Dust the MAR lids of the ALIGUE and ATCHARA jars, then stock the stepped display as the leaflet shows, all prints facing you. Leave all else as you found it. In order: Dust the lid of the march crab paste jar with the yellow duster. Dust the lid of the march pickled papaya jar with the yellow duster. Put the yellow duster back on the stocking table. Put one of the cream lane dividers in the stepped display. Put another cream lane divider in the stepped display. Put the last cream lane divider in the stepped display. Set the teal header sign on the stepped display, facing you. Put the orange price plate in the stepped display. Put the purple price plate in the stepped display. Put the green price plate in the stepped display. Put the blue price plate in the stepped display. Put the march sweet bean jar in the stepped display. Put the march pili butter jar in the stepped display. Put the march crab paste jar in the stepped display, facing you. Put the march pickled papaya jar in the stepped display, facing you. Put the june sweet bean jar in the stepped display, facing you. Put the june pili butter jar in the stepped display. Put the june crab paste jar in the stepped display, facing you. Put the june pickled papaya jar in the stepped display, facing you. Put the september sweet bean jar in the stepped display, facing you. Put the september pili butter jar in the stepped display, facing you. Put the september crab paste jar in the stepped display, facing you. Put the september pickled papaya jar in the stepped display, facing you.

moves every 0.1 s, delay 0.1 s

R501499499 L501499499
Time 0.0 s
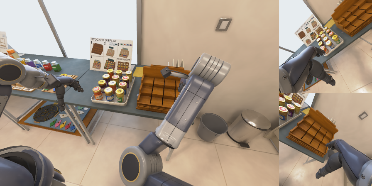C542 R546585335500600500525500597096t515488623i521606624m504606625r487607622l472604602e501584270 L427583333500600500475500403096t515512623i521394624m504394625r487393622l472396602e381581263 E514542

hold
R502497500501500500500
R503494501503500499500
R504491503504499498500e505503504
R505488504505499498500e509505507
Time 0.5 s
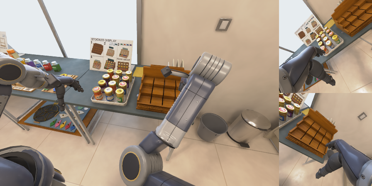C542 R546583336501600502525498597096t515488623i521606624m504606625r487607622l472604602e501583270 L427583333500600500475500403096t515512623i521394624m504394625r487393622l472396602e381581263 E514542

R507484505506499497500e510504508
R508480507507498496500e512503510
R509478507509498496500e514504511
R509476507510498495500e516506511
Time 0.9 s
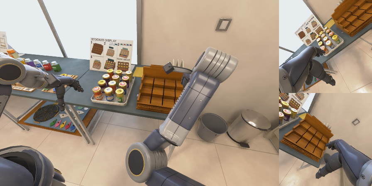C542 R548578338505599509523490597096t515488623i521606624m504606625r487607622l472604602e505585274 L427583333500600500475500403096t515512623i521394624m504394625r487393622l472396602e381581263 E514542

R508473507510497493500e519506512
R507471507510496492500e521506513
R506471507511495490500e524507513
R504471506511494489500e525508512
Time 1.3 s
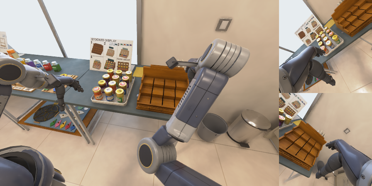C542 R552566343514596524517474595096t515488623i521606624m504606625r487607622l472604602e513588279 L427583333500600500475500403096t515512623i521394624m504394625r487393622l472396602e381581263 E514542

R501472505510493488500e528507512
R499474504509493487500e531507512
R496478504508492486500e533508510
R494483503506491485500e535508509
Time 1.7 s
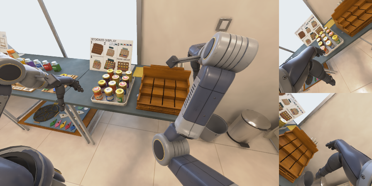C542 R553552347529586542500456590096t515488623i521606624m504606625r487607622l472604602e526591284 L427583333500600500475500403096t515512623i521394624m504394625r487393622l472396602e381581263 E514542

R496486501506491487500e540507508
R507487497507494495500e545504508
R521488491507498504500e548501506
R529490486506501508500e550500503 L501499498
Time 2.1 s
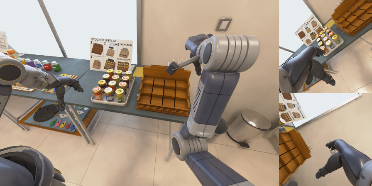C542 R553545348538575554481449584096t515488623i521606624m504606625r487607622l472604602e544593288 L427583333500600500475500403096t515512623i521394624m504394625r487393622l472396602e382581263 E514542

R531493482505501509500e551499499
R530496479504501509500e551499495
R528498477503501508500e552499490
R526500476501501507500e550498487
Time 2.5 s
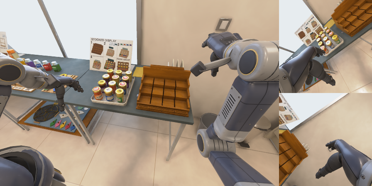C542 R565542341530575559489441580096t515488623i521606624m504606625r487607622l472604602e566593288 L427583333500600500475500403096t515512623i521394624m504394625r487393622l472396602e381581263 E514542

R522500477501500504500e549496483
R517499480501497499500e549494479
R514499481500495496500e548491475
R511502481498495496500e546490471
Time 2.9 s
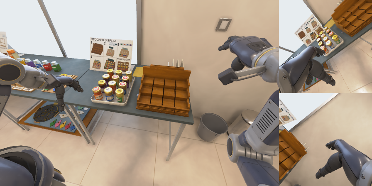C542 R573542333526575561492439579096t515488623i521606624m504606625r487607622l472604602e588591280 L427583333500600500475500403096t515512623i521394624m504394625r487393622l472396602e381581263 E514542

R510508480496496497500e542490468
R509512479494496497500e539491465
R508516478492496498500e536491462
R507520477491496499500e531492459
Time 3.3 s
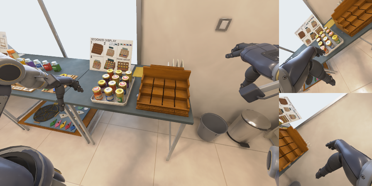C542 R578545324527577558482445581096t515488623i521606624m504606625r487607622l472604602e607587266 L427583333500600500475500403096t515512623i521394624m504394625r487393622l472396602e381581263 E514542

R507523476490497500500e527493458
R507524475489498501500e523492458
R506525474488499502500e519491458
R505525473488500504500e515492458
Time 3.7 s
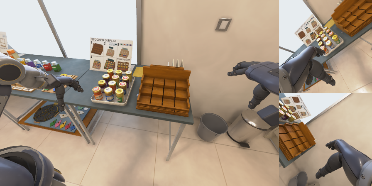C542 R581556313525585547478458588096t515488623i521606624m504606625r487607622l472604602e619583247 L427583333500600500475500403096t515512623i521394624m504394625r487393622l472396602e381581263 E514542

R504525472488500505500e511493459
R502524472488500505500e508492461
R501523473488501506500e505491463
R501521474488502506500e503491467
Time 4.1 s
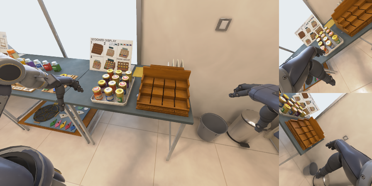C542 R583568301519593530481473594096t515488623i521606624m504606625r487607622l472604602e625580229 L427583333500600500475500403096t515512623i521394624m504394625r487393622l472396602e381581263 E514542

R500519475489502506500e501493469
R499517477490502506500e500494471
R498514479491502506500e500496474
R498512481493502506500e497495477
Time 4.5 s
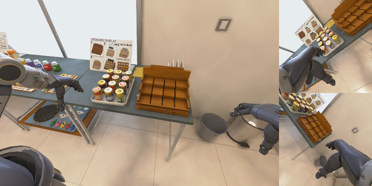C542 R582577290511598514485488598096t515488623i521606624m504606625r487607622l472604602e625577214 L427583333500600500475500403096t515512623i521394624m504394625r487393622l472396602e381582263 E514542

R497510483494502506500e497496479
R497508485494502505500e498497484
R498506488495502503500e499497488
R499505491497501502500e498498489
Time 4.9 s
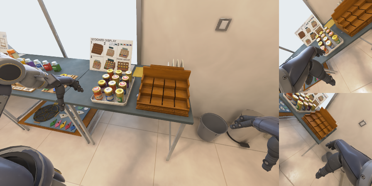C542 R581582282503600504489497599096t515488623i521606624m504606625r487607622l472604602e624576205 L427583333500600500475500403096t515512623i521394624m504394625r487393622l472396602e381581264 E514542

R499503494498500502500e498498493
Re500500497
hold
hold
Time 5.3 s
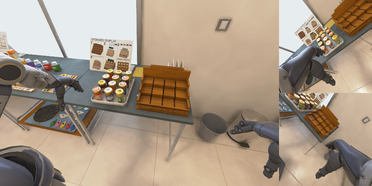C542 R580583279500600500490500600096t515488623i521606624m504606625r487607622l472604602e623575202 L427583333500600500475500403096t515512623i521394624m504394625r487393622l472396602e381581263 E514542

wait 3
R499499498
hold
R500500498
hold
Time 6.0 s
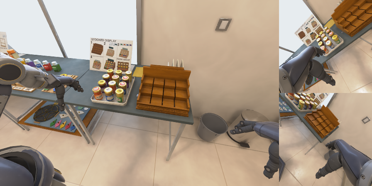C542 R580583279500600500490500600096t515488623i521606624m504606625r487607622l472604602e623575202 L427583333500600500475500403096t515512623i521394624m504394625r487393622l472396602e381581263 E514542

hold
hold
R500499499 B504501500
B511502501
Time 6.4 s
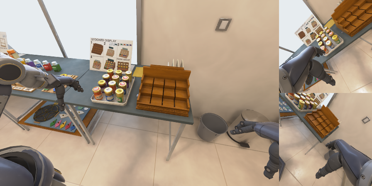C542 R580583279500600500490500600096t515488623i521606624m504606625r487607622l472604602e623575202 L427583333500600500475500403096t515512623i521394624m504394625r487393622l472396602e381581263 E514542

B520504501
B529506502
B537508503
B544509503
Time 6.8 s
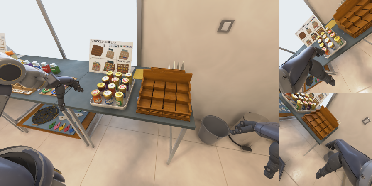C542 R580583279500600500490500600096t515488623i521606624m504606625r487607622l472604602e623575200 L427582334500600500475500403096t515512623i521394624m504394625r487393622l472396602e381581263 E514542

B549510503
B554511503
B558511504
B561512504
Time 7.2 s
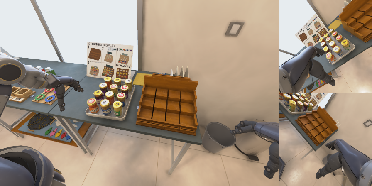C542 R580583279500600500490500600096t515488623i521606624m504606625r487607622l472604602e623575199 L427583334500600500475500403096t515512623i521394624m504394625r487393622l472396602e381581261 E514542

B562513504
B563513504
B562512504
B559512504
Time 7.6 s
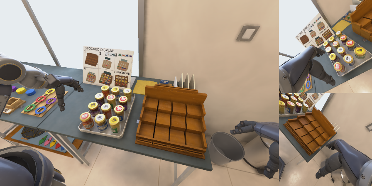C542 R580583279500600500490500600096t515488623i521606624m504606625r487607622l472604602e623575198 L427583333500600500475500403096t515512623i521394624m504394625r487393622l472396602e381581260 E514542

B555511504
B551510503
B545509503
B539508503
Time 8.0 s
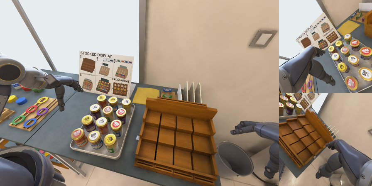C542 R580583279500600500490500600096t515488623i521606624m504606625r487607622l472604602e623575198 L427583333500600500475500403096t515512623i521394624m504394625r487393622l472396602e381581260 E514542

B531507502
B523505501
B515503501
hold
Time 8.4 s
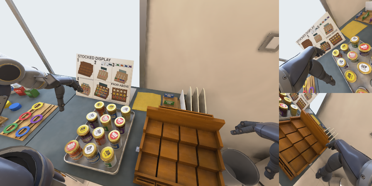C542 R580583278500600500490500600096t515488623i521606624m504606625r487607622l472604602e623575200 L427583333500600499475499403096t515512623i521394624m504394625r487393622l472396602e381581262 E514542

hold
hold
hold
hold
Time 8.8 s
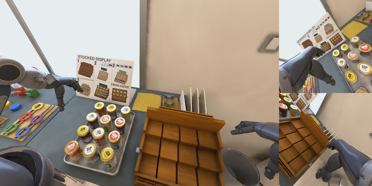C542 R580583279500600500490500600096t515488623i521606624m504606625r487607622l472604602e623575202 L427582333500600500475500403096t515512623i521394624m504394625r487393622l472396602e381581264 E514542

E499501
E485514
E463534
E445551
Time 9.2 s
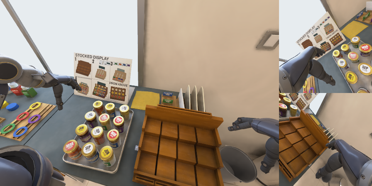C544 R578582282500600500487500599096t515488623i521606624m504606625r487607622l472604602e624574206 L423582331500600500478500403096t515512623i521394624m504394625r487393622l472396602e380581260 E512543

E446550
E464534
hold
hold
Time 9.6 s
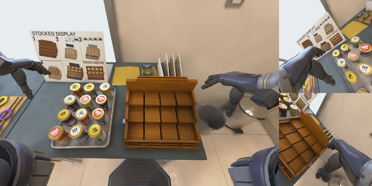C555 R565578300500600500467500594096t515488623i521606624m504606625r487607622l472604602e625569235 L403577317500600500498500400096t515512623i521394624m504394625r487393622l472396602e375576238 E501554

hold
hold
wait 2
R500499499 L500498499
R500494499e500494500 L500494498e500494500
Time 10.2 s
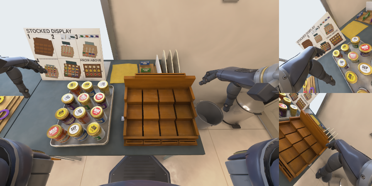C555 R564577301500600500466500594096t515488623i521606624m504606625r487607622l472604602e625569237 L402577316500600500499500400096t515512623i521394624m504394625r487393622l472396602e375576237 E500555

R500486499e500486500 L500486498e500487500
R501479498e500480501 L500479499e500480501
R501474498e501476502 L501474499e499476503
R500476499e501476502 L501475499e499477502
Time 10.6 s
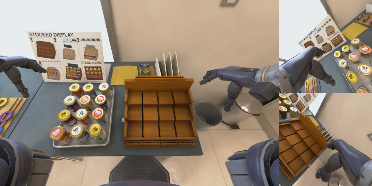C555 R564576301500600500466500594096t515488623i521606624m504606625r487607622l472604602e625570237 L402576316500600500499500400096t515512623i521394624m504394625r487393622l472396602e375576237 E500555

R500480499e500480501 L500480499e500480500
R500482499e500482500 L500482499e500482499
R500482499e500482500 L500482499e500482500
R500482499e500482500 L500482499e500483500
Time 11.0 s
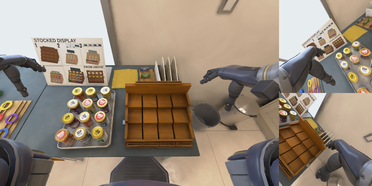C555 R564575301500600500466500594096t515488623i521606624m504606625r487607622l472604602e625569238 L402575316500600500499500400096t515512623i521394624m504394625r487393622l472396602e375575237 E500555

R500485499e499485499 L500486499e501485498
R500493499e499492498 L500493499e502491497
hold
hold
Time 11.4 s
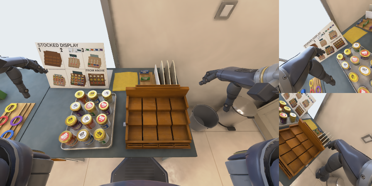C555 R564578301500600500466500594096t515488623i521606624m504606625r487607622l472604602e625569237 L402577316500600500499500400096t515512623i521394624m504394625r487393622l472396602e375576237 E500555

hold
hold
L515505504500501500500t500498501i500502501m500502500r500503500l500502501
L531513509500503500500t500496501i500505501m500505500r500505500l500503502
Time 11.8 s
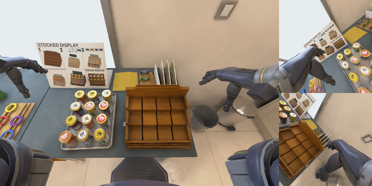C555 R564577301500600500466500594096t515488623i521606624m504606625r487607622l472604602e625569237 L403577316500600500499500400096t515512623i521394624m504394625r487393622l472396602e375576237 E500555

R501499499 L540518513500504500500t500496501m500505500r500505500
L544519515500503500500t500495501i500505500m500505500r500505500
L546520515501503500500t500495501i500502500m500501500l500503502e504502529
L546520515501504500500t500489502i500505501m500502500e505502531
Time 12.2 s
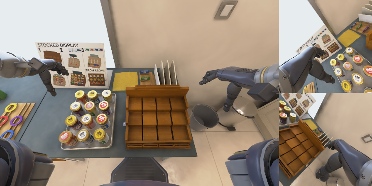C555 R564577301500600500466500594096t515488623i521606624m504606625r487607622l472604602e625569237 L418584322500600499495499400092t515507624i521400625m504399625r488399622l472399604e376578247 E500555

L544520518500504500500t500498500i500502500e507503536
L542521521500504500500t500494501i500504501m500503500e511504538
L540522524501504500500t500505499i500498500m500501500e514505536
L537522527501504500500e516506535
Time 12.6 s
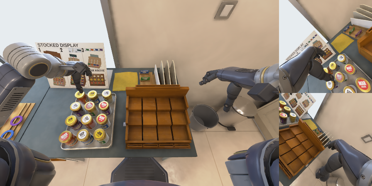C555 R564577301500600500466500594096t515488623i521606624m504606625r487607622l472604602e625569237 L440595332500600499488499401081t515500626i521405626m504402625r488401622l472401605e379579262 E500555

L535522530500504499500e518506534
L533523532500504499500e520505532
L531524533501504500500
L528525533501504500500
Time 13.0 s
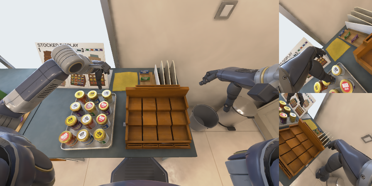C555 R564577301500600500466500594096t515488623i521606624m504606625r487607622l472604602e625569237 L454605344500600499482499402087t515505625i521402626m504402625r488401622l472401605e388581278 E500555

L524528534501504500500
L520530535501504500500
L515533536501504499500e520507516
L511535536501504499500e518506514
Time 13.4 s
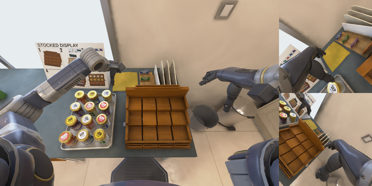C555 R564577301500600500466500594096t515488623i521606624m504606625r487607622l472604602e625569236 L467619361500600499475499403088t515505625i521402626m504402625r488401622l472401605e398585288 E500555

L508535536501503500500e520506513
L507536536501503500500e523506514
L507536535501504500500e525506514
L507535534501504500500e527504515
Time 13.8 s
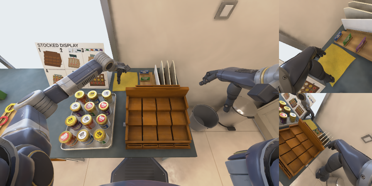C555 R564577301500600500466500594096t515488623i521606624m504606625r487607622l472604602e625569236 L471636377499600499470499405088t515505625i521402626m504402625r488401622l472401605e407587295 E500555

L505529529502503499500
L503521522
L500510512
L498502503501500500500
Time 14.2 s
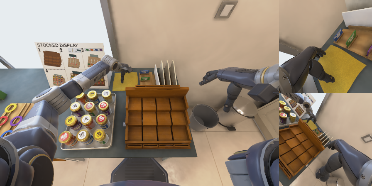C555 R564577301500600500466500594096t515488623i521606624m504606625r487607622l472604602e625569236 L474647388500600500466500406088t515505625i521402626m504402625r488401622l472401605e418588300 E500555

hold
hold
hold
hold
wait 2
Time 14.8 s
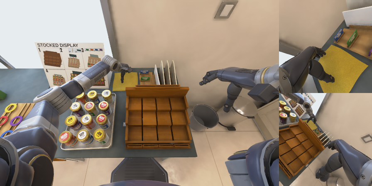C555 R564577301500600500466500594096t515488623i521606624m504606625r487607622l472604602e625569236 L474647389500600500466500406088t515505625i521402626m504402625r488401622l472401605e419588301 E500555

L499499498
hold
hold
hold
L499511498t500496500i500503500m500505500r500505500l500502501
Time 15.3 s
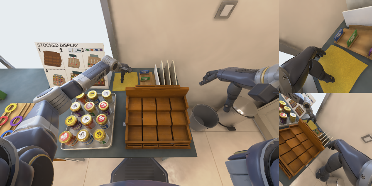C555 R564577301500600500466500594096t515488623i521606624m504606625r487607622l472604602e625569236 L474647389500600500466500406088t515505625i521402626m504402625r488401622l472401605e419588300 E500555

L499522497
L499520497499500500500i500503499m500505500r500505500l501502501
L500511498t500497499i500503499m500505500r500505500l501503501
Lt500497500i500503500m500505500r500505500l500503501
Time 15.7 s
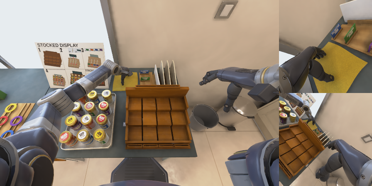C555 R564577301500600500466500594096t515488623i521606624m504606625r487607622l472604602e625569236 L474655388500600499466499406079t515501625i521406625m504407625r488407622l472403606e420591300 E500555

L499500499t500496500i500506500m500505500r500505500
Lt500495500i500506500m500505500r500505500l500506502
Lm500505500r500505500l500511502
Lt500496500i500505500m500505500r500505500
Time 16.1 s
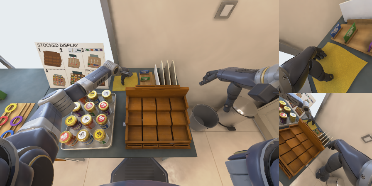C555 R564577301500600500466500594096t515488623i521606624m504606625r487607622l472604602e625569236 L474655388500600499466499406067t515495624i521413625m504413625r488413622l472409608e421591300 E500555

Lt500495500i500506500m500505500r500505500l500506500
Lm500505500r500505500l500505500
Lt500496500i500505500m500505500r500505500l500505500
Lt500495500i500505500m500505500r500505500l500505500
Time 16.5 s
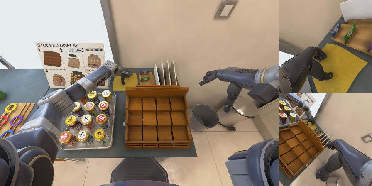C555 R564577301500600500466500594096t515488623i521606624m504606625r487607622l472604602e625569236 L474655388500600499466499406057t515490624i521418625m504419625r488420622l472420609e421591300 E500555

Li500505500m500505500r500505500l500505500
Lt500495500i500505500m500505500r500505500l500505500
Lt500495500i500505500m500505500r500505500l500505500
Lt500495500i500505500m500505500r500505500l500505500
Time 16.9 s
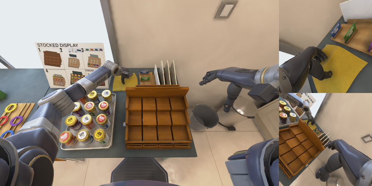C555 R564577301500600500466500594096t515488623i521606624m504606625r487607622l472604602e625569236 L474655388500600499466499406045t515485624i521425625m504425625r488426622l472426609e421591300 E500555

Lt500495500i500505500m500505500r500505500l500505500
Lt500495500i500505500m500505500r500505500l500505500
Lt500495500i500505500m500505500r500505500l500505500
L499500499t500495500i500505500m500505500r500505500l500505500
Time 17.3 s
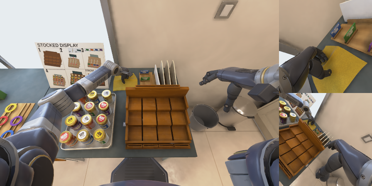C555 R564577301500600500466500594096t515488623i521606624m504606625r487607622l472604602e625569236 L474655388500600499466499406035t515480625i521430625m504431625r488432622l472432609e421591300 E500555

L499501499t500495500i500505500m500505500r500505500l500505500
Lt500495500i500505500m500505500r500505500l500505500
Lt500494500i500505500m500505500r500505500l501505500
Lt500494500i500505500m500505500r500505500l501505500
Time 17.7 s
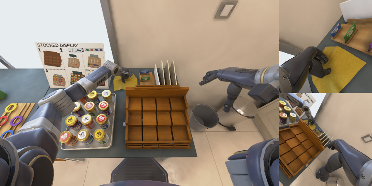C555 R564577301500600500466500594096t515488623i521606624m504606625r487607622l472604602e625569236 L474656388500600500466499406022t515474625i521437625m504437625r488439622l472439609e421591300 E500555

Lt500494500i500505500m500505500r500505500l500505500
Lt500494500i500505500m500505500r500505500l500505500
Lt499493500i500506500m500505500r500505500l500505500
Lt499493500i500506500m500505500r500505500l500505500
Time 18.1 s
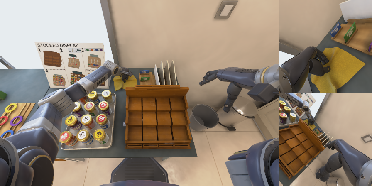C555 R564577301500600500466500594096t515488623i521606624m504606625r487607622l472604602e625569236 L474655388500600499466499406010t516468625i521443626m504443626r488445622l472445609e421591300 E500555

Lt500493500i500506500m500506500r500505500l500505500
Lt500491499i500507499m500506499r500505500
Lt500489499i500507498m500507499r500504500
Lt500490497i500505498m500503498
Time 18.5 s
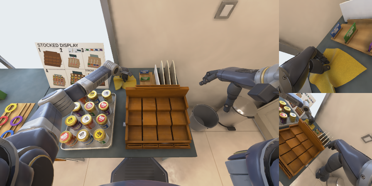C555 R564577301500600500466500594096t515488623i521606624m504606625r487607622l472604602e625569236 L474655388500600500466499406003t515466626i521448626m504447627r488451622l472451609e421591300 E500555

L499499499t501481494i499510497m500506497
L499486499t502473490i498514495m501509496
L499468499t502471489i498516494m501510496e490487503
L499455499e488481505
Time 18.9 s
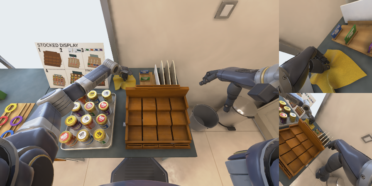C555 R564577301500600500466500594096t515488623i521606624m504606625r487607622l472604602e625569236 L474653388500600499466499406001t515464626i521448626m504447626r488453622l472451609e420591300 E500555

L500450498e490480506
L500448499500500499500e492479507
L500450500e494478507
L499458500
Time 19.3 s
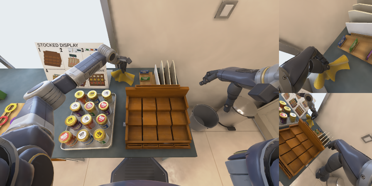C555 R564577301500600500466500594096t515488623i521606624m504606625r487607622l472604602e625569236 L474629388500600500466500406001t514464626i518449626m504448626r488453622l472451609e415582302 E500555

L500469499
L500483499
hold
L499499499
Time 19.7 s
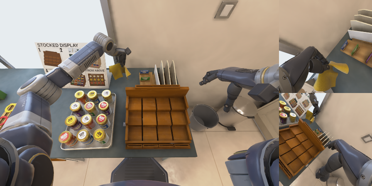C555 R564577301500600500466500594096t515488623i521606624m504606625r487607622l472604602e625569236 L474618388500600500466500406001t514464626i518449626m504448626r488453622l472451609e414576304 E500555

hold
hold
hold
hold
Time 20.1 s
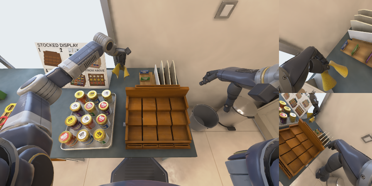C555 R564577301500600500466500594096t515488623i521606624m504606625r487607622l472604602e625569236 L474618388500600500466500406001t514464626i518449626m504448626r488453622l472451609e414576304 E500555

hold
hold
hold
hold
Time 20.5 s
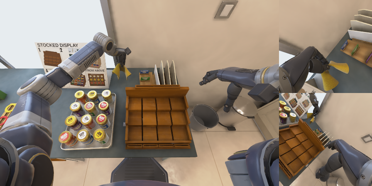C555 R564577301500600500466500594096t515488623i521606624m504606625r487607622l472604602e625569236 L474618388500600500466500406001t514464626i518449626m504448626r488453622l472451609e414576304 E500555

hold
hold
hold
hold
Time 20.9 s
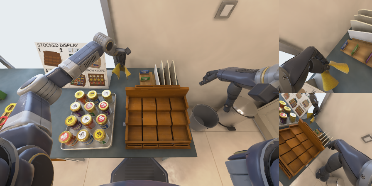C555 R564577301500600500466500594096t515488623i521606624m504606625r487607622l472604602e625569236 L474618388500600500466500406001t514464626i518449626m504448626r488453622l472451609e414576304 E500555

hold
hold
L492493486500506500500
L485488473500512500500
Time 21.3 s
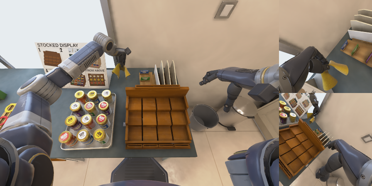C555 R564577301500600500466500594096t515488623i521606624m504606625r487607622l472604602e625569236 L473618387500600500464500407001t514464626i518449626m504448626r488453622l472451609e414576304 E500555

L479484465500516500500
L477483461500518500500e469502476
L476483460500518500500e470500475
L477483460499518500500e473501474
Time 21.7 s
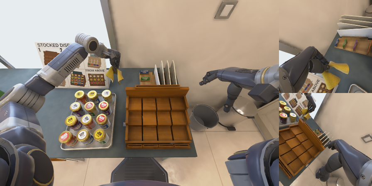C555 R564577301500600500466500594096t515488623i521606624m504606625r487607622l472604602e625569236 L465611372500600501443500418001t514464626i518449626m504449626r488453622l472451609e401578295 E500555

L477485459499519500500e477503474
L476487459499519500500e479504473
L476490458499519499500e482505472
L476493458499519499500e484506472
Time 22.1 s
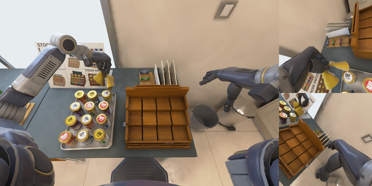C555 R564577301500600500466500594096t515488623i521606624m504606625r487607622l472604602e625569236 L455606357500600501425500434000t515464626i518449626m504449626r488453622l472451609e390579283 E500555

L475496458499519500500e486507471
L475499457499519500500e488507471
L476499457499519500500
L476500457499519500500
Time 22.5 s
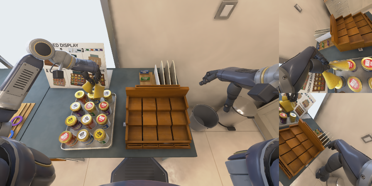C555 R564577301500600500466500594096t515488623i521606624m504606625r487607622l472604602e625569237 L443604337500600500408500461000t515464626i518449626m504449626r488453622l472451609e384582270 E500555

L475499457499518500500
L475499457499518500500t502471488e493503471
L476500457500519500500e494501472
L476500457500519500500e492495470
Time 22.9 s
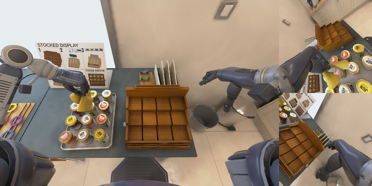C555 R564577301500600500466500594096t515488623i521606624m504606625r487607622l472604602e625569237 L433604318500600500401500487000t516464626i518448626m504450626r488453622l472451609e381585257 E500555

L475500457499519500500e487480466
L475499457499519500500e485468463
L475499457499519500500e488466464
L476500457499519500500e491462463
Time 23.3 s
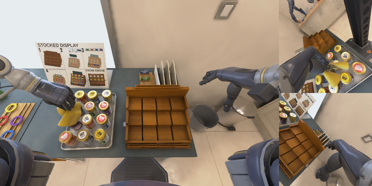C555 R564577301500600500466500594096t515488623i521606624m504606625r487607622l472604602e625569237 L423604303500600501401500512000t516464626i518448626m504450626r488453622l472451609e376578241 E500555

L476500457499518500500e495460464
L477502460499518500500e498461467
L485516472499516500500e500471483
L493531487499513500500e499482498
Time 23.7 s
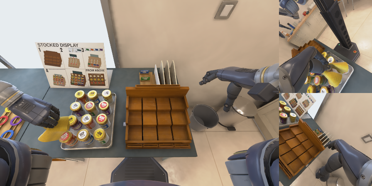C555 R564577301500600500466500594096t515488623i521606624m504606625r487607622l472604602e625569237 L412605283500600500409500542000t517464626i518448626m504451626r488453622l472451609e373561226 E500555

L497540495500507500500e498485504
L499542498e499499505
L500537499e500512503
L500530499
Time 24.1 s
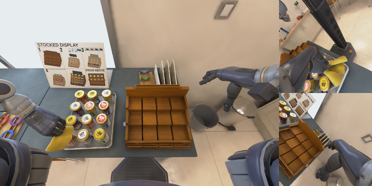C555 R564577301500600500466500594096t515488623i521606624m504606625r487607622l472604602e625569237 L411623281500600499413501550000t517464626i518448626m504451626r488453622l472451609e373557225 E500555

L500518499
hold
hold
hold
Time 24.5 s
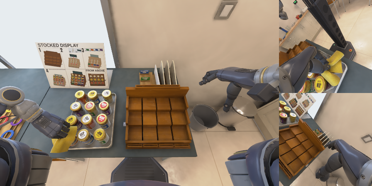C555 R564577301500600500466500594096t515488623i521606624m504606625r487607622l472604602e625569237 L410629281500600500413500550000t517464626i518448626m504451625r488453622l472451609e373561227 E500555

hold
hold
L501500505
L500500510
L492500507
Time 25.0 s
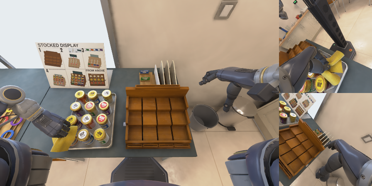C555 R564577301500600500466500594096t515488623i521606624m504606625r487607622l472604602e625569237 L411629282500600500414500550000t517464626i518448626m504451626r488453622l472451609e373562228 E500555

L486500498
L489500488
L497500481e503495484
L507500481
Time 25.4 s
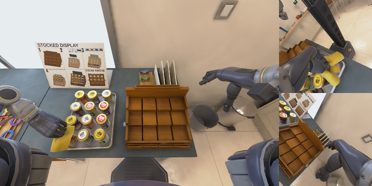C555 R564577301500600500466500594096t515488623i521606624m504606625r487607622l472604602e625569237 L407629281500600500413500550000t517464626i518448626m504451625r488453622l472451609e373562226 E500555

L515500487
L519500498
L518500507
L512500515
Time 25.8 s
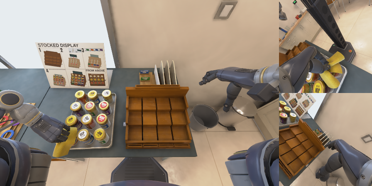C555 R564577301500600500466500594096t515488623i521606624m504606625r487607622l472604602e625569237 L413629278500600500413500550000t517464626i518448626m504451626r488453622l472451609e374561223 E500555

L503500518e496500520
L492500516
L484500511
L481500501
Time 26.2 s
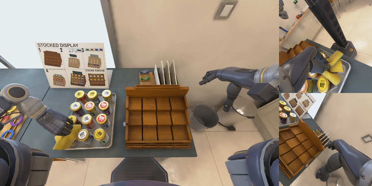C555 R564577301500600500466500594096t515488623i521606624m504606625r487607622l472604602e625569237 L413629284500600500413500550000t517464626i518448626m504451626r488453622l472451609e372562230 E500555

L482500492
L489500484
L498500480
L508500482e503497485
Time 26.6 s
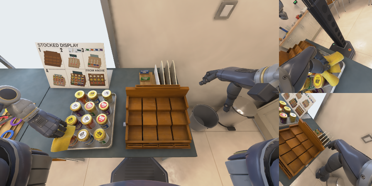C555 R564577301500600500466500594096t515488623i521606624m504606625r487607622l472604602e625569237 L407629281501600500413500550000t517464626i518448626m504451626r488453622l472451609e373561226 E500555

L515500487e502498493
L518500497e500502502
L518500506e498503512
L511500515
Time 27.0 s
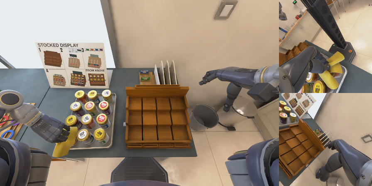C555 R564577301500600500466500594096t515488623i521606624m504606625r487607622l472604602e625569237 L413629278500600500413500550000t517464626i518448626m504451626r488453622l472451609e374561223 E500555

L503500518
L493500516
L485500511
L482500501
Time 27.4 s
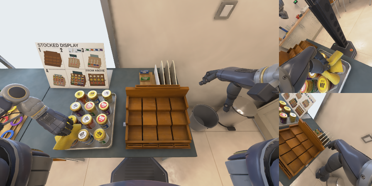C555 R564577301500600500466500594096t515488623i521606624m504606625r487607622l472604602e625569237 L413629284500600500414500550000t517464626i518448626m504451626r488453622l472451609e373562230 E500555

L484500491
L491500485e502495486
L500500483
L507500487
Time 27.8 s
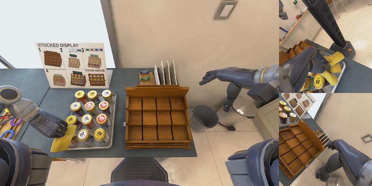C555 R564577301500600500466500594096t515488623i521606624m504606625r487607622l472604602e625569237 L408629281500600500413500550000t517464626i518448626m504451626r488453622l472451609e373562227 E500555

L511500493
L510500500
L507500505
L502498506
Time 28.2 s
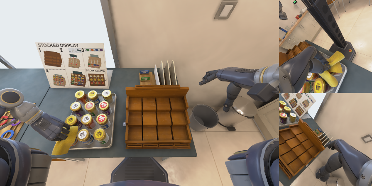C555 R564577301500600500466500594096t515488623i521606624m504606625r487607622l472604602e625569237 L411629279500600500413500550000t517464626i518448626m504451626r488453622l472451609e374562224 E500555

L497493504
L496479501e499488501
L499465500e499481500
L502457505e498478505
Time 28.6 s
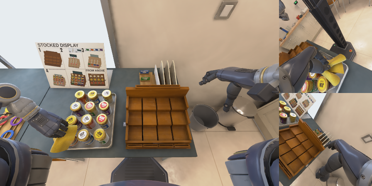C555 R564577301500600500466500594096t515488623i521606624m504606625r487607622l472604602e625569237 L411625281500600500413500550000t517464626i518448626m504451626r488453622l472451609e373560226 E500555

Re500500501 L506457512e497478513
L511465524e496483526
L515476535e496490539
L518487541e498496547
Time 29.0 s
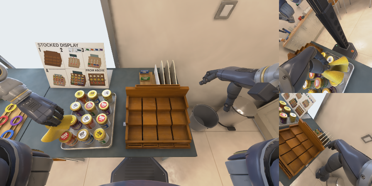C555 R564577301500600500466500594096t515488623i521606624m504606625r487607622l472604602e625569237 L414606289500600500413500550000t517464626i518448626m504451626r488453622l472451609e372550232 E500555

L519493542e501499548
L517496538e504501544
L514497530e505500534
L508498516
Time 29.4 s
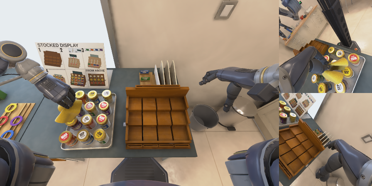C555 R564577301500600500466500594096t515488623i521606624m504606625r487607622l472604602e625569237 L422603307500600499413501550000t517464626i518448626m504451626r488453622l472451609e372549252 E500555

L503499504
hold
hold
hold
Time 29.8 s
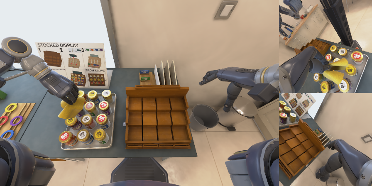C555 R564577301500600500466500594096t515488623i521606624m504606625r487607622l472604602e625569237 L423603310500600500413500550000t517464626i518448626m504451626r488453622l472451609e373549257 E500555

hold
hold
hold
hold
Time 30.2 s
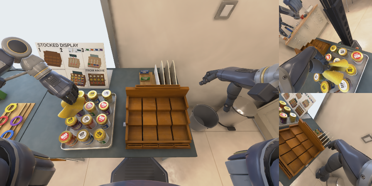C555 R564577301500600500466500594096t515488623i521606624m504606625r487607622l472604602e625569237 L423603310500600500413500550000t517464626i518448626m504451626r488453622l472451609e373549257 E500555

hold
hold
L508501515
L516504529e509502533
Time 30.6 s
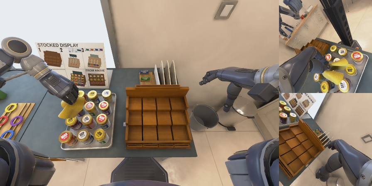C555 R564577301500600500466500594096t515488623i521606624m504606625r487607622l472604602e625569237 L424603310500600500413500550000t517464626i518448626m504451626r488453622l472451609e373549257 E500555

L516518529e510509533
L512533522e509516525
L506541510e506520514
L501541501e503521505
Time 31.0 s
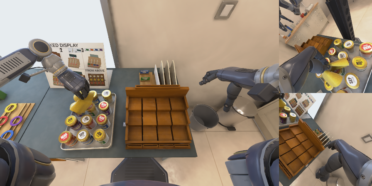C555 R564577301500600500466500594096t515488623i521606624m504606625r487607622l472604602e625569236 L429611321500600499413501550000t517464626i518448626m504451626r488453622l472451609e377553269 E500555

L500537498e503521503
L500531498e503516503
L500518499e502509502
hold
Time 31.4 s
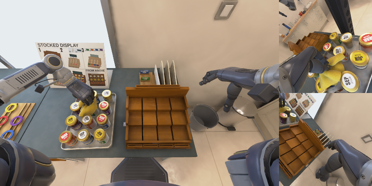C555 R564577301500600500466500594096t515488623i521606624m504606625r487607622l472604602e625569237 L430629322500600499413501550000t517464626i518448626m504451626r488453622l472451609e379562271 E500555

hold
hold
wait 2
L500501505
L498501510
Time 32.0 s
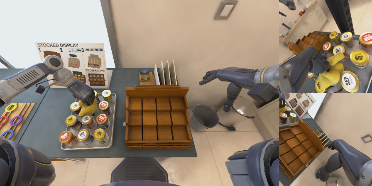C555 R564577301500600500466500594096t515488623i521606624m504606625r487607622l472604602e625569237 L430629322500600500413500550000t517464626i518448626m504451626r488453622l472451609e379563271 E500555

L492501507
L486500499
L489500488
L496500480e493497485
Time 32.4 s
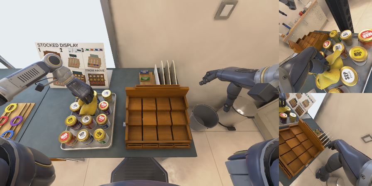C555 R564577301500600500466500594096t515488623i521606624m504606625r487607622l472604602e625569237 L427629324500600500413501550000t517464626i518448626m504451626r488453622l472451609e379563272 E500555

L506500481
L515500487
L519500497
L518500507
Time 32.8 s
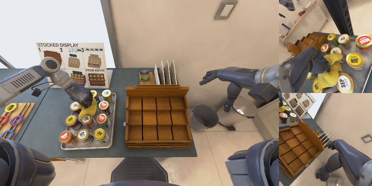C555 R564577301500600500466500594096t515488623i521606624m504606625r487607622l472604602e625569237 L429629318500600500413500550000t517464626i518448626m504451626r488453622l472451609e377563268 E500555

L511501514
L503500518e508500517
L493500516e506497513
L484500511
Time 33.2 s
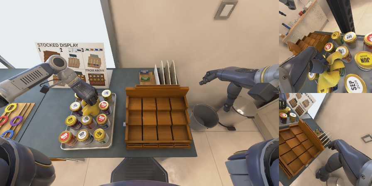C555 R564577301500600500466500594096t515488623i521606624m504606625r487607622l472604602e625569237 L434629323500600500413500550000t517464626i518448626m504451626r488453622l472451609e380563274 E500555

L480500501
L481500491
L488500484
L497500480
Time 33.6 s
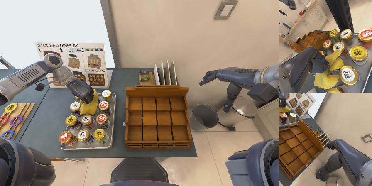C555 R564577301500600500466500594096t515488623i521606624m504606625r487607622l472604602e625569236 L427629325501600500413501550000t517464626i518448626m504451626r488453622l472451609e379563272 E500555

L507500481e495497489
L515500487
L519500497
L518500506
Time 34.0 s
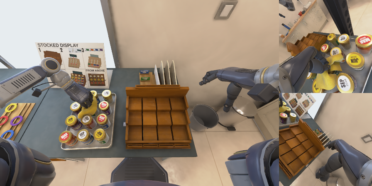C555 R564577301500600500466500594096t515488623i521606624m504606625r487607622l472604602e625569237 L429629318500600500413500550000t517464626i518448626m504451626r488453622l472451609e377563268 E500555

L511500514
L503500518
L493499516e506498513
L485500511e502496505
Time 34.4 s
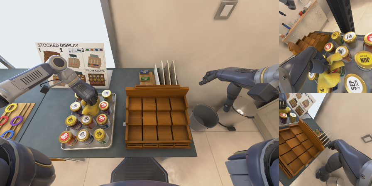C555 R564577301500600500466500594096t515488623i521606624m504606625r487607622l472604602e625569237 L434629322500600500413500550000t517464626i518448626m504451626r488453622l472451609e380564274 E500555

L482500500
L484499490
L491499485
L499500484
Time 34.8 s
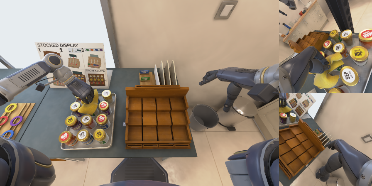C555 R564577301500600500466500594096t515488623i521606624m504606625r487607622l472604602e625569236 L428629325500600500413501550000t517464626i518448626m504451626r488453622l472451609e379563272 E500555

L506500488
L510500493
L510500499
L508500504
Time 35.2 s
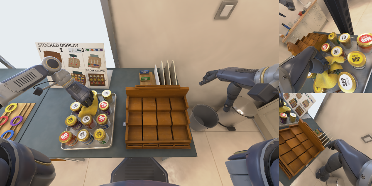C555 R564577301500600500466500594096t515488623i521606624m504606625r487607622l472604602e625569237 L429629320500600500413500550000t517464626i518448626m504451626r488453622l472451609e378564269 E500555

L502498505e503497508
L497493504e501492505
L496479502
L499465501
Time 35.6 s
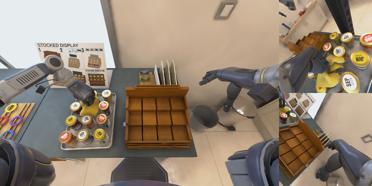C555 R564577301500600500466500594096t515488623i521606624m504606625r487607622l472604602e625569237 L431629321500600500413500550000t517464626i518448626m504451626r488453622l472451609e378562271 E500555

L503457504e501478506
L508456510
L515465521
L522476532
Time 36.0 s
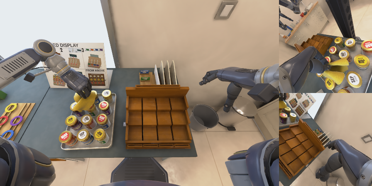C555 R564577301500600500466500594096t515488623i521606624m504606625r487607622l472604602e625569237 L432611325500600500413500550000t517464626i518448626m504451626r488453622l472451609e379554273 E500555

L525487538e525492539
L526494538e529493540
L523496534
L519497526
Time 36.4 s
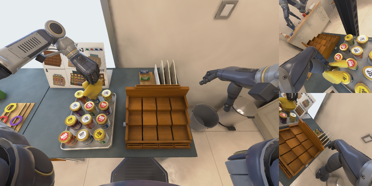C555 R564577301500600500466500594096t515488623i521606624m504606625r487607622l472604602e625569237 L442604340500600499413501550000t517464626i518448626m504451626r488453622l472451609e389550288 E500555

L510498514
hold
hold
L499500499
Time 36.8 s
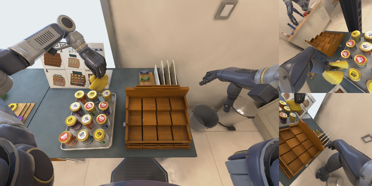C555 R564577301500600500466500594096t515488623i521606624m504606625r487607622l472604602e625569236 L447603348500600499413501550000t517464626i518448626m504451626r488453622l472451609e395551295 E500555

L500500499
hold
hold
hold
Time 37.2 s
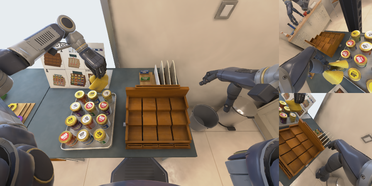C555 R564577301500600500466500594096t515488623i521606624m504606625r487607622l472604602e625569236 L447603348500600500413500550000t517464626i518448626m504451626r488453622l472451609e396551295 E500555

hold
hold
hold
hold
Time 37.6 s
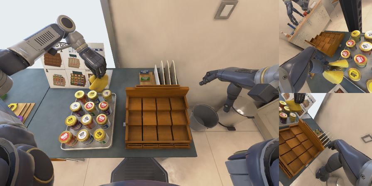C555 R564577301500600500466500594096t515488623i521606624m504606625r487607622l472604602e625569236 L447603348500600500413500550000t517464626i518448626m504451626r488453622l472451609e395551295 E500555

hold
hold
hold
hold
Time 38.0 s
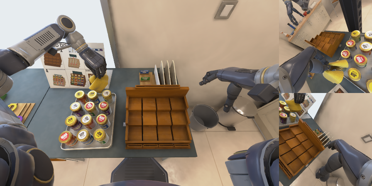C555 R564577301500600500466500594096t515488623i521606624m504606625r487607622l472604602e625569236 L447603348500600500413500550000t517464626i518448626m504451626r488453622l472451609e395551295 E500555

hold
hold
hold
hold
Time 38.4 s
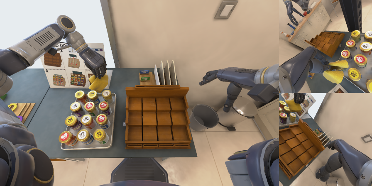C555 R564577301500600500466500594096t515488623i521606624m504606625r487607622l472604602e625569236 L447603348500600500413500550000t517464626i518448626m504451626r488453622l472451609e395551295 E500555

hold
hold
Le501511502
Le503522503
Le504526503
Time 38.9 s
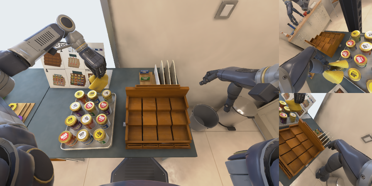C555 R564577301500600500466500594096t515488623i521606624m504606625r487607622l472604602e625569237 L447603348500600500413500550000t517464626i518448626m504451626r488453622l472451609e395552295 E500555

Le506531503
Le507526503
Le508522503
Le508517504
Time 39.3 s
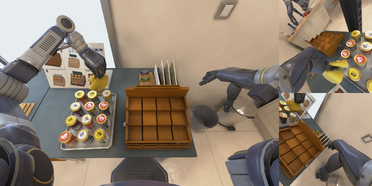C555 R564577301500600500466500594096t515488623i521606624m504606625r487607622l472604602e625569236 L447603348500600500413501550000t517464626i518448626m504451626r488453622l472451609e397564296 E500555

hold
hold
hold
hold
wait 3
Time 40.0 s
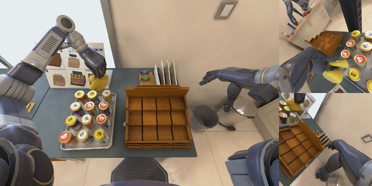C555 R564577301500600500466500594096t515488623i521606624m504606625r487607622l472604602e625569236 L447603348500600500413500550000t517464626i518448626m504451626r488453622l472451609e399568296 E500555

L504499505500494500500
L508500512500488500500
L510501516500484500500
L512502518500482500500
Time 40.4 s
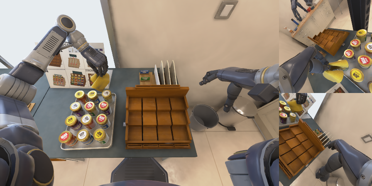C555 R564577301500600500466500594096t515488623i521606624m504606625r487607622l472604602e625569236 L450603352500600499408500539000t517464626i518448626m504450626r488453622l472451609e400568297 E500555

L512504518501482500500
L511506517501482500500
L511507516500482500500
L511508517500482500500e503502501
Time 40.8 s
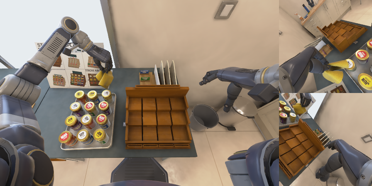C555 R564577301500600500466500594096t515488623i521606624m504606625r487607622l472604602e625569236 L454605359500600499401500516000t516464626i518448626m504450626r488453622l472451609e401570298 E500555

L511508517501482500500
L511508517501481500500
L511509516501481500500
L511508516501482500500
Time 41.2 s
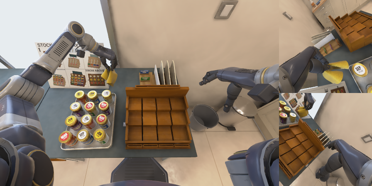C555 R564577301500600500466500594096t515488623i521606624m504606625r487607622l472604602e625569236 L459609367500600499401500487000t516464626i518448626m504450626r488453622l472451609e403572299 E500555

L512508517501482500500
L512508517500482500500
L511508516500482500500e506500504
L511508516501482500500e505498504
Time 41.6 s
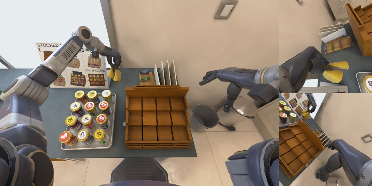C555 R564577301500600500466500594096t515488623i521606624m504606625r487607622l472604602e625569236 L465614376500600499410500457000t515464626i518449626m504450626r488453622l472451609e406573300 E500555

L510509516501482500500
L509511515501482500500
L509513513501482500500
L508514512500482500500
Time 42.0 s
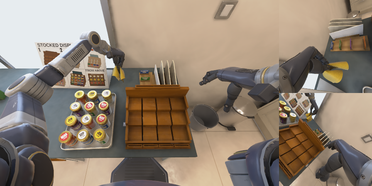C555 R564577301500600500466500594096t515488623i521606624m504606625r487607622l472604602e625569236 L470618383500600499425500434000t515464626i518449626m504449626r488453622l472451609e409573302 E500555

L508516511500481500500
L506518509501481500500
L505519508501482500500e508501504
L504520507501482500500
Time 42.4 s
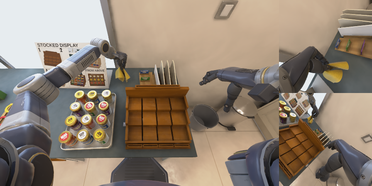C555 R564577301500600500466500594096t515488623i521606624m504606625r487607622l472604602e625569236 L473626388500600499447500415000t514464626i518449626m504449626r488453622l472451609e412575303 E500555

L504523505500485500500
L504529504500489500500
L502536503501494500500
L500540500
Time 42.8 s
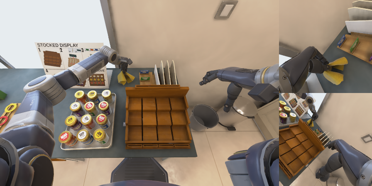C555 R564577301500600500466500594096t515488623i521606624m504606625r487607622l472604602e625569236 L475636391500600499463500407000t514464626i518449626m504449626r488453622l472451609e417577305 E500555

L500538499500499500500e512514498
L499531499e511510500
L499517499
L498507498
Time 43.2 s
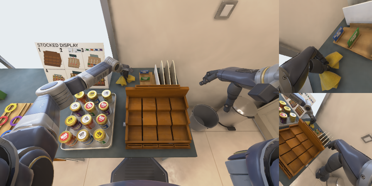C555 R564577301500600500466500594096t515488623i521606624m504606625r487607622l472604602e625569236 L475653392501600500466500406000t514465626i518449625m504449626r488453622l472451609e422584304 E500555

hold
hold
hold
Rr500499500
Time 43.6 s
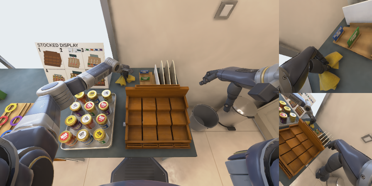C555 R564577301500600500466500594096t515488623i521606624m504606625r487607622l472604602e625569237 L475653392501600500466501406000t514465626i518449625m504449626r488453622l472451609e422584305 E500555

Ri501500500m501500500r500480501l501492504
Ri502500500r501448487l503463506
Ri502500500m502500500r502438457l507439486
Rr502459447l506448460
Rl504474456
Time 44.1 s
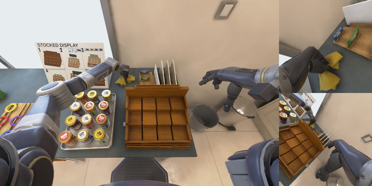C555 R564577301500600500466500594096t515488623i522605624m505606625r488566616l474578609e624569237 L475653392500600500466501406000t514465626i518449625m504449626r488453622l472451609e422584305 E500555

Rr501499488l500497475
Rr500500498l501500492
R498501501500499500500t500504501i500493501m500496500r500500497l501501495 Lt503471489m500506497
R495506510501495499500t500512501i500485501m500488500l500500496 Lt502482493i503505498m500498499r499492501l498493501
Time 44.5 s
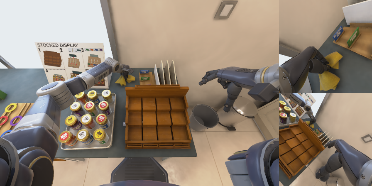C555 R564577301500600500466500594096t515488623i523606624m506606625r490540570l479539564e625569237 L475653392500600500466501406000t514465626i518449625m504449626r488453622l472451609e422584305 E500555

R492512521502491498500i501486501m500488500 L498505498t501504498i503487501m500486500r499481501l498479502
R490517529503487498500t500513500i501489500m500488500l500500499 Lt500519498i502473500m500477500r499474500l500471500
R489519534504485498500t500512500i500489500m500488500 L499500498t500522499i501473499m500478501r501481499
R488521536505484497500t500513500i500489500m500488500e493513523 L499488498t500519499i500476498m500481501l502490499
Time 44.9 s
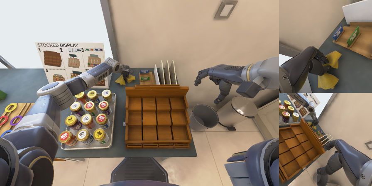C555 R561582309502600503454499589076t515501624i524589626m506593625r490540566l478539560e624573244 L475653392500600500466500406014t515469625i520441626m504440623r487435623l470432611e422584305 E500555

R488521536505484497500t500513500i500489500m500488500e493511523 L498475497t500507500i501483498m500481501r501492499l501494499
R488521535505484498500t500511500i500488500m500488500e491510524 L493468491t500501500i500492499m500484500
R488521535505484498500t500510500i500487500m500488500 L487468482i500501501m500497500
R488521535505484497500t500509500i500488500m500488500 L479471473i500505501m500505500
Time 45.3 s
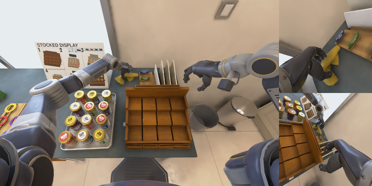C555 R557592326504600509434496575045t515517624i524575626m506577625r490540566l479539560e620578254 L474645390500600500466500406057t515487624i521415624m504415625r488422621l472419609e417581303 E500555

R488521535505483497500t500509500i500494500m500489500 L473474465i500505501
R489521535505483498500t500509500i500496500m500495500 L470475461m500504500e460493473
R489521535504484498500t500503500m500496500 L470476460e462491471
R489521536504484497500t500504500 L470476460
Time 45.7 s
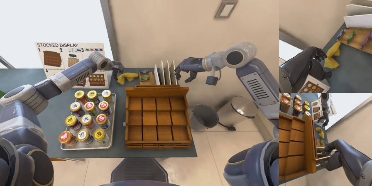C555 R552600340505599515418495557023t515526624i524564626m506565626r490540566l479539560e616582265 L465634378500600500466501406051t515486624i521420625m504419625r488420621l472418609e400579293 E500555

R489521536505484497500t500503499i499497499m500497499r500501499 L471476460499501500500
R489521535505484498500t500502500i500500499m500499500r500501500 L471475461
R489521535505484498500e480498529 L470475461e474489464
R490521535504484498500i500501500m500501500 L470475461e476487462
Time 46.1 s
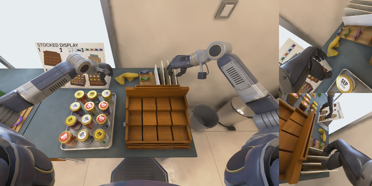C555 R547611359504597523405496532015t515531624i523561625m506562625r490540566l479539560e608584278 L451622359500600501465501406050t515486624i521420625m504421625r488420621l472418609e386576278 E500555

R490520536504484498500 L471475460e479488460
R490520535505484498500 L471475460
R491519532505485497500 L471475461
R493515525504489498500 L471476461
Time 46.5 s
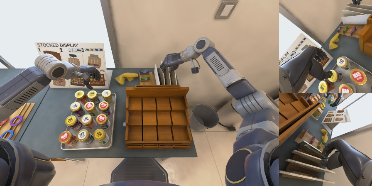C555 R543621375500596529400498508016t515531624i523562625m506562625r490541566l479539560e597582292 L438612342500600501466501406050t515486624i521420625m504421625r488420621l472418609e376572259 E500555

R495509517503492499500 L471475461e493490454
R498504507 L471475460e496490451
L471475460e501493453
L472475461e504493454
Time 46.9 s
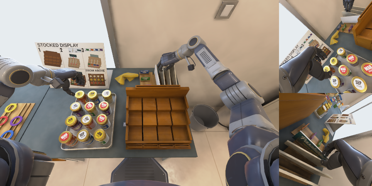C555 R540626384498595532400500495017t515531624i523562625m506562625r490541566l479539560e588580299 L425601325500600500465500406050t515486624i521420625m504421625r488420621l472418609e373568237 E500555

R501500499 L474476464e507496460
L479481471e508506473
L485487480e507513487
L492493490e503509497
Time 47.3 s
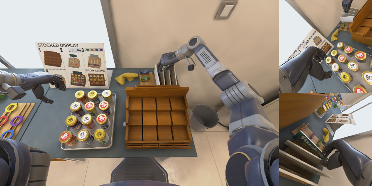C555 R540626384498595532400500495016t515531624i523562625m506562625r490541566l479539560e588580299 L414592312500600500466500406050t515486624i521420625m504421625r488420621l472418609e376568220 E500555

L498497496
hold
hold
hold
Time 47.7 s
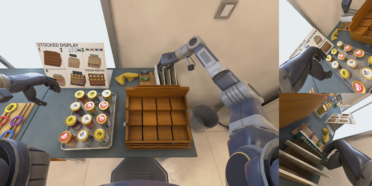C555 R540626384498595532400500495016t515531624i523562625m506562625r490541566l479539560e588580299 L411590308500600500465500406050t515486624i521420625m504421625r488420621l472418609e377571218 E500555

hold
hold
L501500500
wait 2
L501499498
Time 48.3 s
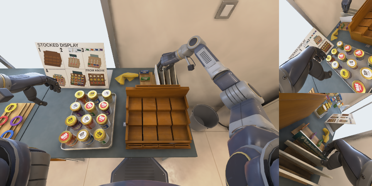C555 R540626384498595532400500495016t515531624i523562625m506562625r490541566l479539560e588580299 L411590308500600500465500406050t515486624i521420625m504421625r488420621l472418609e377571218 E500555

hold
R502505498
R503515498
R503522498
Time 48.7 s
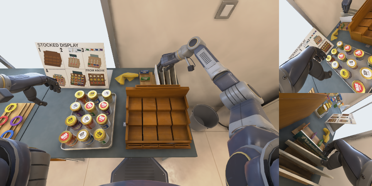C555 R541628384498595532400500495016t515531624i523562625m506562625r490541566l479539560e588581299 L412590308500600500465500406050t515486624i521420625m504421625r488420621l472418609e377571218 E500555

R501522499
R501516499
hold
hold
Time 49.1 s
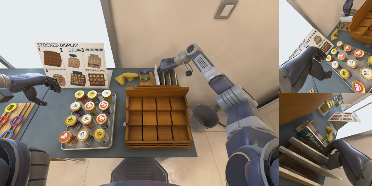C555 R541636384498595532400500495016t515531624i523562625m506562625r490541566l479539560e586584298 L412590308500600500465500406050t515486624i521420625m504421625r488420621l472418609e377571218 E500555

hold
hold
Rt500506500i498497500m498496500
Rt500508500m499495499
Rt501509499i499497500m499495499
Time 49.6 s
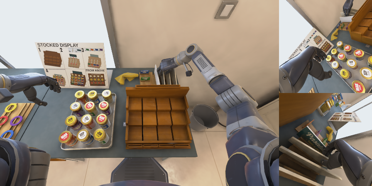C555 R541636384498595532400500495012t515534625i522561625m505560625r490541566l479539560e586585298 L412590308500600500465500406050t515486624i521420625m504421625r488420621l472418609e377571218 E500555

Rt501508498i499496499m500494498
Ri500496499m499494498
Rt501509498i500495499
Rt501512497m500494497
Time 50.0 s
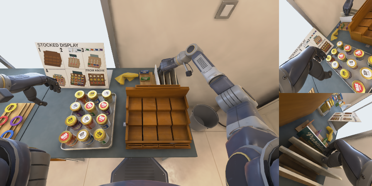C555 R541636384498595532400500495003t516539624i521557625m504556624r490541566l479539560e586585298 L412590308500600500465500406050t515486624i521420625m504421625r488420621l472418609e377571218 E500555

Rm500493497
Rt501515495i499496499
hold
Ri498495499m502493497
hold
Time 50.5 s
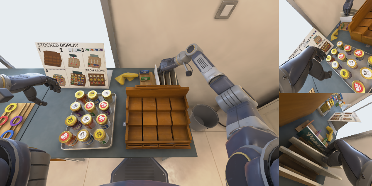C555 R541636384498595532400500495002t515540624i521557625m503557625r490541566l479539560e586585298 L412590308500600500465500406050t515486624i521420625m504421625r488420621l472418609e377571218 E500555

R500499499
R500492499
R501483499e504491502
R501472499e507485503
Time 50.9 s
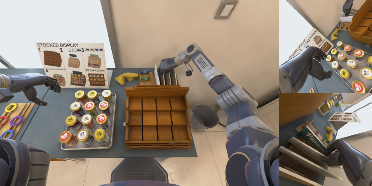C555 R541636384498595532400500495002t515541624i520557626m505557625r490541566l479539560e587584298 L412590308500600500465500406050t515486624i521420625m504421625r488420621l472418609e377571218 E500555

R500464498
R500459498
R501458499t498504497m499493496
R501464499
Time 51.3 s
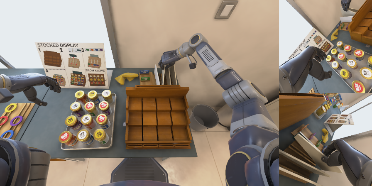C555 R541620384498595533400500495001t516541624i520558626m505556624r490541566l479539560e590578299 L412590308500600500465500406050t515486624i521420625m504421625r488420621l472418609e377571218 E500555

R500474499t497504497
R500485499500499500500t498510495m501493496
Rt499515494i500495498
Rt498513496i500494498
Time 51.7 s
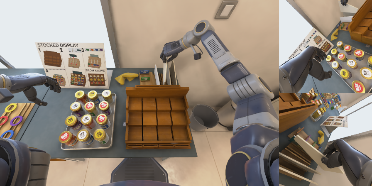C555 R541609384498595532400500495002t515538624i520556625m503553623r490541566l479539560e591573301 L412590308500600500465500406050t515486624i521420625m504421625r488420621l472418609e377571218 E500555

hold
hold
hold
R501482499e501488503
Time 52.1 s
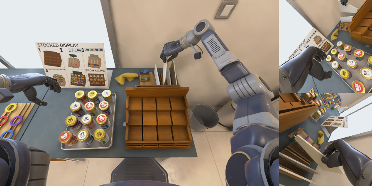C555 R541609384498595532400500494001t515539624i520556625m504553623r490541566l479539560e590573301 L412590308500600500465500406050t515486624i521420625m504421625r488420621l472418609e377571218 E500555

R500463498500499500500e501478505
R499452495500498500500e499475507
R496452489499498500500e500478504
R490460476499498500500e508486497
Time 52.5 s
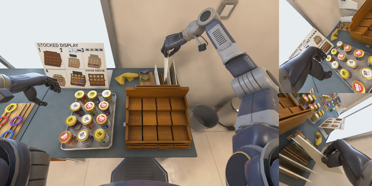C555 R541598383498595532400500493001t515539624i520556625m504553623r490541566l479539560e591565302 L411590308500600500465500406050t515486624i521420625m504421625r488420621l472418609e377571218 E500555

R485471464e515495491
R482484456499498500500e517504487
R480494452499498500500e516507487
R479499451499498500500e515509486
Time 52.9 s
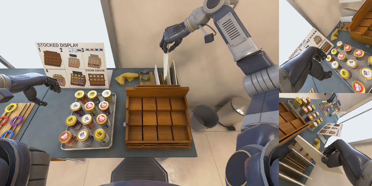C555 R534582369497595531401501490001t515539624i520556625m504553623r490541566l479539560e597562299 L412590308500600500465500406050t515486624i521420625m504421625r488420621l472418609e377571218 E500555

R479500451e512509488
R479500452499498500500e510506490
R479500451
R479499451499498501500
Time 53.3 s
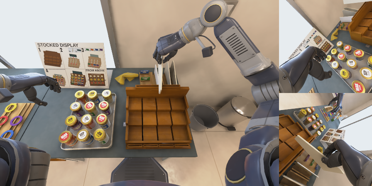C555 R525582348497595531401501487001t515539624i520556625m504553623r490541566l479539560e603565293 L412590308500600500465500406050t515486624i521420625m504421625r488420621l472418609e377571218 E500555

R479499452499498501500e503502496
R479500452499498500500e502498498
R479500451499498500500e499497501
R479500451499498500500e497496504
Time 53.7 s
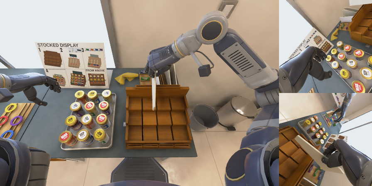C555 R515582327496595530401501485001t515539624i520556625m504553623r490541566l479539560e605566291 L412590308500600500465500406050t515486624i521420625m504421625r488420621l472418609e377571218 E500555

R480502453499498500500e495496506
R482514459499498500500e494503505
R487528468499498500500e497513500
R493538484e501523493
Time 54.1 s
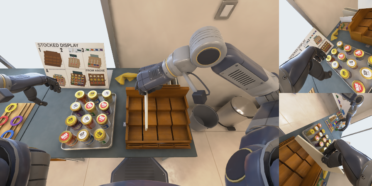C555 R506585307496596529402501482001t515539624i520556625m504553623r490541566l479539560e603566293 L412590308500600500465500406050t515486624i521420625m504421625r488420621l472418609e377571218 E500555

R499542498500498501500e502527487
R501540506e505526485
R501536510
R501531510500500500500
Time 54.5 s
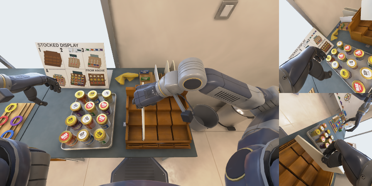C555 R504603304495596528402501480001t515539624i520556625m504553623r490541566l479539560e604576288 L412590308500600500465500406050t515486624i521420625m504421625r488420621l472418609e377571218 E500555

R501526509
R501515505
R501504501
hold
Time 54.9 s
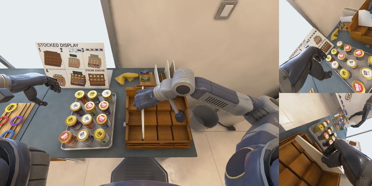C555 R504614308495596528402501480001t515539624i520556625m504553623r490541566l479539560e604583285 L412590308500600500465500406050t515486624i521420625m504421625r488420621l472418609e377571218 E500555

hold
hold
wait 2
R500501499499501498500
R499503499498502496500
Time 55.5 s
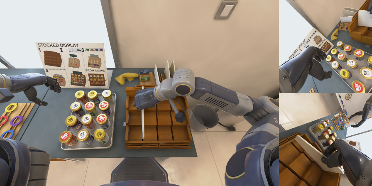C555 R504614308496596528402501480001t515539624i520556625m504553623r490541566l479539560e604583285 L412590308500600500465500406050t515486624i521420625m504421625r488420621l472418609e377571218 E500555

R499504499
R500505499
R501505499
R501504499
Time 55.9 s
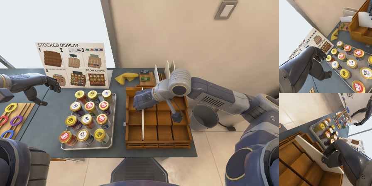C555 R504617308499597526402504481001t515539624i520556625m504553623r490541566l479539560e603582287 L412590308500600500465500406050t515486624i521420625m504421625r488420621l472418609e377571218 E500555

R501502499
hold
hold
R500507501
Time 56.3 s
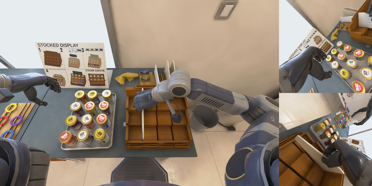C555 R504618309499596526402504482001t515539624i520556625m504553623r490541566l479539560e603583286 L412590308500600500465500406050t515486624i521420625m504421625r488420621l472418609e377571218 E500555

R500514502499500500500
R501516503
R501515503e500504497
R501514502
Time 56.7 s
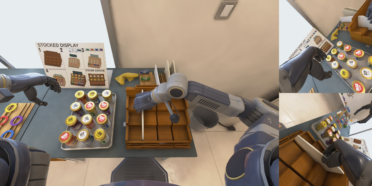C555 R504623310499597525402504481001t515539624i520556625m504553623r490541566l479539560e602586285 L412590308500600500465500406050t515486624i521420625m504421625r488420621l472418609e377571218 E500555

R501514501
R501513500
R501512499
R501513500499500500500
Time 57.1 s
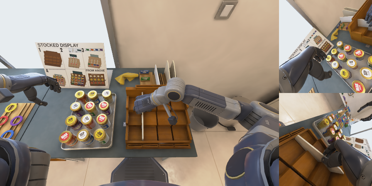C555 R504630311499597525402504482001t515539624i520556625m504553623r490541566l479539560e602588283 L412590308500600500465500406050t515486624i521420625m504421625r488420621l472418609e377571218 E500555

R500513500
R500511500499500500500
R501508499499500500500
R501504499
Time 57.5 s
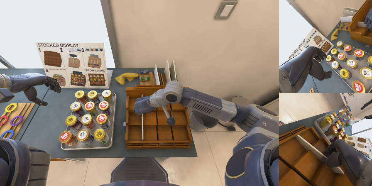C555 R504636311499597523402504481001t515539624i520556625m504553623r490541566l479539560e602590282 L412590308500600500465500406050t515486624i521420625m504421625r488420621l472418609e377571218 E500555

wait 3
Rt499506498i500497499m500498500
Rt499500500i500499500m500499500
Rt500498500i500502500m500501500
R501499499t500497500i499503500m500503500
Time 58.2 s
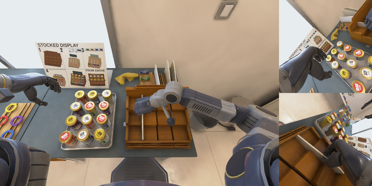C555 R504636311499597523402504481003t515537624i520557626m503554623r490541566l479539560e602591282 L412590309500600500465500406050t515486624i521420625m504421625r488420621l472418609e377571219 E500555

R501487500t500497500i499504500m500504500
R502473503t500497500
R508466511500501500500t500497500i502503500m501503501e505481510
R514463519501502500500t500497500i503502500m502503501e508478508
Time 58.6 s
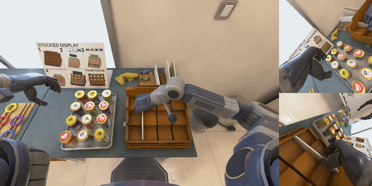C555 R504630312499597523402504482010t515534624i519560626m503557623r490541566l479539560e602588283 L412590308500600500465500406050t515486624i521420625m504421625r488420621l472418609e377571218 E500555

R518461525i503501500m502503501e507479506
R519461527501501501500i503500500m501503501e506480505
R519462529501502501500i502500500m501502501e506480505
R520465530502502501500e504481505
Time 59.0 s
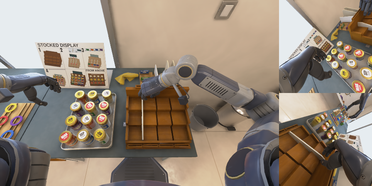C555 R512611324499597525401503484015t515532624i523562626m506561625r490541566l479539560e605579286 L412590308500600500465500406050t515486624i521420625m504421625r488420621l472418609e377571218 E500555

R523471533502502501500
R526477537
R527486540501502500500
R527494542502502500500e497494505
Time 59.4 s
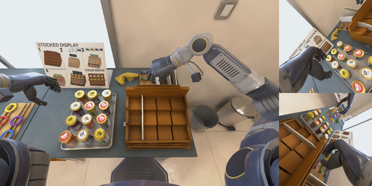C555 R522599340498596527401502487016t515532624i523562626m506562625r490541566l479539560e606572288 L412590308500600500465500406050t515486624i521420625m504421625r488420621l472418609e377571218 E500555

R528500542502502500500e496495506
R528505542502502501500e494498507
R526513540502502501500e492503507
R525521538502502500500e490505508
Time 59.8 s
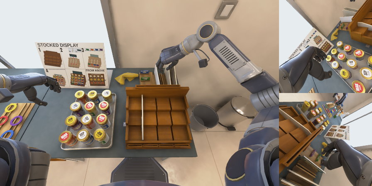C555 R534600359498596529401501490016t515532624i523562626m506562625r490541566l479539560e604571290 L412590308500600500465500406050t515486624i521420625m504421625r488420621l472418609e377571218 E500555

R523529534502502500500e489508508
R522533531502502500500
R520535529502502500500
R519536528502502500500
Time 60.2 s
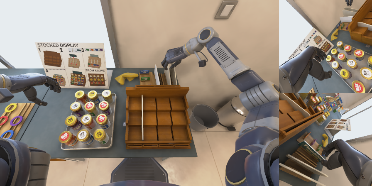C555 R543612373498595530400501492016t515532624i523562626m506562625r490541566l479539560e600574293 L412590308500600500465500406050t515486624i521420625m504421625r488420621l472418609e377571218 E500555

R516530523
R512522517501501500500
R506511509
R502503501
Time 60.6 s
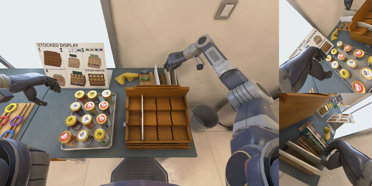C555 R551626384498595532400500494016t515532624i523562626m506562625r490541566l479539560e592577298 L412590308500600500465500406050t515486624i521420625m504421625r488420621l472418609e377571218 E500555

hold
hold
hold
hold
R500510500501500501500
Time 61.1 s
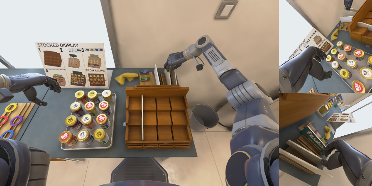C555 R551626384499595532400500494016t515532624i523562626m506562625r490541566l479539560e592578298 L412590308500600500465500406050t515486624i521420625m504421625r488420621l472418609e377571218 E500555

R500520500501501501500
R500523499e495508500
R501520499e496504501
R501512499
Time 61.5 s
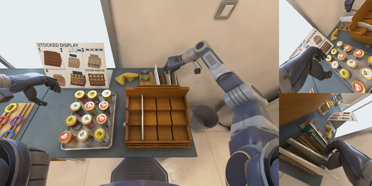C555 R551633385498594533400500495016t515532624i523562626m506562625r490541566l479539560e591581297 L412590308500600500465500406050t515486624i521420625m504421625r488420621l472418609e377571218 E500555

hold
hold
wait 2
Rt501507500i498496500m499495499
hold
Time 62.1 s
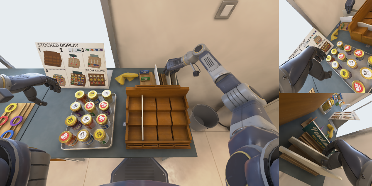C555 R551636385498594533400500495015t515532624i523562626m506562625r490541566l479539560e590581297 L412590308500600500465500406050t515486624i521420625m504421625r488420621l472418609e377571218 E500555

Rt501508500i498495499m499495499
Rt501507499i499493498m499494498
Rt501508498i499493498m499494498
Rt501511496i500493498m499494497
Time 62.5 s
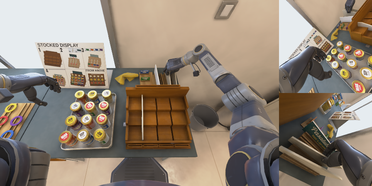C555 R551636385498594533400500495003t516538625i521556625m505556624r490541566l479539560e590581297 L412590308500600500465500406050t515486624i521420625m504421625r488420621l472418609e377571218 E500555

Rt501514495i500493497m500493496
Rt501515495i500493497
Rt500516494
Ri499493497
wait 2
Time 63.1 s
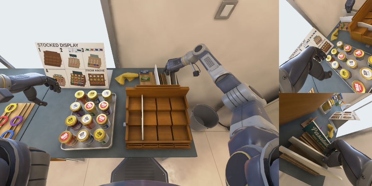C555 R551636385498594533400500495001t515539624i521555625m504555624r490541566l479539560e590581297 L412590308500600500465500406050t515486624i521420625m504421625r488420621l472418609e377571218 E500555

R500491499
R500481499
R500472499
R501466498
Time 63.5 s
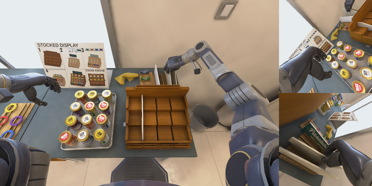C555 R551632385498594533400500495001t515539624i521555625m504555624r490541566l479539560e591580297 L412590308500600500465500406050t515486624i521420625m504421625r488420621l472418609e377571218 E500555

R501460498
R500458499
R500464499e504480504
R501473498
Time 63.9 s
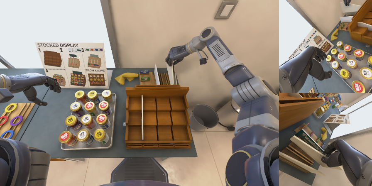C555 R551614385498594533400500495001t515539624i521556625m504555623r490541566l479539560e594574298 L412590308500600500465500406050t515486624i521420625m504421625r488420621l472418609e377571218 E500555

R501485499
hold
hold
hold
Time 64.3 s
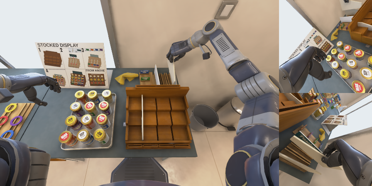C555 R551609385498594533400500495001t515539624i521556625m504555623r490541566l479539560e595569299 L412590308500600500465500406050t515486624i521420625m504421625r488420621l472418609e377571218 E500555

R498483492
R496465485
R495455481
R495453479e512480494
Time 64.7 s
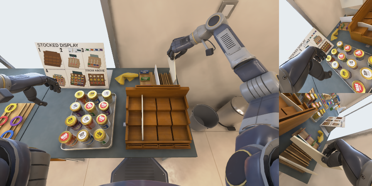C555 R550599381498594533400500495001t515539624i521556625m504555623r490541566l479539560e597567297 L411590308500600500465500406050t515486624i521420625m504421625r488420621l472418609e377571218 E500555

R493455474500500499500e513481492
R490460467500500499500e514484490
R487470460e516492486
R485481454e518500481
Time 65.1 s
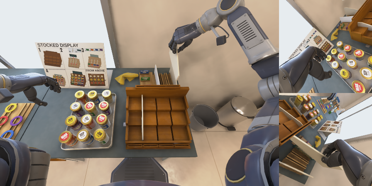C555 R546582370499594534400501496001t515540624i521556625m504555623r490541566l479539560e603560293 L412590308500600500465500406050t515486624i521420625m504421625r488420621l472418609e377571218 E500555

R485491450500500500500e518502480
R484497449e517504479
R483500449500501500500e514506481
R483500449e512503482
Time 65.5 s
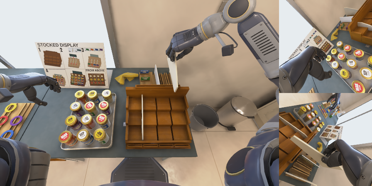C555 R538577347500594534400501496001t515540624i521556625m504555623r490541566l479539560e611560285 L411590308500600500465500406050t515486624i521420625m504421625r488420621l472418609e377571218 E500555

R484501448500500500500e510503484
R484501449e510501485
R484507450
R484515453500500500500
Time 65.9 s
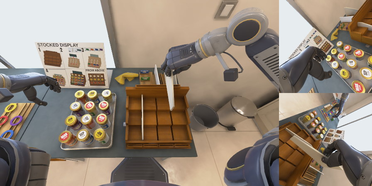C555 R532577327501594535400502497001t515540624i521556625m504555623r490541566l479539560e616561277 L412590308500600500465500406050t515486624i521420625m504421625r488420621l472418609e377571218 E500555

R487527459
R489537466500500500500e504518485
R491542475e502520485
R494542482500500500500e501523485
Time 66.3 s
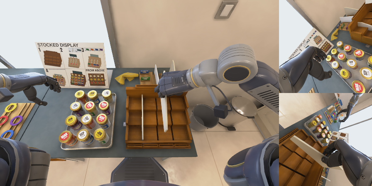C555 R525592308501594535400503497001t515540624i521556625m504555623r490541566l479539560e619567271 L412590309500600500465500406050t515486624i521420625m504421625r488420621l472418609e377571219 E500555

R496540493e499524487
R498536504
R500532509
R501527509
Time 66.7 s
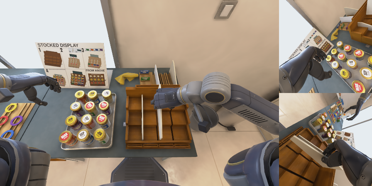C555 R523609307501594535400503497001t515540624i521556625m504555623r490541566l479539560e618577266 L412590309500600500465500406050t515486624i521420625m504421625r488420621l472418609e377571219 E500555

R501515505
R500504501
hold
hold
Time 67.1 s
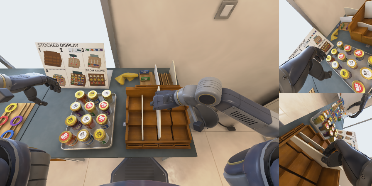C555 R523615309501594535400503497001t515540624i521556625m504555623r490541566l479539560e617581264 L412590308500600500465500406050t515486624i521420625m504421625r488420621l472418609e377571219 E500555

R501499499
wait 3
R501501498500499499500
R502504498
R501505498
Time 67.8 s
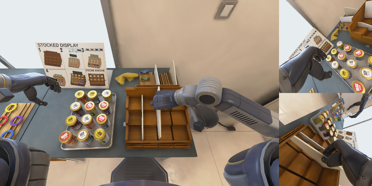C555 R523615309501594535400503497001t515540624i521556625m504555623r490541566l479539560e617581264 L412590309500600500465500406050t515486624i521420625m504421625r488420621l472418609e377571219 E500555

R501504499
R501504499
R500504499
hold
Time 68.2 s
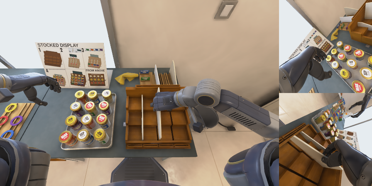C555 R524618309502594535400503496001t515540624i521556625m504555623r490541566l479539560e617582263 L412590309500600500465500406050t515486624i521420625m504421625r488420621l472418609e377571219 E500555

hold
hold
R501507501
R501514503499499500500
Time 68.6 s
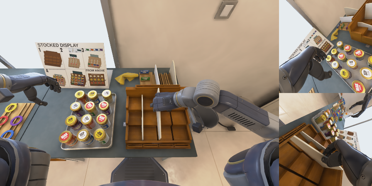C555 R524618309502594535400503496001t515540624i521556625m504555623r490541566l479539560e617582263 L412590309500600500465500406050t515486624i521420625m504421625r488420621l472418609e377571219 E500555

R500516503
R500515502
R501514502
R501513501e499503498
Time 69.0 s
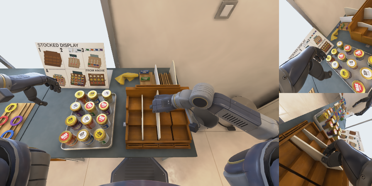C555 R524626310502594534400504495001t515540624i521556625m504555623r490541566l479539560e616585261 L412590309500600500465500406050t515486624i521420625m504421625r488420621l472418609e377571219 E500555

R500513500e499503498
R500513500e499504497
R500513500
R501513500499501500500
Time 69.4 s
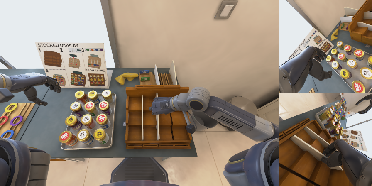C555 R523632311502594534400503495001t516540624i521556625m504555623r490541566l479539560e616587260 L412590309500600500465500406050t515486624i521420625m504421625r488420621l472418609e377571219 E500555

R501511499498500500500
R501508499
R500504499
hold
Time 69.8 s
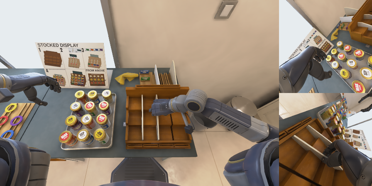C555 R524636311502595532400503495001t515540624i521556625m504555623r490541566l479539560e615589259 L412590309500600500465500406050t515486624i521420625m504421625r488420621l472418609e377571219 E500555

hold
R501501500t499502499i500496498m500497499
Rt501500500i500499500m500499500
Rt500499500i500502500m500502500
R501499499t500499500i500503500m500503500
R501487500t500497500i500504500m500504500
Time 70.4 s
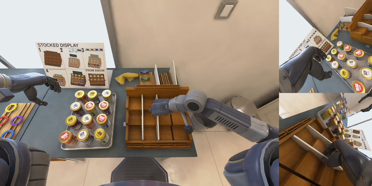C555 R524636311502595532400503495004t516537625i521556625m504556624r490541566l479539560e615589260 L412590309500600500465500406050t515486624i521420625m504421625r488420621l472418609e377571219 E500555

R502474502i500504500m500504500
R506467510t500495500i500502501m501502501
R510463519i501501501m501501502
R513461524i502501501m502501502
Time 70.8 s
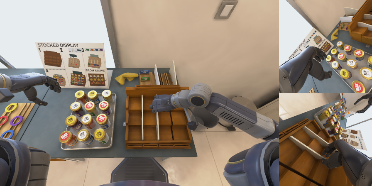C555 R525627314502595532400503495012t515534625i521561625m504560624r490541566l479539560e616585263 L412590309500600500465500406050t515486624i521420625m504421625r488420621l472418609e377571219 E500555

R514461527i502501500m501502501
R515462529500500501500m501501500e501478516
R516464530m501501500e500479515
R517469533e498483515
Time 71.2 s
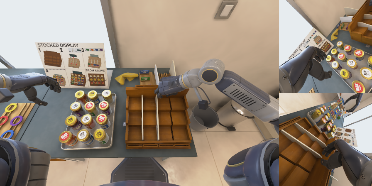C555 R531610326501595532400503495015t515532625i523562625m506562625r490541566l479539560e617575269 L412590308500600500465500406050t515486624i521420625m504421625r488420621l472418609e377571218 E500555

R519476537e495486517
R521485541e494491516
R522493543500500501500e492495516
R523500544e490497517
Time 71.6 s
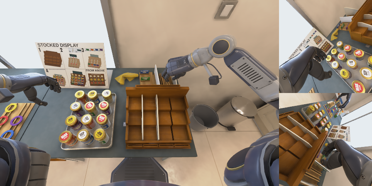C555 R539599342500595532400502495015t515532625i523562625m506562625r490541566l479539560e615569276 L412590308500600500465500406050t515486624i521420625m504421625r488420621l472418609e377571218 E500555

R523505543501500500500e488499518
R521513541e486503518
R520520539e485505517
R519528535501500500500e484507517
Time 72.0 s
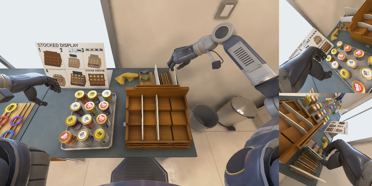C555 R549602362499595532400501495016t515532625i523562625m506562625r490541566l479539560e610569284 L411590308500600500465500406050t515486624i521420625m504421625r488420621l472418609e377571218 E500555

R517533532e483509515
R516536530e480510517
R515536528e477509518
R513530523501500500500e478505517
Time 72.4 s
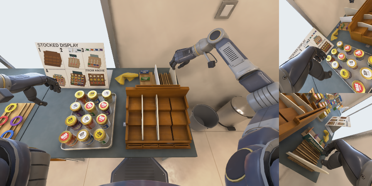C555 R557615377499595532400501494016t515532625i523562625m506562625r490541566l479539560e602572292 L411590308500600500465500406050t515486624i521420625m504421625r488420621l472418609e377571218 E500555

R509522517
R505511508
R502503501
R501499499
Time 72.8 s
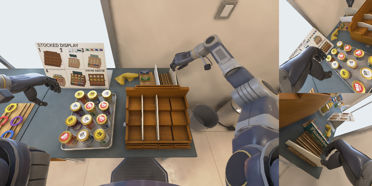C555 R561626385498595532400500494016t515532625i523562625m506562625r490541566l479539560e594574297 L412590308500600500465500406050t515486624i521420625m504421625r488420621l472418609e377571218 E500555

hold
hold
hold
R500511499500501501500
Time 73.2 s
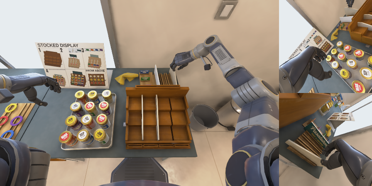C555 R561626385499594533400501494016t515532625i523562625m506562625r490541566l479539560e594574297 L412590308500600500465500406050t515486624i521420625m504421625r488420621l472418609e377571218 E500555

R500522499
R500524499
R500520499
R500512499499500500500
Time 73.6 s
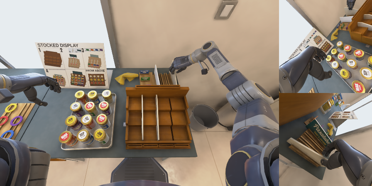C555 R561635385498594533400500495016t515532625i523562625m506562625r490541566l479539560e592578297 L412590308500600500465500406050t515486624i521420625m504421625r488420621l472418609e377571218 E500555

hold
hold
hold
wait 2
Rt500508499i498497500m498494498
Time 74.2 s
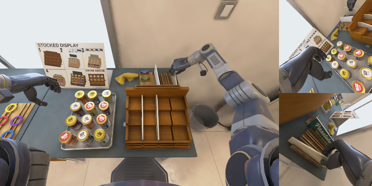C555 R561637385498595532400500495016t515532625i523562625m506562625r490541566l479539560e591579298 L412590308500600500465500406050t515486624i521420625m504421625r488420621l472418609e377571218 E500555

hold
Rt501508499i498496499m499494498
Rt501506499i499495499m499495499
Rt501509499i500495499m499495499
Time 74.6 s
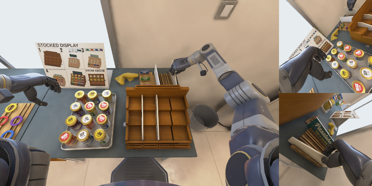C555 R561637385498595532400500495004t516538624i521558625m505557624r490541566l479539560e591579298 L412590308500600500465500406050t515486624i521420625m504421625r488420621l472418609e377571218 E500555

Rt500509498i500495499
Rt500511497i500495498m500494497
Rt501514495i499494498m501493496
R500500499i499493498
Rt501515495
hold
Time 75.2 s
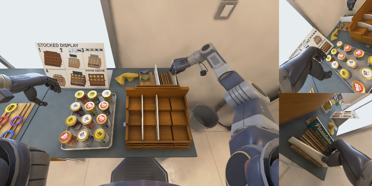C555 R561637385498595532400500495002t515540625i521556625m504556624r490541566l479539560e591579298 L412590308500600500465500406050t515486624i521420625m504421625r488420621l472418609e377571218 E500555

hold
R500492499
R501483499
R501472499
R500464498e509484500
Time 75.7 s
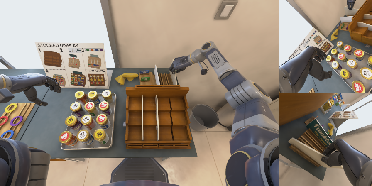C555 R561634385498595532400500495001t515540625i521556625m504556624r490541566l479539560e592578298 L412590308500600500465500406050t515486624i521420625m504421625r488420621l472418609e377571218 E500555

R500459499e508480501
R501458499t499506497m500494498e506479501
R500464499t499505497i500493497
R500473499t498505497m501494497
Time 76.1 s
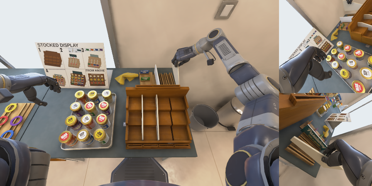C555 R561616385498595532400500495002t515540625i521556625m504556624r490541566l479539560e596570298 L412590308500600500465500406050t515486624i521420625m504421625r488420621l472418609e377571218 E500555

R501486499t499510495i500493497m501493496
R500495499t500516494i500493497
Ri500493497m501493496
hold
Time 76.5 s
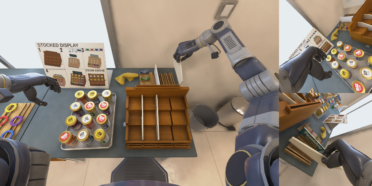C555 R561609385498595532400500495001t515537624i522554624m504554623r490541566l479539560e596566298 L412590308500600500465500406050t515486624i521420625m504421625r488420621l472418609e377571218 E500555

hold
R499483492
R498466485t499508499i498495499m499495498
R498456482t498507499e514483491
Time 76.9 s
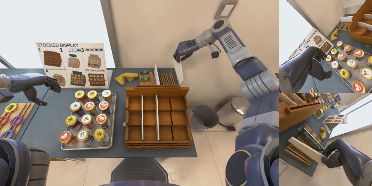C555 R560606384498595532400500495001t515538624i522554624m506554623r490541566l479539560e597566297 L411590308500600500465500406050t515486624i521420625m504421625r488420621l472418609e377571218 E500555

R497453479501501500500t498508499i498494498m499494498e516478490
R495454474500501499500t499513496i499493497m500494497e516480487
R494459468t500517494i500493497m500493496
R492469460500501500500t501518493i500493497
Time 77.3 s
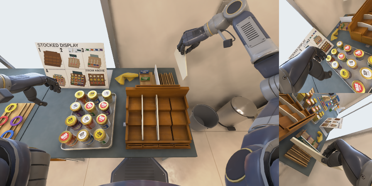C555 R559587375500595533400501496002t514536626i520553624m504553623r490541566l479539560e605558292 L411590308500600500465500406050t515486624i521420625m504421625r488420621l472418609e377571218 E500555

R491481453500501500500e522499474
R490491449e521502472
R489496448500500500500t500511496i500494497m501495497e519505471
R489499448500501500500t501515495m501494497e516505472
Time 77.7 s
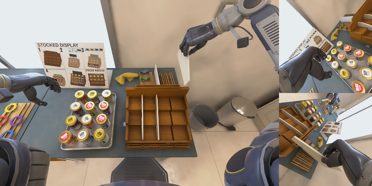C555 R554577356501594533400502497001t514538625i520554625m503553623r490541566l479539560e614556281 L412590308500600500465500406050t515486624i521420625m504421625r488420621l472418609e377571218 E500555

R489500448t501518493m501493496e515506471
R489500448499500500500e513504472
R490501448499500499500e511504473
R490507449t500518493e510507471
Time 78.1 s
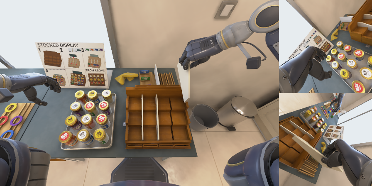C555 R549577333502594533400502499001t515538624i521555624m504553623r490541566l479539560e621558268 L412590308500600500465500406050t515486624i521420625m504421625r488420621l472418609e377571218 E500555

R490517452500501500500e507513471
R491528459e505519470
R493537466499501500500
R495541475
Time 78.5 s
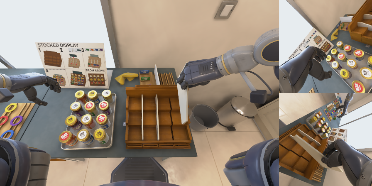C555 R546582314503594533400504500001t515538624i521555624m504553623r490541566l479539560e625564254 L412590309500600500465500406050t515486624i521420625m504421625r488420621l472418609e377571219 E500555

R496542483500500500500e497527476
R497540494e496522484
R498536504
R500531509
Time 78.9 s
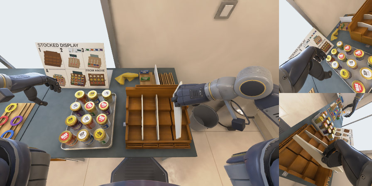C555 R543603306504594533400504500001t515538624i521555624m504553623r490541566l479539560e623575245 L412590309500600500465500406050t515486624i521420625m504421625r488420621l472418609e377571219 E500555

R501526509
R500515505
R500504500
hold
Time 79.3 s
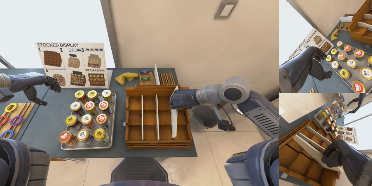C555 R543614309504594533400504500001t515538624i521555624m504553623r490541566l479539560e621581244 L411590309500600500465500406050t515486624i521420625m504421625r488420621l472418609e377571219 E500555

hold
hold
hold
hold
R501499499500497498500
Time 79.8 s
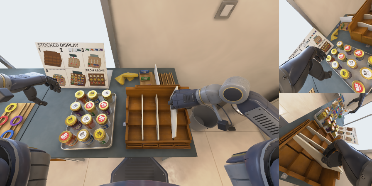C555 R543614309504594533400504500001t515538624i521555624m504553623r490541566l479539560e621581244 L412590309500600500465500406050t515486624i521420625m504421625r488420621l472418609e377571219 E500555

R501499499500494496500
R500500498500494495500
R500500498500495496500
R500500499500497498500
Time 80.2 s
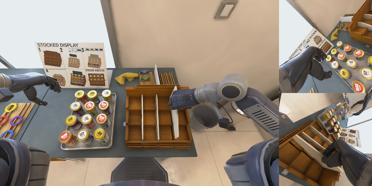C555 R543614309506594533401509494001t515538624i521555624m504553623r490541566l479539560e622579247 L411590309500600500465500406050t515486624i521420625m504421625r488420621l472418609e377571219 E500555

R501500499
hold
hold
R500499499
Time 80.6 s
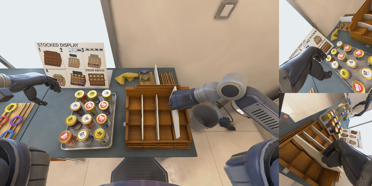C555 R543614309507594533401510491001t515538624i521555624m504553623r490541566l479539560e622579248 L411590309500600500465500406050t515486624i521420625m504421625r488420621l472418609e377571219 E500555

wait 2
R500502499
R500505499500499500500
R500506499
R500504499
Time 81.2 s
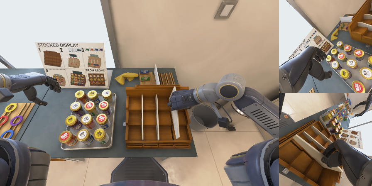C555 R543616309507594533401511490001t515538624i521555624m504553623r490541566l479539560e622579248 L411590309500600500465500406050t515486624i521420625m504421625r488420621l472418609e377571219 E500555

R500504499
R500504499
Re501497499
hold
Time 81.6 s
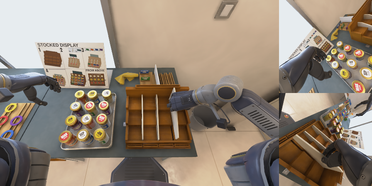C555 R543618309507594533401511490001t515538624i521555624m504553623r490541566l479539560e621580248 L411590309500600500465500406050t515486624i521420625m504421625r488420621l472418609e377571219 E500555

hold
hold
hold
R500507500
R501514502499500500500
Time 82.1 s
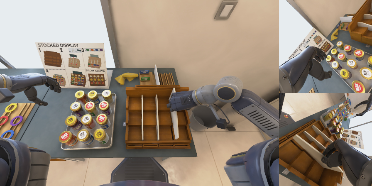C555 R543618309507594533401510490001t515538624i521555624m504553623r490541566l479539560e621580248 L412590309500600500465500406050t515486624i521420625m504421625r488420621l472418609e377571219 E500555

R501516503
R500515503
R500514503
R500514502
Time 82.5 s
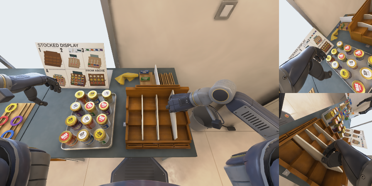C555 R543625310507595532401510490001t515538624i521555624m504553623r490541566l479539560e620583247 L411590309500600500465500406050t515486624i521420625m504421625r488420621l472418609e377571219 E500555

R500513500
R500512499
R500513499499500500500
R501513500
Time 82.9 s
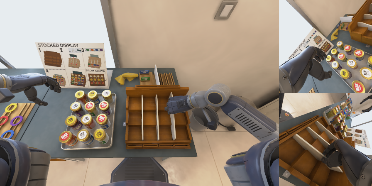C555 R543631311507595532401510490001t515538624i521555624m504553623r490541566l479539560e619586246 L411590309500600500465500406050t515486624i521420625m504421625r488420621l472418609e377571219 E500555

R500511500499500500500
R500508500499500500500
hold
R501501499
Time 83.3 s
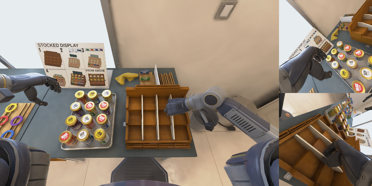C555 R543636311507595530401510490001t515538624i521555624m504553623r490541566l479539560e618588247 L412590309500600500465500406050t515486624i521420625m504421625r488420621l472418609e377571219 E500555

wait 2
Rt500513495i500495498m501495497
Rt500505498i500498499m500498499
Rt500499500i500501500m500501500
R500499499t500498500i500502500m499502500
R500488500t500497500i500503500m499503500
R500475503t500497500i499504500m499504500e505487512
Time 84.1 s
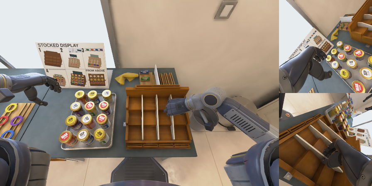C555 R543636311507595530401510490004t515536625i521557624m504554623r490541566l479539560e618588247 L412590309500600500465500406050t515486624i521420625m504421625r488420621l472418609e377571219 E500555

R498466510499500500500t500496500i500503500m500503500
R496463519499501501500i501502501m502503502
R496461525499501501500t500498500i502501501m502503502
R495460528499501501500i502501501m502503502e498478535
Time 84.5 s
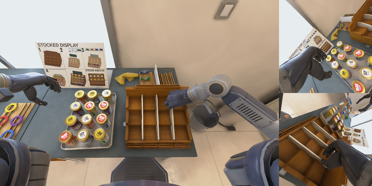C555 R542622316506595529401510490012t515532624i521560625m504559623r490541566l479539560e619582255 L411590309500600500465500406050t515486624i521420625m504421625r488420621l472418609e377571219 E500555

R494462530499501502500i502501500e495478535
R494465533499501502500m501502500e491478536
R493473538499501501500m501501500e487482537
R492481543499501501500e483487536
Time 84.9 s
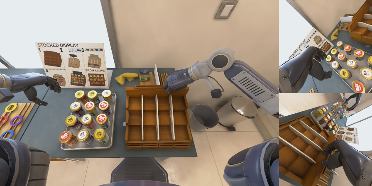C555 R540606330505596527401507492015t515532624i524562625m506562625r490541566l479539560e617572271 L412590308500600500465500406050t515486624i521420625m504421625r488420621l472418609e377571219 E500555

R492491546499500502500e479491535
R492500547499500502500e477493533
R492510546499501502500
R493518543499501501500
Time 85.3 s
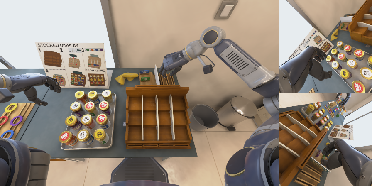C555 R536601350502597524400505492016t515532624i524562625m506562625r490541566l479539560e609567287 L412590308500600500465500406050t515486624i521420625m504421625r488420621l472418609e377571218 E500555

R494527538500501501500
R495534533500501501500
R496538530500501501500e475512516
R496538528500501502500e474510515
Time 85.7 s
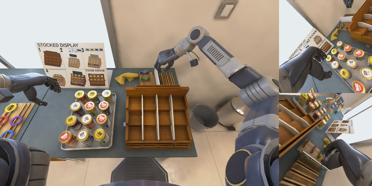C555 R533613368501598522400502493016t515532624i524562625m506562625r490541566l479539560e597571297 L412590308500600500465500406050t515486624i521420625m504421625r488420621l472418609e377571218 E500555

R497533523500501501500
R498525516
R499513508500500500500
hold
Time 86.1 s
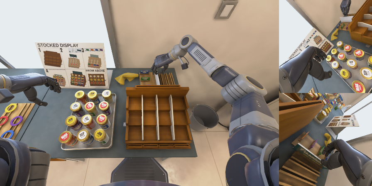C555 R531627379500598521400501494016t515532624i524562625m506562625r490541566l479539560e586575302 L412590308500600500465500406050t515486624i521420625m504421625r488420621l472418609e377571218 E500555

R501500499
hold
hold
hold
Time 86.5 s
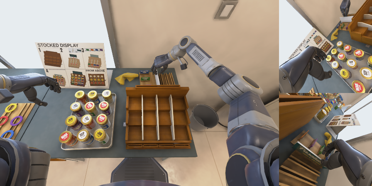C555 R531628380499598521400501494016t515532624i524562625m506562625r490541566l479539560e585576303 L412590308500600500465500406050t515486624i521420625m504421625r488420621l472418609e377571218 E500555

R501510499500501501500
R502521499
R502523499
R501520499
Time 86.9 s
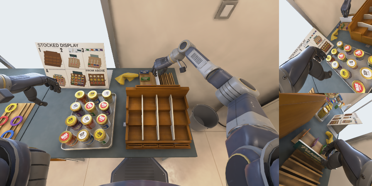C555 R531633380499598521400500495016t515532624i524562625m506562625r490541566l479539560e584578302 L412590308500600500465500406050t515486624i521420625m504421625r488420621l472418609e377571218 E500555

R501511499
hold
R500499499
hold
Rt500506500i498497500m498496500
Rt501508500m498495499
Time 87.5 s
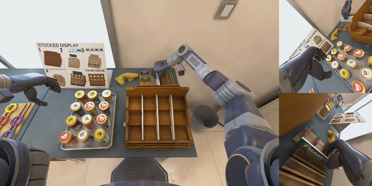C555 R531639380499598521400500495016t515532624i524562625m506562625r490541566l479539560e583581302 L412590308500600500465500406050t515486624i521420625m504421625r488420621l472418609e377571218 E500555

Rt501509499i498496500m499494498
Rt501507499i499495499m499494498
Rt501505499i499495499m500494498
Rt501508497i499494498m499494498
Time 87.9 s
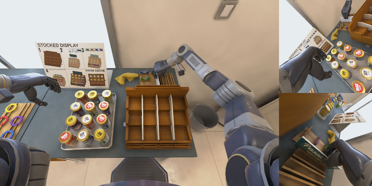C555 R531639380499598521400500495003t516539624i521557625m504557624r490541566l479539560e583581302 L412590308500600500465500406050t515486624i521420625m504421625r488420621l472418609e377571218 E500555

Rt501510496i500494498m500494497
Rt500512496i500493497m500493496
Rt501515494i500493497
Rm501493496
Rt501516494
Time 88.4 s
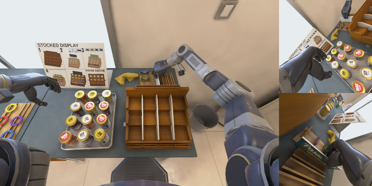C555 R531639380499598521400500495000t515540624i522555624m503555623r490541566l479539560e583581302 L412590308500600500465500406050t515486624i521420625m504421625r488420621l472418609e377571218 E500555

hold
hold
R501491498
R501482498
R501472499e507486502
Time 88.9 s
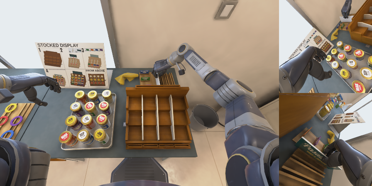C555 R531637380499598521400500495000t516540624i522555624m504555623r490541566l479539560e583580302 L412590308500600500465500406050t515486624i521420625m504421625r488420621l472418609e377571218 E500555

R501465499e507482503
R501460499e506481503
R501459499e504481504
R501465499e503483502
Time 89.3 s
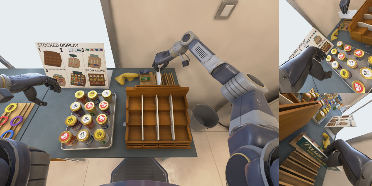C555 R531620380499598521400500495000t516540624i522556624m504555623r490541566l479539560e587573303 L412590308500600500465500406050t515486624i521420625m504421625r488420621l472418609e377571218 E500555

R501473499
R500485499
hold
hold
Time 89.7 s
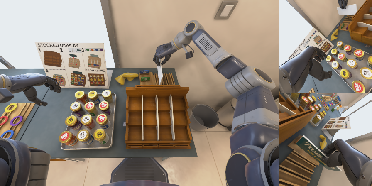C555 R531611380499598521400500495000t516540624i522556624m504555623r490541566l479539560e588568304 L412590308500600500465500406050t515486624i521420625m504421625r488420621l472418609e377571218 E500555

hold
R500493495500505500500
R499486492500511500500
R499481490500515500500
R499479489500517499500
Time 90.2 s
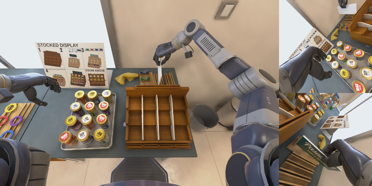C555 R531608378501598521400500503000t516540624i522556624m504555623r490541566l479539560e591567302 L412590308500600500465500406050t515486624i521420625m504421625r488420621l472418609e377571218 E500555

R498478489500517499500e516485491
R498479489500517500500
R498480489500518500500
R498480488500518500500
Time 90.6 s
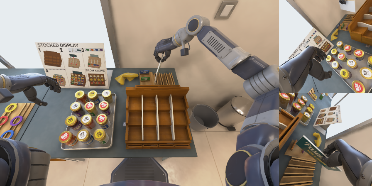C555 R530599374507598520404501529000t516540624i522556624m504555623r490541566l479539560e598561298 L412590308500600500465500406050t515486624i521420625m504421625r488420621l472418609e377571218 E500555

R497481487500517500500
R498484486500517500500e506480496
R497486485500518500500e506477495
R497487484500518499500
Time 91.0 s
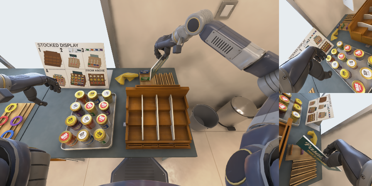C555 R529591369512598517415501553000t516540624i522556624m504555623r490541566l479539560e602554295 L412590308500600500465500406050t515486624i521420625m504421625r488420621l472418609e377571218 E500555

R497489483500518499500
R497490482500518500500
R497492481499517500500
R497494480499517499500e495480500
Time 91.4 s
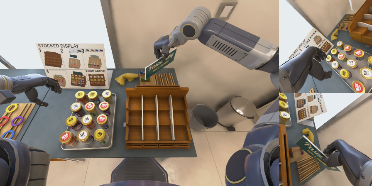C555 R528587361517598514433502574000t516540624i522556624m504555623r490541566l479539560e603546294 L412591308500600500465500406050t515486624i521420625m504421625r488420621l472418609e377572218 E500555

R496496479500518499500
R495498478500518500500
R495499477499517500500
R496500477499517499500
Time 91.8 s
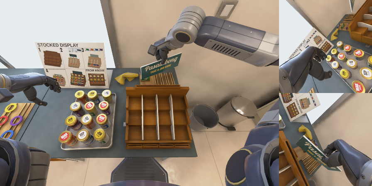C555 R526584352521597508455502590000t516540624i522556624m504555623r490541566l479539560e600537295 L412590308500600500465500406050t515486624i521420625m504421625r488420621l472418609e377571218 E500555

R496499477500518499500
R496499478500518500500e485496510
R497500480500516500500e486503511
R497504483500514499500e486504511
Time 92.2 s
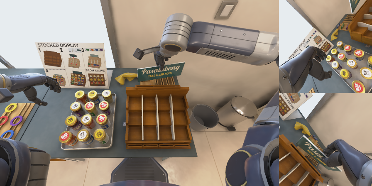C555 R524585344523597503478503597000t516540624i522556624m504555623r490541566l479539560e595533298 L412590308500600500465500406050t515486624i521420625m504421625r488420621l472418609e377571218 E500555

R498511489499508499500e490505508
R500516494e496506504
R501512498
R501504499500500500500
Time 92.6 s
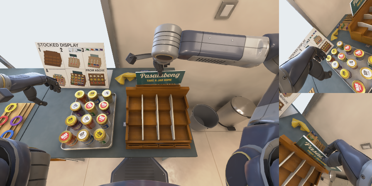C555 R523589338524597498494504600000t516540624i522556624m504555623r490541566l479539560e591535301 L412590308500600500465500406050t515486624i521420625m504421625r488420621l472418609e377571218 E500555

hold
hold
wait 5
R502500499
hold
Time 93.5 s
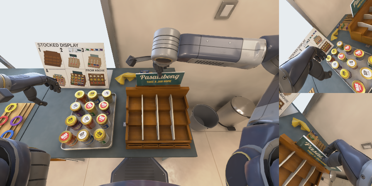C555 R523590338524597498494504600000t516540624i522556624m504555623r490541566l479539560e591536301 L412590308500600500465500406050t515486624i521420625m504421625r488420621l472418609e377571218 E500555

hold
R501499499
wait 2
R501501498502500501500
R501503497503499501500
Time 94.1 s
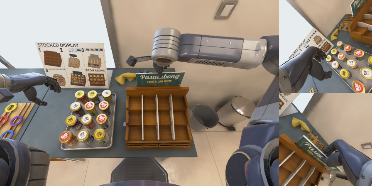C555 R523590338524597498494504600000t516540624i522556624m504555623r490541566l479539560e591536301 L412590308500600500465500406050t515486624i521420625m504421625r488420621l472418609e377571218 E500555

R502504498
R501505499
R500505499500500501500
R499503499500500502500
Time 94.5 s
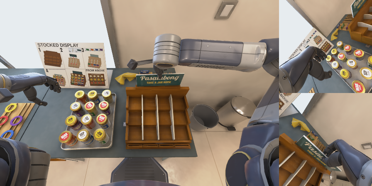C555 R523592337523597501493501600000t516540624i522556624m504555623r490541566l479539560e592537301 L412590308500600500465500406050t515486624i521420625m504421625r488420621l472418609e377571218 E500555

R501503499500500503500
R503503499500500504500
R503505499
R502506499500500501500
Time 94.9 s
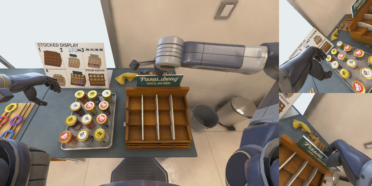C555 R523594338519598500493501600000t516540624i522556624m504555623r490541566l479539560e594539300 L412590308500600500465500406050t515486624i521420625m504421625r488420621l472418609e377571218 E500555

R501507499
R501507499
hold
hold
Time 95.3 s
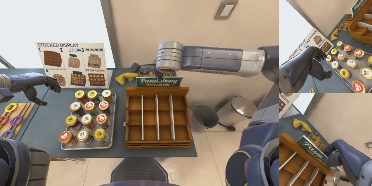C555 R523597338518598500493501600000t516540624i522556624m504555623r490541566l479539560e594541300 L412590308500600500465500406050t515486624i521420625m504421625r488420621l472418609e377571218 E500555

hold
Rt499502499i500497499m500498499
Rt499500500i500499500m500499500
Rt500499500i500502500m500502500
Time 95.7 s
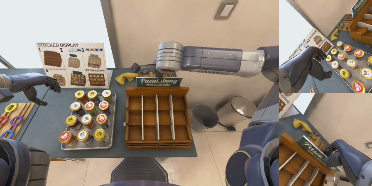C555 R523597338518598500493501600001t516539624i522556624m504555623r490541566l479539560e594541300 L412590308500600500465500406050t515486624i521420625m504421625r488420621l472418609e377571218 E500555

R501498499t500498500i500503500m500503500
R501487499t500497500i500504500m500504500
R504475498e504487495
R516476493500499502500t500496500m501502501e517488484
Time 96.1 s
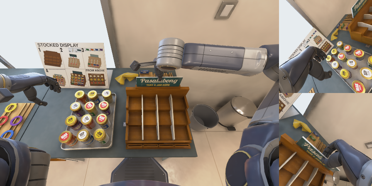C555 R523593337518598500493501600008t515536624i522559625m504558623r490541566l479539560e594541300 L412590308500600500465500406050t515486624i521420625m504421625r488420621l472418609e377571218 E500555

R531484488t500496500i501502500m502502501
R543491485500499503500m502502501
R548496483500498503500i501501501m501502501e545526456
R550499482500498503500i501501501e542531449
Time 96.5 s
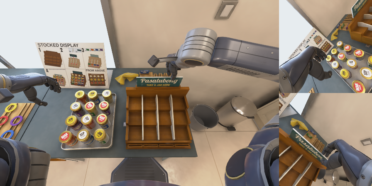C555 R538587332515599501491501600014t515532624i523561625m506561624r490541566l479539560e607539289 L412590308501600500465500406050t515486624i521420625m504421625r488420621l472418609e377571218 E500555

R550499483500499503500
R549498483500499503500m501501500
R549498482499498502500
R549499482499498502500e515521434
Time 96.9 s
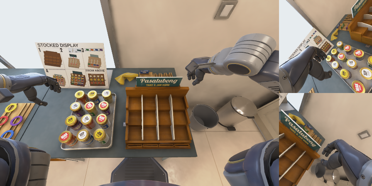C555 R559587325510600501489500599015t515532624i523562626m506562625r490541566l479539560e623551263 L411590308500600500465500406050t515486624i521420625m504421625r488420621l472418609e377571218 E500555

R549499483500499503500e507522436
R550498483500499503500e500522441
R550498482499499502500
R549499482499499502500
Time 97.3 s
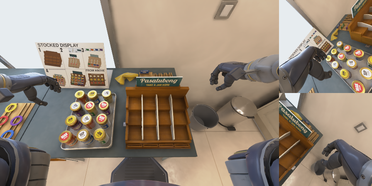C555 R581586318505600501487500599015t515532624i523562626m507562625r490541566l479539560e626561235 L411590309500600500465500406050t515486624i521420625m504421625r488420621l472418609e377571219 E500555

R549499483500498502500e488533471
R549498483500498502500e486542487
R546499483500499503500e486540499
R537500486499499502500e490529504
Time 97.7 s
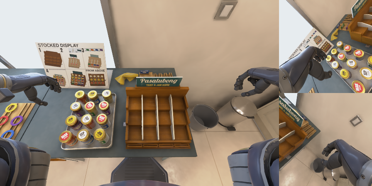C555 R602586310501600501485499599015t515532624i523562626m507562625r490541566l479539560e621576222 L411590309500600500465500406050t515486624i521420625m504421625r488420621l472418609e377571219 E500555

R526500490499499501500e495516506
R512499495e498507505
R503499498
hold
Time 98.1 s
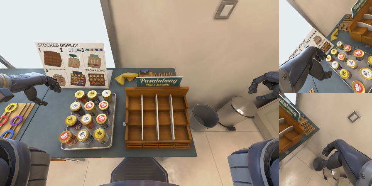C555 R612585307499600501484499599015t515532624i523562626m507562625r490541566l479539560e617585223 L411590309500600500465500406050t515486624i521420625m504421625r488420621l472418609e377571219 E500555

hold
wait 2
R499500500
hold
R499499499
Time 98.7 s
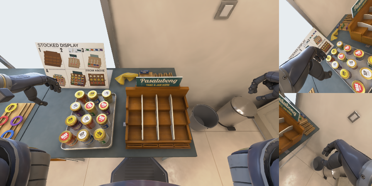C555 R612586307499600500484499599015t515532624i523562626m507562625r490541566l479539560e618585224 L411590309500600500465500406050t515486624i521420625m504421625r488420621l472418609e377571219 E500555

hold
hold
hold
B499502497
B498509487
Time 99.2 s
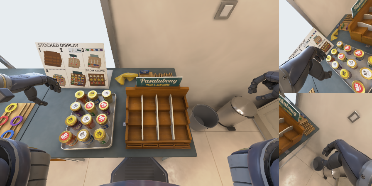C555 R611585307499600500484499599015t515532624i523562626m507562625r490541566l479539560e618585224 L411590309500600500465500406050t515486624i521420625m504421625r488420621l472418609e377571219 E500555

B497518472
B496528458
B495536447
L496501499 B495542439
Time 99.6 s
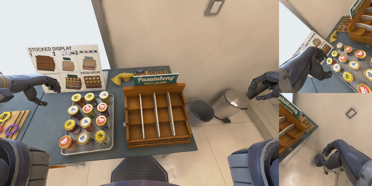C555 R611586307499600500484500599015t515532624i523562626m507562625r490541566l479539560e616585223 L411590309500600500465500406050t515486624i521420625m504421625r488420621l472418609e375571218 E500555

B495545433
B494547429
B494547429
B495545432
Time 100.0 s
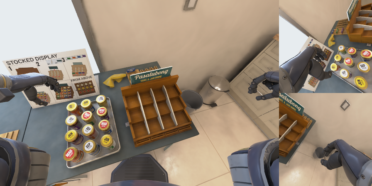C555 R612585307499600501484499599015t515532624i523562626m507562625r490541566l479539560e620585228 L411590309500600500465500406050t515486624i521420625m504421625r488420621l472418609e379571216 E500555

B495541439
B495535448
B496527459
B498518472
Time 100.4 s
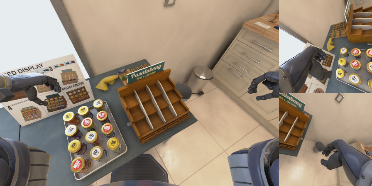C555 R612585307500600501484499599015t515532624i523562626m507562625r490541566l479539560e620585226 L412590309501600500465500406050t515486624i521420625m504421625r488420621l472418609e379571218 E500555

B499508487
hold
hold
hold
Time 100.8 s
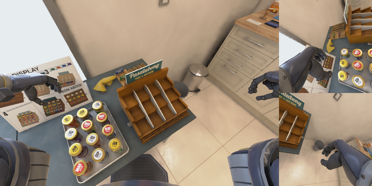C555 R612585307500600501484499599015t515532624i523562626m507562625r490541566l479539560e618585223 L412590309500600500465500406050t515486624i521420625m504421625r488420621l472418609e377571219 E500555

hold
hold
R499500499 L499501499
R500506499e500507500 L500506499e500506500
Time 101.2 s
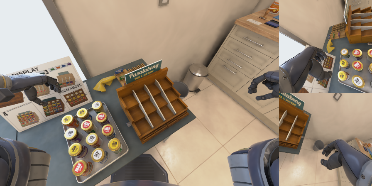C555 R611585307499600500484499599015t515532624i523562626m507562625r490541566l479539560e618585224 L411590309500600500465500406050t515486624i521420625m504421625r488420621l472418609e377571219 E500555

R501514499e500514500 L501513499e500514500
R500518499e500518500 L501517499e500518500
R500515499e501516500 L500515499e500516500
R500508499e501510500 L499509499e500510500
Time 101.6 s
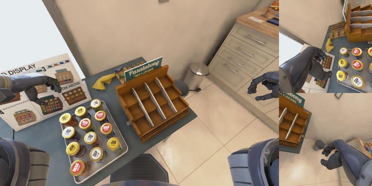C555 R611586307499600500484499599015t515532624i523562626m507562625r490541566l479539560e617584223 L412590309500600500465500406050t515486624i521420625m504421625r488420621l472418609e377570219 E500555

hold
hold
hold
hold
hold
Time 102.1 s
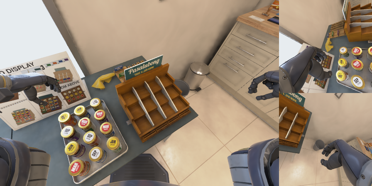C555 R612585307499600501484499599015t515532624i523562626m507562625r490541566l479539560e618585224 L411590309500600500465500406050t515486624i521420625m504421625r488420621l472418609e377571219 E500555

Lt500501501i500498501m500500501
Lt500507501i501491502m500495501r500507498l501502500
Lt500516500i502484501m501486501r500523487l503519497
Lt500522498i502479498m501478500r502538464l506539480
Lt500519498i502486498m502479499r502529456l506539459
Li501492498r502514465l502521458
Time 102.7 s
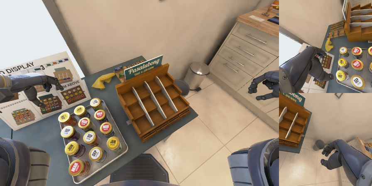C555 R612585307499600501484499599015t515532624i523562626m507562625r490541566l479539560e618585224 L411590309500600500465500406081t515501625i523404626m505407626r488447605l476441604e377571219 E500555

Li501496499l500503475
Ll500499490
Li500500501m500501500r500499495l501499496
L507504504499498500500t500491501i500514501m500510500l501500497e498505511
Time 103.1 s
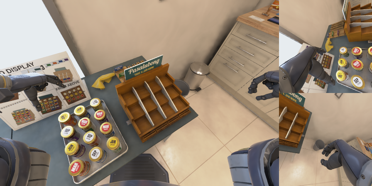C555 R612585307499600501484499599015t515532624i523562626m507562625r490541566l479539560e618585224 L411590309500600500465500406096t515512623i524394624m506394625r490461571l478461563e377571219 E500555

L518510512496494500500t500489501m500513500e494508528
L528515520494491499500t500487501i500511500m500512500r500500499
L535518525493488499500t500488500i500510499m500512500
L538520527492487499500t500487500i500512500m500512500
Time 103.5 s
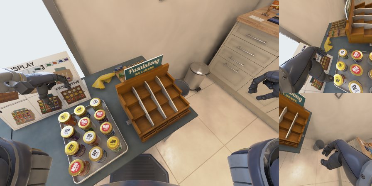C555 R612585307500600501484499599015t515532624i523562626m507562625r490541566l479539560e618585224 L417593313501600496471496404081t515503624i524408625m506405625r490459567l479461560e375572230 E500555

L538520527492487499500t500488500i500512500m500512500
L538520527492487500500t500488500i500512500m500512500
L538520527493487499500t500489500i500512500m500512500
L538520526493487499500t500491500i500512500m500512500e520497559
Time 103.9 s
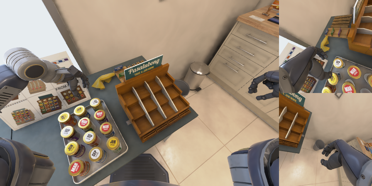C555 R612585307500600500484499599015t515532624i523562626m507562625r490541566l479539560e618585224 L436603326504598482492482402049t515486624i524423625m506421625r490460566l479461560e375567257 E500555

L538521526493487499500t500491500i500510500m500512500e525498556
L537521526493487499500t500490500i500505500m500505500e530500552
L537520527492487499500t500494500i500503500m500505500
L537520527492487499500t500496499i499504499m500503499r500500499
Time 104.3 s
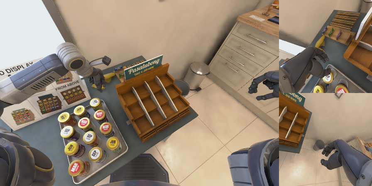C555 R612585307499600500484499599015t515532624i523562626m507562625r490541566l479539560e618585223 L453613337510595472511470405023t515474625i524436625m506435625r490460566l479461560e385567282 E500555

L537521526493487499500t500497500i500501500m500502500
L537520526493487499500t501494498i499503499m500502499l500500499
L536520526493487499500t501488496i499505498m500505498r500500497l500500497
L536520526493487499500t500498500i500501500m500501500r500500501l501500500e547503527
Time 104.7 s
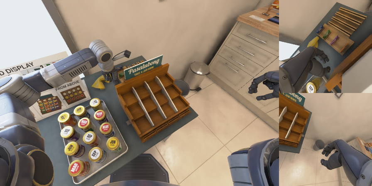C555 R611585307500600500484499599015t515532624i523562626m507562625r490541566l479539560e618585223 L468621348517591463527460412016t515469624i524438625m506438625r490460566l479461560e404570300 E500555

L536520526493488499500t500497500i500501500m500502500r500500499l500500499e549502523
L530517521494490499500t500495499i500502500m500503499r500500497l500500498e544502517
L521512515496492499500t499505501i501497501m500497501r500500501l500500501
R498499498 L512506509498495499500t499507502r500500502
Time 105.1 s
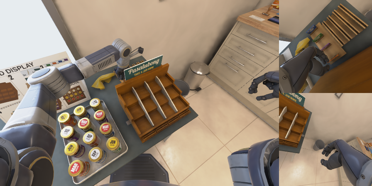C555 R611586307499600500484499599015t515532624i523562626m507562625r490541566l479539560e617585223 L486631360526586456543448426005t516462622i523442624m506442624r490460564l479461557e424572309 E500555

Lr500500502l500500502
L499500499501499500500r500500501l500500501
hold
hold
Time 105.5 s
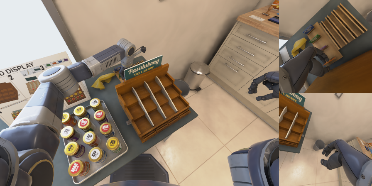C555 R611586306499600500484499599015t515532624i523562626m507562625r490541566l479539560e617585223 L489633362529585455547447429016t515468624i524438625m506437625r490460566l479461559e429572311 E500555

hold
hold
hold
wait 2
L498499500
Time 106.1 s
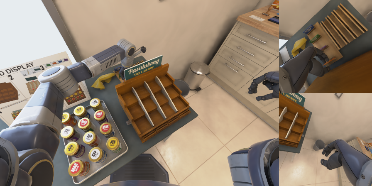C555 R611586306499600500484499599015t515532624i523562626m507562625r490541566l479539560e617585223 L489633362529585456547447429016t515469624i524438625m506437625r490460566l479461560e429572311 E500555

hold
hold
L499501499
L498507499
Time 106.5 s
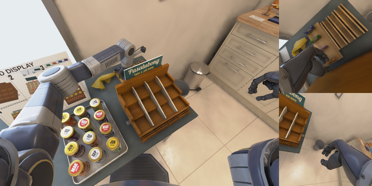C555 R611586306499600500484499599015t515532624i523562626m507562625r490541566l479539560e617585223 L489633363529585456547447429016t515469624i524438625m506437625r490460566l479461560e429572311 E500555

L497514499
L497517499
L498515499
L499508499
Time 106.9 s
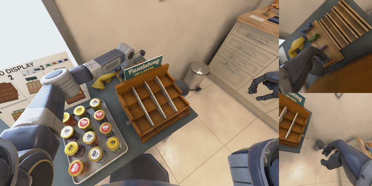C555 R611586306499600500484499599015t515532624i523562626m507562625r490541566l479539560e617585223 L488639363529585456547447429016t515469624i524438625m506437625r490460566l479461560e430575310 E500555

hold
hold
Lt500494500i498503500m498504500
Lt501492500m498505499
Lt501491499i498504499m499506498
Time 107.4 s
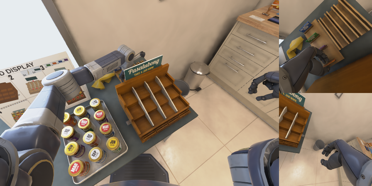C555 R611586306499600500484499599015t515532624i523562626m507562625r490541566l479539560e617585223 L488640363529585456547447429012t515466625i523439626m505439625r490460566l479461560e430576310 E500555

Lt501493499i499505499m499506498
Li499505499m500505498
Lt501493498i499505499m500505498
Lt501490496i499505498m500506498
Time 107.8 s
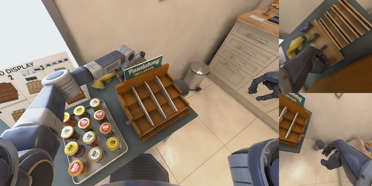C555 R611586306499600500484499599015t515532624i523562626m507562625r490541566l479539560e617585223 L488640363529585456547447429002t516461624i521444625m504444624r490460566l479461560e430576310 E500555

Lt501489496i499506498
Lt501487496i499507498
Lt501485495m500507497
Lt502484494i500507497
hold
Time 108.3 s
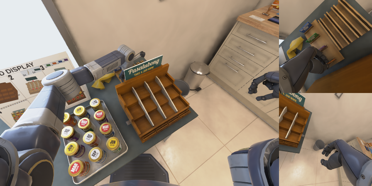C555 R611586306499600500484499599015t515532624i523562626m507562625r490541566l479539560e617585223 L488640363529585456547447429000t515460624i520445625m503444624r490460566l479461560e430576310 E500555

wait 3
L499500498
hold
hold
L499493498
L500486498
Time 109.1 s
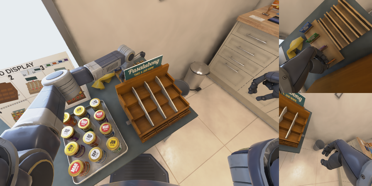C555 R611586306499600500484499599015t515532624i523562626m507562625r490541566l479539560e617585223 L488640362529585456546447429000t515459624i521445625m503444624r490460566l479461560e430576310 E500555

L499482499500500499500
L499482499e498489503
L499489499t499498499i500506498
L499496500t499498499
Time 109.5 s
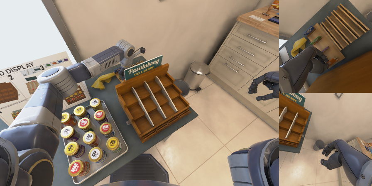C555 R611585306499600500484499599015t515532624i523562626m507562625r490541566l479539560e617585223 L488633362529585456546447429000t516458624i521444625m503445624r490460566l479461560e428573311 E500555

Lt499496498
Lt500492497i499506497
Lt500489496i499507497
Lt501487496m501505498
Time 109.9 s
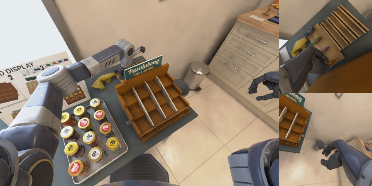C555 R611585306499600500484499599015t515532624i523562626m507562625r490541566l479539560e617585223 L488633362529585456546447429000t515460624i521446624m503447623r490460566l479461560e429572311 E500555

hold
L499494499
L499480499501501501500
L499464499502501502500
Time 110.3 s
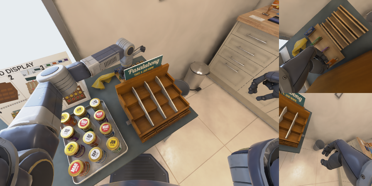C555 R611585306499600500484499599015t515532624i523562626m507562625r490541566l479539560e617585223 L488631362529585456546447429000t516459624i521445624m504447624r490460566l479461560e428571311 E500555

L499454498503501502500
L499449498503501502500e500473505
L500448499502501503500e503470504
L500448499502502503500e505472503
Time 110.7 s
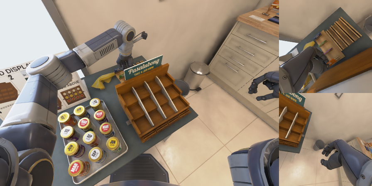C555 R611585306499600500484499599015t515532624i523562626m507562625r490541566l479539560e617585223 L488610363525588459547452426000t516459624i521445624m504447624r490460566l479461560e427562312 E500555

L500448498503502502500e505473502
L500448498503501502500e506471501
L500448498502501502500e510469501
L501449494502502503500e510471499
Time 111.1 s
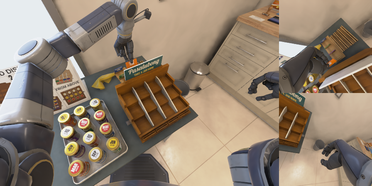C555 R611586306499600500484499599015t515532624i523562626m507562625r490541566l479539560e617585223 L488587363521590463547457423000t516459624i521445624m504447624r490460566l479461560e429549313 E500555

L507453485503502503500e507467496
L514462475504502503500e506469495
L521475464504502503500e506477496
L525489457503501503500e507481496
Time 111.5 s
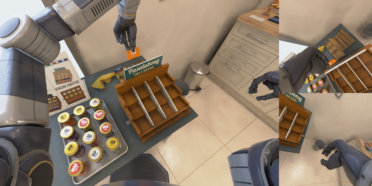C555 R611585306499600500484499599015t515532624i523562626m507562625r490541566l479539560e617585223 L493569355516593467547464419000t516459624i521445624m504447624r490460566l479461560e432535312 E500555

L526499456502501502500e510487498
L526506457502501502500e513497501
L524515458503502502500e514499502
L522524461503502503500e514495500
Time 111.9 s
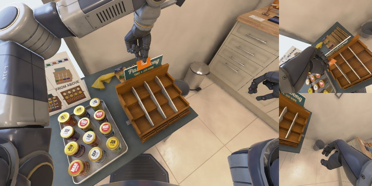C555 R611585307499600500484499599015t515532624i523562626m507562625r490541566l479539560e617585223 L505570336511595471546469417000t516459624i521445624m504447624r490460566l479461560e436530311 E500555

L520532466502501503500e517501502
L517537470502501502500e518509504
L516540472503501502500e519514505
L515541473503501502500e523506502
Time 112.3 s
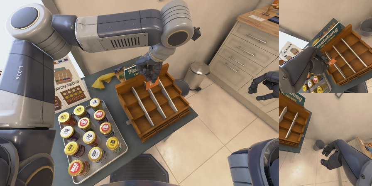C555 R611585307499600500484499599015t515532624i523562626m507562625r490541566l479539560e617585223 L513585322507597475546475415000t516459624i521445624m504447624r490460566l479461560e443531312 E500555

L515541474503502502500e524505501
L515541473503502502500e529512501
L516541473502501502500e531518501
L515541473502501502500e533521499
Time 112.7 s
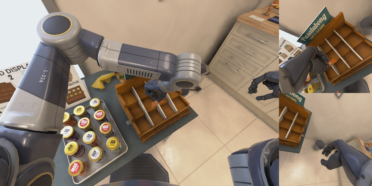C555 R611585307499600500484499599015t515532624i523562626m507562625r490541566l479539560e617585223 L520604310503598480545481413000t516459624i521445624m504447624r490460566l479461560e454535313 E500555

L515541474503501502500e533522497
L514540474503501502500e535524494
R499499499 L513537476503501502500e533522492
L510533481502501502500
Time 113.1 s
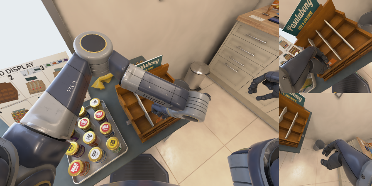C555 R611586307499600500484499599015t515532624i523562626m507562625r490541566l479539560e617585223 L527622299499599483544486411000t516459624i521445624m504447624r490460566l479461560e469545311 E500555

L505527490501501501500
L501520497
L499510499
hold
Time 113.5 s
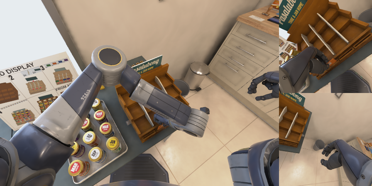C555 R611586307499600500484499599015t515532624i523562626m507562625r490541566l479539560e617585223 L529633296497599485543488411000t516459624i521445624m504447624r490460566l479461560e476553309 E500555

hold
hold
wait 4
L499501499501501500500
L499503499502502501500
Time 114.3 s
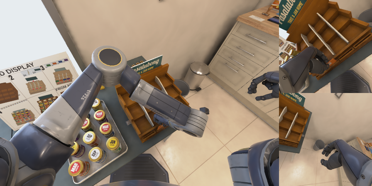C555 R611586307499600500484499599015t515532624i523562626m507562625r490541566l479539560e617585223 L529633296497599485543488411000t516459624i521445624m504447624r490460566l479461560e476553309 E500555

L499505498
L499505499
L499503500502500498500
L499502499503500496500
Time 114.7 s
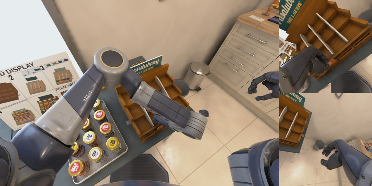C555 R611586307499600500484499599015t515532624i523562626m507562625r490541566l479539560e617585223 L529635296496599487542490410000t516459624i521445624m504447624r490460566l479461560e477554309 E500555

L498502498503500494500
L497503498503500494500e496498502
L497504498502500496500
L498504498
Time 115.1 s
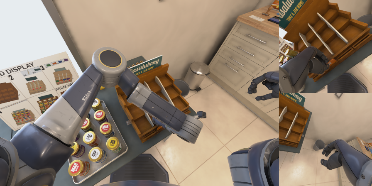C555 R611586307499600500484499599015t515532624i523562626m507562625r490541566l479539560e617585223 L529637296503600491541491409000t516459624i521445624m504447624r490460566l479461560e476554309 E500555

L499505499
L499505499
L499503499
hold
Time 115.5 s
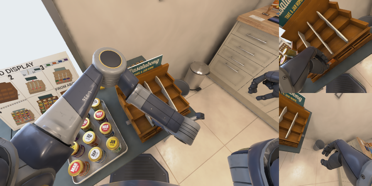C555 R611585307499600500484499599015t515532624i523562626m507562625r490541566l479539560e617585223 L529638295505600492541490409000t516459624i521445624m504447624r490460566l479461560e476555309 E500555

hold
hold
Lt500499500i500503500m500503499
Lt499500500i500501500m500501500
Lt500501500i500499500m500498500
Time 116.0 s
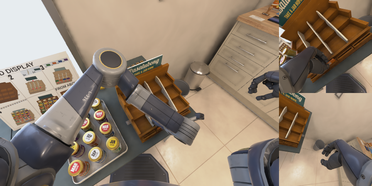C555 R611585307499600500484499599015t515532624i523562626m507562625r490541566l479539560e617585223 L529639295505600492541490409000t516460624i521445625m504447624r490460566l479461560e476555309 E500555

L499497499t500502500i500497500m500497500
L497487499t500503500i500496500m500496500
L494475499t500506500i500494500m500495500
L483469501500499499500t500506500i501496500m501495501e481479507
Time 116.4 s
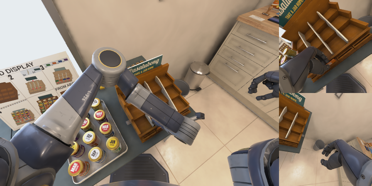C555 R611585307499600500484499599015t515532624i523562626m507562625r490541566l479539560e617585223 L529638295505600492541490409003t515462625i521443625m503444624r490460566l479461560e475554310 E500555

L470468503500499498500i502498501m502496501e469475509
L463467504500499497500e461476508
L461467504500499497500i501500500m502499500e456476506
L460467504500499497500m501499500e452477503
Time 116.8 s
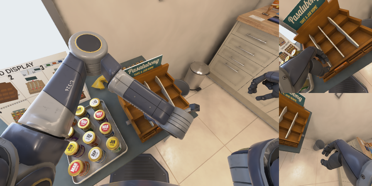C555 R611585307499600500484499599015t515532624i523562626m507562625r490541566l479539560e617585223 L517622297508599492542489410015t515468625i523438626m505439625r490460566l479461560e462544313 E500555

L460468504499499497500e450479498
L461468504499498498500e448478494
L461468505500498498500e446479489
L460469508500499497500e440482482
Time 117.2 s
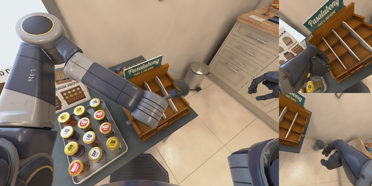C555 R611586307499600500484499599015t515532624i523562626m507562625r490541566l479539560e617585223 L501608299513599491543487411015t515468625i523438625m506438625r490460566l479461560e440534313 E500555

L460472512499499497500
L461479521499499497500e437502473
L463485529500499497500e441518473
L467491536500499497500e450521473
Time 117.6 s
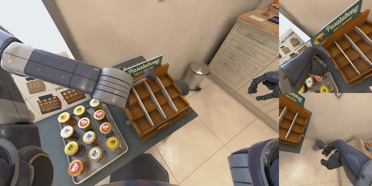C555 R611586307499600501484499599015t515532624i523562626m507562625r490541566l479539560e617585223 L484596306518598491544484412015t515468625i523438625m506438625r490460566l479461560e412529303 E500555

L470497541500498497500
L473502543500498497500
L477505543500499497500
L484512544500499497500e493513495
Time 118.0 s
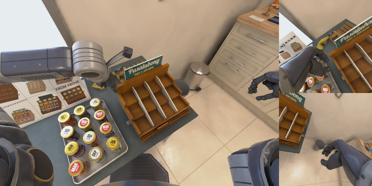C555 R611585307499600500484499599015t515532624i523562626m507562625r490541566l479539560e618585223 L472594321522597491545482413015t515468625i523438625m506438625r490460566l479461560e394538292 E500555

L492520544500498497500e500515504
L501526541500498497500e508517512
L508530538501499497500
L511532536501499497500
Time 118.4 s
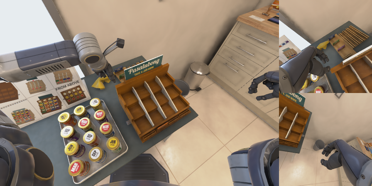C555 R611585307500600501484499599015t515532624i523562626m507562625r490541566l479539560e618585223 L467602343528596490546478414015t515468625i523438625m506438625r490460566l479461560e393545293 E500555

L513533535500499497500
L513533535500498498500e523520519
L513533535501498498500e525519518
L514533535501499497500e524521515
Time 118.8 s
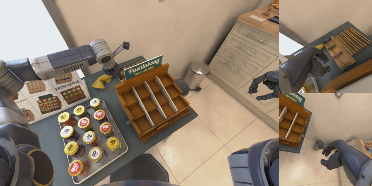C555 R611585307499600500484499599015t515532624i523562626m507562625r490541566l479539560e618585223 L472616359531594490546475415015t515468625i523438625m506438625r490460566l479461560e401554300 E500555

L513533533501499497500e527521515
L511527527501499497500e522516511
L508519519e518512508
L505509509
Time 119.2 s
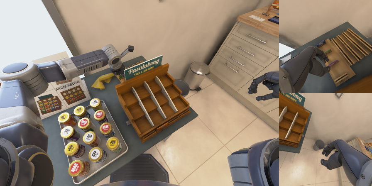C555 R611586306499600500484499599015t515532624i523562626m507562625r490541566l479539560e617585223 L477629373535593490546474415015t515468625i523438625m506438625r490460566l479461560e411563306 E500555

L502502502
hold
L500500499500499500500
hold
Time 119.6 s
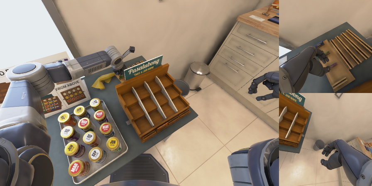C555 R611586306499600500484499599015t515532624i523562626m507562625r490541566l479539560e617585223 L478633377536593491546474415015t515468625i523438625m506438625r490460566l479461560e413565307 E500555

hold
hold
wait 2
L500498499
hold
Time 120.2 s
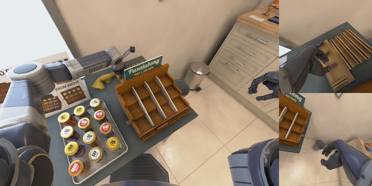C555 R611586306499600500484499599015t515532624i523562626m507562625r490541566l479539560e617585223 L479633377536593491547474416015t515468625i523438625m506438625r490460566l479461560e414565307 E500555

hold
hold
L502499495500498499500
L504498491500497499500
L503499493500498500500
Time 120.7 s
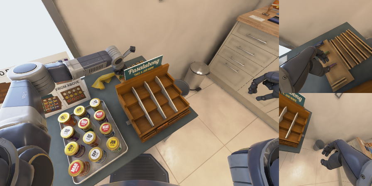C555 R611586306499600500484499599015t515532624i523562626m507562625r490541566l479539560e617585223 L479633376537593491548473416015t515468625i523438625m506438625r490460566l479461560e414565307 E500555

hold
hold
L499499499
hold
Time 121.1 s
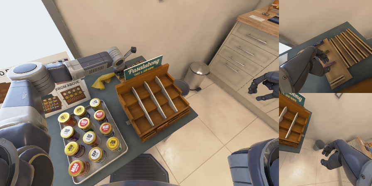C555 R611586306499600500484499599015t515532624i523562626m507562625r490541566l479539560e617585223 L480632375537593492549473417015t515468625i523438625m506438625r490460566l479461560e414565307 E500555

hold
L499508498500499500500
L499516498
L499517499
L499514499
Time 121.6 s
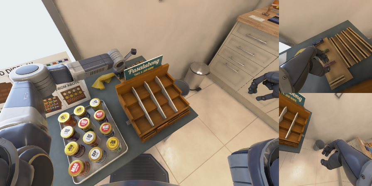C555 R611586306499600500484499599015t515532624i523562626m507562625r490541566l479539560e617585223 L480635374536593492550473418015t515468625i523438625m506438625r490460566l479461560e414567307 E500555

L499508499
hold
L499500499
hold
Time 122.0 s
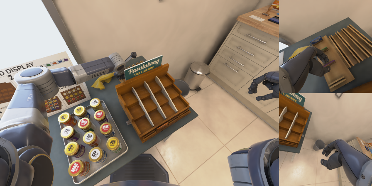C555 R611586306499600500484499599015t515532624i523562626m507562625r490541566l479539560e617585223 L480640374537593492550473418015t515468625i523438625m506438625r490460566l479461560e415569307 E500555

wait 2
Lt500492499i498503500m499505499
hold
Lt501492499i499504500m499505499
Lt501494499i500505499m499505498
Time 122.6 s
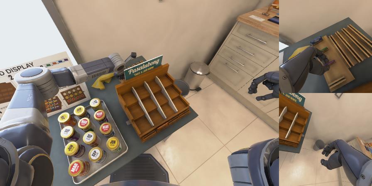C555 R611586306499600500484499599015t515532624i523562626m507562625r490541566l479539560e617585223 L480640374537593492550473418005t516462624i521441625m505442624r490460566l479461560e415569307 E500555

Li500505499m499505499
Lt500495499i499506498m499505498
Lt500493499i499506498m499505498
Lt500491498i499507497m500506497
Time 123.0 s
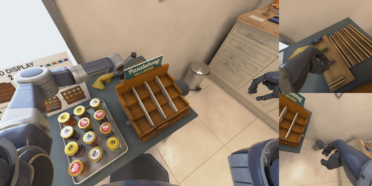C555 R611586306499600500484499599015t515532624i523562626m507562625r490541566l479539560e617585223 L480640375537593492550473418000t516460624i521444625m504445624r490460566l479461560e415569307 E500555

Lt501489497i499507497
Lt501486495m501506497
Lm501507497
hold
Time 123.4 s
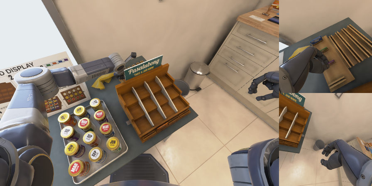C555 R611586306499600500484499599015t515532624i523562626m507562625r490541566l479539560e617585223 L480640375537593492550473418000t515459624i520445624m503446624r490460566l479461560e415569306 E500555

L499498499
L499492499
L500486499e499490502
L500483498
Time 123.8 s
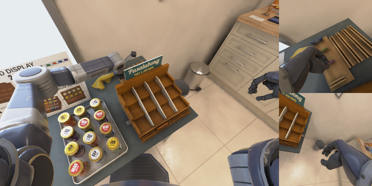C555 R611586306499600500484499599015t515532624i523562626m507562625r490541566l479539560e617585223 L480638375537593492550473418000t515459624i520445624m504446624r490460566l479461560e415569306 E500555

L499483499
L499489499
L499496499
hold
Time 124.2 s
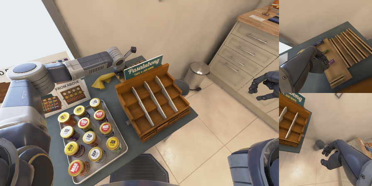C555 R611585306499600500484499599015t515532624i523562626m507562625r490541566l479539560e617585223 L480632374537593492550473418000t515459624i520445624m504447624r490460566l479461560e414565307 E500555

hold
hold
hold
L499500499
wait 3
L499483499501501501500
L499466499
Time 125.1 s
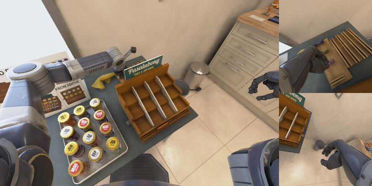C555 R611585306499600500484499599015t515532624i523562626m507562625r490541566l479539560e617585223 L480632374537593492550473418000t515459624i520445624m504447624r490460566l479461560e414565307 E500555

L499455499501501501500e497475501
L499450499e498473501
Re500501501 L499448499500501501500e500473501
L500449498500502501500e501473500
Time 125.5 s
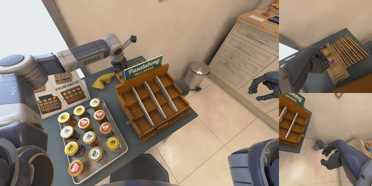C555 R611585306499600500484499599015t515532624i523562626m507562625r490541566l479539560e617585223 L480617375535593493549475417000t515459624i520445624m504447624r490460566l479461560e412555307 E500555

L500448499501502501500e503473500
L500448499501501501500
L503449496501502501500
L508451492500502502500e510475500
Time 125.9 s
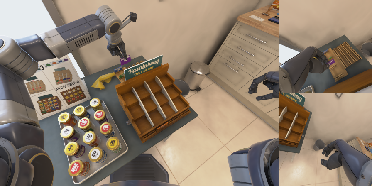C555 R611585306499600500484499599015t515532624i523562626m507562625r490541566l479539560e617585223 L480592374533594493548477415000t515459624i520445624m504447624r490460566l479461560e413543307 E500555

L519460485500501502500e516476502
L531472478501502501500e519482504
L538485473501502501500e521488505
L540495471501501501500e524491506
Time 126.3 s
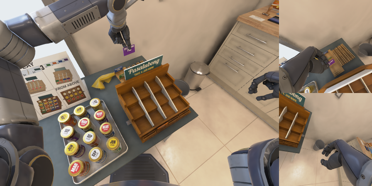C555 R611585306499600500484499599015t515532624i523562626m507562625r490541566l479539560e617585223 L487575370531595493547479414000t515459624i520445624m504447624r490460566l479461560e419534307 E500555

L541500470501501501500
L541501470501502501500
L540505470501502501500
L539510471500501501500e533500506
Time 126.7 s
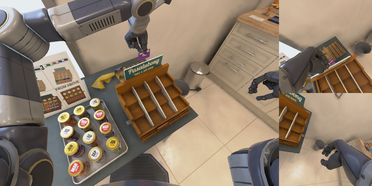C555 R611585307499600500484499599015t515532624i523562626m507562625r490541566l479539560e617585223 L507573356529596494544482412000t515459624i520445624m504447623r490460566l479461560e430531310 E500555

L538518473500501501500e533503505
L535524474501502502500e533509505
L532530476e531512504
L530534477501501501500
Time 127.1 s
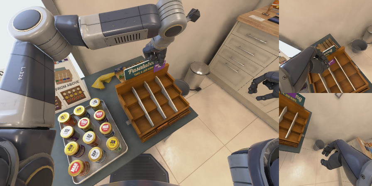C555 R611585307499600500484499599015t515532624i523562626m507562625r490541566l479539560e617585223 L524581344526596495543484411000t515459624i520445624m504447623r490460566l479461560e444533313 E500555

L529535478501502501500
L529535478
L529534478501501501500e534516497
L529534478501501501500e534517495
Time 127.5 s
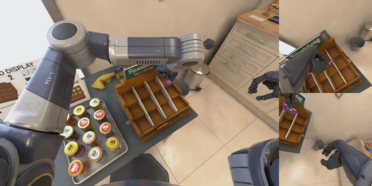C555 R611585307499600500484499599015t515532624i523562626m507562625r490541566l479539560e617585223 L538597334524597495541485410000t515459624i520445624m504447623r490460566l479461560e458540313 E500555

L529535478501502501500e535520493
L529535478e536519490
L529535478501501501500
L528534479501501501500
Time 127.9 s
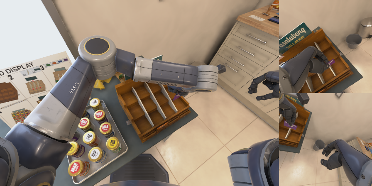C555 R611585307499600500484499599015t515532624i523562626m507562625r490541566l479539560e617585223 L551613325522597496540487409000t515459624i520445624m504447623r490460566l479461560e473548310 E500555

L526532480501502500500
L522530483501502500500
L512526490e518513488
L503521496
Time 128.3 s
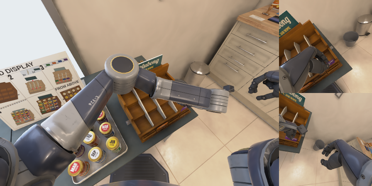C555 R611585307499600500484499599015t515532624i523562626m507562625r490541566l479539560e617585224 L563627316520598496538489408000t515459624i520445624m504447623r490460566l479461560e487557303 E500555

L499512499
hold
hold
hold
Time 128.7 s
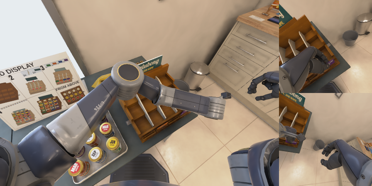C555 R611586307499600500484499599015t515532624i523562626m507562625r490541566l479539560e617585223 L564634316521598496538489408000t515459624i520445624m504447623r490460566l479461560e489561302 E500555

hold
hold
L499499499
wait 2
L499500498502500501500
L498501497503500502500
L498503497503500502500
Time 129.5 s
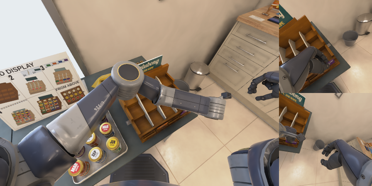C555 R611586307499600500484499599015t515532624i523562626m507562625r490541566l479539560e617585223 L564634316521598497538489408000t515459624i520445624m504447623r490460566l479461560e489561301 E500555

L499504498
L500504499501500499500
L500503500501500497500
L498502500502500495500
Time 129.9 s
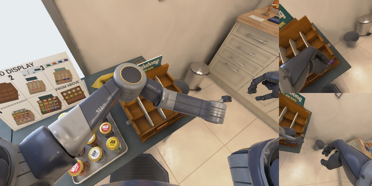C555 R611586307499600500484499599015t515532624i523562626m507562625r490541566l479539560e617585223 L564636315519598500538493408000t515459624i520445624m504447623r490460566l479461560e490562300 E500555

L496502498504500494500
L497503497503500495500
L498503498502500497500
L498504499
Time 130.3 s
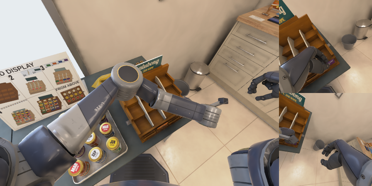C555 R611586307499600500484499599015t515532624i523562626m507562625r490541566l479539560e617585223 L563637315526597504537494407000t515459624i520445624m504447624r490460566l479461560e487562302 E500555

L498504499
L499502499
hold
hold
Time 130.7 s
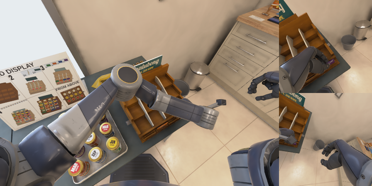C555 R611586307499600500484499599015t515532624i523562626m507562625r490541566l479539560e617585223 L563639315527596505537494407000t515459624i520445624m504447624r490460566l479461560e487563302 E500555

Lt499498499i500504499m501503499
Lt500499500i500501500m500501500
Lt500501500i500499500m500499500
L499497499t500501500i500498500m499498500
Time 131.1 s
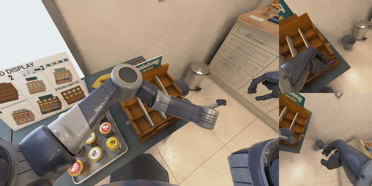C555 R611586307499600500484499599015t515532624i523562626m507562625r490541566l479539560e617585223 L563639315527596505537494407000t515460624i520444625m504446624r490460566l479461560e487564302 E500555

L498486500t500502500i500497500m499497500e500490502
L496472501t500504500i499496500m499496500e496482505
L489462507499499501500t500507499i501495500m501495500e489480509
L482457513499498502500t500506500i502497501m502496501e483476512
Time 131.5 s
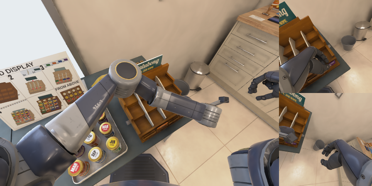C555 R611585307499600500484499599015t515532624i523562626m507562625r490541566l479539560e617585223 L563633316527596505537494407005t515462625i520441625m503443624r490460566l479461560e486559303 E500555

L478455516499498502500m502497501e480475511
L477454517499498502500i502500500m502498501e478475510
L476455517499498503500e480474507
L476455517500498503500i501500500e480474505
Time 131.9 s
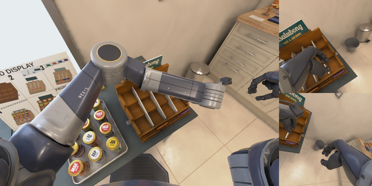C555 R611586307499600500484499599015t515532624i523562626m507562625r490541566l479539560e617585223 L555616321525597504540494408015t515468625i522438626m505439625r490460566l479461560e477548309 E500555

L477455516500498503500e480476503
L477454517499498502500e480476502
L475456518499498502500e479477501
L472459520499498503500e479479500
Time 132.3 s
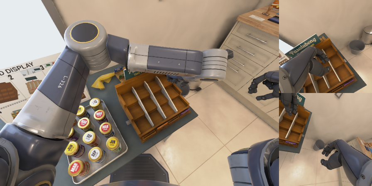C555 R611585307499600500484499599015t515532624i523562626m507562625r490541566l479539560e617585223 L544593331520598504543495410016t515469625i523438626m506438625r490460566l479461560e467536310 E500555

L468466523499498503500e476484500
L464474527500498502500e472488501
L460485530500498503500e470493501
L458494532499498503500e470497501
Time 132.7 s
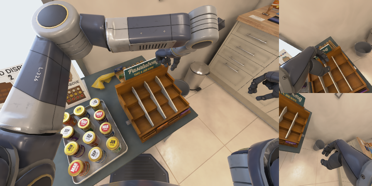C555 R611586307499600501484499599015t515532624i523562626m507562625r490541566l479539560e617585223 L532579340517598504546495411016t515469625i523438626m506438625r490460566l479461560e456529311 E500555

L457498532499498502500e470500501
L457499532500498502500e471501500
L457504531500498503500e474504500
L458510530500498503500e477506500
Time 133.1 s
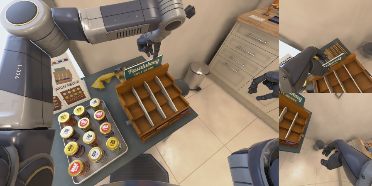C555 R611585307499600500484499599015t515532624i523562626m507562625r490541566l479539560e617585223 L512576356513599503549496413016t515469625i523438626m506438625r490460566l479461560e442528311 E500555

L462520528500497502500e481510501
L466529525499497502500e485515502
L470537522499498503500e489519503
L474542519500498503500e493521504
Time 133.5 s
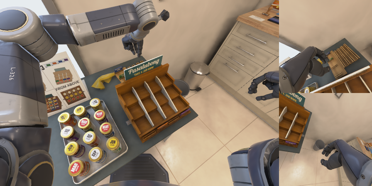C555 R611586307499600500484499599015t515532624i523562626m507562625r490541566l479539560e617585223 L497583368509600502552497414016t515469625i523438626m506438625r490460566l479461560e433532311 E500555

L476544517500498502500e494523504
L476544516500498502500e495523503
L476544516500498502500e497525503
L477544517500498502500e501523503
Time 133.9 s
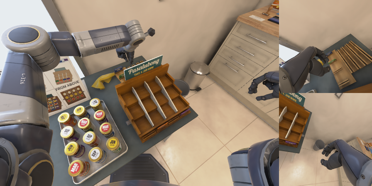C555 R611585306499600500484499599015t515532624i523562626m507562625r490541566l479539560e617585223 L484605378505600501554498416015t515469625i523438626m506438625r490460566l479461560e430542313 E500555

L477544517500498502500
L478542516500498502500
L481534513500498502500
L486525509
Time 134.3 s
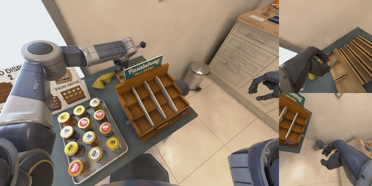C555 R611585306499600500484499599015t515532624i523562626m507562625r490541566l479539560e617585223 L474624386501600500557499418015t515469625i523438626m506438625r490460566l479461560e430553313 E500555

L492513504501500501500
hold
hold
hold
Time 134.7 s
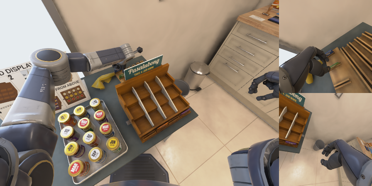C555 R611585306499600500484499599015t515532624i523562626m507562625r490541566l479539560e617585223 L470632388499600500558500418015t515469625i523438626m506438625r490460566l479461560e431558313 E500555

hold
L500508500
L500516500500499499500
L500518499e506508500
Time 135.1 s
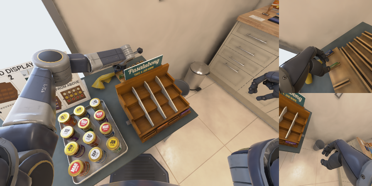C555 R611585306499600500484499599015t515532624i523562626m507562625r490541566l479539560e617585223 L470634389500600500558500418015t515469625i523438626m506438625r490460566l479461560e431558314 E500555

L500514499
L500508499
hold
hold
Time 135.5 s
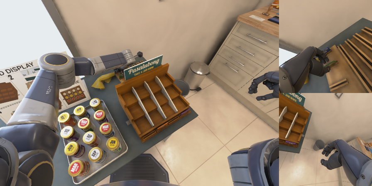C555 R611585306499600500484499599015t515532624i523562626m507562625r490541566l479539560e617585223 L471639389500600500558500419015t515469625i523438626m506438625r490460566l479461560e433561314 E500555

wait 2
Lt500491499i498504500m499505499
hold
Lt501491499i499505499m499505499
Lt501495499i499506498m499505498
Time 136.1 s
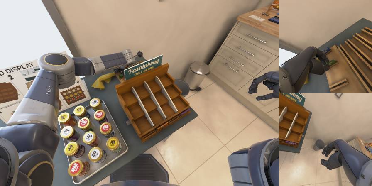C555 R611585306499600500484499599015t515532624i523562626m507562625r490541566l479539560e617585223 L471639389500600500558500419004t515461624i521441626m505442624r490460566l479461560e433561314 E500555

Li499506498m499506498
Lt501495499i499505499
Lt501492498i500505499m500506498
Lt501488496i500506498m500506497
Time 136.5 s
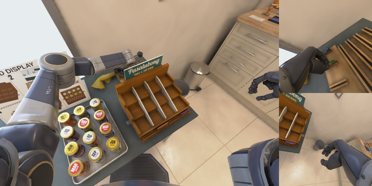C555 R611585306499600500484499599015t515532624i523562626m507562625r490541566l479539560e617585223 L471639389500600500558500419000t516460624i521445625m504446624r490460566l479461560e433561314 E500555

Lt501486495i500507497m501507496
Lt501485494i500507497
Lt501484494i500507497
hold
L499498498
L499493499
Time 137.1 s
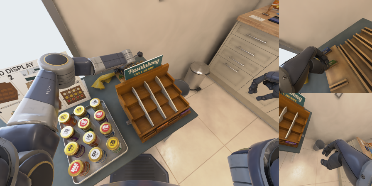C555 R611585306499600500484499599015t515532624i523562626m507562625r490541566l479539560e617585223 L471639389500600500558500419000t516459624i522446624m504446623r490460566l479461560e433561314 E500555

L499486499
L499483499
L499483499
L499489499
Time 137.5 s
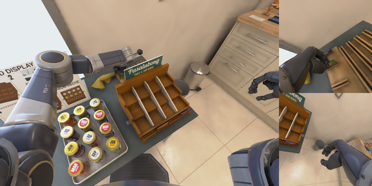C555 R611585306499600500484499599015t515532624i523562626m507562625r490541566l479539560e617585223 L471635389500600500558500419000t516459624i522446625m505446623r490460566l479461560e432559314 E500555

hold
hold
L494490486
L488481473499501500500e473482494
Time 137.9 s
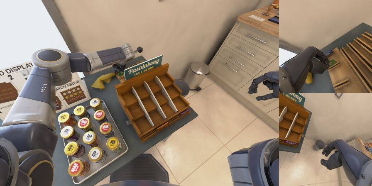C555 R611585306499600500484499599015t515532624i523562626m507562625r490541566l479539560e617585223 L471632389500600500558500419000t516459624i522446625m505446623r490460566l479461560e431558314 E500555

L483475466e469476491
L482472461499501501500e467475487
L482471459e468478485
L482472460e470479483
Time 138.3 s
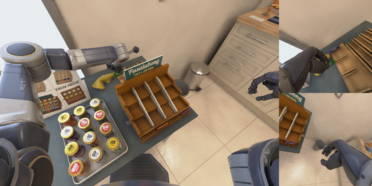C555 R611586306499600501484499599015t515532624i523562626m507562625r490541566l479539560e617585223 L465622375500600500557500418000t516459624i522446625m505446623r490460566l479461560e418548310 E500555

L482471460499501500500e472477481
L482472459499501501500e474477479
L485473458499501501500e478478479
L488476455498501501500e479483479
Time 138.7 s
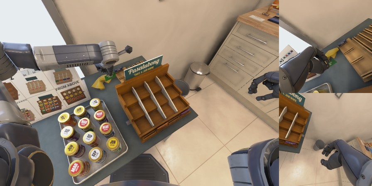C555 R611586307499600500484499599015t515532624i523562626m507562625r490541566l479539560e617585223 L457610358499600500556500417000t516459624i522446625m505446623r490460566l479461560e405538301 E500555

L495480452e482497484
L503486451e489502491
L510492451498501501500e499499499
L516496452e508497507
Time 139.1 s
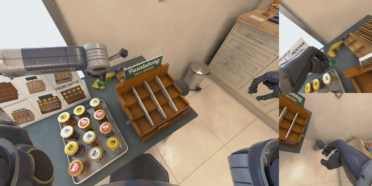C555 R611585307499600500484499599015t515532624i523562626m507562625r490541566l479539560e618585223 L455601338498600499555500417000t516459624i522446625m505446623r490460566l479461560e397535294 E500555

L519499451e515497512
L521501452499501501500e523493517
L524503454e534492522
L528507457499501501500e546492526
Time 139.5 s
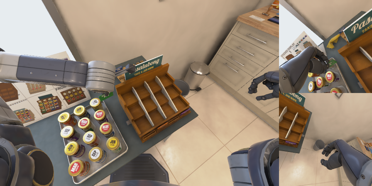C555 R611585307499600500484499599015t515532624i523562626m507562625r490541566l479539560e617585223 L461600319497600498555500416000t516459624i522446625m505446623r490460566l479461560e403532299 E500555

L533513463498501501500e558492526
L537518470e565496523
L540521476499501500500e566506519
L541524480499501500500e566506512
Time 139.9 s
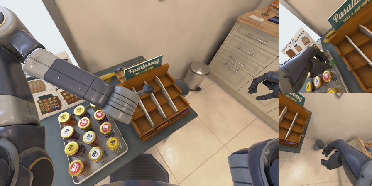C555 R611585307500600500484499599015t515532624i523562626m507562625r490541566l479539560e617585223 L475604302495600497553500415000t516459624i522446625m505446623r490460566l479461560e428530309 E500555

L540525482499501501500e563509506
L540524483e559510500
L540524483499501500500e556509494
L540524484e549515493
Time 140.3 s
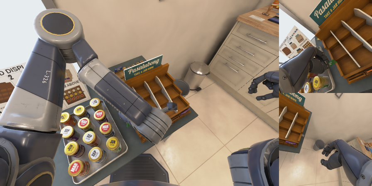C555 R611585307499600500484499599015t515532624i523562626m507562625r490541566l479539560e617585223 L495616293494600496552500415000t516459624i522446625m505446623r490460566l479461560e457534312 E500555

L536523485499501500500e541520492
L530522487e534520491
L517521492
L505520497
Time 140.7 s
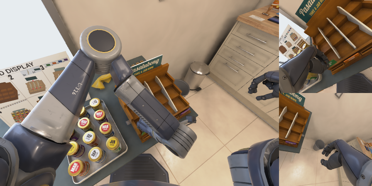C555 R611585307499600500484499599015t515532624i523562626m507562625r490541566l479539560e617585224 L510626287493600494551499414000t516459624i522446625m505446623r490460566l479461560e476541308 E500555

L500512499
hold
hold
hold
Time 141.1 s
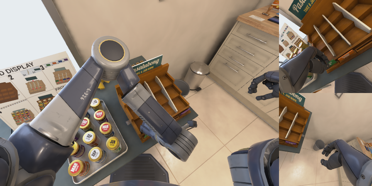C555 R611585307499600500484499599015t515532624i523562626m507562625r490541566l479539560e617585224 L513633286493600494551499414000t516459624i522446625m505446623r490460566l479461560e479546307 E500555

hold
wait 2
L498502499500502500500
L497505498499503500500
L497505498499502500500
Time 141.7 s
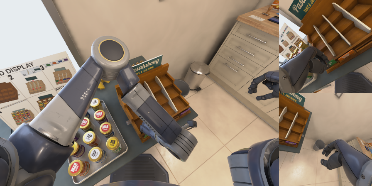C555 R611585307499600500484499599015t515532624i523562626m507562625r490541566l479539560e617585224 L513633286493600494551499414000t516459624i522446625m505446623r490460566l479461560e479546308 E500555

L498504499
L499504499501500498500
L500503499503500496500
L498502499504500494500
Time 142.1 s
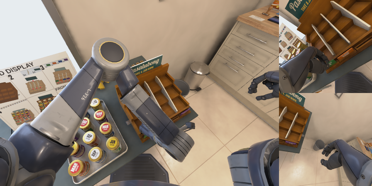C555 R611585307499600500484499599015t515532624i523562626m507562625r490541566l479539560e617585224 L512635286494600494548498413000t516459624i522446625m505446623r490460566l479461560e478547308 E500555

L497502498504500494500
L497504498502500496500e500500500
L498505498e502500499
L499505499
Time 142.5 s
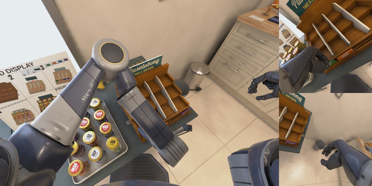C555 R611585307499600500484499599015t515532624i523562626m507562625r490541566l479539560e617585224 L512637286501600499548498412000t516459624i522446625m505446623r490460566l479461560e478547308 E500555

L499506499
hold
hold
hold
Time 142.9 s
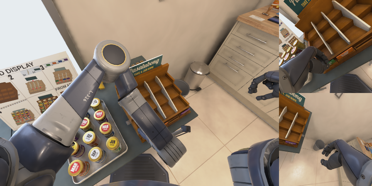C555 R611585307499600500484499599015t515532624i523562626m507562625r490541566l479539560e617585224 L512639285502600499548498412000t516459624i522446624m505446623r490460566l479461560e479548308 E500555

Lt499498499i499506498m500503499
Lt500499500i500502500m500501500
Lt500501500i500499500m500499500
L499498499t500501500i500497500m500497500
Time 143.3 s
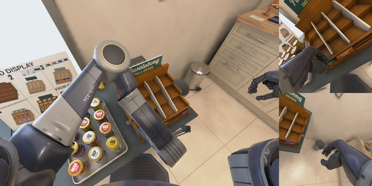C555 R611585307499600500484499599015t515532624i523562626m507562625r490541566l479539560e617585224 L512639285502600499548498412000t516461625i522446625m504446624r490460566l479461560e479548308 E500555

L499486499t500502500i500496500m500496500
L498472500t500503500i500495500m500496500
L494462501501500499500t500506500m501496501e487474502
L488460504502499498500i501497501e481470503
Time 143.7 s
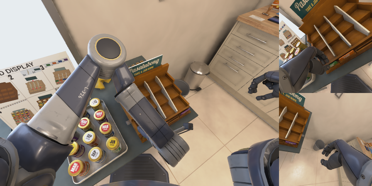C555 R611585307499600500484499599015t515532624i523562626m507562625r490541566l479539560e617585224 L511631286502600499548498412007t516464625i522441625m504442624r490460566l479461560e476545308 E500555

L473473513502499498500i501498501m501497502e468475506
L459490521501499498500t499502500m501498501e453482509
L452498524501499498500i501499500e446486507
L450499524502499498500
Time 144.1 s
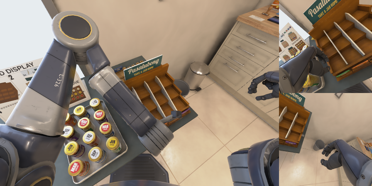C555 R611586307499600501484499599015t515532624i523562626m507562625r490541566l479539560e617585224 L501621292505600501549499413014t516468624i523439626m506438625r490460566l479461560e462534311 E500555

L451500524502498498500e436497501
L452500524e428505496
L452500524501499499500e425505486
L453500526502499498500e424505476
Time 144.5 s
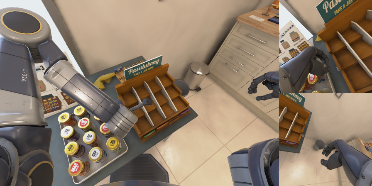C555 R611586307499600500484499599015t515532624i523562626m507562625r490541566l479539560e617585223 L477621304508600503551499414015t515468624i524438626m506438625r490460566l479461560e433532311 E500555

L457499532502499498500e434498468
L461499537502498498500
L467499541502498498500e455503467
L472499545502499498500e460519471
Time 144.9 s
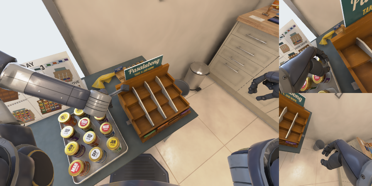C555 R612585307499600501484499599015t515532624i523562626m507562625r490541566l479539560e618585223 L460621320511599505552499415015t515468624i524438626m506438625r490460566l479461560e404531299 E500555

L475499547502499498500
L477500548502499498500
L481501549502499498500e495504496
L486502550502498498500e501506504
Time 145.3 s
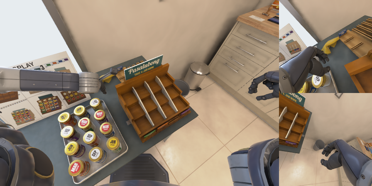C555 R612585307499600500484499599015t515532624i523562626m507562625r490541566l479539560e618585223 L449621341514599507553499416015t515468624i524438626m506438625r490460566l479461560e392536289 E500555

L493504551503498498500e509510513
L501506551503499498500e515513519
L509508550502499498500e521517524
L515510549502499498500e525520526
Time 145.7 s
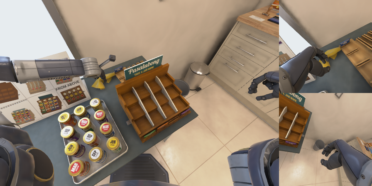C555 R611585307500600500484499599015t515532624i523562626m507562625r490541566l479539560e617585223 L447624364516598511555500417015t515468624i524438626m506438625r490460566l479461560e394540293 E500555

L518511549502499498500e529520526
L518511548502498498500e532522525
L519510548502498497500e536522524
Re501499501 L518511546e539521521
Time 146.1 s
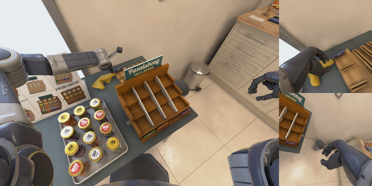C555 R611586307499600500484499599015t515532624i523562626m507562625r490541566l479539560e617585223 L453628384518598512556500417015t515468624i524438626m506438625r490460566l479461560e406549304 E500555

L516509539502499498500e536520517
L513506529e530517512
L508503514e518508506
Le507502502
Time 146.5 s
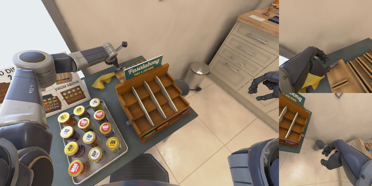C555 R611585306499600500484499599015t515532624i523562626m507562625r490541566l479539560e617585223 L459632401521597514557500418015t515468624i524438626m506438625r490460566l479461560e420557310 E500555

L501499499
hold
hold
hold
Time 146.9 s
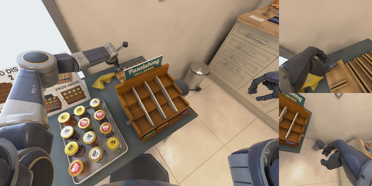C555 R611586306499600501484499599015t515532624i523562626m507562625r490541566l479539560e617585223 L460632403521597515558500418016t515468624i524438626m506438625r490460566l479461560e422558311 E500555

hold
hold
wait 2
L500507499
L500515499501499499500
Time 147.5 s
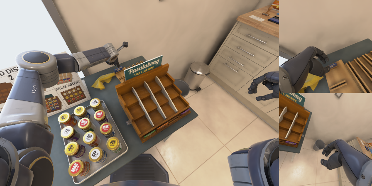C555 R611586306499600500484499599015t515532624i523562626m507562625r490541566l479539560e617585223 L460633403521597515558500418016t515468624i524438626m506438625r490460566l479461560e422558311 E500555

L500517498
L499514499500500500500
L500508499
hold
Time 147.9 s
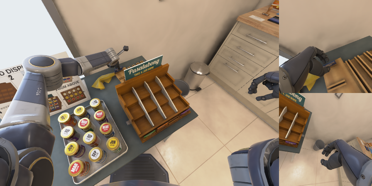C555 R611586306499600500484499599015t515532624i523562626m507562625r490541566l479539560e617585223 L460640402521597515558500419016t515468624i524438626m506438625r490460566l479461560e424562311 E500555

hold
hold
Lt501492500i498504500m499505499
hold
L499500499t501491499i498504500m499505499
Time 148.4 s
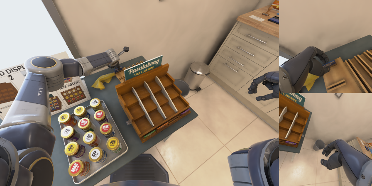C555 R611586306499600500484499599015t515532624i523562626m507562625r490541566l479539560e617585223 L461640403521597515558500419015t515468625i524438626m506438625r490460566l479461560e424562311 E500555

Lt501494498i499506498m499506498
Li499507498m499506498
Lt500495499i499506498m499506498
Lt500492498i499506498m500506497
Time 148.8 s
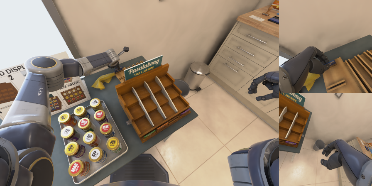C555 R611586306499600500484499599015t515532624i523562626m507562625r490541566l479539560e617585223 L461640403521597515558500419000t516460624i521445625m504445624r490460566l479461560e424563311 E500555

Lt501489497i499507497m500506497
Lt501486495m501507496
Lt501484494i500507497
hold
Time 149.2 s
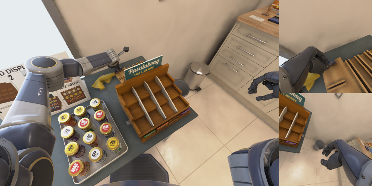C555 R611586306499600500484499599015t515532624i523562626m507562625r490541566l479539560e617585223 L461640403521597515558500419000t515460624i521446624m504446623r490460566l479461560e424563311 E500555

hold
L499492499
L499485499
L499482499
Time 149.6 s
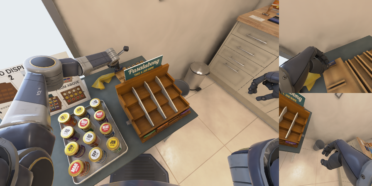C555 R611586306499600500484499599015t515532624i523562626m507562625r490541566l479539560e617585223 L460638403521597515558500419000t516459624i521446624m504446623r490460566l479461560e424562311 E500555

L499483498e497490500
L499489498e499491500
hold
hold
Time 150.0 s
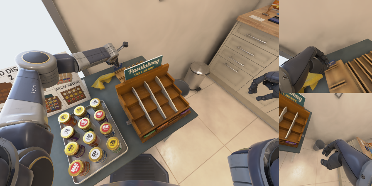C555 R611586306499600500484499599015t515532624i523562626m507562625r490541566l479539560e617585223 L460632402521597515558500419000t516459624i521446624m504447623r490460566l479461560e422558311 E500555

hold
hold
L505485492
L512470485500501500500
L516460480
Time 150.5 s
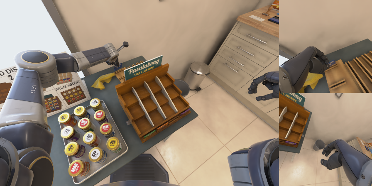C555 R611586306499600500484500599015t515532624i523562626m507562625r490541566l479539560e617585223 L462630401521596515558500419000t516459624i521446624m504447623r490460566l479461560e421556311 E500555

L518456478499501500500e497471498
L518454477e499469497
L519454477499501501500e501470496
L520455477498502501500e503473496
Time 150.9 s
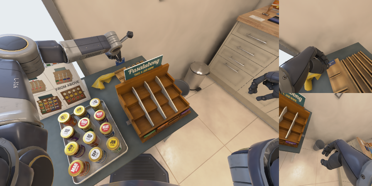C555 R611586306499600500484499599015t515532624i523562626m507562625r490541566l479539560e617585223 L468614394521597515557500418000t516459624i521446624m504447623r490460566l479461560e418543309 E500555

L520455477e503475495
L519454477499501500500e505475495
L519454477499501500500e506475494
L522458474499502500500e507484497
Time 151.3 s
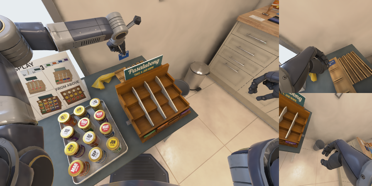C555 R611585306499600500484499599015t515532624i523562626m507562625r490541566l479539560e617585223 L478592383520597513556500417000t516459624i521446624m504447623r490460566l479461560e419531307 E500555

L525463471499502500500e507498502
L528471467498501500500e510503505
L531481464498501500500e516505508
L534490461499502501500e520506509
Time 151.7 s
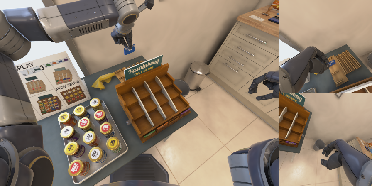C555 R611585307499600500484499599015t515532624i523562626m507562625r490541566l479539560e617585223 L489575370520597511554498416000t516459624i521446624m504447623r490460566l479461560e422527307 E500555

L535497460
L536499459499501500500
L535500459499501500500
L534503460499501500500e532498504
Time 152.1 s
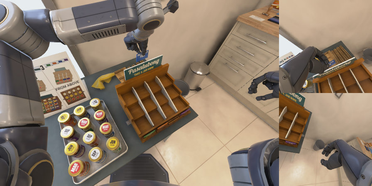C555 R611586307499600500484499599015t515532624i523562626m507562625r490541566l479539560e617585223 L505573352520598510552498415000t516459624i521446624m504447623r490460566l479461560e432528310 E500555

L534507461499501500500e534499503
L532516463499501501500e534499501
L529526466499502501500e533503501
L525534470499502500500e530513503
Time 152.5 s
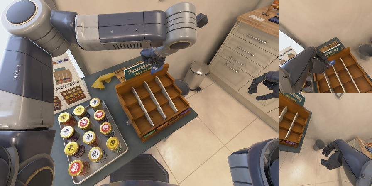C555 R611585307499600500484499599015t515532624i523562626m507562625r490541566l479539560e617585223 L518575337519598509551498414000t516459624i521446624m504447623r490460566l479461560e446527311 E500555

L522540473e527520504
L520542476499501500500e529522502
L520543476e530522500
L520543476499501500500e528524499
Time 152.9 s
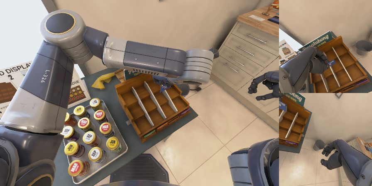C555 R611585307499600500484499599015t515532624i523562626m507562625r490541566l479539560e617585223 L529592325519598507549497413000t516459624i521446624m504447623r490460566l479461560e459535312 E500555

L520543476499502500500e530525496
L520543476e529525494
L519542477499501500500e528525492
L518539479
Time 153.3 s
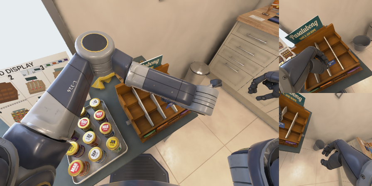C555 R611585307499600500484499599015t515532624i523562626m507562625r490541566l479539560e617585223 L539611314518598505548496412000t516459624i521446624m504447623r490460566l479461560e472545310 E500555

L515536482500501501500
L508530488500501500500
L502523495
L499512499
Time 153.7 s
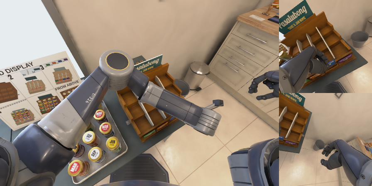C555 R611585307499600500484499599015t515532624i523562626m507562625r490541566l479539560e617584223 L546630306517598504546496412000t516459624i521446624m504447623r490460566l479461560e482556306 E500555

hold
hold
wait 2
L499500499
hold
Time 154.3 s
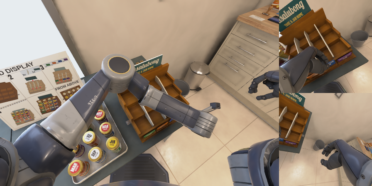C555 R611585307499600500484499599015t515532624i523562626m507562625r490541566l479539560e617584223 L547633306518598504546495412000t516459624i521446624m504447623r490460566l479461560e482558306 E500555

hold
L499499499
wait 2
L498501498501501501500
L497504498502502502500
L498505498
L499505499
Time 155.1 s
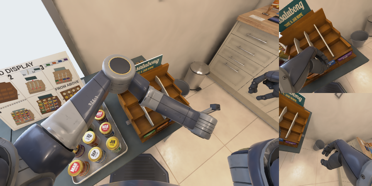C555 R611585307499600500484499599015t515532624i523562626m507562625r490541566l479539560e617584223 L546634305516599505545497411000t516459624i521446624m504447623r490460566l479461560e483558306 E500555

L499504499502500497500
L498503499503500494500
L497503498503500494500
L497503497503500495500
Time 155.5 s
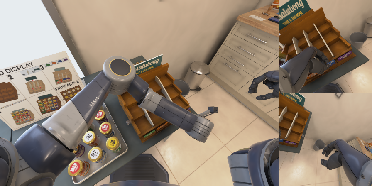C555 R611585307499600500484499599015t515532624i523562626m507562625r490541566l479539560e617584223 L546636305520598508545498411000t516459624i521446624m504447623r490460566l479461560e482560306 E500555

L498504498
L498505499
L499503499
L499501499
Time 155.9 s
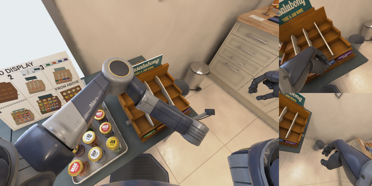C555 R611585307499600500484499599015t515532624i523562626m507562625r490541566l479539560e617584223 L546638305524596510545498411000t516459624i521446624m504447623r490460566l479461560e481561306 E500555

hold
hold
hold
Lt499499499i500503499m500502499
Lt499500500i500501500m500501500
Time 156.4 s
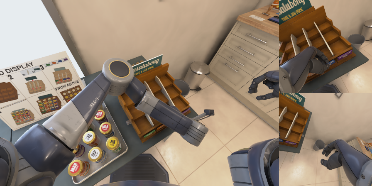C555 R611585307499600500484499599015t515532624i523562626m507562625r490541566l479539560e617584223 L546638305524597510545498411000t516459624i521446624m504447623r490460566l479461560e481561306 E500555

Lt500501500i500498500m500498500
L499497499t500501500i500497500m500497500
L499485499t500503500i500496500m500496500
L499472500t500506500i500495501m500494501
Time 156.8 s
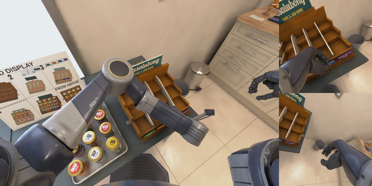C555 R611585307499600500484499599015t515532624i523562626m507562625r490541566l479539560e617584223 L546637305524597510545498411003t515462624i522443624m504444623r490460566l479461560e481561306 E500555

L499468499t500506500i501496501m501496502e497481503
L499470499m501497502
L499481499i502498500m501498501
L500493499m501499500
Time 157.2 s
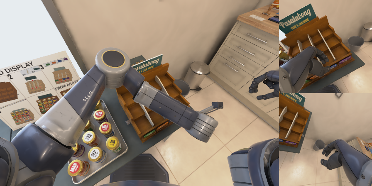C555 R611585307499600500484499599015t515532624i523562626m507562625r490541566l479539560e617584224 L546624305524596510545498411014t515468624i522439625m505439625r490460566l479461560e479554308 E500555

Lm501499500
L499500499
hold
B497497507
B493491521
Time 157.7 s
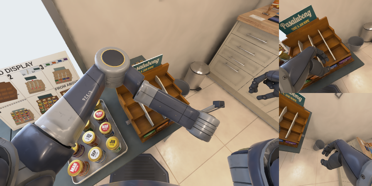C555 R611585307499600500484499599015t515532624i523562626m507562625r490541566l479539560e617584224 L546623305524596510545498411015t515468624i524438625m506438625r490460566l479461560e479553308 E500555

B488484535
B484479547
B480475557
B478471565
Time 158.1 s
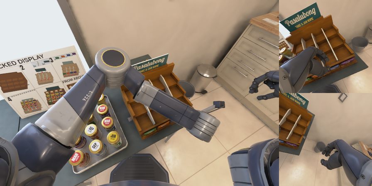C555 R611585306499600500484499599015t515532624i523562626m507562625r490541566l479539560e618584223 L546623305524596510545498411015t515468624i524438625m506438625r490460566l479461560e480553307 E500555

B476469570
B476468571
B477469570
B479471565
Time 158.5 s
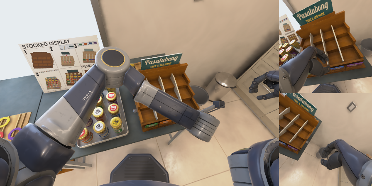C555 R611585307499600500484499599015t515532624i523562626m507562625r490541566l479539560e618584224 L546623305524596510545498411015t515468624i524438625m506438625r490460566l479461560e479553308 E500555

B481474558
B484479548
B487485536
B492491522
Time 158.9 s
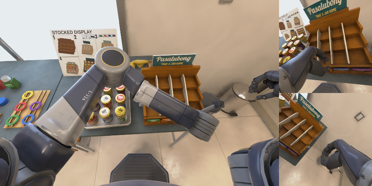C555 R611585307499600500484499599015t515532624i523562626m507562625r490541566l479539560e618584225 L546623305524597510545498411015t515468624i524438625m506438625r490460566l479461560e478553307 E500555

hold
hold
L497499501500501500500t500501500i500499500m500499500 B500500500
L490495506500505501500t500510500i500491500m500491500
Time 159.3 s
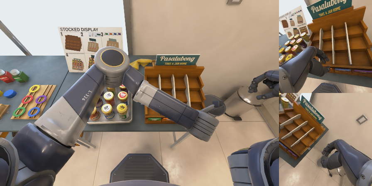C555 R611585307500600500484500599015t515532624i523562626m507562625r490541566l479539560e617584224 L545623305524596510545498411015t515468624i524438625m506438625r490460566l479461560e479553308 E500555

L482490511501510502500t500518500i500483500m500483500
L475486516501514503500t500524500i500478500m500480500
L471485519501516503500t500521500i500480500m500479500e458478511
L469486520501517503500m500487500
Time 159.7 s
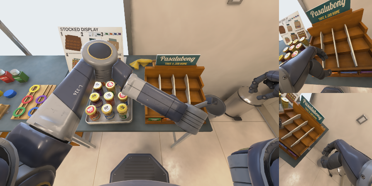C555 R611585307499600501484499599015t515532624i523562626m507562625r490541566l479539560e617584224 L540621309523597508535500406040t515481625i524425625m506425625r490460566l479461560e468549312 E500555

L469487520501517504500
L470489520501517504500
L470491520501517503500e451483497
L469494520501517503500e452483493
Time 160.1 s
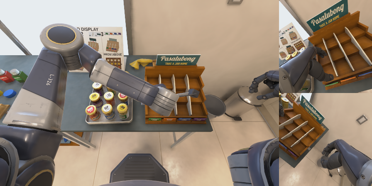C555 R611584307499600500484499599015t515532624i523562626m507562625r490541566l479539560e618584223 L525614319519598504506503400074t515498625i524409625m506409625r490460566l479461560e447541314 E500555

L468496521501516503500e452487490
L468497521501516503500e454490487
L468498521501517503500e457490484
L468500521501517503500e462492483
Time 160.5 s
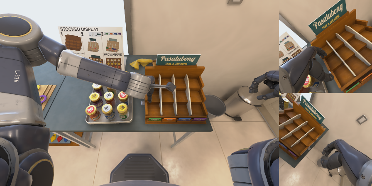C555 R611584307499600500484499599015t515532624i523562626m507562625r490541566l479539560e618584223 L512612329514599501480504402074t515498625i524409625m506409625r490460566l479461560e426534310 E500555

L468501522501516503500e466491482
L468503521501517504500e474490483
L468503521501517504500
L468504521501517503500e478501486
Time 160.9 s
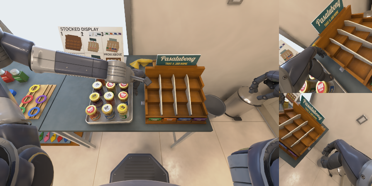C555 R611585307499600500484499599015t515532624i523562626m507562625r490541566l479539560e618584223 L500613338510600499459503409074t515498625i524409625m506409625r490460566l479461560e411530302 E500555

L468505521502517503500e478509488
L468507520502517503500e480513490
L470507520501516503500
L475505516501514503500
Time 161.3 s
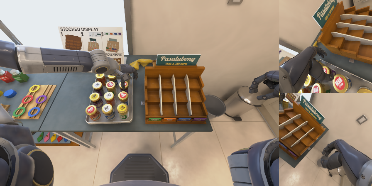C555 R611585307499600500484499599015t515532624i523562626m507562625r490541566l479539560e618584223 L484616348503600499434502425074t515498625i524409625m506409625r490460566l479461560e401532297 E500555

L481504511501511502500
L489502505501506501500
L496501501
hold
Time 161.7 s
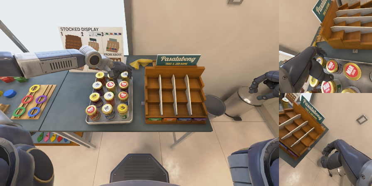C555 R611585307499600500484499599015t515532624i523562626m507562625r490541566l479539560e618584223 L476618354501600500423500436074t515498625i524409625m506409625r490460566l479461560e396541294 E500555

hold
hold
hold
L500509498t500492500i500509500m500508500
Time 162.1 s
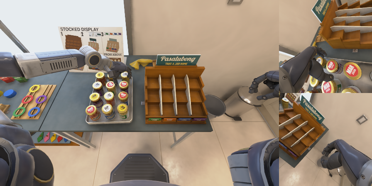C555 R611585307499600500484499599015t515532624i523562626m507562625r490541566l479539560e618584223 L476618354500600500423500436074t515498625i524409625m506409625r490460566l479461560e396541294 E500555

L500519498500501501500t500488500i500512500m500512500e504507505
L500522498t500489500i500512500m500512500
L500517499t500490500m500511500
L500510499t500492500i500505500m500505500
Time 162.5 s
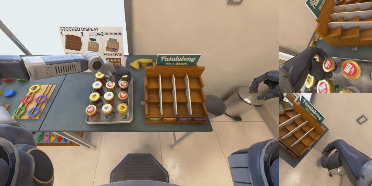C555 R611584307499600500484499599015t515532624i523562626m507562625r490541566l479539560e618584223 L476626354499600500423499437051t515487625i524421625m506421626r490460566l479461560e397544296 E500555

Lt500497499i500503499m500502499
Lt501484498i499508499m500507498r500500498l500500498
Lt502472494i498513498m500513496r500500497l501500497
Lt503469493i498515498m500514496r500500497
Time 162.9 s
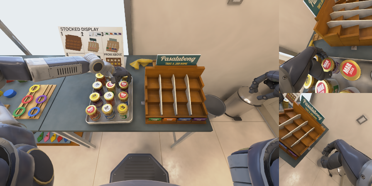C555 R611584307499600501484499599015t515532624i523562626m507562625r490541566l479539560e618584223 L476627354500600500423500437048t515486624i524422625m506423625r490460565l479461559e397545297 E500555

L498499498t503467492i498517497m499516496r500500497l501499497
L499492498r500500497
L499483499r500500497l500500498
L500472500t502469493r500500497l500500498e499483496
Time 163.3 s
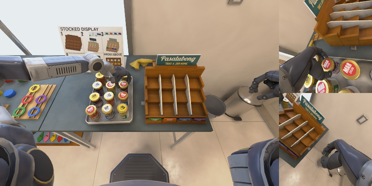C555 R611584307499600500484500599015t515532624i523562626m507562625r490541566l479539560e618584223 L476625354499600500423499437047t515485624i524423625m505424625r490460561l479460555e397545296 E500555

L500466498t502471493i499516497m501514496l500500498
L500469499t502473494i499515497m501513496r500499497l500499498
L499477499t502474495i499514498l500499498
L499487499t502475495i498513498m500512497
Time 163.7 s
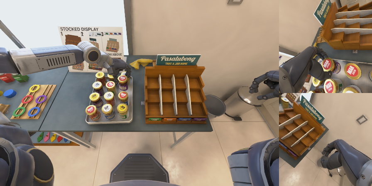C555 R611584306499600501484499599015t515532624i523562626m507562625r490541566l479539560e618584223 L476612354499600500423500437047t515486624i524423625m506424625r490460558l479460553e396538294 E500555

Lt502476495r499499499l500499499
Lt501477496i498512498m500511497
Lr499499499
Lr500498499
Lt501476496e496514500
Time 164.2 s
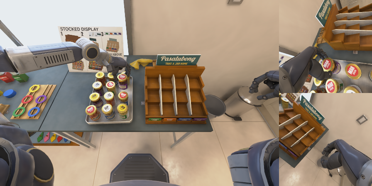C555 R611584307499600500484499599015t515532624i523562626m507562625r490541566l479539560e618584223 L476611354499600500423499437048t515486624i524423625m506424626r490459557l478459551e396537293 E500555

Lt502475495i499513498m500512497e491533499
Lt502474495e491541498
Re501499500 Le496542498
L500499499e500543499
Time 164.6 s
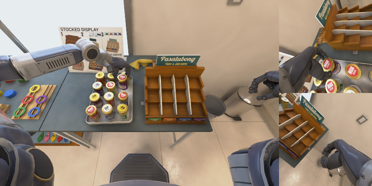C555 R611585307499600500484499599015t515532624i523562626m507562625r490541566l479539560e617584223 L476611354500600500423500437048t515486624i524423625m506424626r490457556l478458551e393549293 E500555

Le502542498
Le506542498
Le510543498
Le513541497
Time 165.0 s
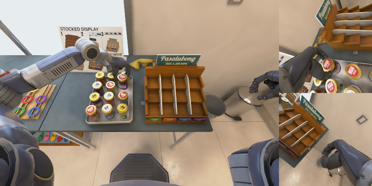C555 R611584306499600500484499599015t515532624i523562626m507562625r490541566l479539560e618584223 L476611354500600500423500437047t515486624i524423625m507424626r490457556l478458551e393567292 E500555

Le516539497
Le520537498
L500497499e522534498
L503484496500498500500e518518504
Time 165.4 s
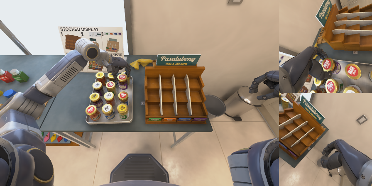C555 R611585307499600500484499599015t515532624i523562626m507562625r490541566l479539560e618584223 L476611354500600500423500437047t515486624i524423625m507424626r490457556l478458551e401585290 E500555

L508470492500497500500e510497511
L521471484501497500500e508489514
L533481475500496500500e512492514
L540492469500496500500e516496514
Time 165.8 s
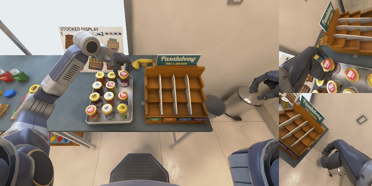C555 R611584306499600500484499599015t515532624i523562626m507562625r490541566l479539560e618584223 L481602351500600500425500434047t515486624i524423625m507424626r490457556l478458551e406588293 E500555

L541497468500497500500e519499513
L541499468500497500500e523499514
L541499468500496500500e527496516
L542499468500497500500e531494517
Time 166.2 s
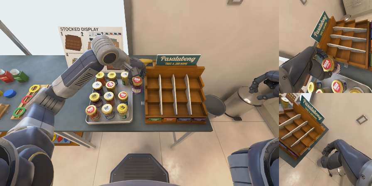C555 R611585307499600500484499599015t515532624i523562626m507562625r490541566l479539560e618584223 L499600337500600500429500430047t515486624i524423625m507424626r490457556l478458551e415587299 E500555

L542499470500497500500e535493517
L543499473500496500500e540491517
L546498478500496499500
L548499484500497499500t503475495
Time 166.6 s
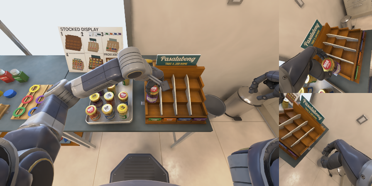C555 R611585307499600500484499599015t515532624i523562626m507562625r490541566l479539560e618584223 L515600326499600500432500426047t515486624i524423625m507424626r490457556l478458551e430584307 E500555

L549499490500497500500
L550499494500496500500e549486505
L551498497500496499500e549485501
L551498498500497499500e548486497
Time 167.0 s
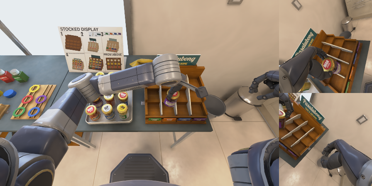C555 R611585307499600500484499599015t515532624i523562626m507562625r490541566l479539560e618584223 L540600320499600500437499422047t516486624i524423625m507424626r490457556l478458551e452579310 E500555

L550498498501497499500e547486493
L550498498501497499500e547486489
L550500498501496499500e547485485
L544510499501496499500e541491483
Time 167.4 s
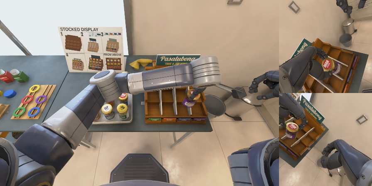C555 R611585307499600500484499599015t515532624i523562626m507562625r490541566l479539560e617584223 L563600319499600500441499419047t516486624i524423625m507424626r490457556l478458551e473573307 E500555

L536522500500496499500e532499482
L520532500500496499500e518509486
L505536500e503515493
L497534500501499500500
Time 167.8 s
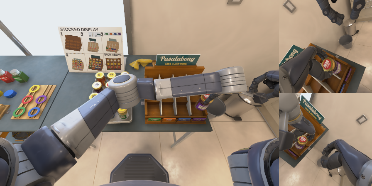C555 R611585307499600500484499599015t515532624i523562626m507562625r490541566l479539560e617584223 L579607318499600499446499416047t516486625i524423625m507424626r490457556l478458551e487572300 E500555

L496526501
L498514499
L499503499500500499500
hold
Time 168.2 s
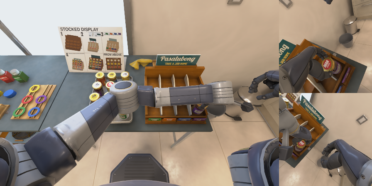C555 R611585307500600500484499599015t515532624i523562626m507562625r490541566l479539560e617584223 L579620319500600500447500415047t517486624i524423625m506424626r490457556l478458551e486577299 E500555

hold
L499502499t500479496i498511498m500509497
L499503499t500492499i499504499m500504499
Lt500501500i500499500m500499500
L498500499t501501500i501497500m500498500
L498488499t501502500i500496500m500496500
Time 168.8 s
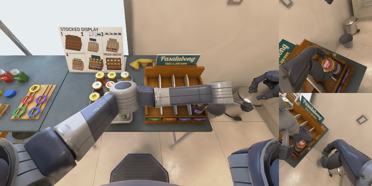C555 R611585307499600500484499599015t515532624i523562626m507562625r490541566l479539560e617584223 L580621319500600500448500415050t516488624i524423625m506424625r490457556l478458551e486578299 E500555

L496476499t500503500i500496500m500496500
L486472501t499510500i500490500m500488500r500501502l500501503
L472476503i500490500m500488500r500502506
L459486505t499506500r500501504l501503504e468502517
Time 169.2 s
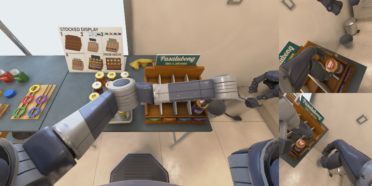C555 R611585307499600500484499599015t515532624i523562626m507562625r490541566l479539560e617584223 L577613319500600500447500415061t516492624i524416625m506417625r490457556l478459552e484575301 E500555

L451495506l501501504e460506517
L448500506500499501500t499500500r500502504l501501504
L448500506
L448500506l500500502
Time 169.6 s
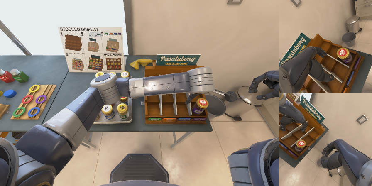C555 R611585307499600500484499599015t515532624i523562626m507562625r490541566l479539560e618584223 L557609322500600501448501415074t515498624i524409625m506409625r490459562l479461557e467578308 E500555

L447501507r500500502e453512502
L447503507l500500501e452510499
L448504506r500499501e452511495
L448505506r500499501e453513490
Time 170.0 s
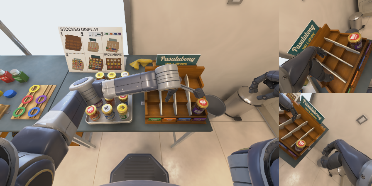C555 R611585307499600501484499599015t515532624i523562626m507562625r490541566l479539560e617584223 L535609326500600501448501414074t515498624i524409625m506409625r490461565l479461559e446584309 E500555

L448506507e453513485
L449507506e454512481
L449507506499499500500e455511477
L449508506e457511473
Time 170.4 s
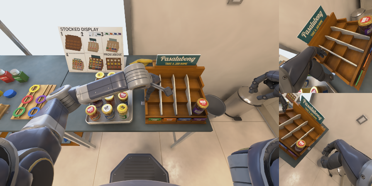C555 R611585307499600500484499599015t515532624i523562626m507562625r490541566l479539560e618584223 L512612329500600501448501414074t515498624i524409625m506409625r490460566l479461559e425590302 E500555

L449507507e459510470
L449507507e462508467
L450507506e466507465
L459506504e475505470
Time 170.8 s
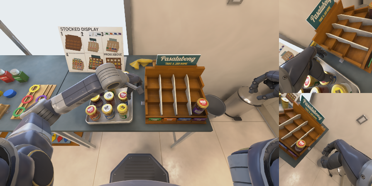C555 R611585307499600500484499599015t515532624i523562626m507562625r490541566l479539560e618584223 L490616332500600500449500414074t515498624i524409625m506409625r490460566l479461559e406595289 E500555

L470504503e483503479
L484502502
hold
hold
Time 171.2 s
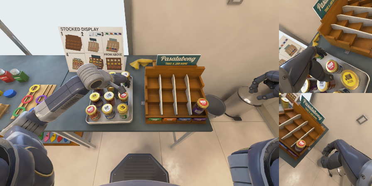C555 R611584307499600500484499599015t515532624i523562626m507562625r490541566l479539560e618584223 L477618334500600500449500414074t515498624i524409625m506409625r490460566l479461559e398596279 E500555

hold
hold
L499510499501499500500t500496500i499505500m500504500
L499521499t500488500i499513500m500512500
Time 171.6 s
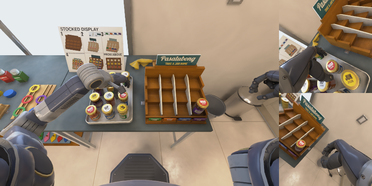C555 R611584307499600500484499599015t515532624i523562626m507562625r490541566l479539560e618584223 L476618334500600500449500414074t515498624i524409625m506409625r490460566l479461559e398596279 E500555

L499522499t500488500i500513500m500512500
L499518499t500489500i500512500m500512500
L499510499t500491500i500505500m500505500
Lt500502500i500501500m500501500
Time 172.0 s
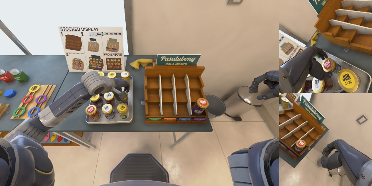C555 R611584307499600500484499599015t515532624i523562626m507562625r490541566l479539560e618584223 L476626334500600501450500414051t515487624i524421625m506421625r490460566l479461559e399601274 E500555

Lt501490499i499505499m500505499r500500499l500500499
Lt502478496i499512498m500511497r500500497l501500497
L499501499t502468493i498516497m499515496
L499499499r500500497l501499497
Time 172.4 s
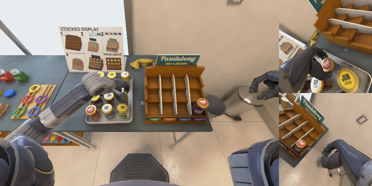C555 R611585307499600500484499599015t515532624i523562626m507562625r490541566l479539560e618584223 L476627335500600501450501414048t515486624i524422625m506423625r490460565l479461558e399601273 E500555

L499492499t502468492i498518497m500516496r500500497l501500497
L499483499r500500497l500500498
L500472499r500500497l500500498e497485515
L500466499t503470493i498517497r500500497l500500498e497481518
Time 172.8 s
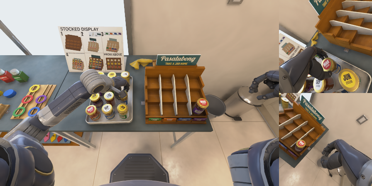C555 R611584307499600500484499599015t515532624i523562626m507562625r490541566l479539560e618584223 L476624334500600500450500414047t515485624i524423625m506423625r490460561l479461555e399600275 E500555

L500470499t502472494i498516497m499514496l500499498e498484516
L500478498t502474494i498515497m499513496r500499498
L499487499t502476495i498513498m500512497l500499499
Lt502478496m500511497r499499499l500499499
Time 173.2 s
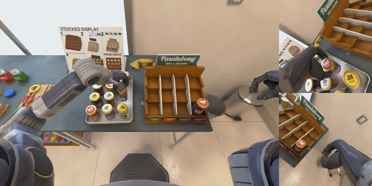C555 R611585307499600500484499599015t515532624i523562626m507562625r490541566l479539560e618584223 L476612334500600501450500413047t515485625i525423625m506424625r491460558l479460552e398593282 E500555

Li498512498r499499499
Ll500499499
L502498498r500499499
L515492496500498500500
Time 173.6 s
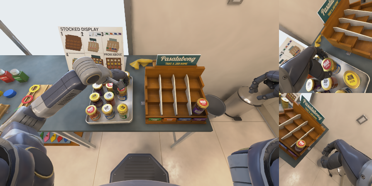C555 R611585307499600500484499599015t515532624i523562626m507562625r490541566l479539560e618584223 L476611334500600501450500414048t515486624i524423626m506424625r490459557l478459551e398593282 E500555

L530485494500496500500t502475495i498514498m500512497r500499499
L541482492500495500500t502474495r500499499
L546481491500495500500e538482540
L548483490500495500500e543479538
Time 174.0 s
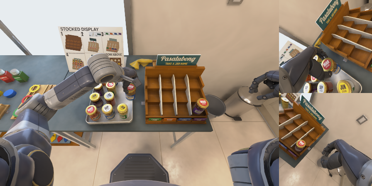C555 R611585307500600500484499599015t515532624i523562626m507562625r490541566l479539560e618584223 L491605332500600500455500411047t515486624i524423626m506424625r490457556l478458551e407589293 E500555

L548486490501495500500t501475495i499514497e548482532
L549491490501494499500e551486525
L550494490500494499500e553488519
L550497490500495500500e554489514
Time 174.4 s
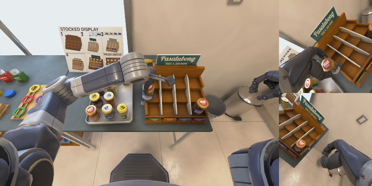C555 R611585307499600500484499599015t515532624i523562626m507562625r490541566l479539560e618584223 L513600328500600501463501407047t515486624i524423625m506424626r490457556l478458551e428581307 E500555

L550498490500495500500e553488509
L550499489500495500500e554490503
L550499489501495499500e552489499
L550498490501495499500e551488495
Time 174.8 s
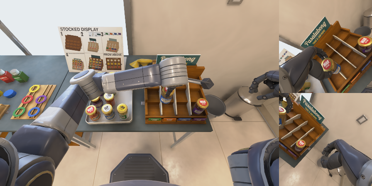C555 R611585307499600500484500599015t515532624i523562626m507562625r490541566l479539560e617584223 L536600323499600500470500404047t515486624i524423625m506424626r490457556l478458551e452576311 E500555

L548500490500495499500e551489490
L543511491500494499500e543496487
L534523493501494500500e534504485
L518533496501495500500e518512488
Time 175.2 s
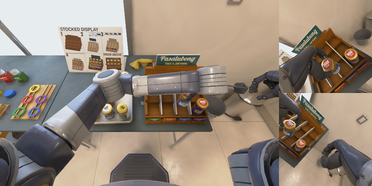C555 R611585307499600500484499599015t515532624i523562626m507562625r490541566l479539560e617584223 L556604320500600500479500402047t515486624i524423625m506424626r490457556l478458551e473572307 E500555

L504537499501496499500e504516493
L498533500500497499500e498516495
L497524499e497512496
L498513499e498506498
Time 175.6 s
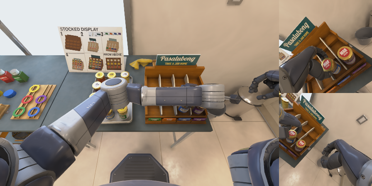C555 R611585307499600500484499599015t515532624i523562626m507562625r490541566l479539560e617584223 L559619319500600500485500401047t514486624i524423625m506424626r490457556l478458551e478579303 E500555

hold
hold
hold
L499502499t501481497i498510499m501509498
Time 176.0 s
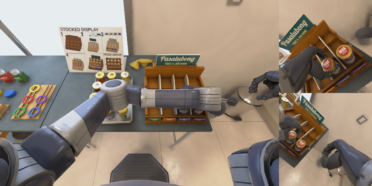C555 R611585307499600501484499599015t515532624i523562626m507562625r490541566l479539560e617584223 L559621320500600500484500401047t514486624i524424625m506424625r490457556l478458551e477580303 E500555

L499502499t500493500i499503500m500503500
Lt500501500i500499500m500499500
L499499499t500502500i500498500m500498500
L499488499t500502500i500497500m500496500
L497476499t500503500i500496500m500496500
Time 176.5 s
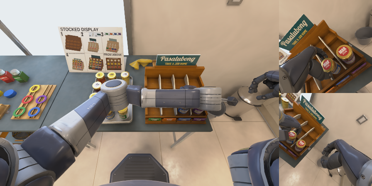C555 R611585307499600500484499599015t515532624i523562626m507562625r490541566l479539560e617584223 L559620319500600500485500401052t514489625i524422626m506422626r490457556l478458551e477580303 E500555

L487472498500496500500t501510500i500489500m500488500r500500503l500501504
L474475497500492500500t501509500i500489500m500488500r500501504l500501503
L462486496500490500500t501506500r500502507l501502506e480500509
L453495496500490500500t500501500r500501504l500501503e471506509
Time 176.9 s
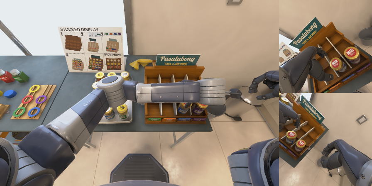C555 R611585307499600500484499599015t515532624i523562626m507562625r490541566l479539560e617584223 L552609319500600501492501400073t515498625i524410626m506410626r490458559l478459554e475577305 E500555

L448500496500490500500r500499504l500500503e467511507
L448500496500490501500r500500502l500500502e467511505
L448500496500491501500r500500502e464502507
L449500496500491501500e461486511
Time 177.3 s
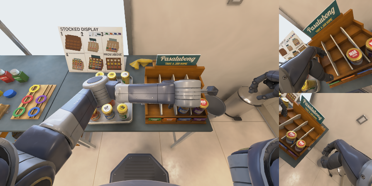C555 R611585307499600500484499599015t515532624i523562626m507562625r490541566l479539560e618584223 L530609318501600501507501400074t515498625i524409626m506408626r490459564l478460558e462581308 E500555

L448501496499490501500r500501501l501500501e458474512
L448501496499490500500r500501501e456472509
L448502496499490500500r500501501e456477504
L448503496499490501500e457477500
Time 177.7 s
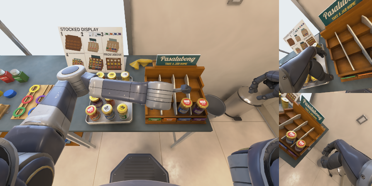C555 R611585307499600500484499599015t515532624i523562626m507562625r490541566l479539560e617584223 L511609317501600501520501402074t515498625i524409626m506408626r490459565l479461559e443573313 E500555

L448504496500490501500e457471497
L449505496500490501500e456466494
L449506495499490501500e458464489
Re499498499 L449506495499490500500e458460484
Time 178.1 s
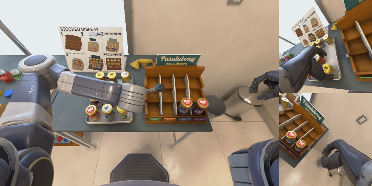C555 R611585307499600500484499599015t515532624i523562626m507562625r490541566l479539560e618584223 L488611315500600501534501406074t515498625i524409626m506408626r490460566l479460559e423560311 E500555

L449507496500491500500e460457479
L449507496500491500500e461464474
L450505496499490500500e459481469
L450505496499490500500e460492465
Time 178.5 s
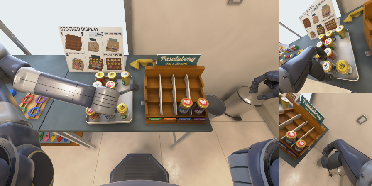C555 R611584307499600500484499599015t515532624i523562626m507562625r490541566l479539560e618584223 L466614314500600501548501412074t515498625i524409626m506408626r490460566l479460559e405543302 E500555

L449506496500491501500e462494461
L451506496500491501500e466495459
L461505496500492500500e471502462
L472503497500495500500
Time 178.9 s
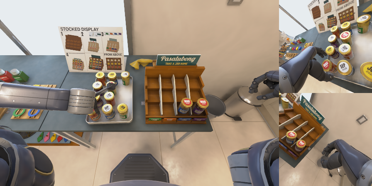C555 R611584307499600500484499599015t515532624i523562626m507562625r490541566l479539560e618584223 L442617313500600500561500421074t515498625i524409626m506408626r490460566l479460559e388540285 E500555

L485502498
L495500500501499500500
L500499500
hold
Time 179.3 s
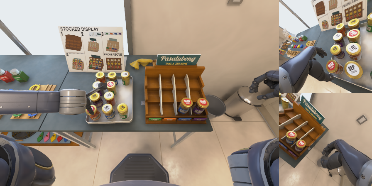C555 R611584307499600500484499599015t515532624i523562626m507562625r490541566l479539560e618583223 L437618312500600501564500423074t515498625i524409626m506408626r490460566l479460559e382541277 E500555

hold
hold
L500511499499500501500t500493500i500508500m500508500
L500521500t500489500i500511500m500512500
L500522500t500490500i500511500m500512500
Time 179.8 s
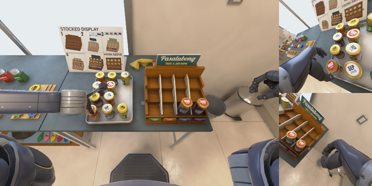C555 R611584307499600501484499599015t515532624i523562626m507562625r490541566l479539560e618583223 L437620312500600500564500423071t515497625i524411626m506410626r490460566l479460559e382542278 E500555

L499517499t500490500i500511500m500511500
L499509498t500491500i500505500m500506500
L500503499t500502500i500501500m500501500
Lt501490499i499506499m500505498r500500499l500500499
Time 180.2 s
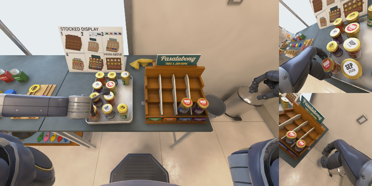C555 R611584307499600500484499599015t515532624i523562626m507562625r490541566l479539560e618583223 L437627312499600500564500423050t515487625i524422626m506423626r490460566l479460559e383547280 E500555

Lt502478496i498512498m500511497r500500497l500500497
Lt503468493i498516497m500515496
L500499499m500514496r500500497
L500491499t503468492i498519496m500517495r500500497l501499498e499490499
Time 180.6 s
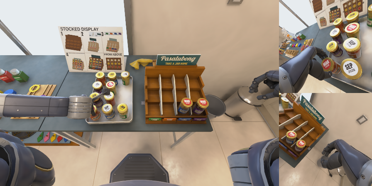C555 R611584307499600500484499599015t515532624i523562626m507562625r490541566l479539560e618584223 L437627313499600500564500423048t515486625i524423625m506424625r490460564l479460557e383548280 E500555

L499482499l501499498
L500473499t502469492i498518496r500500497l500499498
L500468498t502470493i498517497m500515496l500500498
L500470499t502472494i499516497m500514496r500499497l500500498
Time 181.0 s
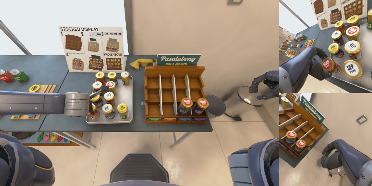C555 R611585307499600500484500599015t515532624i523562626m507562625r490541566l479539560e618584223 L437622312499600500564500423047t515486625i524423625m506424625r490460561l479460555e383543278 E500555

L500477499t502473494i499515497m500513496l500499498e497493492
L499488499t502475495i499514498m500512497e496498494
L499496499t501476496i498513498r499499499l500499499
Lt501477496m500511497
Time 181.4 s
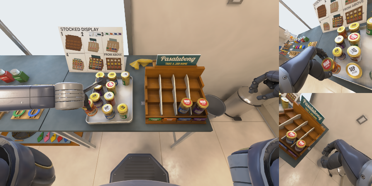C555 R611585307499600500484499599015t515532624i523562626m507562625r490541566l479539560e618584223 L437611312499600500564500423047t515486625i525424625m506424625r491459557l478459552e381539275 E500555

Lt501478496i498512498r499499499l500500499
L500496499500501500500t502479496m500510497r500499499
L502482500500503500500t502478496e495504493
L507468500500506500500t502476496i499513498m499511497r500499499e494509493
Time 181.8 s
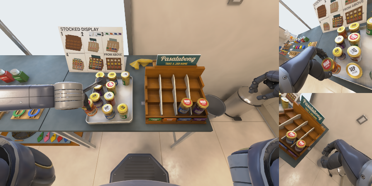C555 R611585307499600500484499599015t515532624i523562626m507562625r490541566l479539560e618584223 L437610312499600500564500423048t515487624i524424626m506424625r490458556l478458551e381539275 E500555

L519464500500509500500t502474495i498514497m499512497e503507509
L531468501500510500500t502473495m500513497e515503528
L542480503500510500500e527496542
L549492503500509500500e538488548
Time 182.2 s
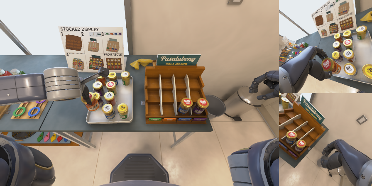C555 R612584307500600501484499599015t515532624i523562626m507562625r490541566l479539560e618584223 L445596313499600500554500416047t515487624i524424626m506424625r490457556l478458551e383541279 E500555

L551497503500508500500e545481545
L551499502500508499500t502474495m500512496e548478537
L550499502500508499500e548480530
L550499502500509500500e548490527
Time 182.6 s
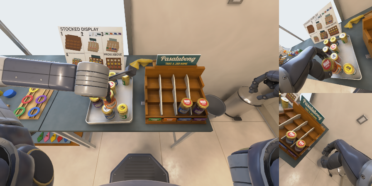C555 R611585307499600500484500599015t515532624i523562626m507562625r490541566l479539560e618584223 L467595314499600500542500409047t515487624i524424625m506424626r490457556l478458551e402534298 E500555

L550499502500509500500e547499524
L549499503500508499500e547502519
L549499503500508499500e544502515
L549499502500508499500e543504512
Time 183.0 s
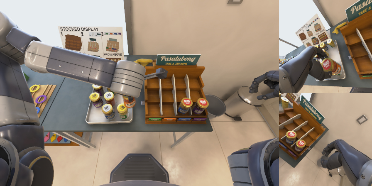C555 R611584307499600500484499599015t515532624i523562626m507562625r490541566l479539560e618584223 L490595316499600499530500405047t515487624i524424625m506425625r490457556l478458551e424531309 E500555

L550499502501508499500e543504509
L550499502501509499500e542503505
L549499502500509499500e540503502
L549499503500508499500e540505500
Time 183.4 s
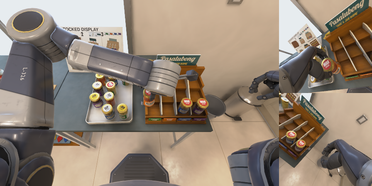C555 R611585307499600500484499599015t515532624i523562626m507562625r490541566l479539560e618584223 L510595317499600500519500402047t515487624i524424625m506425625r490457556l478458551e444533313 E500555

L548502503500508499500e540507498
L545508502501509500500e536509497
L532523501501510499500
L518538500500510499500
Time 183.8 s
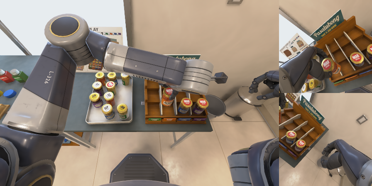C555 R611585307499600500484499599015t515532624i523562626m507562625r490541566l479539560e618584223 L532596318499600499506499400047t515487624i524424625m506425625r490457556l478458551e461536312 E500555

L506543500500508499500
L500539500500506499500
L498532499500504499500
L498523498
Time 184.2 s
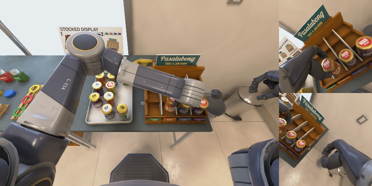C555 R611585307499600500484499599015t515532624i523562626m507562625r490541566l479539560e618584223 L540615319499600499492499400047t515487624i524424625m506425625r490457556l478458551e464547313 E500555

L498512498
hold
hold
hold
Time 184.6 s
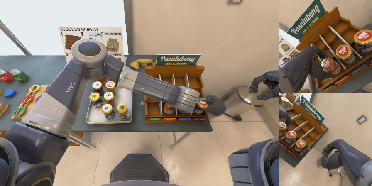C555 R611585307499600501484499599015t515532624i523562626m507562625r490541566l479539560e618584223 L540621319500600500491500400047t515487624i524424625m506425625r490457556l478458551e464551313 E500555

L499502500t501479497i499510499m500509498
Lt500493500i500503500m500503500
Lt500501500i500499500m500499500
L499499499t500502500i500498500m500498500
L499488499t500502500i500496500m500496500
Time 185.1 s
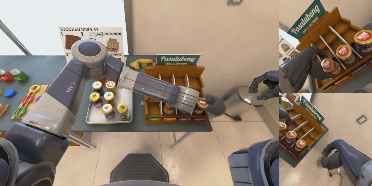C555 R611585307499600501484499599015t515532624i523562626m507562625r490541566l479539560e618584223 L540621319500600500491500400049t515489625i524424626m506425625r490457556l478458551e464551314 E500555

L497476500500501500500t500503500i500496500m500496500e496485500
L487472503500505500500t501510500i500488500m500487500r500500503l500502504
L476475508500510500500t500508500i500488500m500488500r500501503l500501503
L464486513500512500500t500505500m500491500r500502507l501502506
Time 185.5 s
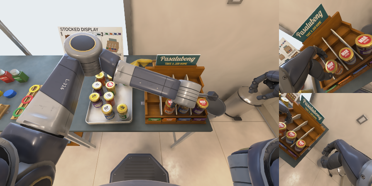C555 R611585307499600500484499599015t515532624i523562626m507562625r490541566l479539560e617584223 L539614319500600500489500401057t515492625i524419626m506420625r490457556l478458551e459546314 E500555

L455495517500512500500r500501503e442492500
L452499518500512500500t500499500r500500502l500500503e438494495
L452500518500512500500r500500502l500500502e439496489
L453501518500511500500e440497484
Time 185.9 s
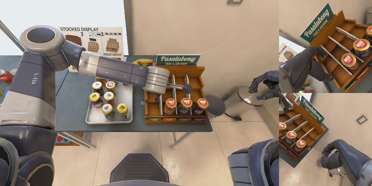C555 R611585307499600500484499599015t515532624i523562626m507562625r490541566l479539560e618584223 L520609327499600500469500405075t515499625i524409626m506409625r490459562l478461557e435542314 E500555

L453501518500511500500r500500502e442498479
L452503518500512500500r500500502l501500501e446500475
L452505517500512500500e451501472
L453507517500512500500e458502471
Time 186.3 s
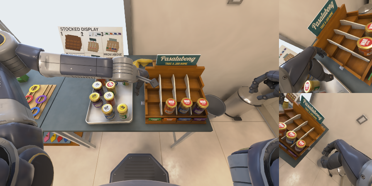C555 R611585307499600501484499599015t515532624i523562626m507562625r490541566l479539560e618584223 L499610336499600500453500412074t515498625i524409626m506409625r490459564l478461559e410541305 E500555

L453508518500512500500r500501501e464503471
L453508518500512500500e469504472
L453508518500512500500e473509474
L453508518500512500500e478515477
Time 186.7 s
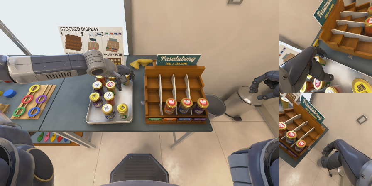C555 R611584307499600500484499599015t515532624i523562626m507562625r490541566l479539560e618584223 L479614344499600500437500422074t515498625i524409626m506409625r490460566l479461559e393542292 E500555

L455509517500511500500
L463507514500510500500
L472505510500508500500
L485502505
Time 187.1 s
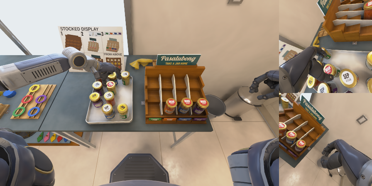C555 R612584307499600500484499599015t515532624i523562626m507562625r490541566l479539560e618583223 L460617352500600499426500433074t515498625i524409626m506409625r490460566l479461559e385550283 E500555

hold
hold
hold
hold
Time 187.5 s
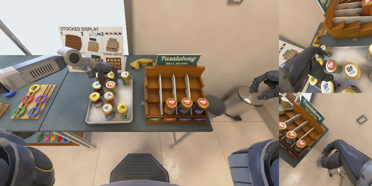C555 R611584307499600500484499599015t515532624i523562626m507562625r490541566l479539560e618583223 L456618353500600499423500436074t515498625i524409626m506409625r490460566l479461559e384553282 E500555

L499500499
L499501499t500497500i500504500m500504500
L499510499501501500500t500489500i500511500m500512500e501504501
L499519499t500489500i500511500m500512500e501508501
L500521499t500490500i500511500m500512500
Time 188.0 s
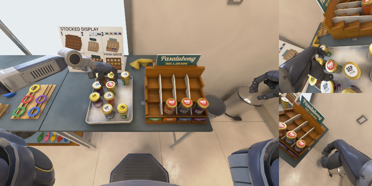C555 R611585307499600500484499599015t515532624i523562626m507562625r490541566l479539560e618584223 L456620353500600500423500436066t515494625i524413626m506414625r490460566l479461559e384555282 E500555

L500518499t500490500i500505500m500505500
L499510499t500497500i500501500m500501500
Lt501494499i499504499m500504499r500500499l500500499
Lt501493499i499505499m500506498r500499498l500500498
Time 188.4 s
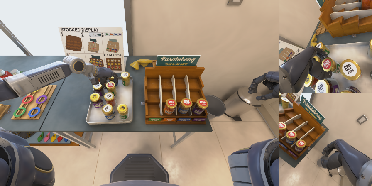C555 R611585307499600500484499599015t515532624i523562626m507562625r490541566l479539560e618584223 L456628354500600501423500437050t515486625i524421626m506422626r490460566l479461559e384559282 E500555

Lt501490498i499508499m500508498r500500497
Lt501489499r500500497l500500498
L499499499t501487499r500500497l500499498
L499492498t501486499i499508500m500508499r500499498
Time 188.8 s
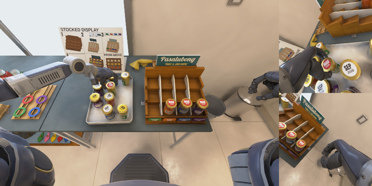C555 R611585307499600500484499599015t515532624i523562626m507562625r490541566l479539560e618584223 L456628354500600501423500437049t515486624i524422625m506423625r490460562l479461557e384559282 E500555

L500483498t501485498i499508499r500499498l500499498
L500472499t501483498i499509499m500508498
Re501500501 L500467499e499481500
L500469499t501481497i499509499m500509498r500499499e500482500
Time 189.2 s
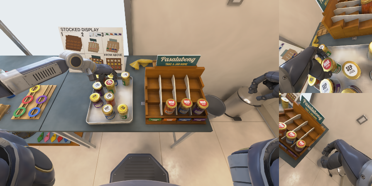C555 R611585307500600500484499599015t515532624i523562626m507562625r490541566l479539560e618584223 L456620353500600500423500437048t515486625i524423626m506424625r490459560l478460555e384556281 E500555

L500476499t501479496i499510498m500510497l501500499e501488501
Re500502503 L500487499
Lt501478496i499511498m500511497r500500499
L499499499t501476495i499512498l500500499
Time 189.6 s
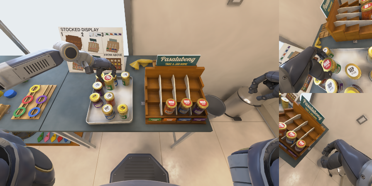C555 R611585307500600500484499599015t515532624i523562626m507562625r490541566l479539560e618584223 L456611354500600500423500437048t515486624i524423625m506424625r490458559l479460554e383550281 E500555

hold
Lt502474495i499513498m500512497r499499499l500499499
Le500512501
Lt502472494i498514498m499514496r500499498l500499499e500525500
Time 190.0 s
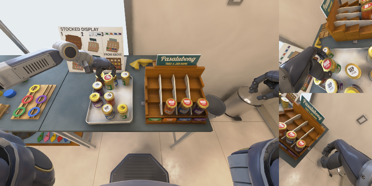C555 R611585307499600500484499599015t515532624i523562626m507562625r490541566l479539560e618584223 L456611353500600500423500437047t515486624i524423625m506424625r490458559l478459553e383550281 E500555

Lt503471494e501532499
L500498499e503534499
Le506534500
L503494497500499500500t502472494r500500499l500500499e506524502
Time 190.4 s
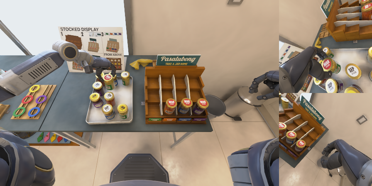C555 R611585307499600500484499599015t515532624i523562626m507562625r490541566l479539560e618584223 L456611353500600500423500436047t515485625i523423626m505424625r490457557l478458552e384563280 E500555

L512480493500495500500t502473494m500513496e503503504
L521469487500491500500t502474494e502482509
L530466482500488501500e503473513
L537471479500487500500e509475518
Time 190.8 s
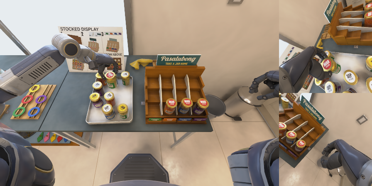C555 R611584306500600500484500599015t515532624i523562626m507562625r490541566l479539560e618584223 L463602350500600500429500429047t515486624i523423626m505424625r490457556l478458551e385565282 E500555

L542480477500486500500e515479523
L545489475500487500500t501475495i499513498m500512497e521481527
L546495474500487500500e528482532
L546498474500487500500e534484533
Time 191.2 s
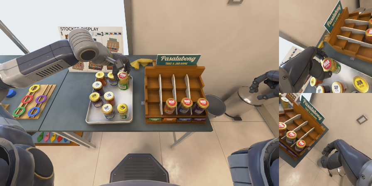C555 R611584307499600500484499599015t515532624i523562626m507562625r490541566l479539560e618584223 L482594340499600500445500417047t515486624i523423626m505424625r490457556l478458551e391555291 E500555

L546499474500488499500e542487533
L545502474500488499500e550490532
L544507475500487500500e555493530
L541516476500486500500e557500526
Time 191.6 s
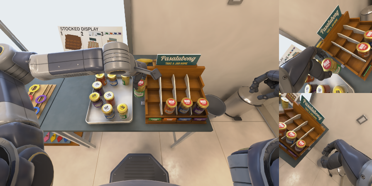C555 R611584307499600500484499599015t515532624i523562626m507562625r490541566l479539560e618584223 L502595328499600501462500408047t515485624i524423626m506424625r490457556l478458551e410550306 E500555

L534529480500486499500e555511518
L527537484500487499500e547516512
Re501501502 L519539488499489500500t501476496e538521507
L513534491500492500500e527520503
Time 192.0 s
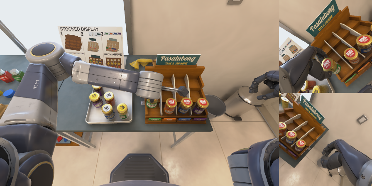C555 R611584307499600500484499599015t515532624i523562626m507562625r490541566l479539560e617584223 L516609321500600500481500402047t515485624i524423626m506424625r490457556l478458551e433553314 E500555

L506529494e513516501
L501520497e506511499
L499509499e502506499
Lt502475495e500500500
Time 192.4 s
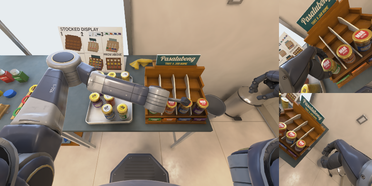C555 R611585307499600500484499599015t515532624i523562626m507562625r490541566l479539560e617585224 L519621319499600501486500401047t514486624i524423626m506424625r490457556l478458551e441561315 E500555

hold
hold
L499503499t502484498i499507499m500507498
Lt500497500i500501500m500501500
Lt500501500i500499500m500499500
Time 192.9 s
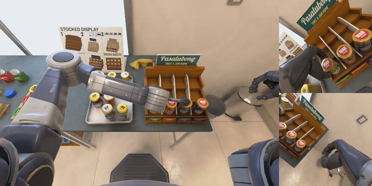C555 R611585307499600500484499599015t515532624i523562626m507562625r490541566l479539560e618584224 L519621319500600501486501401047t513486624i524423626m505424625r490457556l478458551e441560315 E500555

L499500499t500502500i500497500m500498500
L499487498t501503500i500496500m500496500
L497474499t501505500i500494500m500493500r500501501l500501501
L485472501500503500500t501510500i500489500m500487500r500501504l500500503
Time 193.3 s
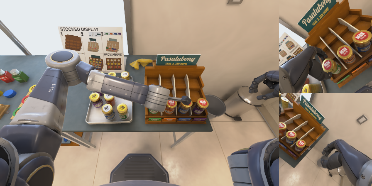C555 R611585307499600500484499599015t515532624i523562626m507562625r490541566l479539560e617584223 L519619319499600500486500401053t513489624i523420626m505421625r490457556l478458551e441559315 E500555

L471477503500506500500t501508500m501490500l500501503e464486495
L458487505500506500500r500501507l501502506e447488490
L450495507500507500500t501501500l501501503e438493482
L447500507499507500500r500501505l500500503e435498473
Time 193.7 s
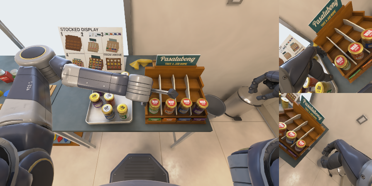C555 R611585307499600501484499599015t515532624i523562626m507562625r490541566l479539560e617584224 L505609321499600501478500402074t514498624i524409626m506409625r490459562l478460556e426554313 E500555

L447500507500507500500l500500502e436498465
L447502506500507500500e440499458
L447504507500506500500e444499451
L448506507500506500500l501500501e451499447
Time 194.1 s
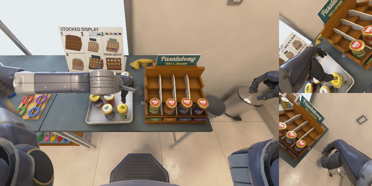C555 R611585307499600500484499599015t515532624i523562626m507562625r490541566l479539560e618584224 L482610325499600500468500405074t515498624i523409626m506409625r490460566l478460559e398553298 E500555

L448507507500507500500e460497445
L448508508500507500500e466496444
L448510508500506500500e475496448
L448510507500506500500e482495452
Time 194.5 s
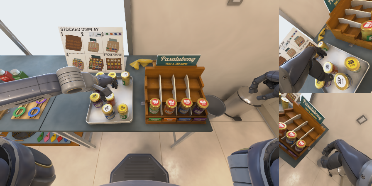C555 R612585307499600500484499599015t515532624i523562626m507562625r490541566l479539560e618585224 L462613328500600500459500409074t515498624i523409626m506409625r490460566l479460559e379552274 E500555

L449509507500507500500e488494459
L458507506500506500500e493494471
L469505504500504500500e496498481
L483503502
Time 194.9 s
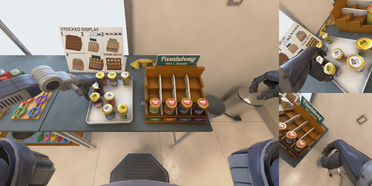C555 R612585307499600500484499599015t515532624i523562626m507562625r490541566l479539560e618584224 L440617332500600500450500413074t515498624i523409626m506409625r490460566l479460559e373549256 E500555

L494501500500501501500
hold
hold
hold
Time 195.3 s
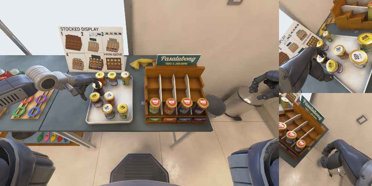C555 R611584307499600500484499599015t515532624i523562626m507562625r490541566l479539560e618584224 L437618333500600500449500414074t515498624i523409626m506409625r490460566l479460559e372549253 E500555

hold
hold
L501510499500500499500t500492500i500508500m500508500
L502520499t500488500i500511500m500512500
L501521499t500489500i500511500m500512500
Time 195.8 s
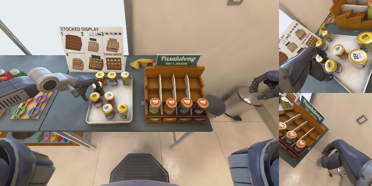C555 R611584307499600500484499599015t515532624i523562626m507562625r490541566l479539560e618584224 L437620333500600500449500414070t515496625i523411626m506411625r490460566l479460559e372551253 E500555

L500517499t500490500i500511500m500511500
L500510499t500492500i500505500m500505500
Lt500497499i500502499m500502499
Lt501484498i499506499m500507498r500500498l500500498
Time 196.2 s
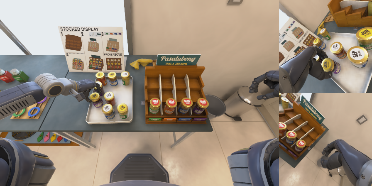C555 R611584307499600500484499599015t515532624i523562626m507562625r490541566l479539560e618584224 L437627333500600500449500414050t515487625i524422626m506422626r490460566l479460559e373556254 E500555

Lt502472494i499513498m500513496r500500497
Lt502469493i499515498m499515496l500500497
L499500499t502468492i499517497m499517495r500500497
L499493499r500500497l501500498
L499483499l501499498e499488499
L500472499i498516497m500517496r500500497l500499498e500481498
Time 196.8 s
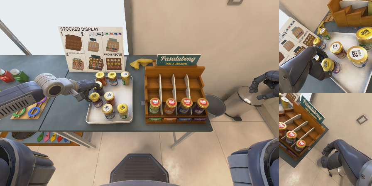C555 R611584307499600500484499599015t515532624i523562626m507562625r490541566l479539560e618584224 L437626332500600500449500414047t515485624i524423625m506423625r491460562l479460556e373555254 E500555

L500467498t503470493i498515497m500516496l500500498e501480498
L501470498t502472493i498514497m500515496r500500497l500500498e501483498
L500477499t502473494i498514498r499499498l500499498e500488497
L499487500t502474495i499513498m500514497
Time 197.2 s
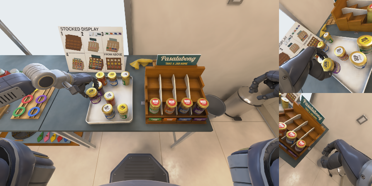C555 R611584307499600500484499599015t515532624i523562626m507562625r490541566l479539560e618584224 L437614332500600500449500414047t515485624i524423625m506423625r491460559l479460553e372547253 E500555

Lt502475495r500499499l500499499
Li499512498m500513497r500499499l500499499
Lt502477495
L501495499t502477496i498511498r500499499
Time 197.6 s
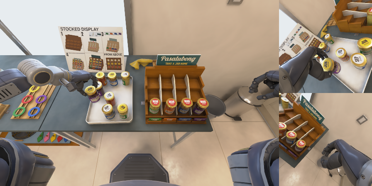C555 R611584307499600500484499599015t515532624i523562626m507562625r490541566l479539560e618584224 L437611332500600500449500414048t515486624i524423625m507423626r490459557l478458552e373546252 E500555

L501480499501501500500r500499499
L503465499501504500500i498512498
L513459499500506500500t501475495i499512498e504480506
L526460500500506500500e506481517
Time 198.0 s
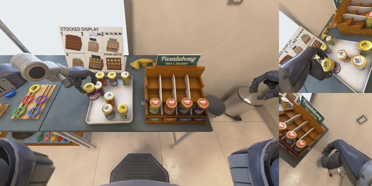C555 R612584307499600500484499599015t515532624i523562626m507562625r490541566l479539560e618584224 L438603332500600501447501415048t515486624i524423625m507423626r490458556l478458551e373543251 E500555

L539472501500506500500t502473495m499513496r499499500e507496530
L548486501499506500500i498513498e509503540
L552495501500506500500e514509547
L552498501500506500500e519508548
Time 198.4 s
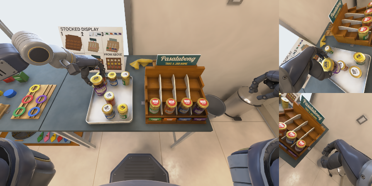C555 R611584307500600501484499599015t515532624i523562626m507562625r490541566l479539560e618584224 L451591333500600501440500420048t515486624i524423625m506423626r490457556l478458551e376539264 E500555

L552498501500505499500e523512548
L552498501501505500500
L553499500501505500500
L552499501500505500500
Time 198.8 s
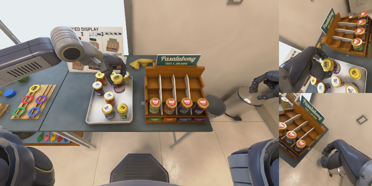C555 R611584307500600500484499599015t515532624i523562626m507562625r490541566l479539560e618584224 L474591334500600500434500425048t515486625i523423626m506423626r489457556l478458551e387543285 E500555

L552498501500506499500e539494536
L552498501501505499500t501473494m500514496e541493532
L551498500501505500500e543496529
L551498500500506500500e545499526
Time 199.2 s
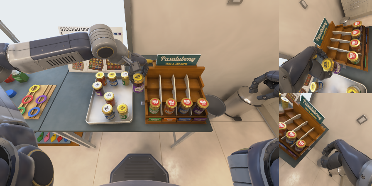C555 R611585307499600500484499599015t515532624i523562626m507562625r490541566l479539560e618584223 L501591334500600500427500432048t515486624i523423626m506423626r489457556l478458551e404541301 E500555

L552498501500505499500e545500522
L551499501501505499500e547500518
L551498501501505499500e549504515
L551498501501505499500e548503511
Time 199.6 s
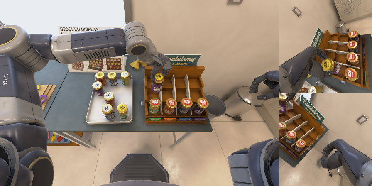C555 R611585306499600500484499599015t515532624i523562626m507562625r490541566l479539560e617584223 L524591335500600500422500438047t515486624i523423626m506423626r489457556l478458551e425540311 E500555

L551498501501505500500e549503507
L551498501501506500500t500474495m500513496e551506504
L551498500500506499500e549505500
L551498501500505499500
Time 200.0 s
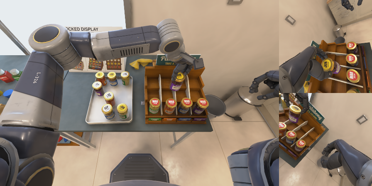C555 R611584306499600500484499599015t515532624i523562626m507562625r490541566l479539560e617584223 L548590336499600500417500445048t515486624i523423626m506423626r489457556l478458551e447542314 E500555

L551498502501505499500
L549501501501505499500
L542513501501506499500t502475495i499512498
L532526501501506499500e538517487
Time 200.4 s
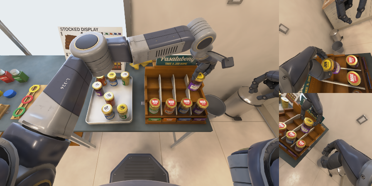C555 R611585306499600500484499599015t515532624i523562626m507562625r490541566l479539560e617584223 L571591337500600500412500452048t514486624i523424626m506423626r489457556l478458551e470546311 E500555

L516536501501505499500e519519492
Re501498500 L504538501501504499500e506522497
L498533501e501519499
L497524500500501499500
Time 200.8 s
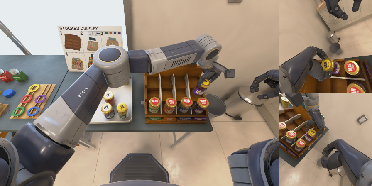C555 R611584307499600500484499599015t515532624i523562626m507562625r490541566l479539560e617583224 L580602337500600500409500458048t514486624i523424626m506423626r489457556l478458551e480553307 E500555

L497514499
L499502499
hold
hold
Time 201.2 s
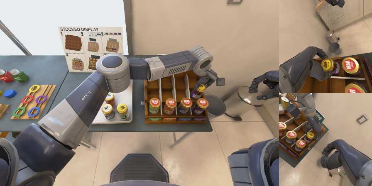C555 R611585307499600500484499599015t515532624i523562626m507562625r490541566l479539560e617584223 L580613337500600500408500460048t514486624i523424626m506423625r489457556l478458551e480558307 E500555

L499501499t502481497i499509499m500510498
Lt500493499i500503499m500503499
Lt500501500i500499500m500499500
L499498498t500502500i500498500m500498500
L499486498t500503500i500496500m500497500
L497474498t500503500i500496500m500496500
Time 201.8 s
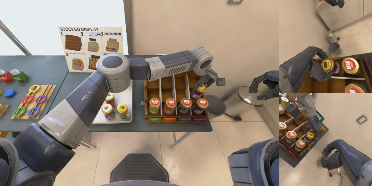C555 R611585307499600500484499599015t515532624i523562626m507562625r490541566l479539560e617584223 L580612337500600500408500460052t514489624i523422626m506421625r489457556l478458551e480558307 E500555

L486471496500498500500t500509500i500488500m500489500r500502503l501502503
L474476493500496500500t501508500i500489500m500489500r501503504l500501503e474483512
L461486490500495500500r500502506l500501504e459483514
L452496487500495500500l500501502
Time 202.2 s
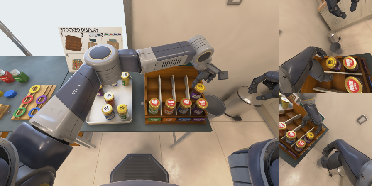C555 R611586307499600500484499599015t515532624i523562626m507562625r490541566l479539560e617585223 L573602335501600500410501456072t515497624i524410626m506410626r490460559l478459554e473553310 E500555

L448500487500495501500l501502504
L449499489500495501500r500500502
L449500494499495500500r500500502l501501503e452493502
L448500499499496500500r500500502
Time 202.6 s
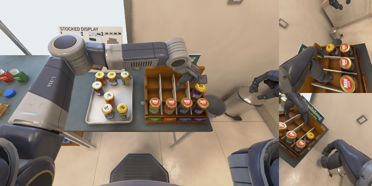C555 R611584307499600500484499599015t515532624i523562626m507562625r490541566l479539560e618584223 L553600331501600501413501450074t515498624i524409625m506409625r490460563l479461558e451547315 E500555

L448500505499496501500r500500502
L449500510499495501500e456499493
L450502514500495500500e457499490
L452504517500496500500e459503488
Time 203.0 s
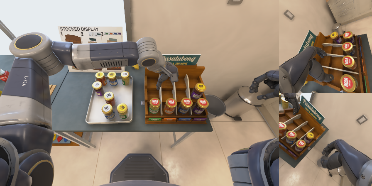C555 R611584307499600500484499599015t515532624i523562626m507562625r490541566l479539560e618584223 L528601334501600500418501443075t515498624i524409625m506409625r490460566l479461559e430546313 E500555

L453506519500496501500e464505487
L453507521500495501500e465505485
L455509522500495500500
L456509523500496500500
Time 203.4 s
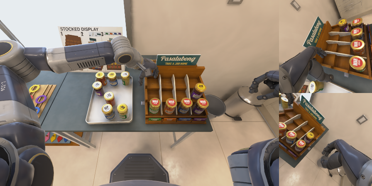C555 R611584307499600500484499599015t515532624i523562626m507562625r490541566l479539560e618584223 L508604343500600501422501437075t515498624i524409625m506409625r490460566l479461559e413548307 E500555

L456510523500496500500e476511485
L456511524500495500500e477508484
L455511524500495500500e482509486
L455511524500495500500e483510486
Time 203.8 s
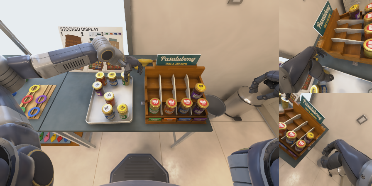C555 R611584307499600500484499599015t515532624i523562626m507562625r490541566l479539560e618584223 L489609354501600501426501432075t515498624i524409625m506409625r490460566l479461559e401552300 E500555

L456511523500495500500
L456510523500495500500
L457510524500495500500
L458510523500496500500e494508493
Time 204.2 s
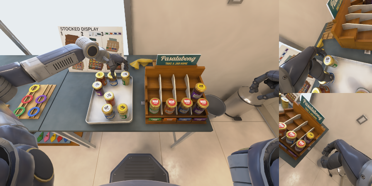C555 R611584307499600500484499599015t515532624i523562626m507562625r490541566l479539560e618584223 L472613364501600500431501428075t515498624i524409625m506409625r490460566l479461559e394557294 E500555

L466508518500497501500e497506496
L475506512500497501500e498505497
L487503506
hold
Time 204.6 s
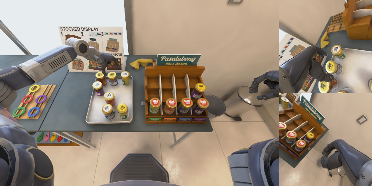C555 R611584307499600500484499599015t515532624i523562626m507562625r490541566l479539560e618584223 L457617373500600500435500424075t515498624i524409625m506409625r490460566l479461559e392561292 E500555

L500499499501500500500
hold
hold
hold
L500511499t500491500i500508500m500508500
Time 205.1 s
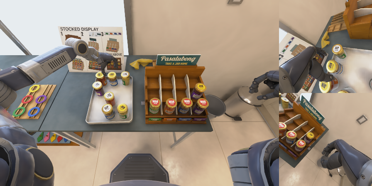C555 R611584307499600500484499599015t515532624i523562626m507562625r490541566l479539560e618584223 L456617373500600500435500424075t515498624i524409625m506409625r490460566l479461559e392561291 E500555

L500521499499500500500t500488500i500512500m500512500
L500522499t500488500i500511500m500512500
L499517499t500489500i500511500m500511500
L499510499t500492500i500505500m500505500
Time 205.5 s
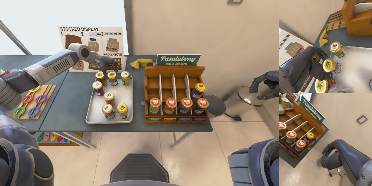C555 R611584307499600500484499599015t515532624i523562626m507562625r490541566l479539560e618584223 L456625373500600499435500424053t515488624i524420626m506420626r490460566l479461559e393565292 E500555

Lt500497500i500502500m500502500
Lt501484498i499507499m500507498r500500498l500499499
Lt502472494i499513498m500513496r500500497l501500497
Lt502469492i499515497m500515495l501500497
L499501499t502467492i498517497m500517496r500500497l501500497
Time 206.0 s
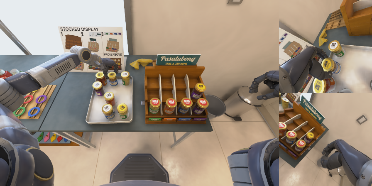C555 R611584307499600501484499599015t515532624i523562626m507562625r490541566l479539560e618584223 L456627374500600500435500424048t516486624i524423625m506422625r490460564l479461558e393567292 E500555

L499493499r500500497
L499484499l500500498e499488502
L500472499t502469492i498516497r500499497l500500498
L500465498t502472493i499514497m500514495l500499498
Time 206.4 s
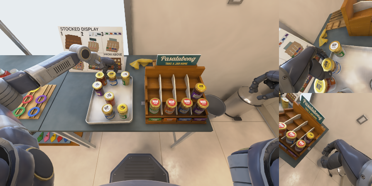C555 R611584307499600500484500599015t515532624i523562626m507562625r490541566l479539560e618584223 L456625373500600499435500424047t515485625i524423626m506423626r490460561l479461555e393564292 E500555

L500468498t501474495i499513498m500513496r500499497l500499498
L499477499t501476495i499512498l500499498
L499488499m499512497r500499498
L500495500t501477496i498511498l500499499
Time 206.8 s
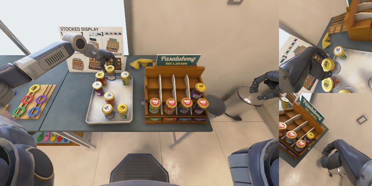C555 R611584306499600501484499599015t515532624i523562626m507562625r490541566l479539560e618584223 L456612373500600500435500424047t515486624i524424626m506423625r490459558l479460552e392559292 E500555

L500498499r500499499
Lr499499499l500499499
L500496498t501476496r499499499
L502481497t501474495i499512498e500487501
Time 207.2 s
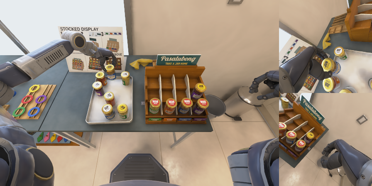C555 R611584306499600500484499599015t515532624i523562626m507562625r490541566l479539560e618584223 L456611373500600499435500424048t515486624i523423626m505423626r490458556l478459551e392558291 E500555

L506467494m500513497r500499500e500479502
L518465486t502473494m501513496e501479501
L530472477e503479502
L538484471m500513496e505483504
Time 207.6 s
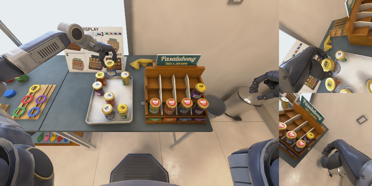C555 R611584306499600500484499599015t515532624i523562626m507562625r490541566l479539560e618584223 L458602371500600500436500424048t515486624i524423626m505423626r490457556l478458551e392551291 E500555

L540494469e507487506
L541499469e511487509
L541500469500501500500t501474495i499513498e513490511
L542498469e516490513
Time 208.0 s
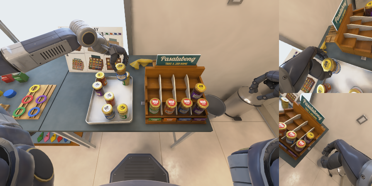C555 R611585307499600500484499599015t515532624i523562626m507562625r490541566l479539560e618584223 L477596357500600500435500424047t515486624i524423626m506423626r490457556l478458550e395544294 E500555

L542498469e520489515
L543499472e526490518
L545499476t502475495i498512498e531492520
L548498481e539494522
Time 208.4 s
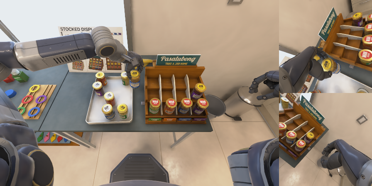C555 R611585307499600500484499599015t515532624i523562626m507562625r490541566l479539560e618584223 L494596346500600500435500424047t515486624i524424626m506423626r490457556l478458550e404540301 E500555

L549499487e542496521
L550499493e545498519
L551498496e550502517
L551498497e550502513
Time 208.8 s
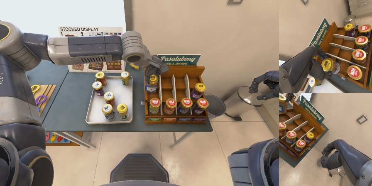C555 R611585307499600500484499599015t515532624i523562626m507562625r490541566l479539560e618584223 L518596339500600500435499424048t516486624i524423626m506423625r490457556l478458550e422537310 E500555

L550498498e550503509
L550498498e550503505
L550499498e550506502
L548503498500501499500e549509499
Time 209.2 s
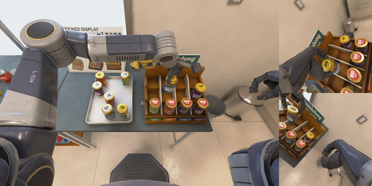C555 R611585306499600500484499599015t515532624i523562626m507562625r490541566l479539560e618584223 L541596338500600499435499424048t516486624i524423626m506423625r490457556l478458550e445539314 E500555

L544510498e545511496
L527523498e529516497
L508532499e512516499
L498532500
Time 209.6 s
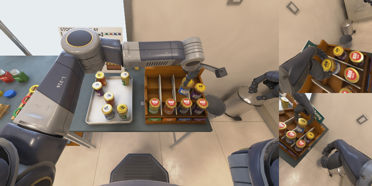C555 R611585306499600500484499599015t515532624i523562626m507562625r490541566l479539560e617584223 L560602337500600499434499425048t516486624i524423626m506423625r490457556l478458550e463544313 E500555

L498524499
L499512499
L499503498501500500500
hold
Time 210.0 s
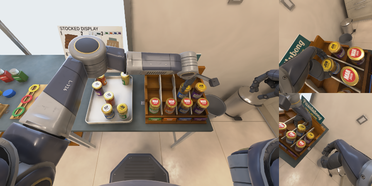C555 R611583306500600500484499599015t515532624i523562626m507562625r490541566l479539560e618583223 L560612338500600499434500425048t516486624i524424626m506423625r490457556l478458550e464548313 E500555

Lt500474495
L499502499t500480497i499509499m500509498
Lt500493500i500503500m500503500
L498502499t501501500i500499500m500499500
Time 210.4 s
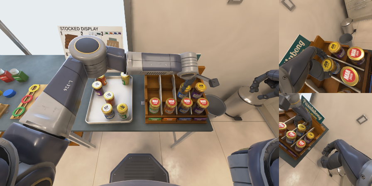C555 R611584307499600500484499599015t515532624i523562626m507562625r490541566l479539560e618583223 L560612338500600500434500425048t515486624i524424626m506423625r490457556l478458550e464548313 E500555

Lt501502500i500498500m500498500
L498499499t501503500i500496500m500497500
L498487499t500503500i500496500m500496500
L497474498t500509500i500489500m500489500r500502503l500501504
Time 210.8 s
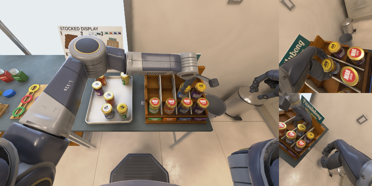C555 R611584307499600500484499599015t515532624i523562626m507562625r490541566l479539560e618583223 L560612338500600500434500425053t516489625i524421626m506421625r490457556l478458550e464548313 E500555

L487472495500498500500t499509500i500489500m500489500r500503504l500501503e489483501
L474476492500496500500t499506500r500502507l501502505e479480502
L462486489500496500500l501501502e467486503
L454496487500497500500r500501503l501502503e460491502
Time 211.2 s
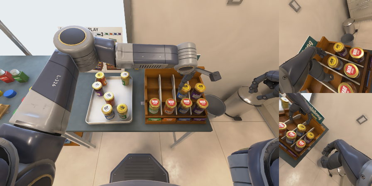C555 R611585307499600501484499599015t515532624i523562626m507562625r490541566l479539560e617584223 L552602335500600500437500422074t515498625i524409626m506409626r490460562l478460555e458542314 E500555

L450499488500497500500r500500502l501501503e456492500
L449500490499496500500r500500502e456493497
L449499494499496500500r500500502e455492493
L448500499500496501500l500500501e455494490
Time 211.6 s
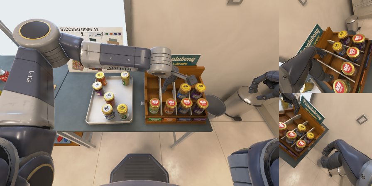C555 R611585307499600500484499599015t515532624i523562626m507562625r490541566l479539560e618584223 L531601331501600500441501419075t515498625i524409626m506409626r490460565l479461558e439538313 E500555

L449500505500496501500r500500501e455497488
L449500510499496500500l500499501e457500485
L450502513499497500500e457500482
L452503516500497500500e461501480
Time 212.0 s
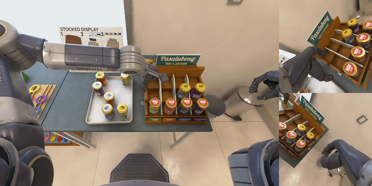C555 R611585307499600500484499599015t515532624i523562626m507562625r490541566l479539560e618584223 L511601334500600500446500416075t515498625i524409626m506409626r490460566l479461559e418536308 E500555

L453505518500496501500e464504480
L454508520500496501500e470506481
L455509523500496500500e473506481
L455510523500496500500e475508481
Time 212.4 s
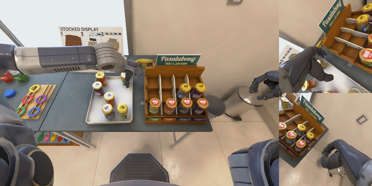C555 R611585307499600500484499599015t515532624i523562626m507562625r490541566l479539560e618584223 L488604344500600500451500413075t515498625i524409626m506409626r490460566l479461559e402538299 E500555

L456511523500496500500e479509483
L456511524500496500500e482509484
L456511524500497500500e484509485
L456511523500497500500e487510487
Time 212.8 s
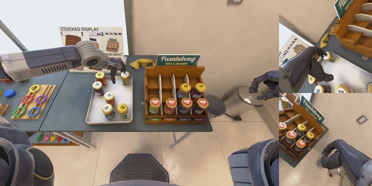C555 R611584307499600500484499599015t515532624i523562626m507562625r490541566l479539560e618584223 L469609355500600499456500410075t515498625i524409626m506409626r490460566l479461559e392541291 E500555

L456511523500496500500e489511489
L457510523501496500500e491514491
L457510523501496500500e494513494
L459510523500496500500e496513496
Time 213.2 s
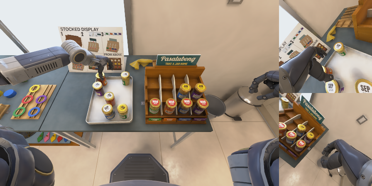C555 R611585307499600500484499599015t515532624i523562626m507562625r490541566l479539560e618584223 L452614364500600499461500408075t515498625i524409626m506409626r490460566l479461559e387546286 E500555

L466508518500497500500e497512497
L476505512501498500500e498509498
L487502506
hold
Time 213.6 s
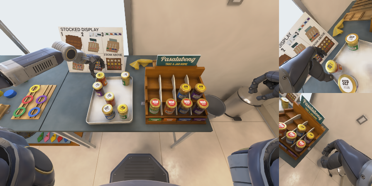C555 R611585307499600500484499599015t515532624i523562626m507562625r490541566l479539560e618584223 L437618373501600500465500406075t515498625i524409626m506409626r490460566l479461559e385552284 E500555

L500500499
hold
hold
hold
L500509499t500493500i500507500m500508500
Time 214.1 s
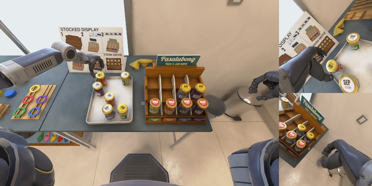C555 R611585307499600500484499599015t515532624i523562626m507562625r490541566l479539560e618584223 L436618373500600500465500406075t515498625i524409626m506409626r490460566l479461559e385552284 E500555

L501519499500500501500t500489500i500510500m500512500
L501521499t500490500i500510500m500512500
L500518499t500490500i500510500m501511500
L499510499500499500500t500491500i500504500m501505500
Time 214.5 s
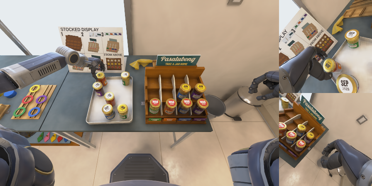C555 R611585307499600500484499599015t515532624i523562626m507562625r490541566l479539560e618584223 L437625373500600500465500406055t515489625i524418626m506420626r490460566l479461559e386556285 E500555

Lt500502500i500501500m500501500
Lt501491499i499505499m500506498r500500499l500500499
Lt502478496i499512498m499512496r500500497l500500497
Lt503469493i499516497m499516495
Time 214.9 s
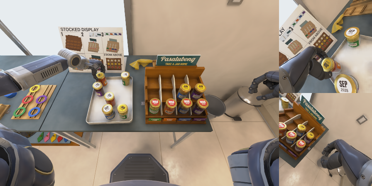C555 R611585307499600501484499599015t515532624i523562626m507562625r490541566l479539560e618584223 L437627373500600500466500406051t514487625i524421626m506422626r490460566l479461559e386557285 E500555

L499499498r500500497l501499497
L499491499t503468492i498518497m500517496r500500497l501499498e500492501
L500482499l501499498
L501472500i498517497r500500497l500500498
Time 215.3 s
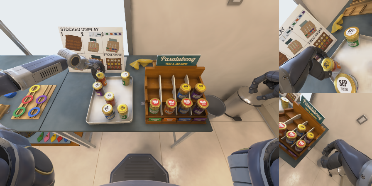C555 R612584307500600500484499599015t515532624i523562626m507562625r490541566l479539560e618584223 L437626373499600499466499406047t515485625i524423625m505424625r490460562l479460556e386555285 E500555

L500466499t502470493i498516497l500500498
L500469499t502473494i498515497m500514496r500499497l500500498e500484499
L500477499t502475495i498513498l500499498
L500487499t501477496i499512498m500512497r500499498
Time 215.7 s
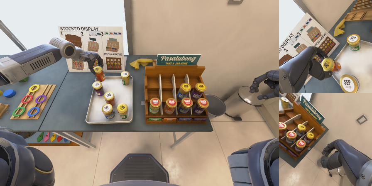C555 R611584306499600500484499599015t515532624i523562626m507562625r490541566l479539560e618584223 L437613373500600500466500406047t515486625i524423626m506424625r490460559l479459553e385549284 E500555

Lt501478496r500499498l500499499
Lt501479496m500511497l500499499
Li498511498r500499499
L502498498500501500500r500498499
L513494495500506500500t501476495i498512498m500512497
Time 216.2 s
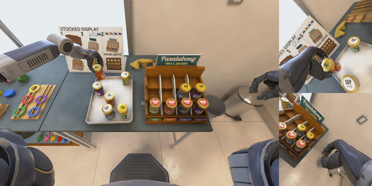C555 R611584306499600500484499599015t515532624i523562626m507562625r490541566l479539560e618584223 L437611373500600500466500406048t515486625i524423626m506424626r490458556l478458551e385548284 E500555

L526490490500512500500t501474494i499513497m500513496
L535486487500515500500t501473494i499514497m500514496e506499508
L540484485500517500500e508496510
L542484485500518500500t502472494e509497511
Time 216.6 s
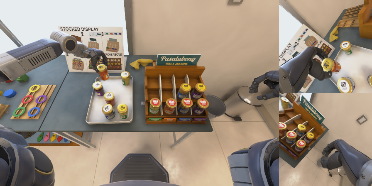C555 R611584306500600500484499599015t515532624i523562626m507562625r490541566l479539560e618584223 L447607370499600500452499412047t515486624i524423625m506424625r490457556l478458551e387548285 E500555

L542484485500519499500e511499513
L541484485500519499500e513500515
L541484485500518500500t502474495i498513498e515500516
L541484485500518500500e518500518
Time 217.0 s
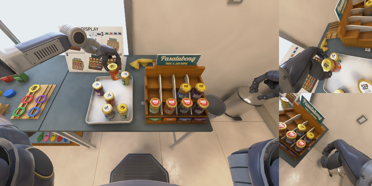C555 R611584307499600500484499599015t515532624i523562626m507562625r490541566l479539560e618584223 L465601363500600500429500430047t515486624i524423625m506424625r490457556l478458551e391546291 E500555

L541484485500518499500e519500518
L541486485500518499500
L542488484500518500500
L542489484499519500500e527503520
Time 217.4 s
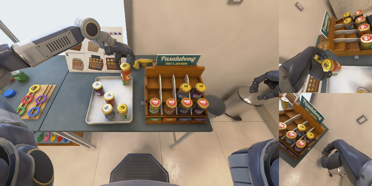C555 R611584306499600500484499599015t515532624i523562626m507562625r490541566l479539560e618584223 L484594357500600500412500452047t515486624i524423625m506424625r490457556l478458551e399546298 E500555

L542491485499519500500e529502519
L542494484500518499500e531501518
L543496484500518499500
L543497484500518500500
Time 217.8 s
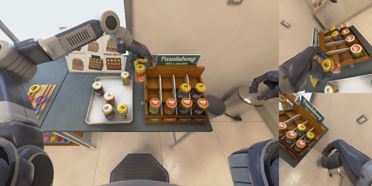C555 R611585306499600500484499599015t515532624i523562626m507562625r490541566l479539560e618584223 L501592351499600499403499476047t515486624i524423625m506424625r490457556l478458551e412547307 E500555

L542499484500518500500
L542499484500518499500e540504512
L542499484500518499500e544500510
L540501484501518500500
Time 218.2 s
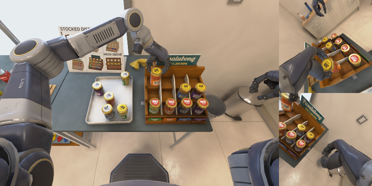C555 R611585306499600500484499599015t515532624i523562626m507562625r490541566l479539560e618584223 L523591344500600499400500508047t515486624i524423625m506424625r490457556l478458551e429550313 E500555

L537505485501518500500
L527515489500518499500
L515527493500518499500
L505534497500516500500e522516498
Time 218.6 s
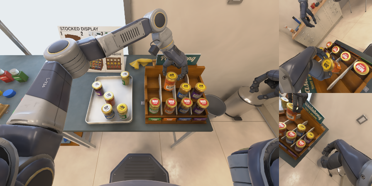C555 R611584306499600500484499599015t515532624i523562626m507562625r490541566l479539560e618583223 L538593338499600500405500532047t515486624i524423625m506424625r490457556l478458551e448552315 E500555

L500534498500514500500
L498530499501508500500
L498524499
L499512499
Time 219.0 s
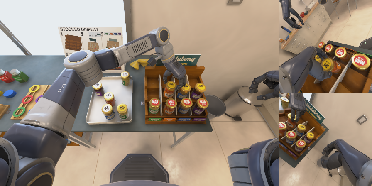C555 R611585306499600500484499599015t515532624i523562626m507562625r490541566l479539560e617584223 L540610337499600500415500553047t515486624i524423625m506424625r490457556l478458551e455561314 E500555

hold
L499501498500500500500
hold
Rt500495500i500504500m500504500 L499502499t501481497i499509499m500509498
Rt500487500i500513500m500512500 Lt500493500i500503500m500503500
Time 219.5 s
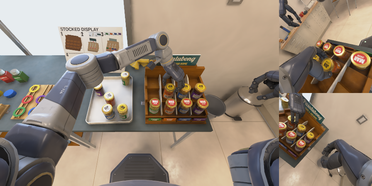C555 R611585307499600500484499599015t515532624i523562626m507562625r490541566l479539560e618584223 L540613338500600500415500553047t515486624i524423625m506425625r490457556l478458551e455562314 E500555

Rt500480500i500518500m500519500 L499502499t500501500i500499500m500499500
Rt500475500i500523500m500524500 Lt500502500i500498500m500498500
R497500499t500482500i500517500 L499499499t500502500i500496500m500496500
R485502500 L499486499t500503500i500496500m500496500
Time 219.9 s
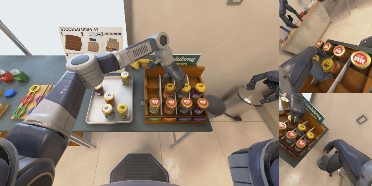C555 R611585307499600500484499599054t515512625i524581626m507582625r490541566l479539560e618584223 L540614338500600500415500553051t515489625i524422625m506423625r490457556l478458551e455563314 E500555

R470506500500499500500 L499472499500498500500t500510500i500489500m500488500r500502504l501502503
R458509501500498500500 L498462499500492500500t500509500i500489500m500488500l500501503e491478502
R451510502500498500500 L495459498500487500500t500505500r500502507l500501504
R448511502500498500500 L485464496500484500500r500500504l500501502
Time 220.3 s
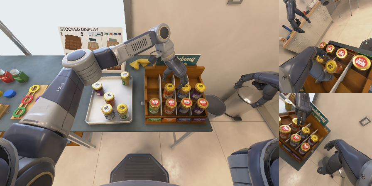C555 R600588307499600500482500598074t515502624i524591626m507591625r490541566l479539560e616587224 L540603337499600500413500549070t515497625i524411626m506412626r490459559l478459553e453557315 E500555

R448512502500498500500e500505514 L474473494500482500500m501499500r500500504l501502504
R449512502500498500500e502502518 L463484491500482500500l501501504
R449511501500498500500e502501524 L455491488500483499500r499500502l501501503e443491491
R449511501500498500500e501501530 L452494488500483499500r500500502l500500502e443491485
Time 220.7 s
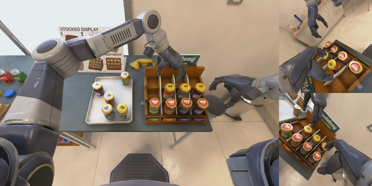C555 R577593309500600500479500598074t515502624i524591626m507591625r490541566l479539560e616589231 L530591335499600500403499524074t515498625i524408626m506409625r490459564l479461558e436550315 E500555

R449511502500498500500e501499537 L452494488499482500500e447491481
R449512502500498500500e499499544 L452495488499482501500r500501501e450491477
R449512502501498500500e494497550 L452495488500483500500e452490472
R449512502501498500500e489497554 L452494488500483500500e454490468
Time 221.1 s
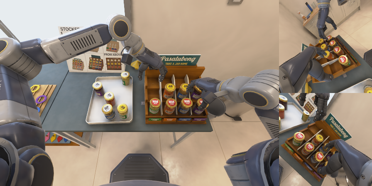C555 R555599310500600500476500597074t515502624i524591626m507591625r490541566l479539560e617589248 L509589331500600500400500497074t515498625i524408626m507409625r490459566l479461560e411546306 E500555

R449512501500498500500e482497557 L452494488500483500500e458491465
R449511501500498500500e474498558 L452494488500483500500e461491461
R449511502500498500500e468499555 L452494488499482501500e466495458
R449512502500498501500e462500550 L453495488499482501500e468508459
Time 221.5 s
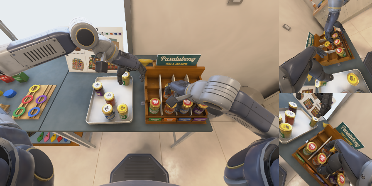C555 R533604311500600500473500596074t515502624i524591626m507591625r490541566l479539560e609587273 L488586326500600501404500470074t515498625i524408626m507409625r490460566l479461560e391542290 E500555

R450512502500498500500e458501545 L453494488500483500500
R450512502500498500500e455501539 L453494488500483500500
R449512501500498500500e454500533 L453494489500483501500
R450512501501498501500e454502525 L453494488499483501500
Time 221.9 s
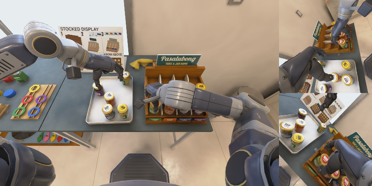C555 R511610313501600499471501596074t515502624i524591626m507591625r490541566l479539560e591587293 L467584321500600500416500445074t515498625i524408626m507409625r490460566l479461560e378543269 E500555

R451512501501498501500e454501520 L454494488499482500500
R452512501500498500500e454501516 L454495488500482500500
R455511501500498500500e458499512 L454495488500483501500
R465508501e469500507 L454494489500483501500
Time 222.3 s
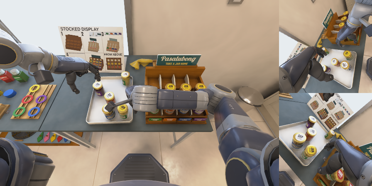C555 R488615314501600500468501595074t515502624i524591626m507591625r490541566l479539560e570587304 L446582316500600500434500425074t515498625i524408626m507409625r490460566l479461560e372544245 E500555

R478505501501499501500e482499504 L454494489500483501500
R490502500e492500501 L454494489500483500500e505510461
L455494488499483500500e505522472
L456494489499483501500e503534482
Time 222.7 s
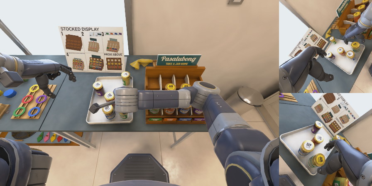C555 R477618315501600500467500594074t515502624i524591626m507591625r490541566l479539560e560587306 L425580312500600500457500410074t515498625i524408626m507409625r490460566l479461560e374548224 E500555

L459494490500484501500e503538491
L468496492500488501500e503530497
L480497495500492501500e502519502
L491498497499496501500e500508503
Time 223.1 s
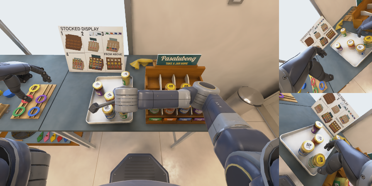C555 R477618315500600500467500594074t515502624i524591626m507591625r490541566l479539560e560587306 L408577308500600500477500403074t515498625i524408626m507409625r490460566l479461560e376562219 E500555

hold
hold
hold
hold
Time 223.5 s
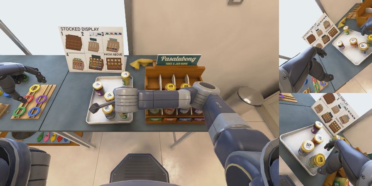C555 R477618315500600500467500594074t515502624i524591626m507591625r490541566l479539560e561587306 L404577307500600499482499402074t515498625i524408626m507409625r490460566l479461560e376564219 E500555

hold
L502499499
R502499499 L503499499
L503499499
hold
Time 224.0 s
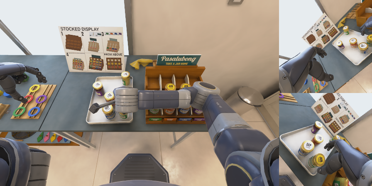C555 R477618315500600500467500594074t515502624i524591626m507591625r490541566l479539560e561587306 L405577307499600499482499402074t515498625i524408626m507409625r490460566l479461560e376564219 E500555

hold
L501499499
R502505499t500508500i500494500m500491501
R503515498t500512500i500490500m500488501
R503521498499499501500t500511500i500490500m500488500
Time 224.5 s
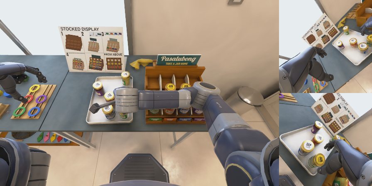C555 R478619315500600500467500594071t515504625i524589626m507589625r490541566l479539560e561588306 L405577307500600499482499402074t515498625i524408626m507409625r490460566l479461560e376564219 E500555

R502520498t500511500i500490500
R501514498500500500500t500508500i500495500m500494500e503504497
Rt500499500i500499500m500499500
Rt501511498i499494499m499493498r500500498l500500499
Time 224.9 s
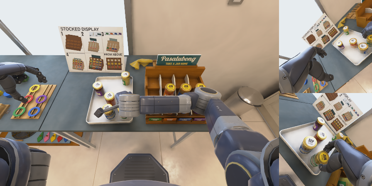C555 R478627315500600500466500594050t515514625i524579626m507578626r490541566l479539560e564591303 L405577308499600499482499402074t515498625i524408626m507409625r490460566l479461560e375564220 E500555

R501502499t502523496i499488498m499488497r500500497l501500497
Rt503532492i499485497m499484495
Rm500485496r500500497l501501497
R501496498t503533492i498484497m500483496r500500497
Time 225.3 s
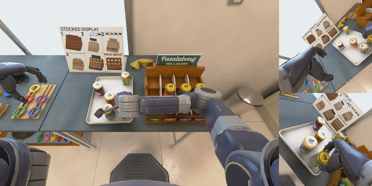C555 R478627315500600500466500594048t515515624i524578625m506577625r490540564l479539557e564591303 L405577308500600499482499402074t515498625i524408626m507409625r490460566l479461560e376564220 E500555

R501488499i498483497l500500498
R500477500t502531492r500500497l500500498
R501469499t502530493i498485498m500485496l500500498
R501467498t502527494i498487498m500486496r500501497l500501498e493483510
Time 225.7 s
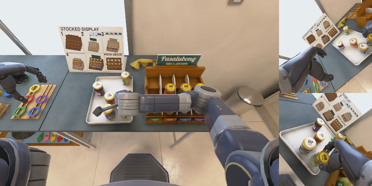C555 R478624314500600499466501594047t515515624i524577625m506576625r490540561l479540555e563590304 L405577308500600499482499402074t515498625i524408626m507409625r490460566l479461560e376564219 E500555

R501472499t502526495m500487496r500501497l500501498
R501482499t501524495i499488498l500501498
R501492499t501523496m500488497r500501498
Ri499489498l500501499
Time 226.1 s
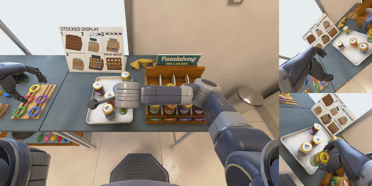C555 R478611314500600499466500594047t516515624i524577626m506576625r490541557l478541552e560584307 L405577307500600499482499402074t515498625i524408626m507409625r490460566l479461560e376564219 E500555

Rt501522496m500489497r499501499
Rt501523496r499501499
R507494502500498500500
R517485508500494500500t501525495i498488498m500488497r500501500
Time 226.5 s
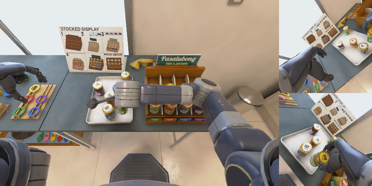C555 R478611314500600500466500594048t515514625i524577626m506576625r490542556l478542551e560584308 L405577307499600499482499402074t515498625i524408626m507409625r490460566l479461560e376564219 E500555

R526477513500491500500
R532473516500489501500t501526494m500487496
R535471518500488501500e541489492
R536472518500488500500t501527494e539489490
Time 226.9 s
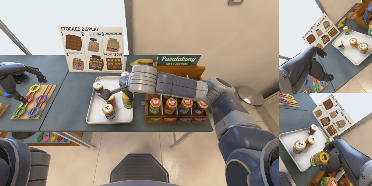C555 R488602320500600499455500589048t515514624i524577626m506576625r490543556l478542551e572582306 L405577307500600499482499402074t515498625i524408626m507409625r490460566l479461560e376564219 E500555

R537475519500488500500i499487498e536494486
R539481520500487500500e535499482
R541489521500487500500e532503479
R542497522500488500500e528507477
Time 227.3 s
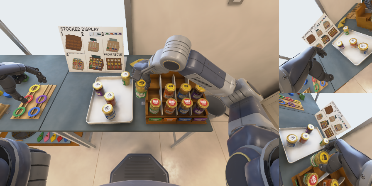C555 R502593328500600499440500580047t515515624i524577626m506576625r490543556l478542551e589579300 L405577307500600499482499402074t515498625i524408626m507409625r490460566l479461560e376564219 E500555

R536510519500487500500t501526495e522514476
R525526512501486500500e514522476
R514535506501487500500e506524479
R505536502500490500500e501522483
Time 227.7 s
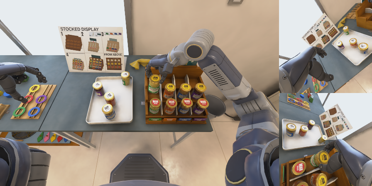C555 R519597337500600499424500565047t515514624i524577626m506576625r490543556l478542551e598585289 L404577307499600499482499402074t515498625i524408626m507409625r490460566l479461560e375564219 E500555

R501531499500493500500t502525495i498488498m501488497e499518486
R500525498e499514489
R501517498
R501507499
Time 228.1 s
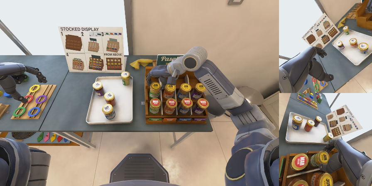C555 R520612338500600499417500556048t515514624i524577626m507576626r490543556l478542551e598593282 L405577307499600499482499402074t515498625i524408626m507409625r490460566l479461560e375564219 E500555

hold
hold
hold
R501502499t500513498i499494499m500493498
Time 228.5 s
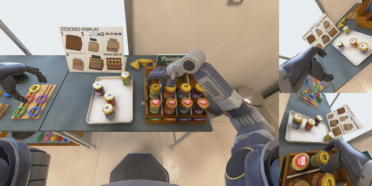C555 R520613338500600500417500556048t515514624i524577626m507576625r490543556l478542551e598594282 L405577308499600499482499402074t515498625i524408626m507409625r490460566l479461560e375564220 E500555

R501503499t499500500i500499500m500499500
R501502499t500499500i500502500m500502500
R501499499t500498500i500503500m500503500
R501488499t500497500i500504500m500504500
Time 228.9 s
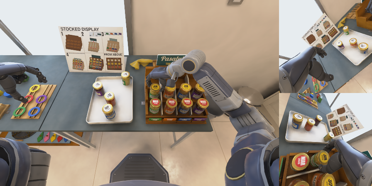C555 R520613338500600500417500556052t515512624i524579626m507578625r490543556l478542551e598595282 L405577308500600499482499402074t515498625i524408626m507409625r490460566l479461560e375564220 E500555

R499476499t500493500i500507500m500508500r500499502l500499501
R490472500501502499500t500490500i500511500m500512500r500500504l501498505
R479475502502504498500t500493500r500499504l500499503
R466485505503504497500r500498506l501499505
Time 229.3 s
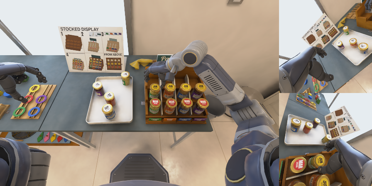C555 R517604338501600501418500558070t515504624i524589626m507588625r490542559l478540554e597590286 L404577307499600499482499402074t515498625i524408626m507409625r490460566l479461560e375564219 E500555

R456496507503504497500r500498505l501499504e472483531
R451500507503504498500r500499504e467485529
R452500507503504498500r500500502l500500502e464488526
R453502506503504498500r500500502l500500501e460489523
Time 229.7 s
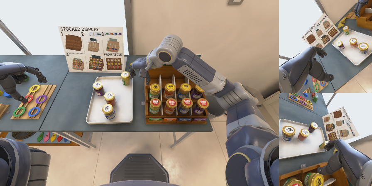C555 R498602342505600504422501563075t515502624i524591626m507591625r490540565l479539558e586583300 L405577307499600499482499402074t515498625i524408626m507409625r490460566l479461560e376564219 E500555

R453504506503504498500e458489520
R453507506503504498500e457491516
R453510507503505498500e456492512
R454513507503505499500
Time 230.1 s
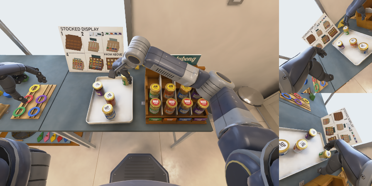C555 R477604345510599507426502568075t515502624i524591626m507591625r490540566l479539559e567577309 L405577307499600499482499402074t515498625i524408626m507409625r490460566l479461560e376564219 E500555

R455515506504504499500
R456517506504504498500
R456516507503504498500
R456516507503504498500e451492494
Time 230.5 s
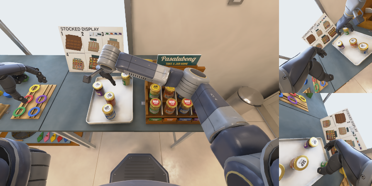C555 R456611349513599511431501573075t515502624i524591626m507591625r490540566l479539559e547575311 L405577307499600499482499402074t515498625i524408626m507409625r490460566l479461560e376564219 E500555

R458516506503504498500e452490491
R465513505503503499500
R475509504503502500500
R488504502502501500500
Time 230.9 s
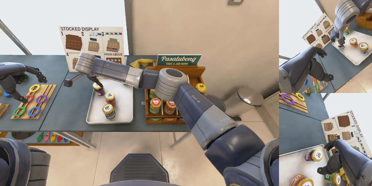C555 R439617352517598513435501576075t515502624i524591626m507591625r490540566l479539559e526572307 L405577307500600499482499402074t515498625i524408626m507409625r490460566l479461560e376564219 E500555

hold
hold
hold
hold
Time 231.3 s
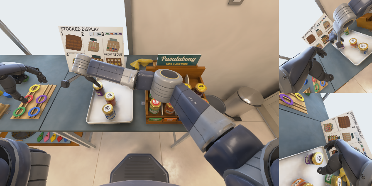C555 R437618352517597514436500577075t515502624i524591626m507591625r490540566l479539559e522571306 L405577307499600499482499402074t515498625i524408626m507409625r490460566l479461560e376564219 E500555

hold
R501510499500501500500t500509500i499492500m499492500
R502520500t500512500i499489500m499488500
R502521499t500512500i500489500m500488500
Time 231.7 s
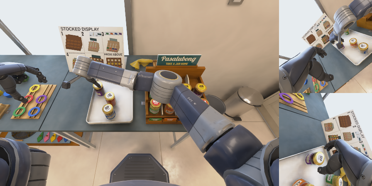C555 R437621353517597514436500577066t515506624i524587626m506587625r490540566l479539559e522572306 L405577307499600499482499402074t515498625i524408626m507409625r490460566l479461560e376564219 E500555

R502517499t500511500i500489500m500489500
R501510499t500504500i500495500m500495500
Rt500499500i500500499m500499500
Rt501512498i499496499m500495498r500500498l500500499
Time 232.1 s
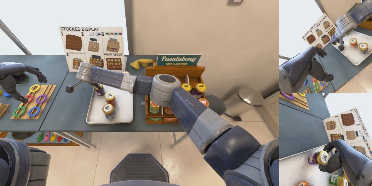C555 R437627353517597514436500577050t515513625i524578626m506578626r490540566l479539559e522576305 L405577307499600499482499402074t515498625i524408626m507409625r490460566l479461560e376564220 E500555

Rt502524496i499489499m500489497r500500497l500500497
Rt503532493i499485498m500485496l501500497
R502499499r500500497
R502492499t503533492i498483497m500483496r500500497l501501498
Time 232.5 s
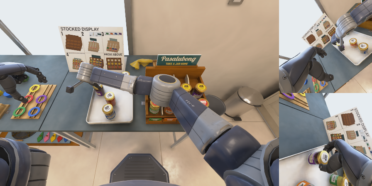C555 R437627353517597514436500577048t515515624i524577625m506577625r490540563l479539556e522576304 L405577307499600499482499402074t515498625i524408626m507409625r490460566l479461560e376564220 E500555

R501483499l501501498
R500471499t502532492r500500497l500500498
R501465499t502530492i498485497m500485495l500500498
R501468499t502528494i498486498m500486496r500501497l500500498e498482504
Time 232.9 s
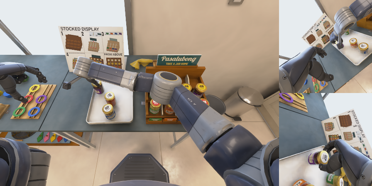C555 R437619353517597514436500577047t515515625i524577625m506577626r490540560l479540554e522573305 L405577307500600499482499402074t515498625i524408626m507409625r490460566l479461560e376564219 E500555

R501477498t502526494i499487497l500501498
R501487499t501525495i499487498m500487496r500501498
Rt501524496i499488498m500488497r500501498l500501499
Rt501523496i498489498l500501499
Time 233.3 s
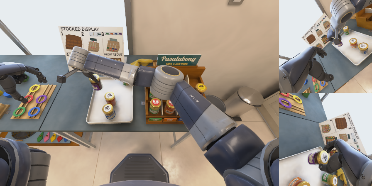C555 R437611353517597514436500577047t515514624i524577625m506577626r490541558l478541552e522568307 L405577307499600499482499402074t515498625i524408626m507409625r490460566l479461560e376564219 E500555

Rm500489497r499501499
R504497498t501522496r499502499
R517490499500498500500t501524495
R531483500500496500500t501526495i499488498m500488497
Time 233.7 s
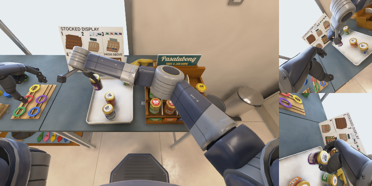C555 R438610352517597514436500577048t515514625i524577625m506577626r490543556l478542551e523568307 L405577307500600499482499402074t515498625i524408626m507409625r490460566l479461560e376564219 E500555

R542478500500495500500
R546476499500493500500t502527494i498487498m500487496
R548475499500493500500e546496509
R548475499499493500500
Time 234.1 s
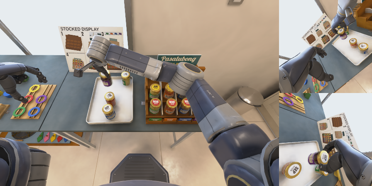C555 R456601353516597516429500571048t515514624i524577625m506577626r490543556l478542551e540569312 L405577307500600499482499402074t515498625i524408626m507409625r490460566l479461560e376564219 E500555

R548476500499493499500
R549478500500493499500
R551482500500493500500
R553486500499493500500t501526495e545503491
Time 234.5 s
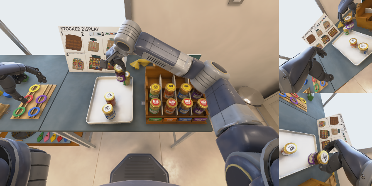C555 R477592353514597518422500563048t516515624i524577626m506577626r490543556l478542551e560569312 L405577307500600499482499402074t515498625i524408626m507409625r490460566l479461560e376564219 E500555

R554491499499493500500e544503488
R553495499500493500500e543508484
R553497500500494500500e539511481
R553498500499494500500t501525495i499488498e536510479
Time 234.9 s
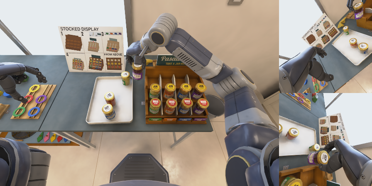C555 R500589353512597519416500554048t516514624i524577626m506577626r490543556l478542551e580572307 L405577307500600499482499402074t515498625i524408626m507409625r490460566l479461560e375564219 E500555

R553499500499493500500e534509477
R554499500500493500500e531509476
R554498500500493500500e527508476
R553499499500493499500e524508476
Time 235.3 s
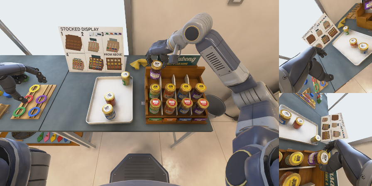C555 R521589354510597520412500547048t516514624i524577626m506577625r490543556l478542551e595577296 L405577307500600499482499402074t515498625i524408626m507409625r490460566l479461560e375564219 E500555

R553499499500494499500e521505478
R553499500499494500500e518504479
R552498500499493500500e516501481
R552499500500493500500e514500483
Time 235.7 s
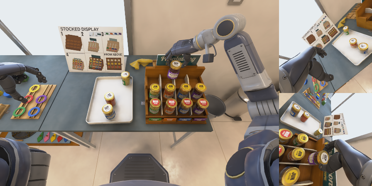C555 R547589354508598521407500536048t516514624i524577626m506577625r490543556l478542551e605580285 L404577307499600499482499402074t515498625i524408626m507409625r490460566l479461560e375564219 E500555

R553499500500494499500e512499485
R552499500500494499500e510496488
R550503500500493500500e509496489
R546510500500492500500e506498492
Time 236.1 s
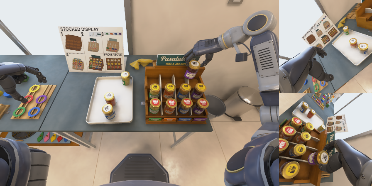C555 R570589354506597522404500526048t516514624i524577626m506577625r490543556l478542551e610580278 L404577307499600499482499402074t515498625i524408626m507409625r490460566l479461560e375564219 E500555

R529523499500493499500e501507493
R511533499500495499500e497514494
R501532499e496515494
R499524498500499500500
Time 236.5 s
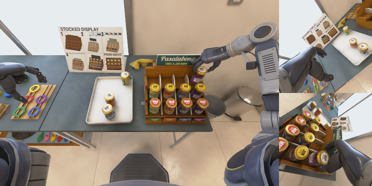C555 R580601354504597522402500518048t515514624i524577626m506577625r490543556l478542551e611583274 L404577307499600499482499402074t515498625i524408626m507409625r490460566l479461560e375564219 E500555

R499512498
hold
R500500499
hold
R500501499t502519497i498491499m500491498
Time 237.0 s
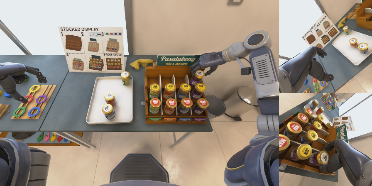C555 R580606355504597522401500517048t515514624i524577625m506577625r490543556l478542551e610586273 L404577307499600499482499402074t515498625i524408626m507409625r490460566l479461560e375564219 E500555

Rt500506500i499497500m500497500
Rt500499500i500501500m500501500
Rt500498500i501502500m500502500
R500498499t500498500i500503500m500503500
R500486499t501497500i500504500m500504500
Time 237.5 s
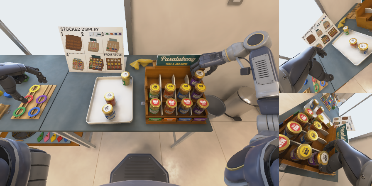C555 R580606355504597522401500517052t515512625i525579626m506579626r490543556l478542551e610586273 L405577308499600499482499402074t515498625i524408626m507409625r490460566l479461560e375564219 E500555

R498473498t501490500i500511500m500511500r500498504l500498504
R486472494500497500500i500511500m500511500r500499503l500499503
R472478490500495500500t500494500r500498506l501498506
R461487486500494500500l501500503e497499506
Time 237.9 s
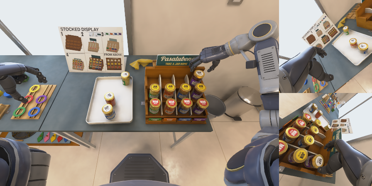C555 R576596353503598522401500514072t515503625i524590626m506590626r490542559l478540554e611582276 L404577307499600499482499402074t515498625i524408626m507409625r490460566l479461560e375564219 E500555

R453495483500494500500i499501500r500500504l500500503e495504505
R450499482500495500500r500500502l500500502e492507507
R450500482500495500500r500500502e491506509
R450500482500494500500r500500502e489505511
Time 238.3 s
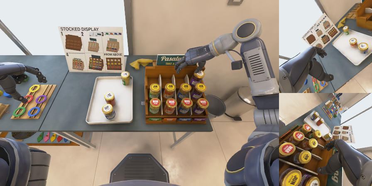C555 R555594346502597522400501506075t515502625i524591626m506591626r490541564l478540558e608583278 L404577307499600499482499402074t515498625i524408626m507409625r490460566l479461560e375564219 E500555

R450500482500494501500r500500502l501500501e487504513
R450501481500494501500e486503514
R450503481500494501500r500499501e484503516
R451506482500494500500l500499501e483503516
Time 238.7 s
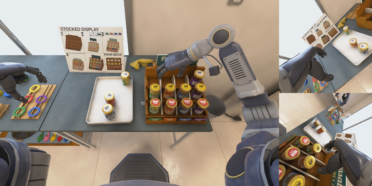C555 R532595338500597522400501497075t515502625i523591626m506591626r490541566l479540559e603585284 L405577307499600499482499402074t515498625i524408626m507409625r490460566l479461560e375564219 E500555

R451509482500494500500e481504516
R452512482500494501500e479506515
R453515483500495501500e478506514
R453516483500495501500
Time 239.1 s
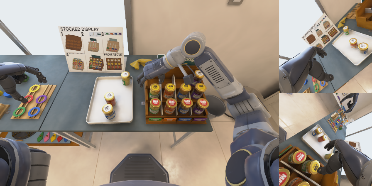C555 R510599331498598522401500488075t515502625i523591626m506591626r490540566l478539560e595587291 L405577307499600499482499402074t515498625i524408626m507409625r490460566l479461560e375564219 E500555

R453516482500494501500
R453516482500494500500
R454516483501494500500
R454517483501494501500e470502512
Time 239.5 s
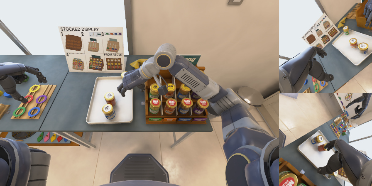C555 R491606325496598521402501480075t515502625i523591626m506591626r490540566l478539560e583589298 L405577307499600499482499402074t515498625i524408626m507409625r490460566l479461560e375564219 E500555

R454517483500495501500e469501512
R454516483500495501500e466501510
R455515483500494501500e465501508
R464513486501495501500
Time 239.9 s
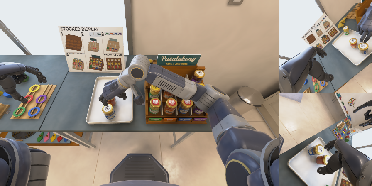C555 R468614317494598521404500471075t515502625i523591626m506591626r490540566l478539560e568590303 L405577307499600499482499402074t515498625i524408626m507409625r490460566l479461560e376564219 E500555

R474509490501497501500
R487504495
hold
hold
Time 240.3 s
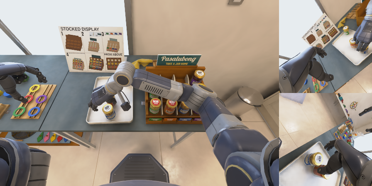C555 R458618313493597521406500467075t515502625i523591626m506591626r490540566l478539560e559590305 L405577307500600499482499402074t515498625i524408626m507409625r490460566l479461560e376564219 E500555

hold
hold
R501510500500499500500t500503500i500497500m500496500
R502520500t500511500i500490500m500488500
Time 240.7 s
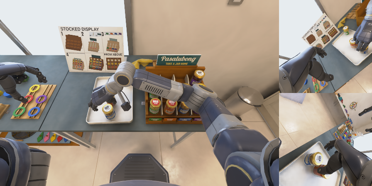C555 R458618313492597521406500467075t515502625i523591626m506591626r490540566l478539560e559590305 L405577307499600499482499402074t515498625i524408626m507409625r490460566l479461560e376564219 E500555

R502521500i500490500
R501517499t500510500i500490500m500488500
R501510498t500510500i500490500m500494500
R501503499t500498500i500495500m500494500
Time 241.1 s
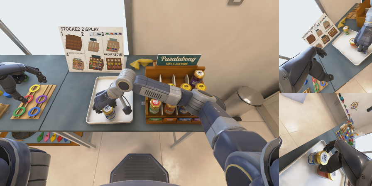C555 R458627314492598521406500466053t515512625i523581626m506579626r490540566l478539560e559594302 L405577307500600499482499402074t515498625i524408626m507409625r490460566l479461560e376564219 E500555

Rt500503500i500498500m500496499
Rt501516497i499493498m500491497r500500497l501501498
Rt502530494i499488498m500487496
R502499499t503532492i499486497m500486495r500500497l501501497
R501491499t503533492i499483497m500483495r500500497l501500497
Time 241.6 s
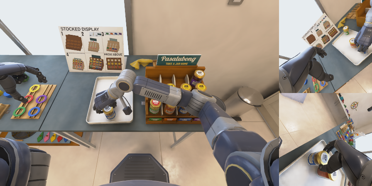C555 R458627314492597521406500466048t515514624i523577625m506576625r490540564l479539558e560595302 L405577308500600499482499402074t515498625i524408626m507409625r490460566l479461560e376564220 E500555

R501481499r500500497
R500472499r500500497l500500498e497484510
R500467498t502530493i498484497r500500497l500500498
R501469499t502528494i498486498m499485496l500500498
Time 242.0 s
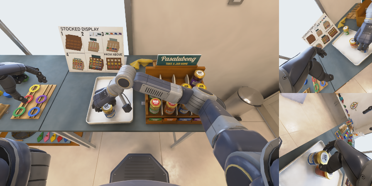C555 R458621314492598521406500466047t515514624i524577625m507576625r490540561l479540555e559591304 L405577307500600499482499402074t515498625i524408626m507409625r490460566l479461560e376564219 E500555

R501477499t502526495i498487498m499486497r500501497l500501498
R501487499t502525495m499487497l500501498
Rt501523496i499488498
Rt501522496m500488496r500501499l500501499
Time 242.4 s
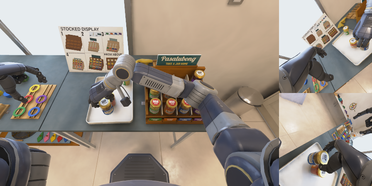C555 R458611314492597521406500466048t516514625i524577626m506576626r490540558l478540553e558586307 L405577307499600499482499402074t515498625i524408626m507409625r490460566l479461560e376564219 E500555

Rl500501499
R503497500t501522496i499489498m500488497r500501499
R513488504500502500500t501524496i499488498r500501499
R525478509500504500500
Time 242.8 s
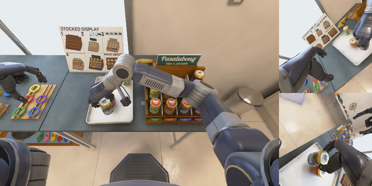C555 R458611314492598521406500466048t516514625i524577626m506576626r490542556l478542551e558586307 L405577307500600499482499402074t515498625i524408626m507409625r490460566l479461560e376564219 E500555

R533470512500505500500t501525495m500487496r499501499
R537467513500506500500e525485502
R537466514500507500500
R538467515500507500500
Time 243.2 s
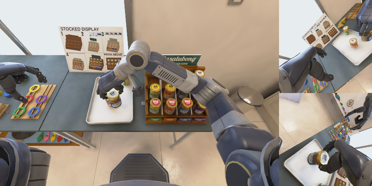C555 R471599319494597521404500473048t516514625i524577626m507576626r490543556l478542551e567582307 L405577307500600499482499402074t515498625i524408626m507409625r490460566l479461560e376564219 E500555

R540470515500506499500
R542475516500506499500
R545481517500507500500e528493491
R547487518500507500500e530496488
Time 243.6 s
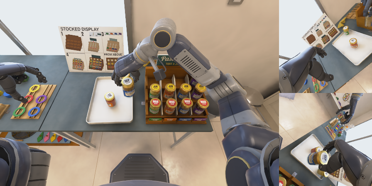C555 R489586326496597522401500483048t516514625i524577626m507576626r489543556l478542551e578578305 L405577307500600499482499402074t515498625i524408626m507409625r490460566l479461560e376564219 E500555

R548494519500506499500e527501486
R548498519500506499500e525504484
R548499519500506500500e524504483
R548498519500507500500e522503483
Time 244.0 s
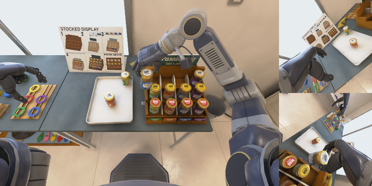C555 R510583335499597522400500493048t516514625i524577626m507576626r489543556l478542551e591578299 L405577307499600499482499402074t515498625i524408626m507409625r490460566l479461560e375564219 E500555

R548498519500507500500e519502484
R548499518500506499500e518500485
R548499518500506499500e515499487
R548499519500506500500e513499488
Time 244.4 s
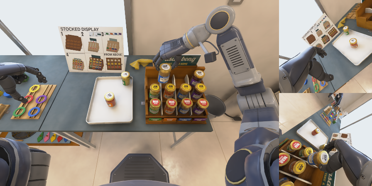C555 R528583343500597522400500502048t516514625i524577626m507576626r489543556l478542551e599579291 L405577307499600499482499402074t515498625i524408626m507409625r490460566l479461560e375564219 E500555

R548499519500506500500e512496490
R546501518500507499500e511495491
R538513515501508499500
R529528511501508500500
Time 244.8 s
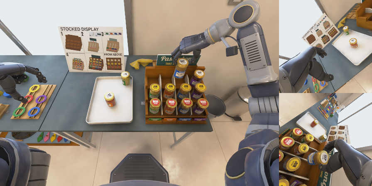C555 R552584352503598522401500513048t516514625i524577626m507576626r489543556l478542551e605578286 L404577307499600499482499402074t515498625i524408626m507409625r490460566l479461560e375564219 E500555

R516536505500506500500
R505537501500505499500
R499532499
R498524498e498513491
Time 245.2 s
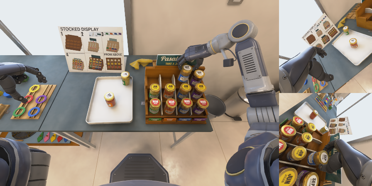C555 R560599356505598521403500523048t516514625i524577626m507576626r489543556l478542551e605587280 L404577307499600499482499402074t515498625i524408626m507409625r490460566l479461560e375564219 E500555

R500512498e500505495
Re500501499
R500499499
hold
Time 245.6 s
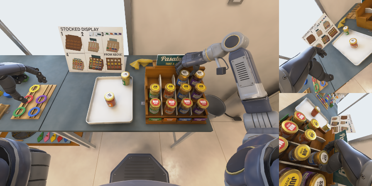C555 R560606356506597522403501523048t516514625i524577626m507576626r489543556l478542551e605591278 L404577307499600499482499402074t515498625i524408626m507409625r490460566l479461560e375564219 E500555

R500500499t501519497i498490499m500490498
Rt500507499i499497499m500497499
R500501499t500499500i500501500m500501500
R500500499t500498500i501502500m500502500
R500497499t500498500i501504500m500503500
R497487499t500497500i500505500m500504500
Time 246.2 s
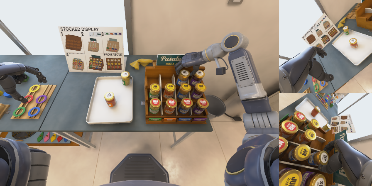C555 R560606356506597522403501523052t516511624i524578625m507577626r489543556l478542551e604591278 L404577308499600499482499402074t515498625i524408626m507409625r490460566l479461560e375564219 E500555

R491478497500502500500t500490500i500511500m500513500r500500503l501498502
R476483493500506500500t500489500i499510500m500513500r500499503l501497503
R460494490500509500500t499494500r500498507l501498505e494502506
R452499489500510500500t499500500r500499504e491504508
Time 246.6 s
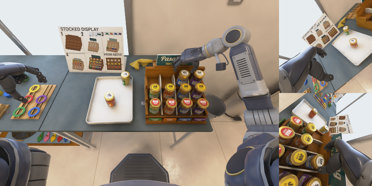C555 R557600355506597521403501526067t516504625i524587626m507586626r490542557l478540552e604589280 L404577307499600499482499402074t515498625i524408626m507409625r490460566l479461560e375564219 E500555

R451499488501511500500i500501500e488503511
R450500488501511501500r500500502l500500502e484502515
R450500488500511501500t500501500e482500518
R451501488500511500500r500500502e479498521
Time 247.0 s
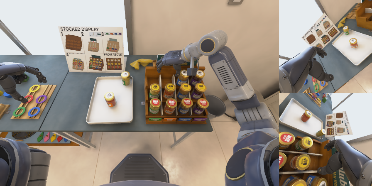C555 R533599350510597521410500543075t515502625i524591625m507592626r490541562l478539557e599590285 L405577307499600499482499402074t515498625i524408626m507409625r490460566l479461560e375564219 E500555

R451503488500511500500r500500502l501500502e476497522
R452506488500511501500e472498521
R453509489500511501500r500500502e470499520
R453512489500511500500r500499501
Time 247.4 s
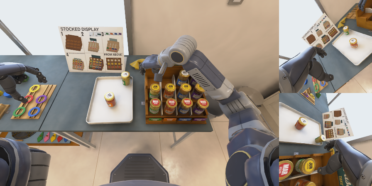C555 R511601345514597518418501558074t515502625i524591625m507592626r490541565l479539559e588589295 L405577307499600499482499402074t515498625i524408626m507409625r490460566l479461560e375564219 E500555

R453513489501511500500
R453514488501511501500
R454515488500511501500
R454515489500511500500e455497511
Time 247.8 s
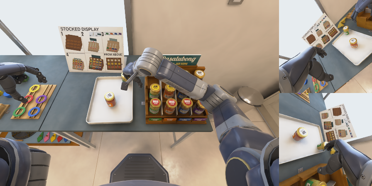C555 R490607341516597516429500571074t515502625i524591625m507592626r490540566l479539559e571589303 L405577307499600499482499402074t515498625i524408626m507409625r490460566l479461560e376564219 E500555

R454515489500511500500e454496508
R454514489501510500500e452497504
R456514489501510500500e453496500
R464511491501509501500
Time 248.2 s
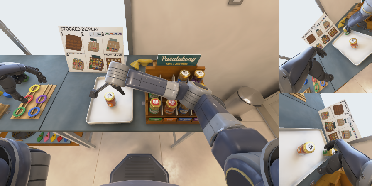C555 R469614336519597513442501581074t515502625i524591625m507592626r490540566l479539559e550587306 L405577307499600499482499402074t515498625i524408626m507409625r490460566l479461560e376564219 E500555

R475508493500506501500
R488504496
hold
R501499499
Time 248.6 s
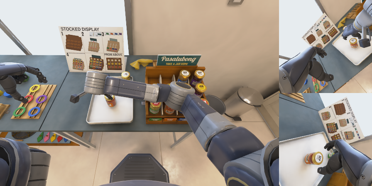C555 R457618334520597511450501587074t515502625i524591625m507592626r490540566l479539559e538586305 L405577307500600499482499402074t515498625i524408626m507409625r490460566l479461560e376564219 E500555

hold
hold
R502510499501501500500t500503500i500496500m500496500
R502521499t500511500i500488500m500488500
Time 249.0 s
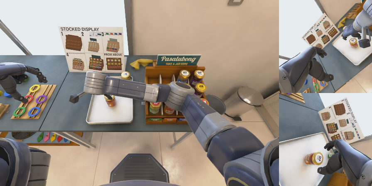C555 R457618333520597511450500586074t515502625i524591625m507592626r490540566l479539559e537586305 L405577307499600499482499402074t515498625i524408626m507409625r490460566l479461560e376564219 E500555

R502522500t500511500
R502517500t500510500i500489500m500488500
R501509499t500510500i500495500m500494500
R501503499t500497500i500499500m500494500
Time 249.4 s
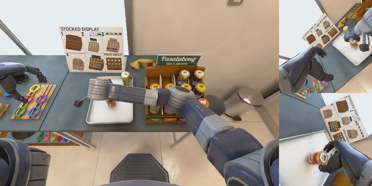C555 R457627334520597511451500587052t515513625i524579626m507579626r490540566l479539559e538591303 L405577307500600499482499402074t515498625i524408626m507409625r490460566l479461560e376564219 E500555

Rt501509499i499495499m499495498r500500499l500500499
Rt502522496i499489498m499490497r500500497l500500498
Rt503533492i499485497m499486495l501500497
R501498498t503531493r500500497
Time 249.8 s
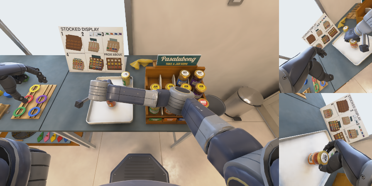C555 R457627334520597512451500587049t515513624i524577625m506577625r490540565l479539559e539591303 L405577308499600499482499402074t515498625i524408626m507409625r490460566l479461560e376564219 E500555

R501491499t503533492i498483497m500483496r500500497l501501497
R501482499t502532492i498482497e498491505
R501472499t502531492i498483497m500484496r500500497l500500498e496486507
R501467499t502529493i498484497m500485495r500501497l500500498e495484507
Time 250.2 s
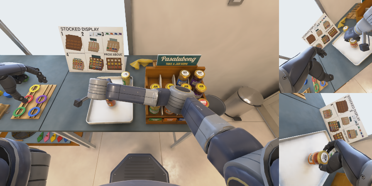C555 R457625334520597511451500587047t515514624i524577625m506576625r490540561l479539555e538589304 L405577307500600499482499402074t515498625i524408626m507409625r490460566l479461560e376564219 E500555

R500469498t502527494i498486497m500486496l500501498e495486506
R501476498t501525495m500488496r500501498l500501498e495489504
R501487499t501524496i499487498m500488497r500501498e497494502
Rt501523496i499488498m500489497l500501499e499497501
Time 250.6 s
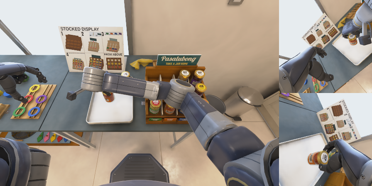C555 R458612333520597512451500587047t515514624i524576625m506576626r490541558l478540553e537584306 L405577307500600499482499402074t515498625i524408626m507409625r490460566l479461560e376564219 E500555

R501498499r500501499l500501499
Rt501523496r500501499
R503497499t501524495r500501499
R514491502500497500500t501525495r499501499
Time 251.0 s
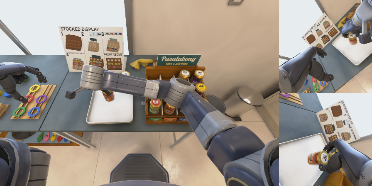C555 R458611333520597511451500587048t515513624i524576625m506576625r490542557l478541551e537583307 L405577307500600499482499402074t515498625i524408626m507409625r490460566l479461560e376564219 E500555

R527483506500493500500
R537477509500490501500t501527495i498487498m500488497
R542474509500488500500
R544473509500488500500e543495502
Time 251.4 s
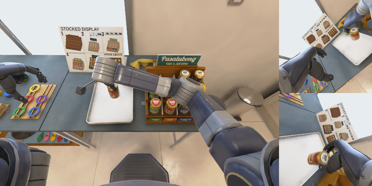C555 R468605336518597513443499582048t515514624i524576625m506576626r489543556l478541551e547583308 L405577307500600499482499402074t515498625i524408626m507409625r490460566l479461560e376564219 E500555

R543473509500488500500e542493500
R543474510500488500500t501525495e539495497
R543474510500488499500e536496495
R545476510500488499500e535496493
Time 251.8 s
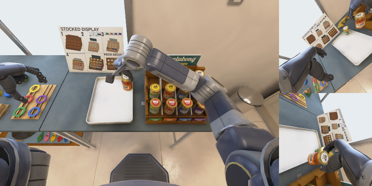C555 R486594341515597517428499570048t515514624i524577626m506576626r489543556l478541551e566582308 L405577307500600499482499402074t515498625i524408626m507409625r490460566l479461560e376564219 E500555

R546479510500488500500e535498490
R547484511499488500500e533501487
R548489511499488500500e531502485
R549494511500488500500
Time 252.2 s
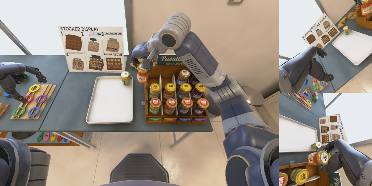C555 R506585346512597519416500555048t515514624i524577626m506576626r489543556l478541551e581581303 L405577307500600499482499402074t515498625i524408626m507409625r490460566l479461560e375564219 E500555

R550497512500488500500
R550499512500488499500
R548502511500488499500
R540515509500487500500
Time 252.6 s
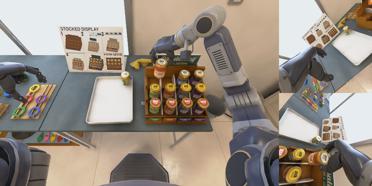C555 R525583351509597521409499541048t515514624i524577626m506576626r489543556l478541551e592583295 L405577307500600499482499402074t515498625i524408626m507409625r490460566l479461560e375564219 E500555

R529530506500486500500
R515537502500488499500e503517485
R504536500500491499500e500516488
R500530499500495500500e498515490
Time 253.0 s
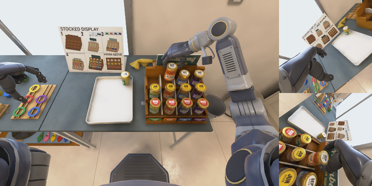C555 R540595355504597522402500520048t514514624i524577626m506576626r489543556l478541551e596590288 L404577307499600499482499402074t515498625i524408626m507409625r490460566l479461560e375564219 E500555

R500523499
R500512499
hold
hold
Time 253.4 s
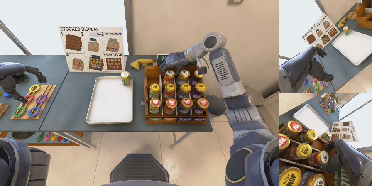C555 R540606355503597522401500516048t514514624i524577626m506576626r489543556l478541551e595595285 L405577307499600499482499402074t515498625i524408626m507409625r490460566l479461560e375564219 E500555

hold
R500501499t501512498i499493499m500494498
Rt501500500i500500501m500499500
Rt500499500i500502500m500502500
R501498499t500498500i500503500m500503500
R501486499t500498500i500504499m500504500
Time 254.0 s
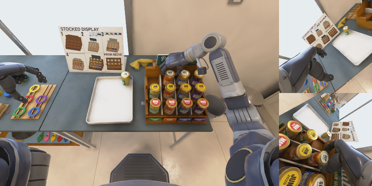C555 R540606355503597522401500516051t514511624i524578626m506577626r489543556l478541551e595595285 L405577307499600499482499402074t515498625i524408626m507409625r490460566l479461560e375564219 E500555

R499474497501501500500t500494500i500508500m500509500r500499502l500499501
R489472491501507500500t500491500i500512500m500513500r501497503l500499504
R478477485500512500500m500510500r500498506l500499503
R467486478500515500500r500499504l501499505
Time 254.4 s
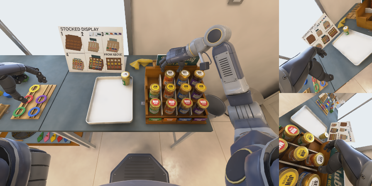C555 R538597353504597523402500520066t514506624i524587626m506587626r490541558l478541553e595592287 L404577307499600499482499402074t515498625i524408626m507409625r490460566l479461560e375564219 E500555

R459495475500515500500t501499500r500500503l501500503e490502507
R453500483500516500500r500500502l500500503e483498514
R450501494500516501500r500500502l500500502e475494522
R451505507500516501500r500500502e470492524
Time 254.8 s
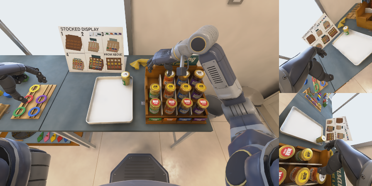C555 R521594345510597521409500542075t515502624i524591626m506592626r490540563l478540557e590591292 L404577307499600499482499402074t515498625i524408626m507409625r490460566l479461560e375564220 E500555

R455510518500516500500r500500502
R461517525500515500500r500500502l501500501
R466524528500515501500
R468526530501515501500l501499501
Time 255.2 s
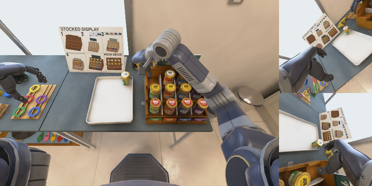C555 R501599352515597518422501563075t515502624i524591626m506592626r490540565l478540559e576588302 L405577307499600499482499402074t515498625i524408626m507409625r490460566l479461560e376564219 E500555

R468527530501515500500
R468527530501516500500
R469526529501515501500
R474522524501512501500
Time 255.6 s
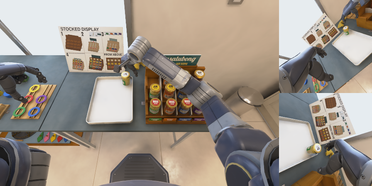C555 R486610366518597514439500579075t515502624i524591626m506592626r490540566l479539560e559587306 L405577307499600499482499402074t515498625i524408626m507409625r490460566l479461560e376564219 E500555

R482516518501509501500
R492508510500505501500
R500503503500502500500
hold
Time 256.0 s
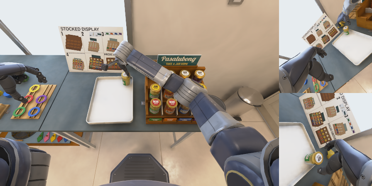C555 R477618374520597511450500587075t515502624i524591626m506592626r490540566l479539560e548585307 L405577307500600499482499402074t515498625i524408626m507409625r490460566l479461560e376564219 E500555

R502500499
hold
hold
R502510499t500509500i500493500m501492500e502502499
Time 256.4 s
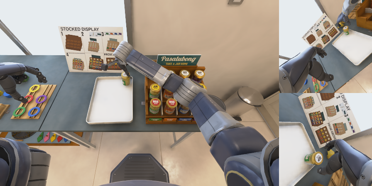C555 R477618374520597511451500587075t515502624i524591626m506592626r490540566l479539560e547585307 L405577307499600499482499402074t515498625i524408626m507409625r490460566l479461560e376564219 E500555

R502521500t500512500i500489500m501488500e503506497
R502522500t500512500i500489500m500488500
R501517499500499501500t500511500i500489500m500489500
R500509499t500503500i500499500m500498499
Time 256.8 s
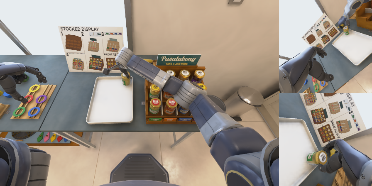C555 R478625374520597511451500587054t515513624i524581626m507581626r490540566l479539560e548587306 L405577307499600499482499402074t515498625i524408626m507409625r490460566l479461560e376564219 E500555

R501504499500500500500t501513498i499496499m500495498r500501498l500500498
Rt503526495i499491498m500490497r500500497l500500497
R501501499t503531493i499486498m499487497r500500497l501500497
Rt503529493m499486496r500500497l501501497
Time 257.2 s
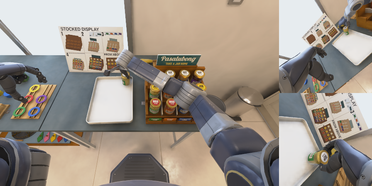C555 R477627374519597511450500587048t515516624i524579625m506578625r490540564l479539557e548588306 L405577307499600499482499402074t515498625i524408626m507409625r490460566l479461560e376564220 E500555

R501499499t503532492i498483497m500483496r500500497
R501492499r500500497l500500498
R501482499r500500497l500500498
R501471499
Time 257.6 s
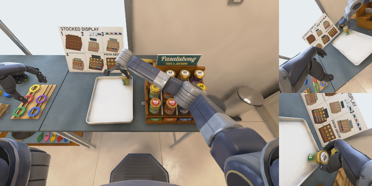C555 R478626374520597511450500587047t515516624i524578625m506577625r490540561l479540555e548588306 L405577307500600499482499402074t515498625i524408626m507409625r490460566l479461560e376564219 E500555

R501466498t503530493i499485498m499485496r500501497l500501498
R501469499
R500476499t503528494i499486498m500486497l500501498
R500487499t502527494i498487498m500487497r500501499
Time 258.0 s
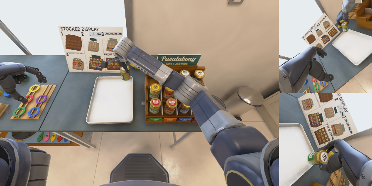C555 R478613374519597511450500587047t515515624i524578626m506577625r490541557l479540552e548583308 L405577307499600499482499402074t515498625i524408626m507409625r490460566l479461560e376564219 E500555

R501495499l500501499
Rt501526495r499502499
Rm500488497
R501497497500499500500t501525495i499488498
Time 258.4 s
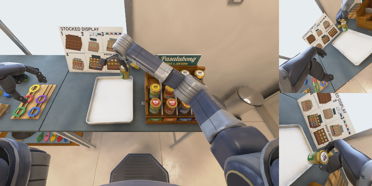C555 R478611374519597511450500587048t516515624i523578625m506577626r490542556l478542551e548581309 L405577307500600499482499402074t515498625i524408626m507409625r490460566l479461560e376564219 E500555

R503492490500494500500
R506487483500489500500e517501500
R508483478500485500500t501526494i499487498e521501500
R509480475500483500500e521501499
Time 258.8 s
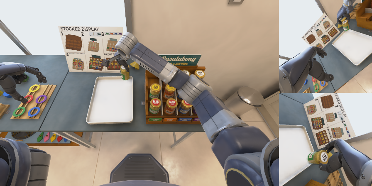C555 R479607369518597514440500580048t516515625i524578625m506577626r490543556l478542551e552582309 L405577307500600499482499402074t515498625i524408626m507409625r490460566l479461560e376564219 E500555

R508480474500483500500
R508480474500482500500
R510482475500482500500
R513484477499482500500
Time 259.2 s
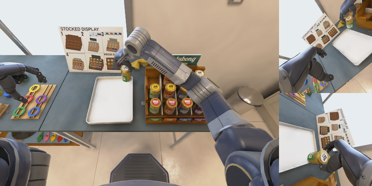C555 R482599359514597519421499561048t516515624i524578626m506577626r490543556l478542551e560583308 L405577307500600499482499402074t515498625i524408626m507409625r490460566l479461560e376564219 E500555

R517487479499482500500
R521490481500482500500
R526494484499483500500
R529497488499483500500
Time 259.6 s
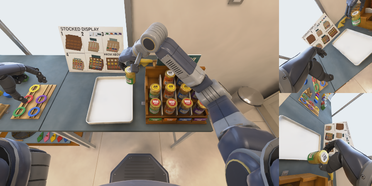C555 R490595350509597522407500537048t516515624i524578626m506577626r490543556l478542551e569585305 L405577307500600499482499402074t515498625i524408626m507409625r490460566l479461560e376564219 E500555

R530499493499482500500e523505490
R530499498499482501500e521502491
R531499504500482500500
R531499508500482500500t500526494m500487496
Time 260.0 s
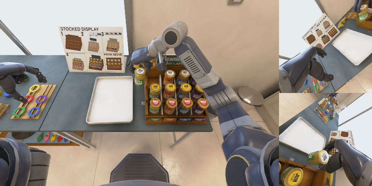C555 R502594348502597523401499511048t516515624i524578626m506577626r490543556l478542551e578587301 L405577307500600499482499402074t515498625i524408626m507409625r490460566l479461560e375564219 E500555

R530499511500482500500
R530499511500482500500
R529501511500483499500
R526504510500483499500
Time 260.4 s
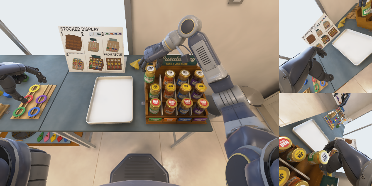C555 R515595353496597523401500483048t515515624i524578626m506577625r490543556l478542551e583586300 L405577307500600499482499402074t515498625i524408626m507409625r490460566l479461560e375564219 E500555

R516511506500484500500
R507518502500487500500
R502522499500493500500
R500521498500498500500
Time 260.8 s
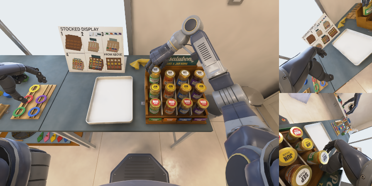C555 R521601356491597521407500462048t515515624i524578626m506577625r490543556l478542551e583585300 L405577307499600499482499402074t515498625i524408626m507409625r490460566l479461560e375564219 E500555

R501513499
R501503499
hold
Rt502527494
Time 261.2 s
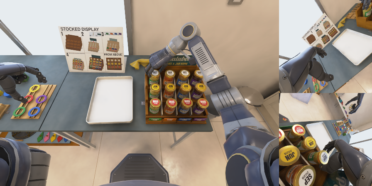C555 R521606356491597521408499462048t514515624i524578625m506578625r490543556l478542551e582588299 L405577307499600499482499402074t515498625i524408626m507409625r490460566l479461560e375564219 E500555

R501502499t501521496i499490499m500490498
Rt500507499i500497499m500496499
Rt500499500i500501500m500501500
Rt500498500i500502500m500502500
R501499500t500497500i500503500m500503500e502496501
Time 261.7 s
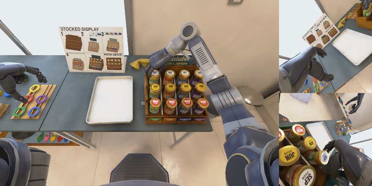C555 R520606356491597521408500462051t514514624i524580625m506579625r490543556l478542551e582588299 L405577308500600499482499402074t515498625i524408626m507409625r490460566l479461560e375564219 E500555

R501487499t500496500i500504500m500504500
R501474499500502500500t501489500i500511500m500511500r500500503l500499504
R501469498499507500500m500510500r500499504l500499503
R502469497498513501500r500498507l501498506
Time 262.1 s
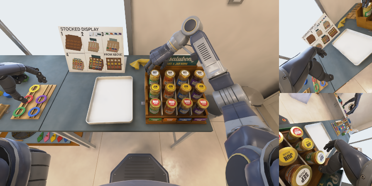C555 R521599356492597521407500464067t515506624i524588626m507587625r490542558l478541553e583584300 L405577307499600499482499402074t515498625i524408626m507409625r490460566l479461560e375564219 E500555

R507474494498516501500t500498500r500499504l501499503
R513480491498517501500r500501503l500500503
R521487487498518502500r500500502l500500502e520505486
R526492483498518502500r500500502
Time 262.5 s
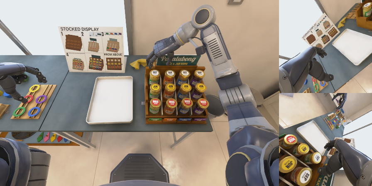C555 R523589354495598520401498485075t515502624i524592625m507591625r490541563l478540557e586583299 L405577307500600499482499402074t515498625i524408626m507409625r490460566l479461560e376564219 E500555

R529495480498517501500
R529496480497517501500r500499501l501500501
R528496481497517501500i499500500
R528495481498517501500r500499501
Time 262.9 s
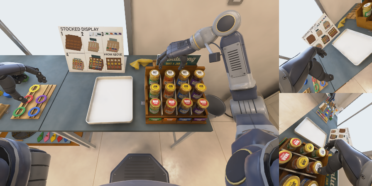C555 R537586345498599517401495516075t515502624i524592625m507591625r490541565l479539559e595587290 L404577307499600499482499402074t515498625i524408626m507409625r490460566l479461560e375564219 E500555

R528495480498517501500
R528496480497517501500
R528496481497517501500e517503476
R529496481498517501500e522496472
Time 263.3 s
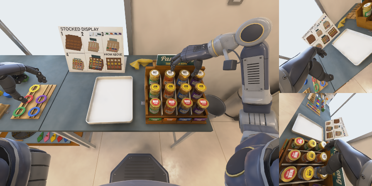C555 R548585337500599514408494538075t515502624i523592625m507591625r490540566l479539559e601592281 L405577307499600499482499402074t515498625i524408626m507409625r490460566l479461560e375564219 E500555

R528495481498517501500e520497473
R528495481497517502500e518496473
R528495481497517502500e518494471
R528496481498517501500e515495472
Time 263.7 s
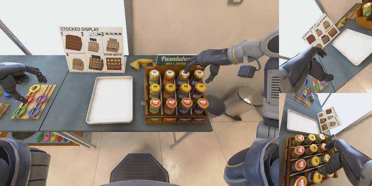C555 R562583328501599510424494564075t515502624i523592625m507591625r490540566l479539559e610591268 L404577308499600499482499402074t515498625i524408626m507409625r490460566l479461560e375564219 E500555

R528496480498517501500e514493470
R528495480497517501500e514490468
R528495481497517501500e514487466
R528496481498517501500e511489467
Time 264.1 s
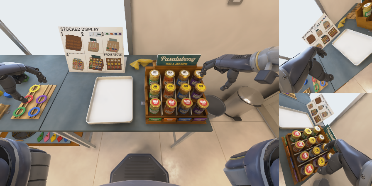C555 R574581320501600506443495582075t515502624i523592625m507591625r490540566l479539559e617588254 L404577308499600499482499402074t515498625i524408626m507409625r490460566l479461560e375564220 E500555

R528496481498517501500e506494471
R528495481497517501500
R528495481497517501500
R526496482498516501500
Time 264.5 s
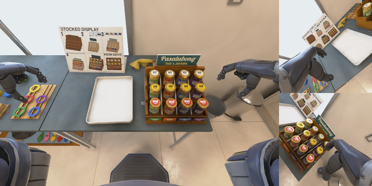C555 R585579313501600503464497593075t515502624i523592625m507591625r490540566l479539559e620585241 L404577308499600499482499402074t515498625i524408626m507409625r490460566l479461560e375564220 E500555

R519497486499512501500
R512498490499508500500
R506499495
R502499498499501500500
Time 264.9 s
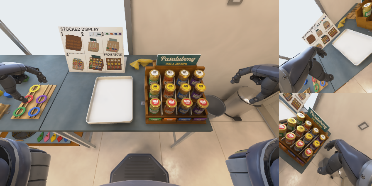C555 R594578306500600501483499599075t515502624i523592625m507591625r490540566l479539559e619585234 L404577308499600499482499402074t515498625i524408626m507409625r490460566l479461560e375564220 E500555

hold
hold
R500500499
hold
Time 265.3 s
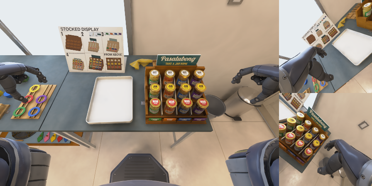C555 R594578306500600500484500599075t515502624i523592625m507591625r490540566l479539559e620585234 L404577308499600499482499402074t515498625i524408626m507409625r490460566l479461560e375564220 E500555

hold
hold
hold
hold
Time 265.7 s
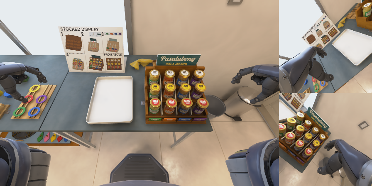C555 R594578306500600500484500599075t515502624i523592625m507591625r490540566l479539559e620585234 L404577308499600499482499402074t515498625i524408626m507409625r490460566l479461560e375564220 E500555

hold
hold
hold
hold
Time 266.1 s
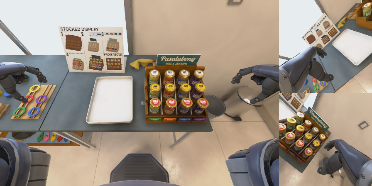C555 R594578306500600500484500599075t515502624i523592625m507591625r490540566l479539559e620585234 L404577308499600499482499402074t515498625i524408626m507409625r490460566l479461560e375564220 E500555

done
